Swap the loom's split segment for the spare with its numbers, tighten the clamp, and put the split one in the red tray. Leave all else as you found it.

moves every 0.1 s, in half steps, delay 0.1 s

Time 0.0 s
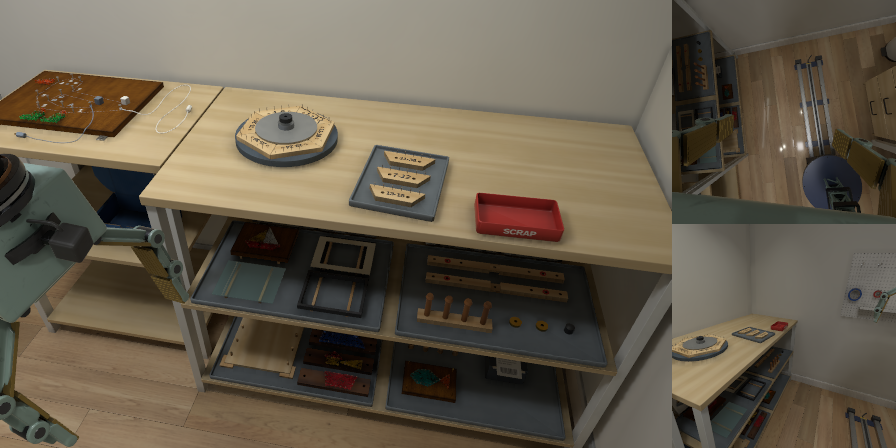C540 R443632341526597504456515411176e362448329

hold
B500498500
B500493500
B500485500
B500476500
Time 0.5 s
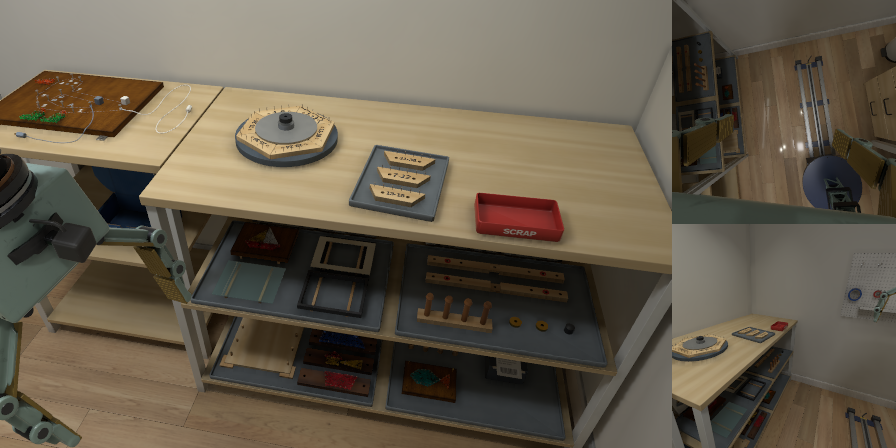C540 R444632341526596504456515411176e363448329

B500469500
B500462500
B500456499
B500450499
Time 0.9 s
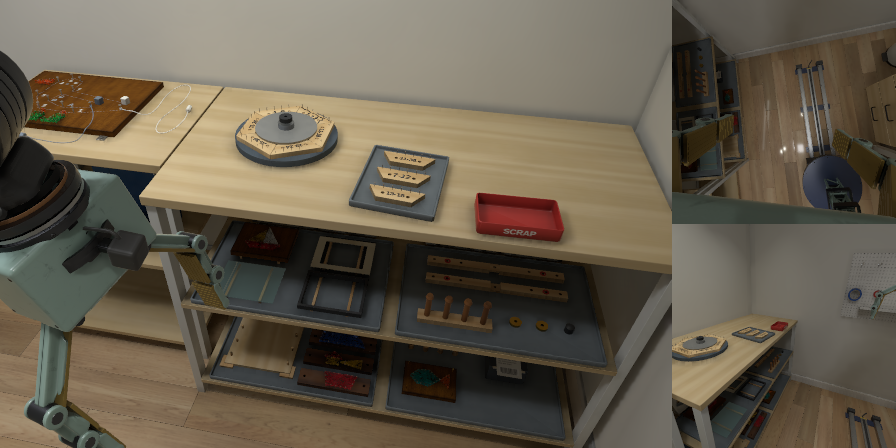C540 R458632338526596504456515411176e375448327

B500445499
B500440500
B500437500
B500434500
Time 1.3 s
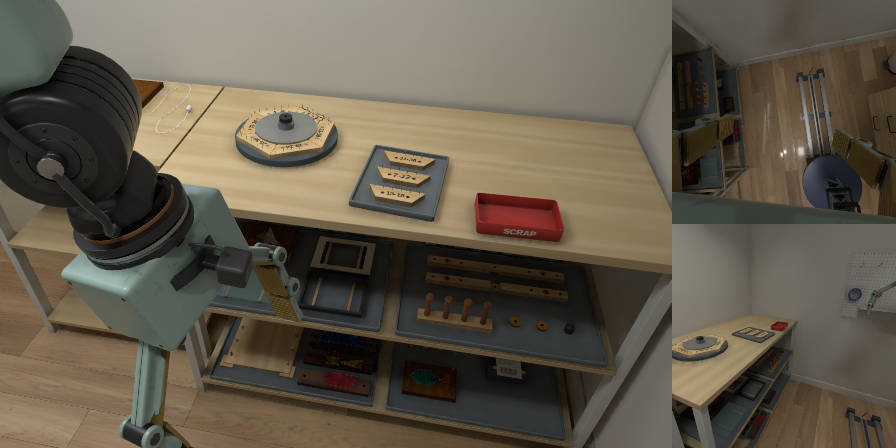C540 R481632333526596504456515411176e397448322

B500432499
B500431499
B500430499
B500431500
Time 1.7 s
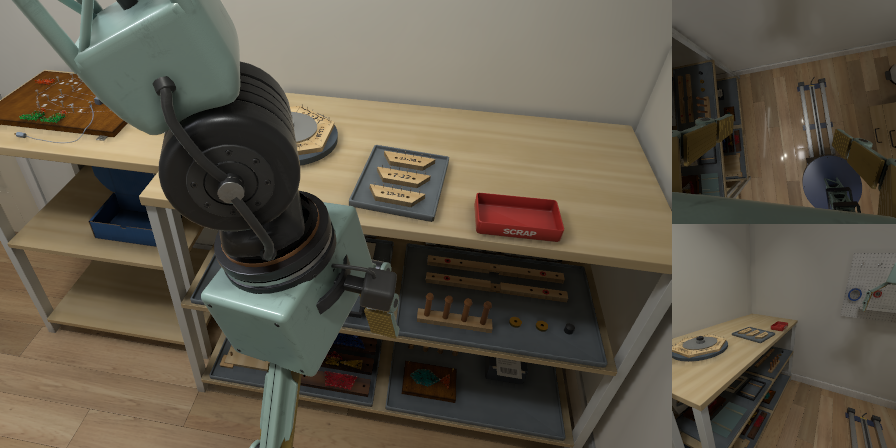C540 R509632328526597504456515412176e425448317

B500432500
B500435500
B500438499
B500442499
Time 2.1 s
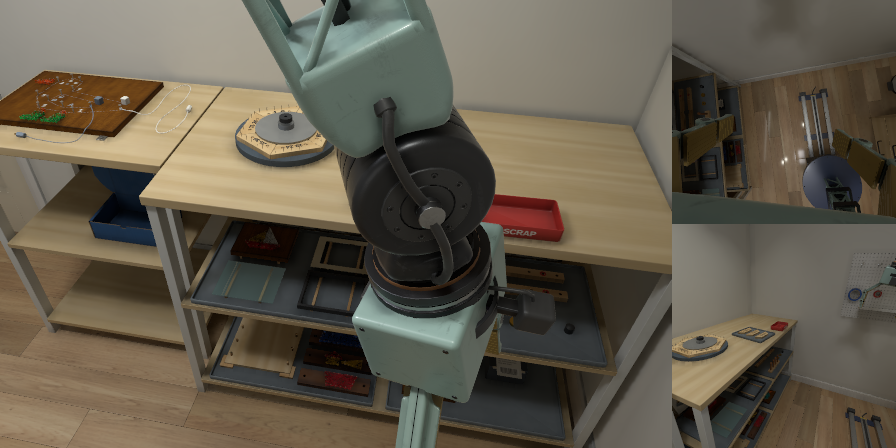C540 R537632322526597504456515412176e453448311

B501446499
B501452500
B500458500
B500465500
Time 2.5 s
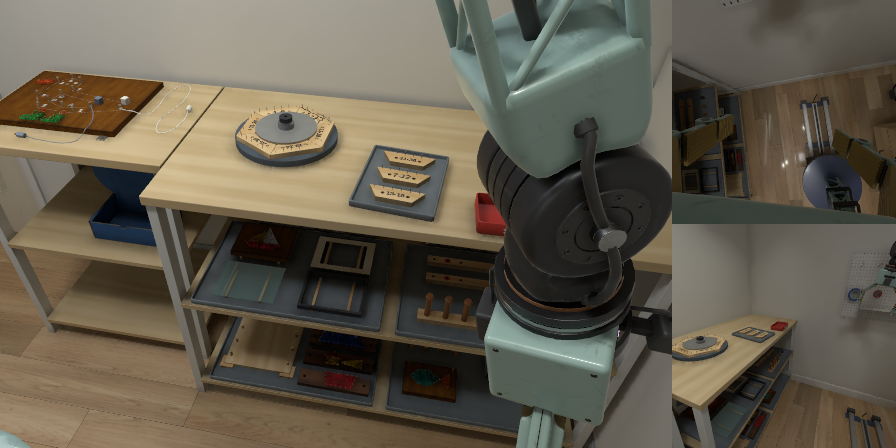C540 R559632318525597504456515412176e476448307

B500472500
B500480500
B500488500
B500495500
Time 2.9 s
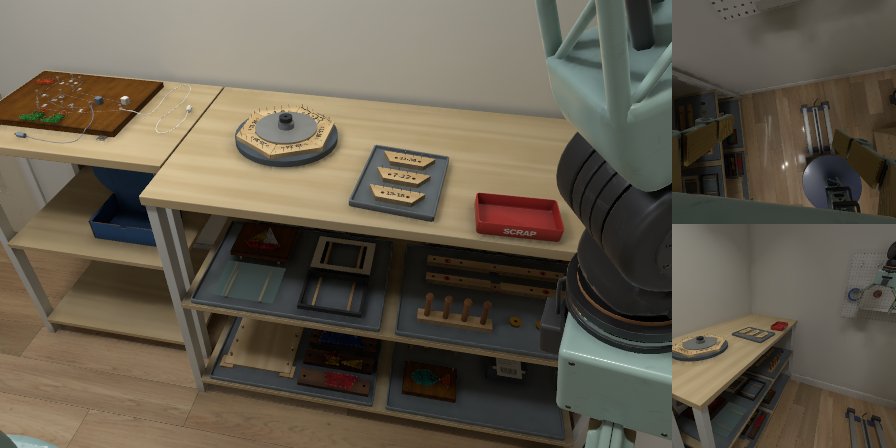C540 R570632316525597504456515412176e488448304

hold
hold
hold
hold
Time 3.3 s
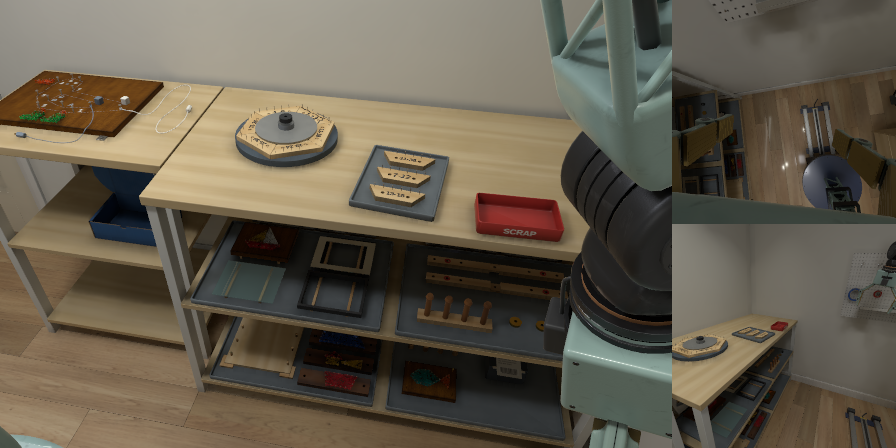C540 R570632316526597504456515412176e489448304

R495500512502502499460
R486502526504506499460
R474504550506512498460
R464506574510516497500
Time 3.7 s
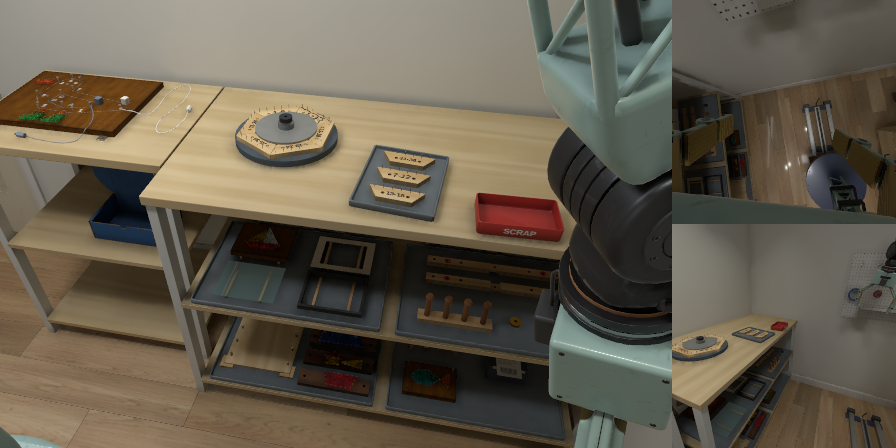C540 R568632319526596505453517413170e489448305

R453506594514518496460
R446506606515522496460
R442506613516522498460
R441506620516522500460
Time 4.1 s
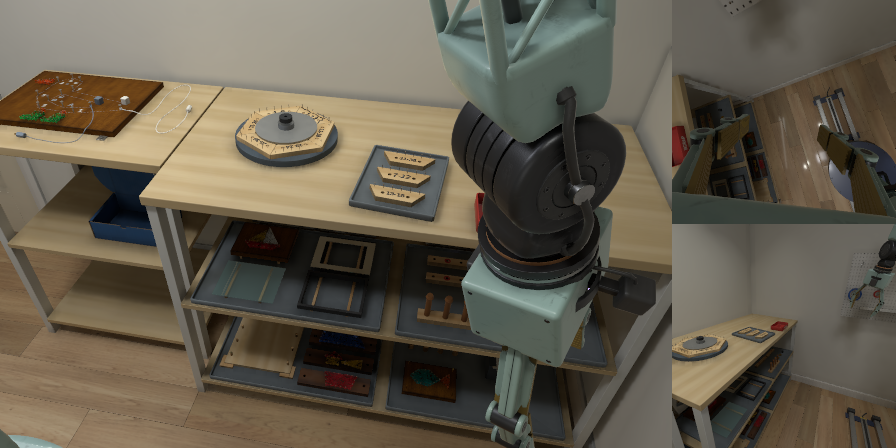C540 R558634338530595509441526423124e485447314

R442504623519522501460
R441502628519522503462
R440500630522520504500
R439502628522520504500
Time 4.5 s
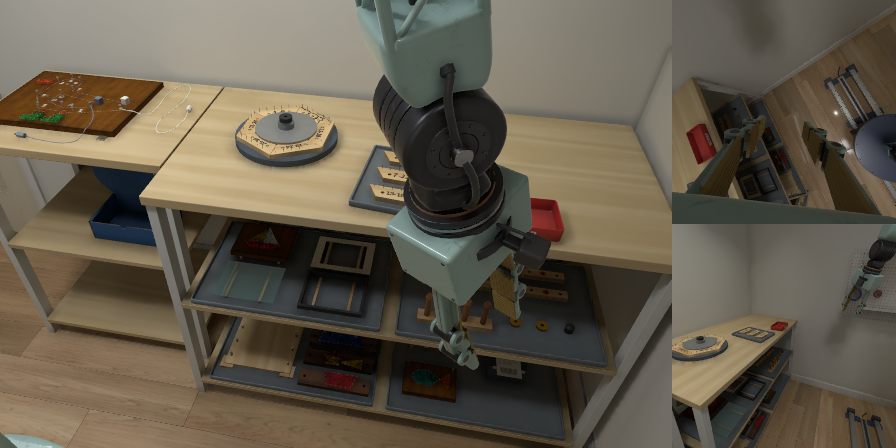C540 R547636360532593515430535438067e481447325

R437506629522520504500
R438510624522522506500
R442506615525522508500
R444504615525522510500
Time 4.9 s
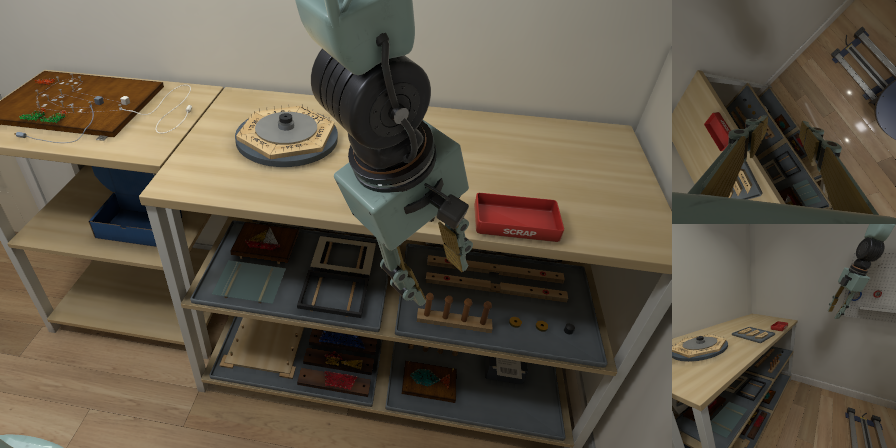C540 R535637385532592523421540454065e475449339

R445506617525522510500
R444506615524522512500
R442508615525522514500
R444508615523522515500
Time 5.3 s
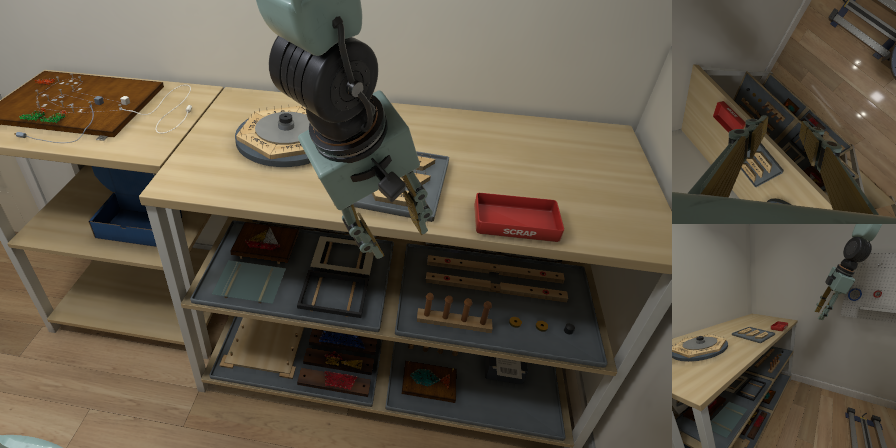C540 R523638409531590531412540474065e470451351

R445506612523520515500
R444506615523520517500
R443508613522522519500
R443508613520522520500
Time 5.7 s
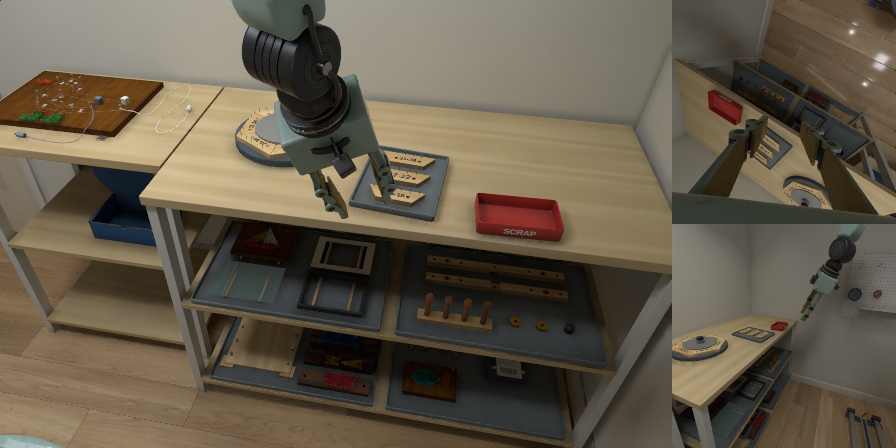C540 R511640432528588538405532495065e465455363

R443508613520524520500
R446506614518524520500
R446506614516524522500
R446506614515526523500
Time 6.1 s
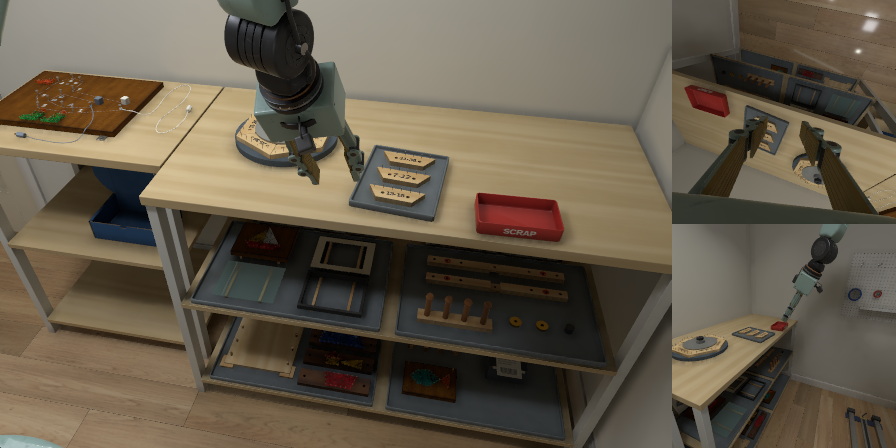C540 R499642456524587543403518516065e459459375

R445506612515526523500
R443506613513526524500
R445506612511528524500
R443508613508528523500
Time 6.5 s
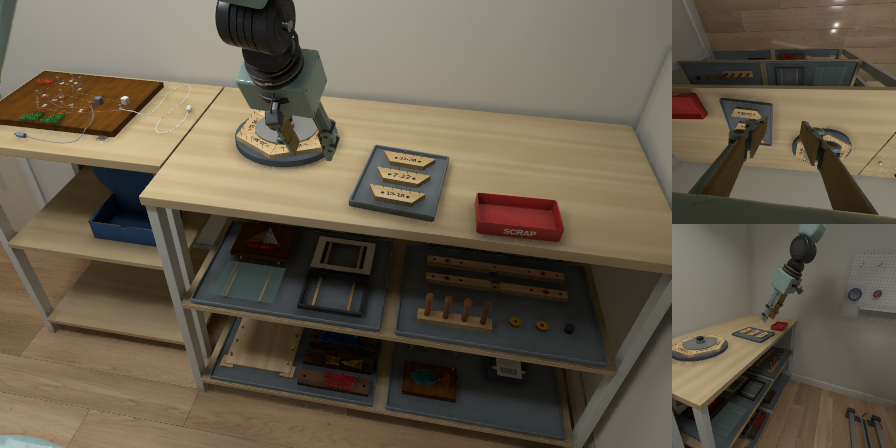C540 R488643479518588545407500536065e453465386

R443508613508530523500
R442508613508532523500
R440506616506532523500
R439506618504532522500
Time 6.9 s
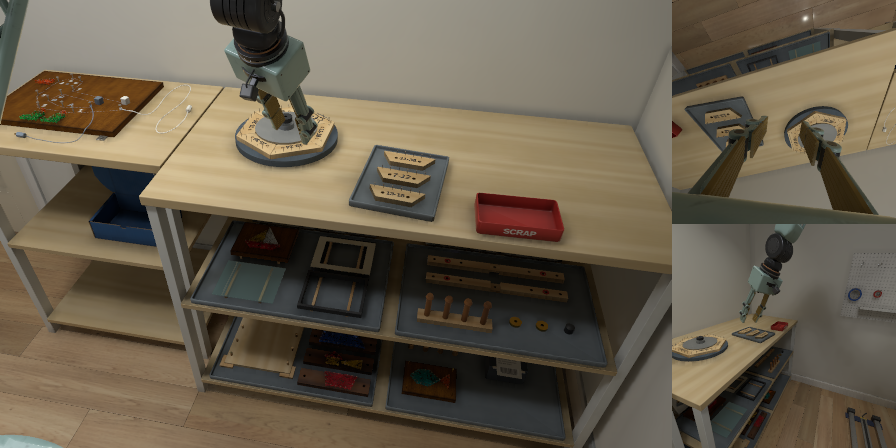C540 R477645501513589544419484556065e448472397

R442508621502536524500
R451512619499542525500
R465518617493546527500
R473522615486546526500
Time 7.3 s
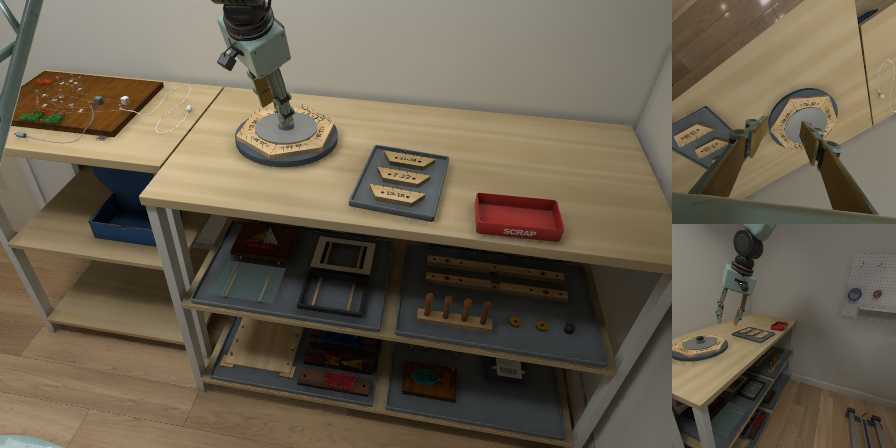C540 R467647526510592538442474577065e442483410

R486522601483544523500
R498520585484540519500
R503520574486538516500
R507518562487534512500
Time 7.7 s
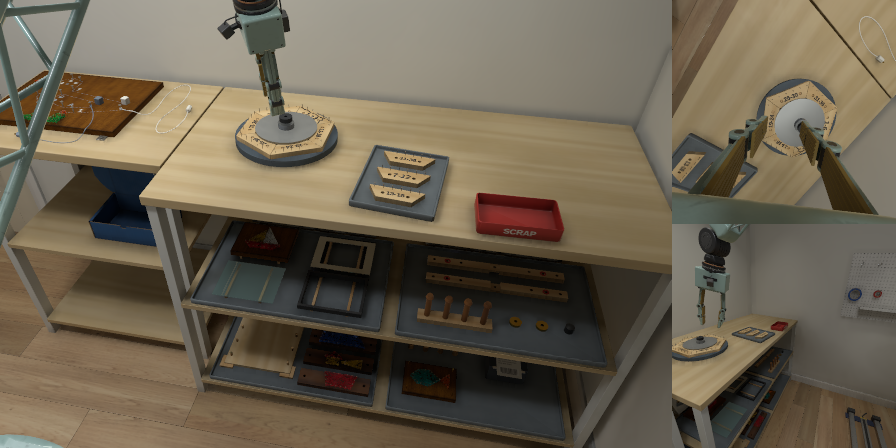C540 R464651545505598522473481594065e441503427

R509520556488530509500
R512516551489528507500
R514516550489528507500
R510522545491526505500
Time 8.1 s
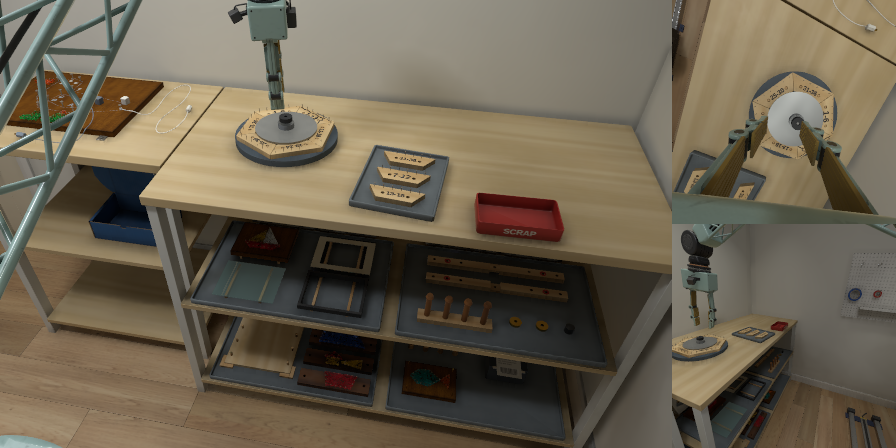C540 R466654557502600509496491600065e444525439

R509526541493524504500
R508526537497522503500
R508530537497520503500
R505530526498514501500
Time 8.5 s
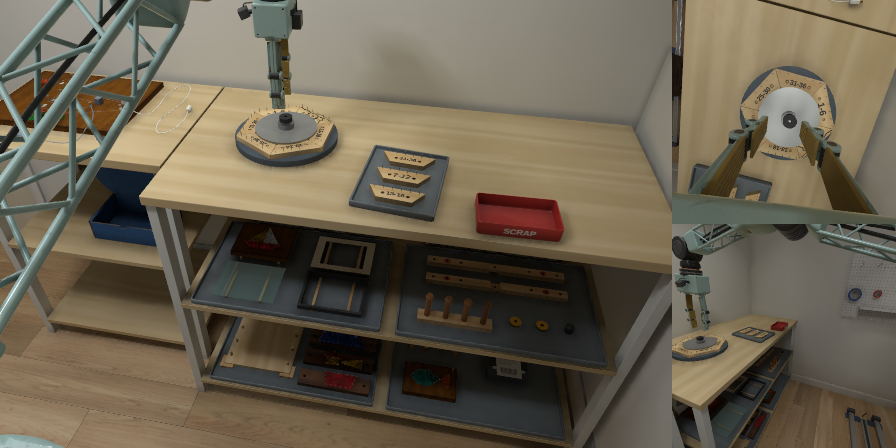C540 R467659565501600502514498599065e445550448

R504534515500506500500
R503522503
R502508501
hold
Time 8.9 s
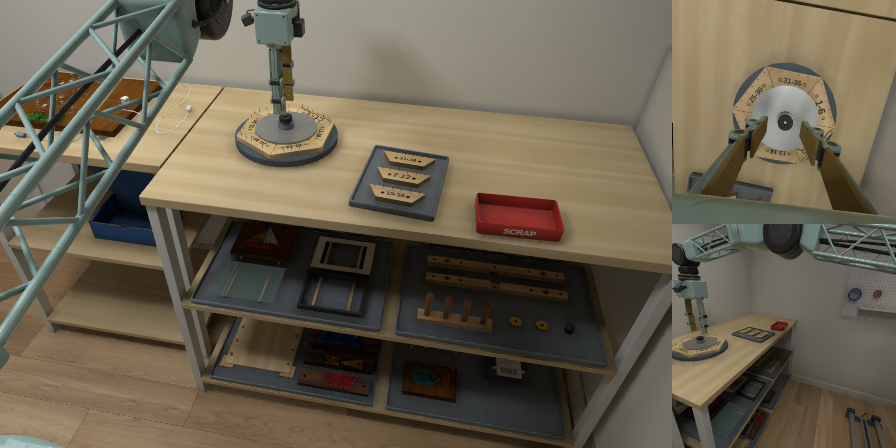C540 R468664568500600501518499598065e446565451

hold
R503510503
R503520503502500499500
R503536503
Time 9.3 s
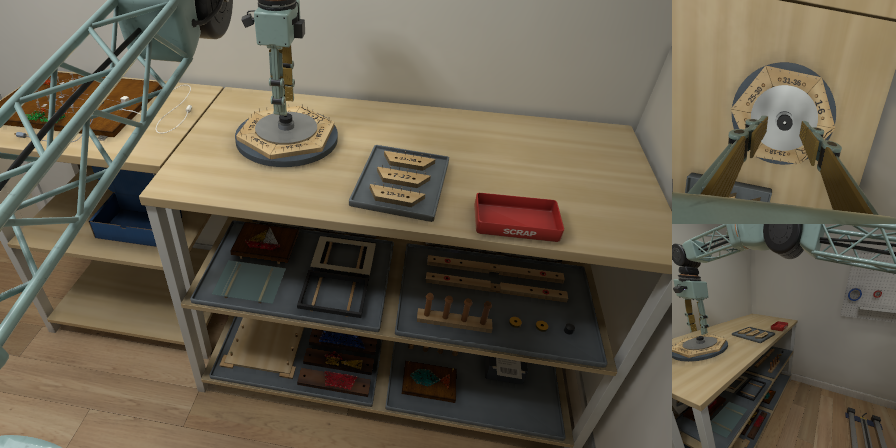C540 R468665568500600502518498598065e446564451

R501540502
R501536504
R501528502
R500510500
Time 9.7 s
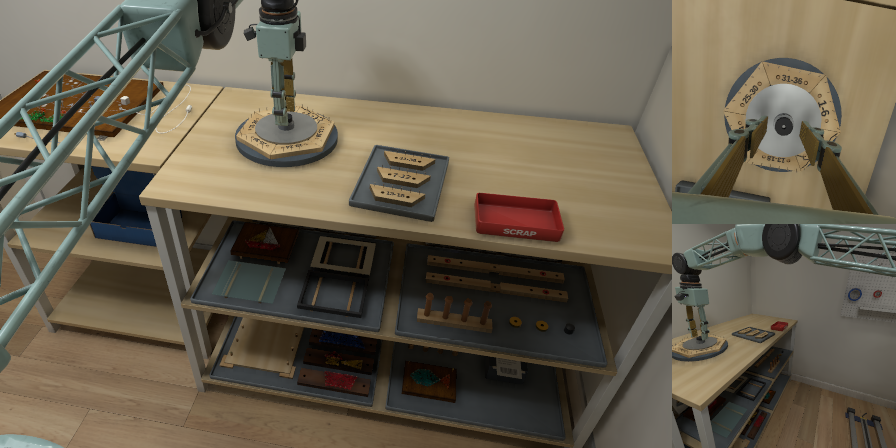C540 R468673568501600502518498598065e446569452

hold
hold
R500498500502502499460
R500500500502502499460
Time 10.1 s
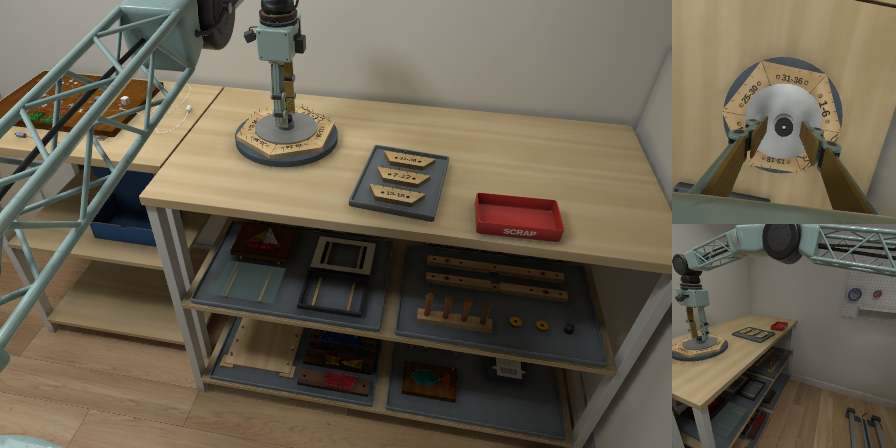C540 R468674568501600502518497598065e446569452

R500500500500500500460
R500502500500498500460
R500502500500500500460
R500498500500500500466
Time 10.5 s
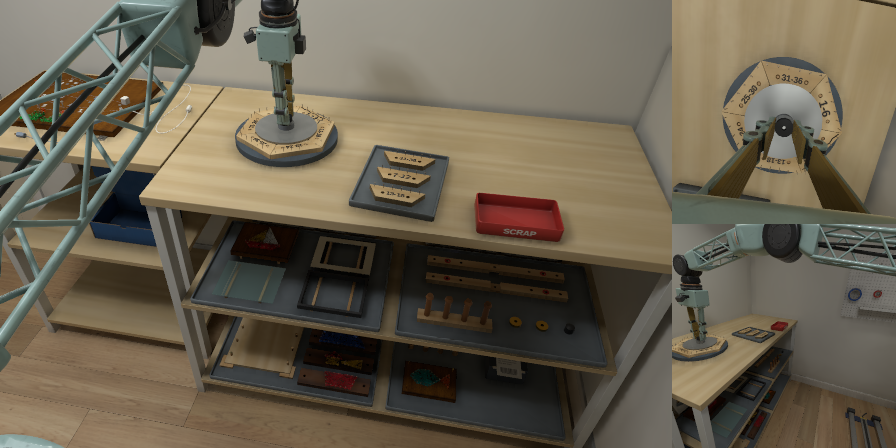C540 R468674568501600503518497598034e446567452

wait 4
R500496500
hold
hold
R498496492
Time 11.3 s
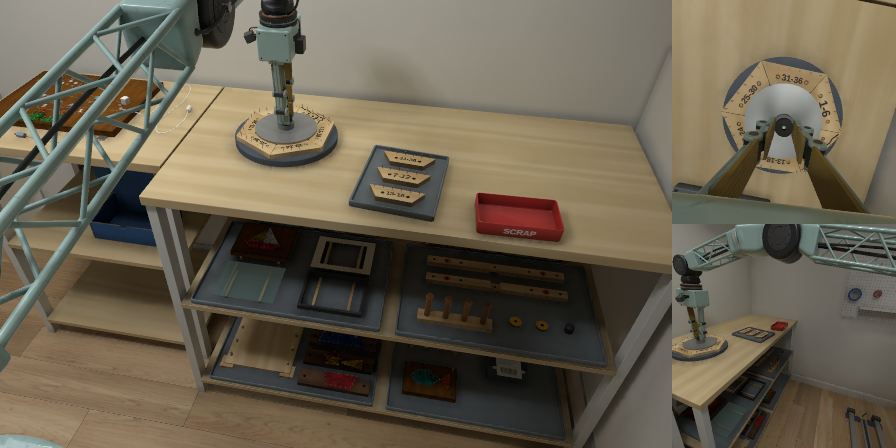C540 R468674568501600503518497598033e446568452

R496496486
R494496479496502501500
R492494471
R492494471494500502500
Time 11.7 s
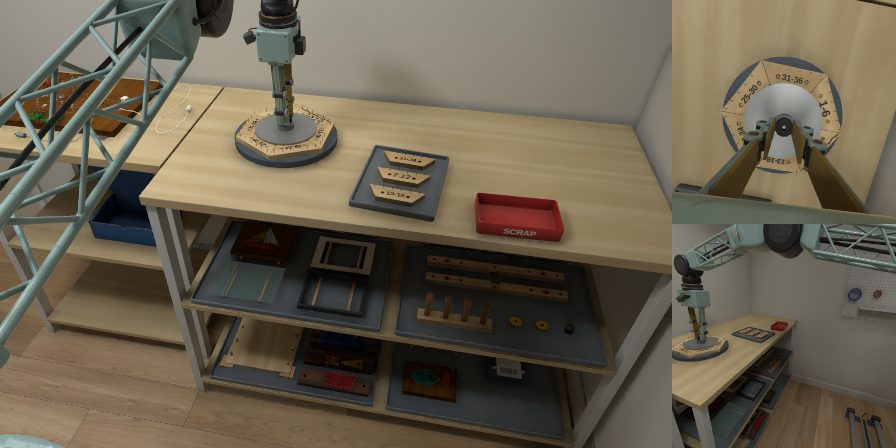C540 R468674567501600503519497598033e446564451

R495496472
R497496482
hold
hold
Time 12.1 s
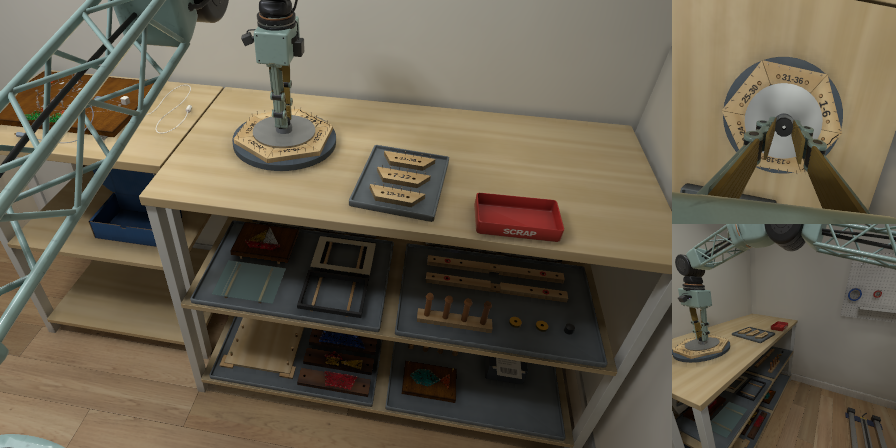C540 R467674563500600502518498598032e446558450

R498496494
hold
R499496496
R500496500
hold
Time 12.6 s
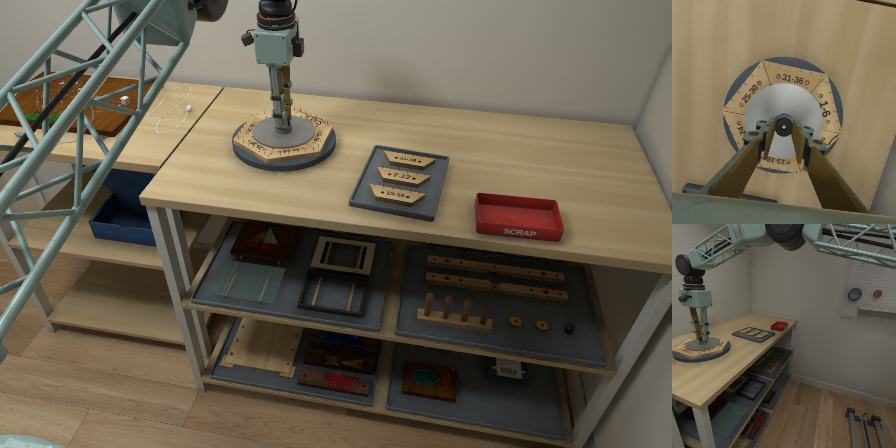C540 R467674563500600502518498598032e446558450

hold
R500496500496476501500
R500496500496450501500
R500496500498432501500
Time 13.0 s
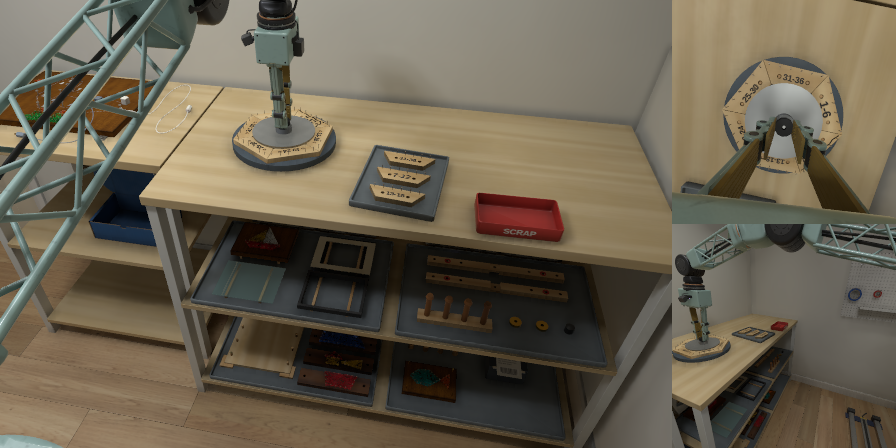C540 R467674563500600501512499599032e446560450

R500496500500422500500
R500496500500416500500
R500496500500416500500
R500496500500416500500
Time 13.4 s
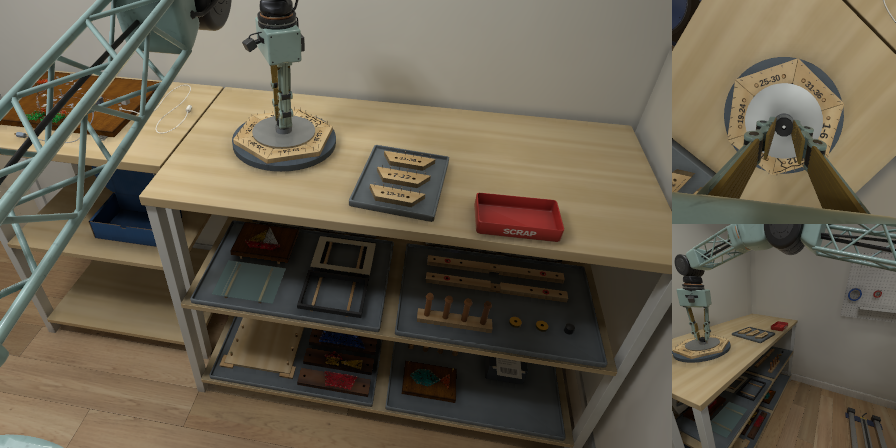C540 R467674563500600500458500591032e446561451

R500496500500418500500
R500496500500418500500
R500496500500416500500
R500496500500416500500
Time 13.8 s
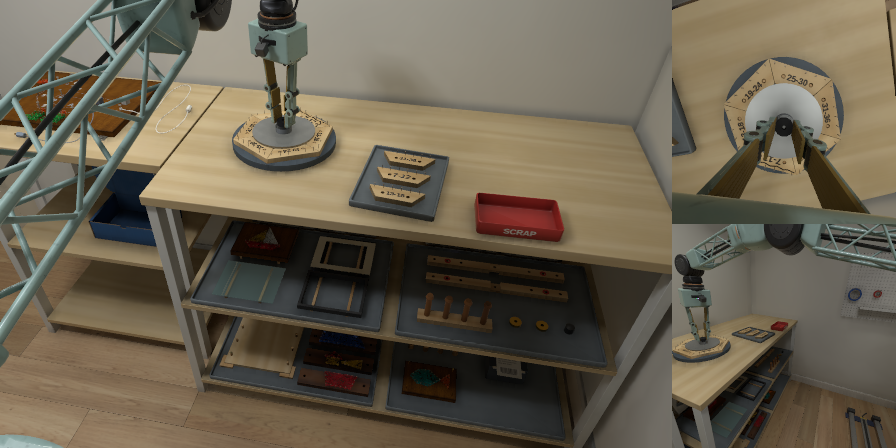C540 R467674563500600500414500551032e446561451

R499496498500418500500
R499496498500418500500
R499496498500416500500
R500496500500416500500
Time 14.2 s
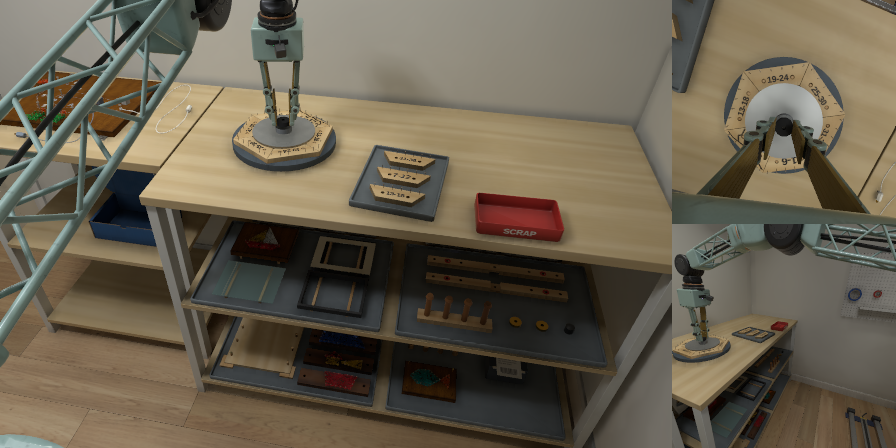C540 R467674564500600500400500492032e446561451

R500496500500416500500
R499496498500418500500
R499496498500418500500
R500496500500416500500
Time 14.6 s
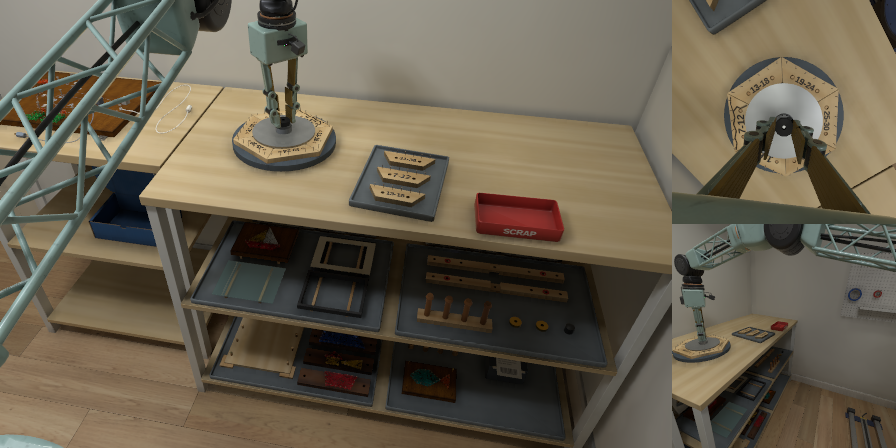C540 R467674563500600500423500436032e446561451

R500496500500416500500
R500496500500416500500
R500496500500416500500
R500496500500418500500
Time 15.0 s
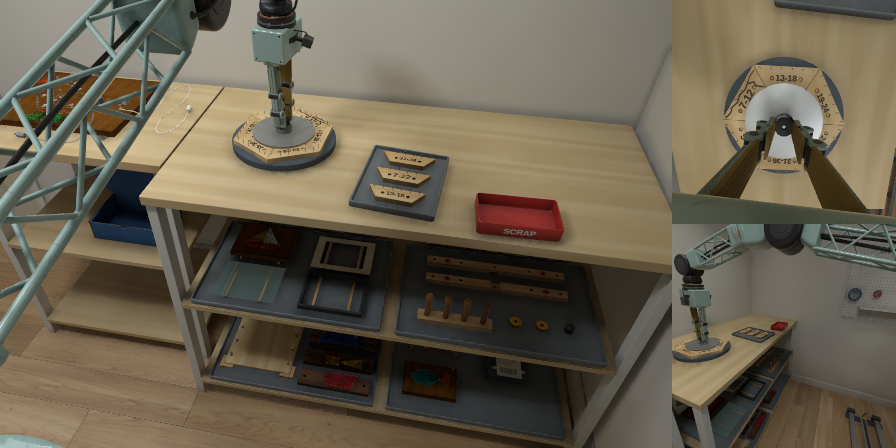C540 R467674563500600500475500403032e446561451

R500496500500418500500
R500496500500418500500
R500496500500416500500
R500496500500416500500
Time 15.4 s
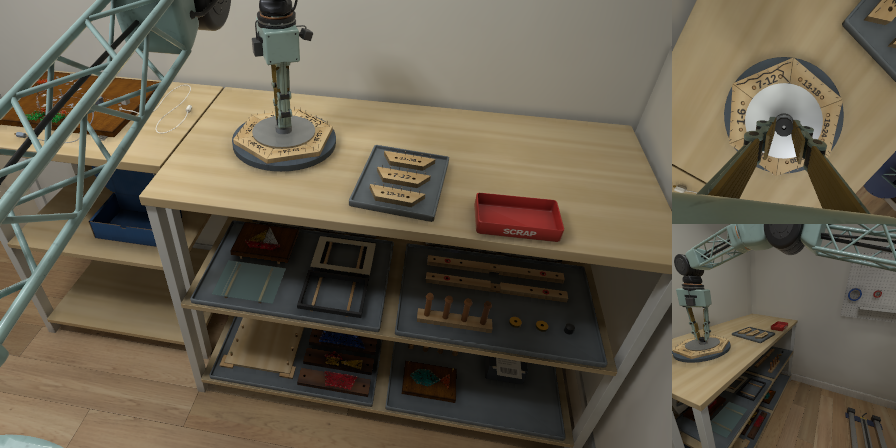C540 R467674563500600500535500406032e446561451

R500496500500418500500
R500496500500428500500
R500496500500440500500
R500496500500464500500
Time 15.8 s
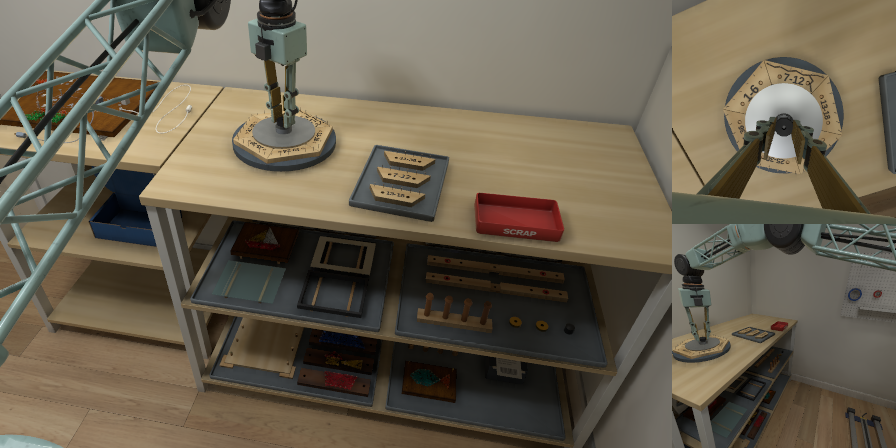C540 R467674563500600500581500441032e446561451

hold
hold
R500496500500500500500
R500496500500500500513
hold
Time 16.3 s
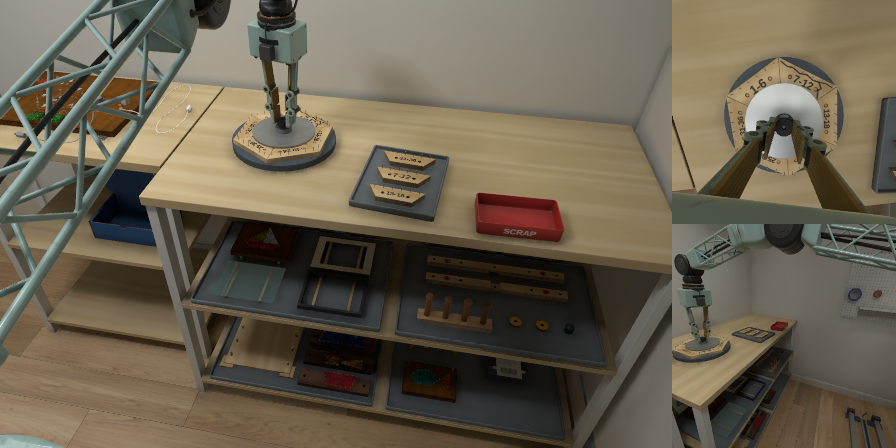C540 R467674563500600500589500455032e446561451

hold
hold
R499502498500504500500
R499502498500524500500
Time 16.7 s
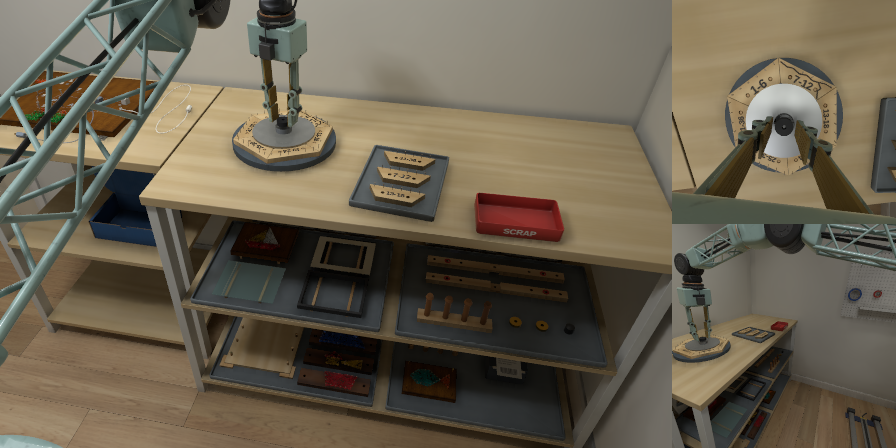C540 R467673564500600500589500455046e446560450

R500500500500548500500
R500500500500568500500
R500500500500578500500
R500498500500582500500
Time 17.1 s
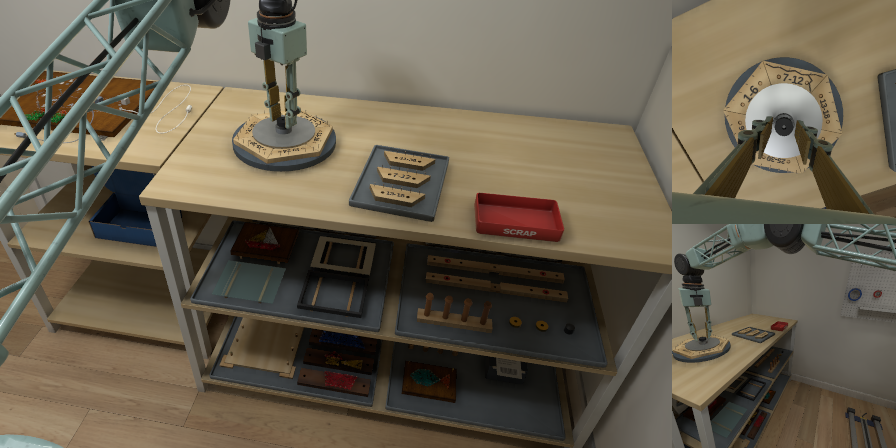C540 R467674563500600500571500430046e446560450

R500502500500584500500
R500500500500586500500
R500500500500586500500
R500500500500584500500
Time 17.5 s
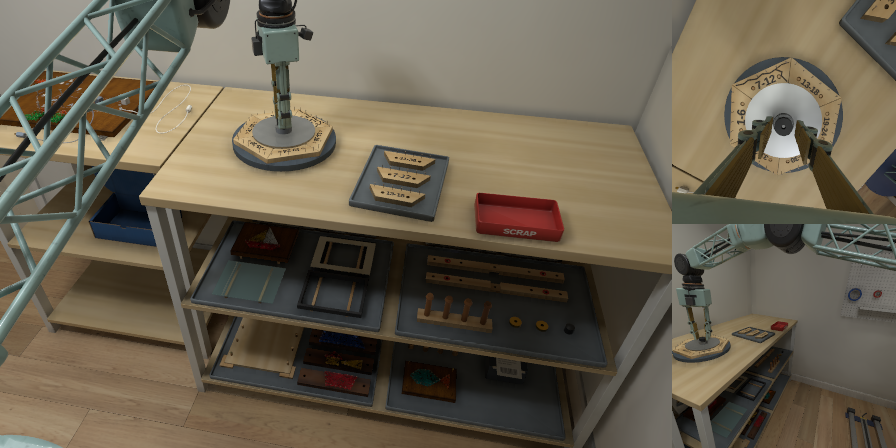C540 R467673563500600500517500402046e446560450

R500500500500584500500
R500500500500584500500
R500502500500584500500
R500500500500584500500
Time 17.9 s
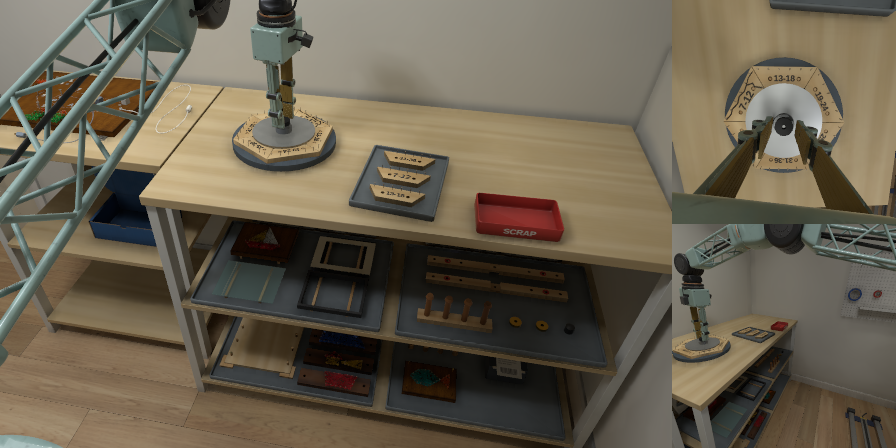C540 R467673563500600500456500410045e446561451

R500500500500584500500
R500500500500584500500
R500502500500584500500
R500500500500584500500
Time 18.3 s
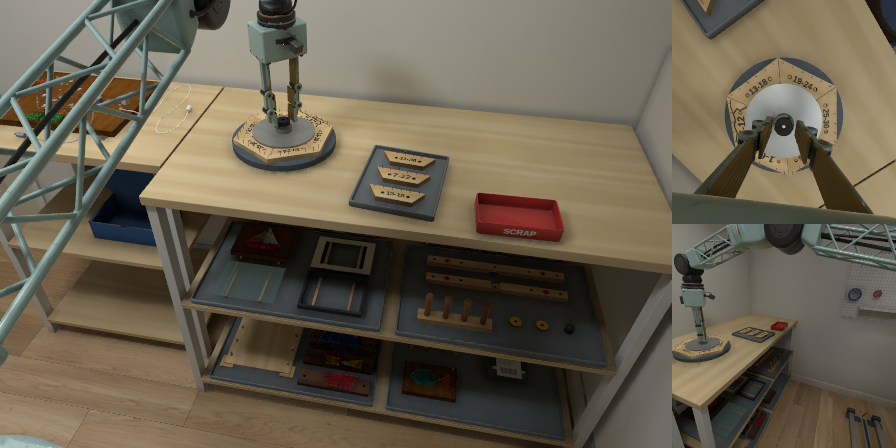C540 R467673563500600500412500452045e446561451

R500500500500584500500
R500500500500584500500
R500500500500584500500
R500500500500584500500
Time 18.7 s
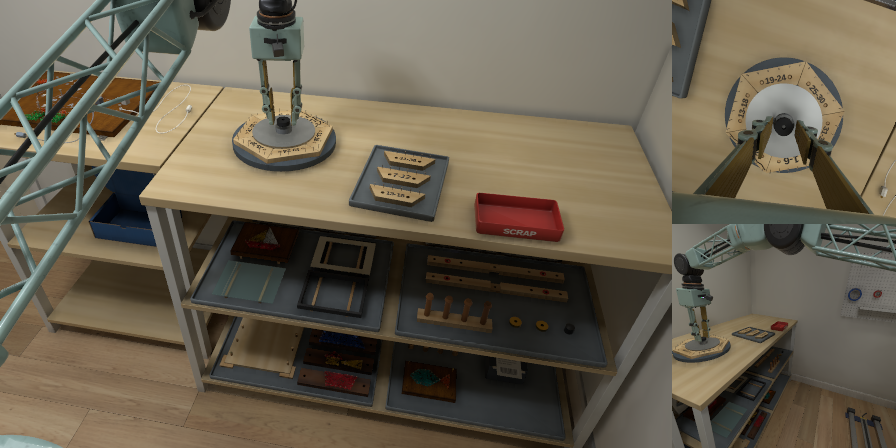C540 R467673563500600500401500512045e446561451

R500500500500584500500
R500500500500586500500
R500500500500586500500
R499500498500584500500
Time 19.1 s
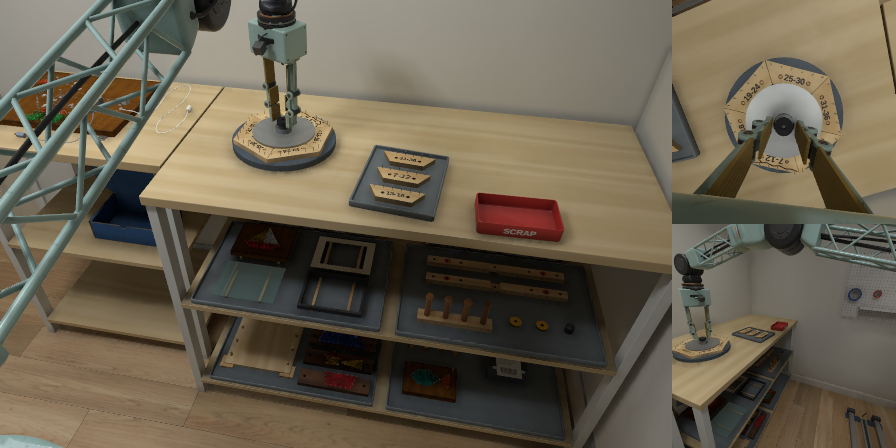C540 R467673564500600500427500568045e446561451

R500502500500584500500
R500500500500584500500
R500500500500584500500
R500500500500584500500
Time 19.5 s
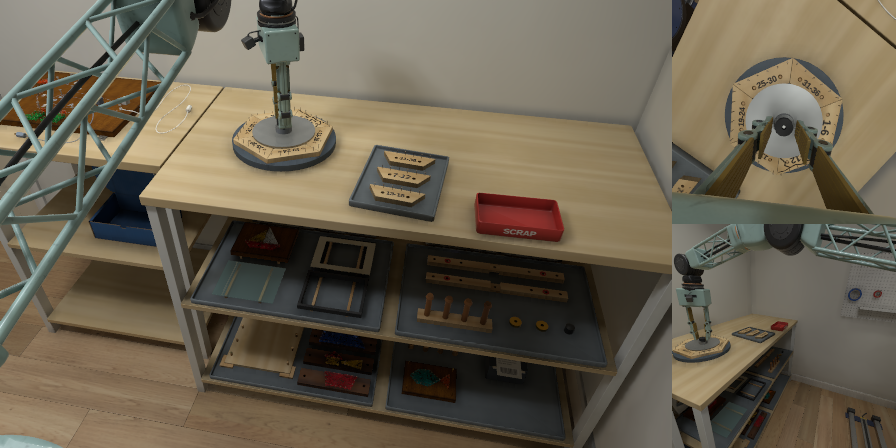C540 R467674563500600500481500598045e446562451

R500500500500584500500
R500500500500584500500
R500500500502584499500
R500500500500584500500
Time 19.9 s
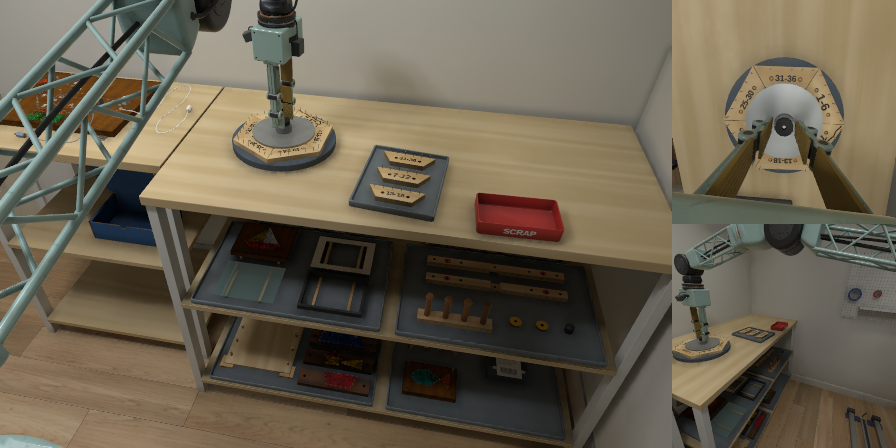C540 R467674563500600500541500591045e446562451

R500500500500584500500
R501500502500578500500
R499500498500568500500
R500500500500548500500
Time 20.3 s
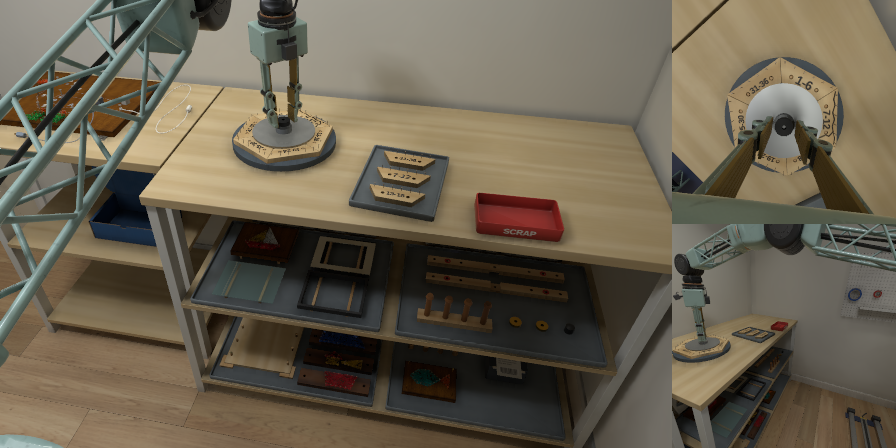C540 R467673563500600500586500551046e446561451

R500500500500522500500
hold
hold
R500500500500500500460
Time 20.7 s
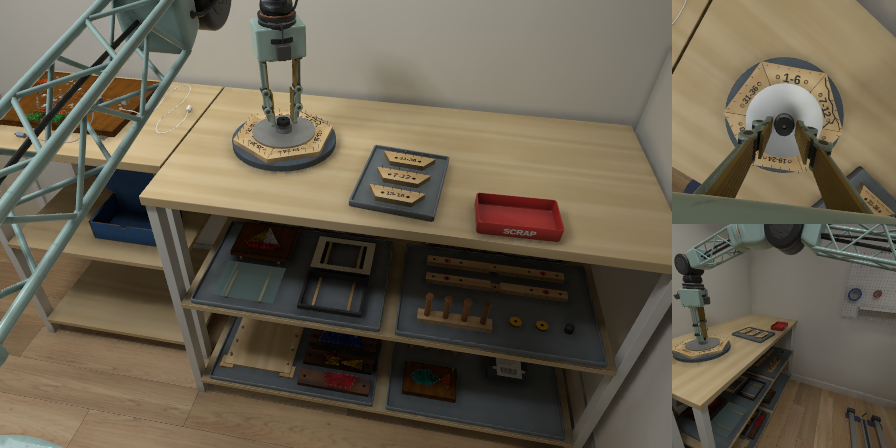C540 R467674563500600500595500531046e446561451

R500500500500500500460
R500500500500500500460
R500500500500500500460
R500500500500500500467
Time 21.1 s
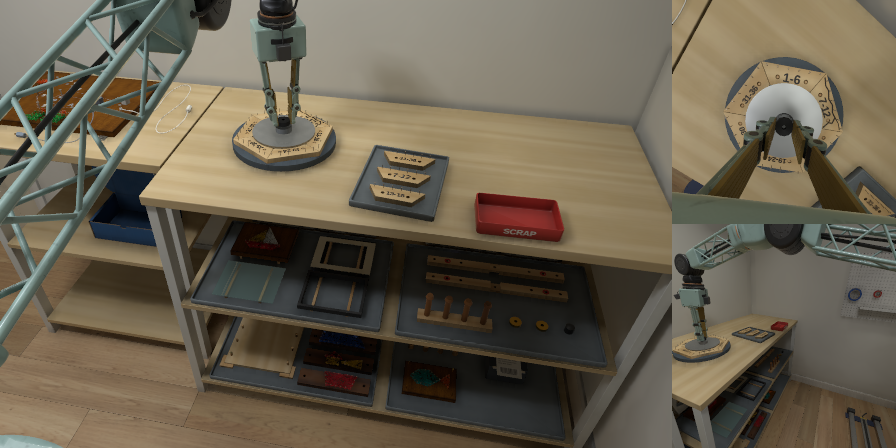C540 R467674563500600500595500531033e446561451

hold
R500500500500486500500
R500500500500464500500
R500500500500442500500
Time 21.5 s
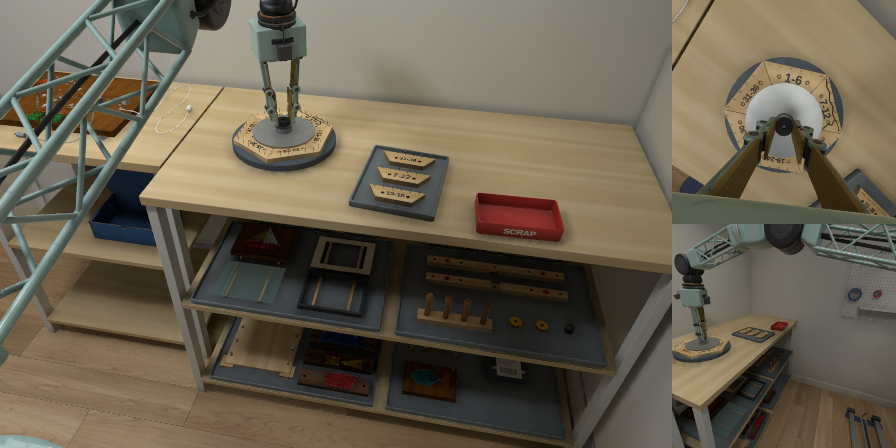C540 R467674563500600500593500538032e446561451

R500500500500426500500
R500500500500418500500
R500500500500416500500
R500500500500416500500
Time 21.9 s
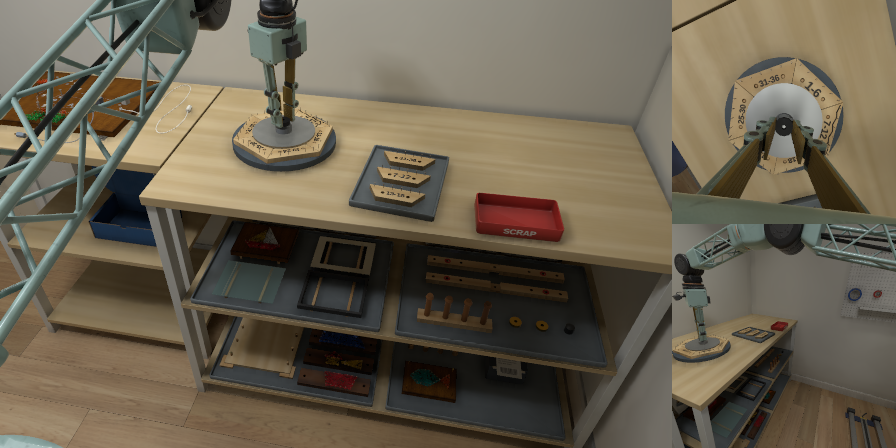C540 R467674563500600500560500580032e446561451

R500500500500416500500
R500500500500416500500
R500500500500414500500
R500500500500414500500
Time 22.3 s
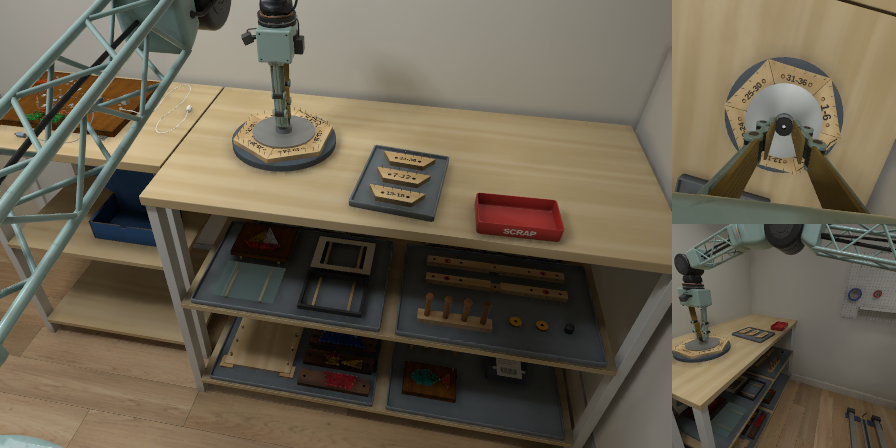C540 R467673563500600500502500600032e446561451

R500500500500416500500
R499500498500416500500
R499500498500416500500
R499500498500416500500
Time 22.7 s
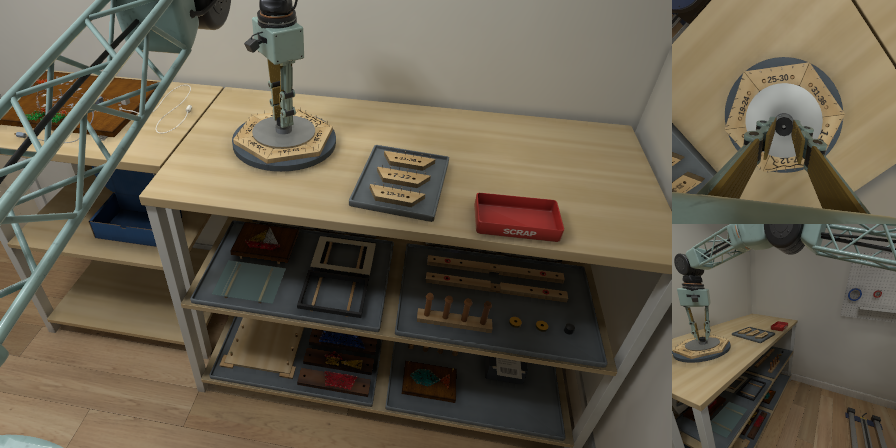C540 R467673564500600500443500582032e446561451

R499500498500416500500
R499500498500416500500
R499500498500416500500
R499500498500414500500
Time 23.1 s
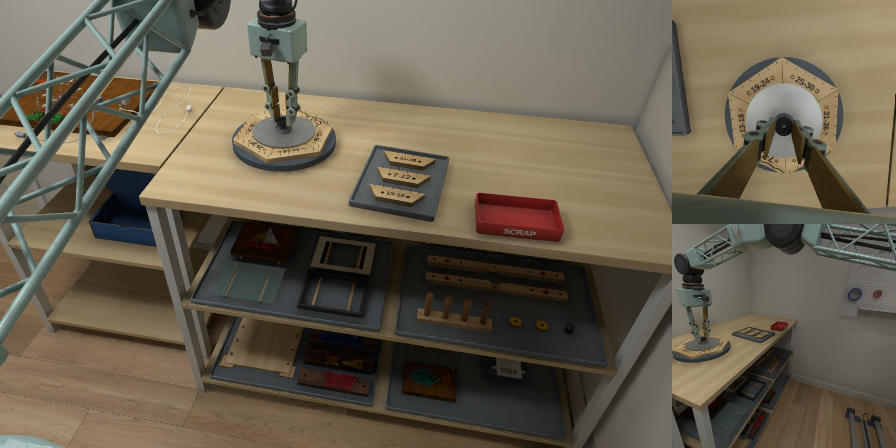C540 R467673564500600500406500533032e446561451

R499500498500414500500
R499500498500416500500
R499500498500416500500
R499500498500416500500
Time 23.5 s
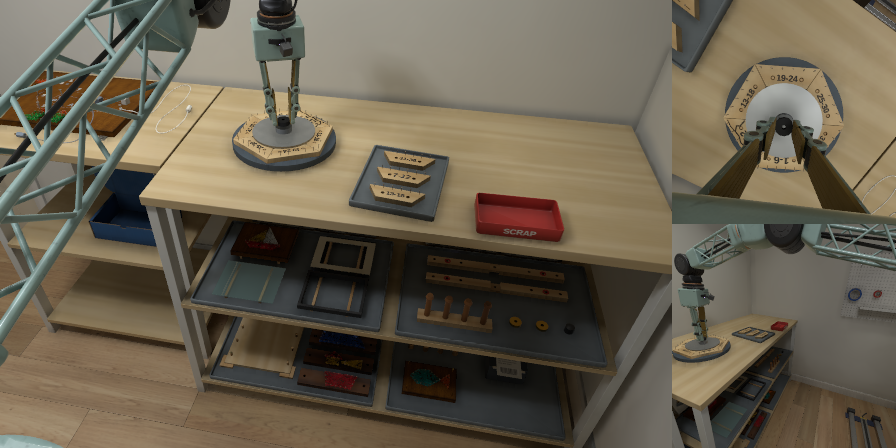C540 R467673564500600500404500472032e446560450

R500500500500416500500
R500500500500416500500
R500500500500414500500
R500500500500414500500
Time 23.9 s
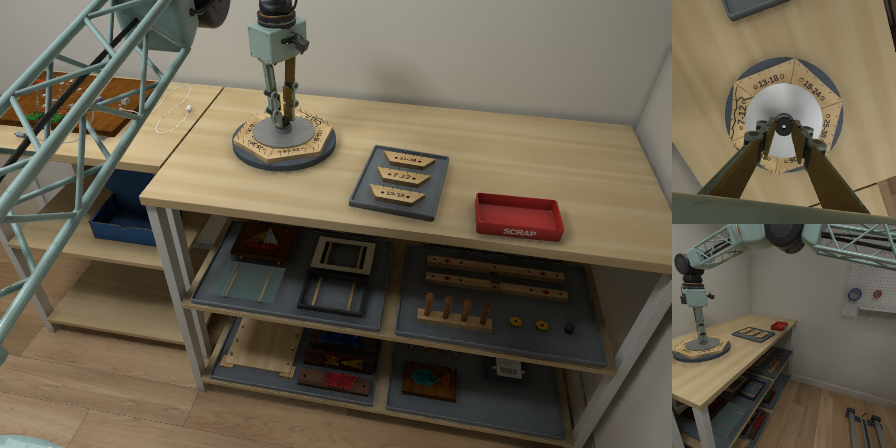C540 R467673563500600500439500421032e446560450

R500500500500416500500
R500500500500416500500
R500500500500416500500
R500500500500416500500
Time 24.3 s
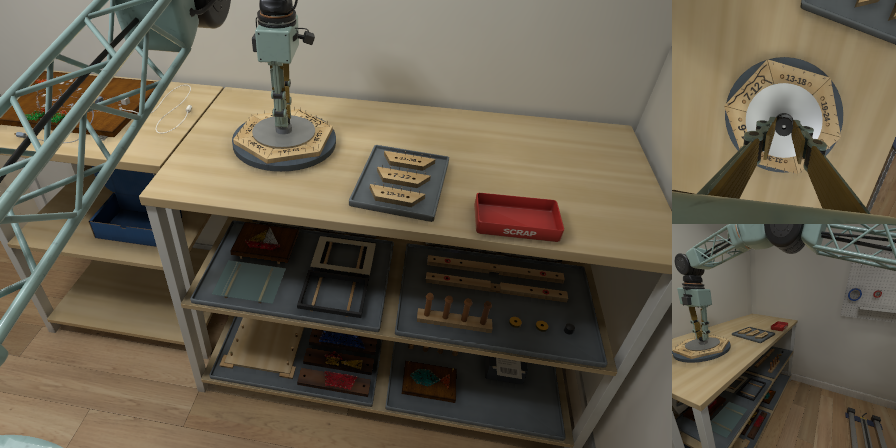C540 R467673563500600500496500400032e446560450

R500500500500416500500
R500500500500416500500
R500500500500414500500
R500500500500416500500
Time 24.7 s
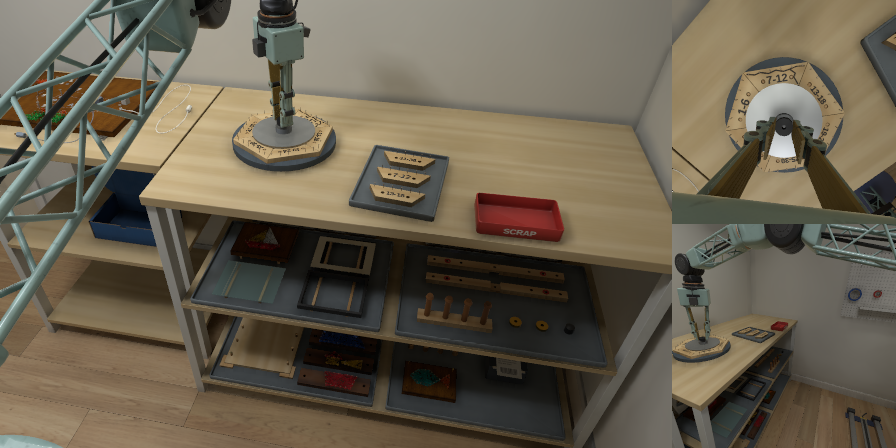C540 R467673563500600500555500417032e446560450

R500500500500426500500
R500500500500440500500
R500500500500466500500
R500500500500488500500
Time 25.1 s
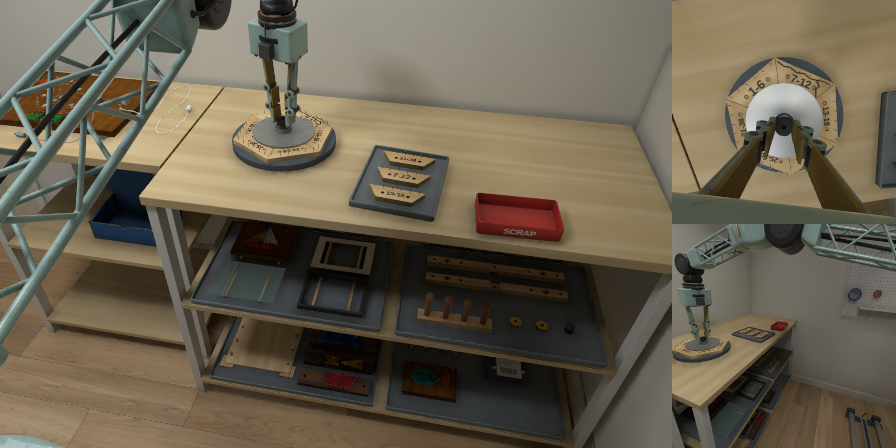C540 R467673563500600500588500453032e446561451

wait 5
R500502500
hold
hold
R500502500500500500513
hold
hold
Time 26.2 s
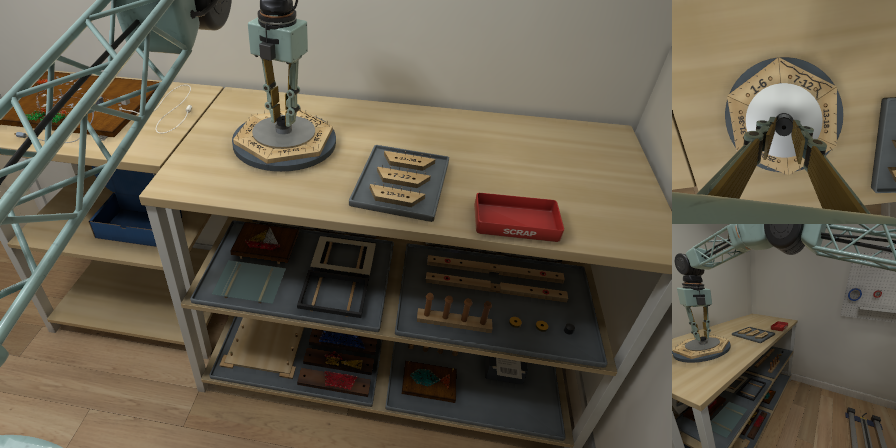C540 R467673563500600500589500455032e446561451

hold
hold
hold
R500500500500512500500
R500500500500536500500
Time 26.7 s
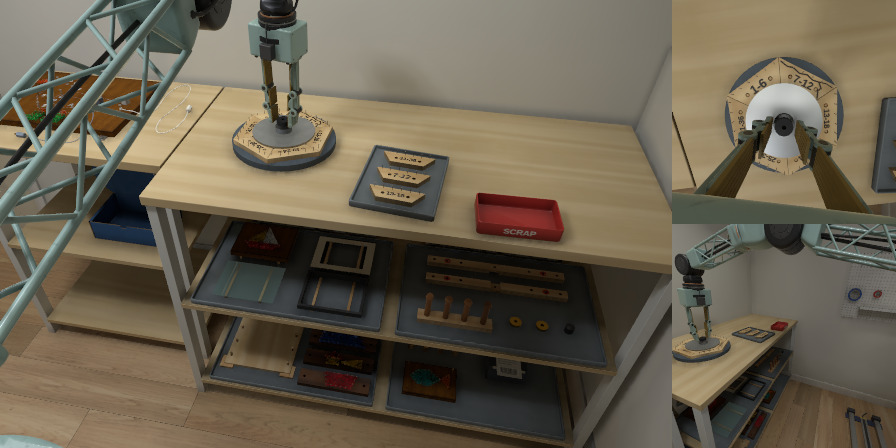C540 R467674563500600500589500454046e446561451

R500500500500558500500
R500500500499574498500
R500500500499582498500
R498500501500584500500
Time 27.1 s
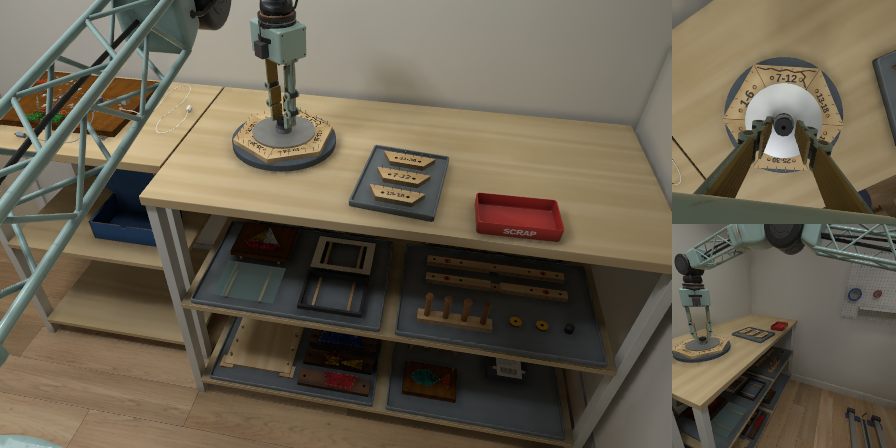C540 R467674563500600500560500420046e446561451

R500500500500584500500
R500500500500586500500
R500500500500586500500
R500500500500584500500
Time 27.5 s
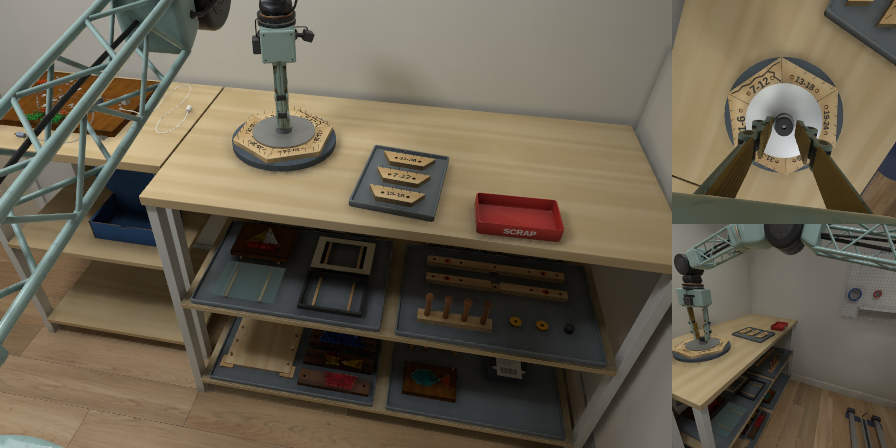C540 R467674563500600500502500400045e446561451

R500500500500584500500
R500500500500584500500
R500500500500584500500
R500500500500584500500
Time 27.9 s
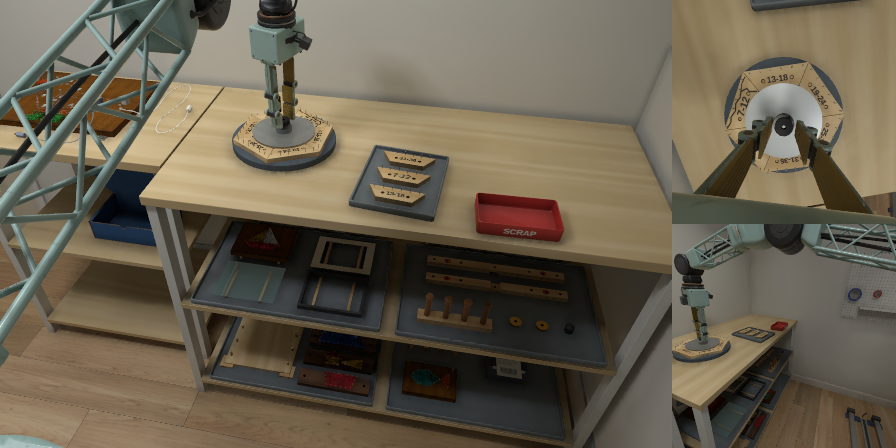C540 R467673563500600500443500418045e446561451

R500500500500584500500
R500500500500584500500
R500500500500584500500
R500500500500584500500
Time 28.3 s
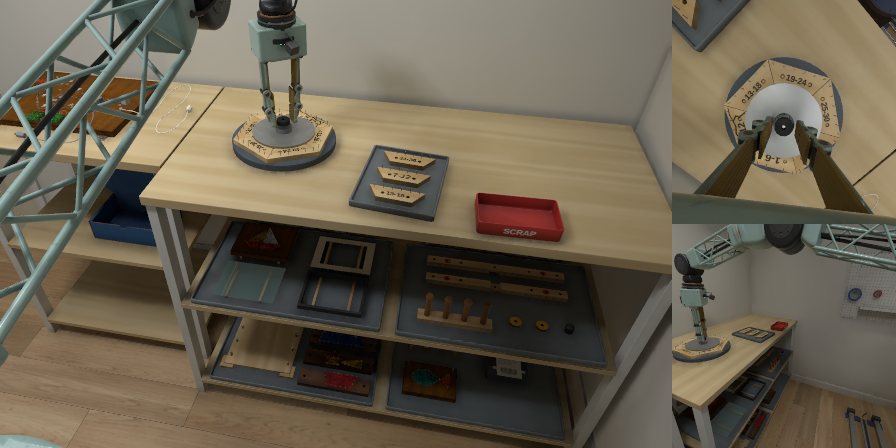C540 R467673563500600500406500466045e446561451

R500500500500584500500
R500498500500584500500
R500500500500586500500
R500500500500586500500
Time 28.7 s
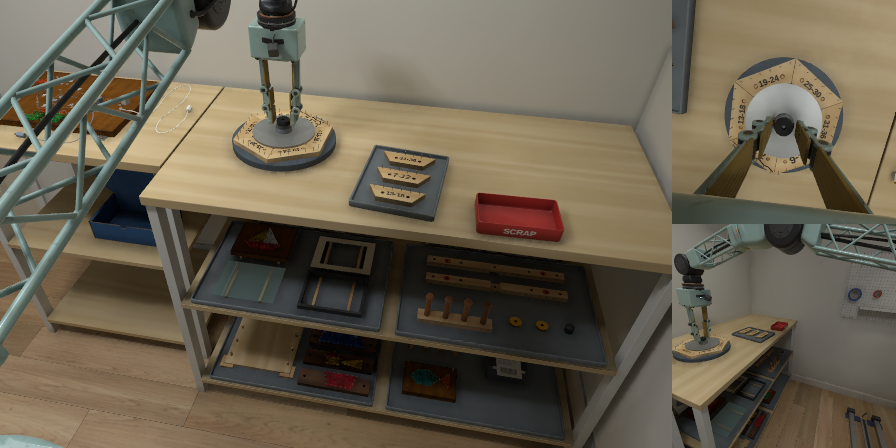C540 R467673563500600500404500528045e446561451

R500500500500584500500
R500502500500584500500
R500500500500584500500
R500500500500584500500
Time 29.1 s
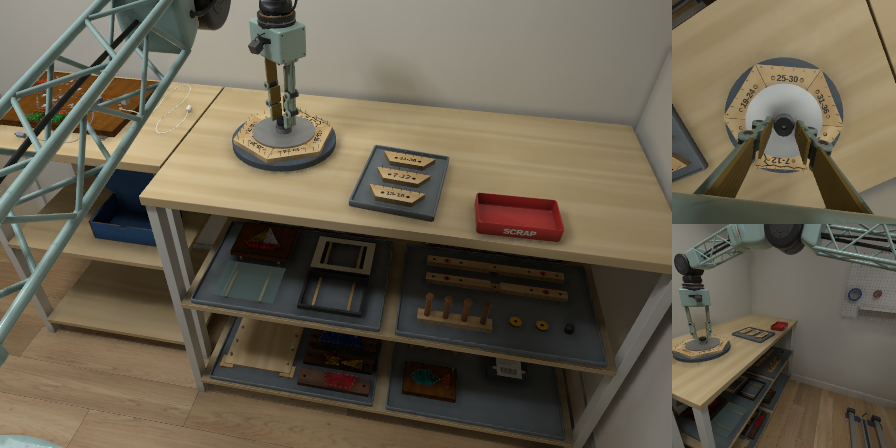C540 R467674563500600500439500579045e446561451

R500500500500584500500
R500500500500584500500
R500500500500584500500
R500500500500584500500
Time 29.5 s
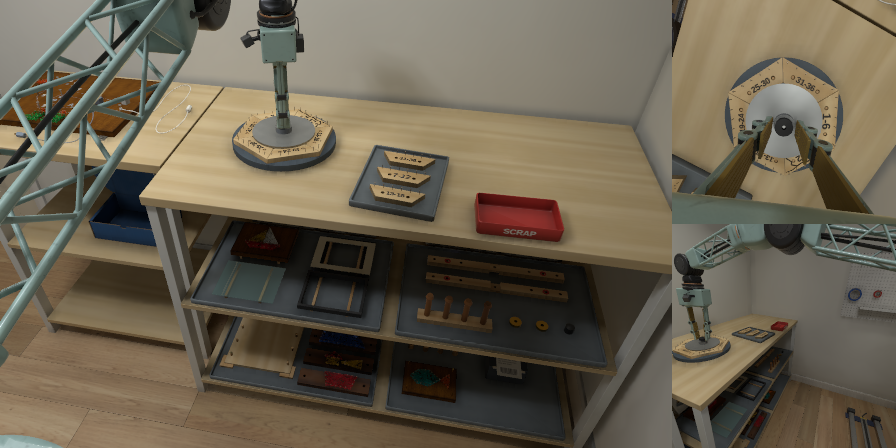C540 R467673564500600500496500600045e446561451

R500500500500584500500
R500500500500584500500
R500500500500584500500
R500500500500584500500
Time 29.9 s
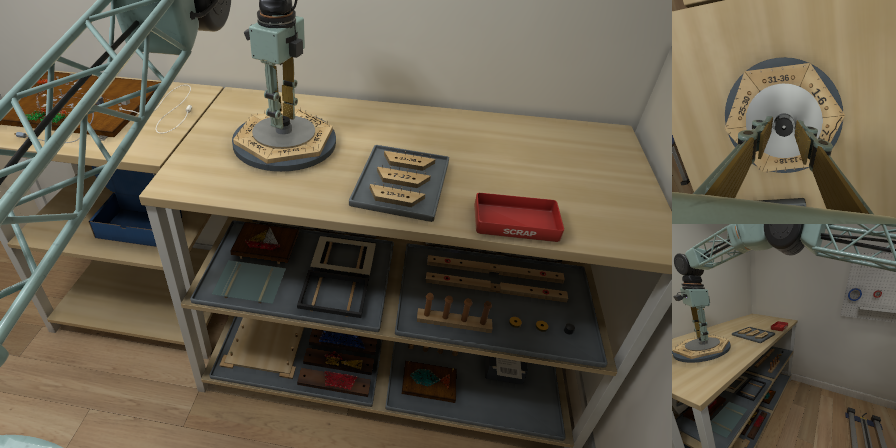C540 R467673563500600500555500584045e446561451

R500500500500582500500
R500500500500574500500
R500500500500560500500
R500500500500534500500
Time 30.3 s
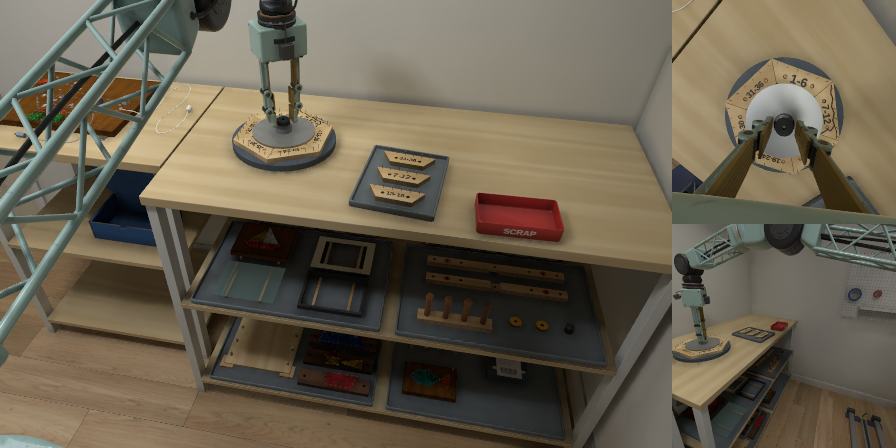C540 R467673564500600500591500541045e446562451

R500500500500512500500
hold
R500500500500500500460
R500500500500500500460
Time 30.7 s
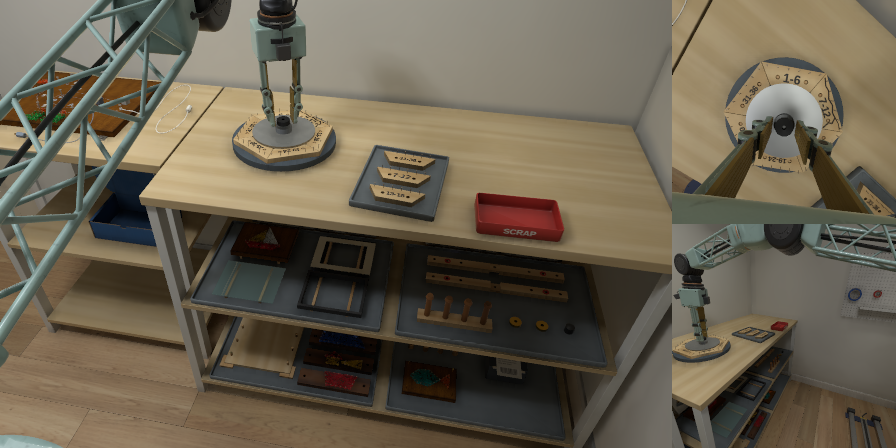C540 R467673564500600500595500531046e446562451

R500500500500498500460
R499500498500498500467
R499500498500496500500
R499500498500476500500
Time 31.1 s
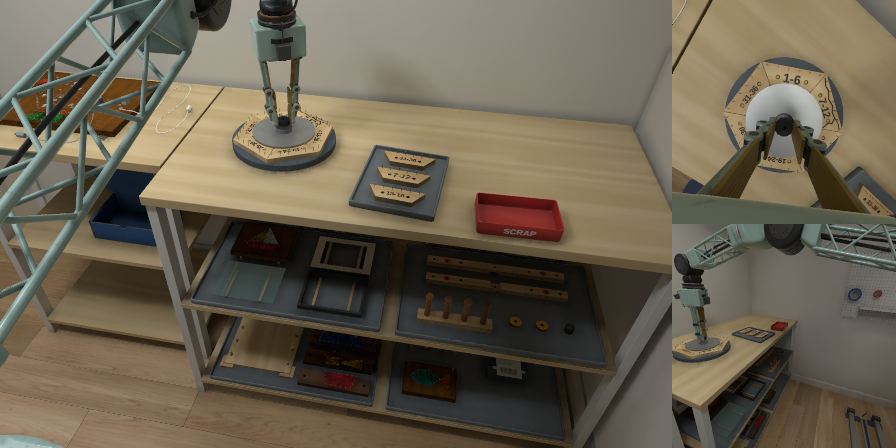C540 R467673564500600500595500532032e446561451

R500500500500452500500
R500500500500432500500
R500500500500422500500
R500500500500416500500
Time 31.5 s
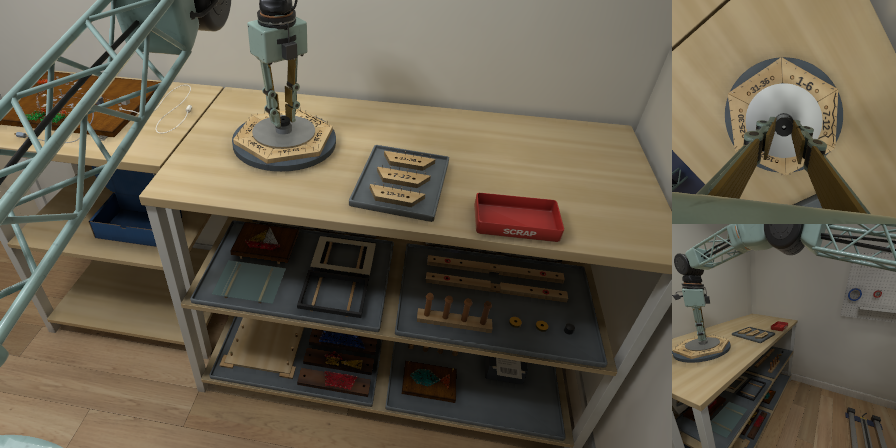C540 R467673564500600500576500565032e446561451

R500500500500416500500
R500500500500416500500
R500500500500416500500
R500500500500414500500
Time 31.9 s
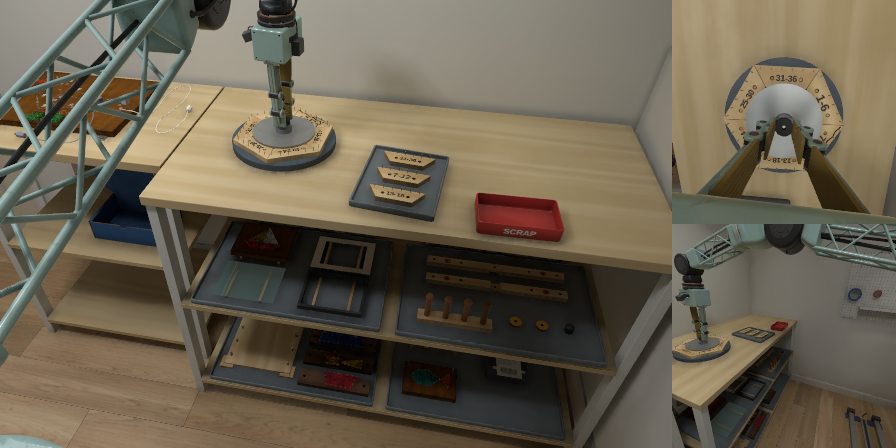C540 R467673563500600500525500597032e446561451

R500500500500414500500
R500500500500416500500
R500500500500416500500
R500500500500416500500
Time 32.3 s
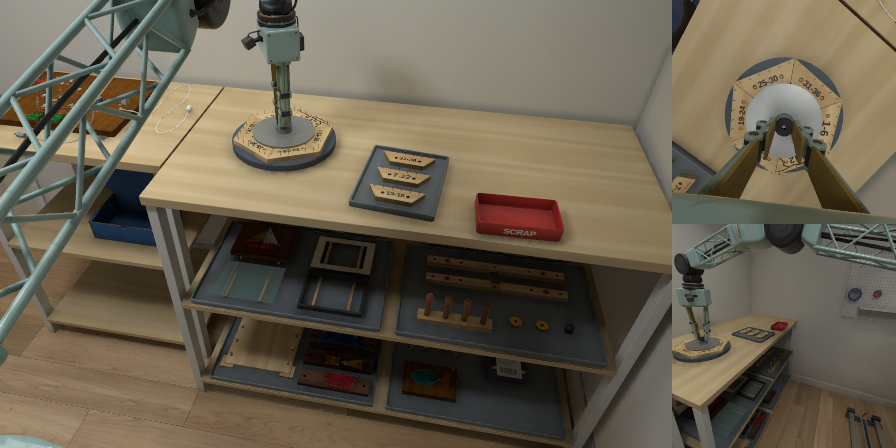C540 R467673563500600500463500593032e446561451

R500500500500416500500
R500500500500416500500
R500500500500416500500
R500500500500416500500
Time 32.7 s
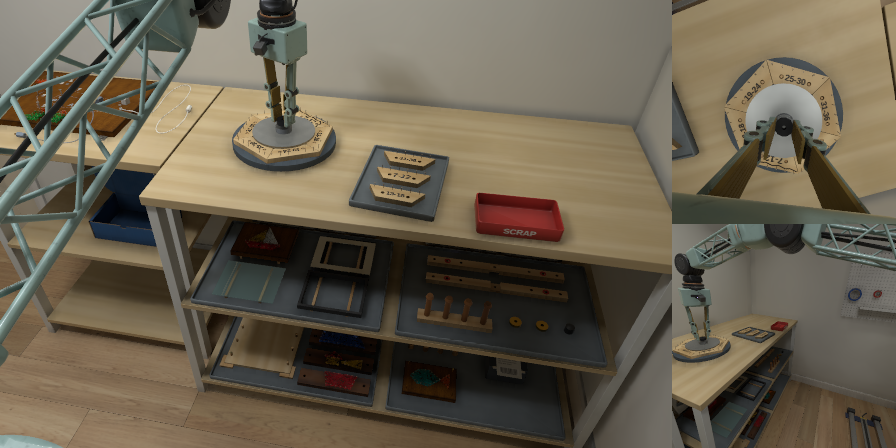C540 R467673563500600500416500554032e446560450

R500500500500416500500
R500500500500416500500
R500500500500414500500
R500500500500414500500
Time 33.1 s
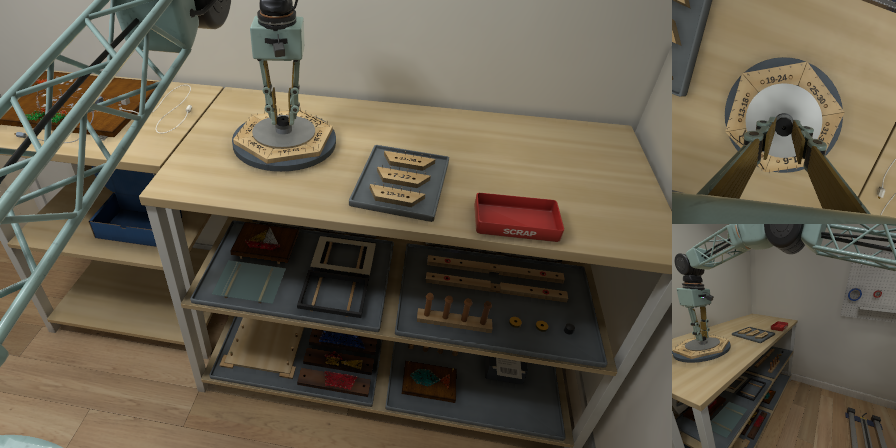C540 R467673563500600500400500495032e446560450

R500500500500416500500
R500500500500416500500
R500500500500416500500
R500500500500416500500
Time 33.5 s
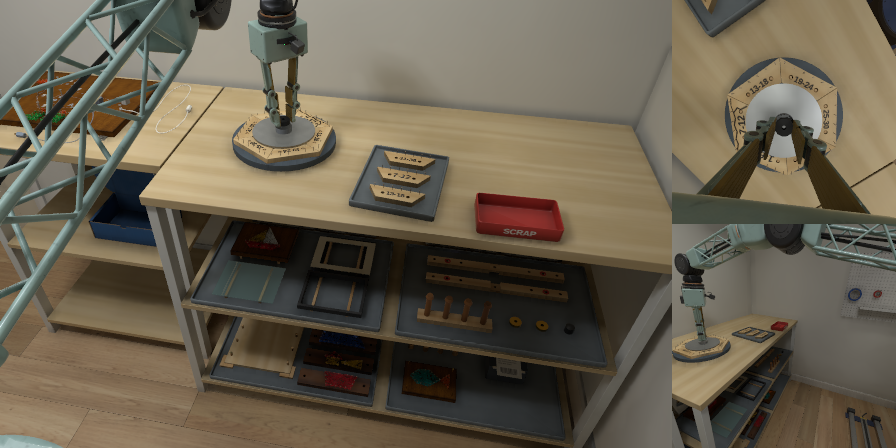C540 R467673563500600500422500437032e446561451

R500500500500416500500
R500500500500414500500
R500500500500416500500
R500500500500416500500
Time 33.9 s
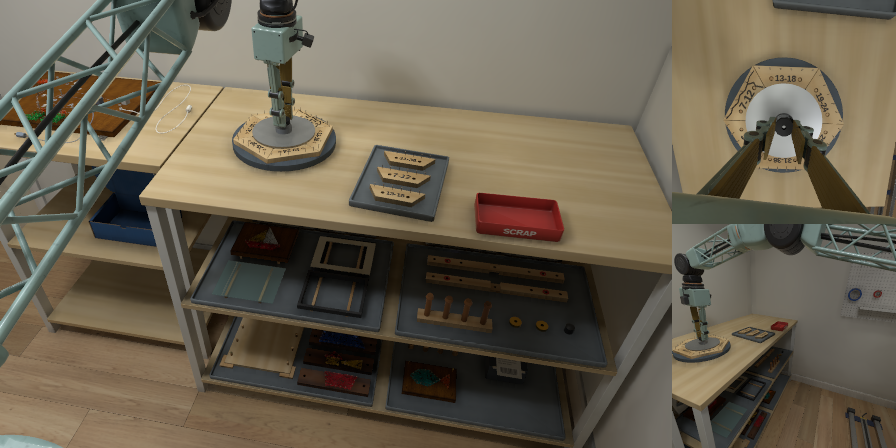C540 R467673563500600500474500404032e446561451

R500500500500416500500
R500500500500414500500
R500500500500416500500
R500500500500416500500
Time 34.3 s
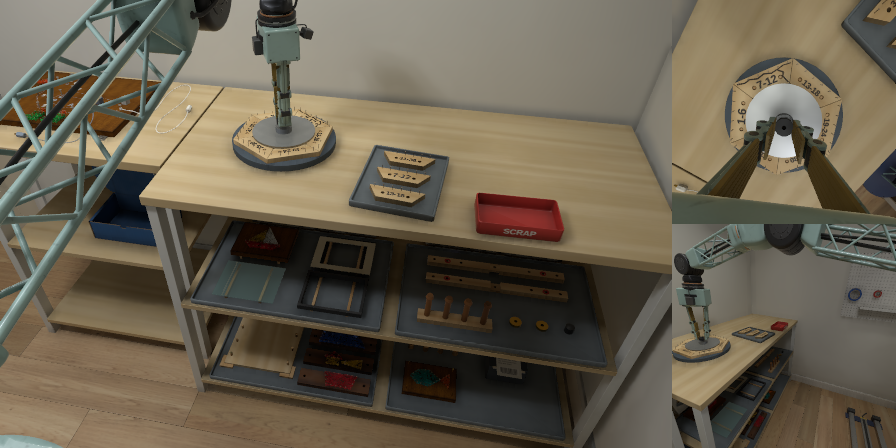C540 R467673564500600500535500406032e446561451

R500500500500416500500
R499500498500420500500
R499500498500432500500
R500500500500452500500
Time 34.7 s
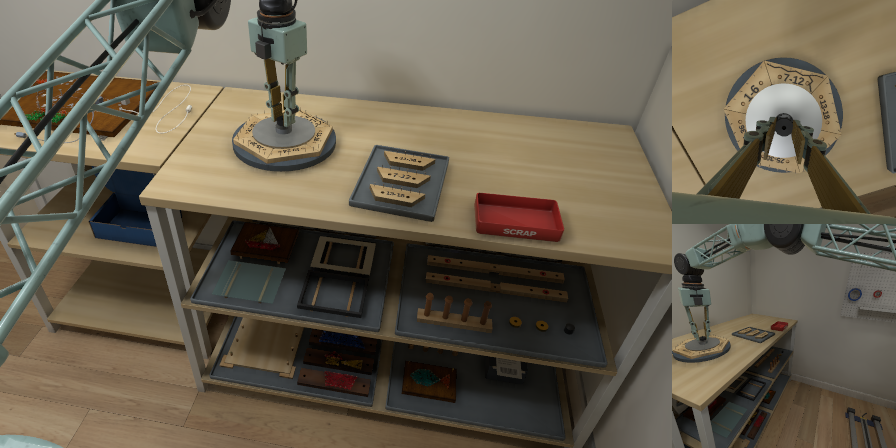C540 R467673564500600500581500442032e446561451

R500500500500478500500
hold
hold
R500500500500500500513
hold
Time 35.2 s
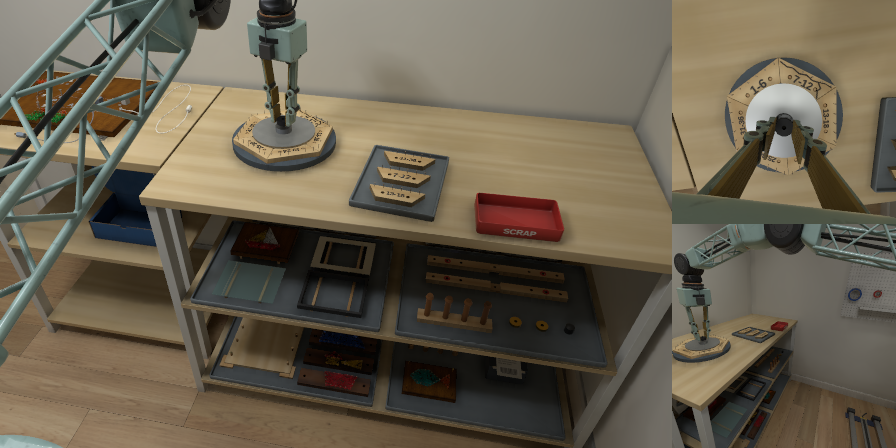C540 R467673564500600500589500455032e446561451

hold
hold
hold
hold
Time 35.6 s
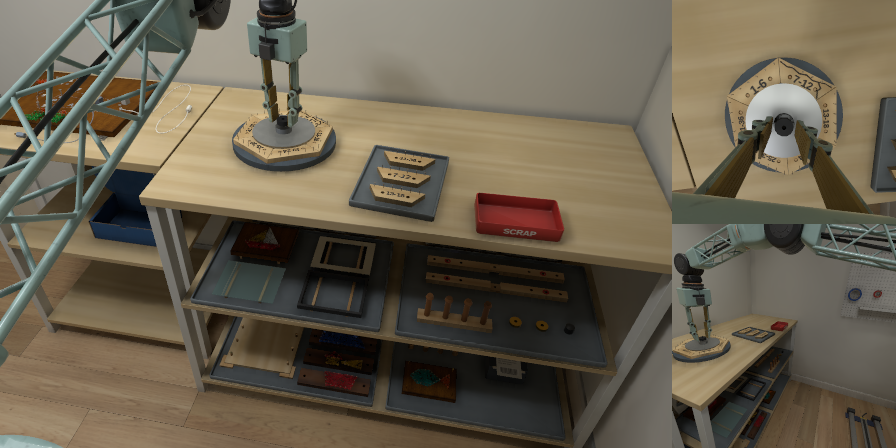C540 R467673564500600500589500455046e446561451

R500500500500504500500
R500500500500524500500
R500500500500546500500
R500500500500568500500
R500500500500580500500
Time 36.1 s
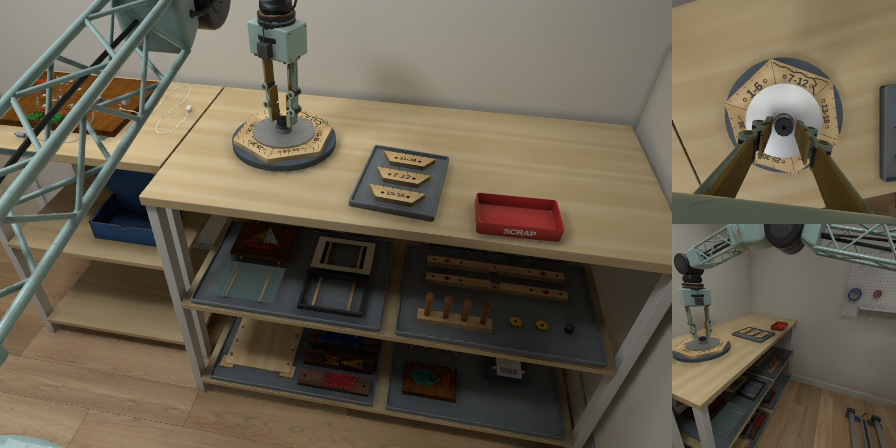C540 R467673564500600500580500440045e446561451

R500500500500584500500
R499500498500584500500
R499500498500584500500
R500500500500584500500
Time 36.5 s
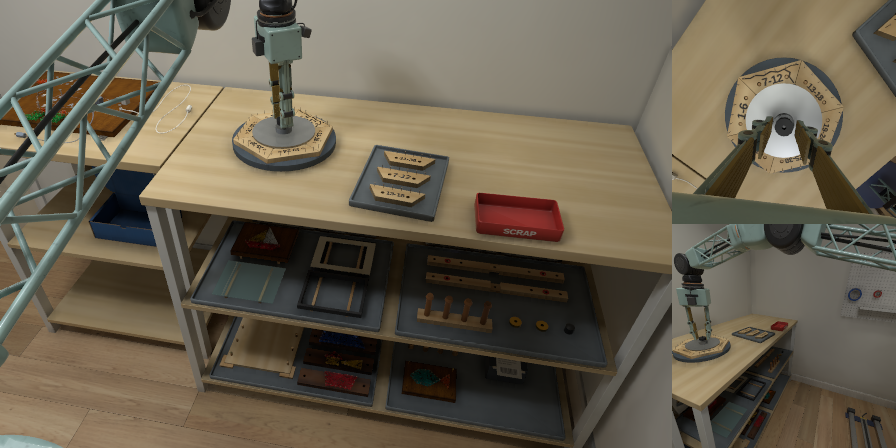C540 R467673563500600500532500405046e446561451

R501500502500584500500
R500500500500584500500
R500500500500584500500
R500500500500584500500
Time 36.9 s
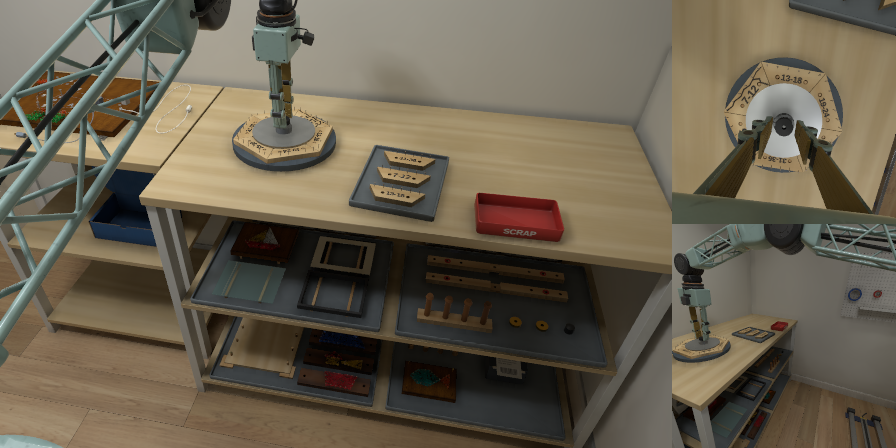C540 R467673563500600500471500404046e446561451

R500502500500584500500
R500500500500584500500
R500500500500584500500
R500500500500584500500
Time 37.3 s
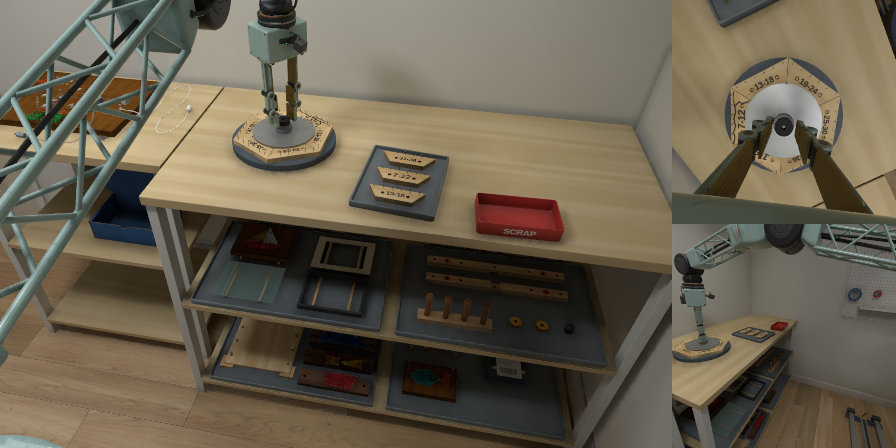C540 R467673563500600500421500439046e446561451

R500500500500586500500
R500500500500586500500
R500500500500584500500
R500500500500584500500
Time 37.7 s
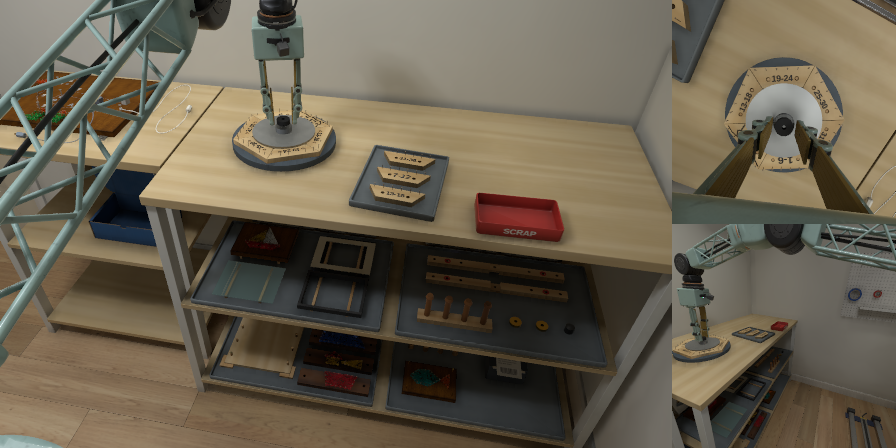C540 R467673563500600500400500497045e446561451

R500500500500584500500
R500500500500584500500
R500500500500584500500
R500500500500584500500
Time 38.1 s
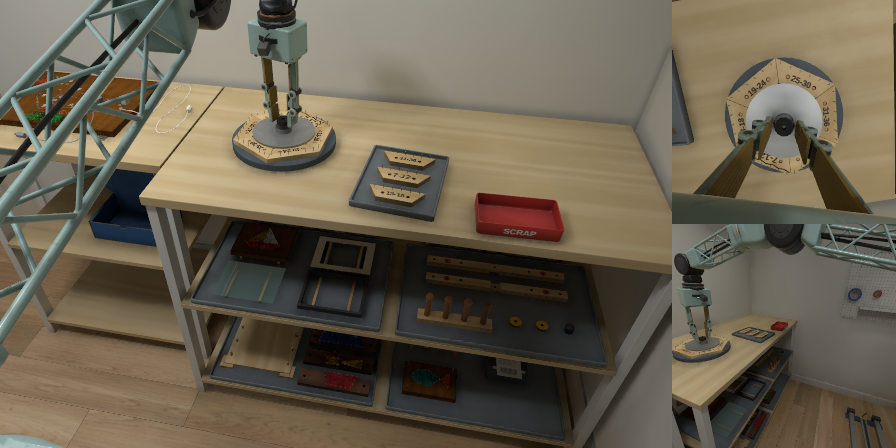C540 R467673563500600500417500556045e446561451

R500500500500584500500
R500500500500584500500
R500500500500584500500
R500500500500584500500
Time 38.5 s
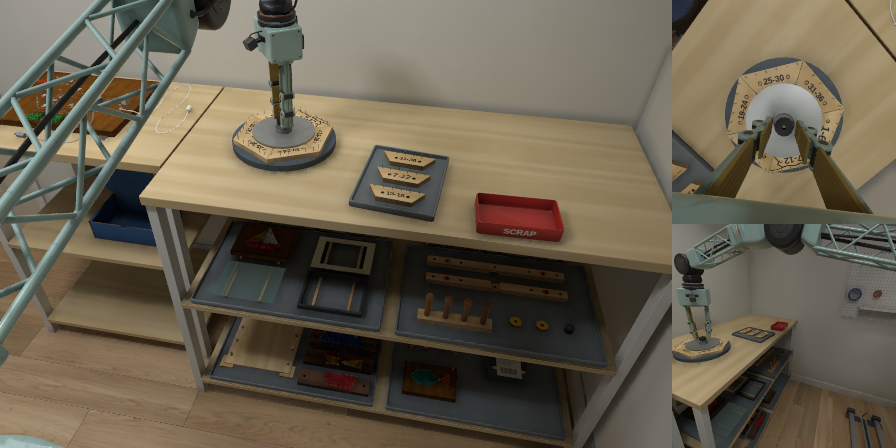C540 R467673563500600500465500594045e446561451

R500500500500584500500
R500500500500584500500
R500500500500584500500
R500502500500584500500
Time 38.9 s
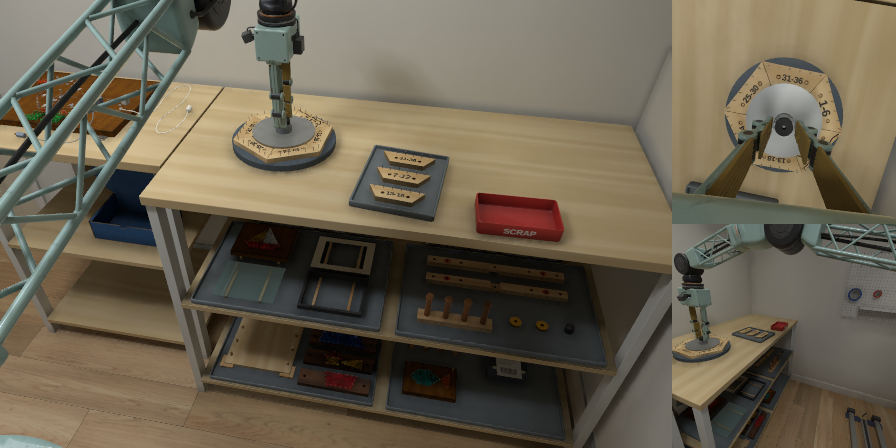C540 R467673564500600500527500596045e446561451

R500500500500586500500
R500500500500586500500
R500500500500578500500
R500500500500568500500
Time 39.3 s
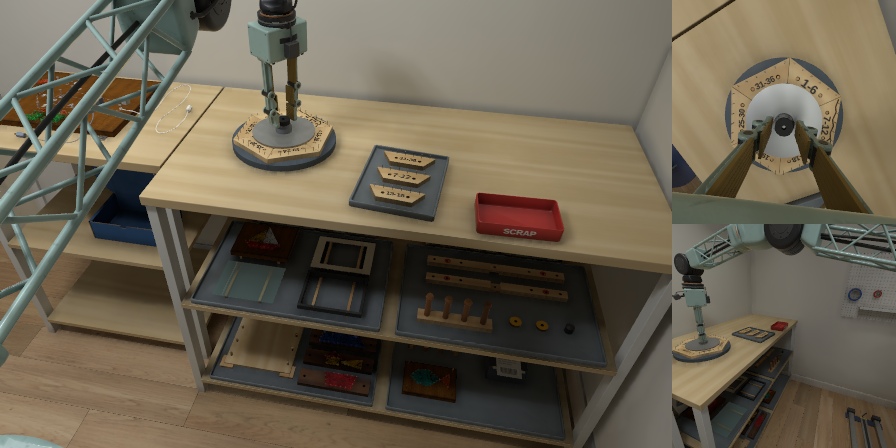C540 R467673564500600500578500562046e446561451

R500500500500548500500
R499500498500522500500
hold
R500500500
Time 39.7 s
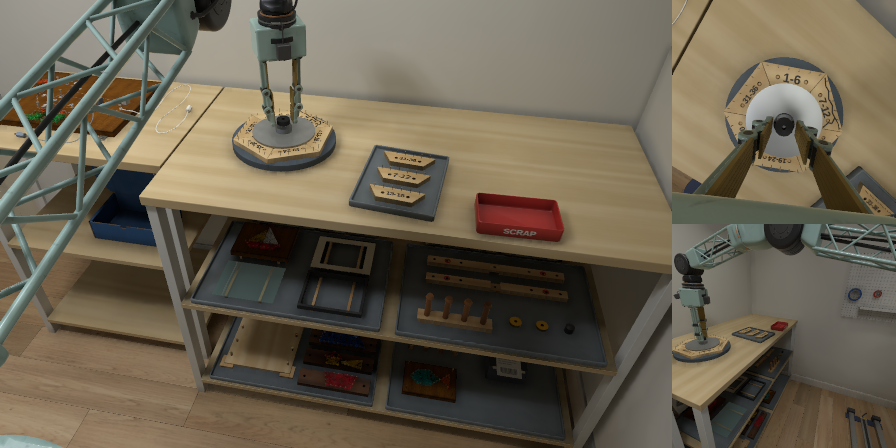C540 R467673563500600500595500531046e446561451

R501500502500498500460
R500500500500500500460
R500500500500500500460
R500500500500500500467
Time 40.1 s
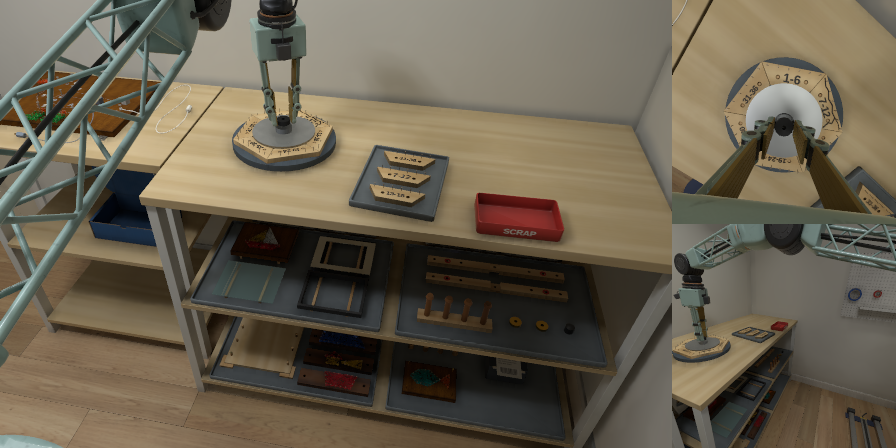C540 R467673563500600500595500531033e446561451

hold
hold
R500500500500486500500
R500500500500464500500
R500500500500442500500
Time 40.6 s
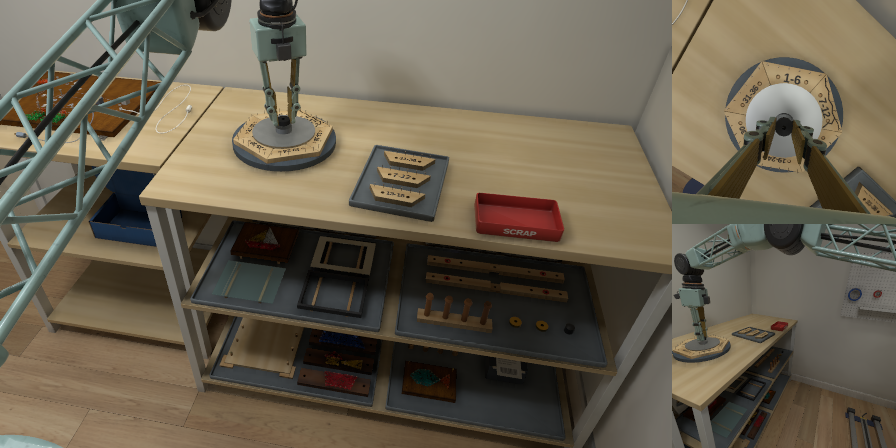C540 R467673563500600500594500534032e446561451

R500500500500426500500
R500500500500418500500
R500500500500416500500
R500500500500416500500
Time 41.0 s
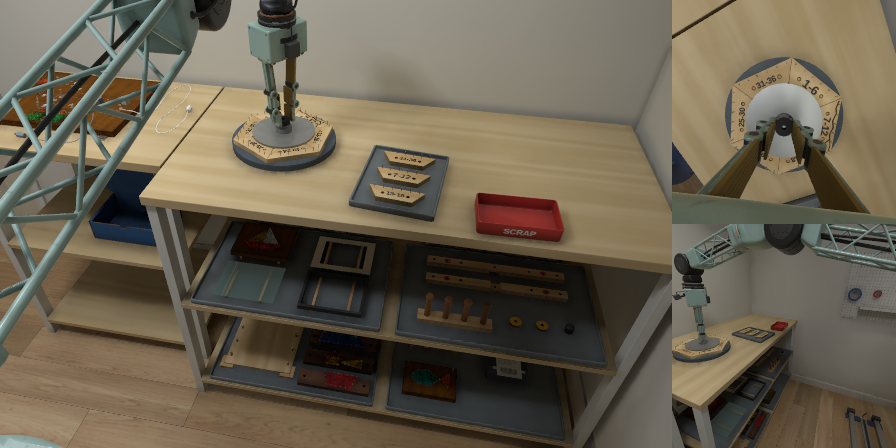C540 R467673563500600500565500576032e446561451

R500500500500416500500
R500500500500416500500
R500500500500414500500
R500500500500414500500
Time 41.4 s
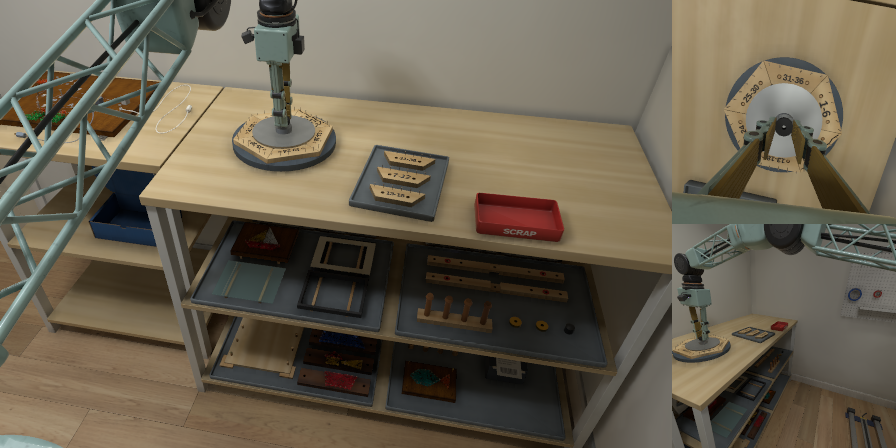C540 R467673563500600500510500600032e446561451

R500500500500416500500
R500500500500416500500
R500500500500416500500
R500500500500416500500
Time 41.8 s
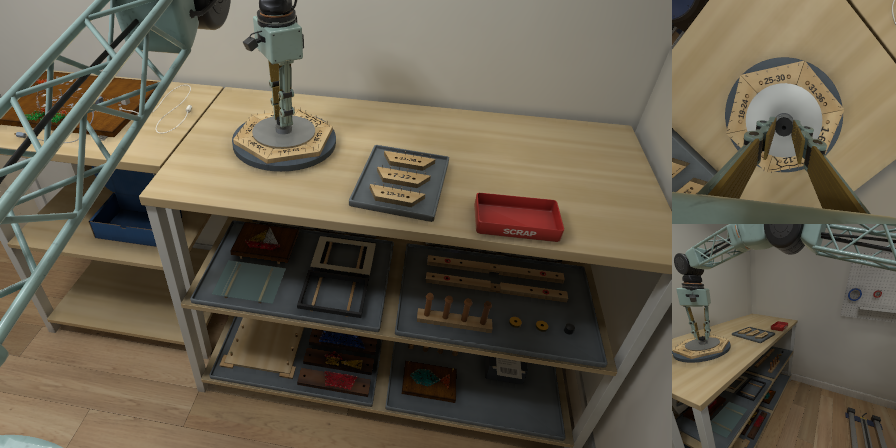C540 R467673563500600500449500586032e446561451

R500500500500416500500
R500500500500414500500
R500500500500416500500
R500500500500416500500
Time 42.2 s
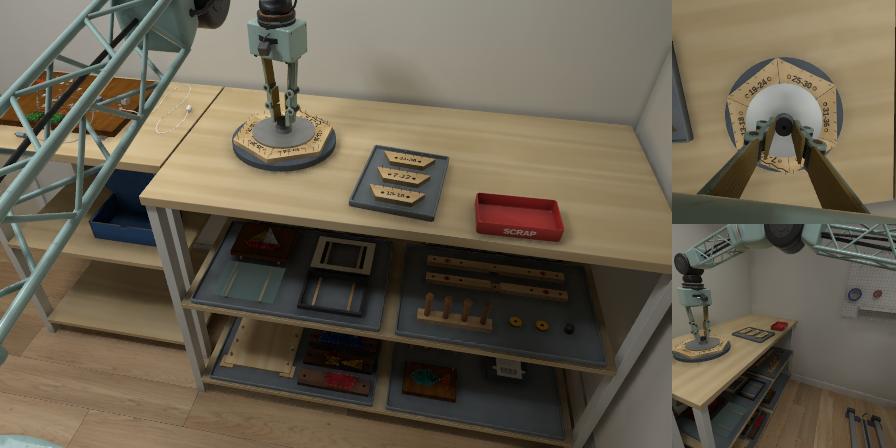C540 R467673563500600500408500540032e446560450

R500500500500416500500
R500500500500416500500
R500500500500414500500
R500500500498416501500
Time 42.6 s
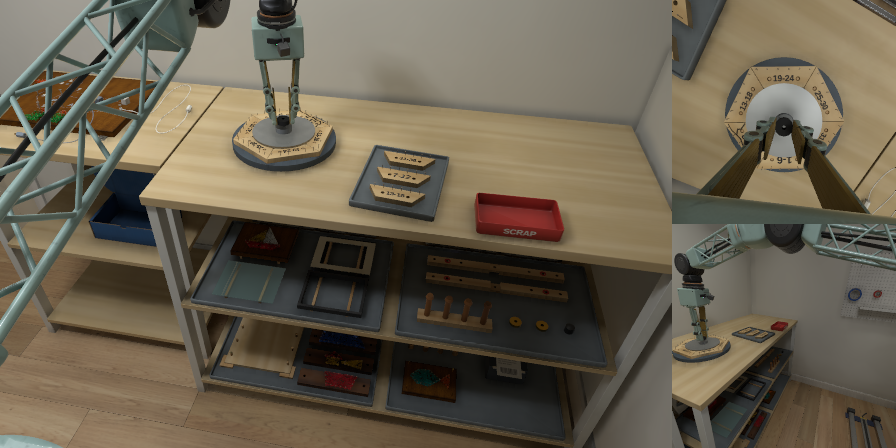C540 R467673563500600500402500479032e446560450

R500500500500416500500
R500500500500416500500
R500500500500416500500
R500500500500414500500
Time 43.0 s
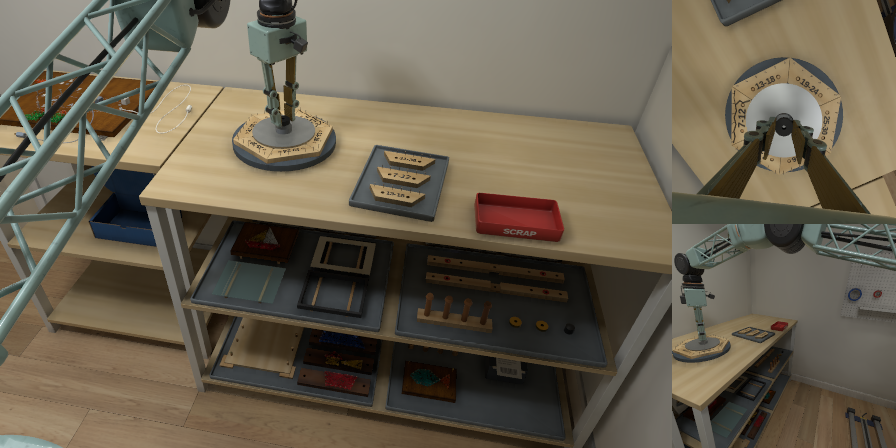C540 R467673563500600500433500426032e446561451

R500500500500414500500
R500500500500416500500
R500500500500416500500
R500500500500416500500
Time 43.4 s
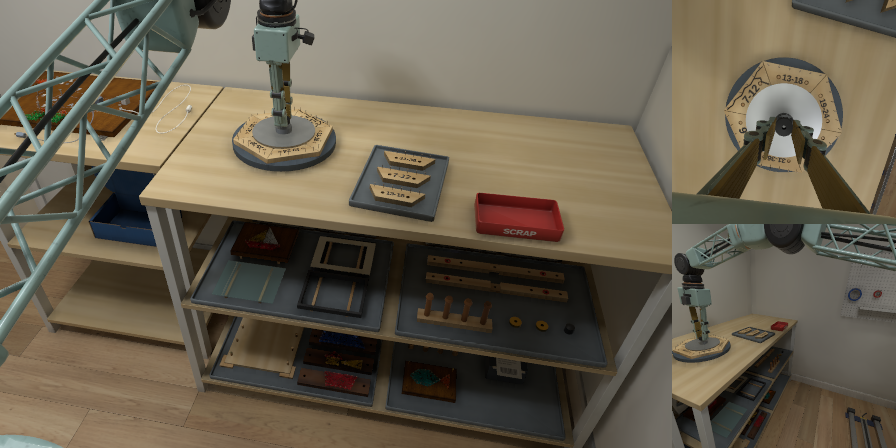C540 R467673563500600500489500401032e446560450

R500500500500416500500
R500500500500416500500
R500500500500414500500
R500500500500416500500
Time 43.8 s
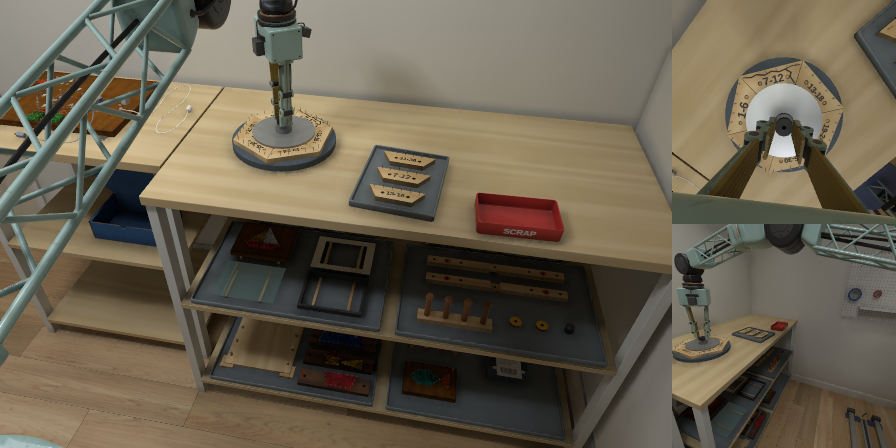C540 R467673563500600500548500413032e446561450

R500500500500426500500
R500500500500440500500
R500500500500466500500
R500500500500488500500
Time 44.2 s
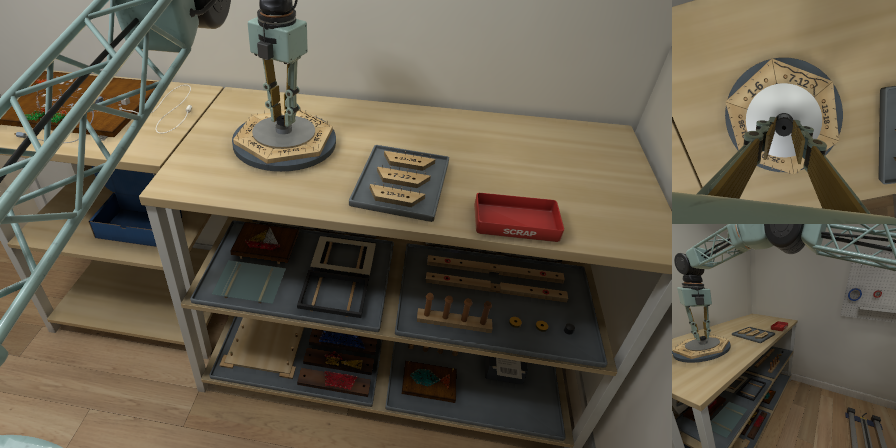C540 R467673563500600500587500450032e446561451

hold
hold
R500500500500500500513
hold
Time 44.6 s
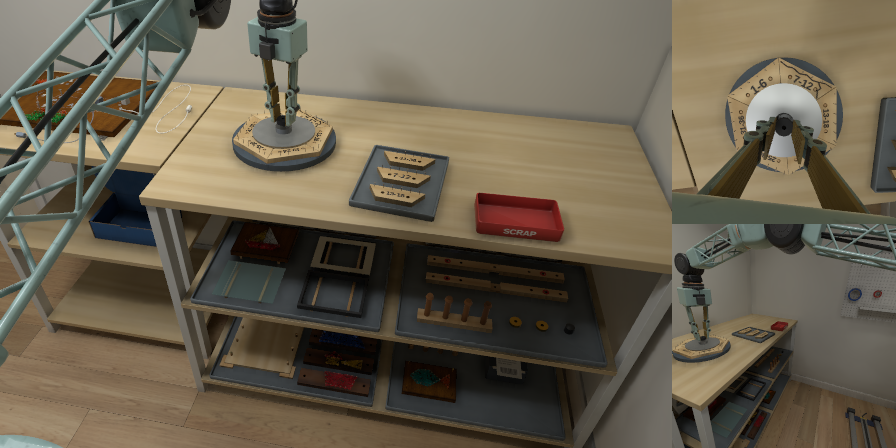C540 R467673563500600500589500455032e446560450

hold
hold
R500500500500504500500
R500500500500524500500
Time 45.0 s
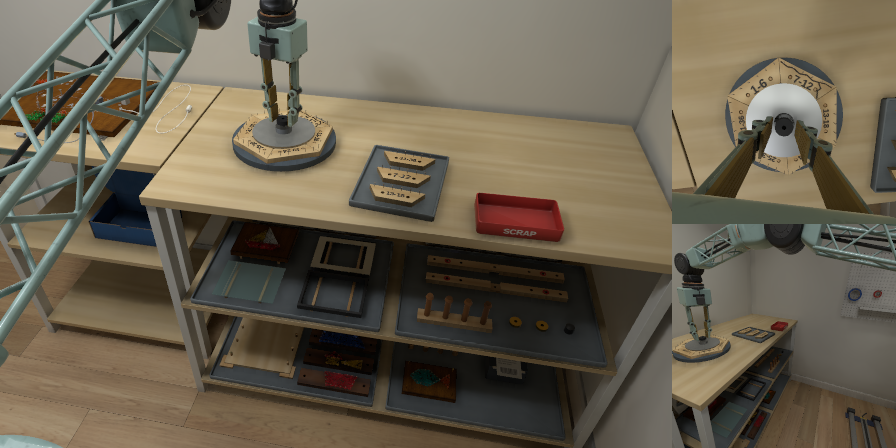C540 R467673563500600500589500455046e446561451

R500500500500548500500
R500500500500568500500
R500500500500578500500
R500500500500584500500
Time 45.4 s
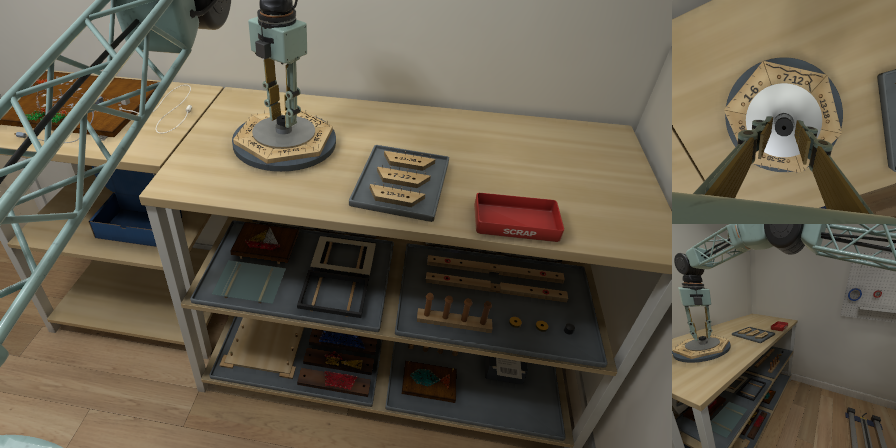C540 R467673563500600500571500430045e446561451

R500500500500586500500
R500500500500584500500
R500500500500584500500
R500500500500584500500
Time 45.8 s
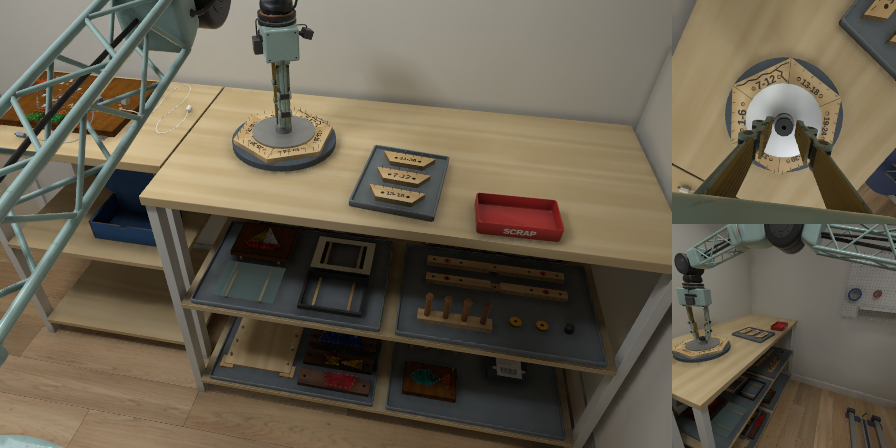C540 R467673563500600500517500401045e446560450

R500500500500584500500
R500498500500584500500
R500500500500584500500
R500500500500584500500
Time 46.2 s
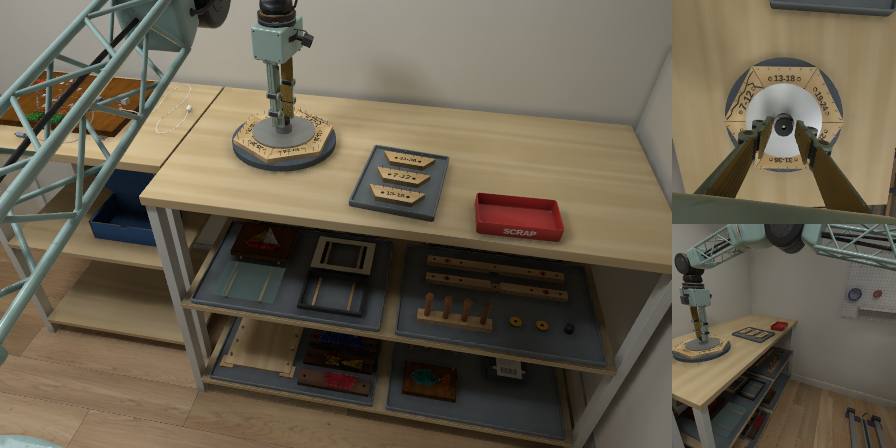C540 R467673563500600500457500410045e446560450

R500500500500584500500
R500500500500584500500
R500498500500584500500
R500500500500584500500
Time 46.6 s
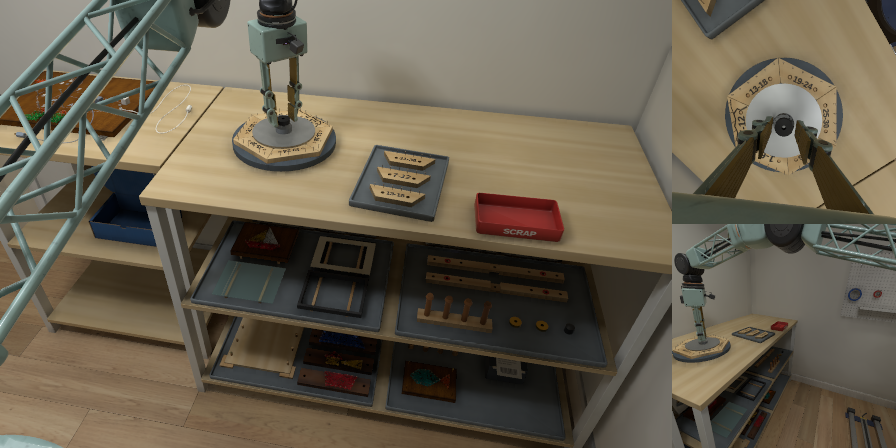C540 R467673563500600500412500452045e446560450

R500500500500584500500
R500500500500584500500
R500500500500584500500
R500500500500584500500
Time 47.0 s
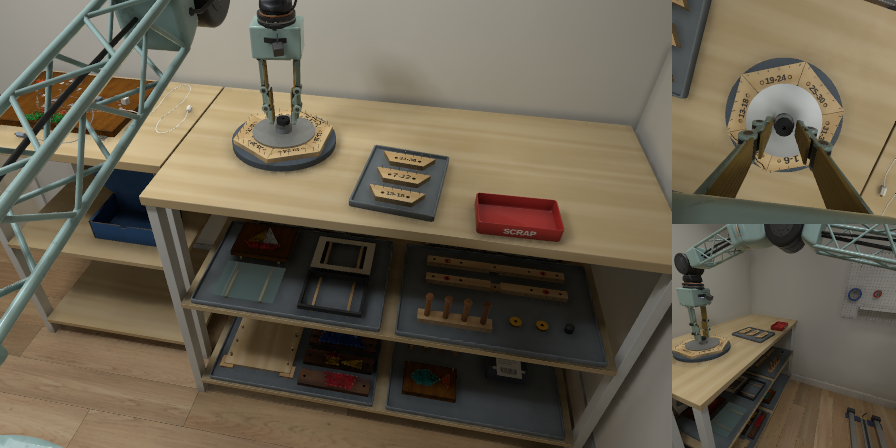C540 R467673563500600500401500512045e446560450

R500500500500586500500
R500500500500584500500
R500500500500584500500
R500500500500584500500
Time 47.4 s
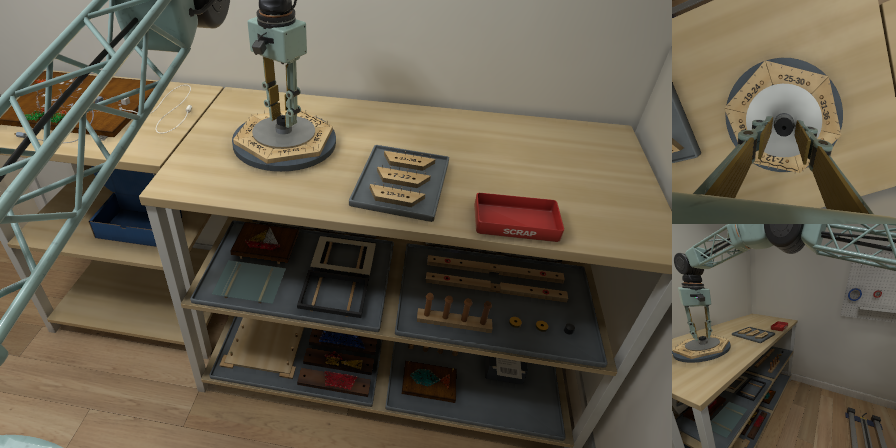C540 R467673563500600500427500568045e446560450

R500502500501584502500
R500500500501584502500
R500500500500584500500
R500500500500584500500
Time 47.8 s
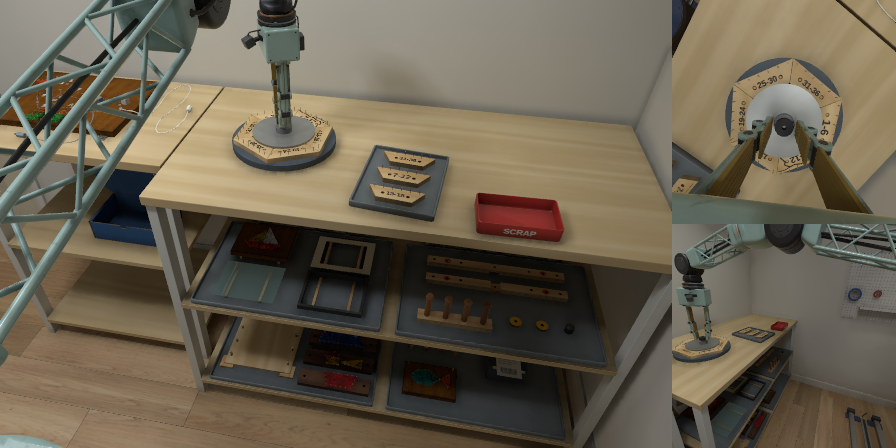C540 R467673563500600500480500598046e446560450

R500502500500584500500
R500500500500584500500
R500500500500586500500
R500500500500586500500
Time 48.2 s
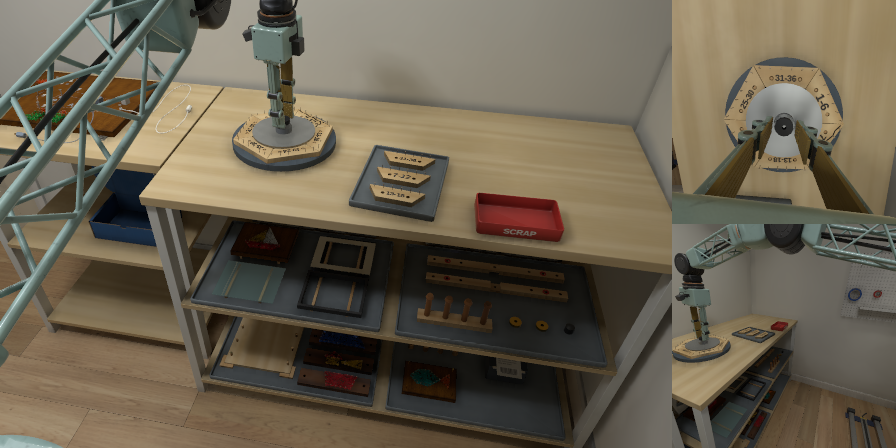C540 R467673563500600500541500591045e446561450

R500500500500584500500
R500500500500578500500
R500500500500568500500
R500500500500548500500
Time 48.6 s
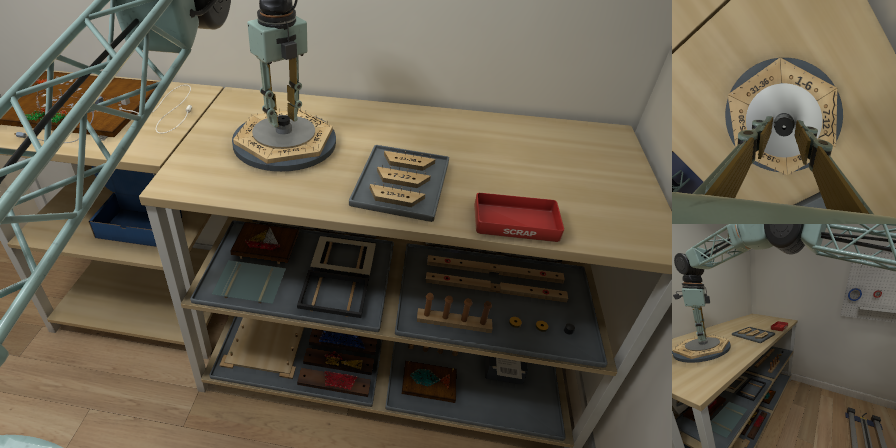C540 R467673563500600500586500551045e446561451

R500500500500522500500
hold
hold
R500500500500498500460
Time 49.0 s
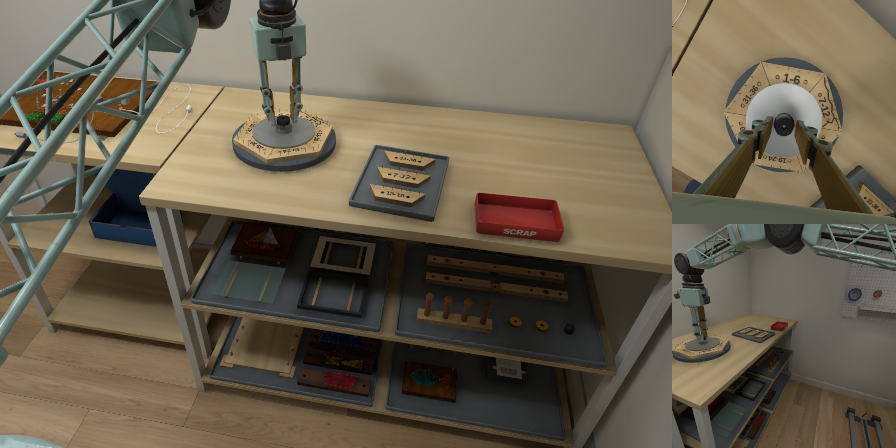C540 R467673563500600500595500531046e446560450

R500500500500500500460
R500500500500500500460
R500500500500500500467
hold
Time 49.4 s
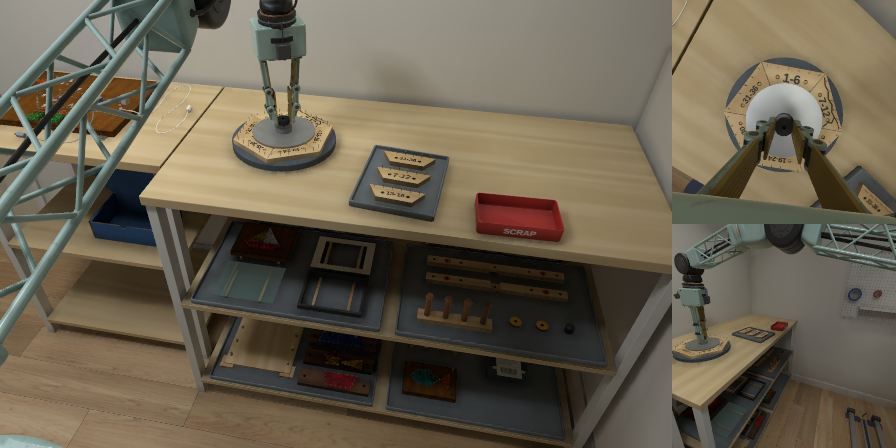C540 R467673563500600500595500531033e446561450

hold
R500500500500486500500
R500500500500464500500
R500500500500442500500
R500498500500426500500
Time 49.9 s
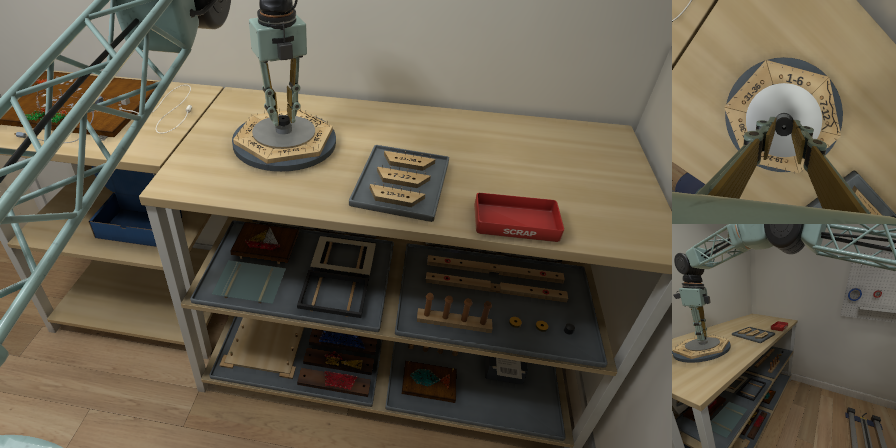C540 R467673563500600500591500542032e446560450

R500498500500418500500
R500498500500416500500
R500496500500416500500
R500496500500416500500
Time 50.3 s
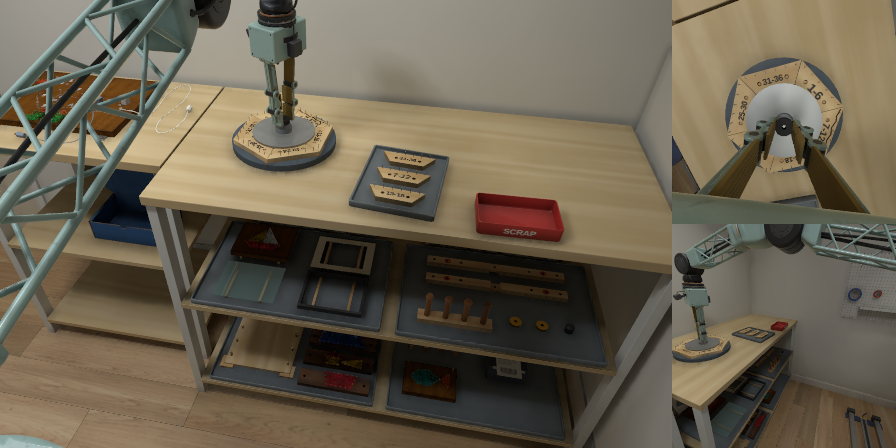C540 R467673563500600500553500585032e446561450

R500496500500416500500
R500496500500416500500
R500496500500414500500
R500496500500416500500
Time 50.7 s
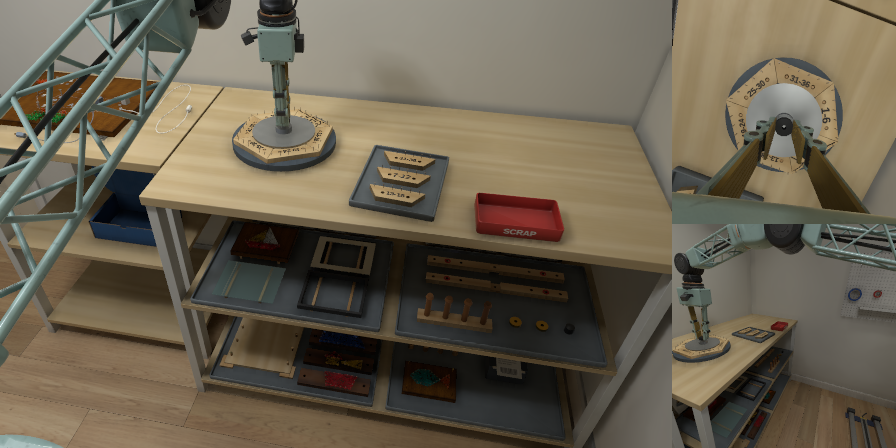C540 R467673563500600500494500600032e446561451

R500496500500416500500
R500496500500416500500
R499496498500414500500
R499496498500416500500
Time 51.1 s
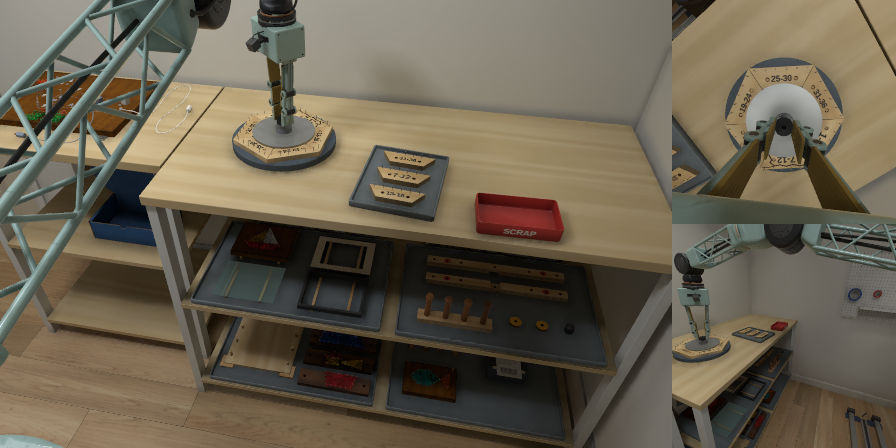C540 R467673564500600500437500577032e446561451

R499496498500416500500
R499496498500416500500
R499496498500414500500
R499496498500416500500
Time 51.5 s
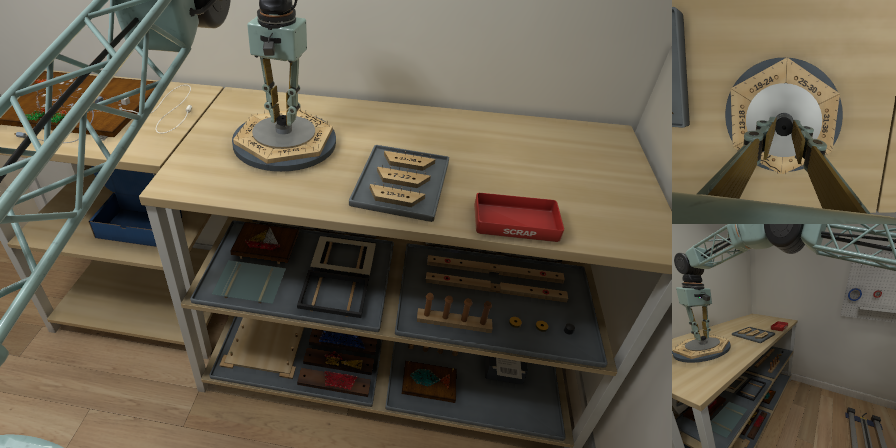C540 R467673564500600500403500526032e446560450

R499494498500416500500
R500494500500416500500
R500494500500414500500
R500494500500416500500
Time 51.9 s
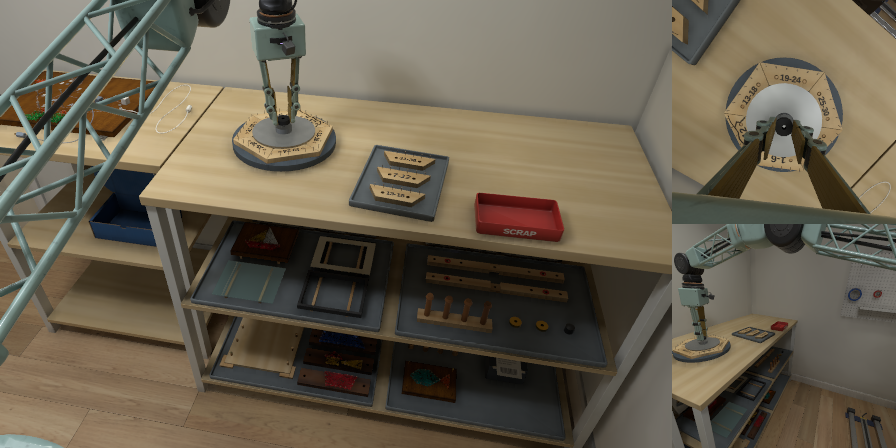C540 R467673564500600500407500464032e446560450

R500492500500416500500
R500492500500416500500
R500492500500414500500
R500492500500416500500
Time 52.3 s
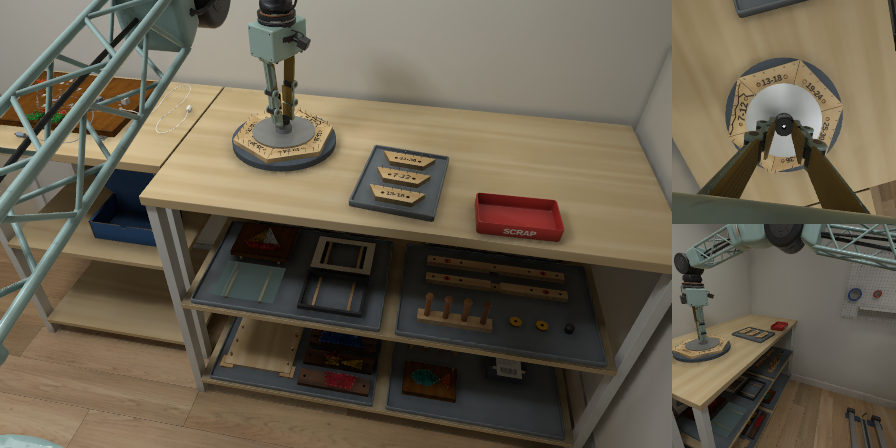C540 R467673564500600500445500417032e446560450

R500492500500416500500
R500490500500416500500
R500490500500414500500
R499498498500414500500
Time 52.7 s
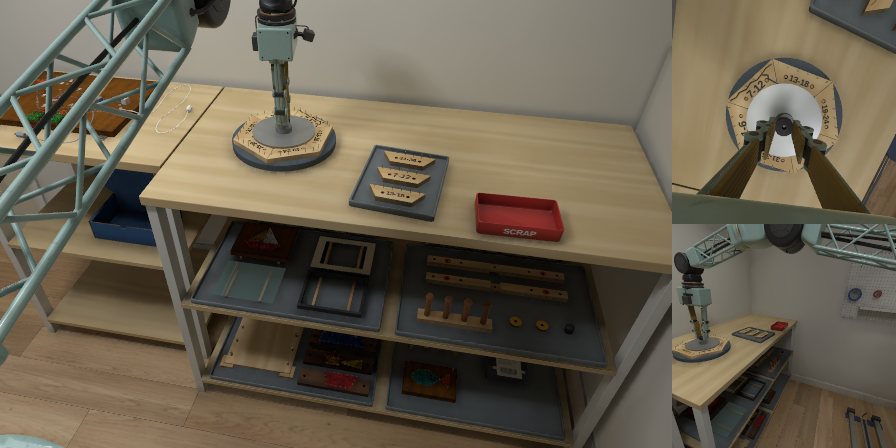C540 R467672564500600500504500400032e446560450

R499504498500422500500
R499502498500432500500
R500500500500454500500
R500500500500478500500
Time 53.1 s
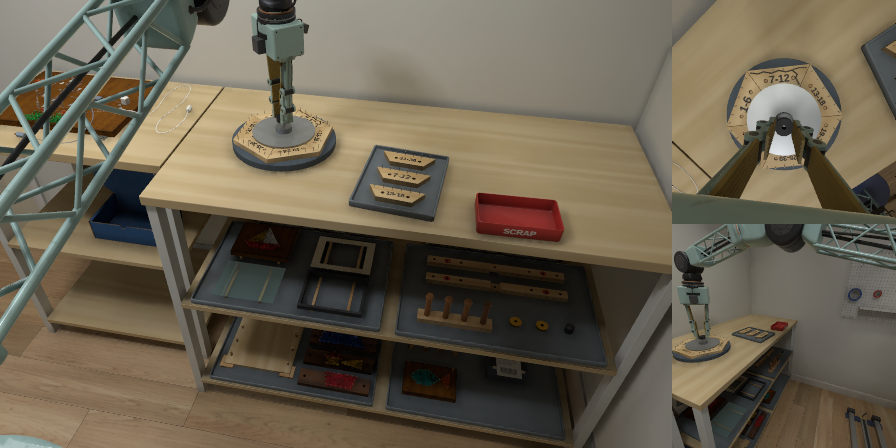C540 R467671563500600500558500418032e446559450

hold
hold
hold
R500486500
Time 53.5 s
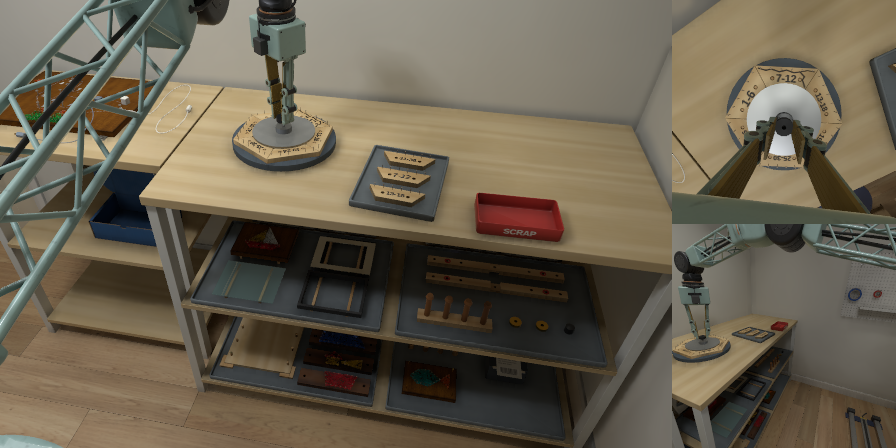C540 R467671563500600500565500424032e446559450

R501472498500502500500
R503456481500514500500
R503456458498530501500
R504470437498546501500
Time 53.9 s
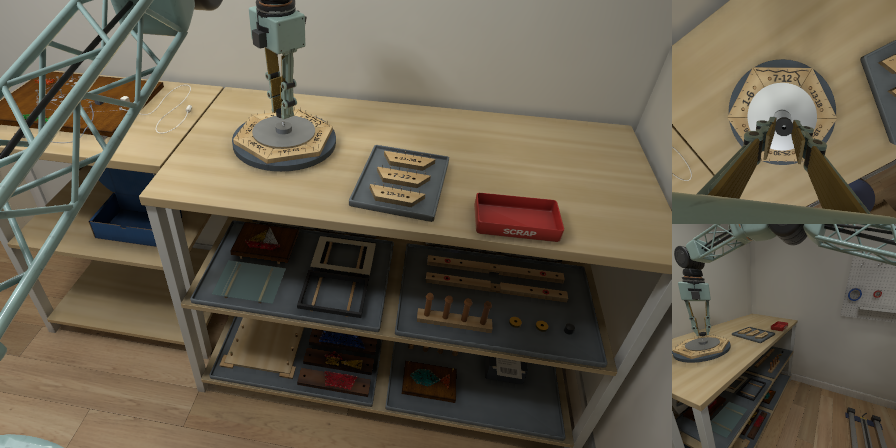C540 R467665561500600501560500420032e446553449

R504490424498556501500
R505504412498562501500
R506502399498570501500
R506502391496578501500
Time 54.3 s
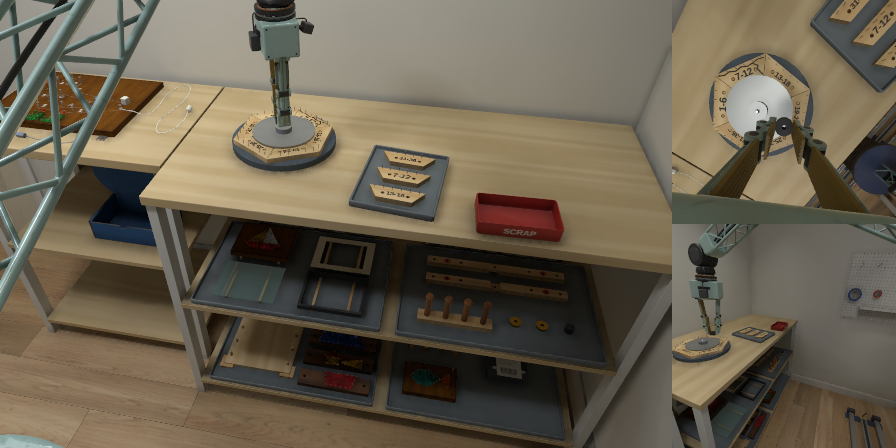C540 R469664544500600502522502402032e447529440

R507504386494582502500
R508512390494580502500
R509530394494576502500
R506556414494564502500
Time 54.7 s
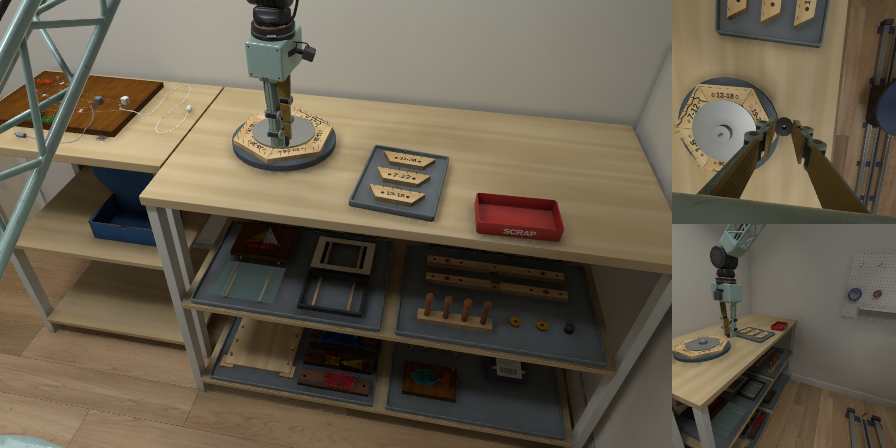C540 R470665521500600503463503407032e448509430

R503584449494538502500
R502590483
R502576499498502499500
R500550500
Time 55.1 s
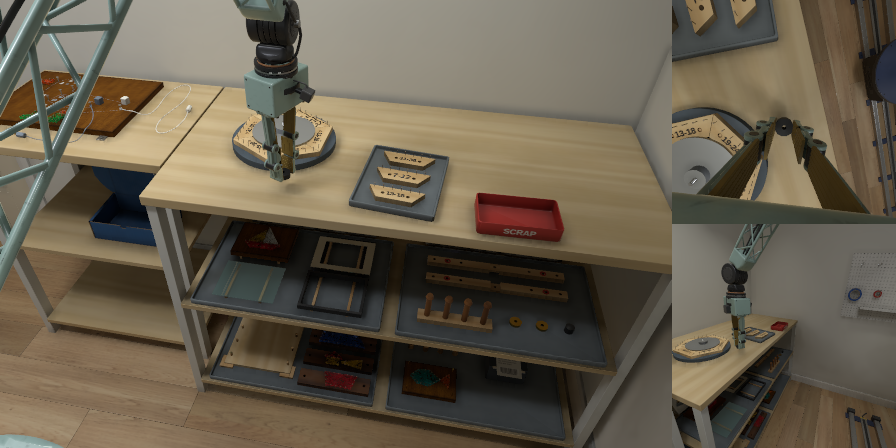C540 R471682511499600499443499418032e451512430

R498528501
R500522500
hold
hold
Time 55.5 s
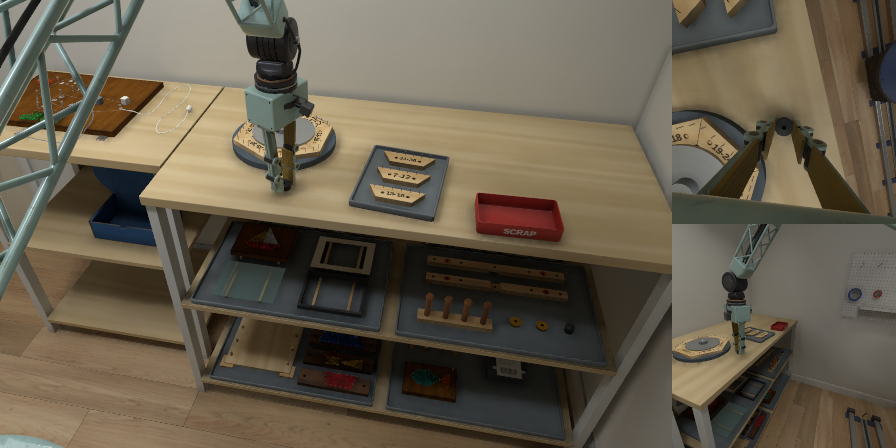C540 R471688511500600500442500418032e451517433

R500502500
hold
R500502500500500500519
hold
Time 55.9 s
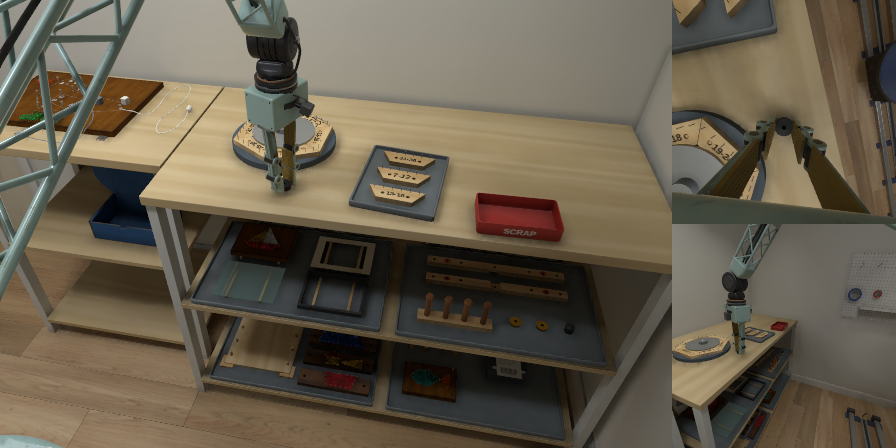C540 R471688511500600500442500418032e451517433

hold
hold
hold
hold
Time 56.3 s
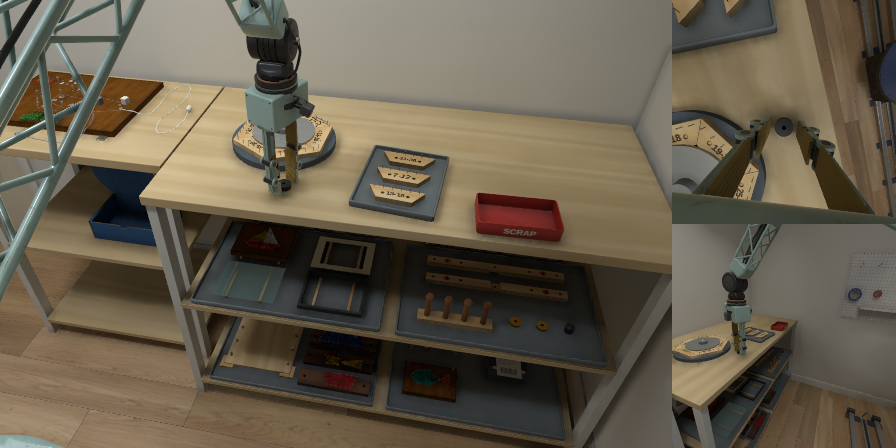C540 R471688511500600500442500418052e451517433

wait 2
R500486500
R500470500
R500440500
R500418506501504502513
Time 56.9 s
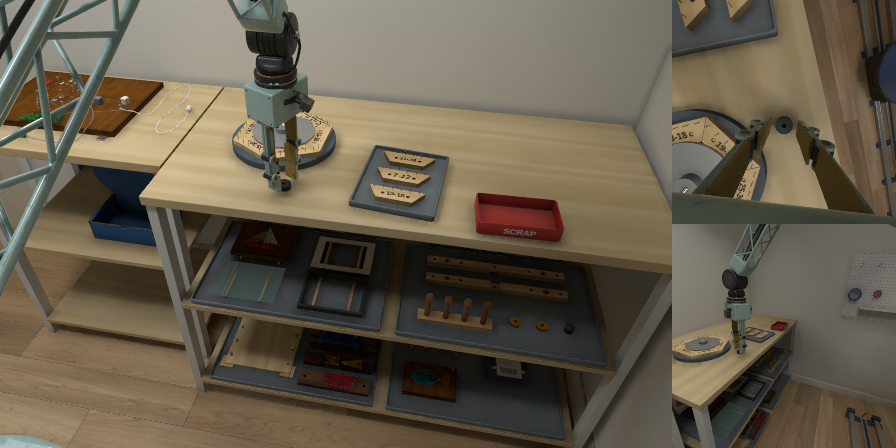C540 R471684511500600500442501418052e451515432

R498404530508518500500
R497408557518536497500
R493440583529552498500
R492472600536562503500
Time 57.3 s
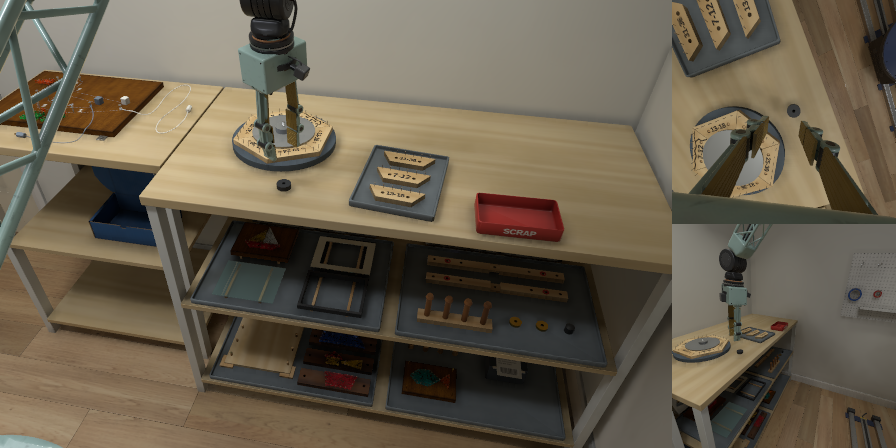C540 R470665519502600509429508430065e449504426

R492494610541566507500
R490498610542566511500
R491498606543564515500
R493500603544560517500
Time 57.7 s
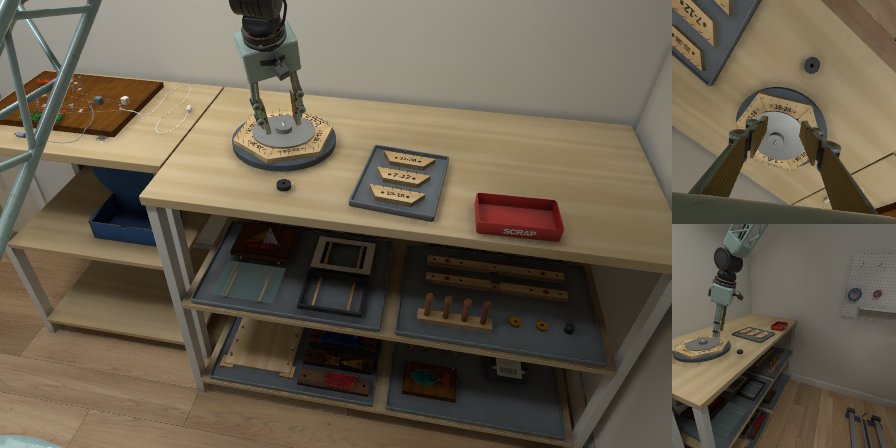C540 R468663542507594533404515475065e445504427

R493502597543554520500
R491506588539548523500
R493514560529532517500
R497524528517514508500
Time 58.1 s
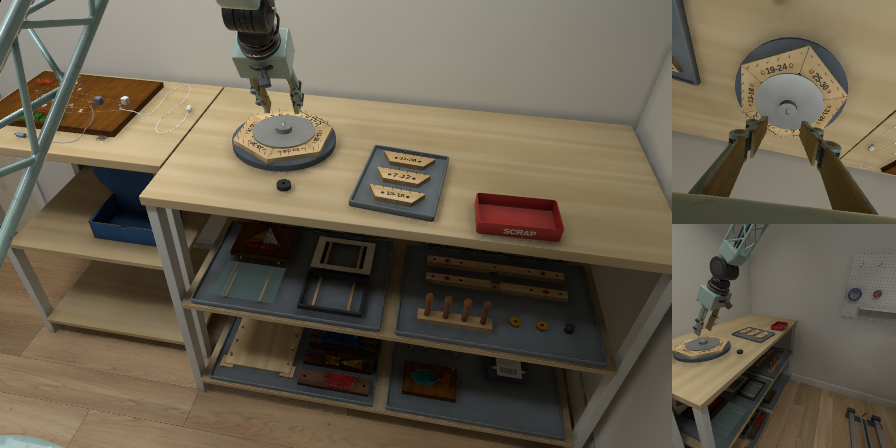C540 R467664561510584553401502515065e443510431

R498520509
R499510502504500499500
hold
hold
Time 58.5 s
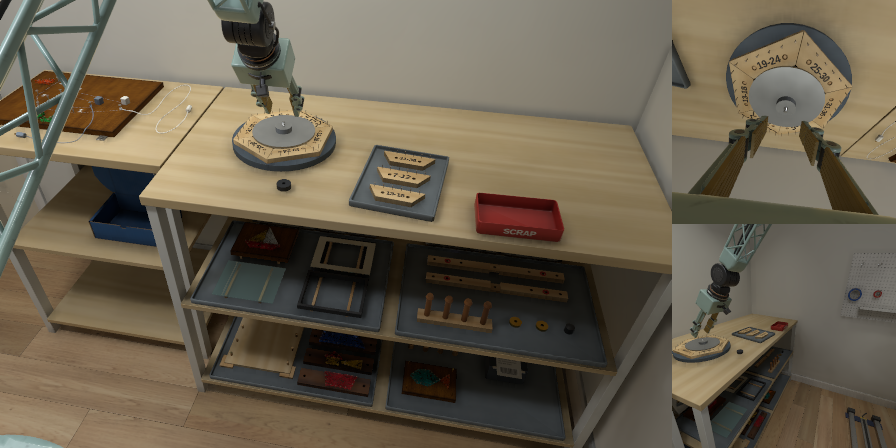C540 R467667563510582556402500519065e443514433

R499512498
R501524496
R501538496
R501544498
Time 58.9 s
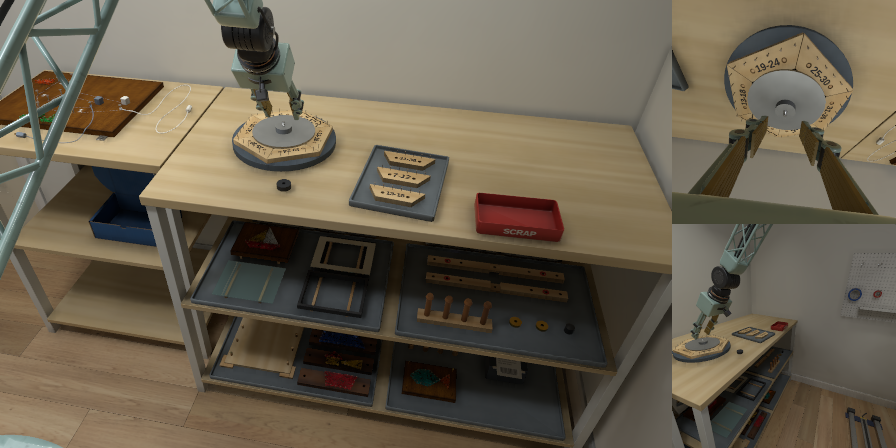C540 R467670562511582556402500518065e443515434

R500538500
R500526500
R500512500
hold
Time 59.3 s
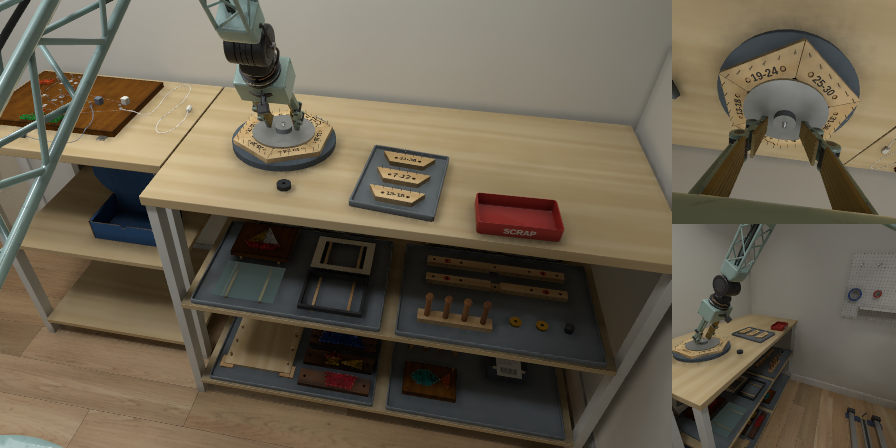C540 R467677562511582557402500518065e444520436

hold
R499498498500500500460
R500500500500500500460
R500500500500500500460
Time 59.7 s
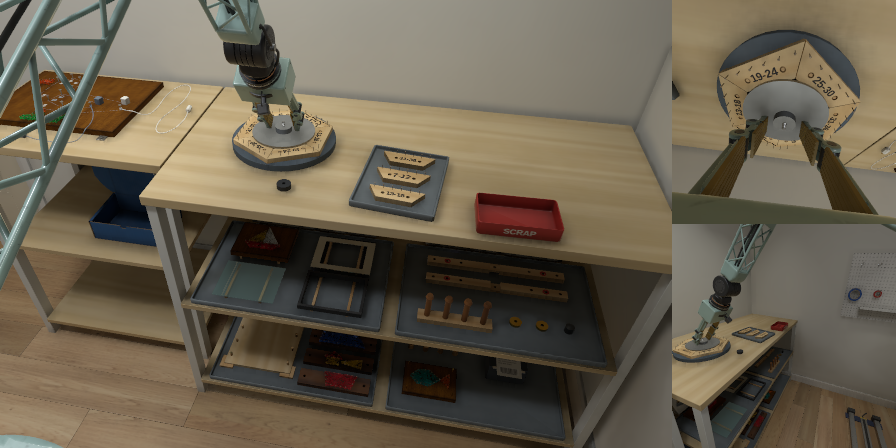C540 R467677562511582557402500518065e444520437

hold
hold
R500500500500500500460
R500500500500500500460
R500500500500500500460
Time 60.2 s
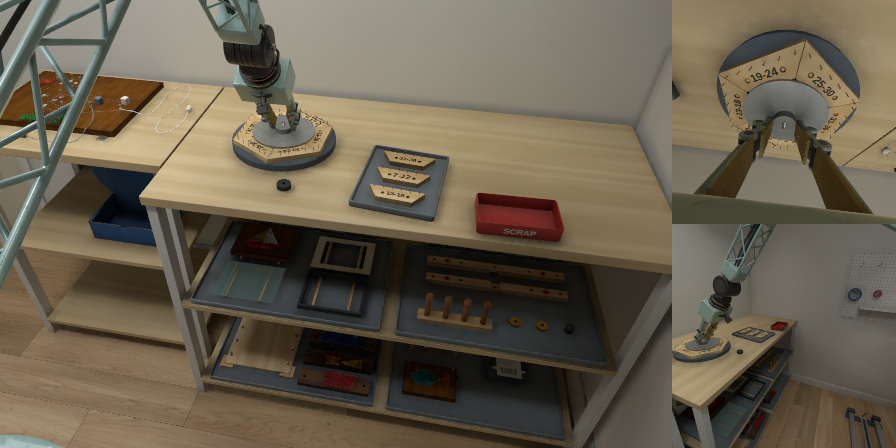C540 R467677562511582557402500518041e444520437

hold
hold
R500486500
R500472500
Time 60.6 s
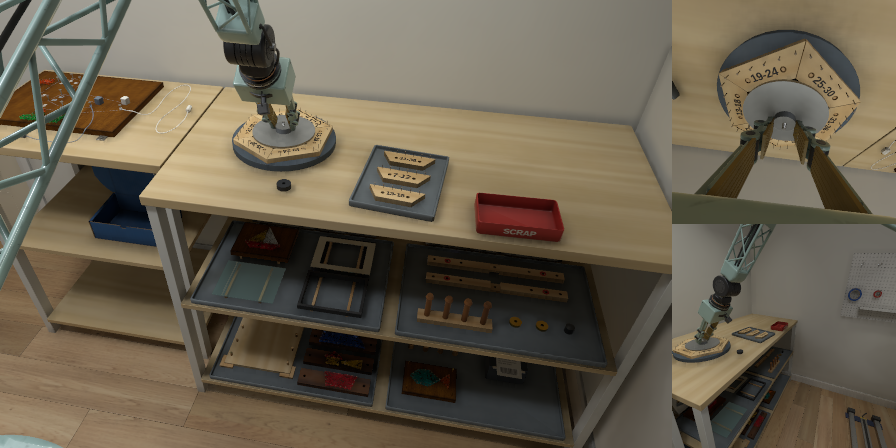C540 R467677562511582557402500518040e444520437

R500452500
R495444497
R474444482500498500500
R450452462500496500500
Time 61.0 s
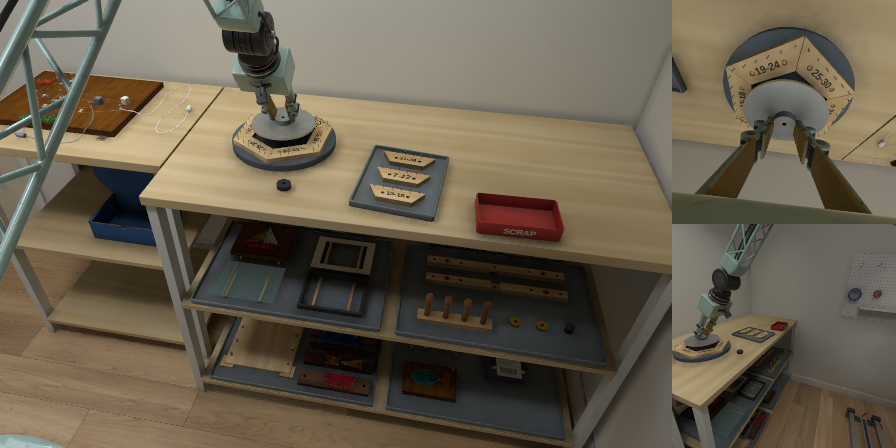C540 R467669562510582556402500518040e443515434

R424474442500494500500
R406496430498490501500
R395506425498488501500
R392506423496488501500
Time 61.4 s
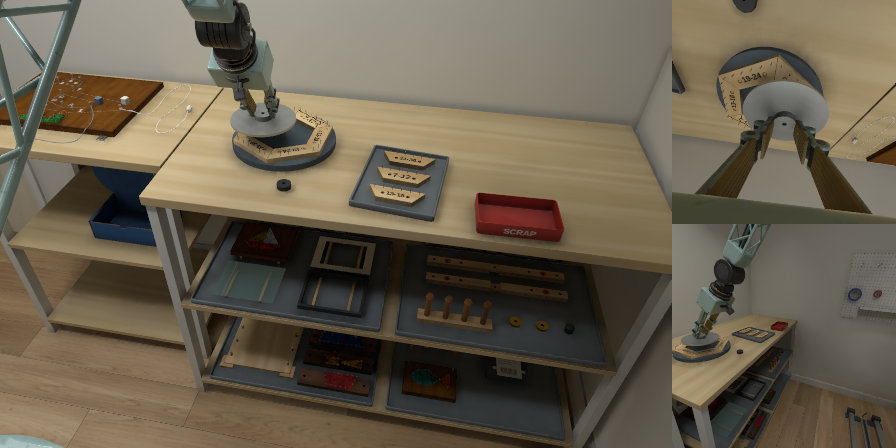C540 R453663551508581558401500514040e435503428

R388504423496490501500
R388508423496488501500
R397522426496488501500
R408542436497488503500
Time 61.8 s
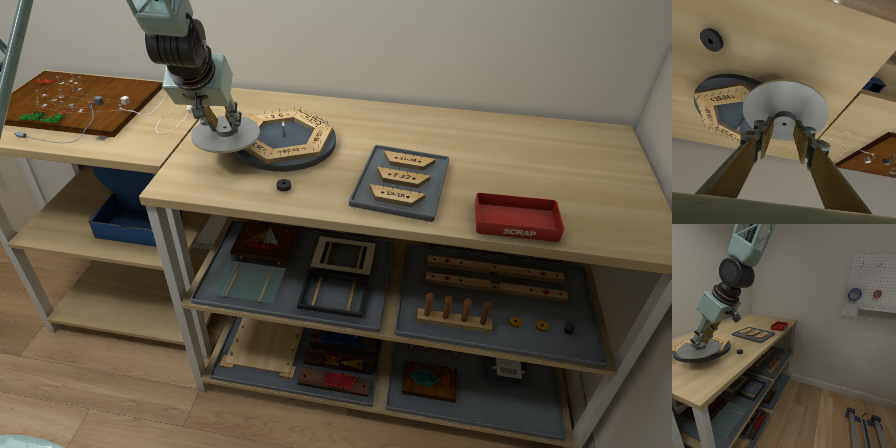C540 R431665535505581559400501506040e424495424

R437566459
R470582481
R491574496
R498550499
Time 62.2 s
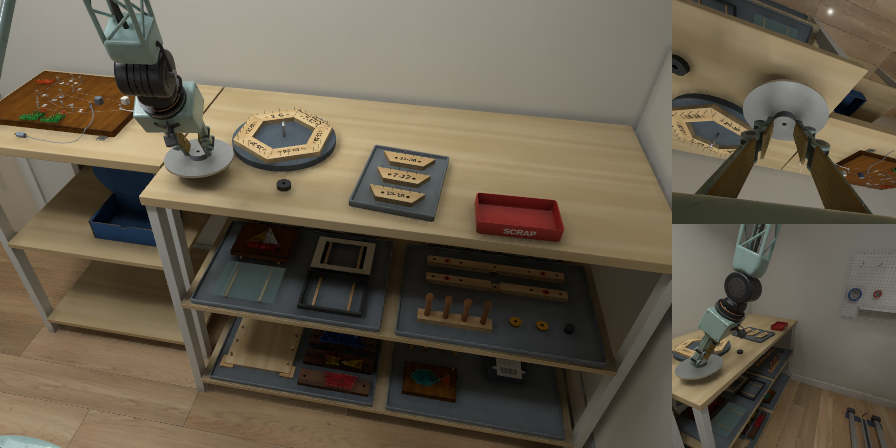C540 R418677525501581558400501502040e417501427

R501526498500498500500
R502522499
hold
hold
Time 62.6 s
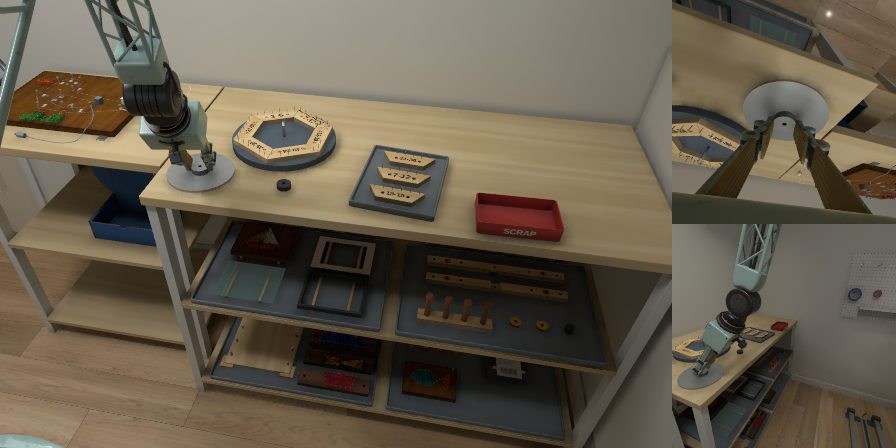C540 R418686525500582558400500500040e417507432

R500500500500500500518
hold
hold
hold
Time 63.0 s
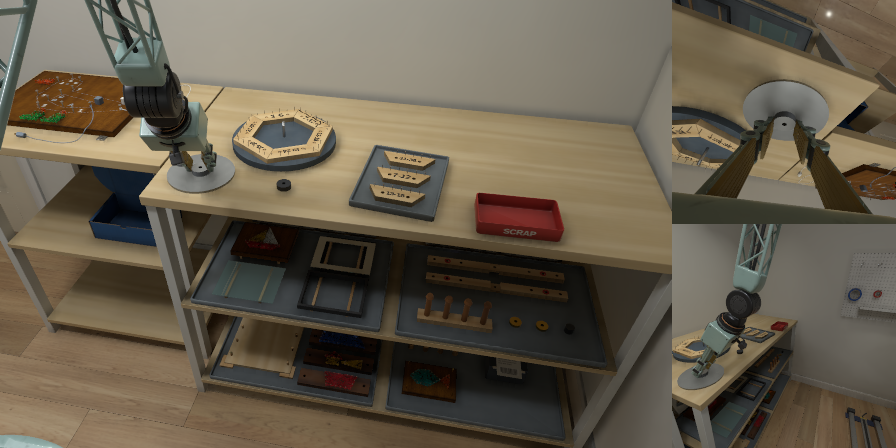C540 R418686525500582558400500500042e417508432

hold
hold
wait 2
R500488500
R500470500
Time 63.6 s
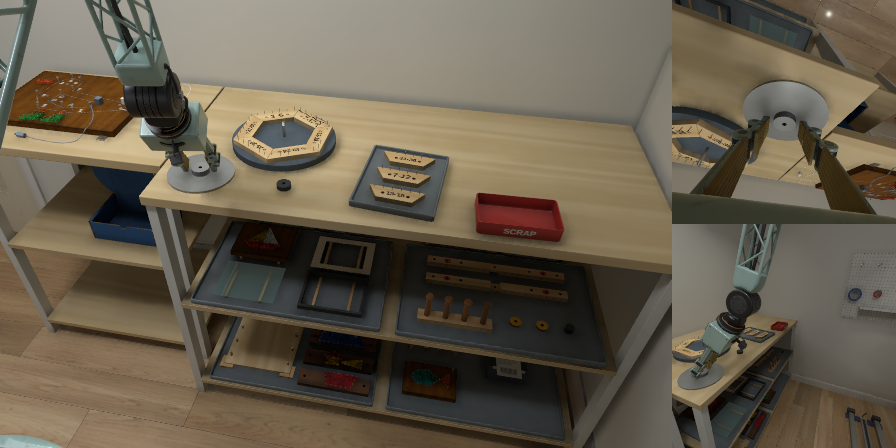C540 R418686525500582558400500500058e417507432

R503440503
R511418509497498497500
R537414529492494492500
R558428544487490489500
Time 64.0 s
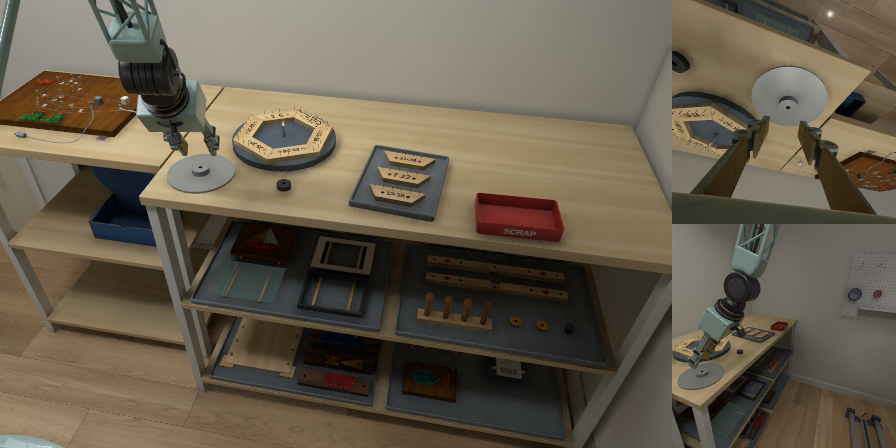C540 R419673526501582557400502499058e418499426

R551460542487490491500
R532484527493494496500
R521498517497496497500
R523502517498498499500
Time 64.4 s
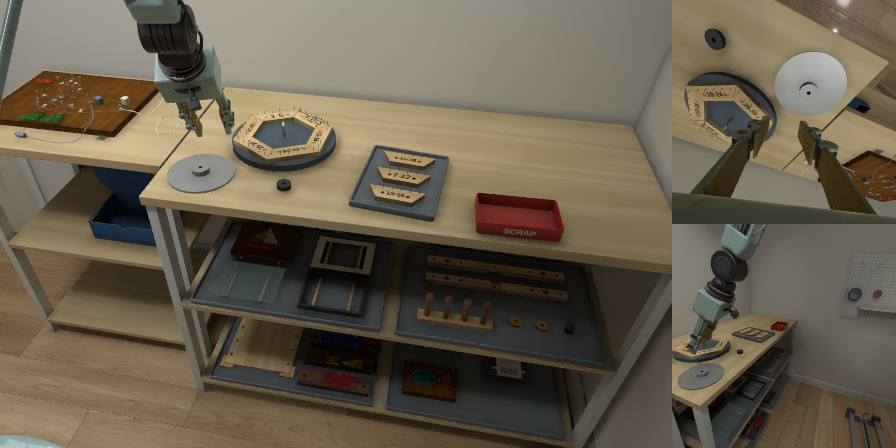C540 R428665534502586550400507493058e423495423

R523500515498496499500
R519498516498496499500
R523502515496496499500
R523502515496496501500
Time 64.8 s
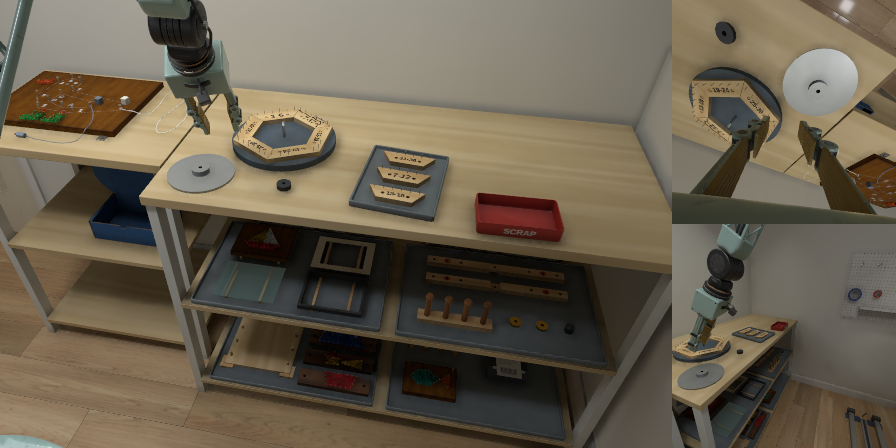C540 R432665537503588548401508491058e425497424

R519500516498496499500
R519498516498496499500
R535498528496490499500
R561500548492484500500
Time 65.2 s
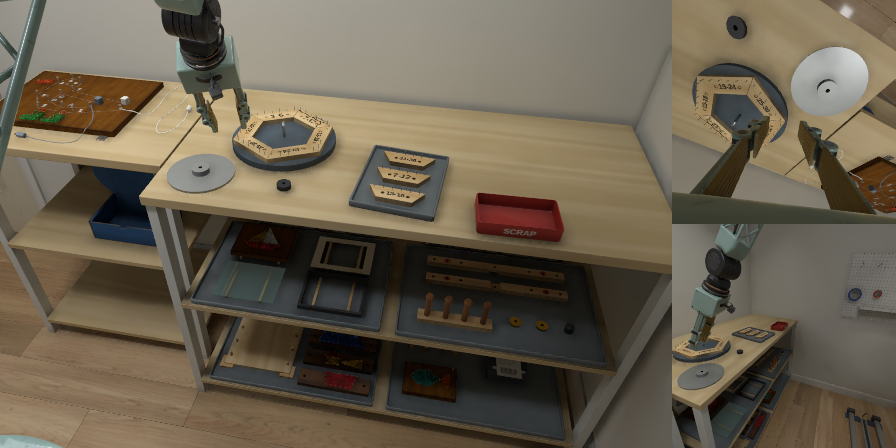C540 R436665540501589545401508487058e428499426

R580502565488478503500
R589502575489472507500
R594498578494468510500
R594500578502466514500
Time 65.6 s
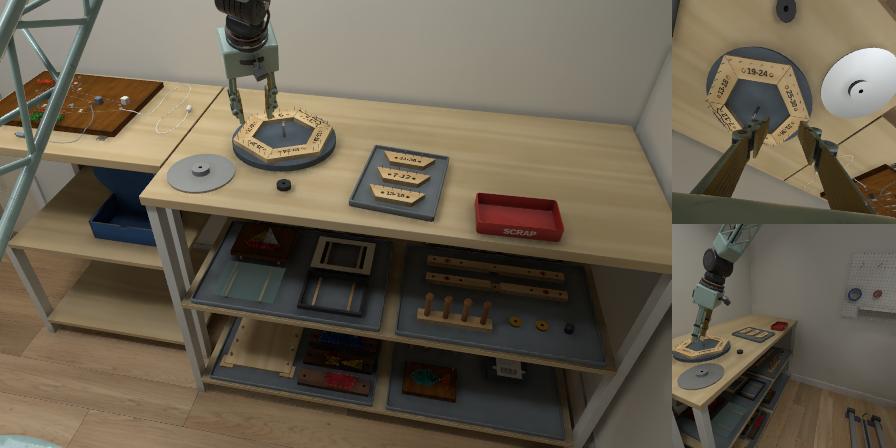C540 R454665554492593536405504469058e441510432

R588500573506466515500
R580502567512466515500
R573502561518468514500
R568504558520468513500
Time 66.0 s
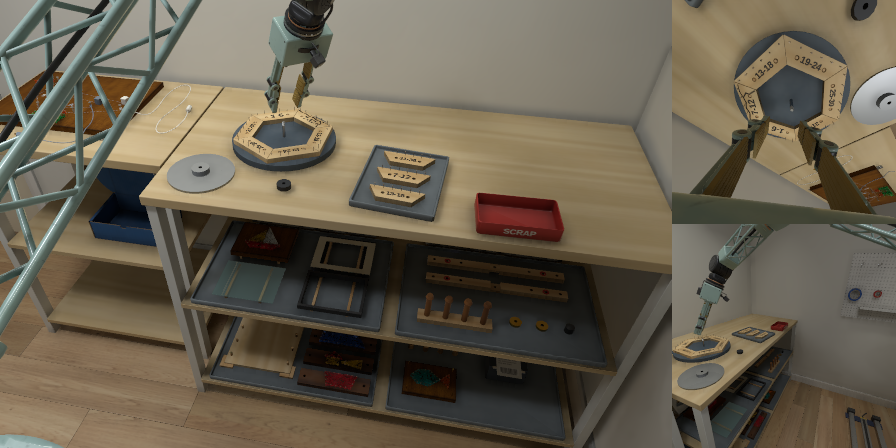C540 R471665569475591533416496446058e460533439

R560514554522470511500
R553528550523472510500
R536532534521482509500
R517534518
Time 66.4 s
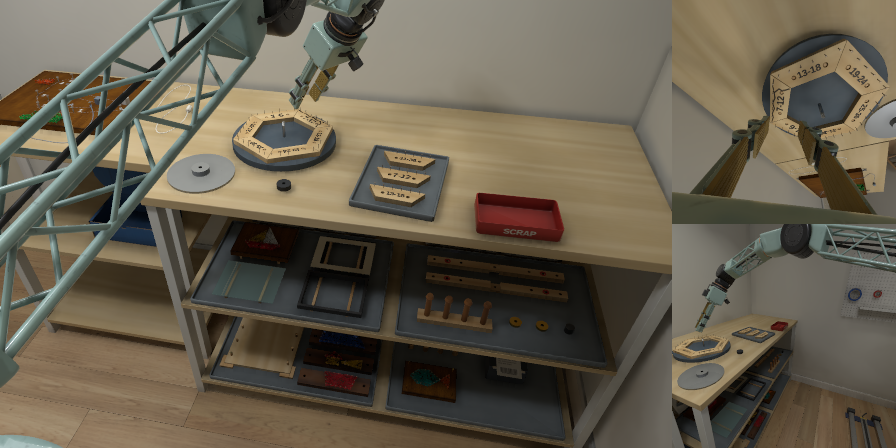C540 R484668579461585536430498429058e474559442

R502524506509500502500
hold
R501504502
hold
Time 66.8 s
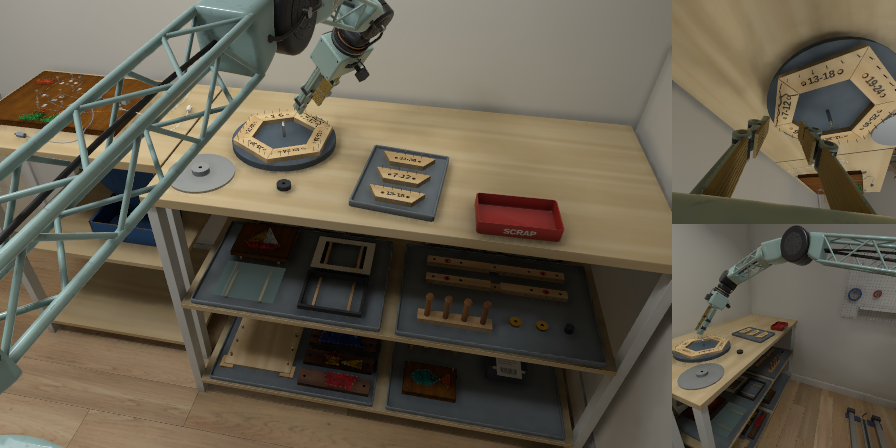C540 R485672580459582539431500428058e477566443

hold
R500506500
R502518501
R504534501
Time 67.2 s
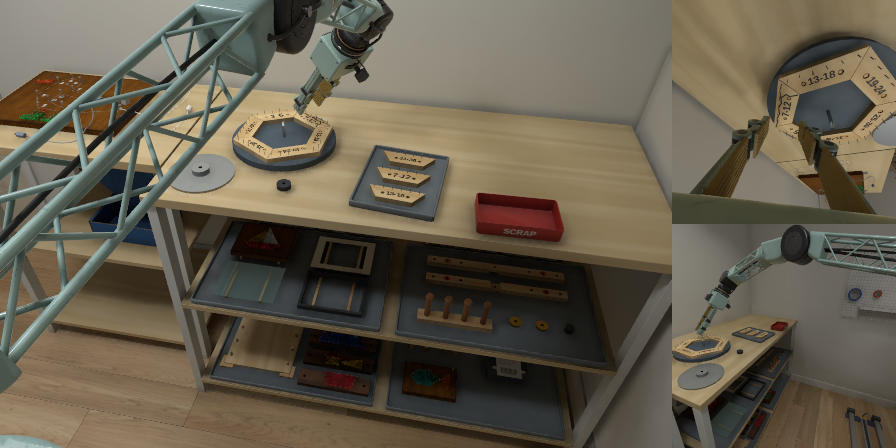C540 R485673580460582540430500428058e477566442

R502544501
R502540499500502500500
R500530500
R500516500
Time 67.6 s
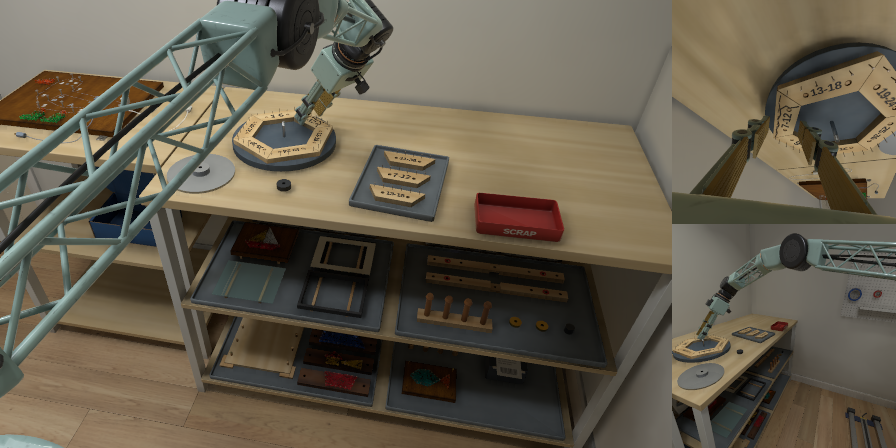C540 R485681580460583539430500429058e477572443

R500508500
hold
R500498500500500500460
R500500500500500500460
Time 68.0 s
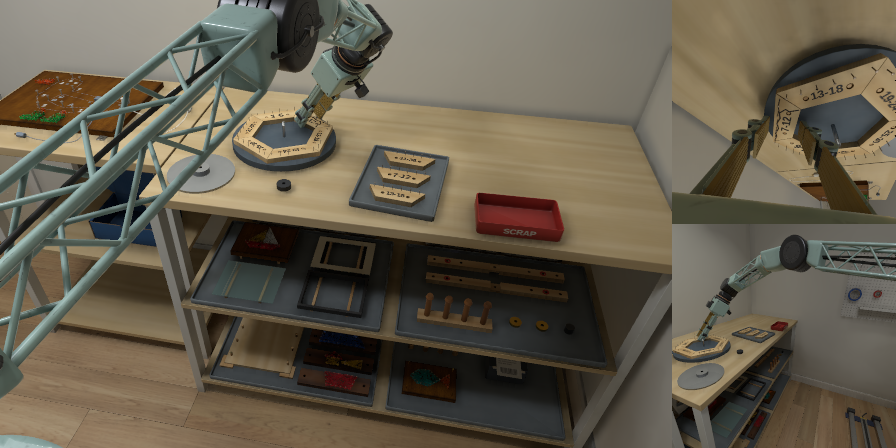C540 R485682580460583540430500429058e477573443

R500500500500500500460
R500500500500500500460
R500500500500500500490
R500500500500500500490
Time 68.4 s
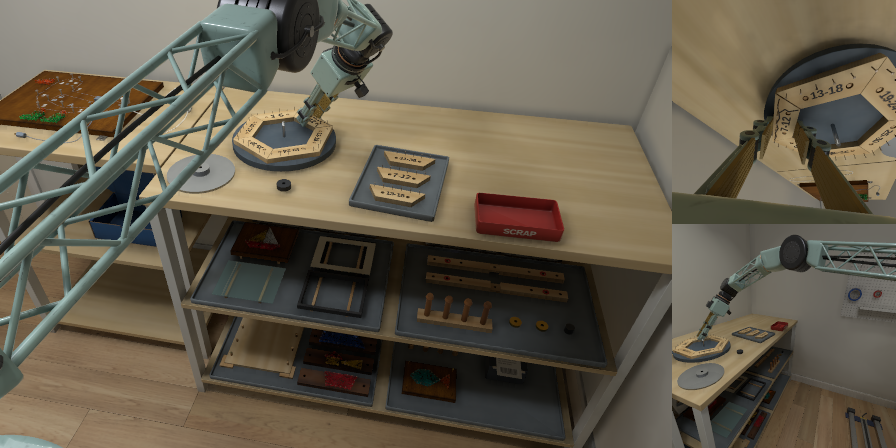C540 R485682580460583539430500429042e477573443

R500500500500500500490
hold
hold
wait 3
R500486500
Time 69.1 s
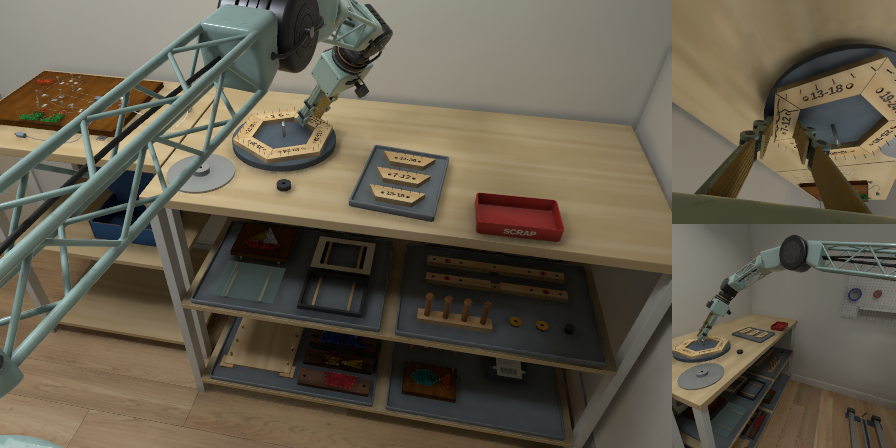C540 R485682580460583539430500429042e477573443

R500470500
R504442499
R507424494498504499500
R527410476489514499500
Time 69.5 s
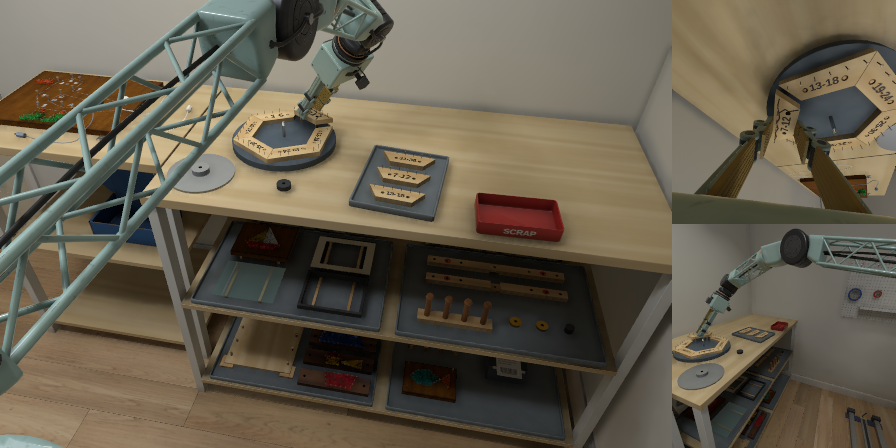C540 R486674580460582540429500429042e477568443

R549416458481526499500
R574444438473538499500
R588476426468548498500
R597496422468552496500
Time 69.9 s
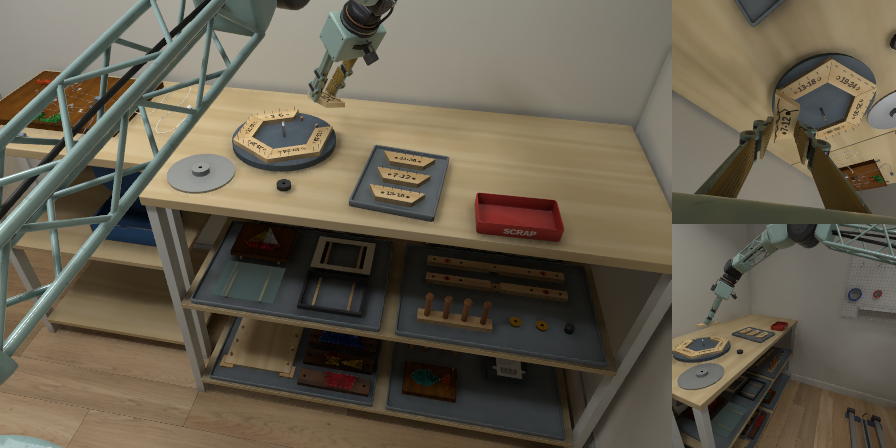C540 R497660570469587537416492447042e478549438

R596502420469554494500
R597500422473556493500
R596502420475558490500
R598502420477558490500
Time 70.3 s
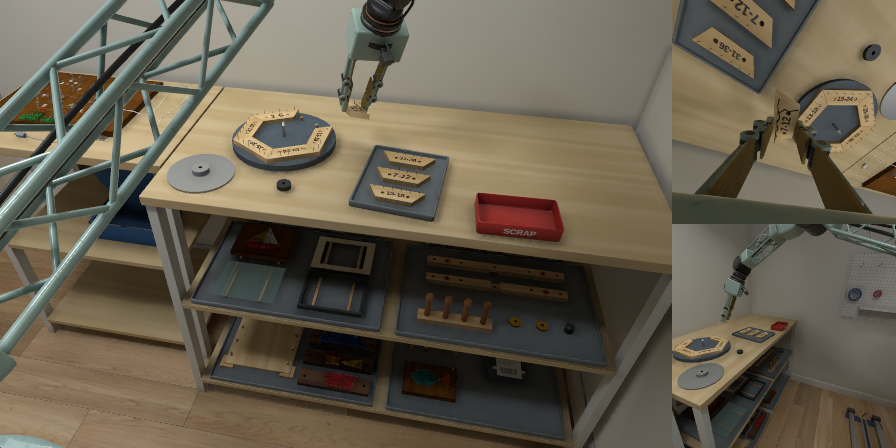C540 R517660554484594530402487486042e483536431

R597502422478560487500
R597500422480560487500
R596500420484560486500
R596502420488560485500
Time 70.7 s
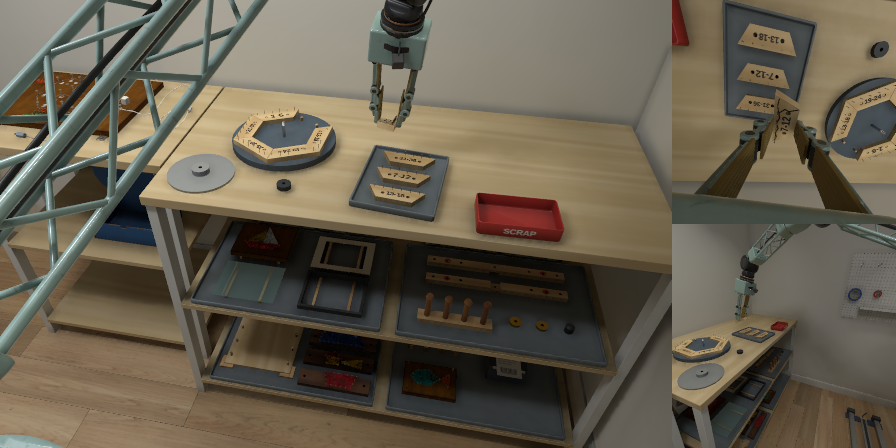C540 R537659538500598521405494529042e486528425

R598502420489560482500
R599500421493560481500
R597500422495560481500
R597502422496560478500
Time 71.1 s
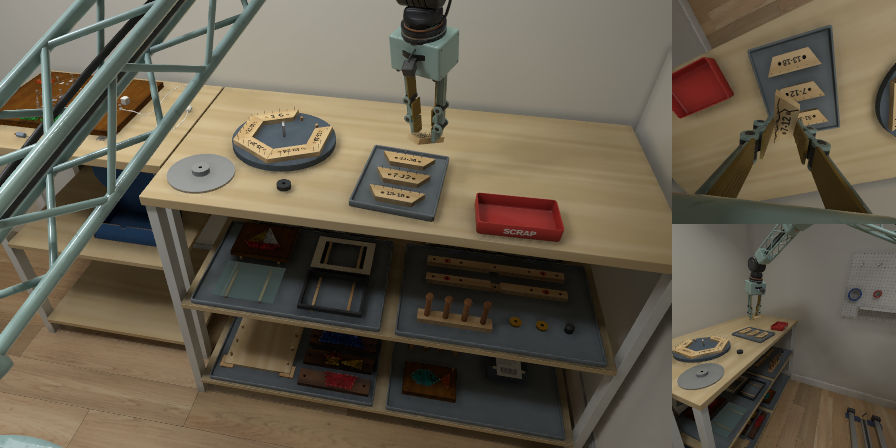C540 R557660521517598513426504567042e489522420

R596500420500560477500
R596500420504560476500
R597500422506558476500
R599502421507558473500
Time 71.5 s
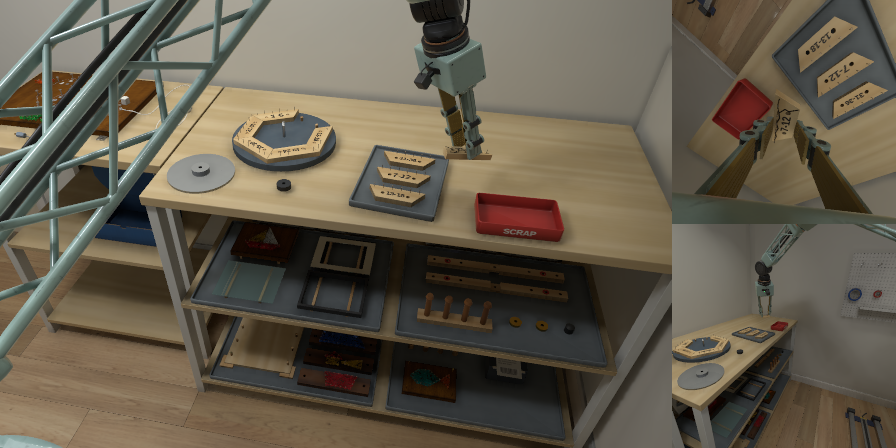C540 R577659504534594505461510592042e493518416

R597504422509556473500
R594512425511552472500
R585526431512548474500
R563552450509536479500
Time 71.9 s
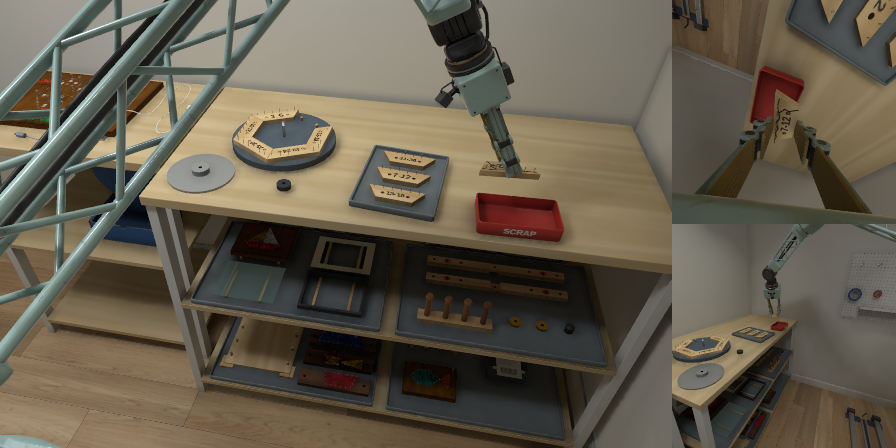C540 R596661488549587496500505600042e499519413

R539566469506522484500
R519560487
R507542494
R500520500499500498500
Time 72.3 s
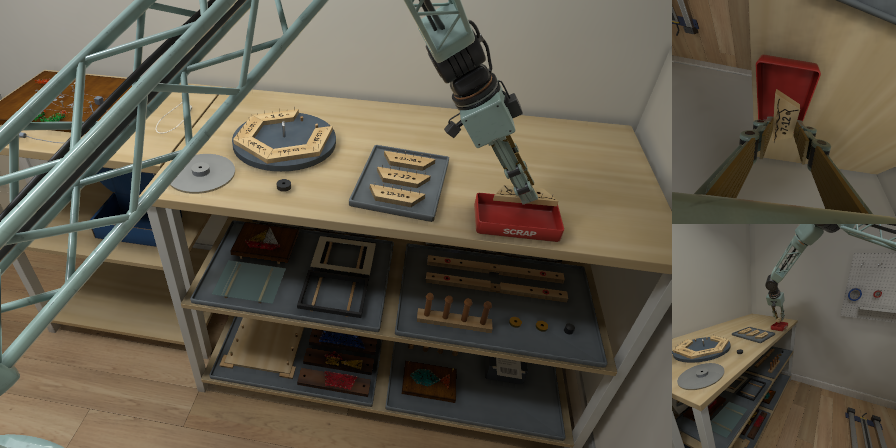C540 R603672483556583492514500599042e503527415

R500510500
hold
hold
R499506496500502500500
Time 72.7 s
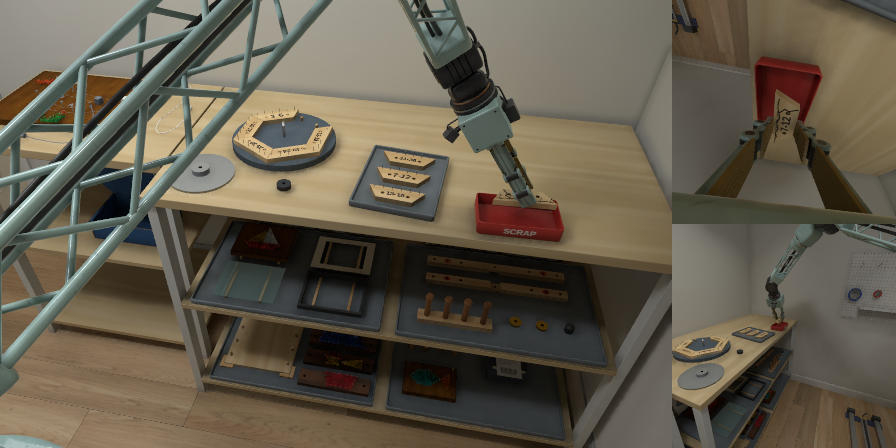C540 R603674483556582492514500599042e503529415

R495516491500504500500
R495532491
R497544495500502500500
R500544500
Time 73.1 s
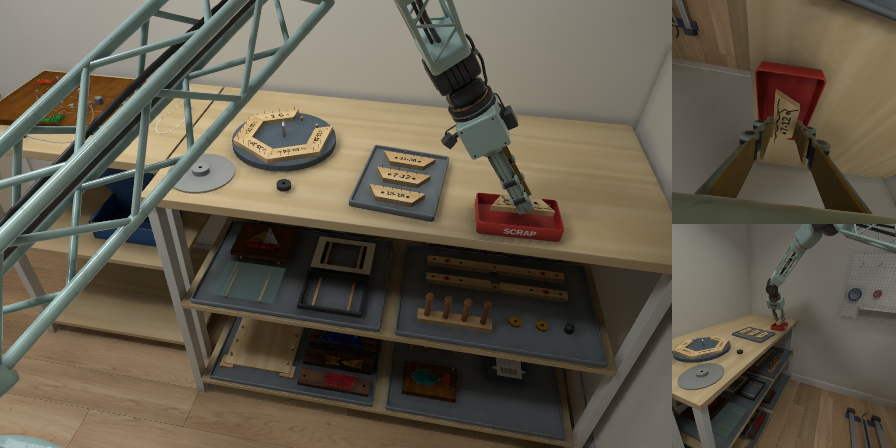C540 R603678481556583491516500599042e504530416

R500536500
R500526500
R500518500
hold
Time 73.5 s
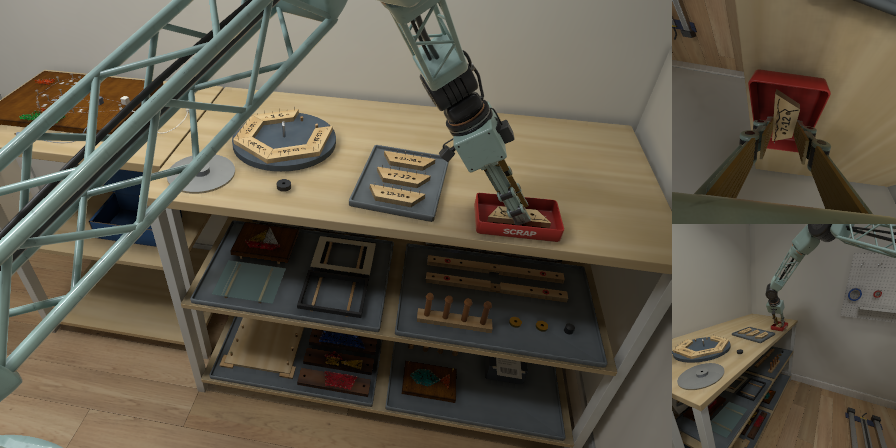C540 R603686481556582490516500599042e505536418

hold
R498500499
hold
R500502500500500500510
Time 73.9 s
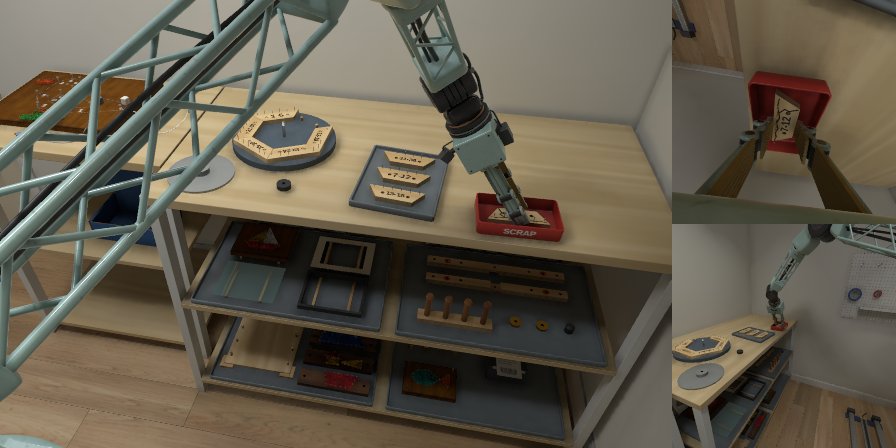C540 R602686481556583491516500599042e505537418

R501500502500500500509
R500500500
hold
hold
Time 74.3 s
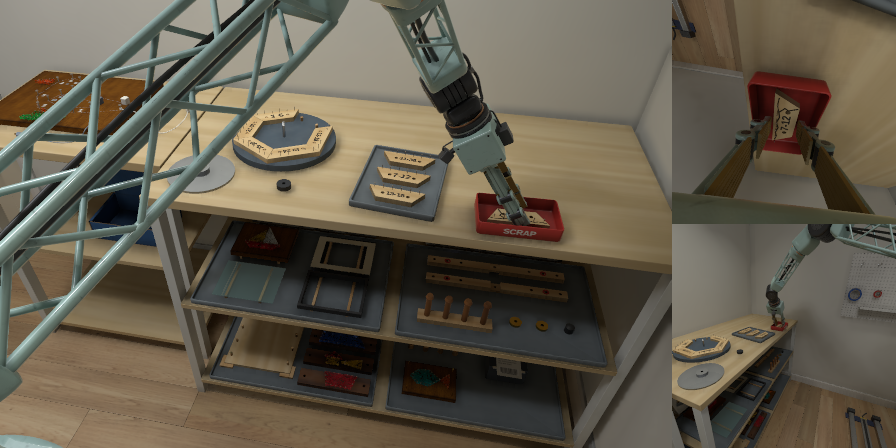C540 R602686481556583491516500599051e505537418

hold
R500486500
R500468500
R498438501
R495416503501500504508
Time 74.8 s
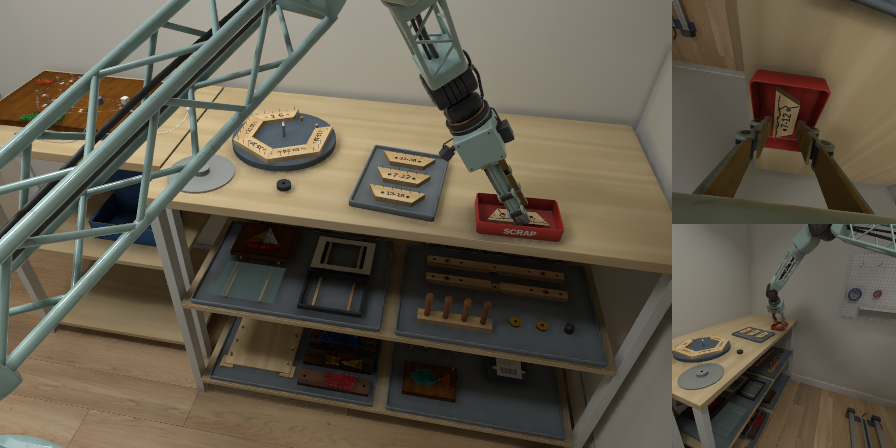C540 R602684481556582491516500599051e505534417

R476412517504502515500
R454426529507502527500
R440458539509502535500
R434486541510502539500
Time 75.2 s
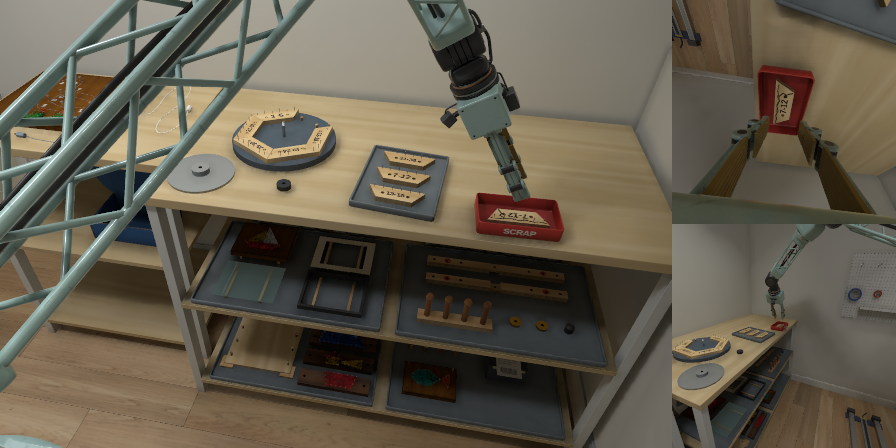C540 R597667484548587493517498599059e502522413

R435502542513502540500
R434504541513502540500
R432500541513502540500
R432502545511502542500
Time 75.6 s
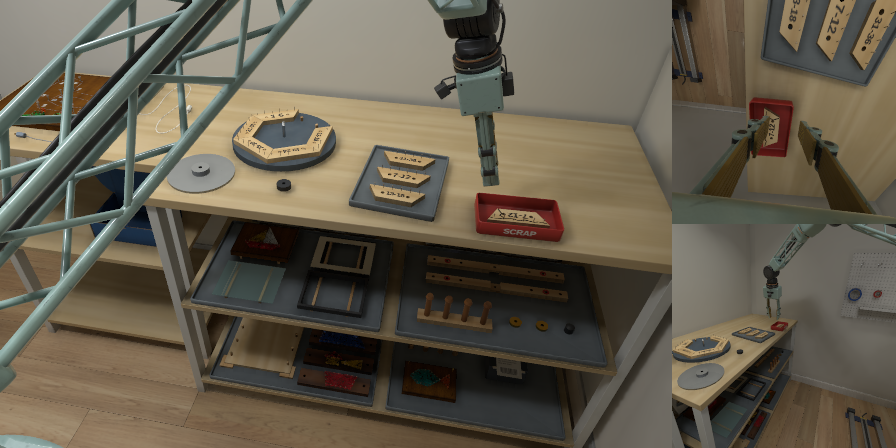C540 R584665492525597499519496598059e503522411

R432504545511502542500
R433504543513502542500
R433502543513502542500
R433500543514502544500
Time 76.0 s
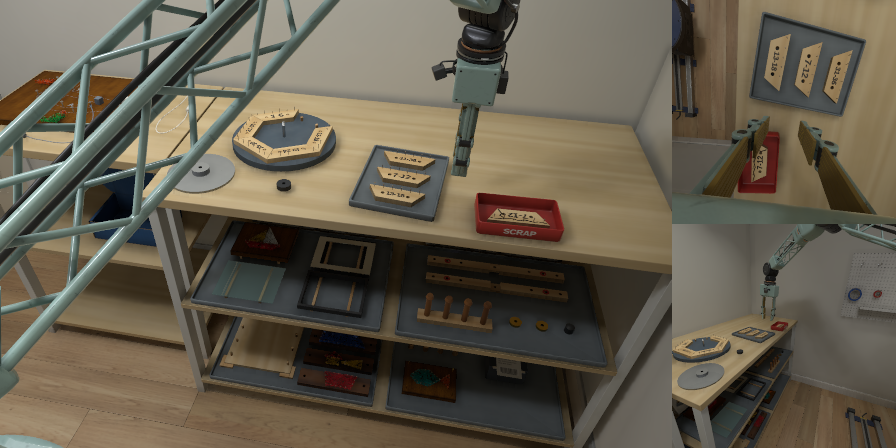C540 R570665501498600506522494597059e507528412

R433502543512502544500
R432502541511502542500
R433504543511502542500
R432508541511502542500
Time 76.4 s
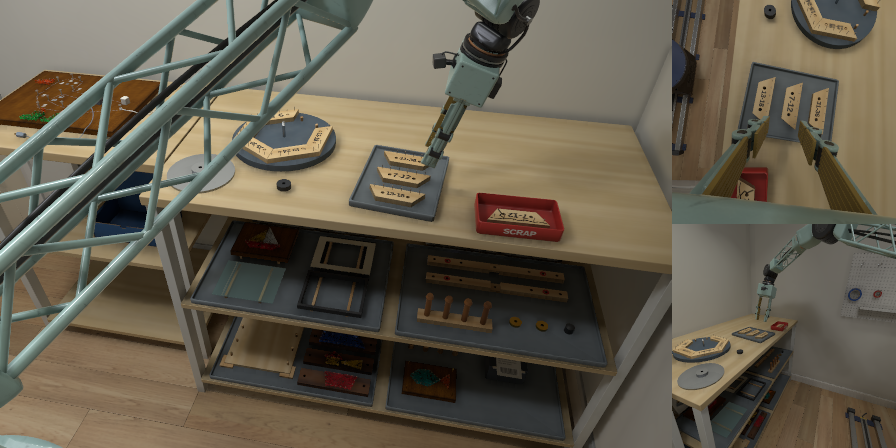C540 R556665510472595513526494596059e512538414

R443530536510502539500
R456550529510502530500
R475556515507502519500
R489542505
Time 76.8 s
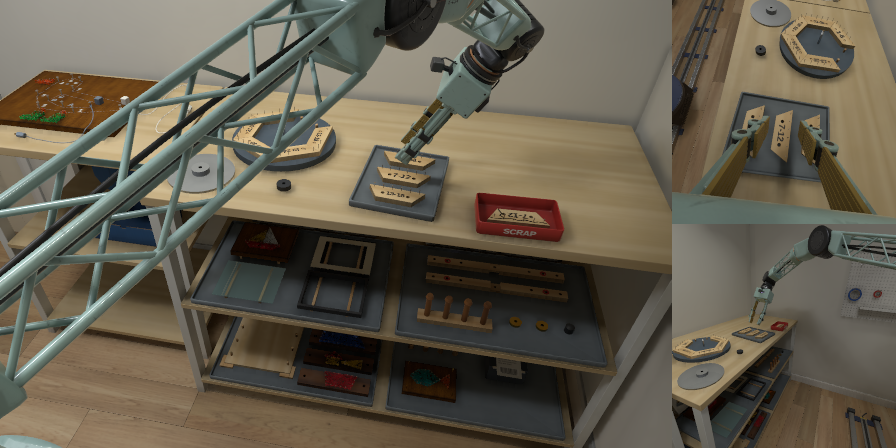C540 R544670517451585518528495596059e516554416

R498520501
hold
R502500499501500502500
hold
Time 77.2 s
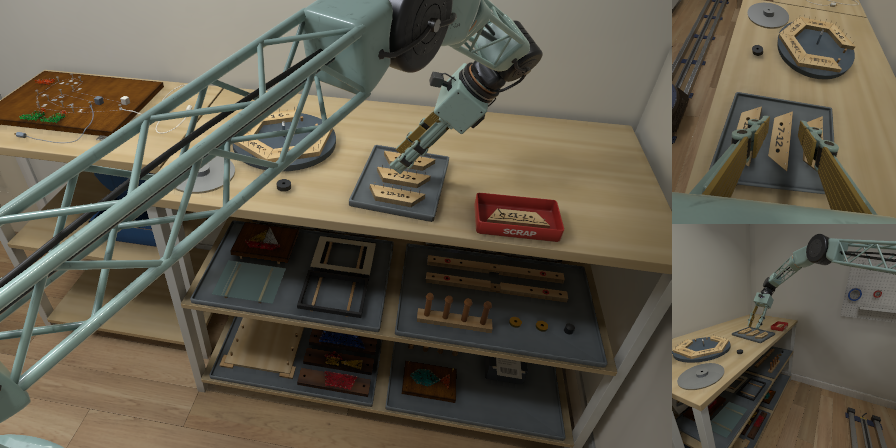C540 R543675518448583520529495596059e518560417

R500504500
hold
hold
R504510499
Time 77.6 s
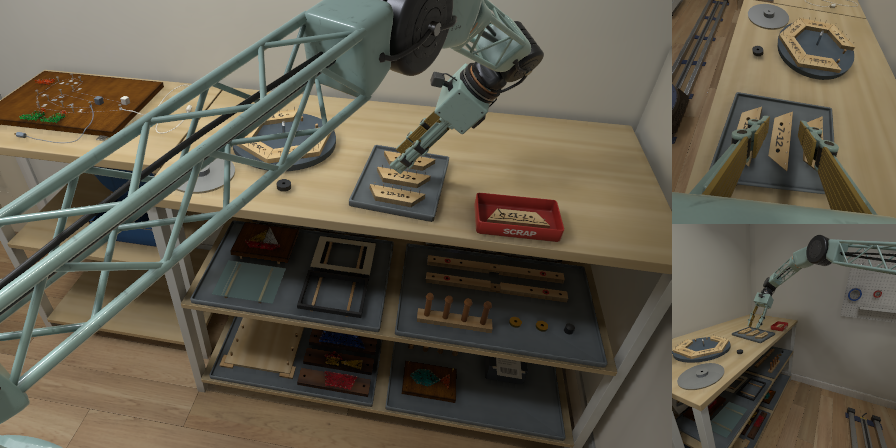C540 R543675518447582520529495596059e518560417

R505522497
R505538497
R504544499
R502536499
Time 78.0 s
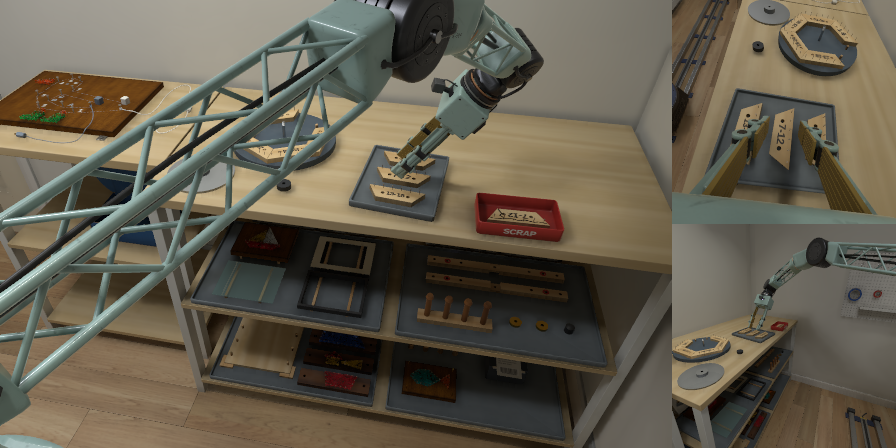C540 R544680518447582520529495596059e519564417

R500524500
R500512500
hold
hold
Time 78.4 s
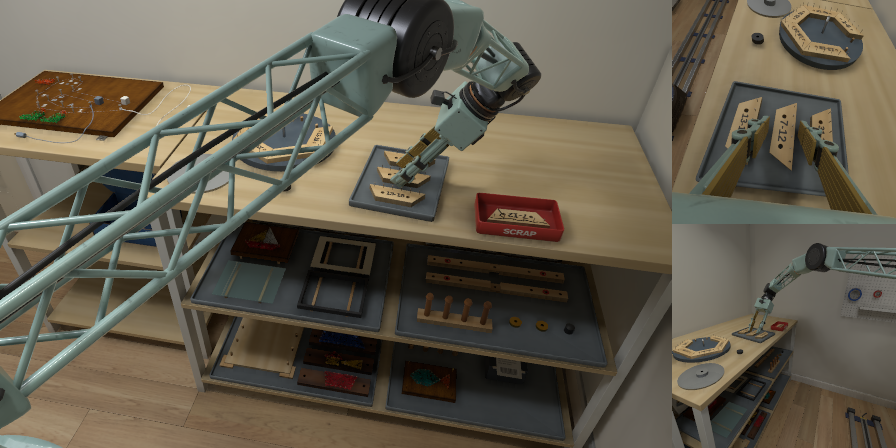C540 R544685518447582520529495596059e520568417

R500498500500502500460
R500500500500500500460
R500500500500500500460
R500500500500500500460
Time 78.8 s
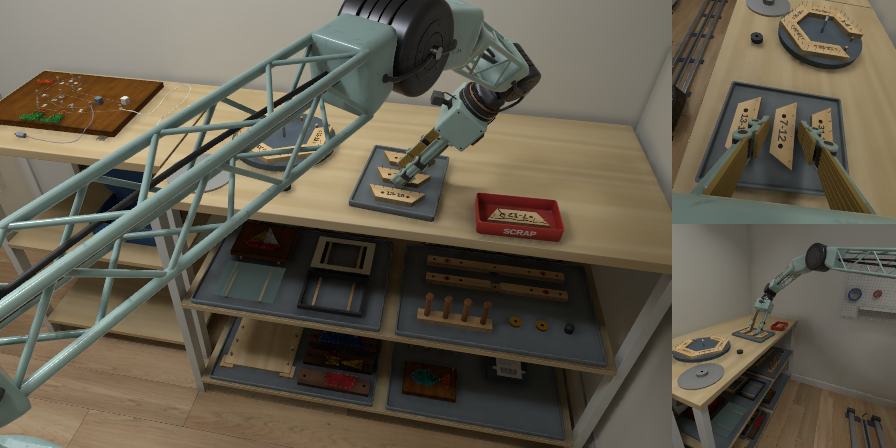C540 R544685517447582520529495596052e520568417

R500500500500500500490
R500500500500500500490
R500500500500500500490
hold
hold
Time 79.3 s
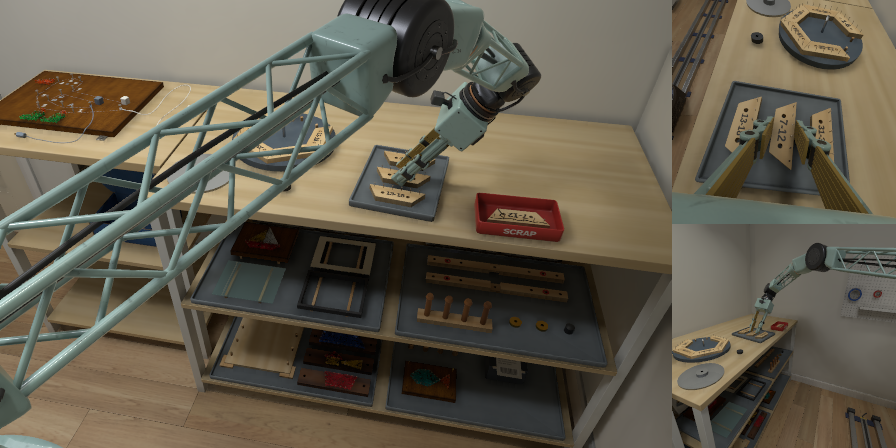C540 R544685517447582520529495596042e520568417

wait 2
R500488500
R500472500
R499444502
R493422506499502498500
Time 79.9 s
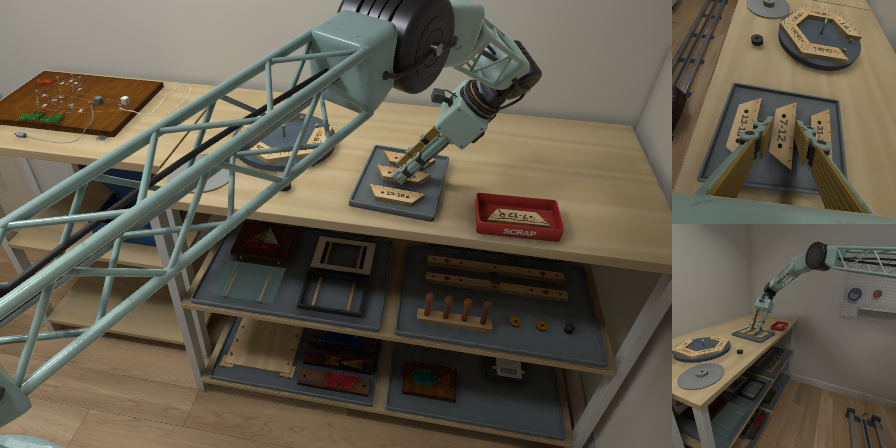C540 R544683518447582520529495596042e519566417

R476410525499504498500
R454416546498508499500
R434450570498514499500
R421478582498518501500
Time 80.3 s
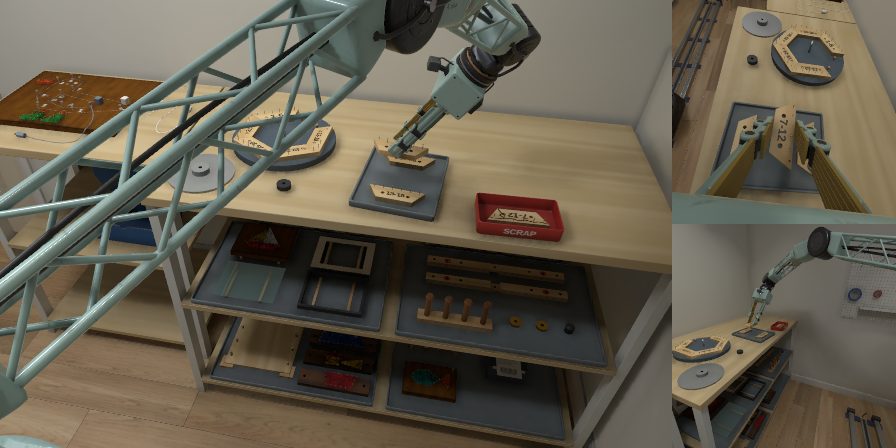C540 R539666523449583522533495594042e514552417

R416496589500520500500
R416500589502520499500
R416498589504520499500
R418500588504522499500
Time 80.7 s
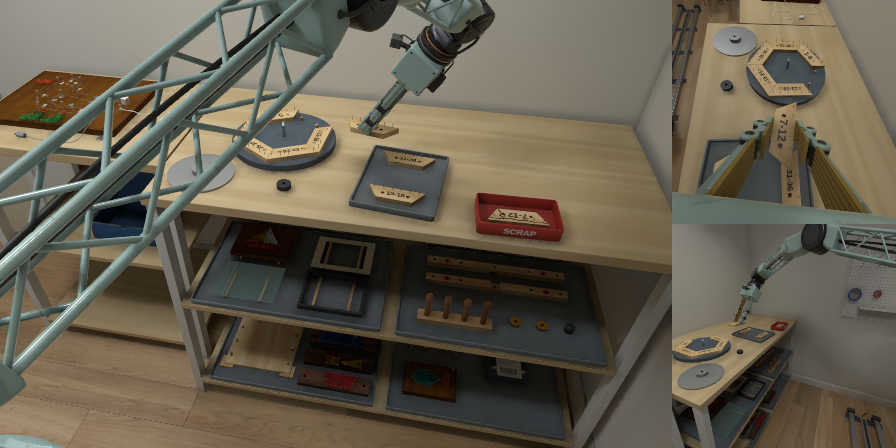C540 R522663540452584527544497590042e502550425

R417500591504520499500
R416500589504520499500
R416500589504520501500
R418502588504522501500
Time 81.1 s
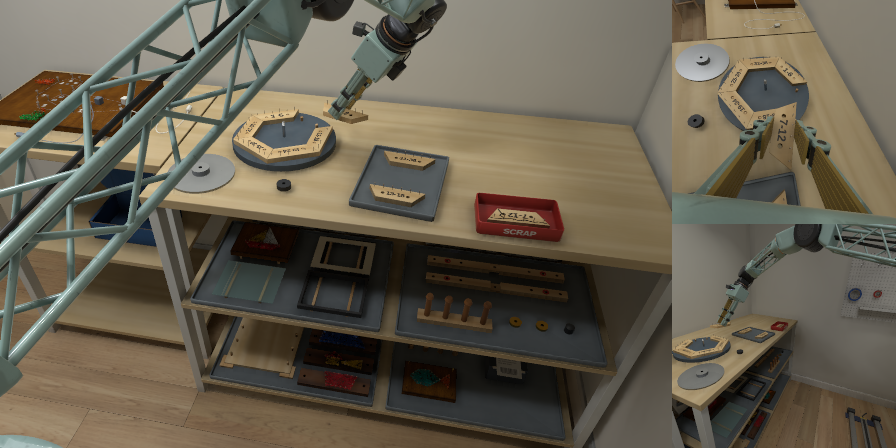C540 R504663559457584533557496582042e490550433

R423514583504520501500
R433530574504518501500
R454550552504512501500
R473560532506508500500
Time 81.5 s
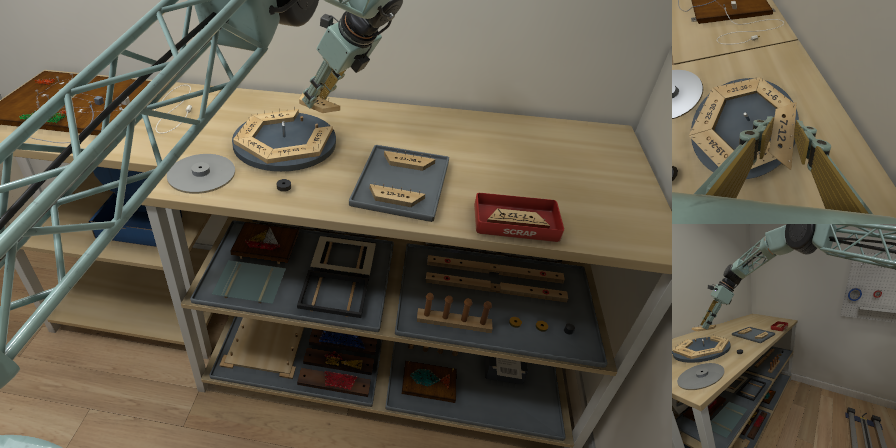C540 R488666576461584539567496574042e478556440

R489556513
R499540504
R504520499
hold
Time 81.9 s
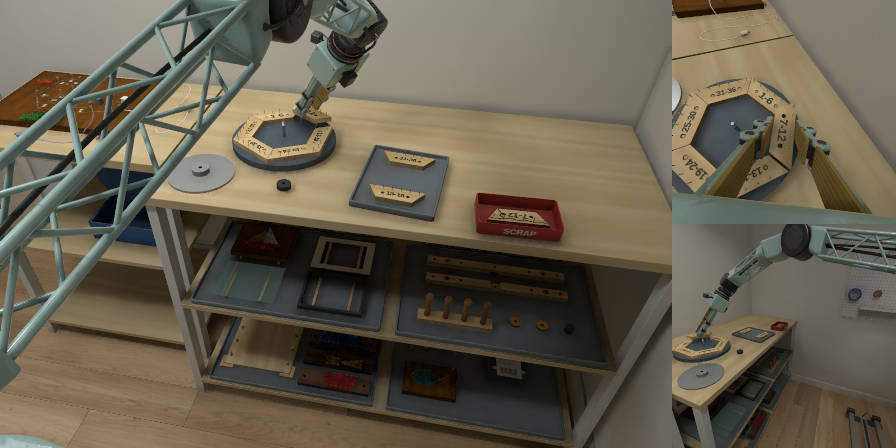C540 R484676580463582542570495572042e476562442

hold
hold
R501502498
R503506497
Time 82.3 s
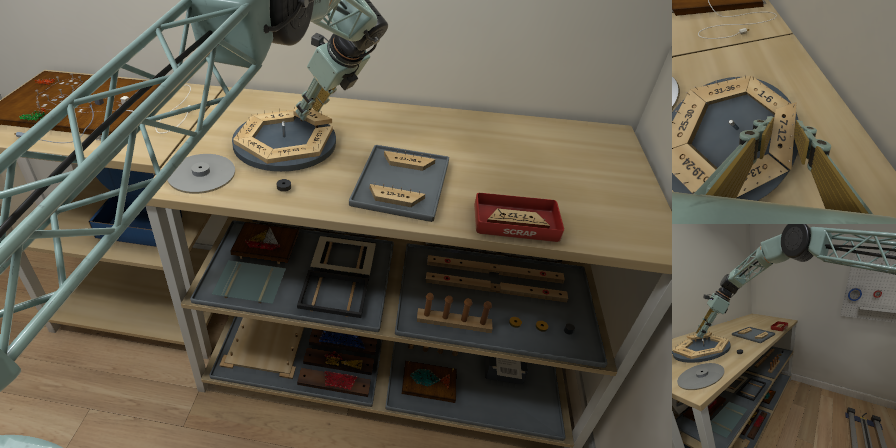C540 R485677580463582543570495572042e476562442

R504508499
R500512500
R498512501
R500508500500502500500
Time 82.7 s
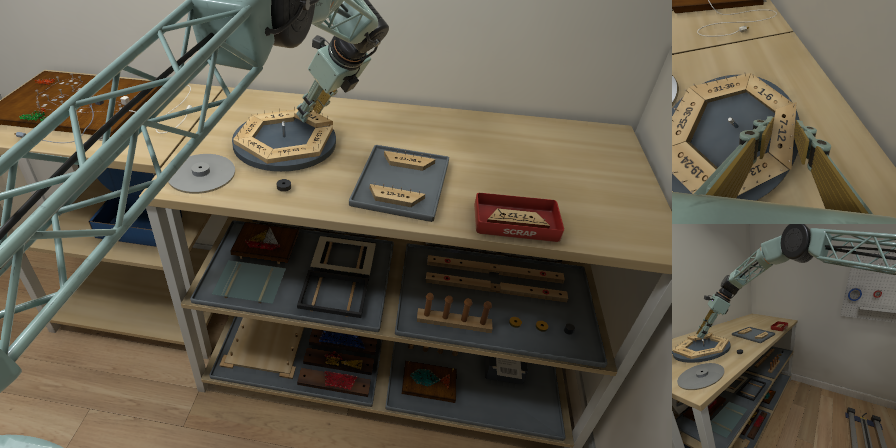C540 R485679580463583542570495572042e476564442

R500504500
hold
R500500500
hold
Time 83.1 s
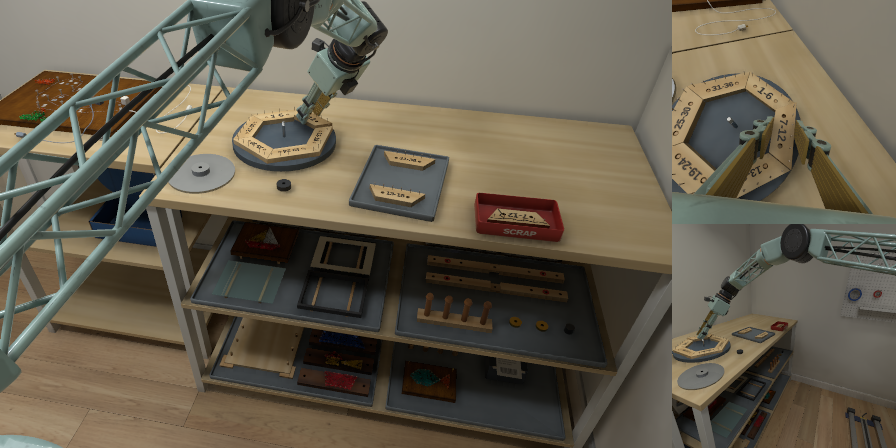C540 R485680580463582543570495571042e476564442

hold
R500504500
R500508500
R500512500
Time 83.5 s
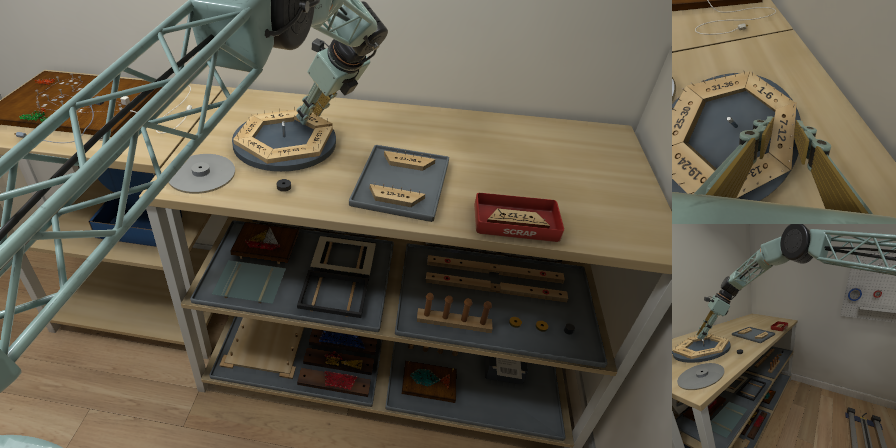C540 R485680580463583543570495571042e476564443

R500510500
R500506500
hold
R500504500
hold
R500504500500500500514
hold
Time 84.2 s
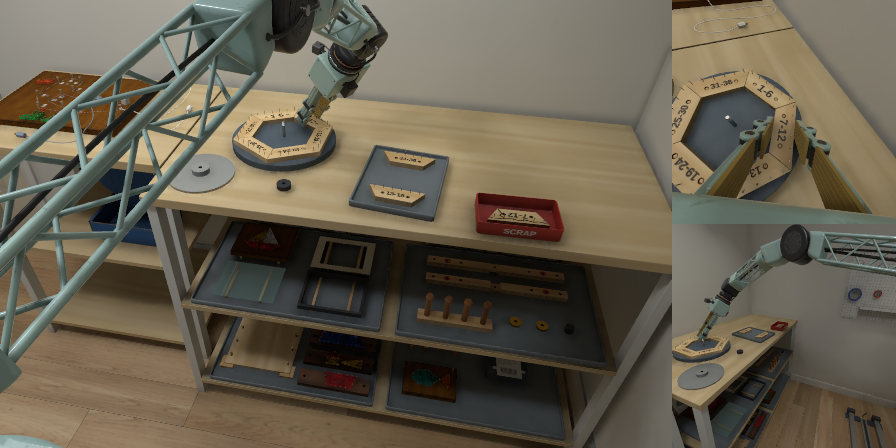C540 R485682580463582543570495571042e476565443

hold
hold
R500500500
hold
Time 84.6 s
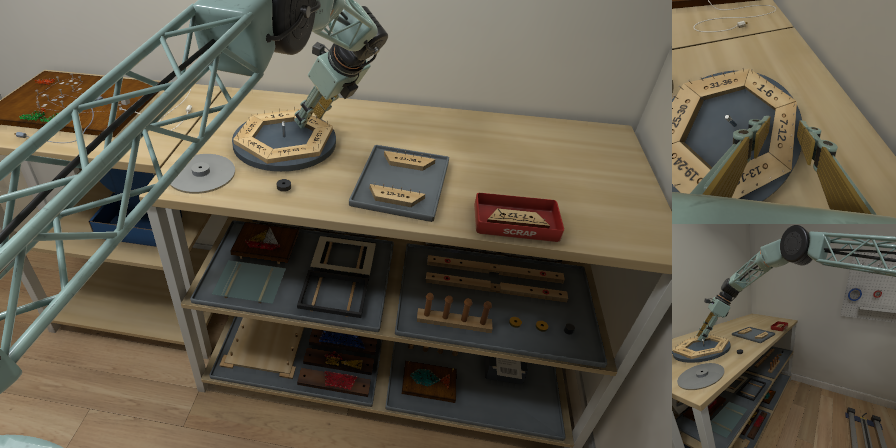C540 R485682580463582543570495571056e476566443

hold
hold
R500488500
R500472500
R498446499499498498500
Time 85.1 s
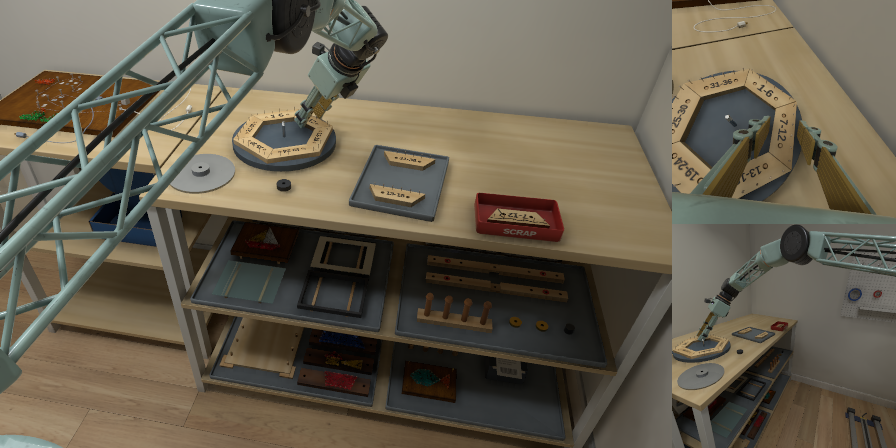C540 R485682580463582543570495571056e476565443

R492430492500494494508
R470434475503482481500
R450448460506468467500
R434466447507456457500
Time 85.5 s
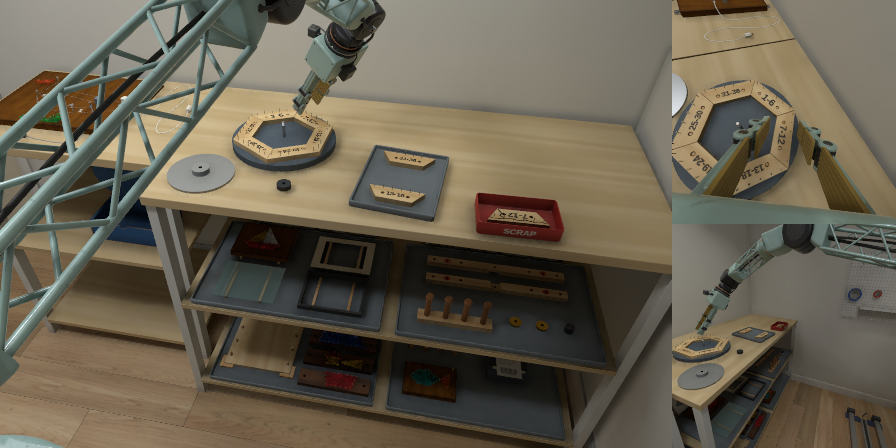C540 R483669577465584542566490575057e473551441

R423484438507446448500
R418496433508438444500
R414500434508436444500
R418502435508434444500
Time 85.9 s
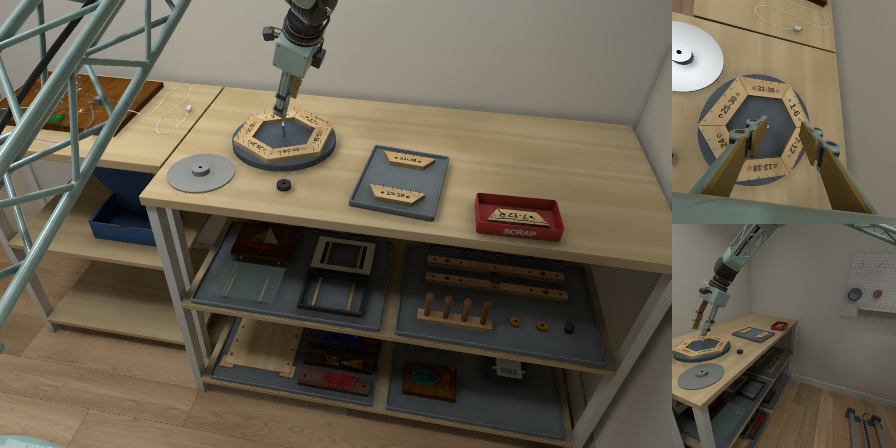C540 R468665565480589540527466590064e457525436

R419500437507434448500
R421502438505434451500
R424502440506434453500
R424502442506434455500
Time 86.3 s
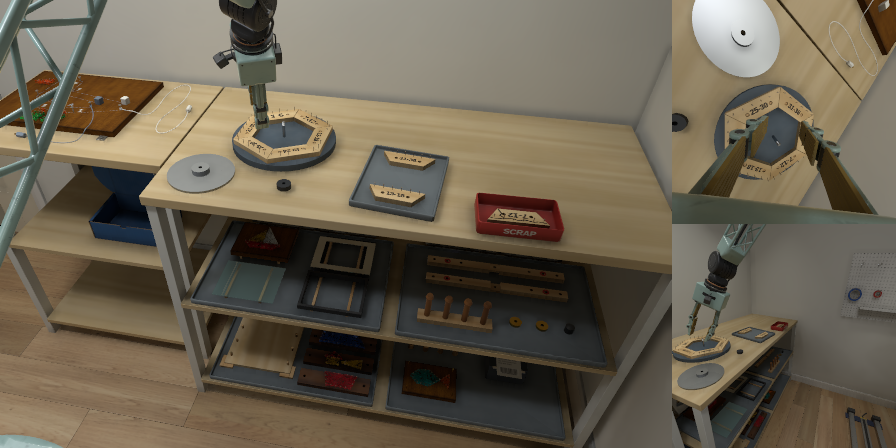C540 R451665552495590543470458585064e441508430

R426502441505434457500
R427502443505434457500
R429502443506434459500
R429502443508434461500
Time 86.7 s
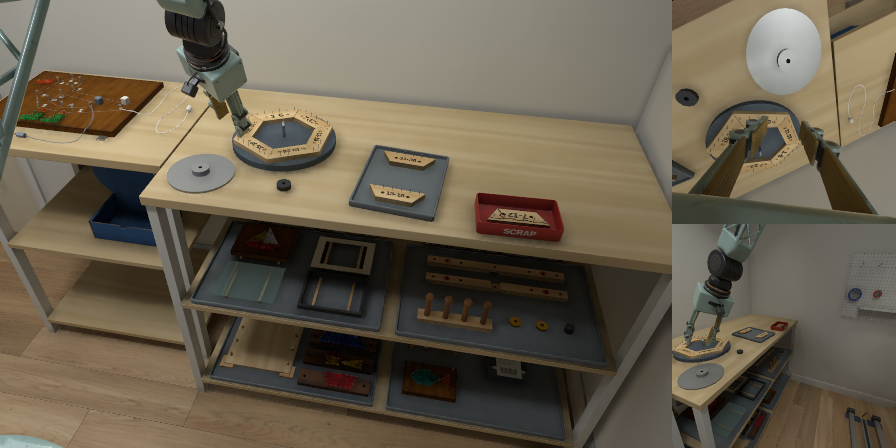C540 R436665540503587549422471556064e428499426

R431506444508436462500
R437522453508444467500
R449546464504456476500
R471556479503474487500
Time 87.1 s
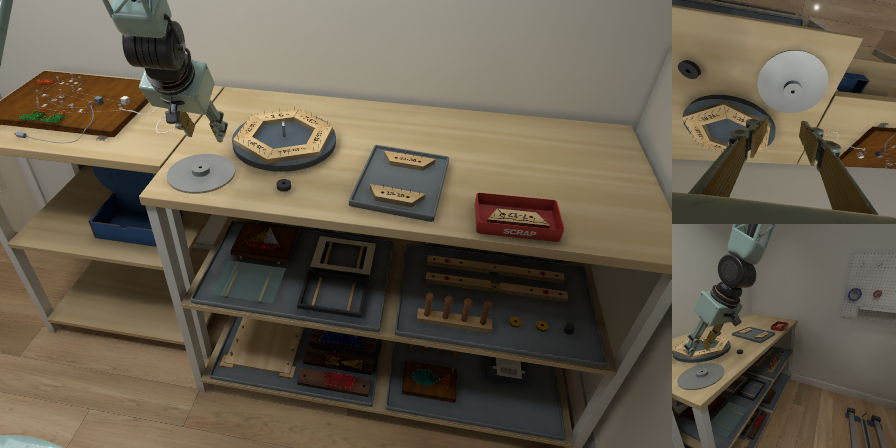C540 R422666528502582557401494513064e419494423

R487546491501488496500
R495528497
hold
hold
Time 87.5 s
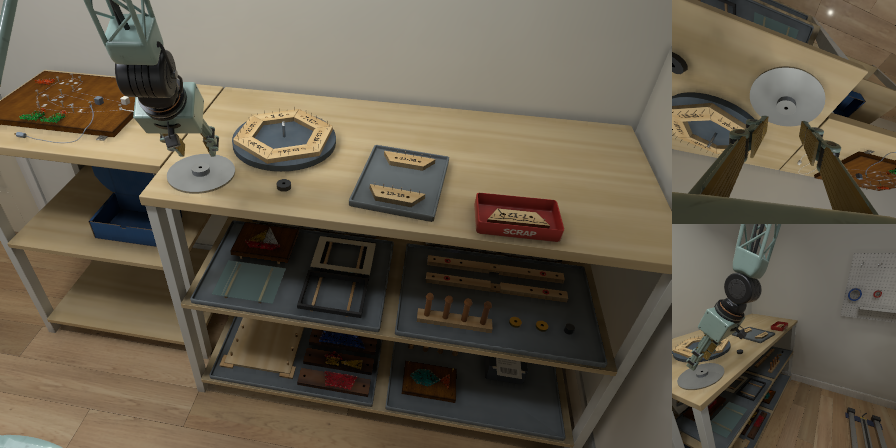C540 R418676526501581558400501500064e417500427

hold
R500512500
R500524500
R500536500
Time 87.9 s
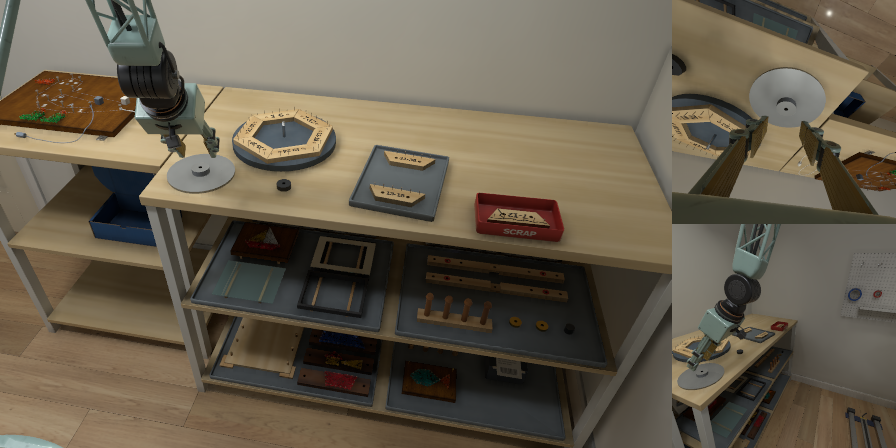C540 R418677525500582558400500500064e417500427

R500542500
R500536500
R500526500
hold
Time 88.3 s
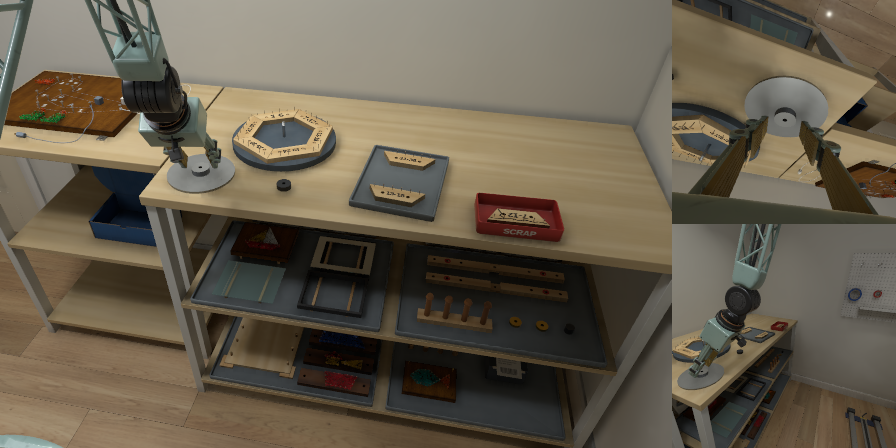C540 R418685526500582558400500500064e417506431

hold
hold
R500500500500500500460
R500502500500500500460
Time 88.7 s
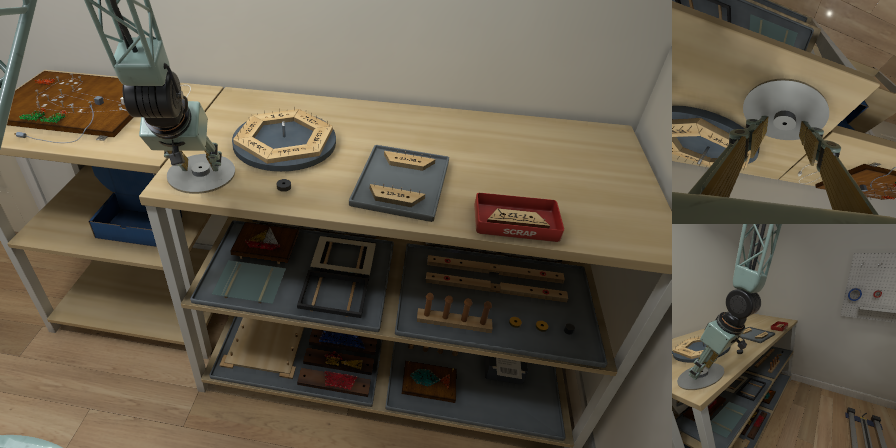C540 R418686525500582558400500500064e417507432

R500500500500500500460
R500500500500500500460
R500500500500500500460
hold
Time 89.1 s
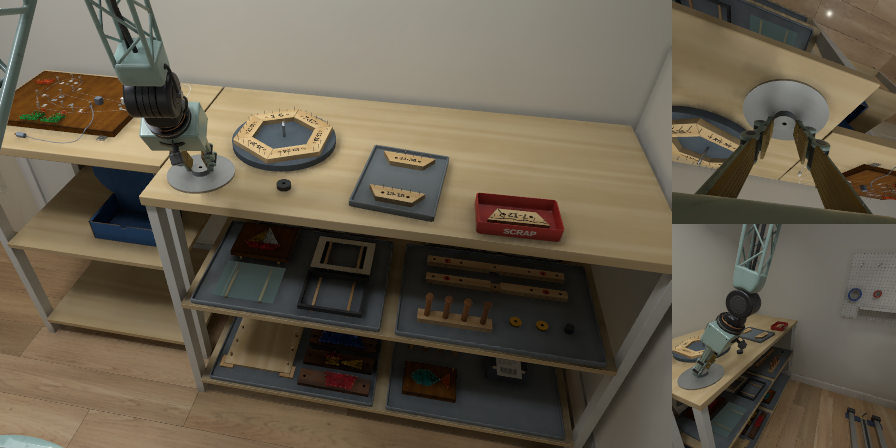C540 R418686525500582558400500500040e417508432

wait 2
R500486500
R500466500
R501432502
R505408505
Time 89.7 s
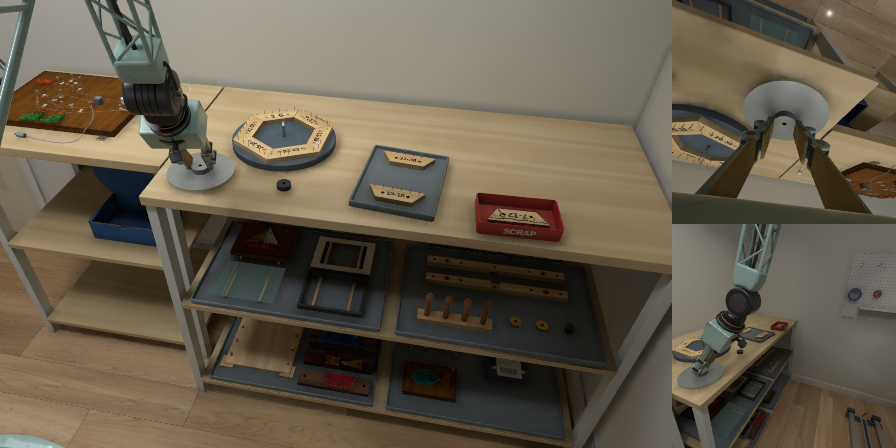C540 R418683525500581558400500500040e417505431

R529402521498504501500
R557412541498508501500
R583448562500510500500
R599478575504510499500
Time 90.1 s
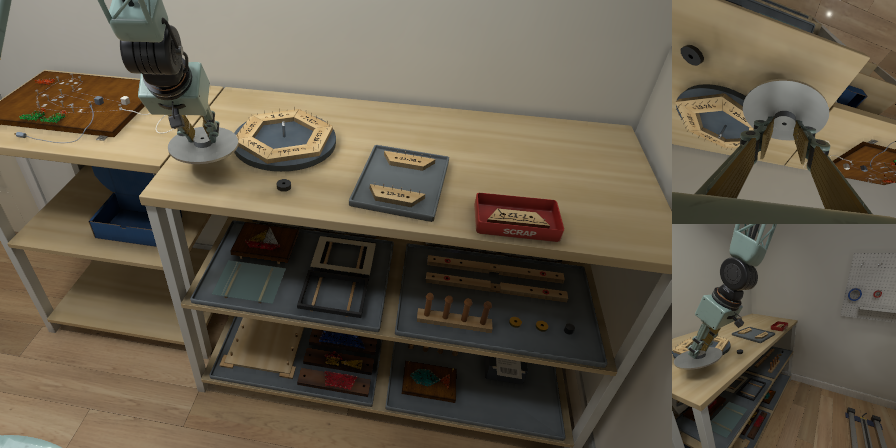C540 R423665530502583556400500503040e420493422

R606498579506510500500
R608498578506512500500
R608496577506512498500
R604500578504510499500
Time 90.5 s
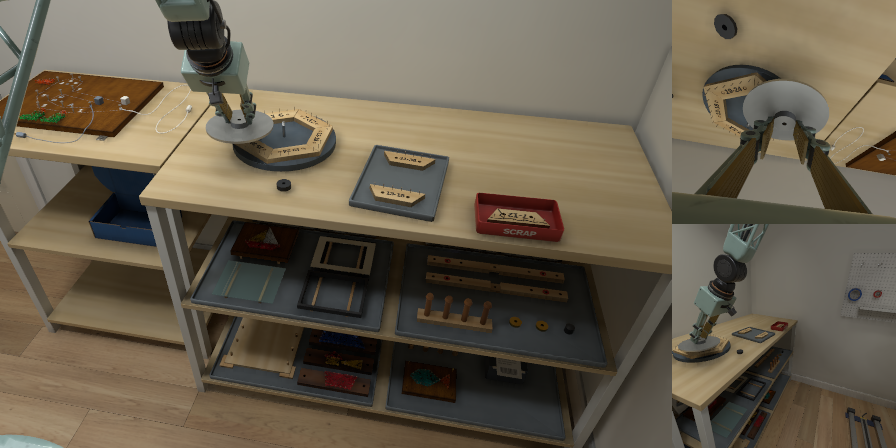C540 R444662545506583555401500511040e431500426

R602502570506510498500
R589506561506508500500
R557518536
R529526515506502498500
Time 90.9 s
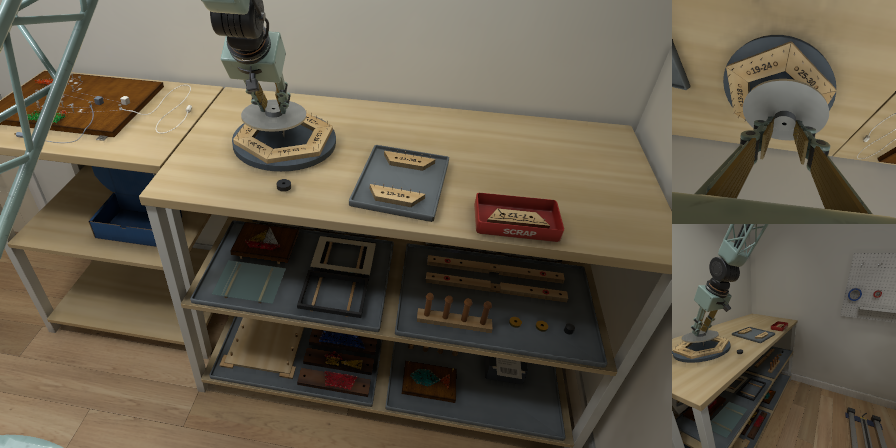C540 R463663560509583555402499517040e441510431

R508516500
hold
R499500498
hold
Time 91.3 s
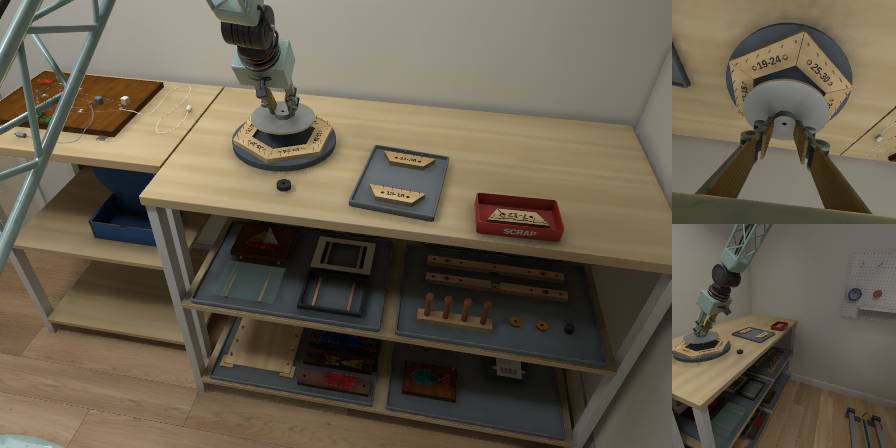C540 R467667562510581557402500518040e443513433

hold
hold
R499500498
R499504496
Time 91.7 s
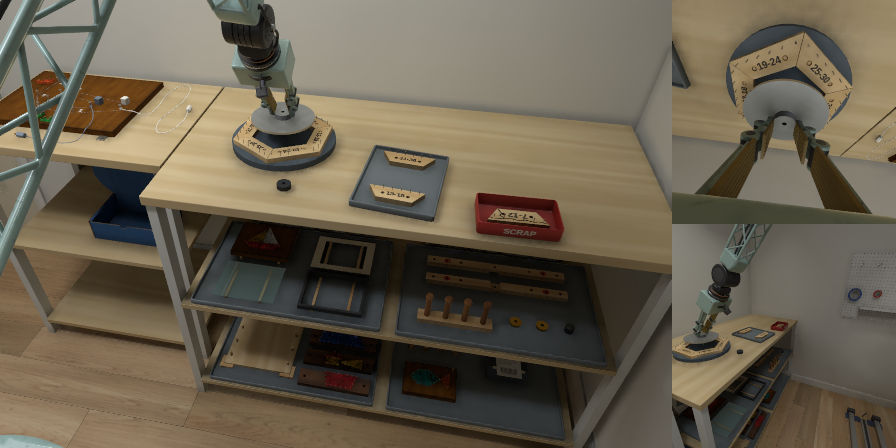C540 R467667562510582557402500518040e443513433

R499506496
R499508498
R499510498
R502510499
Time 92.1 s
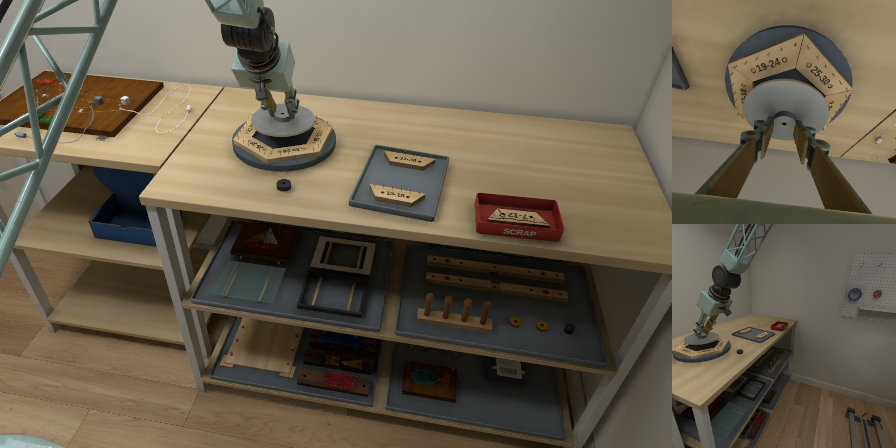C540 R467668562510582557402500518040e443514433

hold
R500500500
hold
hold
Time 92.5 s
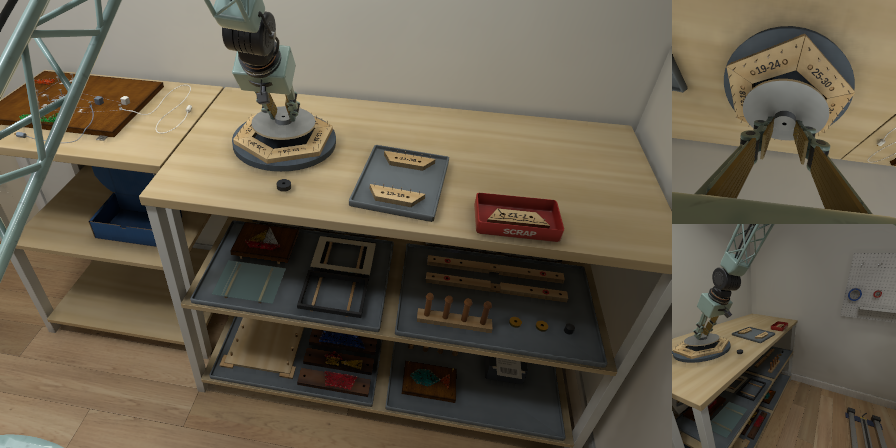C540 R467670562510582557402500518040e443515434

R499504498
R499508498
R500512500
R500512500
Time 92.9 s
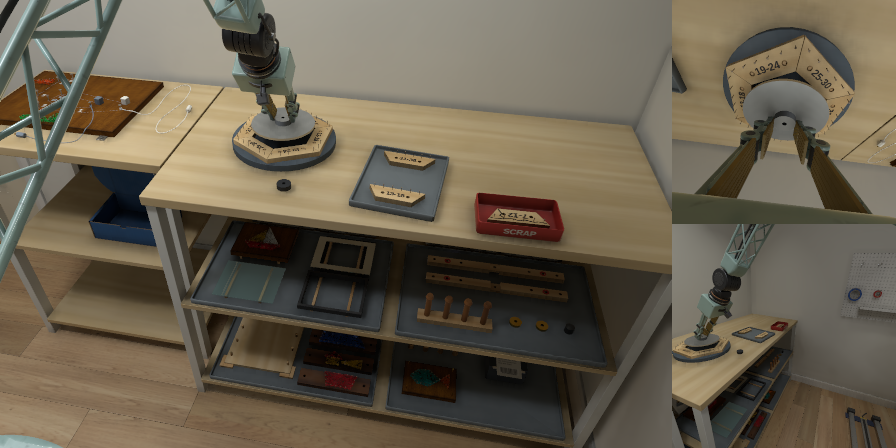C540 R467671562510582557402500518040e443516434

hold
hold
hold
hold
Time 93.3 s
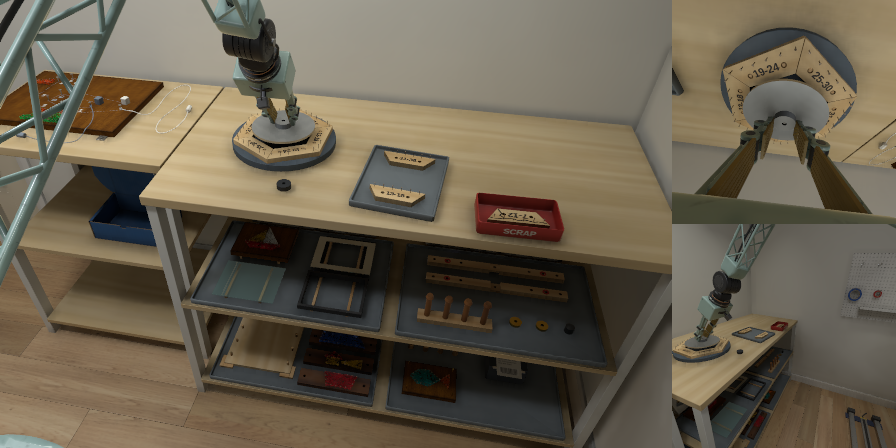C540 R467673562510582557402500518040e443517435

hold
R500506500
R500514500
R500520500
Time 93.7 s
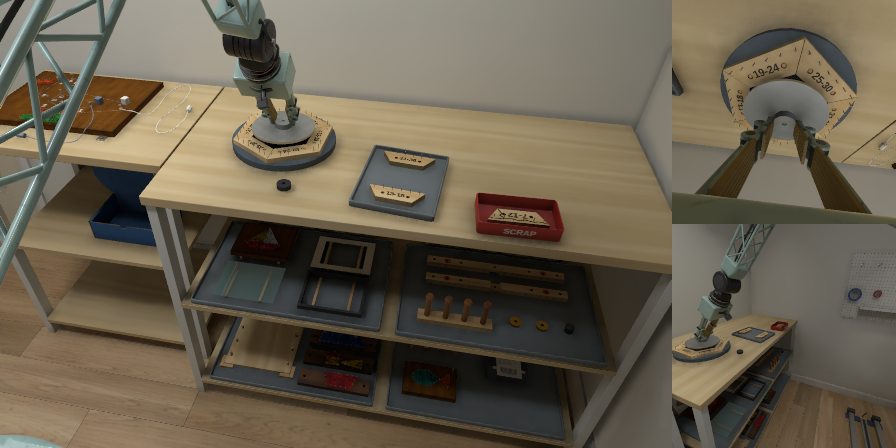C540 R467674562510582556402500518040e444518435

R499516498
R499508498
hold
R500500500500500500500
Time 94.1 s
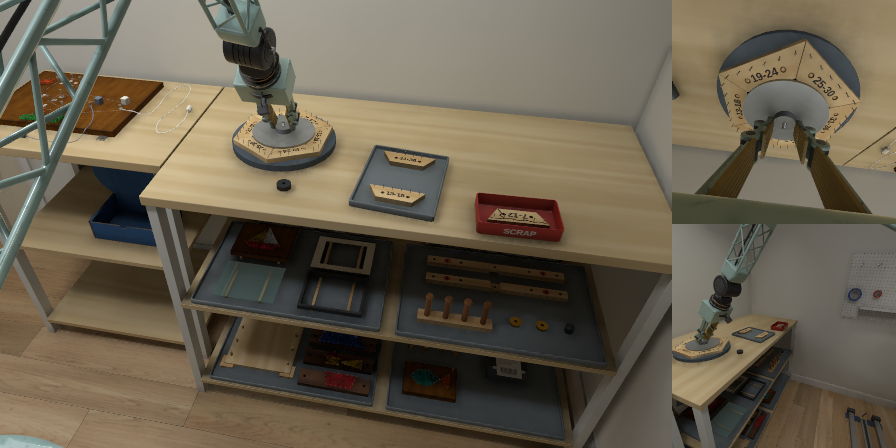C540 R467677562511582557402500518040e444520436

hold
R500502500500500500518
hold
hold
hold
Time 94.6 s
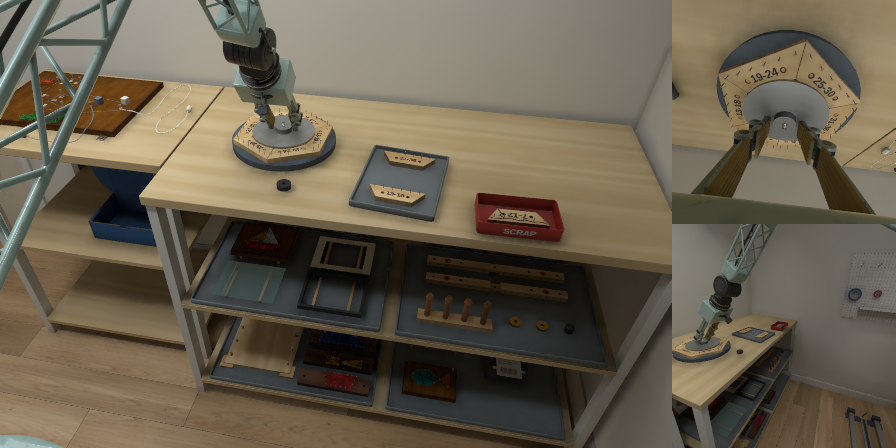C540 R467677562511582557402500518058e444520437

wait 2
R500486500
R499470498500498500500
R501446487495492495503
R503436472489482491503
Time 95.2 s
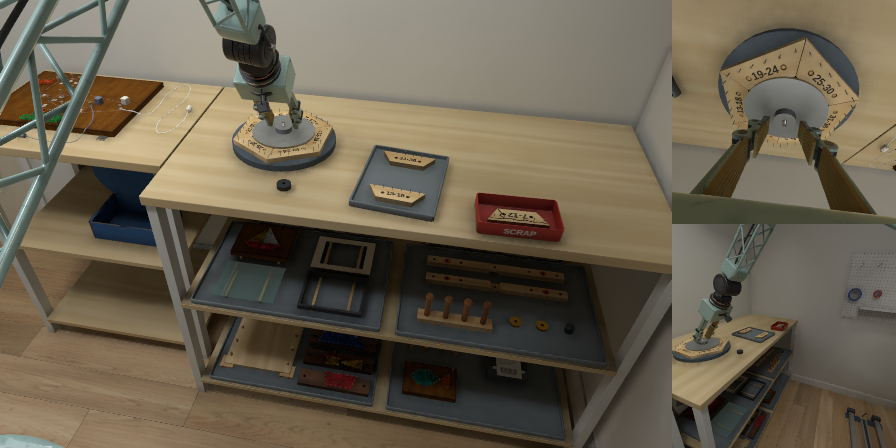C540 R467674562510581557402500518058e443518435

R505450457481470484503
R506478445476462480500
R506500438471456479500
R504502431470450479500
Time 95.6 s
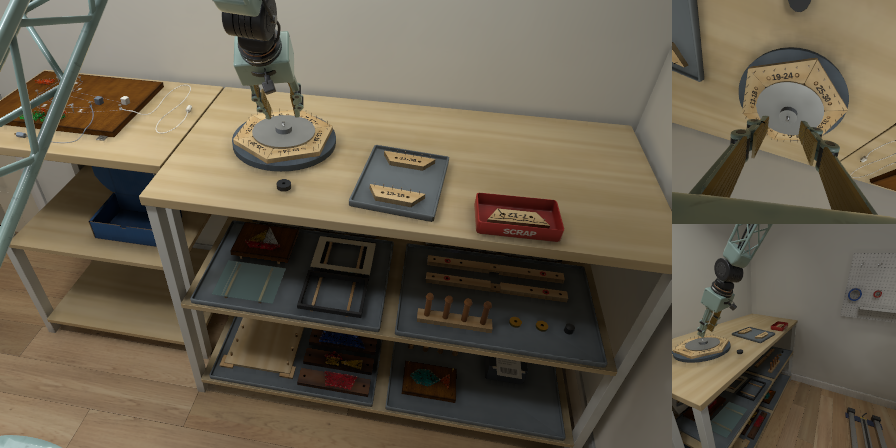C540 R468665554509586550401512498061e444508430

R504500424468442480500
R505502420464438481500
R506504415464436483500
R508504415463434487500
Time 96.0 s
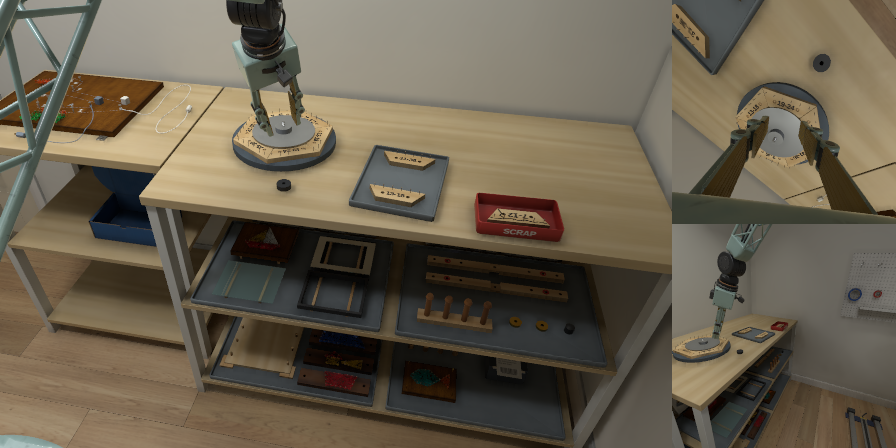C540 R469665538506594534413522456061e446504426

R508508413462432492500
R508516413464430495500
R506536422466438499500
R504562439473452501500
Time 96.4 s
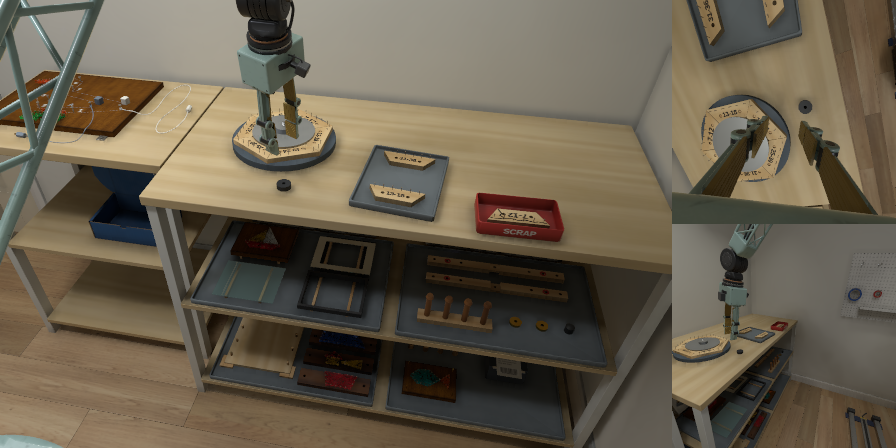C540 R470666520502599513447512416061e448502425

R502572462482470503500
R502560483490486501500
R501530496
R498514499
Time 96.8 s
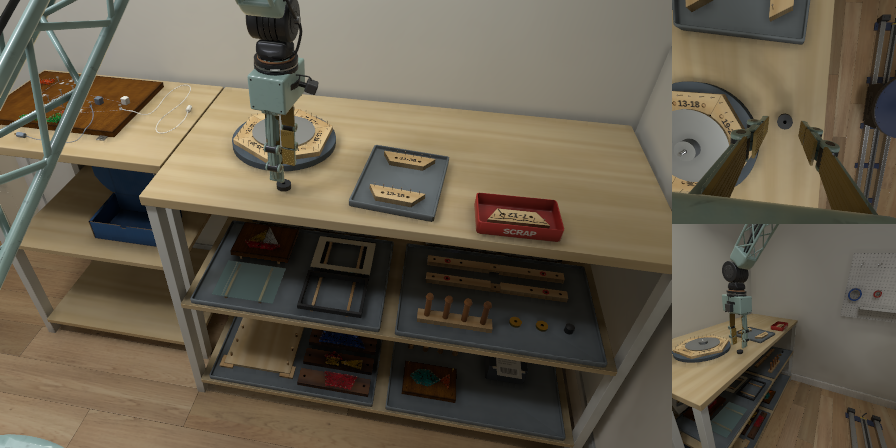C540 R471679512500600501469501405061e451511430

hold
hold
hold
R500508500
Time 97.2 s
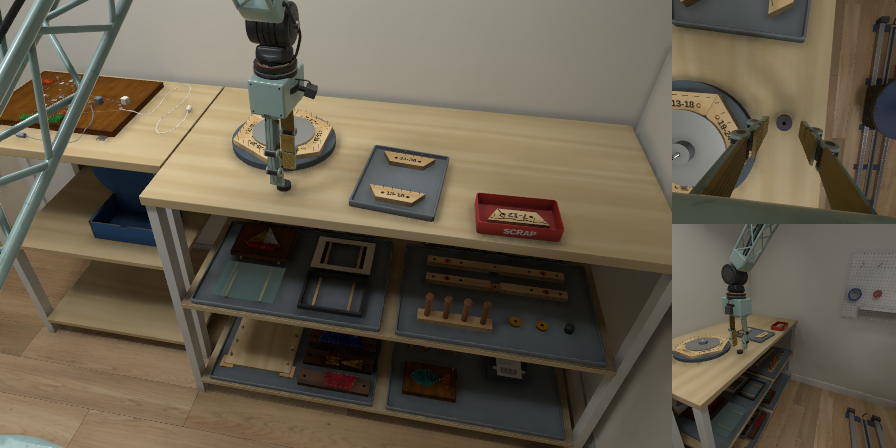C540 R471680512500600500469500405061e451512430

R500518500
R501528502
R500532500
R500530500
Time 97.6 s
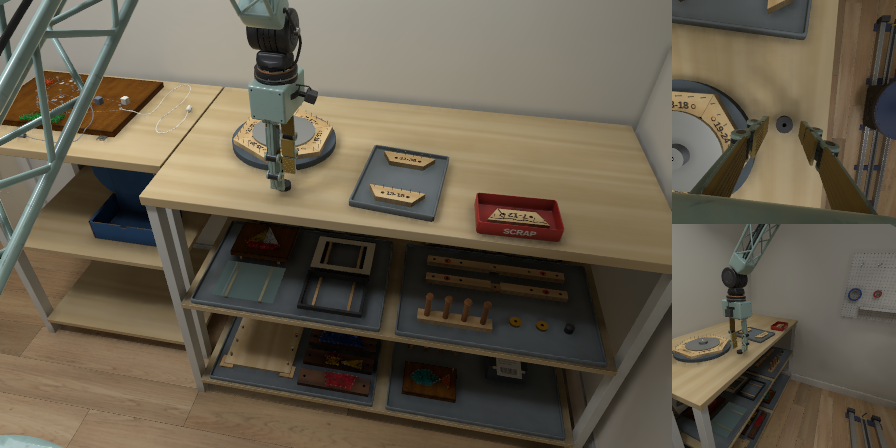C540 R471684512500600500469500405061e451514432

R500522500
hold
R500502500
hold
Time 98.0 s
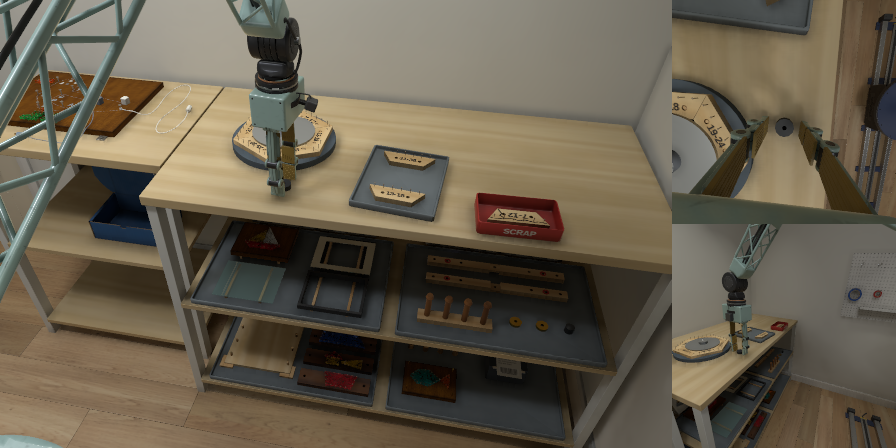C540 R471688512500600500469500405061e451517433

R500500500500500500460
R500500500500500500460
R500500500500500500460
R500500500500500500460
R500500500500500500460
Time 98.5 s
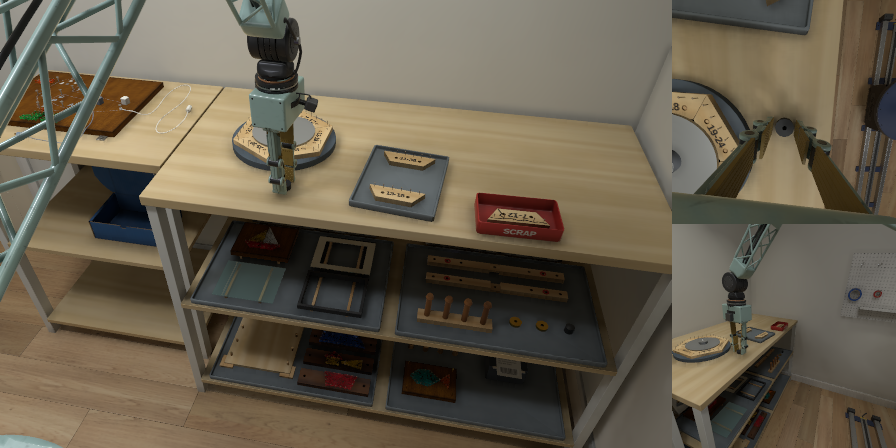C540 R471688512500600500469500405036e451517433

R500500500500500500490
R500500500500500500490
R500500500500500500490
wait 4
R500486500
R500468500
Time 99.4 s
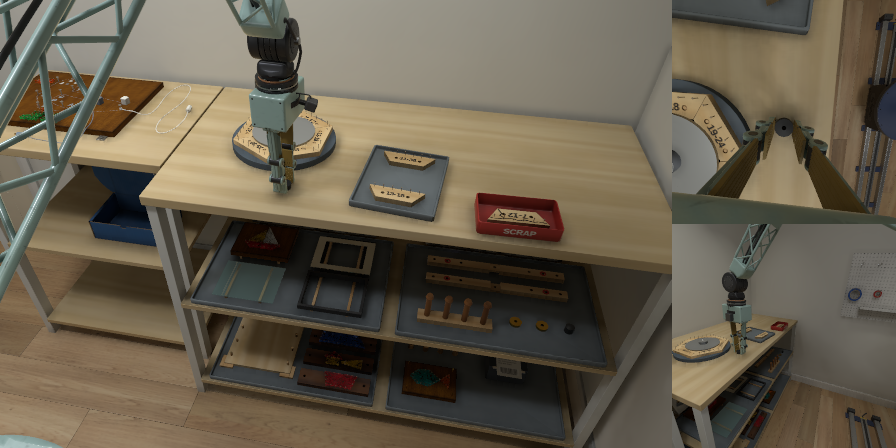C540 R471688512500600500469500405034e451517433

R499436502500498500500
R499416511500490500500
R498408538498468501500
R496420569498446501500
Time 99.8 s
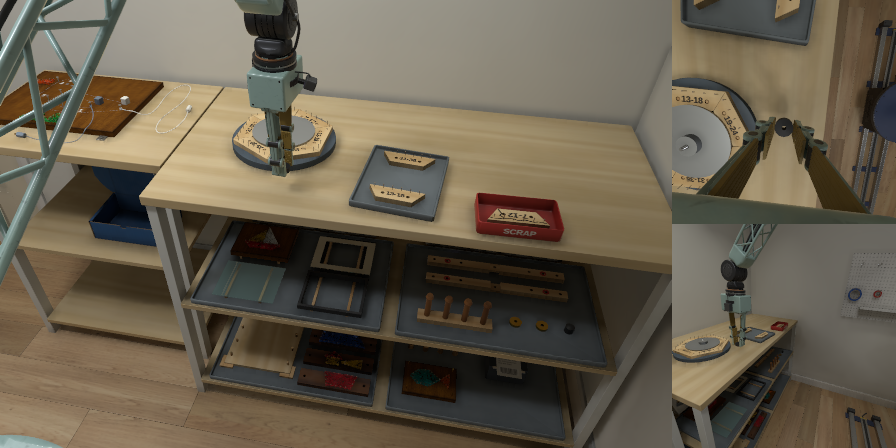C540 R471674513500600501475501403034e450510429

R494454593498430501500
R493482603500422500500
R492500608502418499500
R492504608504418499500
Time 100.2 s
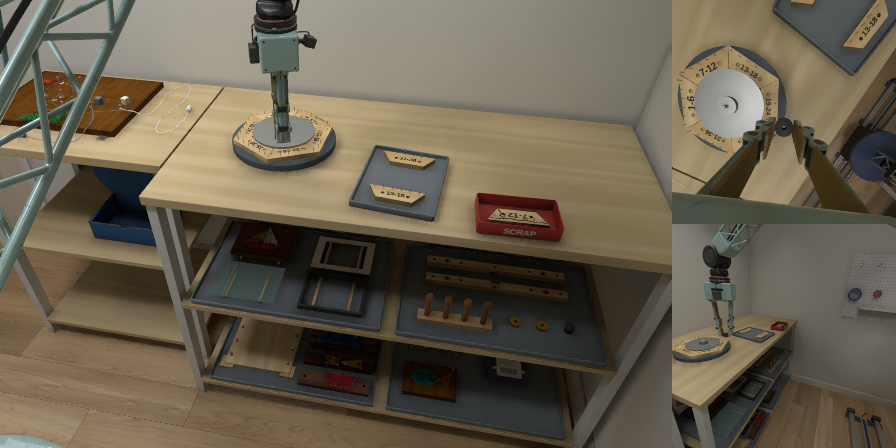C540 R470665532500600498526498403034e448516433

R493504605506418500500
R495506603506422500500
R494508591504430501500
R493510581504440501500
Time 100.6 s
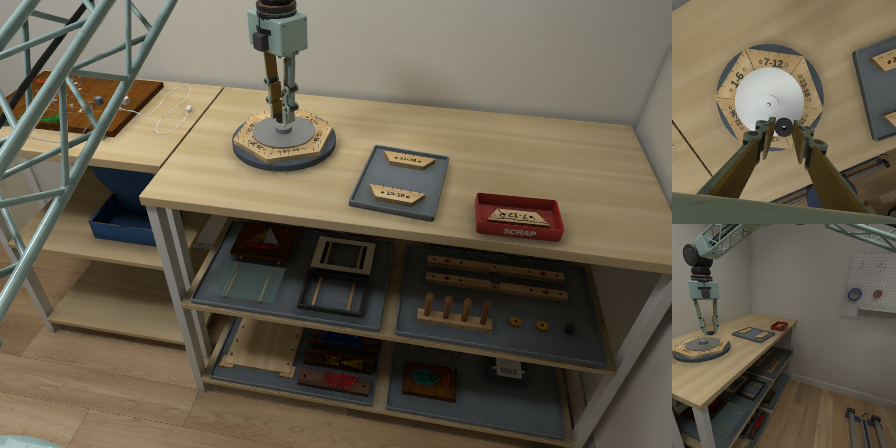C540 R468664553500600498574499433034e447538444

R495518559506456500500
R499528534506478498500
R499526513504492499500
R499516504
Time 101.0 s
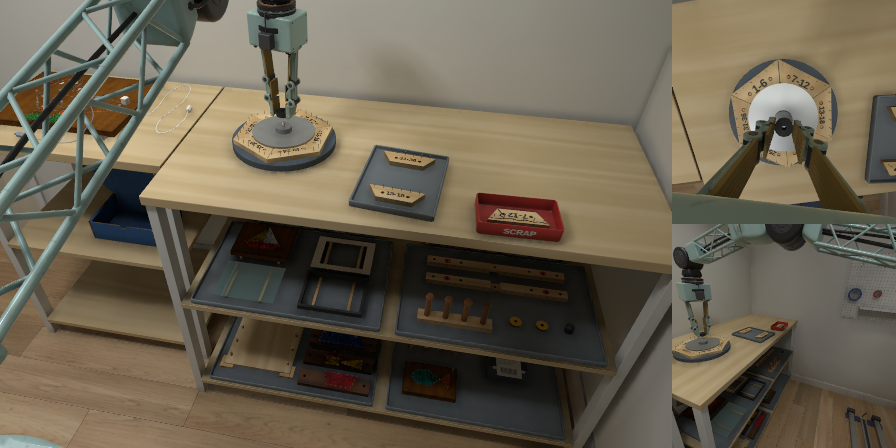C540 R467668563500600500589500455034e446558450

R500504500
hold
hold
R498502501
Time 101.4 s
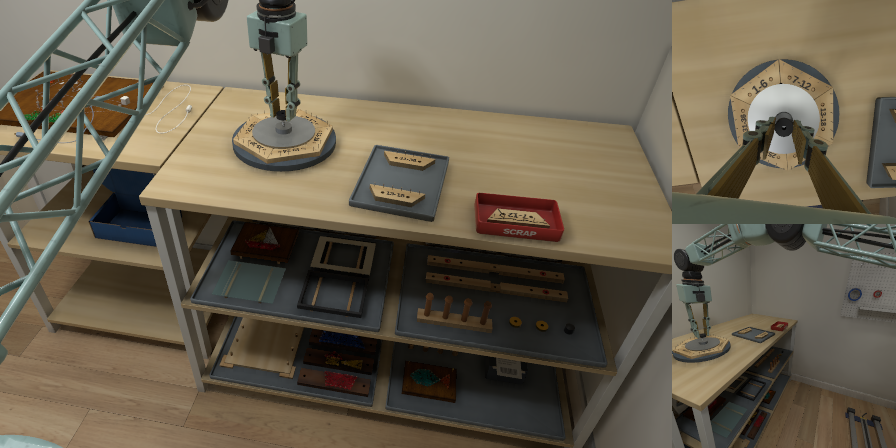C540 R467669563500600500589500455034e446558450

R498506501
R498510501
R501512502
R501512502
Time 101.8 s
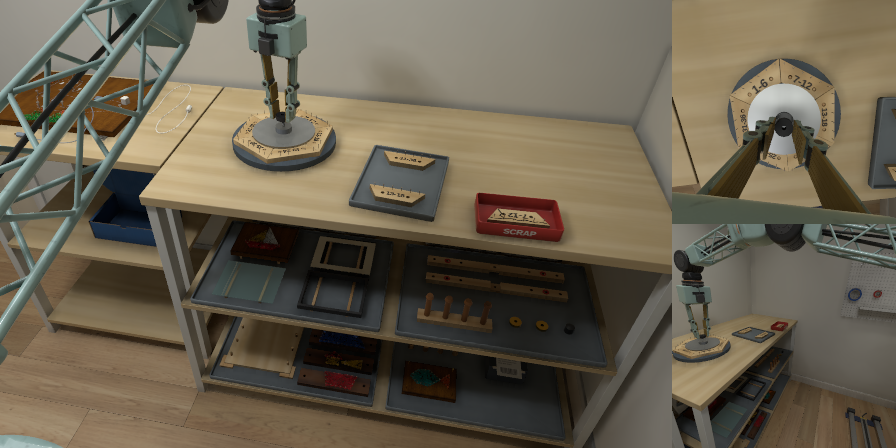C540 R467671563500600500589500455034e446558450

R500510500
R500506500
hold
R500500500
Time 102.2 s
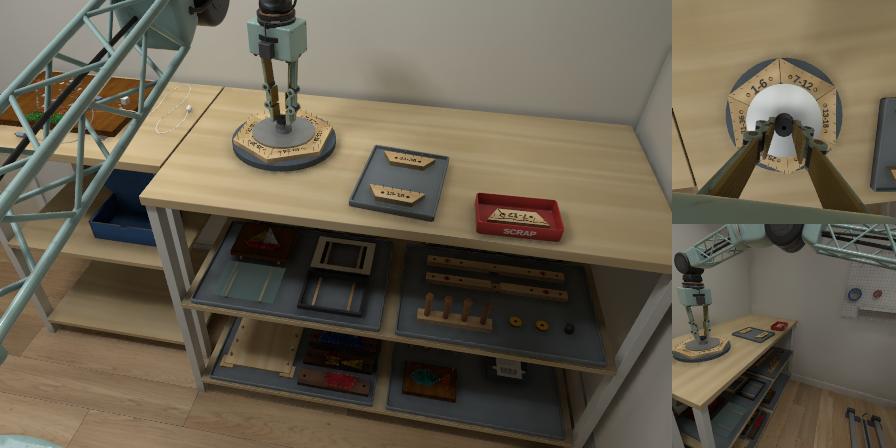C540 R467672563500600500589500455034e446559450

hold
hold
R500504500
R500508500500504500500
R498506501501522502500
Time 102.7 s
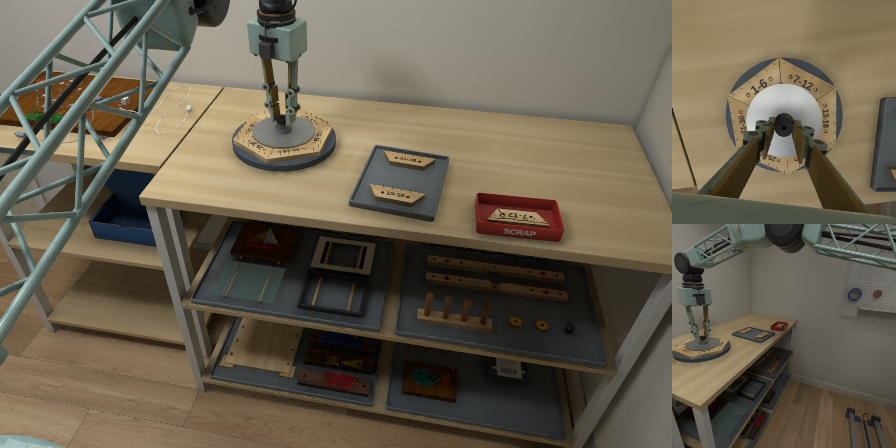C540 R467673563500600500589500455035e446560450

R498504501500546500500
R498504501500566500500
R500504500501578502500
R500504500501582502500
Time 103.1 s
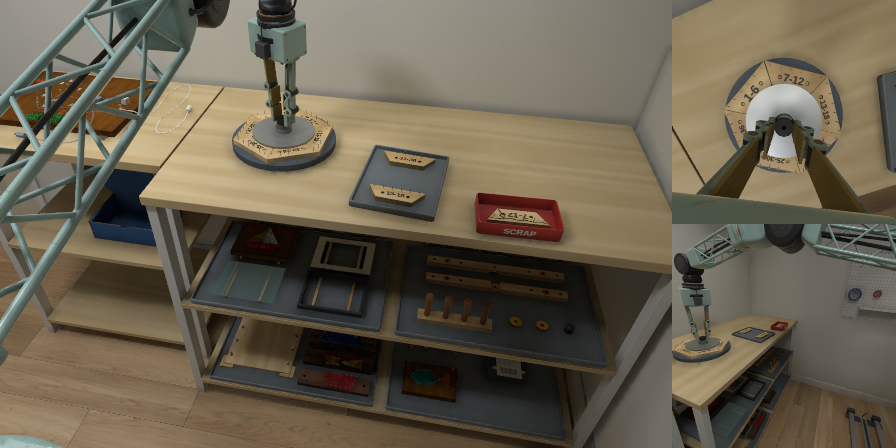C540 R467673564500600500573500431034e446560450

R498504501501582502500
R498504501501582502500
R498504501501584502500
R498504501501584502500
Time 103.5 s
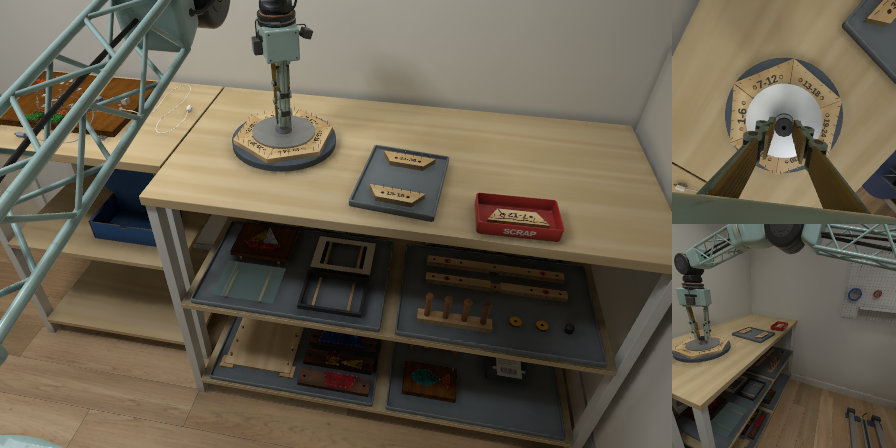C540 R467673563500600500521500402034e446560450

R498504501500584500500
R498504501500582500500
R498504501501582502500
R498504501501584502500
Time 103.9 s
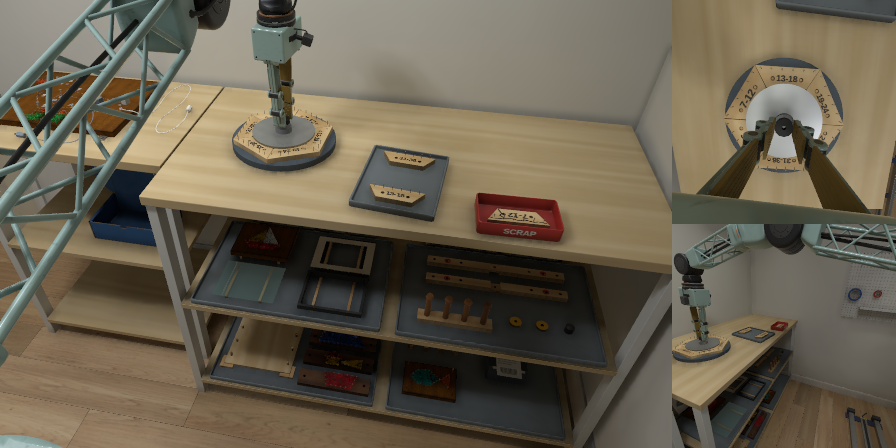C540 R467673563500600500461500408034e446561451

R498504501500584500500
R498504501500582500500
R498504501500582500500
R498504501502582501500
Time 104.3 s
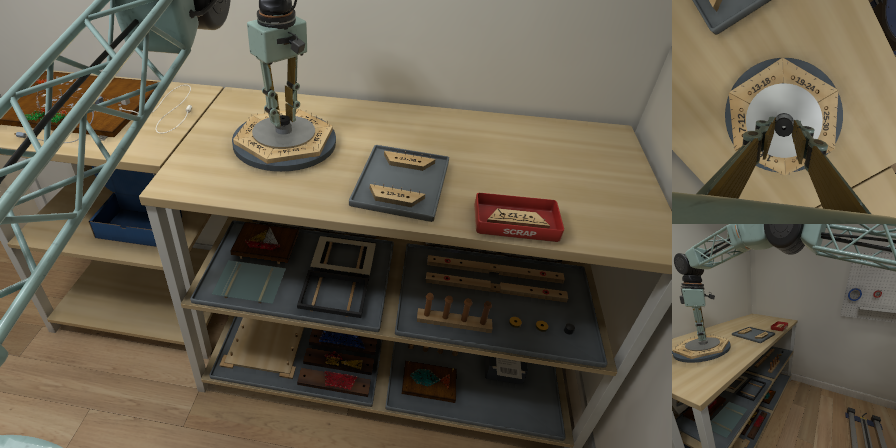C540 R467673563500600500416500446034e446561451

R498504501501582502500
R498504501501584502500
R498504501500584500500
R498504501500582500500
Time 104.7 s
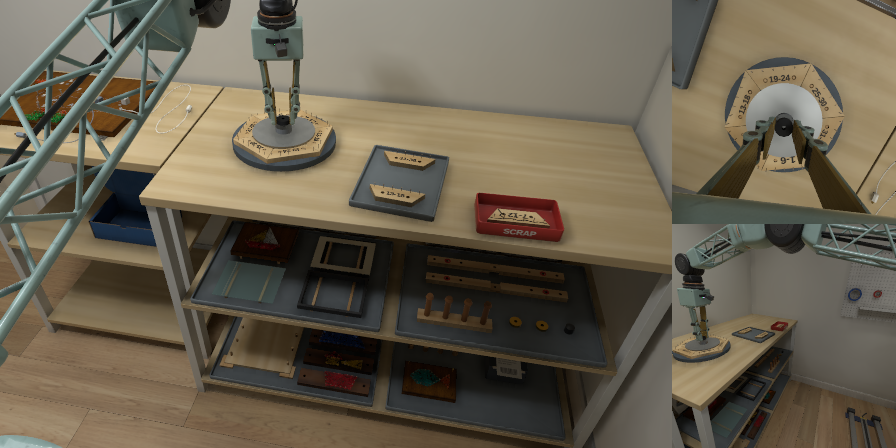C540 R467673563500600500400500504034e446560450

R498504501501582502500
R498504501501584502500
R498504501500582500500
R498504501499582502500
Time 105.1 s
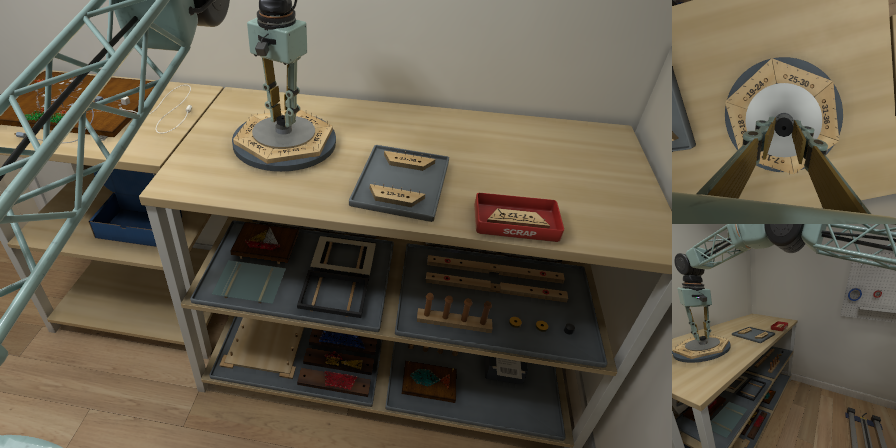C540 R467673563500600501420500560034e446559450

R498504501501582502500
R500504500501582502500
R498504501500582500500
R500504500501582502500
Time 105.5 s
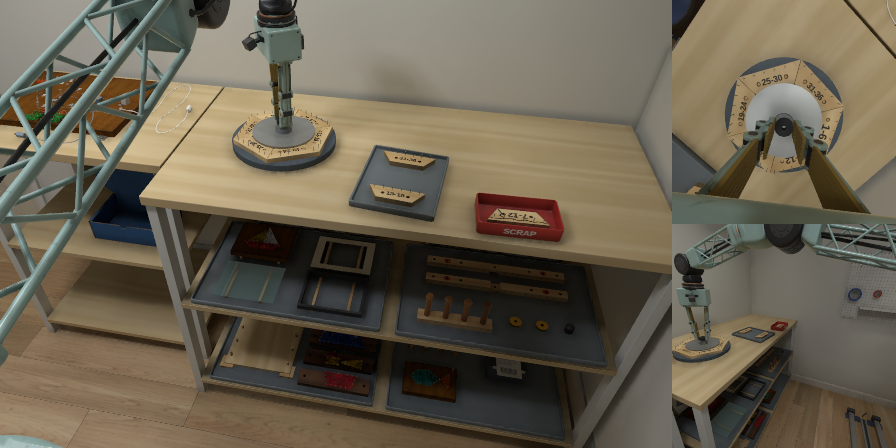C540 R467673563500600500468500595034e446561451

R498504501502584501500
R500504500501584502500
R498504501500582500500
R498504501500582500500
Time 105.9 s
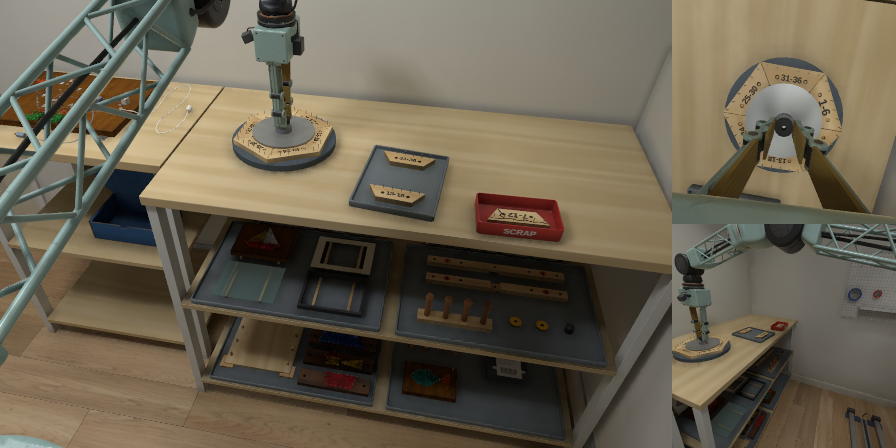C540 R467673563500600500529500596034e446560450

R498504501500582500500
R500504500501582502500
R500504500501582502500
R500504500500580500500
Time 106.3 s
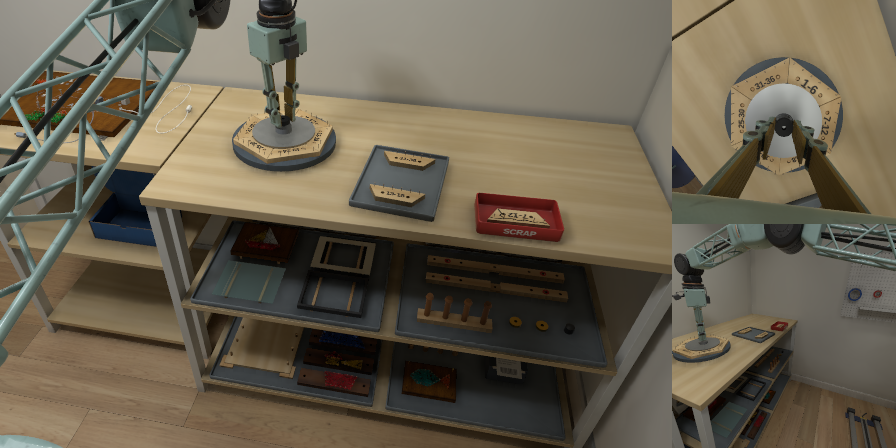C540 R467673563500600500578500563034e446560450

R498504501500572500500
R498504501500558500500
R498504501501534502500
hold
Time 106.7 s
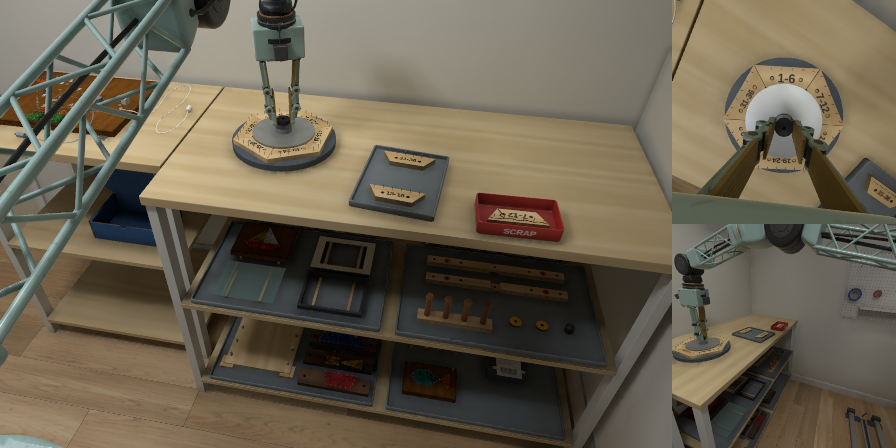C540 R467673564500600500599500515034e446560450

hold
R498504501500500500511
hold
hold
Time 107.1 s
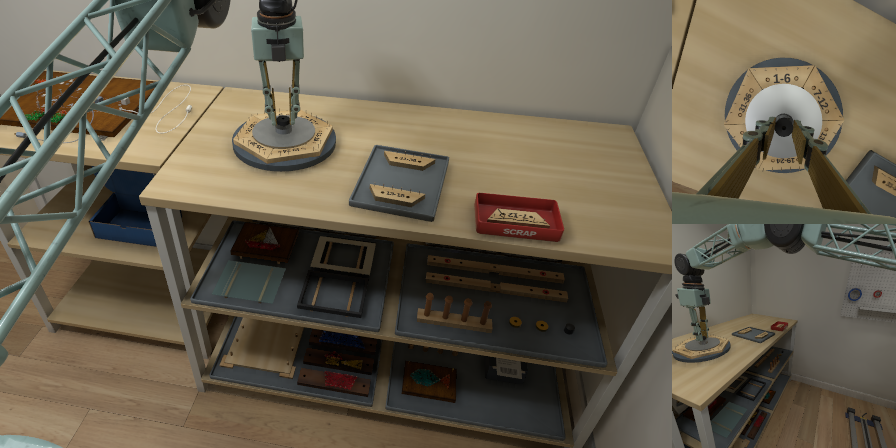C540 R467673564500600501600500509034e446560450

hold
R502498499500496500500
R502498499500476500500
R500500500500454500500
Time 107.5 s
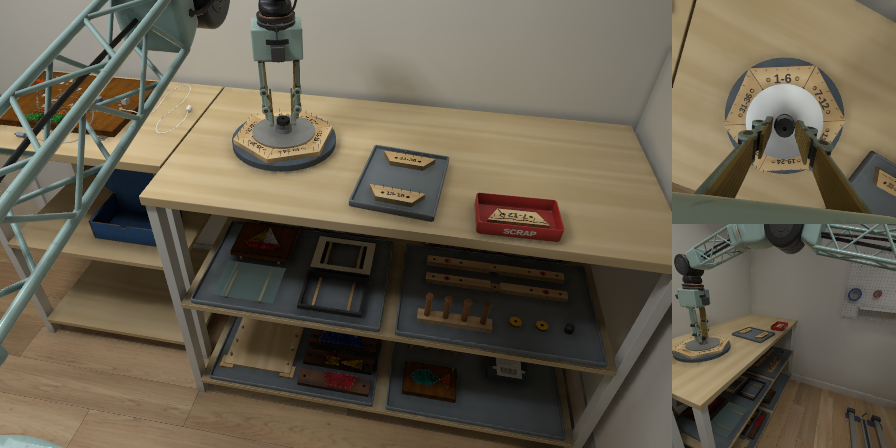C540 R467674564500600500599500511046e446560451

R500500500500434500500
R500500500500424500500
R500500500500418500500
R500500500500418500500
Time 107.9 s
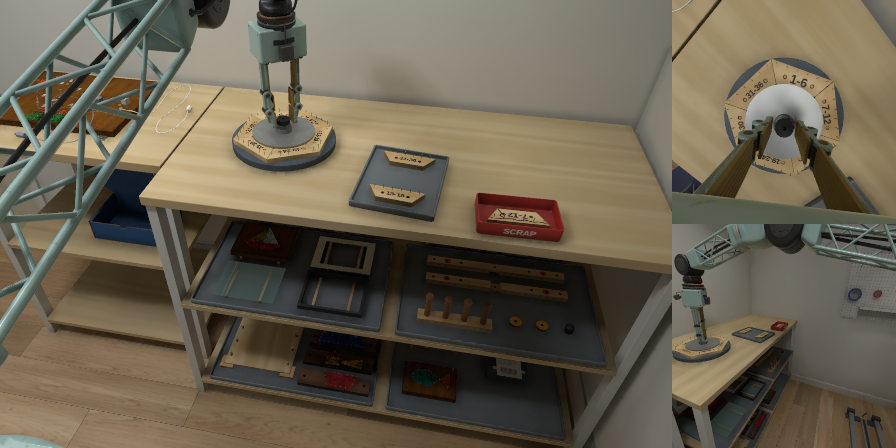C540 R467674564500600501586500552046e446560450

R500500500500418500500
R500500500500420500500
R500498500500420500500
R500500500500418500500
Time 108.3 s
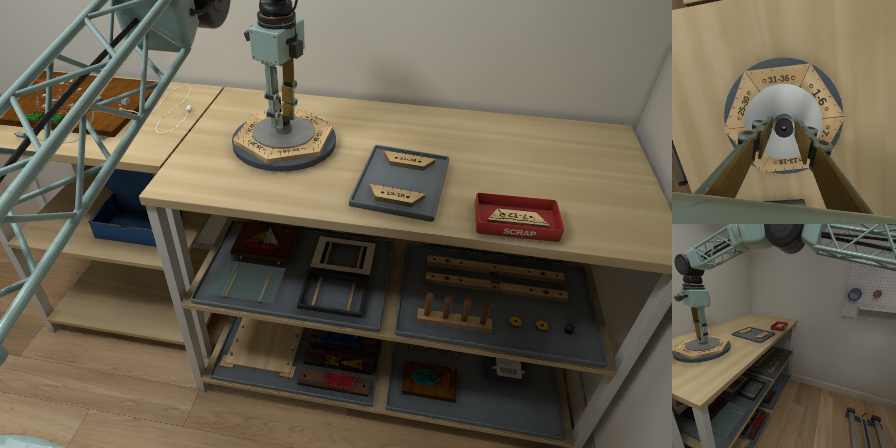C540 R467674564500600501541500591046e446560450

R500500500500418500500
R500500500500418500500
R500500500500418500500
R500500500499420498500
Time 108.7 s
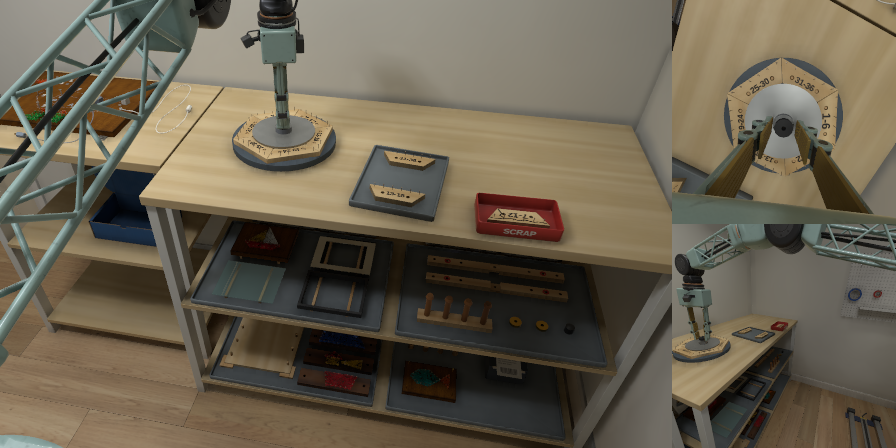C540 R467674564499600500482499598046e446560450

R500500500499418498500
R500500500500418500500
R500500500500418500500
R500500500500418500500
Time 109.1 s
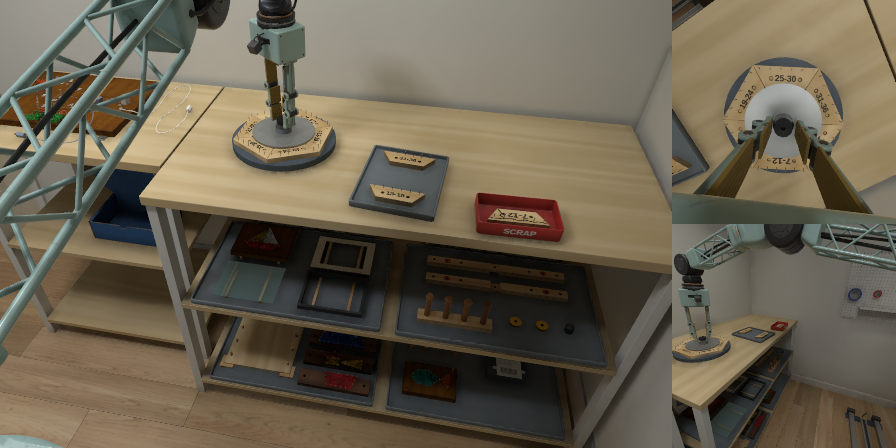C540 R467674564500600500429500571046e446561451

R500500500500418500500
R502500499500420500500
R500500500500420500500
R498500501500418500500
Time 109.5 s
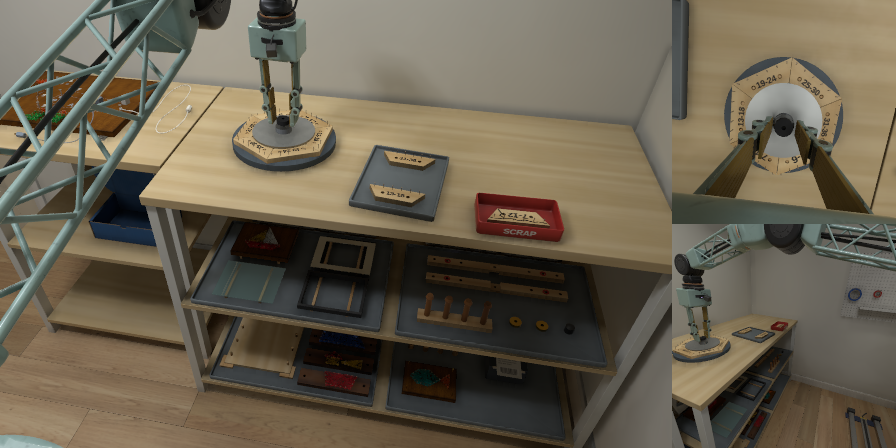C540 R467674563500600500402500518046e446561451

R500500500500418500500
R500500500500418500500
R500500500500418500500
R500500500500420500500
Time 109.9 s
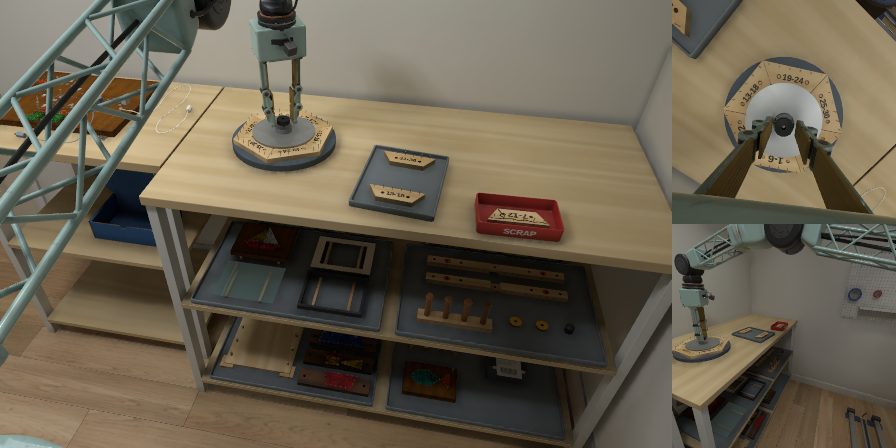C540 R467673564500600500409500459046e446561451

R499500498502420499500
R500500500502418499500
R500498500500418500500
R500500500499420498500
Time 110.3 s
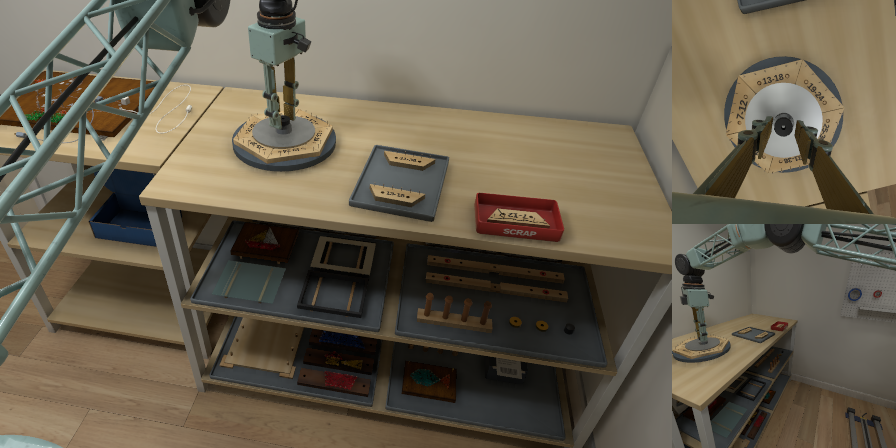C540 R467674563500600501448501415046e446560450

R500500500500420500500
R500498500500418500500
R502500501500418500500
R500500500500418500500
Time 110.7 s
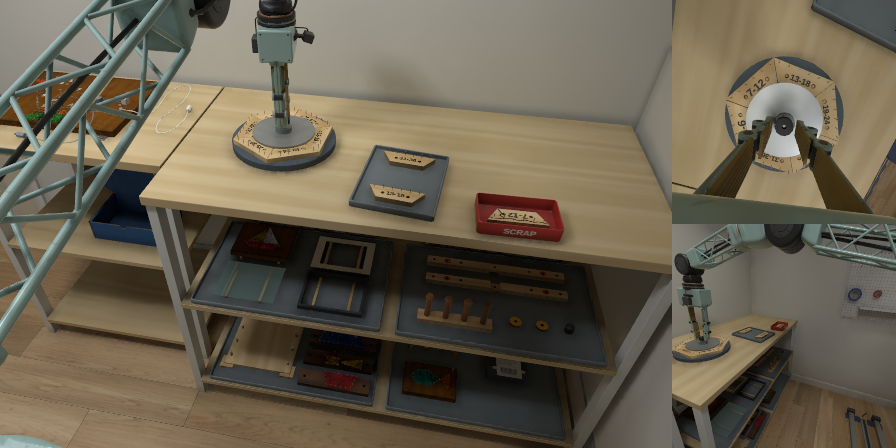C540 R467673564500600500505500400046e446560450

R500500500500418500500
R500502500500418500500
R500500500502420499500
R500498500502430499500
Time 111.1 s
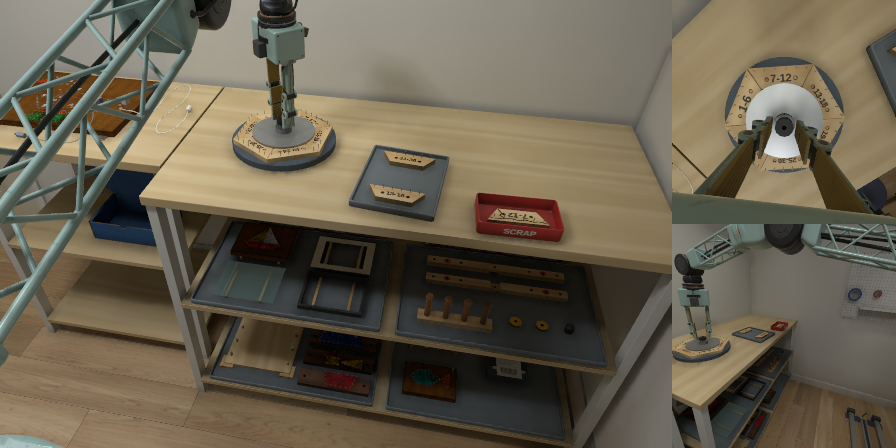C540 R467674564500600500562500421046e446561451

R500498500500442500500
R500500500500466500500
hold
hold
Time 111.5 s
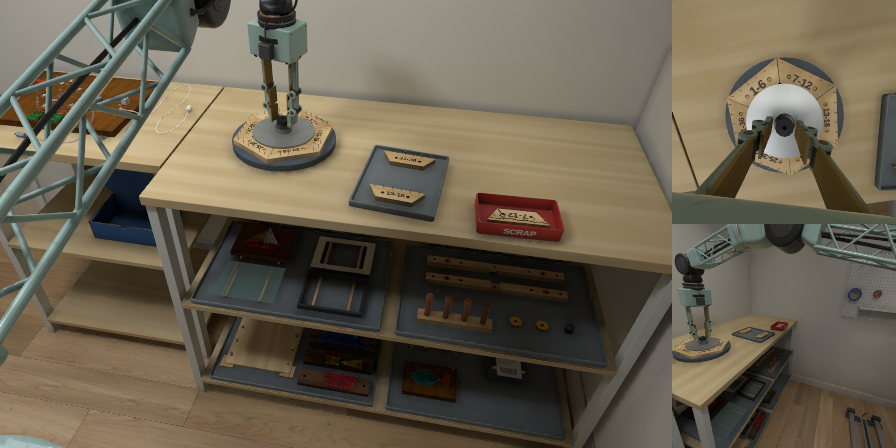C540 R467673564500600501588501453046e446560450

R500498500500502500460
R500500500500502500460
R500500500500500500460
R500500500500500500463
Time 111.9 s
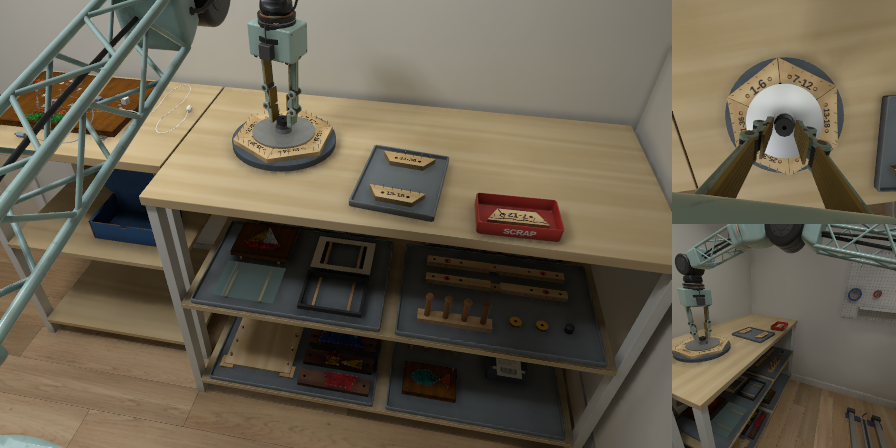C540 R467673563500600501588501453037e446560450

hold
hold
R498500501500504500500
R498500501500522500500
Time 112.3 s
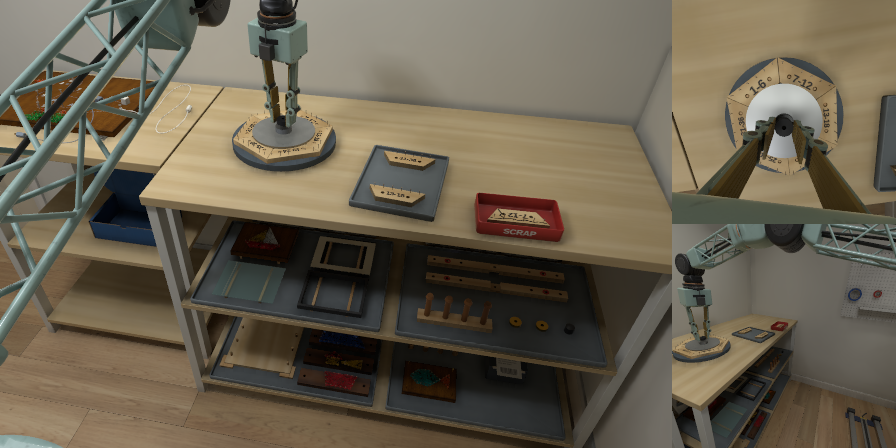C540 R467673563500600501588501453035e446560450

R500500500500546500500
R500500500500566500500
R500500500498576501500
R498500501498580501500
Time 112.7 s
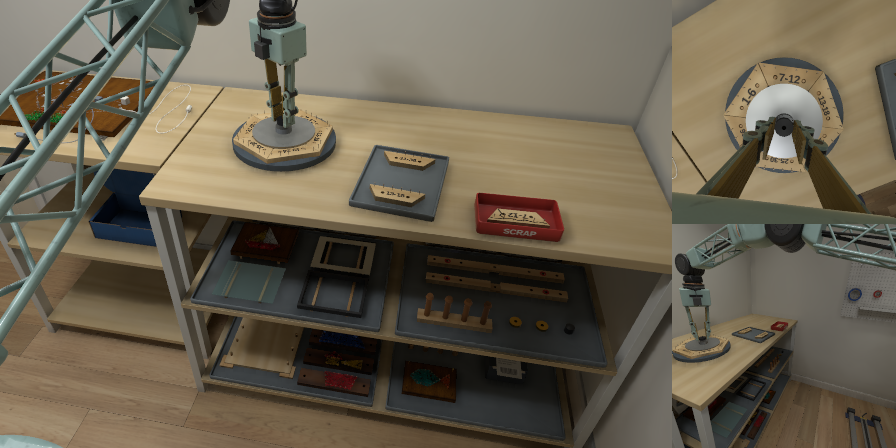C540 R467673563500600501565501424035e446559450

R498500501500582500500
R498500501500582500500
R500500500500582500500
R500500500500582500500
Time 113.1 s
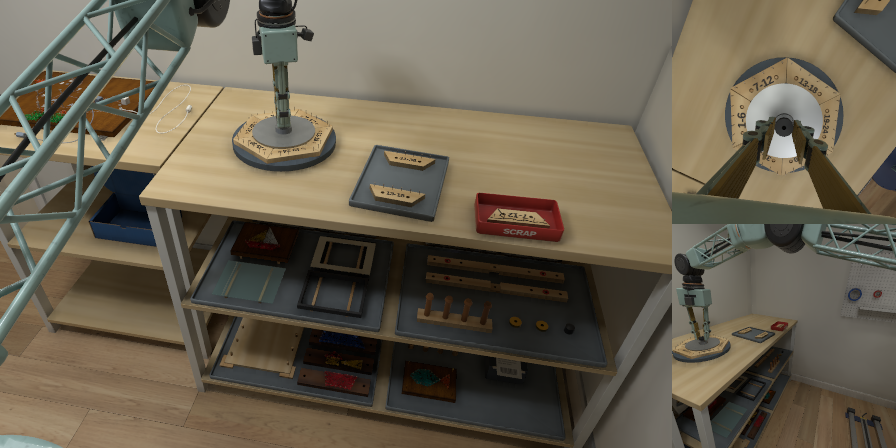C540 R467673563500600500511500401035e446560450

R500500500500582500500
R498500501501582502500
R500500500501582502500
R500500500501582502500
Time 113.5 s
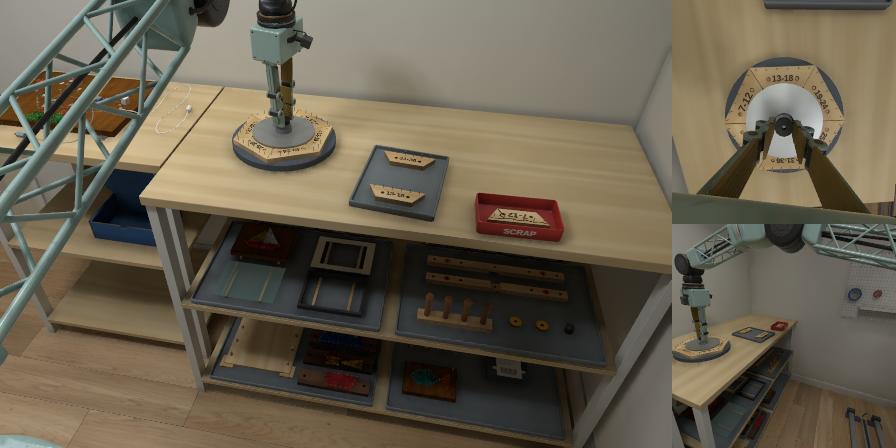C540 R467673563500600501452501412035e446560450

R500500500500582500500
R498500501500582500500
R498500501501580502500
R500500500501580502500
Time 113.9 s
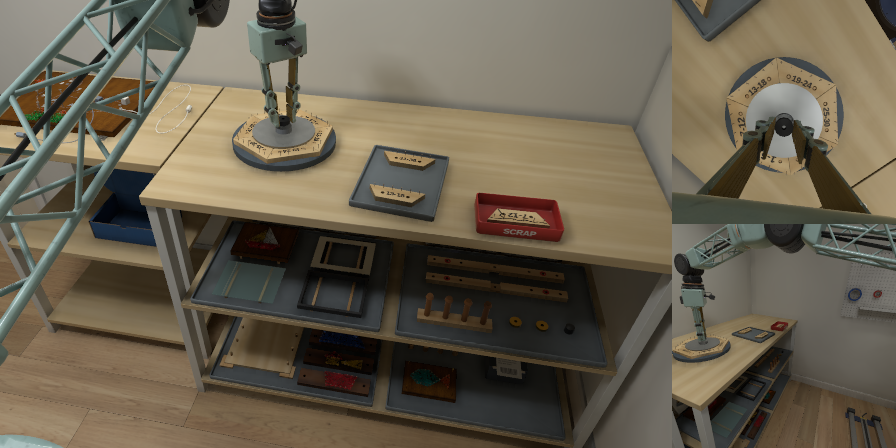C540 R467673563500600501411501455035e446560450

R500500500501582502500
R500500500498582501500
R498500501499582502500
R498500501501582502500
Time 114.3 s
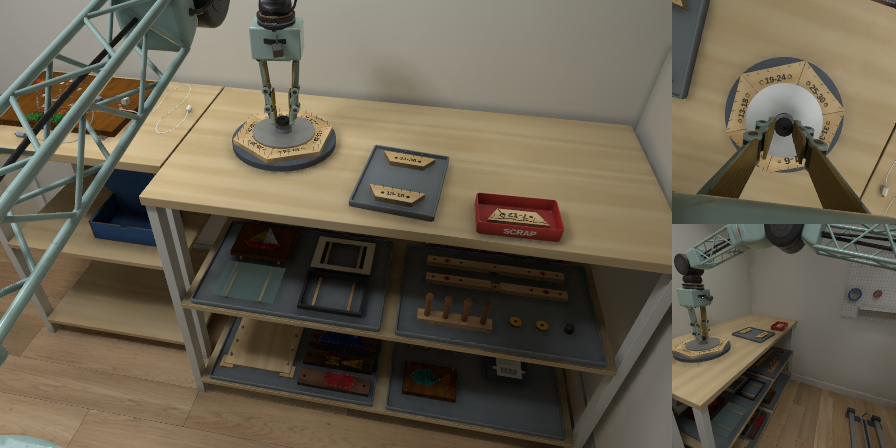C540 R467674564500600500401500513035e446560450

R499500498502582501500
R499500498501582502500
R500500500499582502500
R498500501501582502500
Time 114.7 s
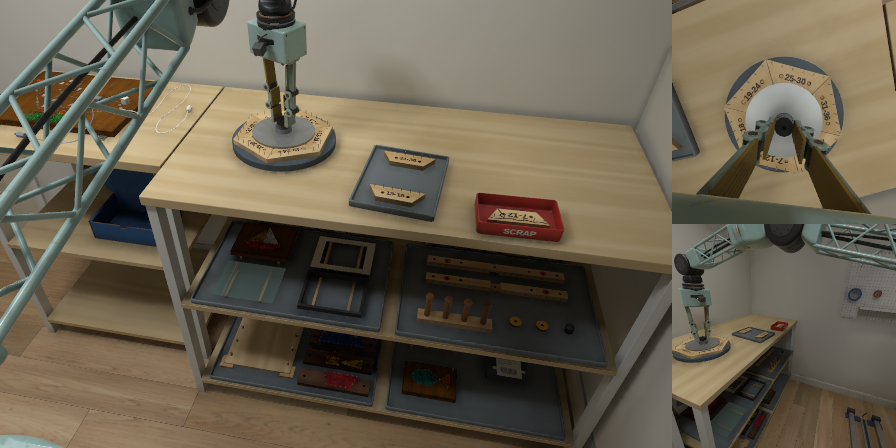C540 R467674564500600500426500567035e446560450

R498500499501582502500
R498500501501582502500
R500500500501582502500
R498500501500582500500
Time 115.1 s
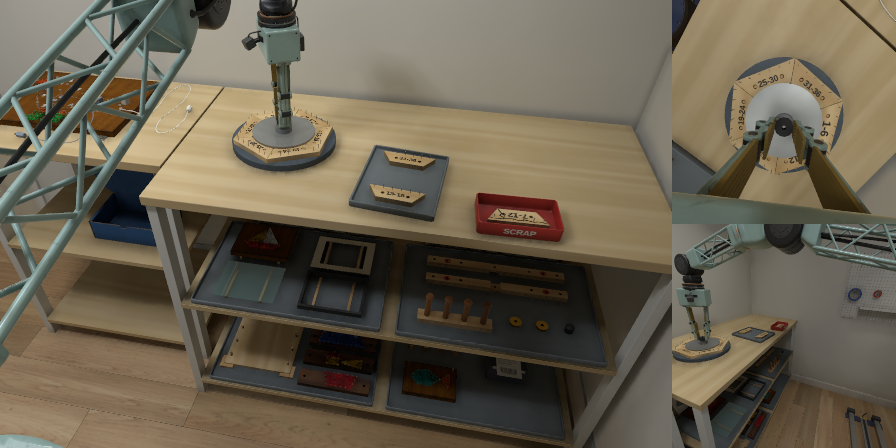C540 R467674563500600500477500597035e446561451

R498500501500580500500
R498500501501582502500
R498500501501582502500
R498500501500582500500
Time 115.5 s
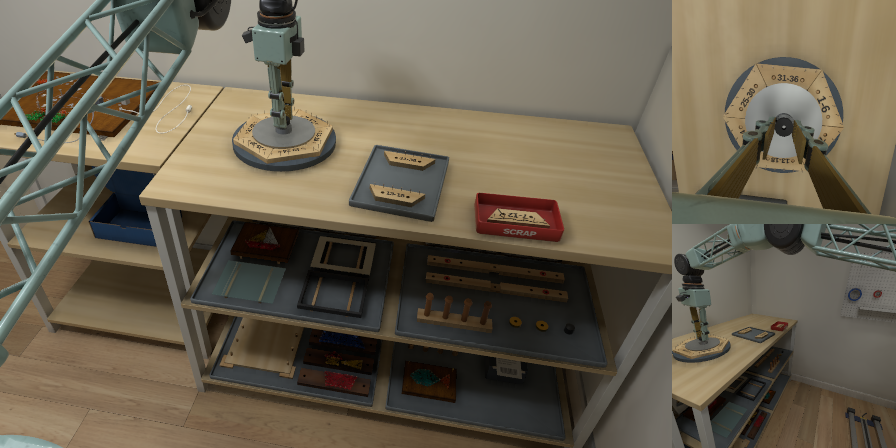C540 R467674563500600500537500593035e446561451

R498500501500580500500
R498500501500582500500
R498500501502582501500
R498500501502580501500
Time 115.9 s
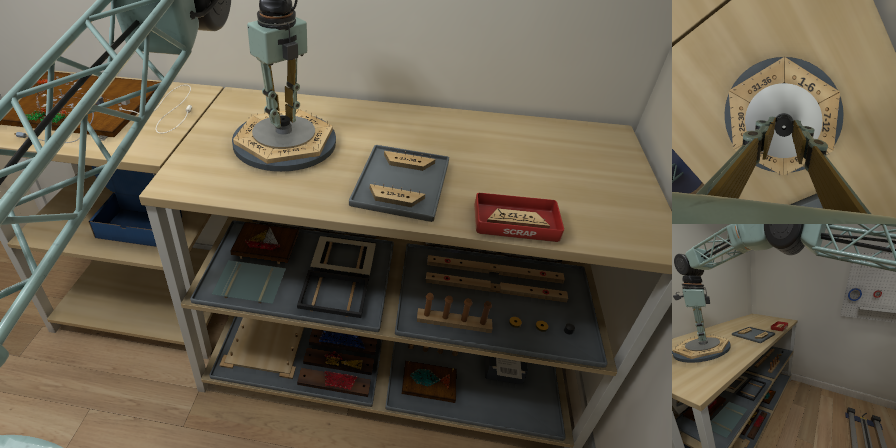C540 R467674563500600500583500556035e446561451

R498500501500570500500
R498500501498558501500
R498500501500534500500
hold
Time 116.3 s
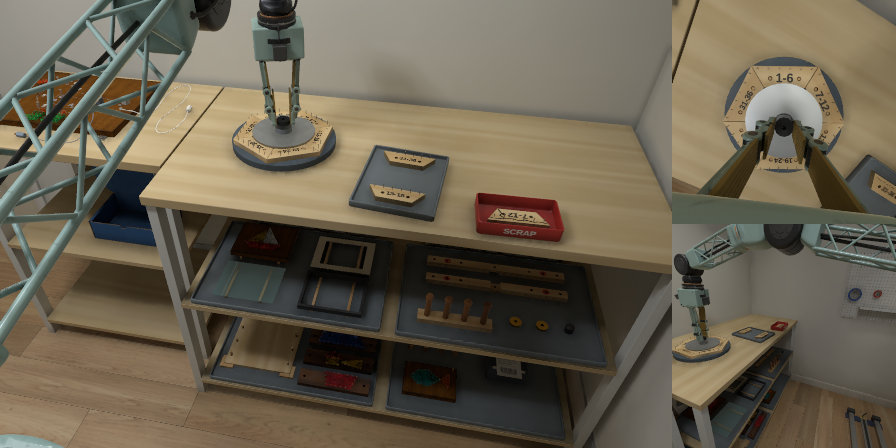C540 R467674563500600500599500512035e446561451

hold
hold
R498500501500500500511
hold
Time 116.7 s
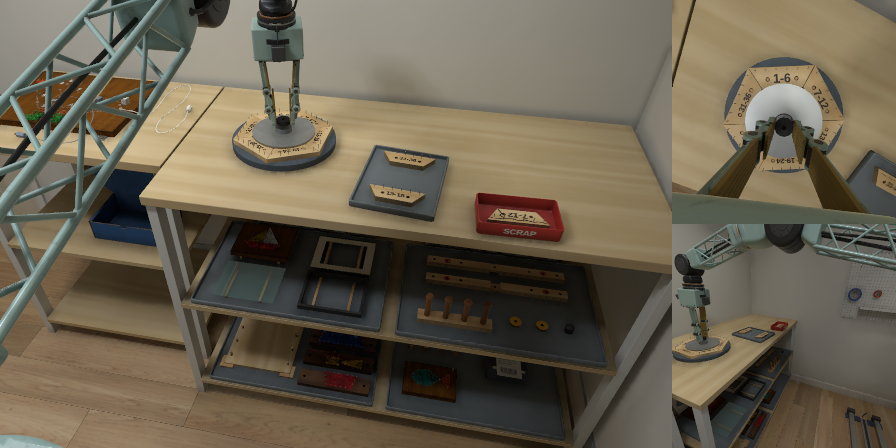C540 R467674563500600501600500510035e446560450

hold
hold
R502500499500486500500
R502500499500464500500
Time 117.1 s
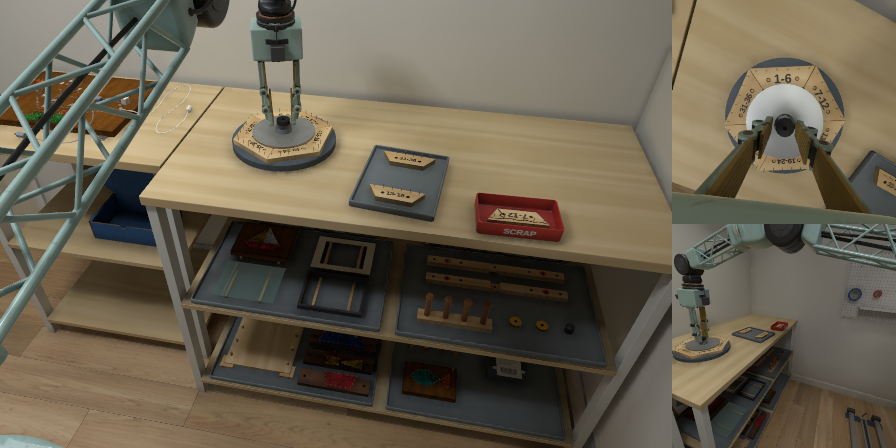C540 R467674564500600501599500510046e446560450

R500500500500442500500
R500500500500426500500
R500500500500416500500
R500500500500416500500
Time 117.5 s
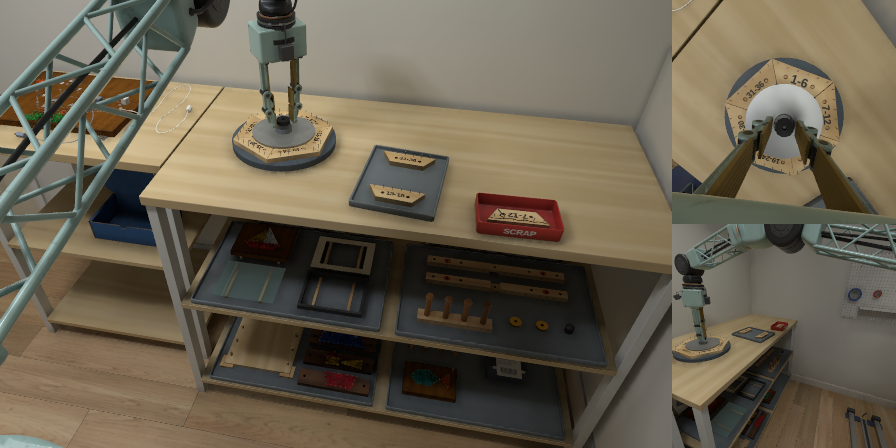C540 R467674563500600501585500553046e446560450

R500500500500416500500
R500500500500416500500
R500500500500414500500
R500500500500416500500
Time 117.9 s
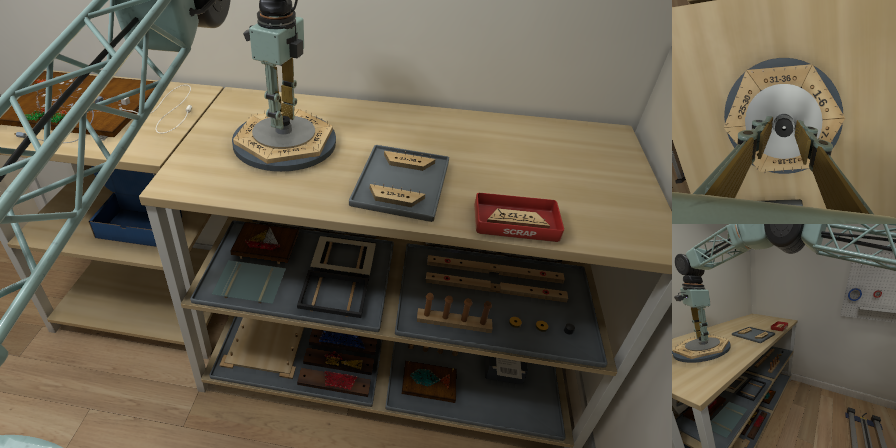C540 R467674563500600501538500592046e446560450

R500500500500416500500
R500500500500416500500
R500500500499416498500
R500500500499416498500
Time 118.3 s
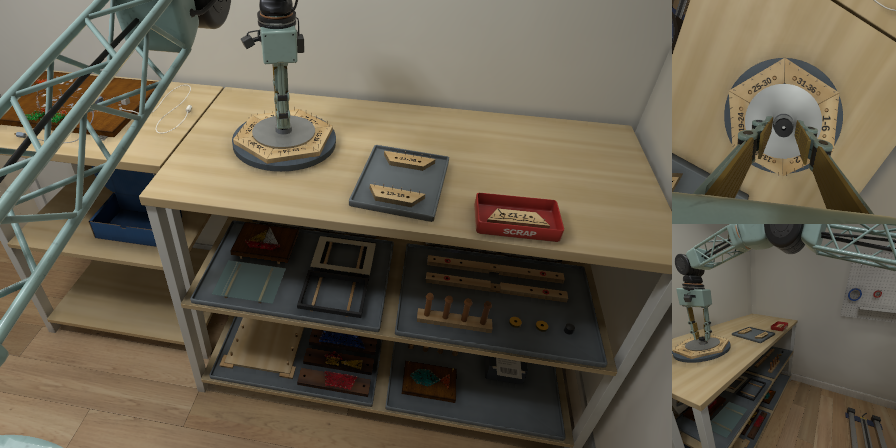C540 R467674563499600500477499597046e446560450

R500500500500416500500
R502500499500416500500
R500500500500416500500
R498500501500416500500
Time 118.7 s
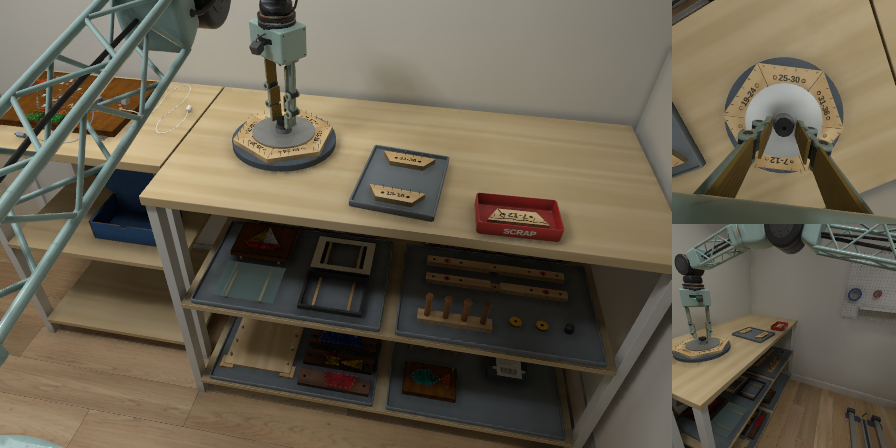C540 R467674563500600500424500565046e446560450

R500500500500416500500
R502500499500416500500
R500500500500416500500
R500500500500416500500
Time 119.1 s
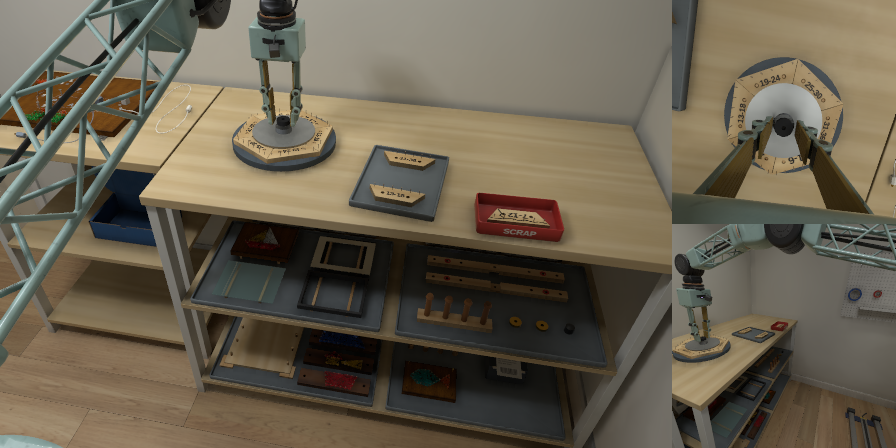C540 R467674563500600500400500509046e446560450

R500500500500414500500
R500500500500414500500
R500500500502416499500
R500500500502416499500
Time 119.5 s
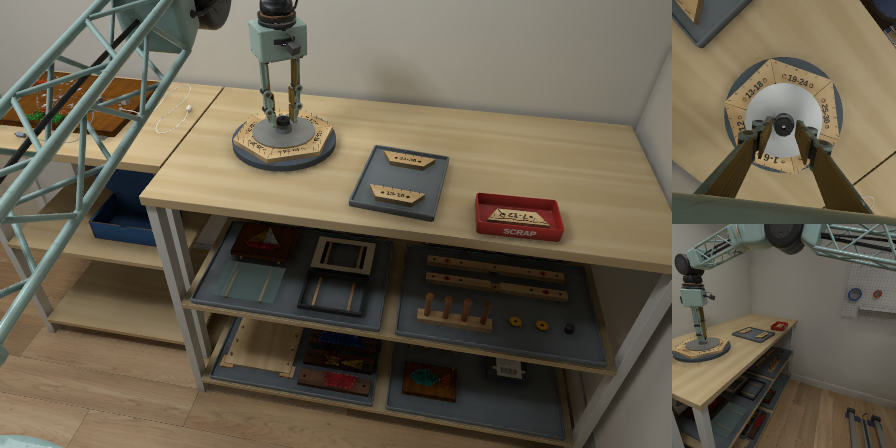C540 R467674563500600500414500449046e446561451

R500498500500416500500
R500500500499416498500
R500502500499416498500
R500498500500416500500
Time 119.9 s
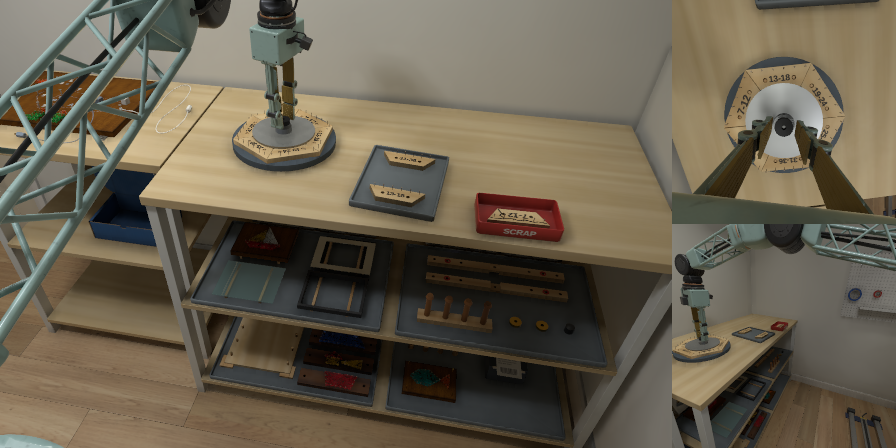C540 R467674563500600500460500408046e446560450

R500500500500416500500
R500500500500416500500
R500500500500422500500
R500502500500432500500
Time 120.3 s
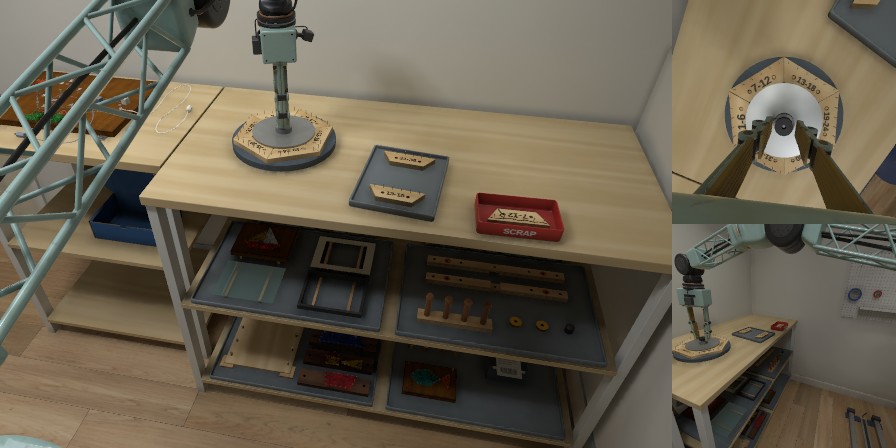C540 R467673563500600500521500402046e446560450

R500500500500452500500
R500498500500478500500
hold
hold
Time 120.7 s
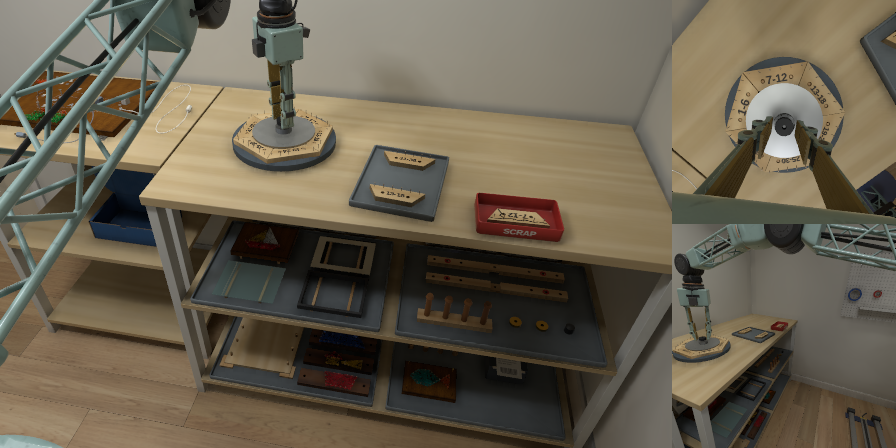C540 R467674563500600500548500412046e446560450

R500500500500502500460
R500500500500500500460
R500500500500500500460
R500500500500500500460
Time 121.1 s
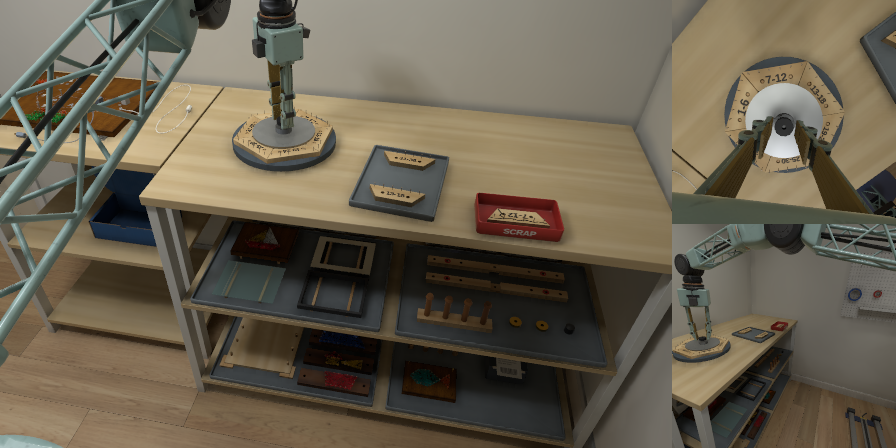C540 R467674563500600500548500412039e446561451

R500500500500500500466
hold
R500500500500514500500
R500500500500536500500
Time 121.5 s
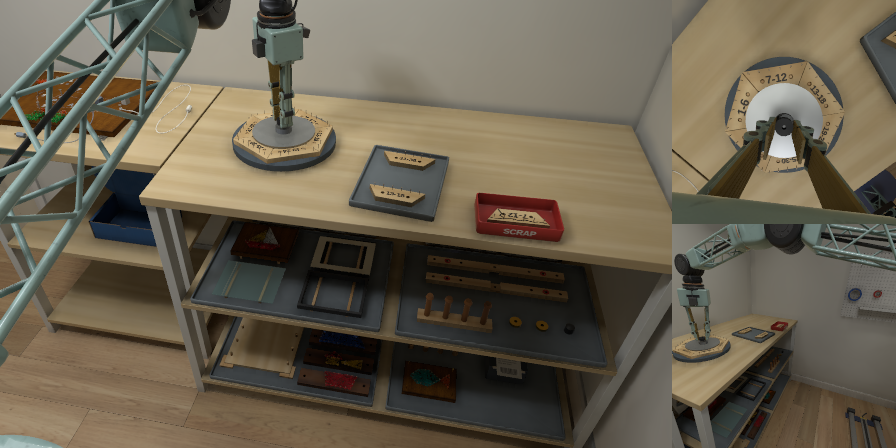C540 R467674563500600500547500412033e446561451

R500500500500558500500
R500500500500574500500
R500500500500582500500
R500500500500584500500
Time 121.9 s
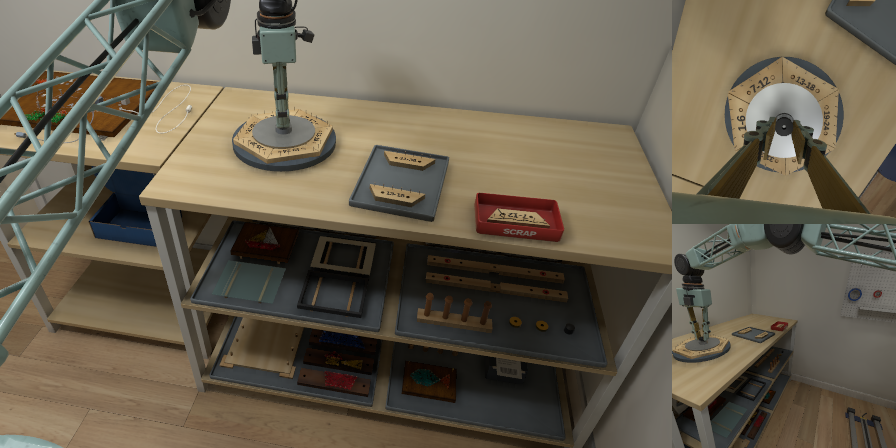C540 R467674563500600500503500400032e446561451

R500500500500584500500
R500500500500584500500
R500500500500584500500
R500500500500584500500
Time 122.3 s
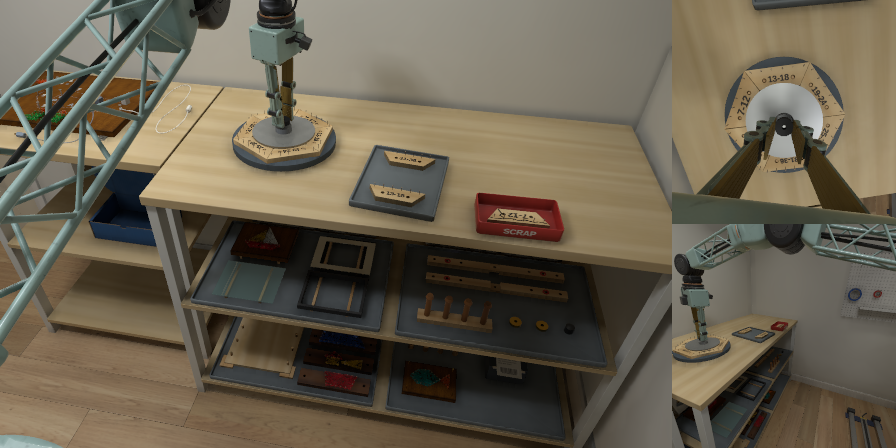C540 R467674564500600500444500417032e446561451

R499500498500584500500
R499500498500584500500
R499500498500586500500
R499500498500586500500
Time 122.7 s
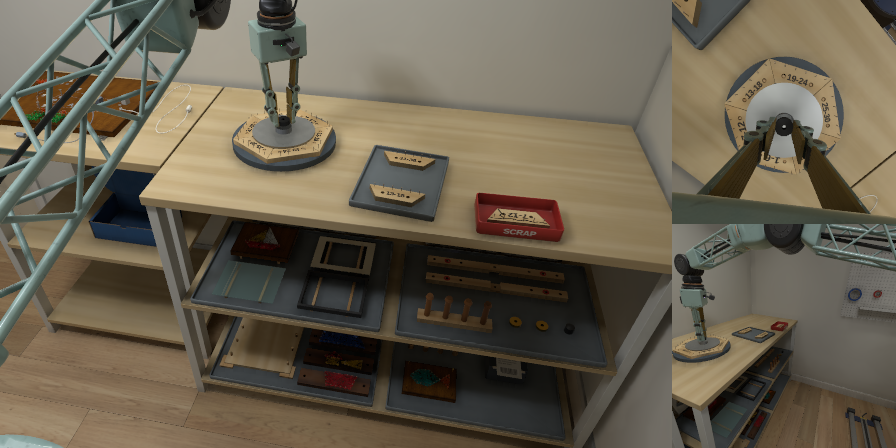C540 R467674564500600500406500465032e446561451

R499500498500584500500
R499500498500584500500
R499500498500584500500
R499500498500584500500
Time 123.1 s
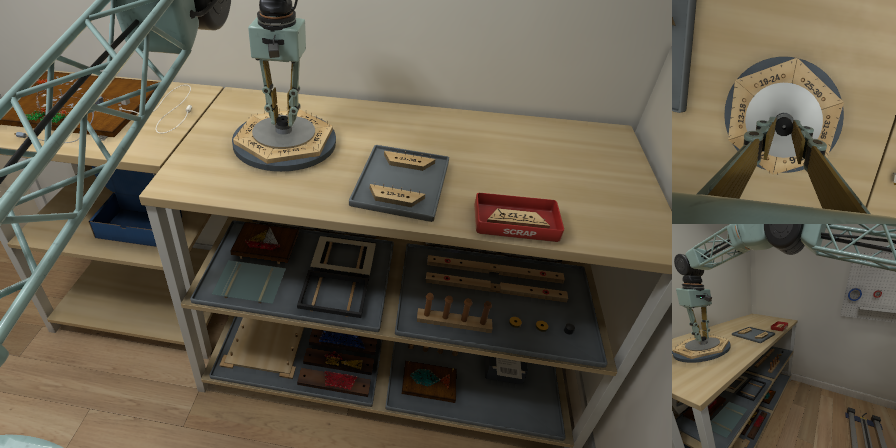C540 R467674564500600500404500527032e446561451

R498500499500584500500
R498500499500584500500
R498500499500586500500
R498500499500586500500
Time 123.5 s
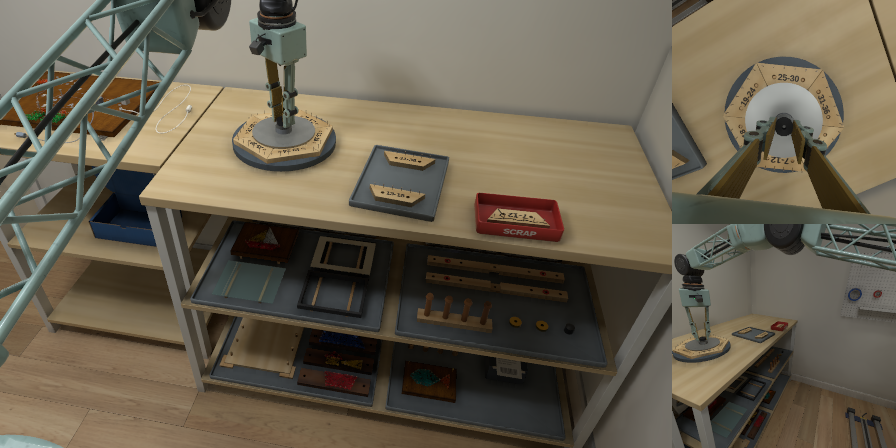C540 R467674564500600500437500577032e446561451

R498500499500584500500
R498500499500584500500
R498500499500584500500
R498500499500584500500
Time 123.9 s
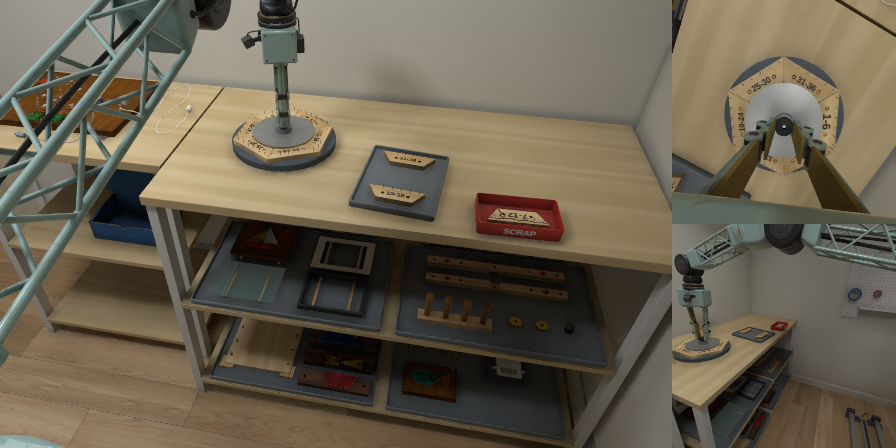C540 R467674563500600500494500600032e446561451

R498500499500584500500
R498500501500584500500
R498500501500586500500
R496500501500586500500
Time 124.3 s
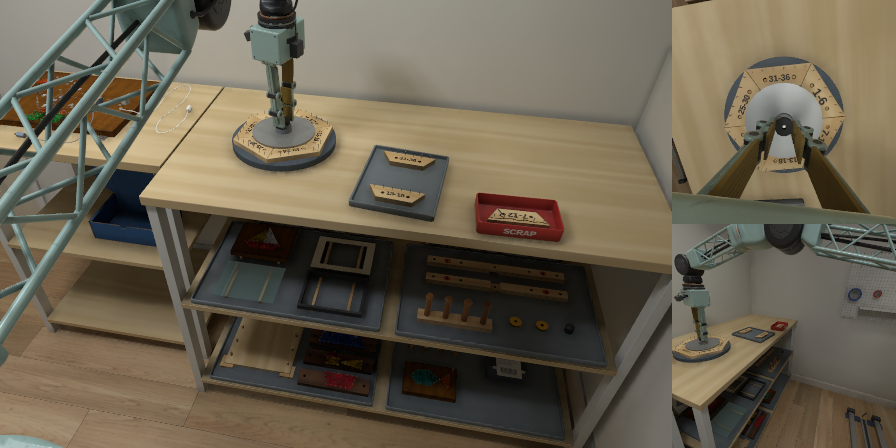C540 R467674563500600500553500585032e446561451

R496500501500584500500
R498500501500584500500
R498500501500578500500
R498500501500568500500
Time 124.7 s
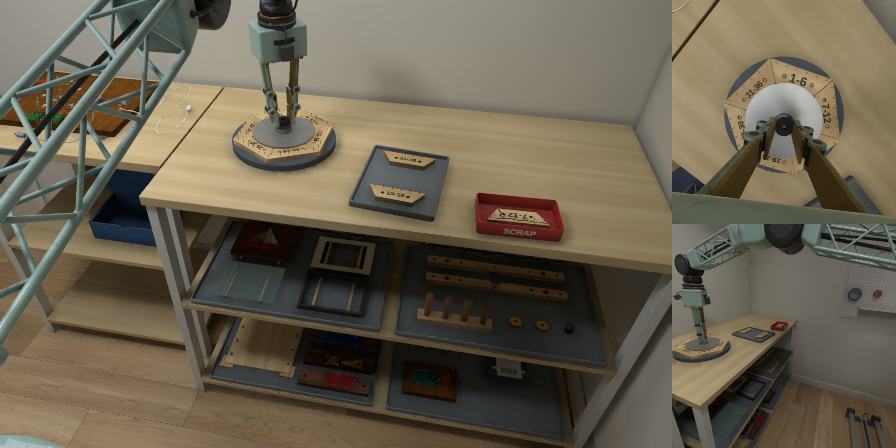C540 R467674563500600500593500537032e446561451

R498500501500548500500
R498500501502522499500
hold
R498500501500500500500
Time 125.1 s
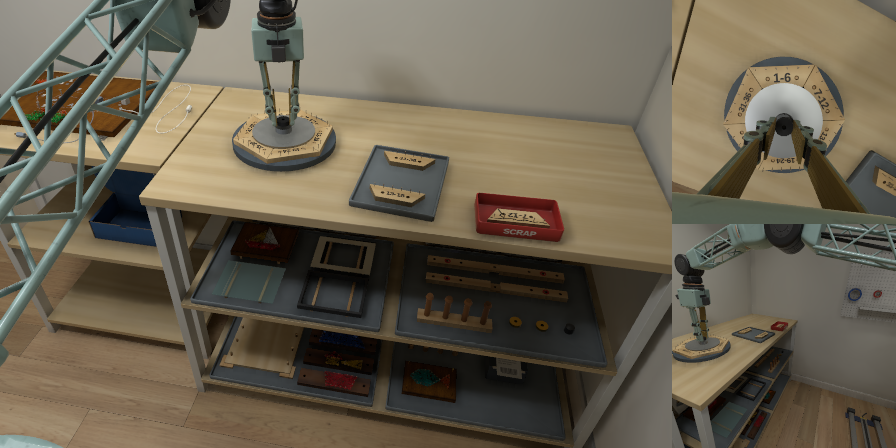C540 R467674563500600500600500510032e446560450

hold
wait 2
R499500502500498500513
hold
hold
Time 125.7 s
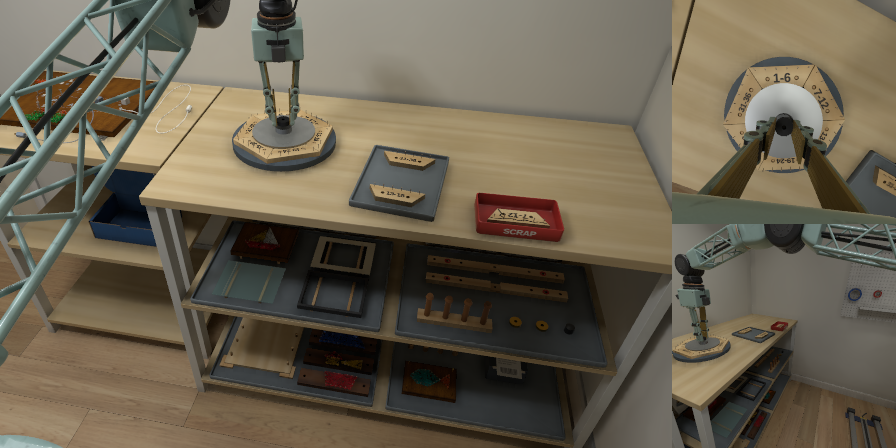C540 R467674563500600500600500510032e446560450

hold
R500500500500500500500
hold
R499500498500488500500
R500500500500464500500
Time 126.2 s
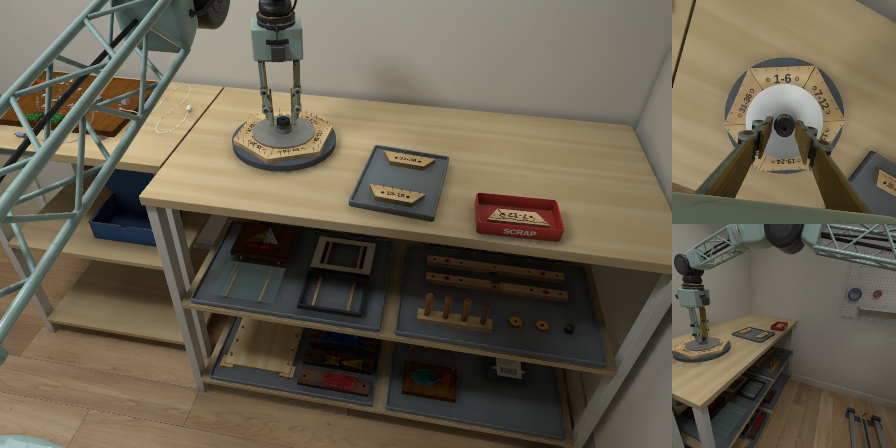C540 R467674564500600500600500510046e446561451

R500500500500440500500
R502500499500426500500
R502500499500418500500
R500498500500416500500
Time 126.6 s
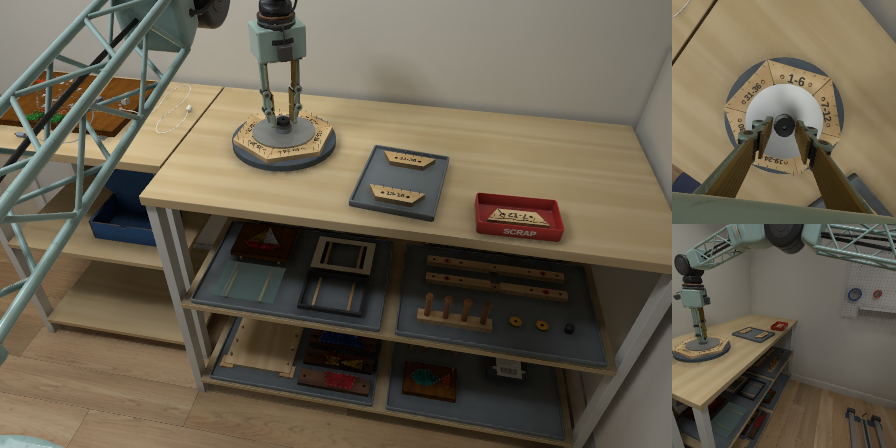C540 R467674563500600500589500546045e446560450

R498500501500416500500
R500500500500416500500
R500500500500416500500
R500500500500416500500
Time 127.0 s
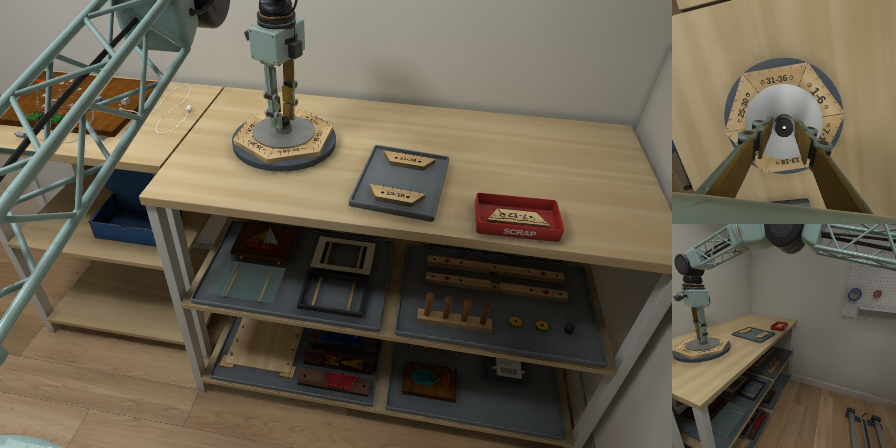C540 R467674564500600501545500589045e446560450

R500500500500414500500
R500500500500414500500
R500502500500416500500
R500500500500416500500
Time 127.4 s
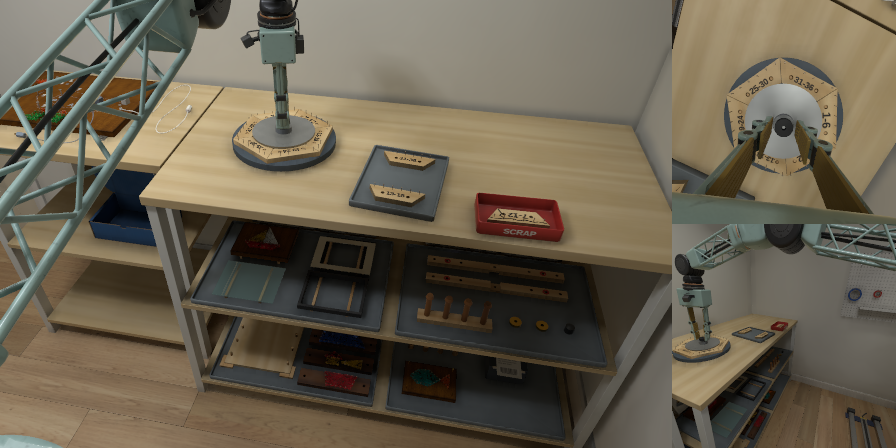C540 R467674564500600500484499599045e446561450

R500500500499416498500
R500500500499416498500
R500500500500416500500
R502500499500416500500
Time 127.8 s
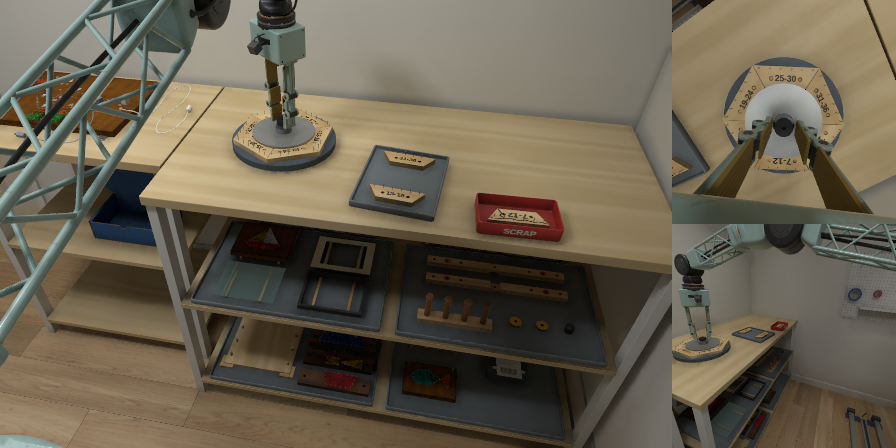C540 R467674563500600500430500571045e446561451

R500500500500416500500
R498500501500416500500
R500500500500416500500
R502500499500416500500
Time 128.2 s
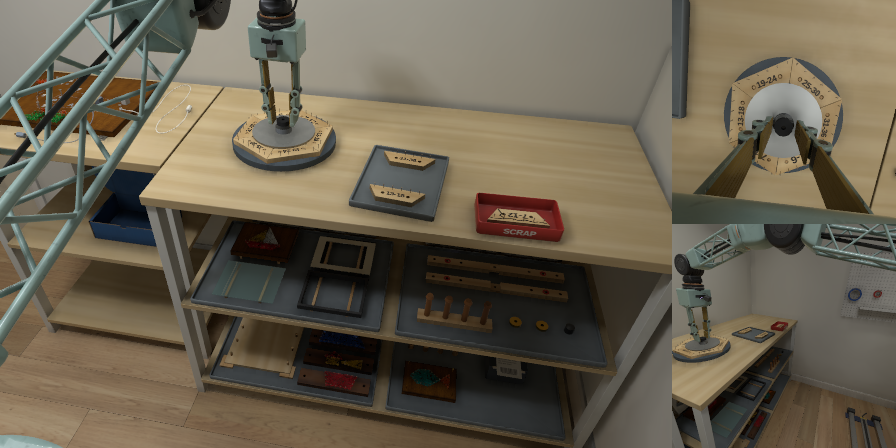C540 R467674564500600500401500516045e446561451

R500500500500416500500
R500502500500416500500
R500500500500416500500
R500500500502414499500
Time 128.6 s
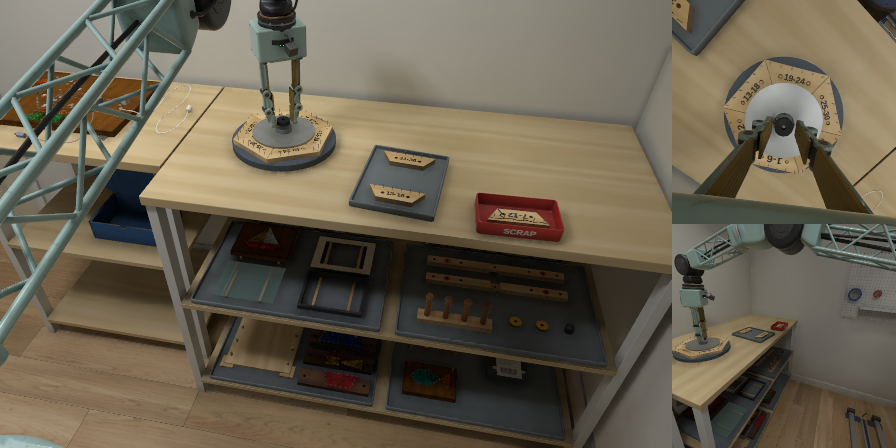C540 R467674563500600500410500456045e446561451

R500500500502414499500
R500500500500416500500
R500498500500416500500
R500500500500416500500
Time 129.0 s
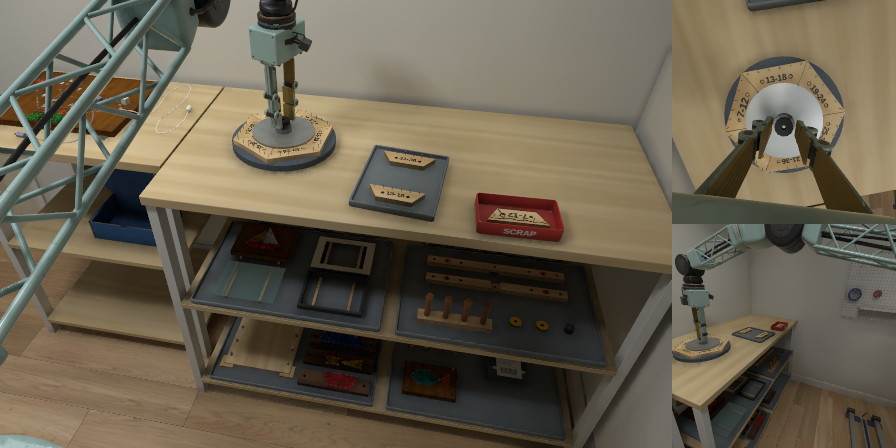C540 R467674564500600501453500412046e446560450

R500498500499416498500
R500500500499416498500
R500502500500416500500
R500500500500416500500
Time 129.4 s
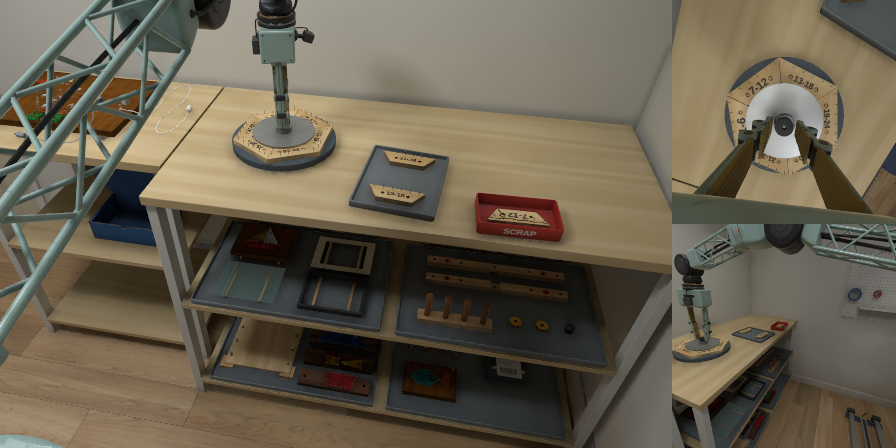C540 R467674564500600500513500401046e446561451

R500502500500418500500
R498500501500426500500
R500498500500440500500
R500500500500464500500
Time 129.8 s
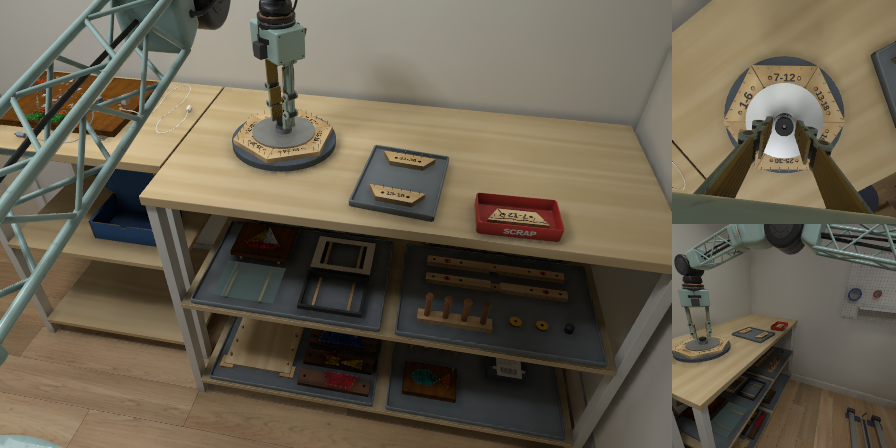C540 R467674563500600500567500425045e446561451

hold
hold
R500500500500502500460
R500500500500502500460
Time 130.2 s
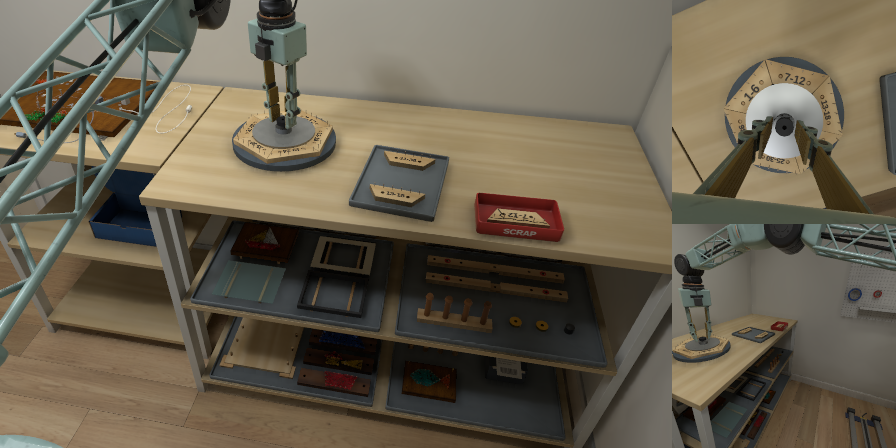C540 R467674563500600500578500437045e446561451

R500500500500500500460
R500500500500500500460
R500500500500500500467
hold
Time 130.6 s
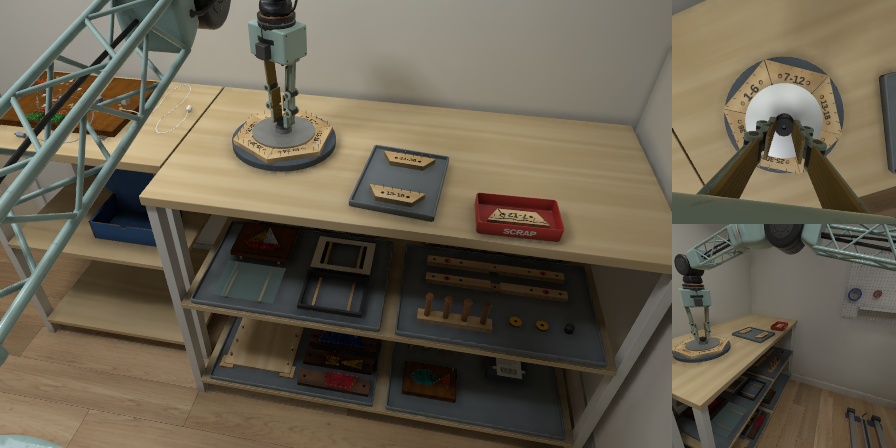C540 R467674563500600500577500437032e446561451

R500500500500504500500
R500500500500524500500
R500500500500548500500
R500500500500568500500
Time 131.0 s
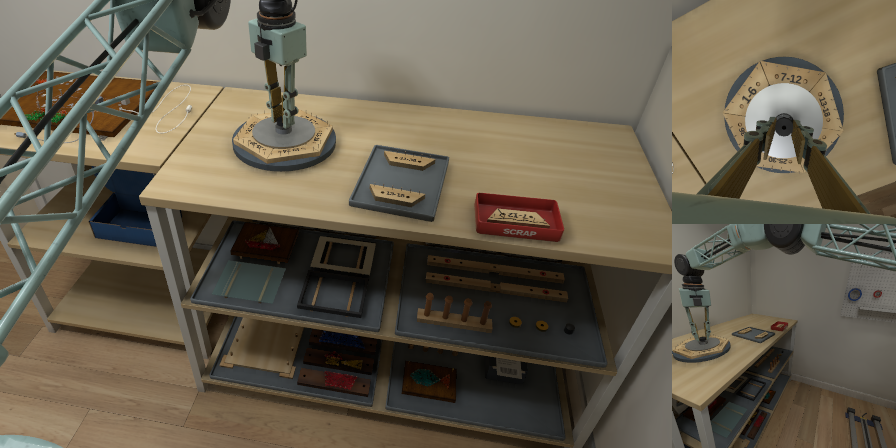C540 R467674563500600500570500428032e446561451

R500500500500578500500
R500500500500584500500
R500500500500584500500
R500500500500584500500
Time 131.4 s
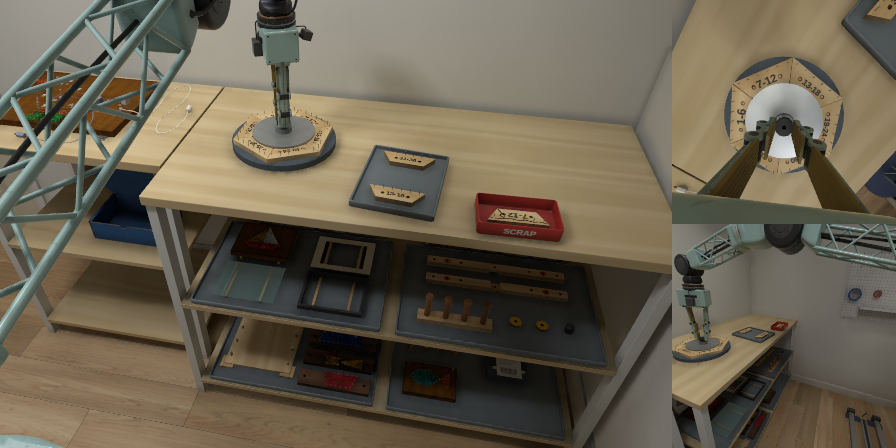C540 R467674563500600500519500402032e446561451

R500500500500584500500
R500500500500586500500
R500500500500584500500
R500500500500584500500
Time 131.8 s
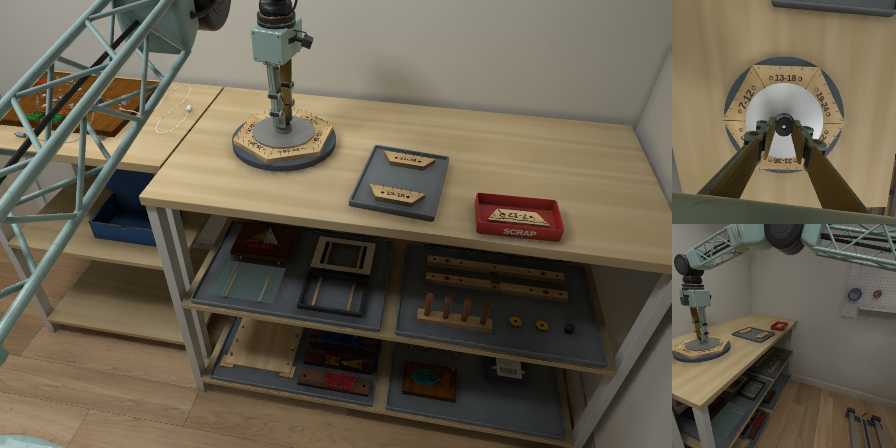C540 R467674564500600500458500409032e446561451

R499500498500584500500
R499500498500586500500
R499500498500584500500
R499500498500584500500
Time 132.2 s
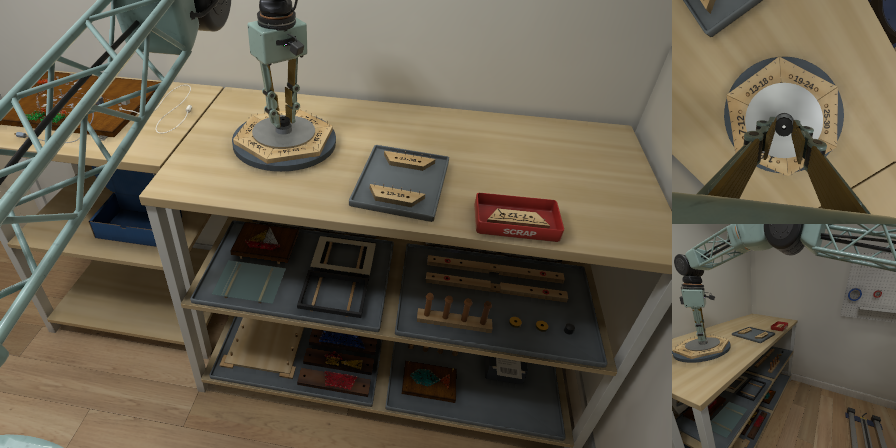C540 R467674564500600500413500451032e446561451

R499500498500584500500
R499500498500586500500
R499500498500586500500
R499500498500584500500
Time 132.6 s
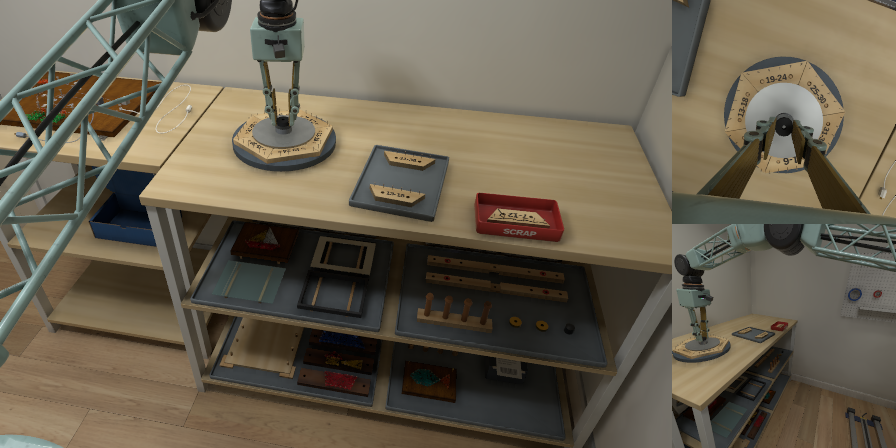C540 R467674564500600500401500511032e446562451

R498500499500584500500
R498500499500584500500
R498500499500584500500
R498500499500584500500
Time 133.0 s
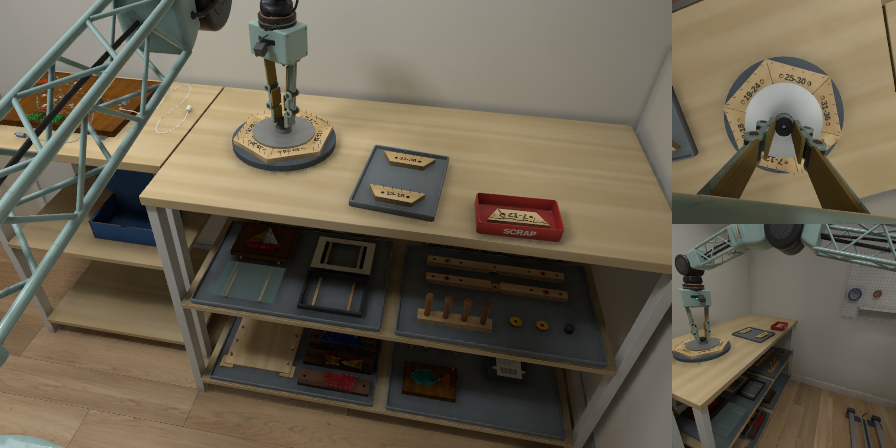C540 R467674564500600500426500567032e446561451

R498500499500584500500
R498500499500584500500
R498500499500584500500
R498500499500586500500
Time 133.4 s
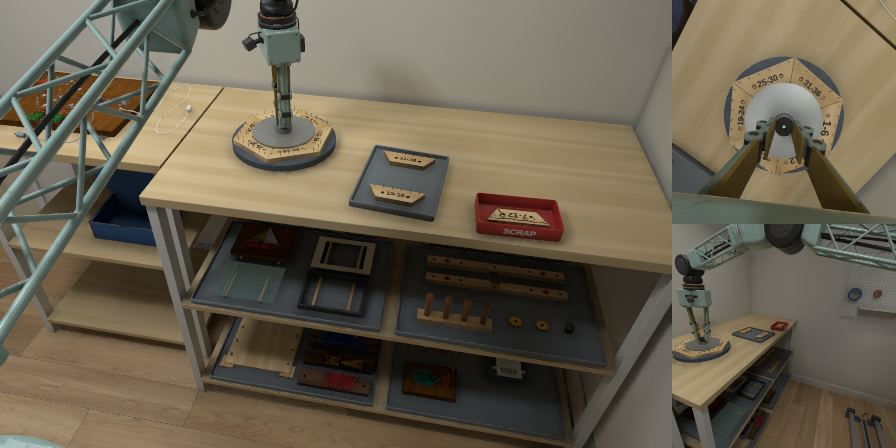C540 R467674563500600500479500598032e446561451

R498500499500584500500
R498500501500584500500
R498500501500584500500
R498500501500584500500
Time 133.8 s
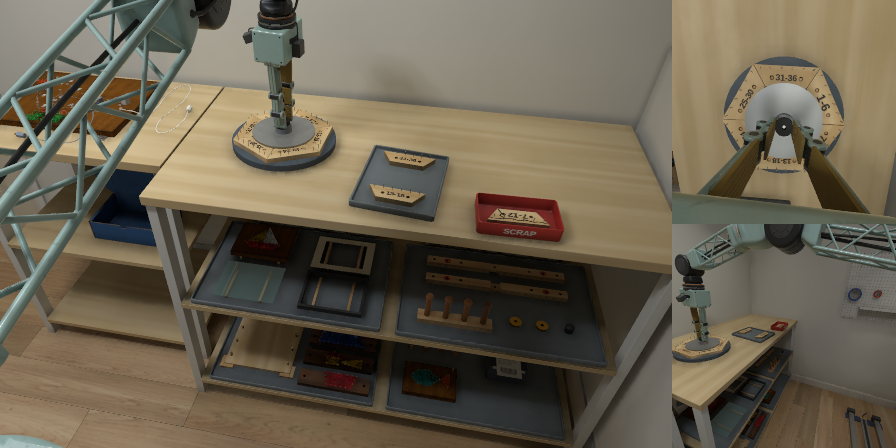C540 R467674563500600500540500592032e446561451

R498500501500584500500
R498500501500584500500
R498500501501584502500
R498500501501580502500
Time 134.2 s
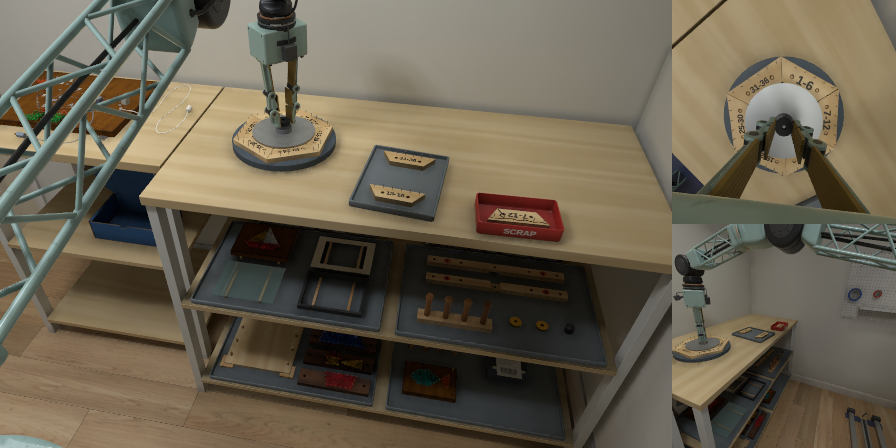C540 R467674563500600500586500552032e446560451

R498500501501570502500
R498500501501548502500
R498500501500522500500
hold
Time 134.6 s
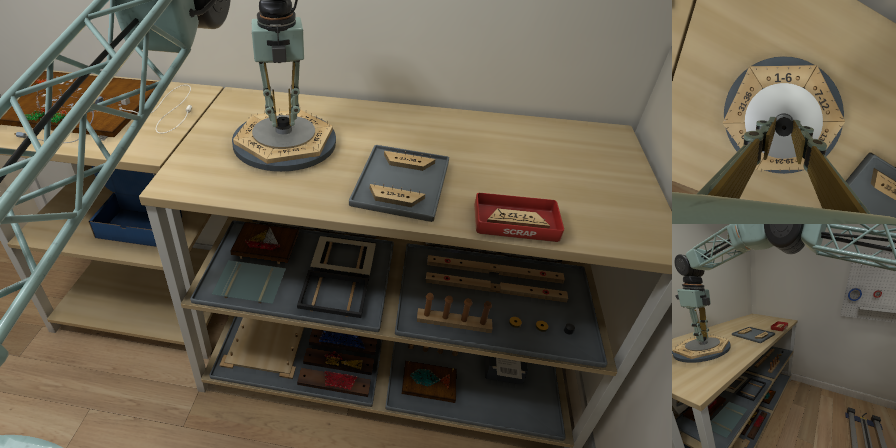C540 R467674563500600500599500511032e446560451

hold
R498500501501500502513
hold
hold
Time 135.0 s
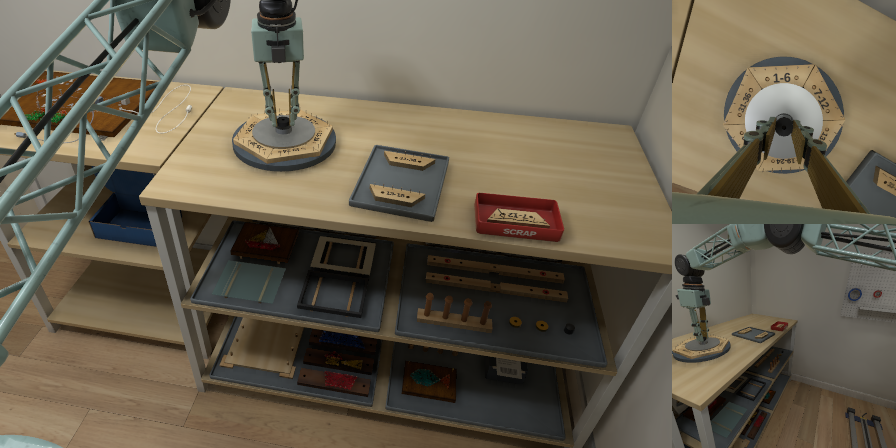C540 R467674563500600500600500509032e446560450

hold
hold
hold
R502500499500496500500
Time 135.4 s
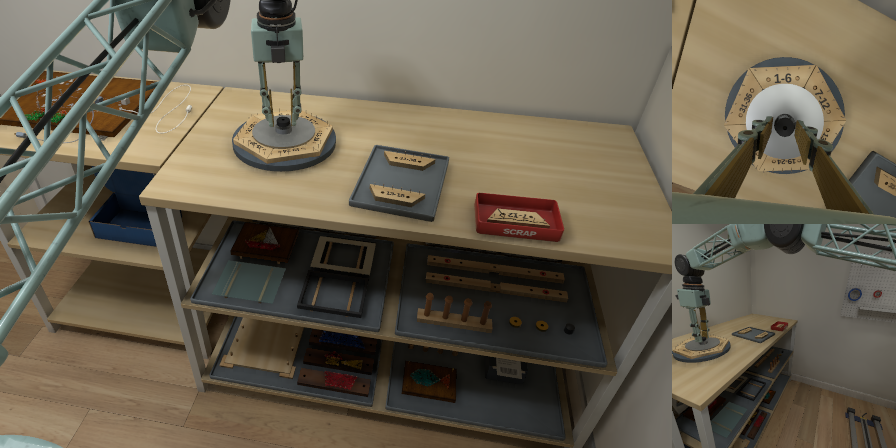C540 R467674563500600500600500510046e446560450

R502500499500476500500
R500500500500452500500
R500500500500432500500
R500500500500420500500
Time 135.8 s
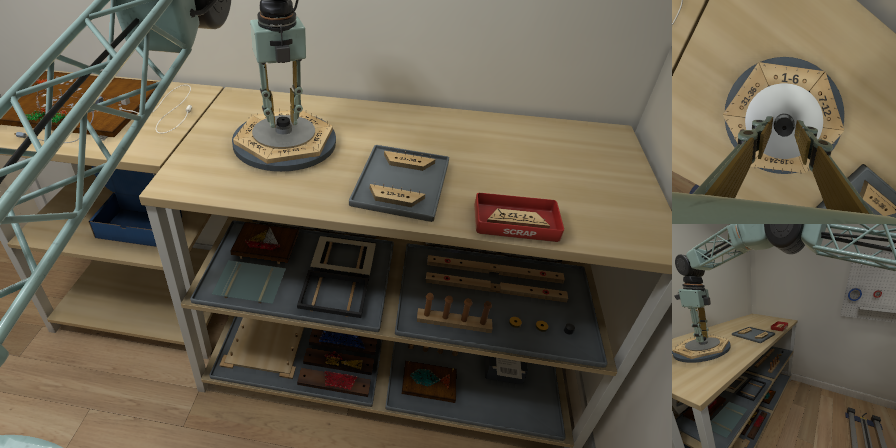C540 R467674563499600500594500533046e446560450

R500500500500416500500
R500500500500416500500
R500500500502416499500
R500500500502416499500
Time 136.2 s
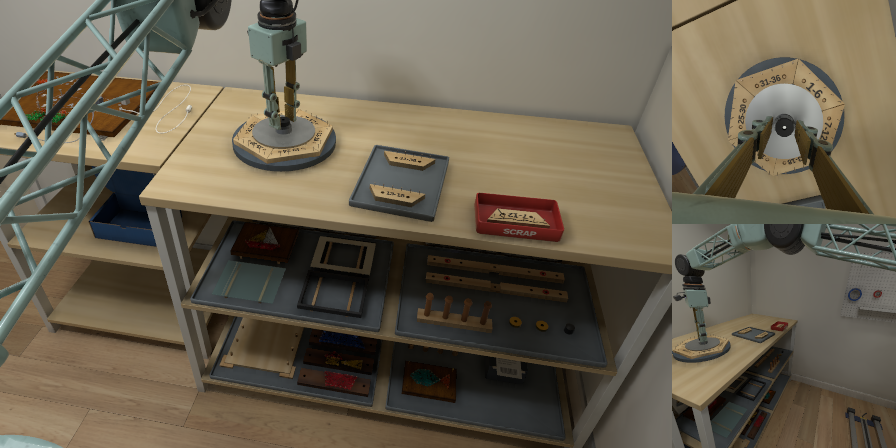C540 R467674563499600500558500581045e446561451

R500498500499416498500
R501500502499416498500
R500500500500416500500
R500500500500416500500
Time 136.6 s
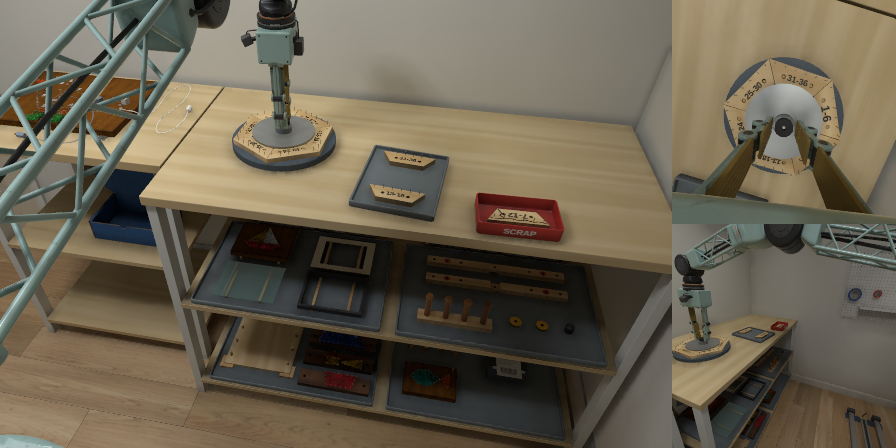C540 R467674564500600501500499600045e446560450

R500500500500416500500
R498502501500416500500
R500500500500416500500
R500500500500416500500
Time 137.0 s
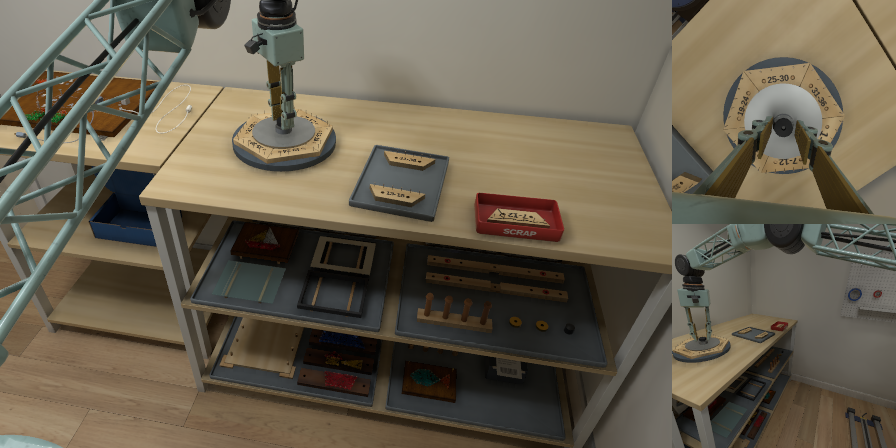C540 R467674563500600501442499581045e446560450

R500500500500416500500
R500500500500416500500
R500500500499416498500
R500500500499416498500
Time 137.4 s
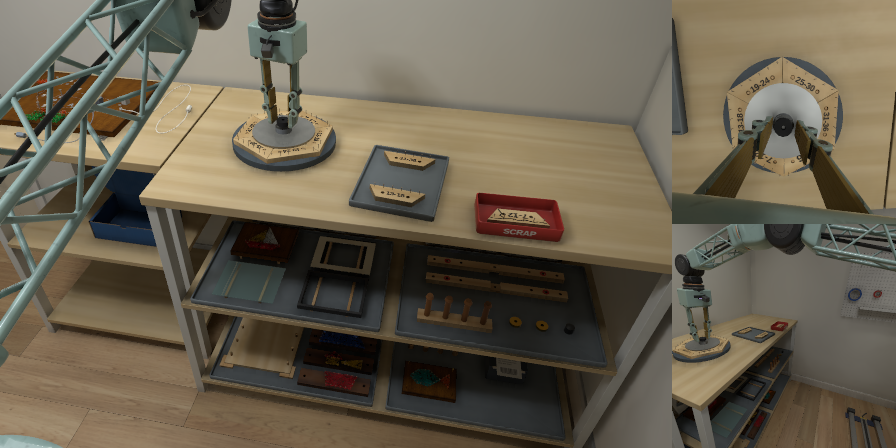C540 R467674564499600500405499532045e446561451

R500500500500414500500
R502500499500416500500
R502502499500416500500
R500500500500416500500
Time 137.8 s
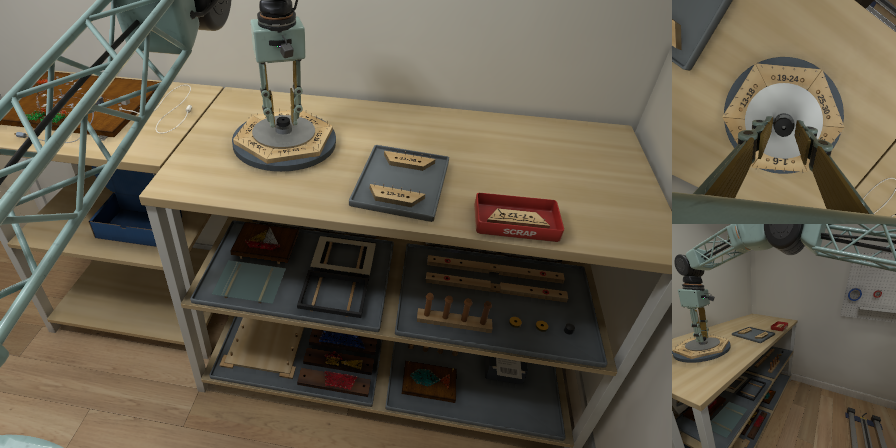C540 R467674563500600500404500470046e446561451

R500500500500416500500
R500500500500416500500
R500500500502416499500
R500500500500416500500
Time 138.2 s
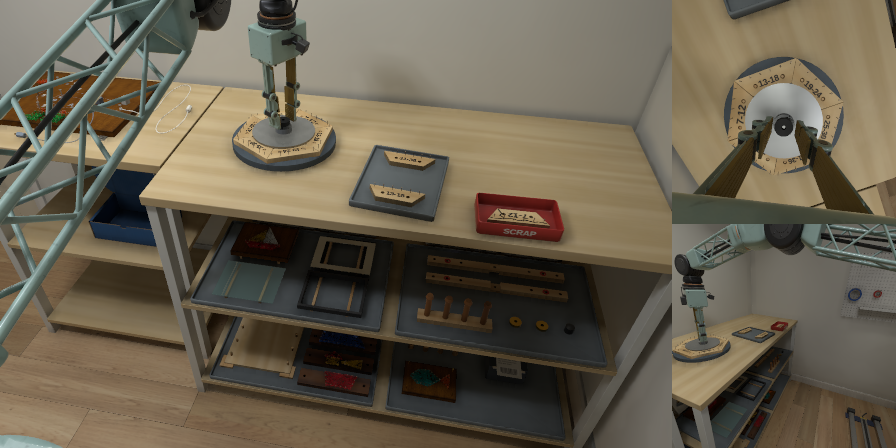C540 R467674563500600500440500420045e446561451

R500498500500416500500
R500500500500416500500
R500500500500416500500
R500500500500416500500
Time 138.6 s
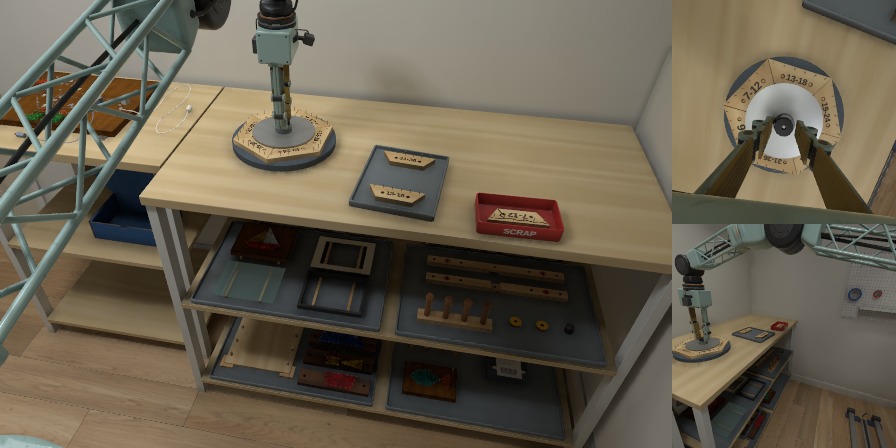C540 R467674563500600500498500400046e446561451

R500500500500414500500
R500500500502414499500
R500500500502422499500
R500500500500432500500
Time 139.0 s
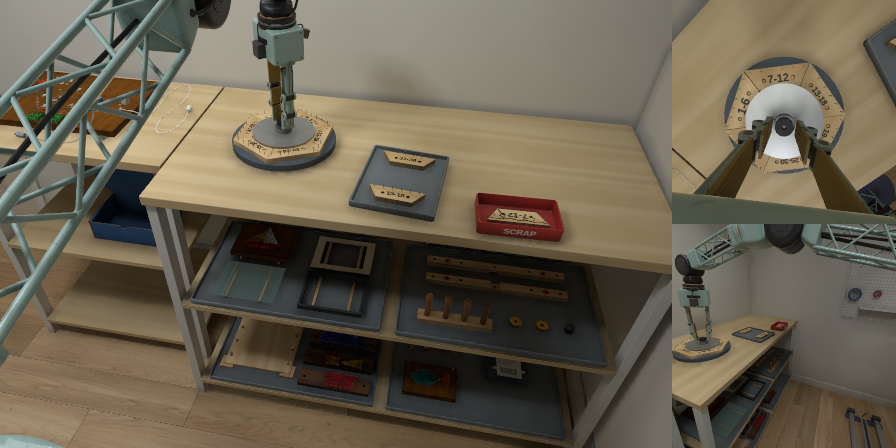C540 R467674563500600501557501418045e446560450

R500500500500452500500
R500500500500478500500
hold
hold
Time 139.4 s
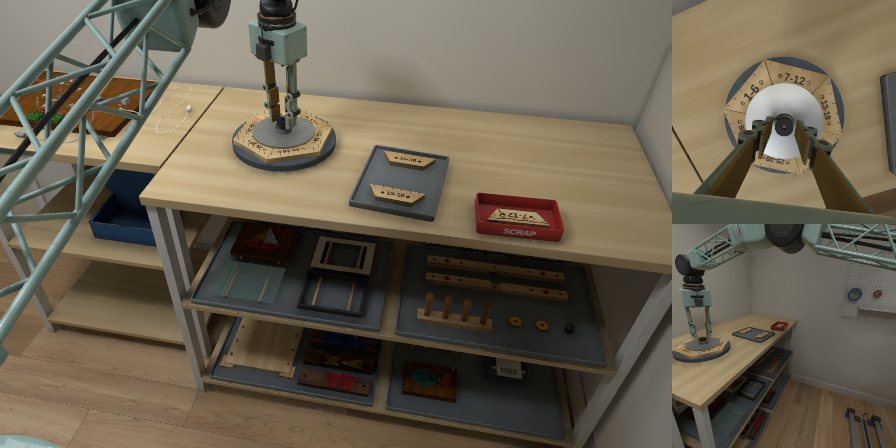C540 R467674563500600501578501437046e446560450

R500500500500502500460
R500500500500500500460
R500500500500500500460
R500500500500500500463
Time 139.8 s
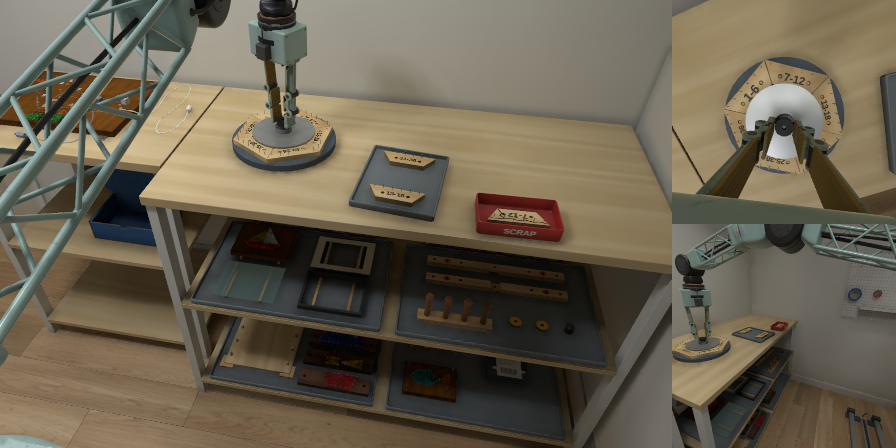C540 R467674563500600501578501437033e446560450

hold
hold
R500500500500514500500
R500500500500536500500
R498500501500558500500
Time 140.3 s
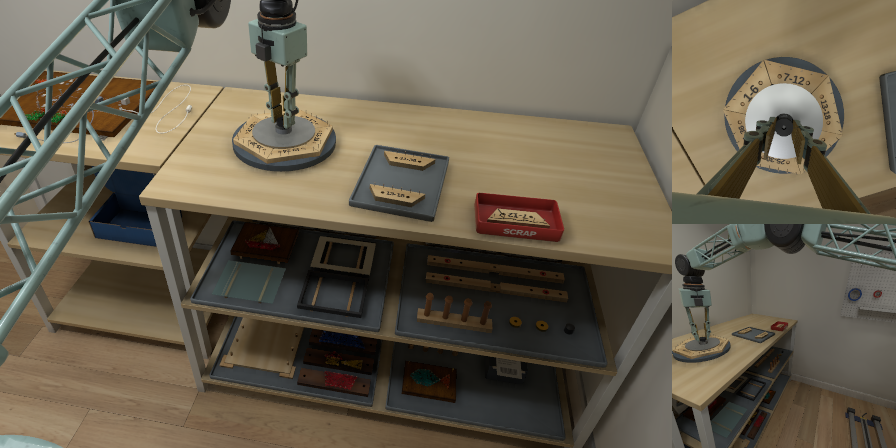C540 R467674563500600501575501434032e446560450

R498500501500574500500
R500500500500580500500
R500500500500582500500
R500500500500584500500
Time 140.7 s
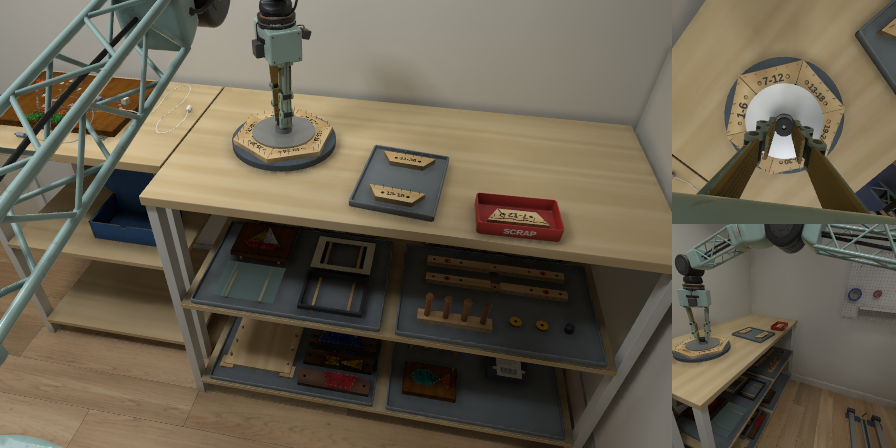C540 R467674563500600501534501406032e446560450

R500500500500584500500
R500500500501582502500
R500500500501582502500
R500500500501584502500
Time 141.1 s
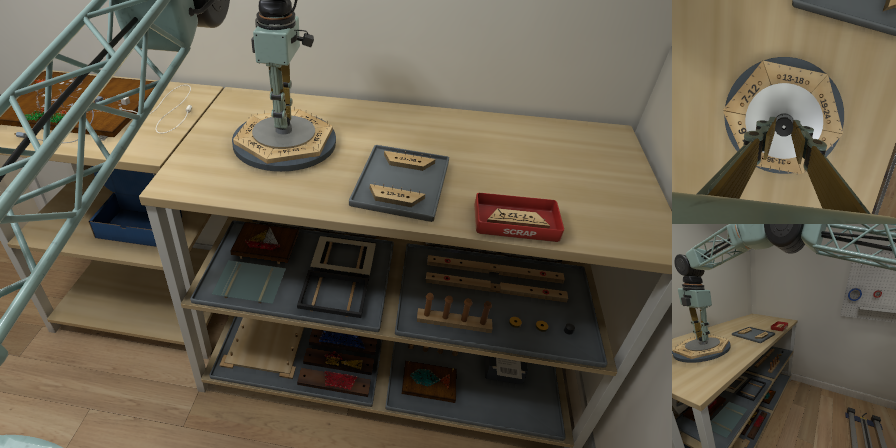C540 R467674563500600501474501403032e446560450

R500500500501584502500
R500500500501582502500
R500500500501582502500
R500500500501584502500
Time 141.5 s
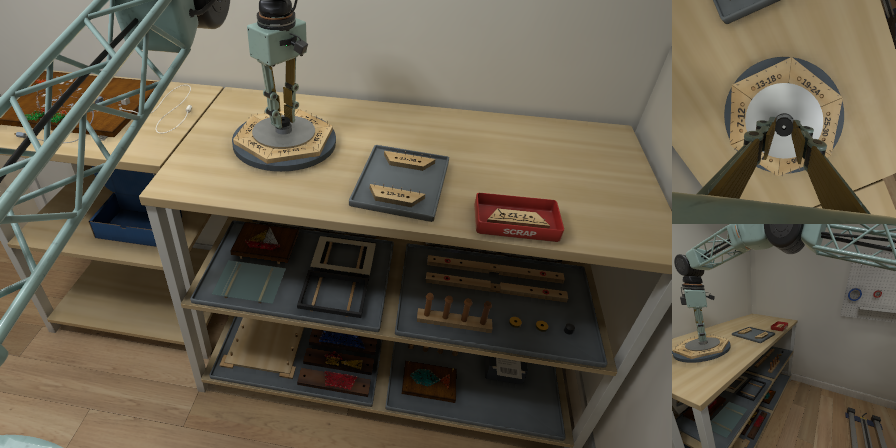C540 R467674564500600500423501436032e446560451

R500500500501584502500
R500500500501582502500
R500500500501582502500
R498500499501584502500
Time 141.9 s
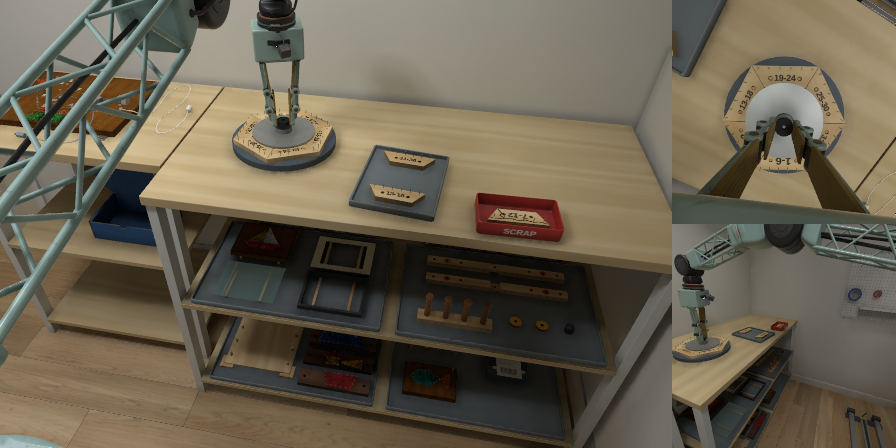C540 R467674564500600500400500492032e446561451

R498500499501584502500
R499500498501582502500
R500500500501582502500
R500500500501582502500
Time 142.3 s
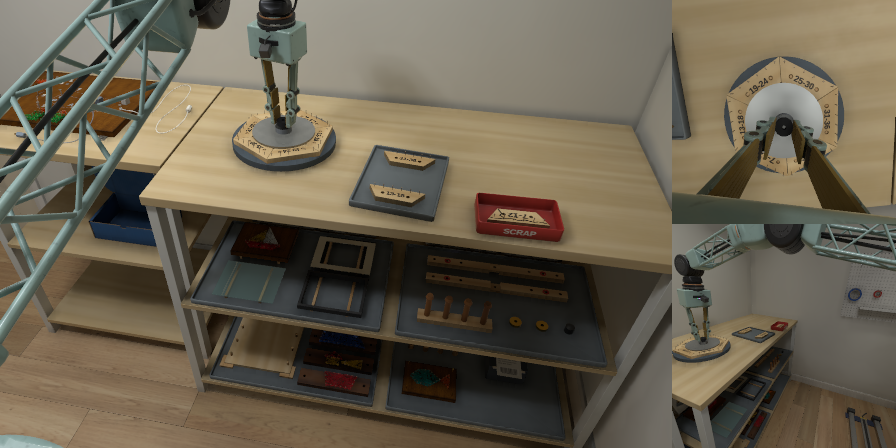C540 R467674564500600500414500550032e446561451

R498500499501584502500
R498500499501584502500
R498500501501584502500
R500500500501584502500
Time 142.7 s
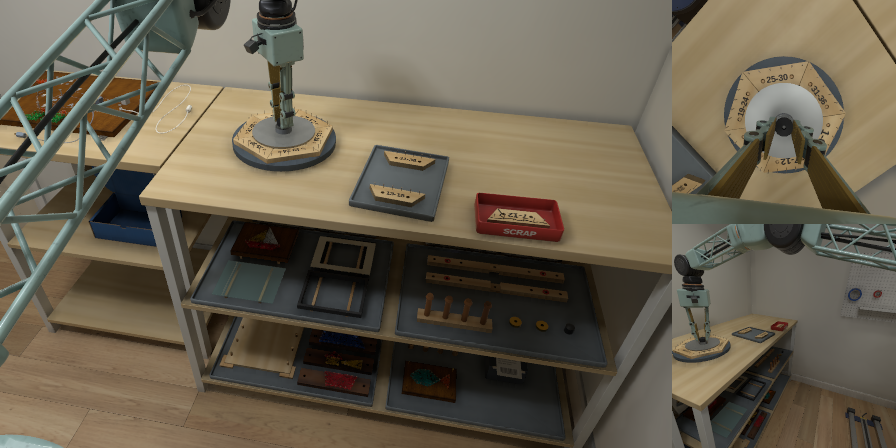C540 R467674563500600500458500591032e446561451

R500500500501586502500
R498500501501582502500
R498500501500572500500
R498500501500552500500
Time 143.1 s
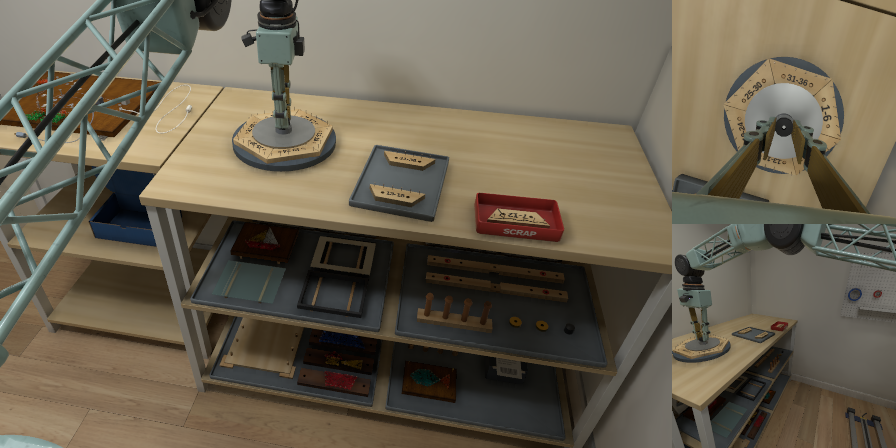C540 R467674563500600500515500599032e446561451

R498500501500528500500
hold
hold
R500500500500502500500
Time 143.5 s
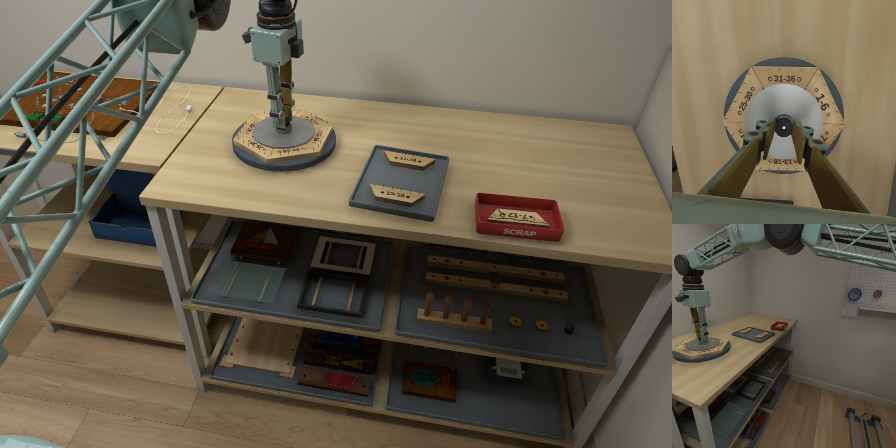C540 R467674564500600500536500593033e446561451

R500500500500500500500
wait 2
R502500508502500499500
R504500515
R507500525504500499500
R509498535
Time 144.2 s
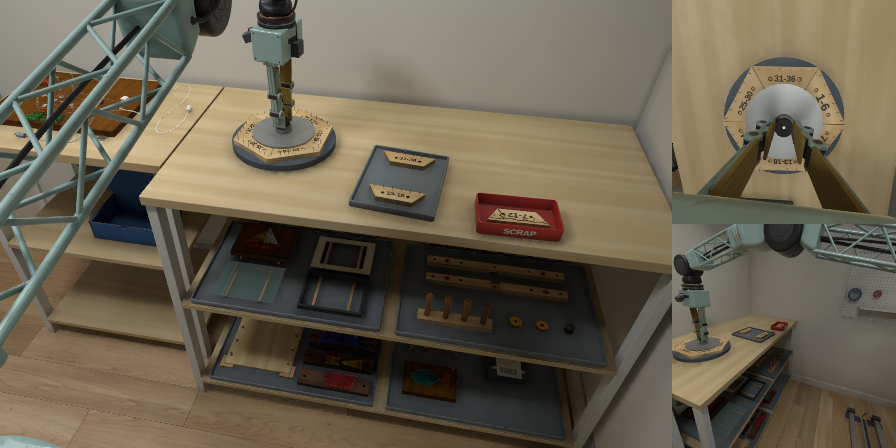C540 R467674564500600499535501594033e446564451

R509498535508502500500
R508498529
R506498523508500498500
hold
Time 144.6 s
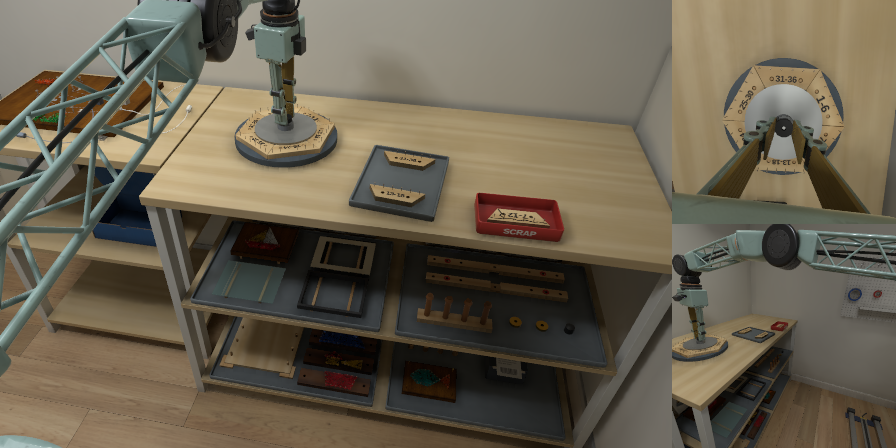C540 R468674569499600501536499593033e447574453

R505498509
hold
hold
R502498506
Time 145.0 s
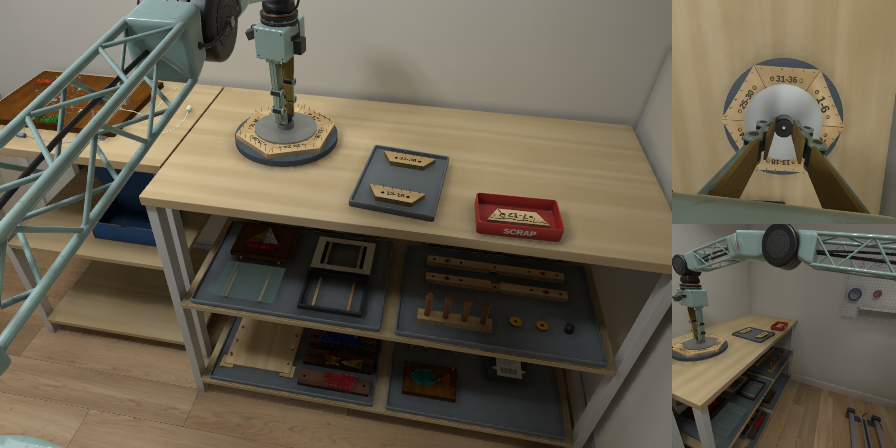C540 R468674569500600501535499594032e447574453

R501498502
R500498500
hold
hold
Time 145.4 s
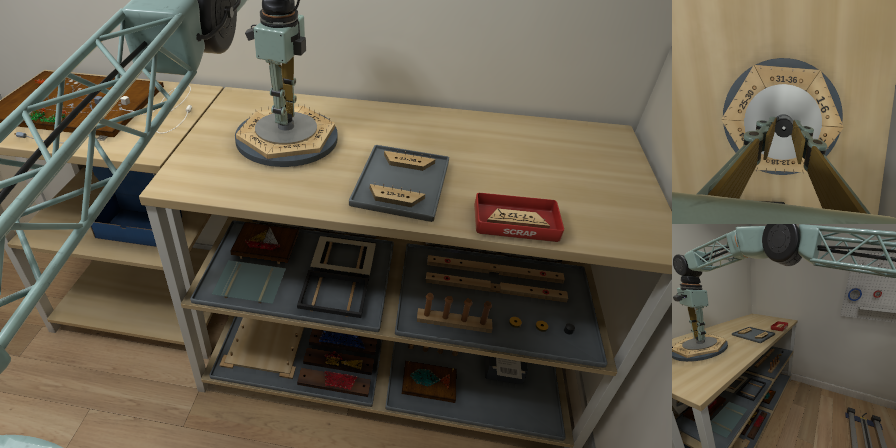C540 R468674569499600502535498594032e447570452

R500498500501502498522
hold
hold
hold
hold
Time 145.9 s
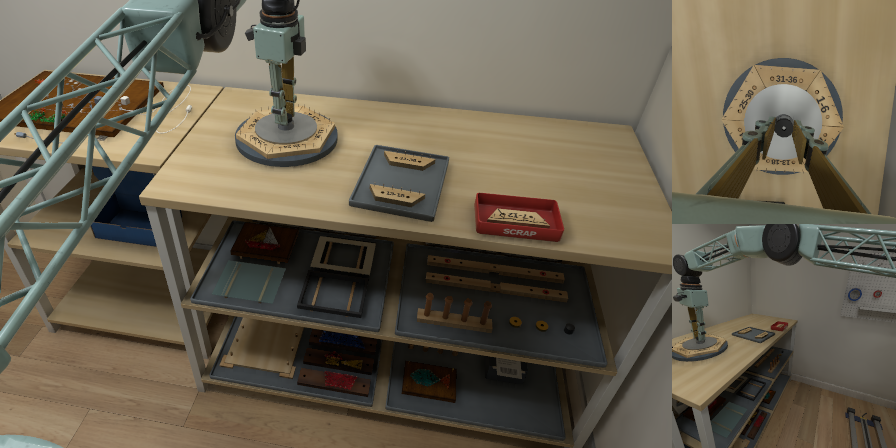C540 R468674569500600503535498593042e447569452

R501498502502500499500
R501498502
R500488500
R499476498
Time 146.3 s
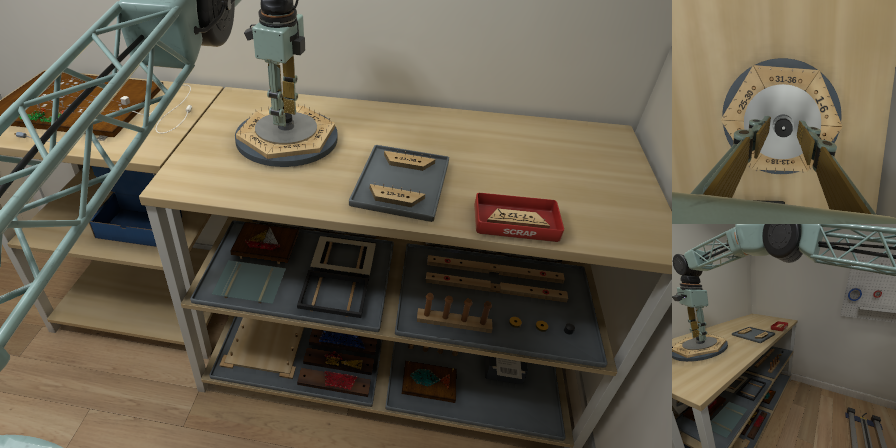C540 R468674569500600504536497593055e446567452

R501450496
R500430492500500500540
R497432482502500499540
R494448471506500498540
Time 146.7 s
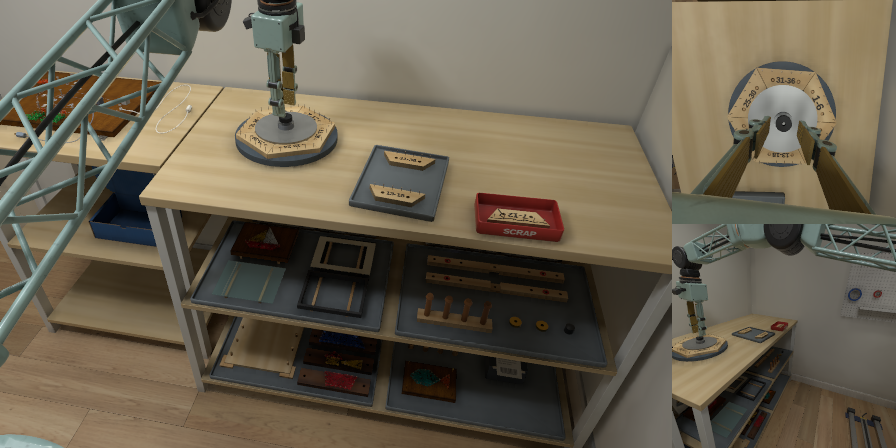C540 R468665568500600504536496593055e446560450

R493458467508500498540
R493456467508500498540
R494462464510500499540
R493472458512500499540
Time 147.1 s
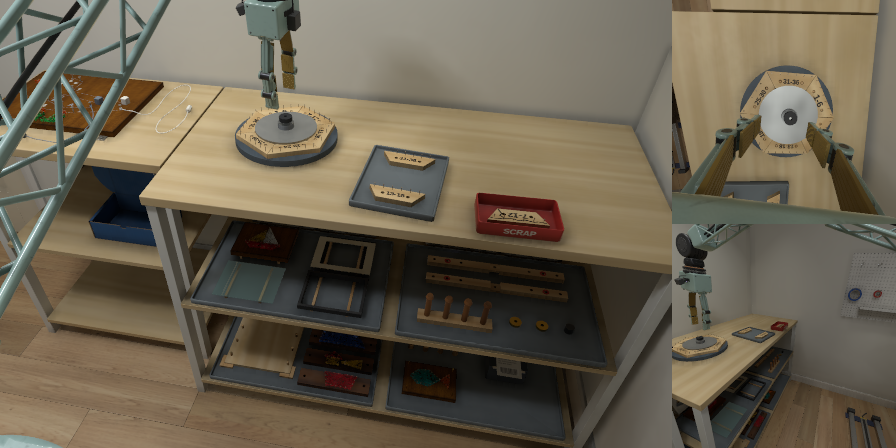C540 R467655562502600510536490593098e445535443

R491474453516500498540
R489474451518498497540
R490474447520498497535
R491472442524500496500
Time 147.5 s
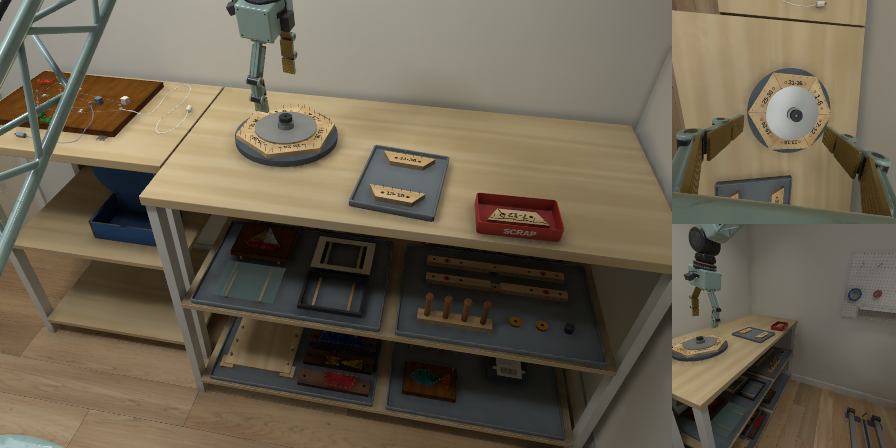C540 R465649553504597522535478591155e443511432

R489472437528500495500
R488470433529500494500
R489472437528500495500
R490476447522498496500
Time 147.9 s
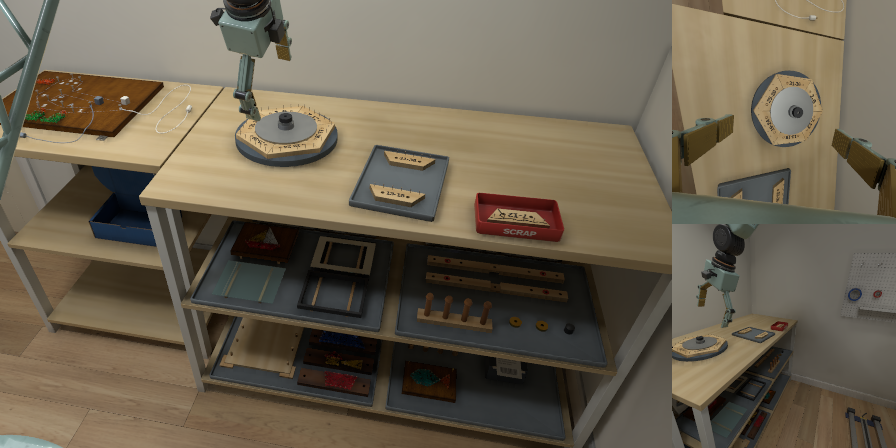C540 R463643540508590543533457584176e440489416

R491482461516498498500
R496488476510500497500
R497496488
hold
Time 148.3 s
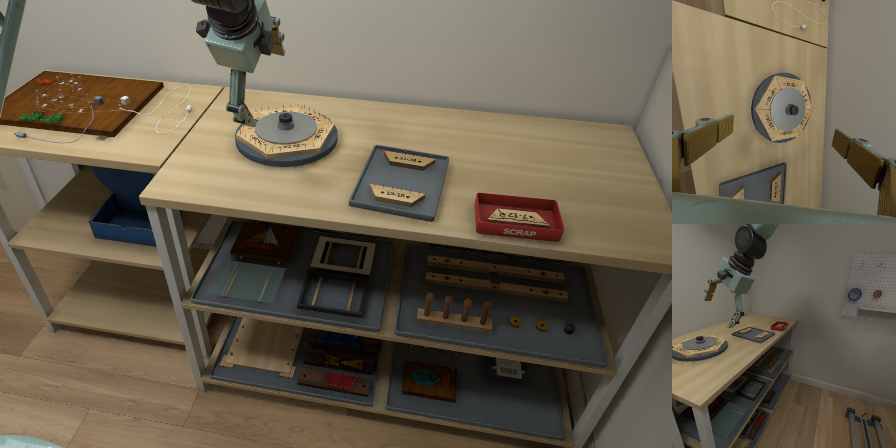C540 R461639530510582556531444577176e438480408

R504500499498500501500
hold
R500500500
hold
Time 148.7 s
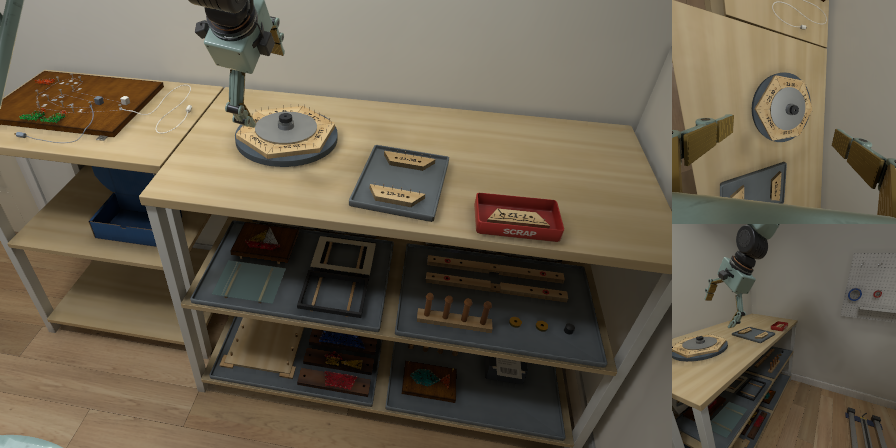C540 R461639530510582556531444577176e438479408

hold
hold
hold
hold
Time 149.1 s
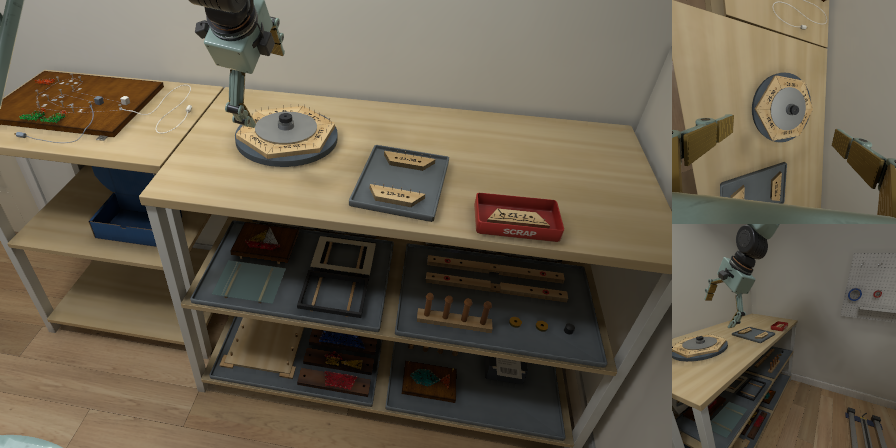C540 R461639530510582556531444577176e438479408

hold
hold
hold
hold
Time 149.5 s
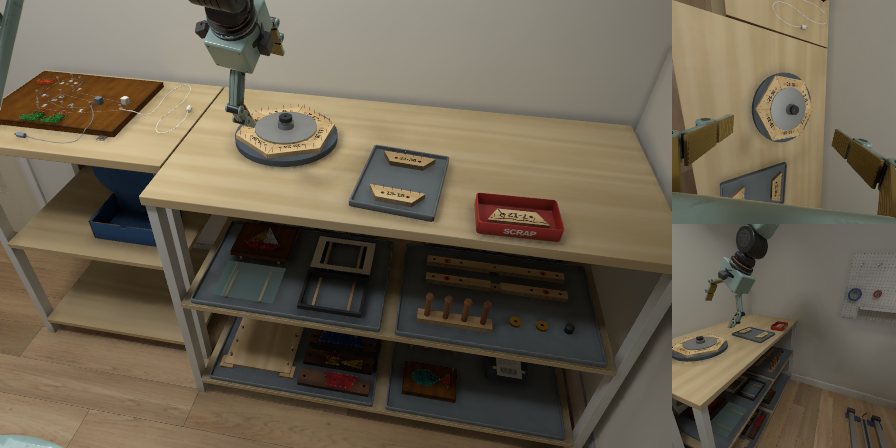C540 R461639530510582556531444577176e438479408

hold
hold
hold
hold
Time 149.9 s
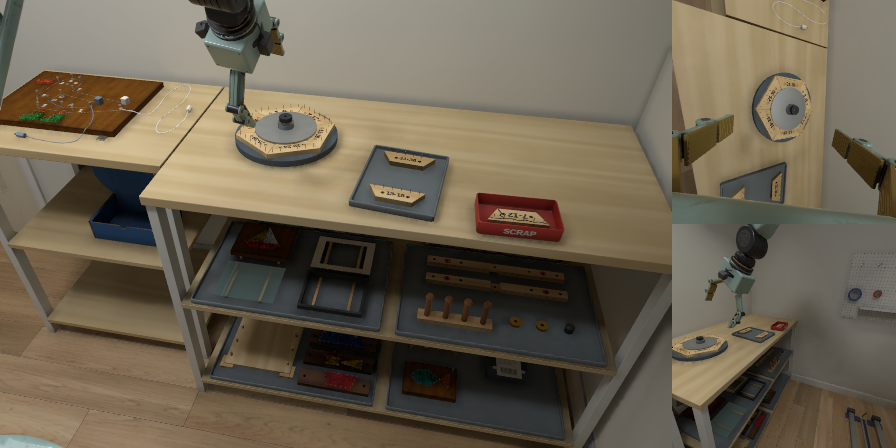C540 R461639530510582556531444577176e438479408

done
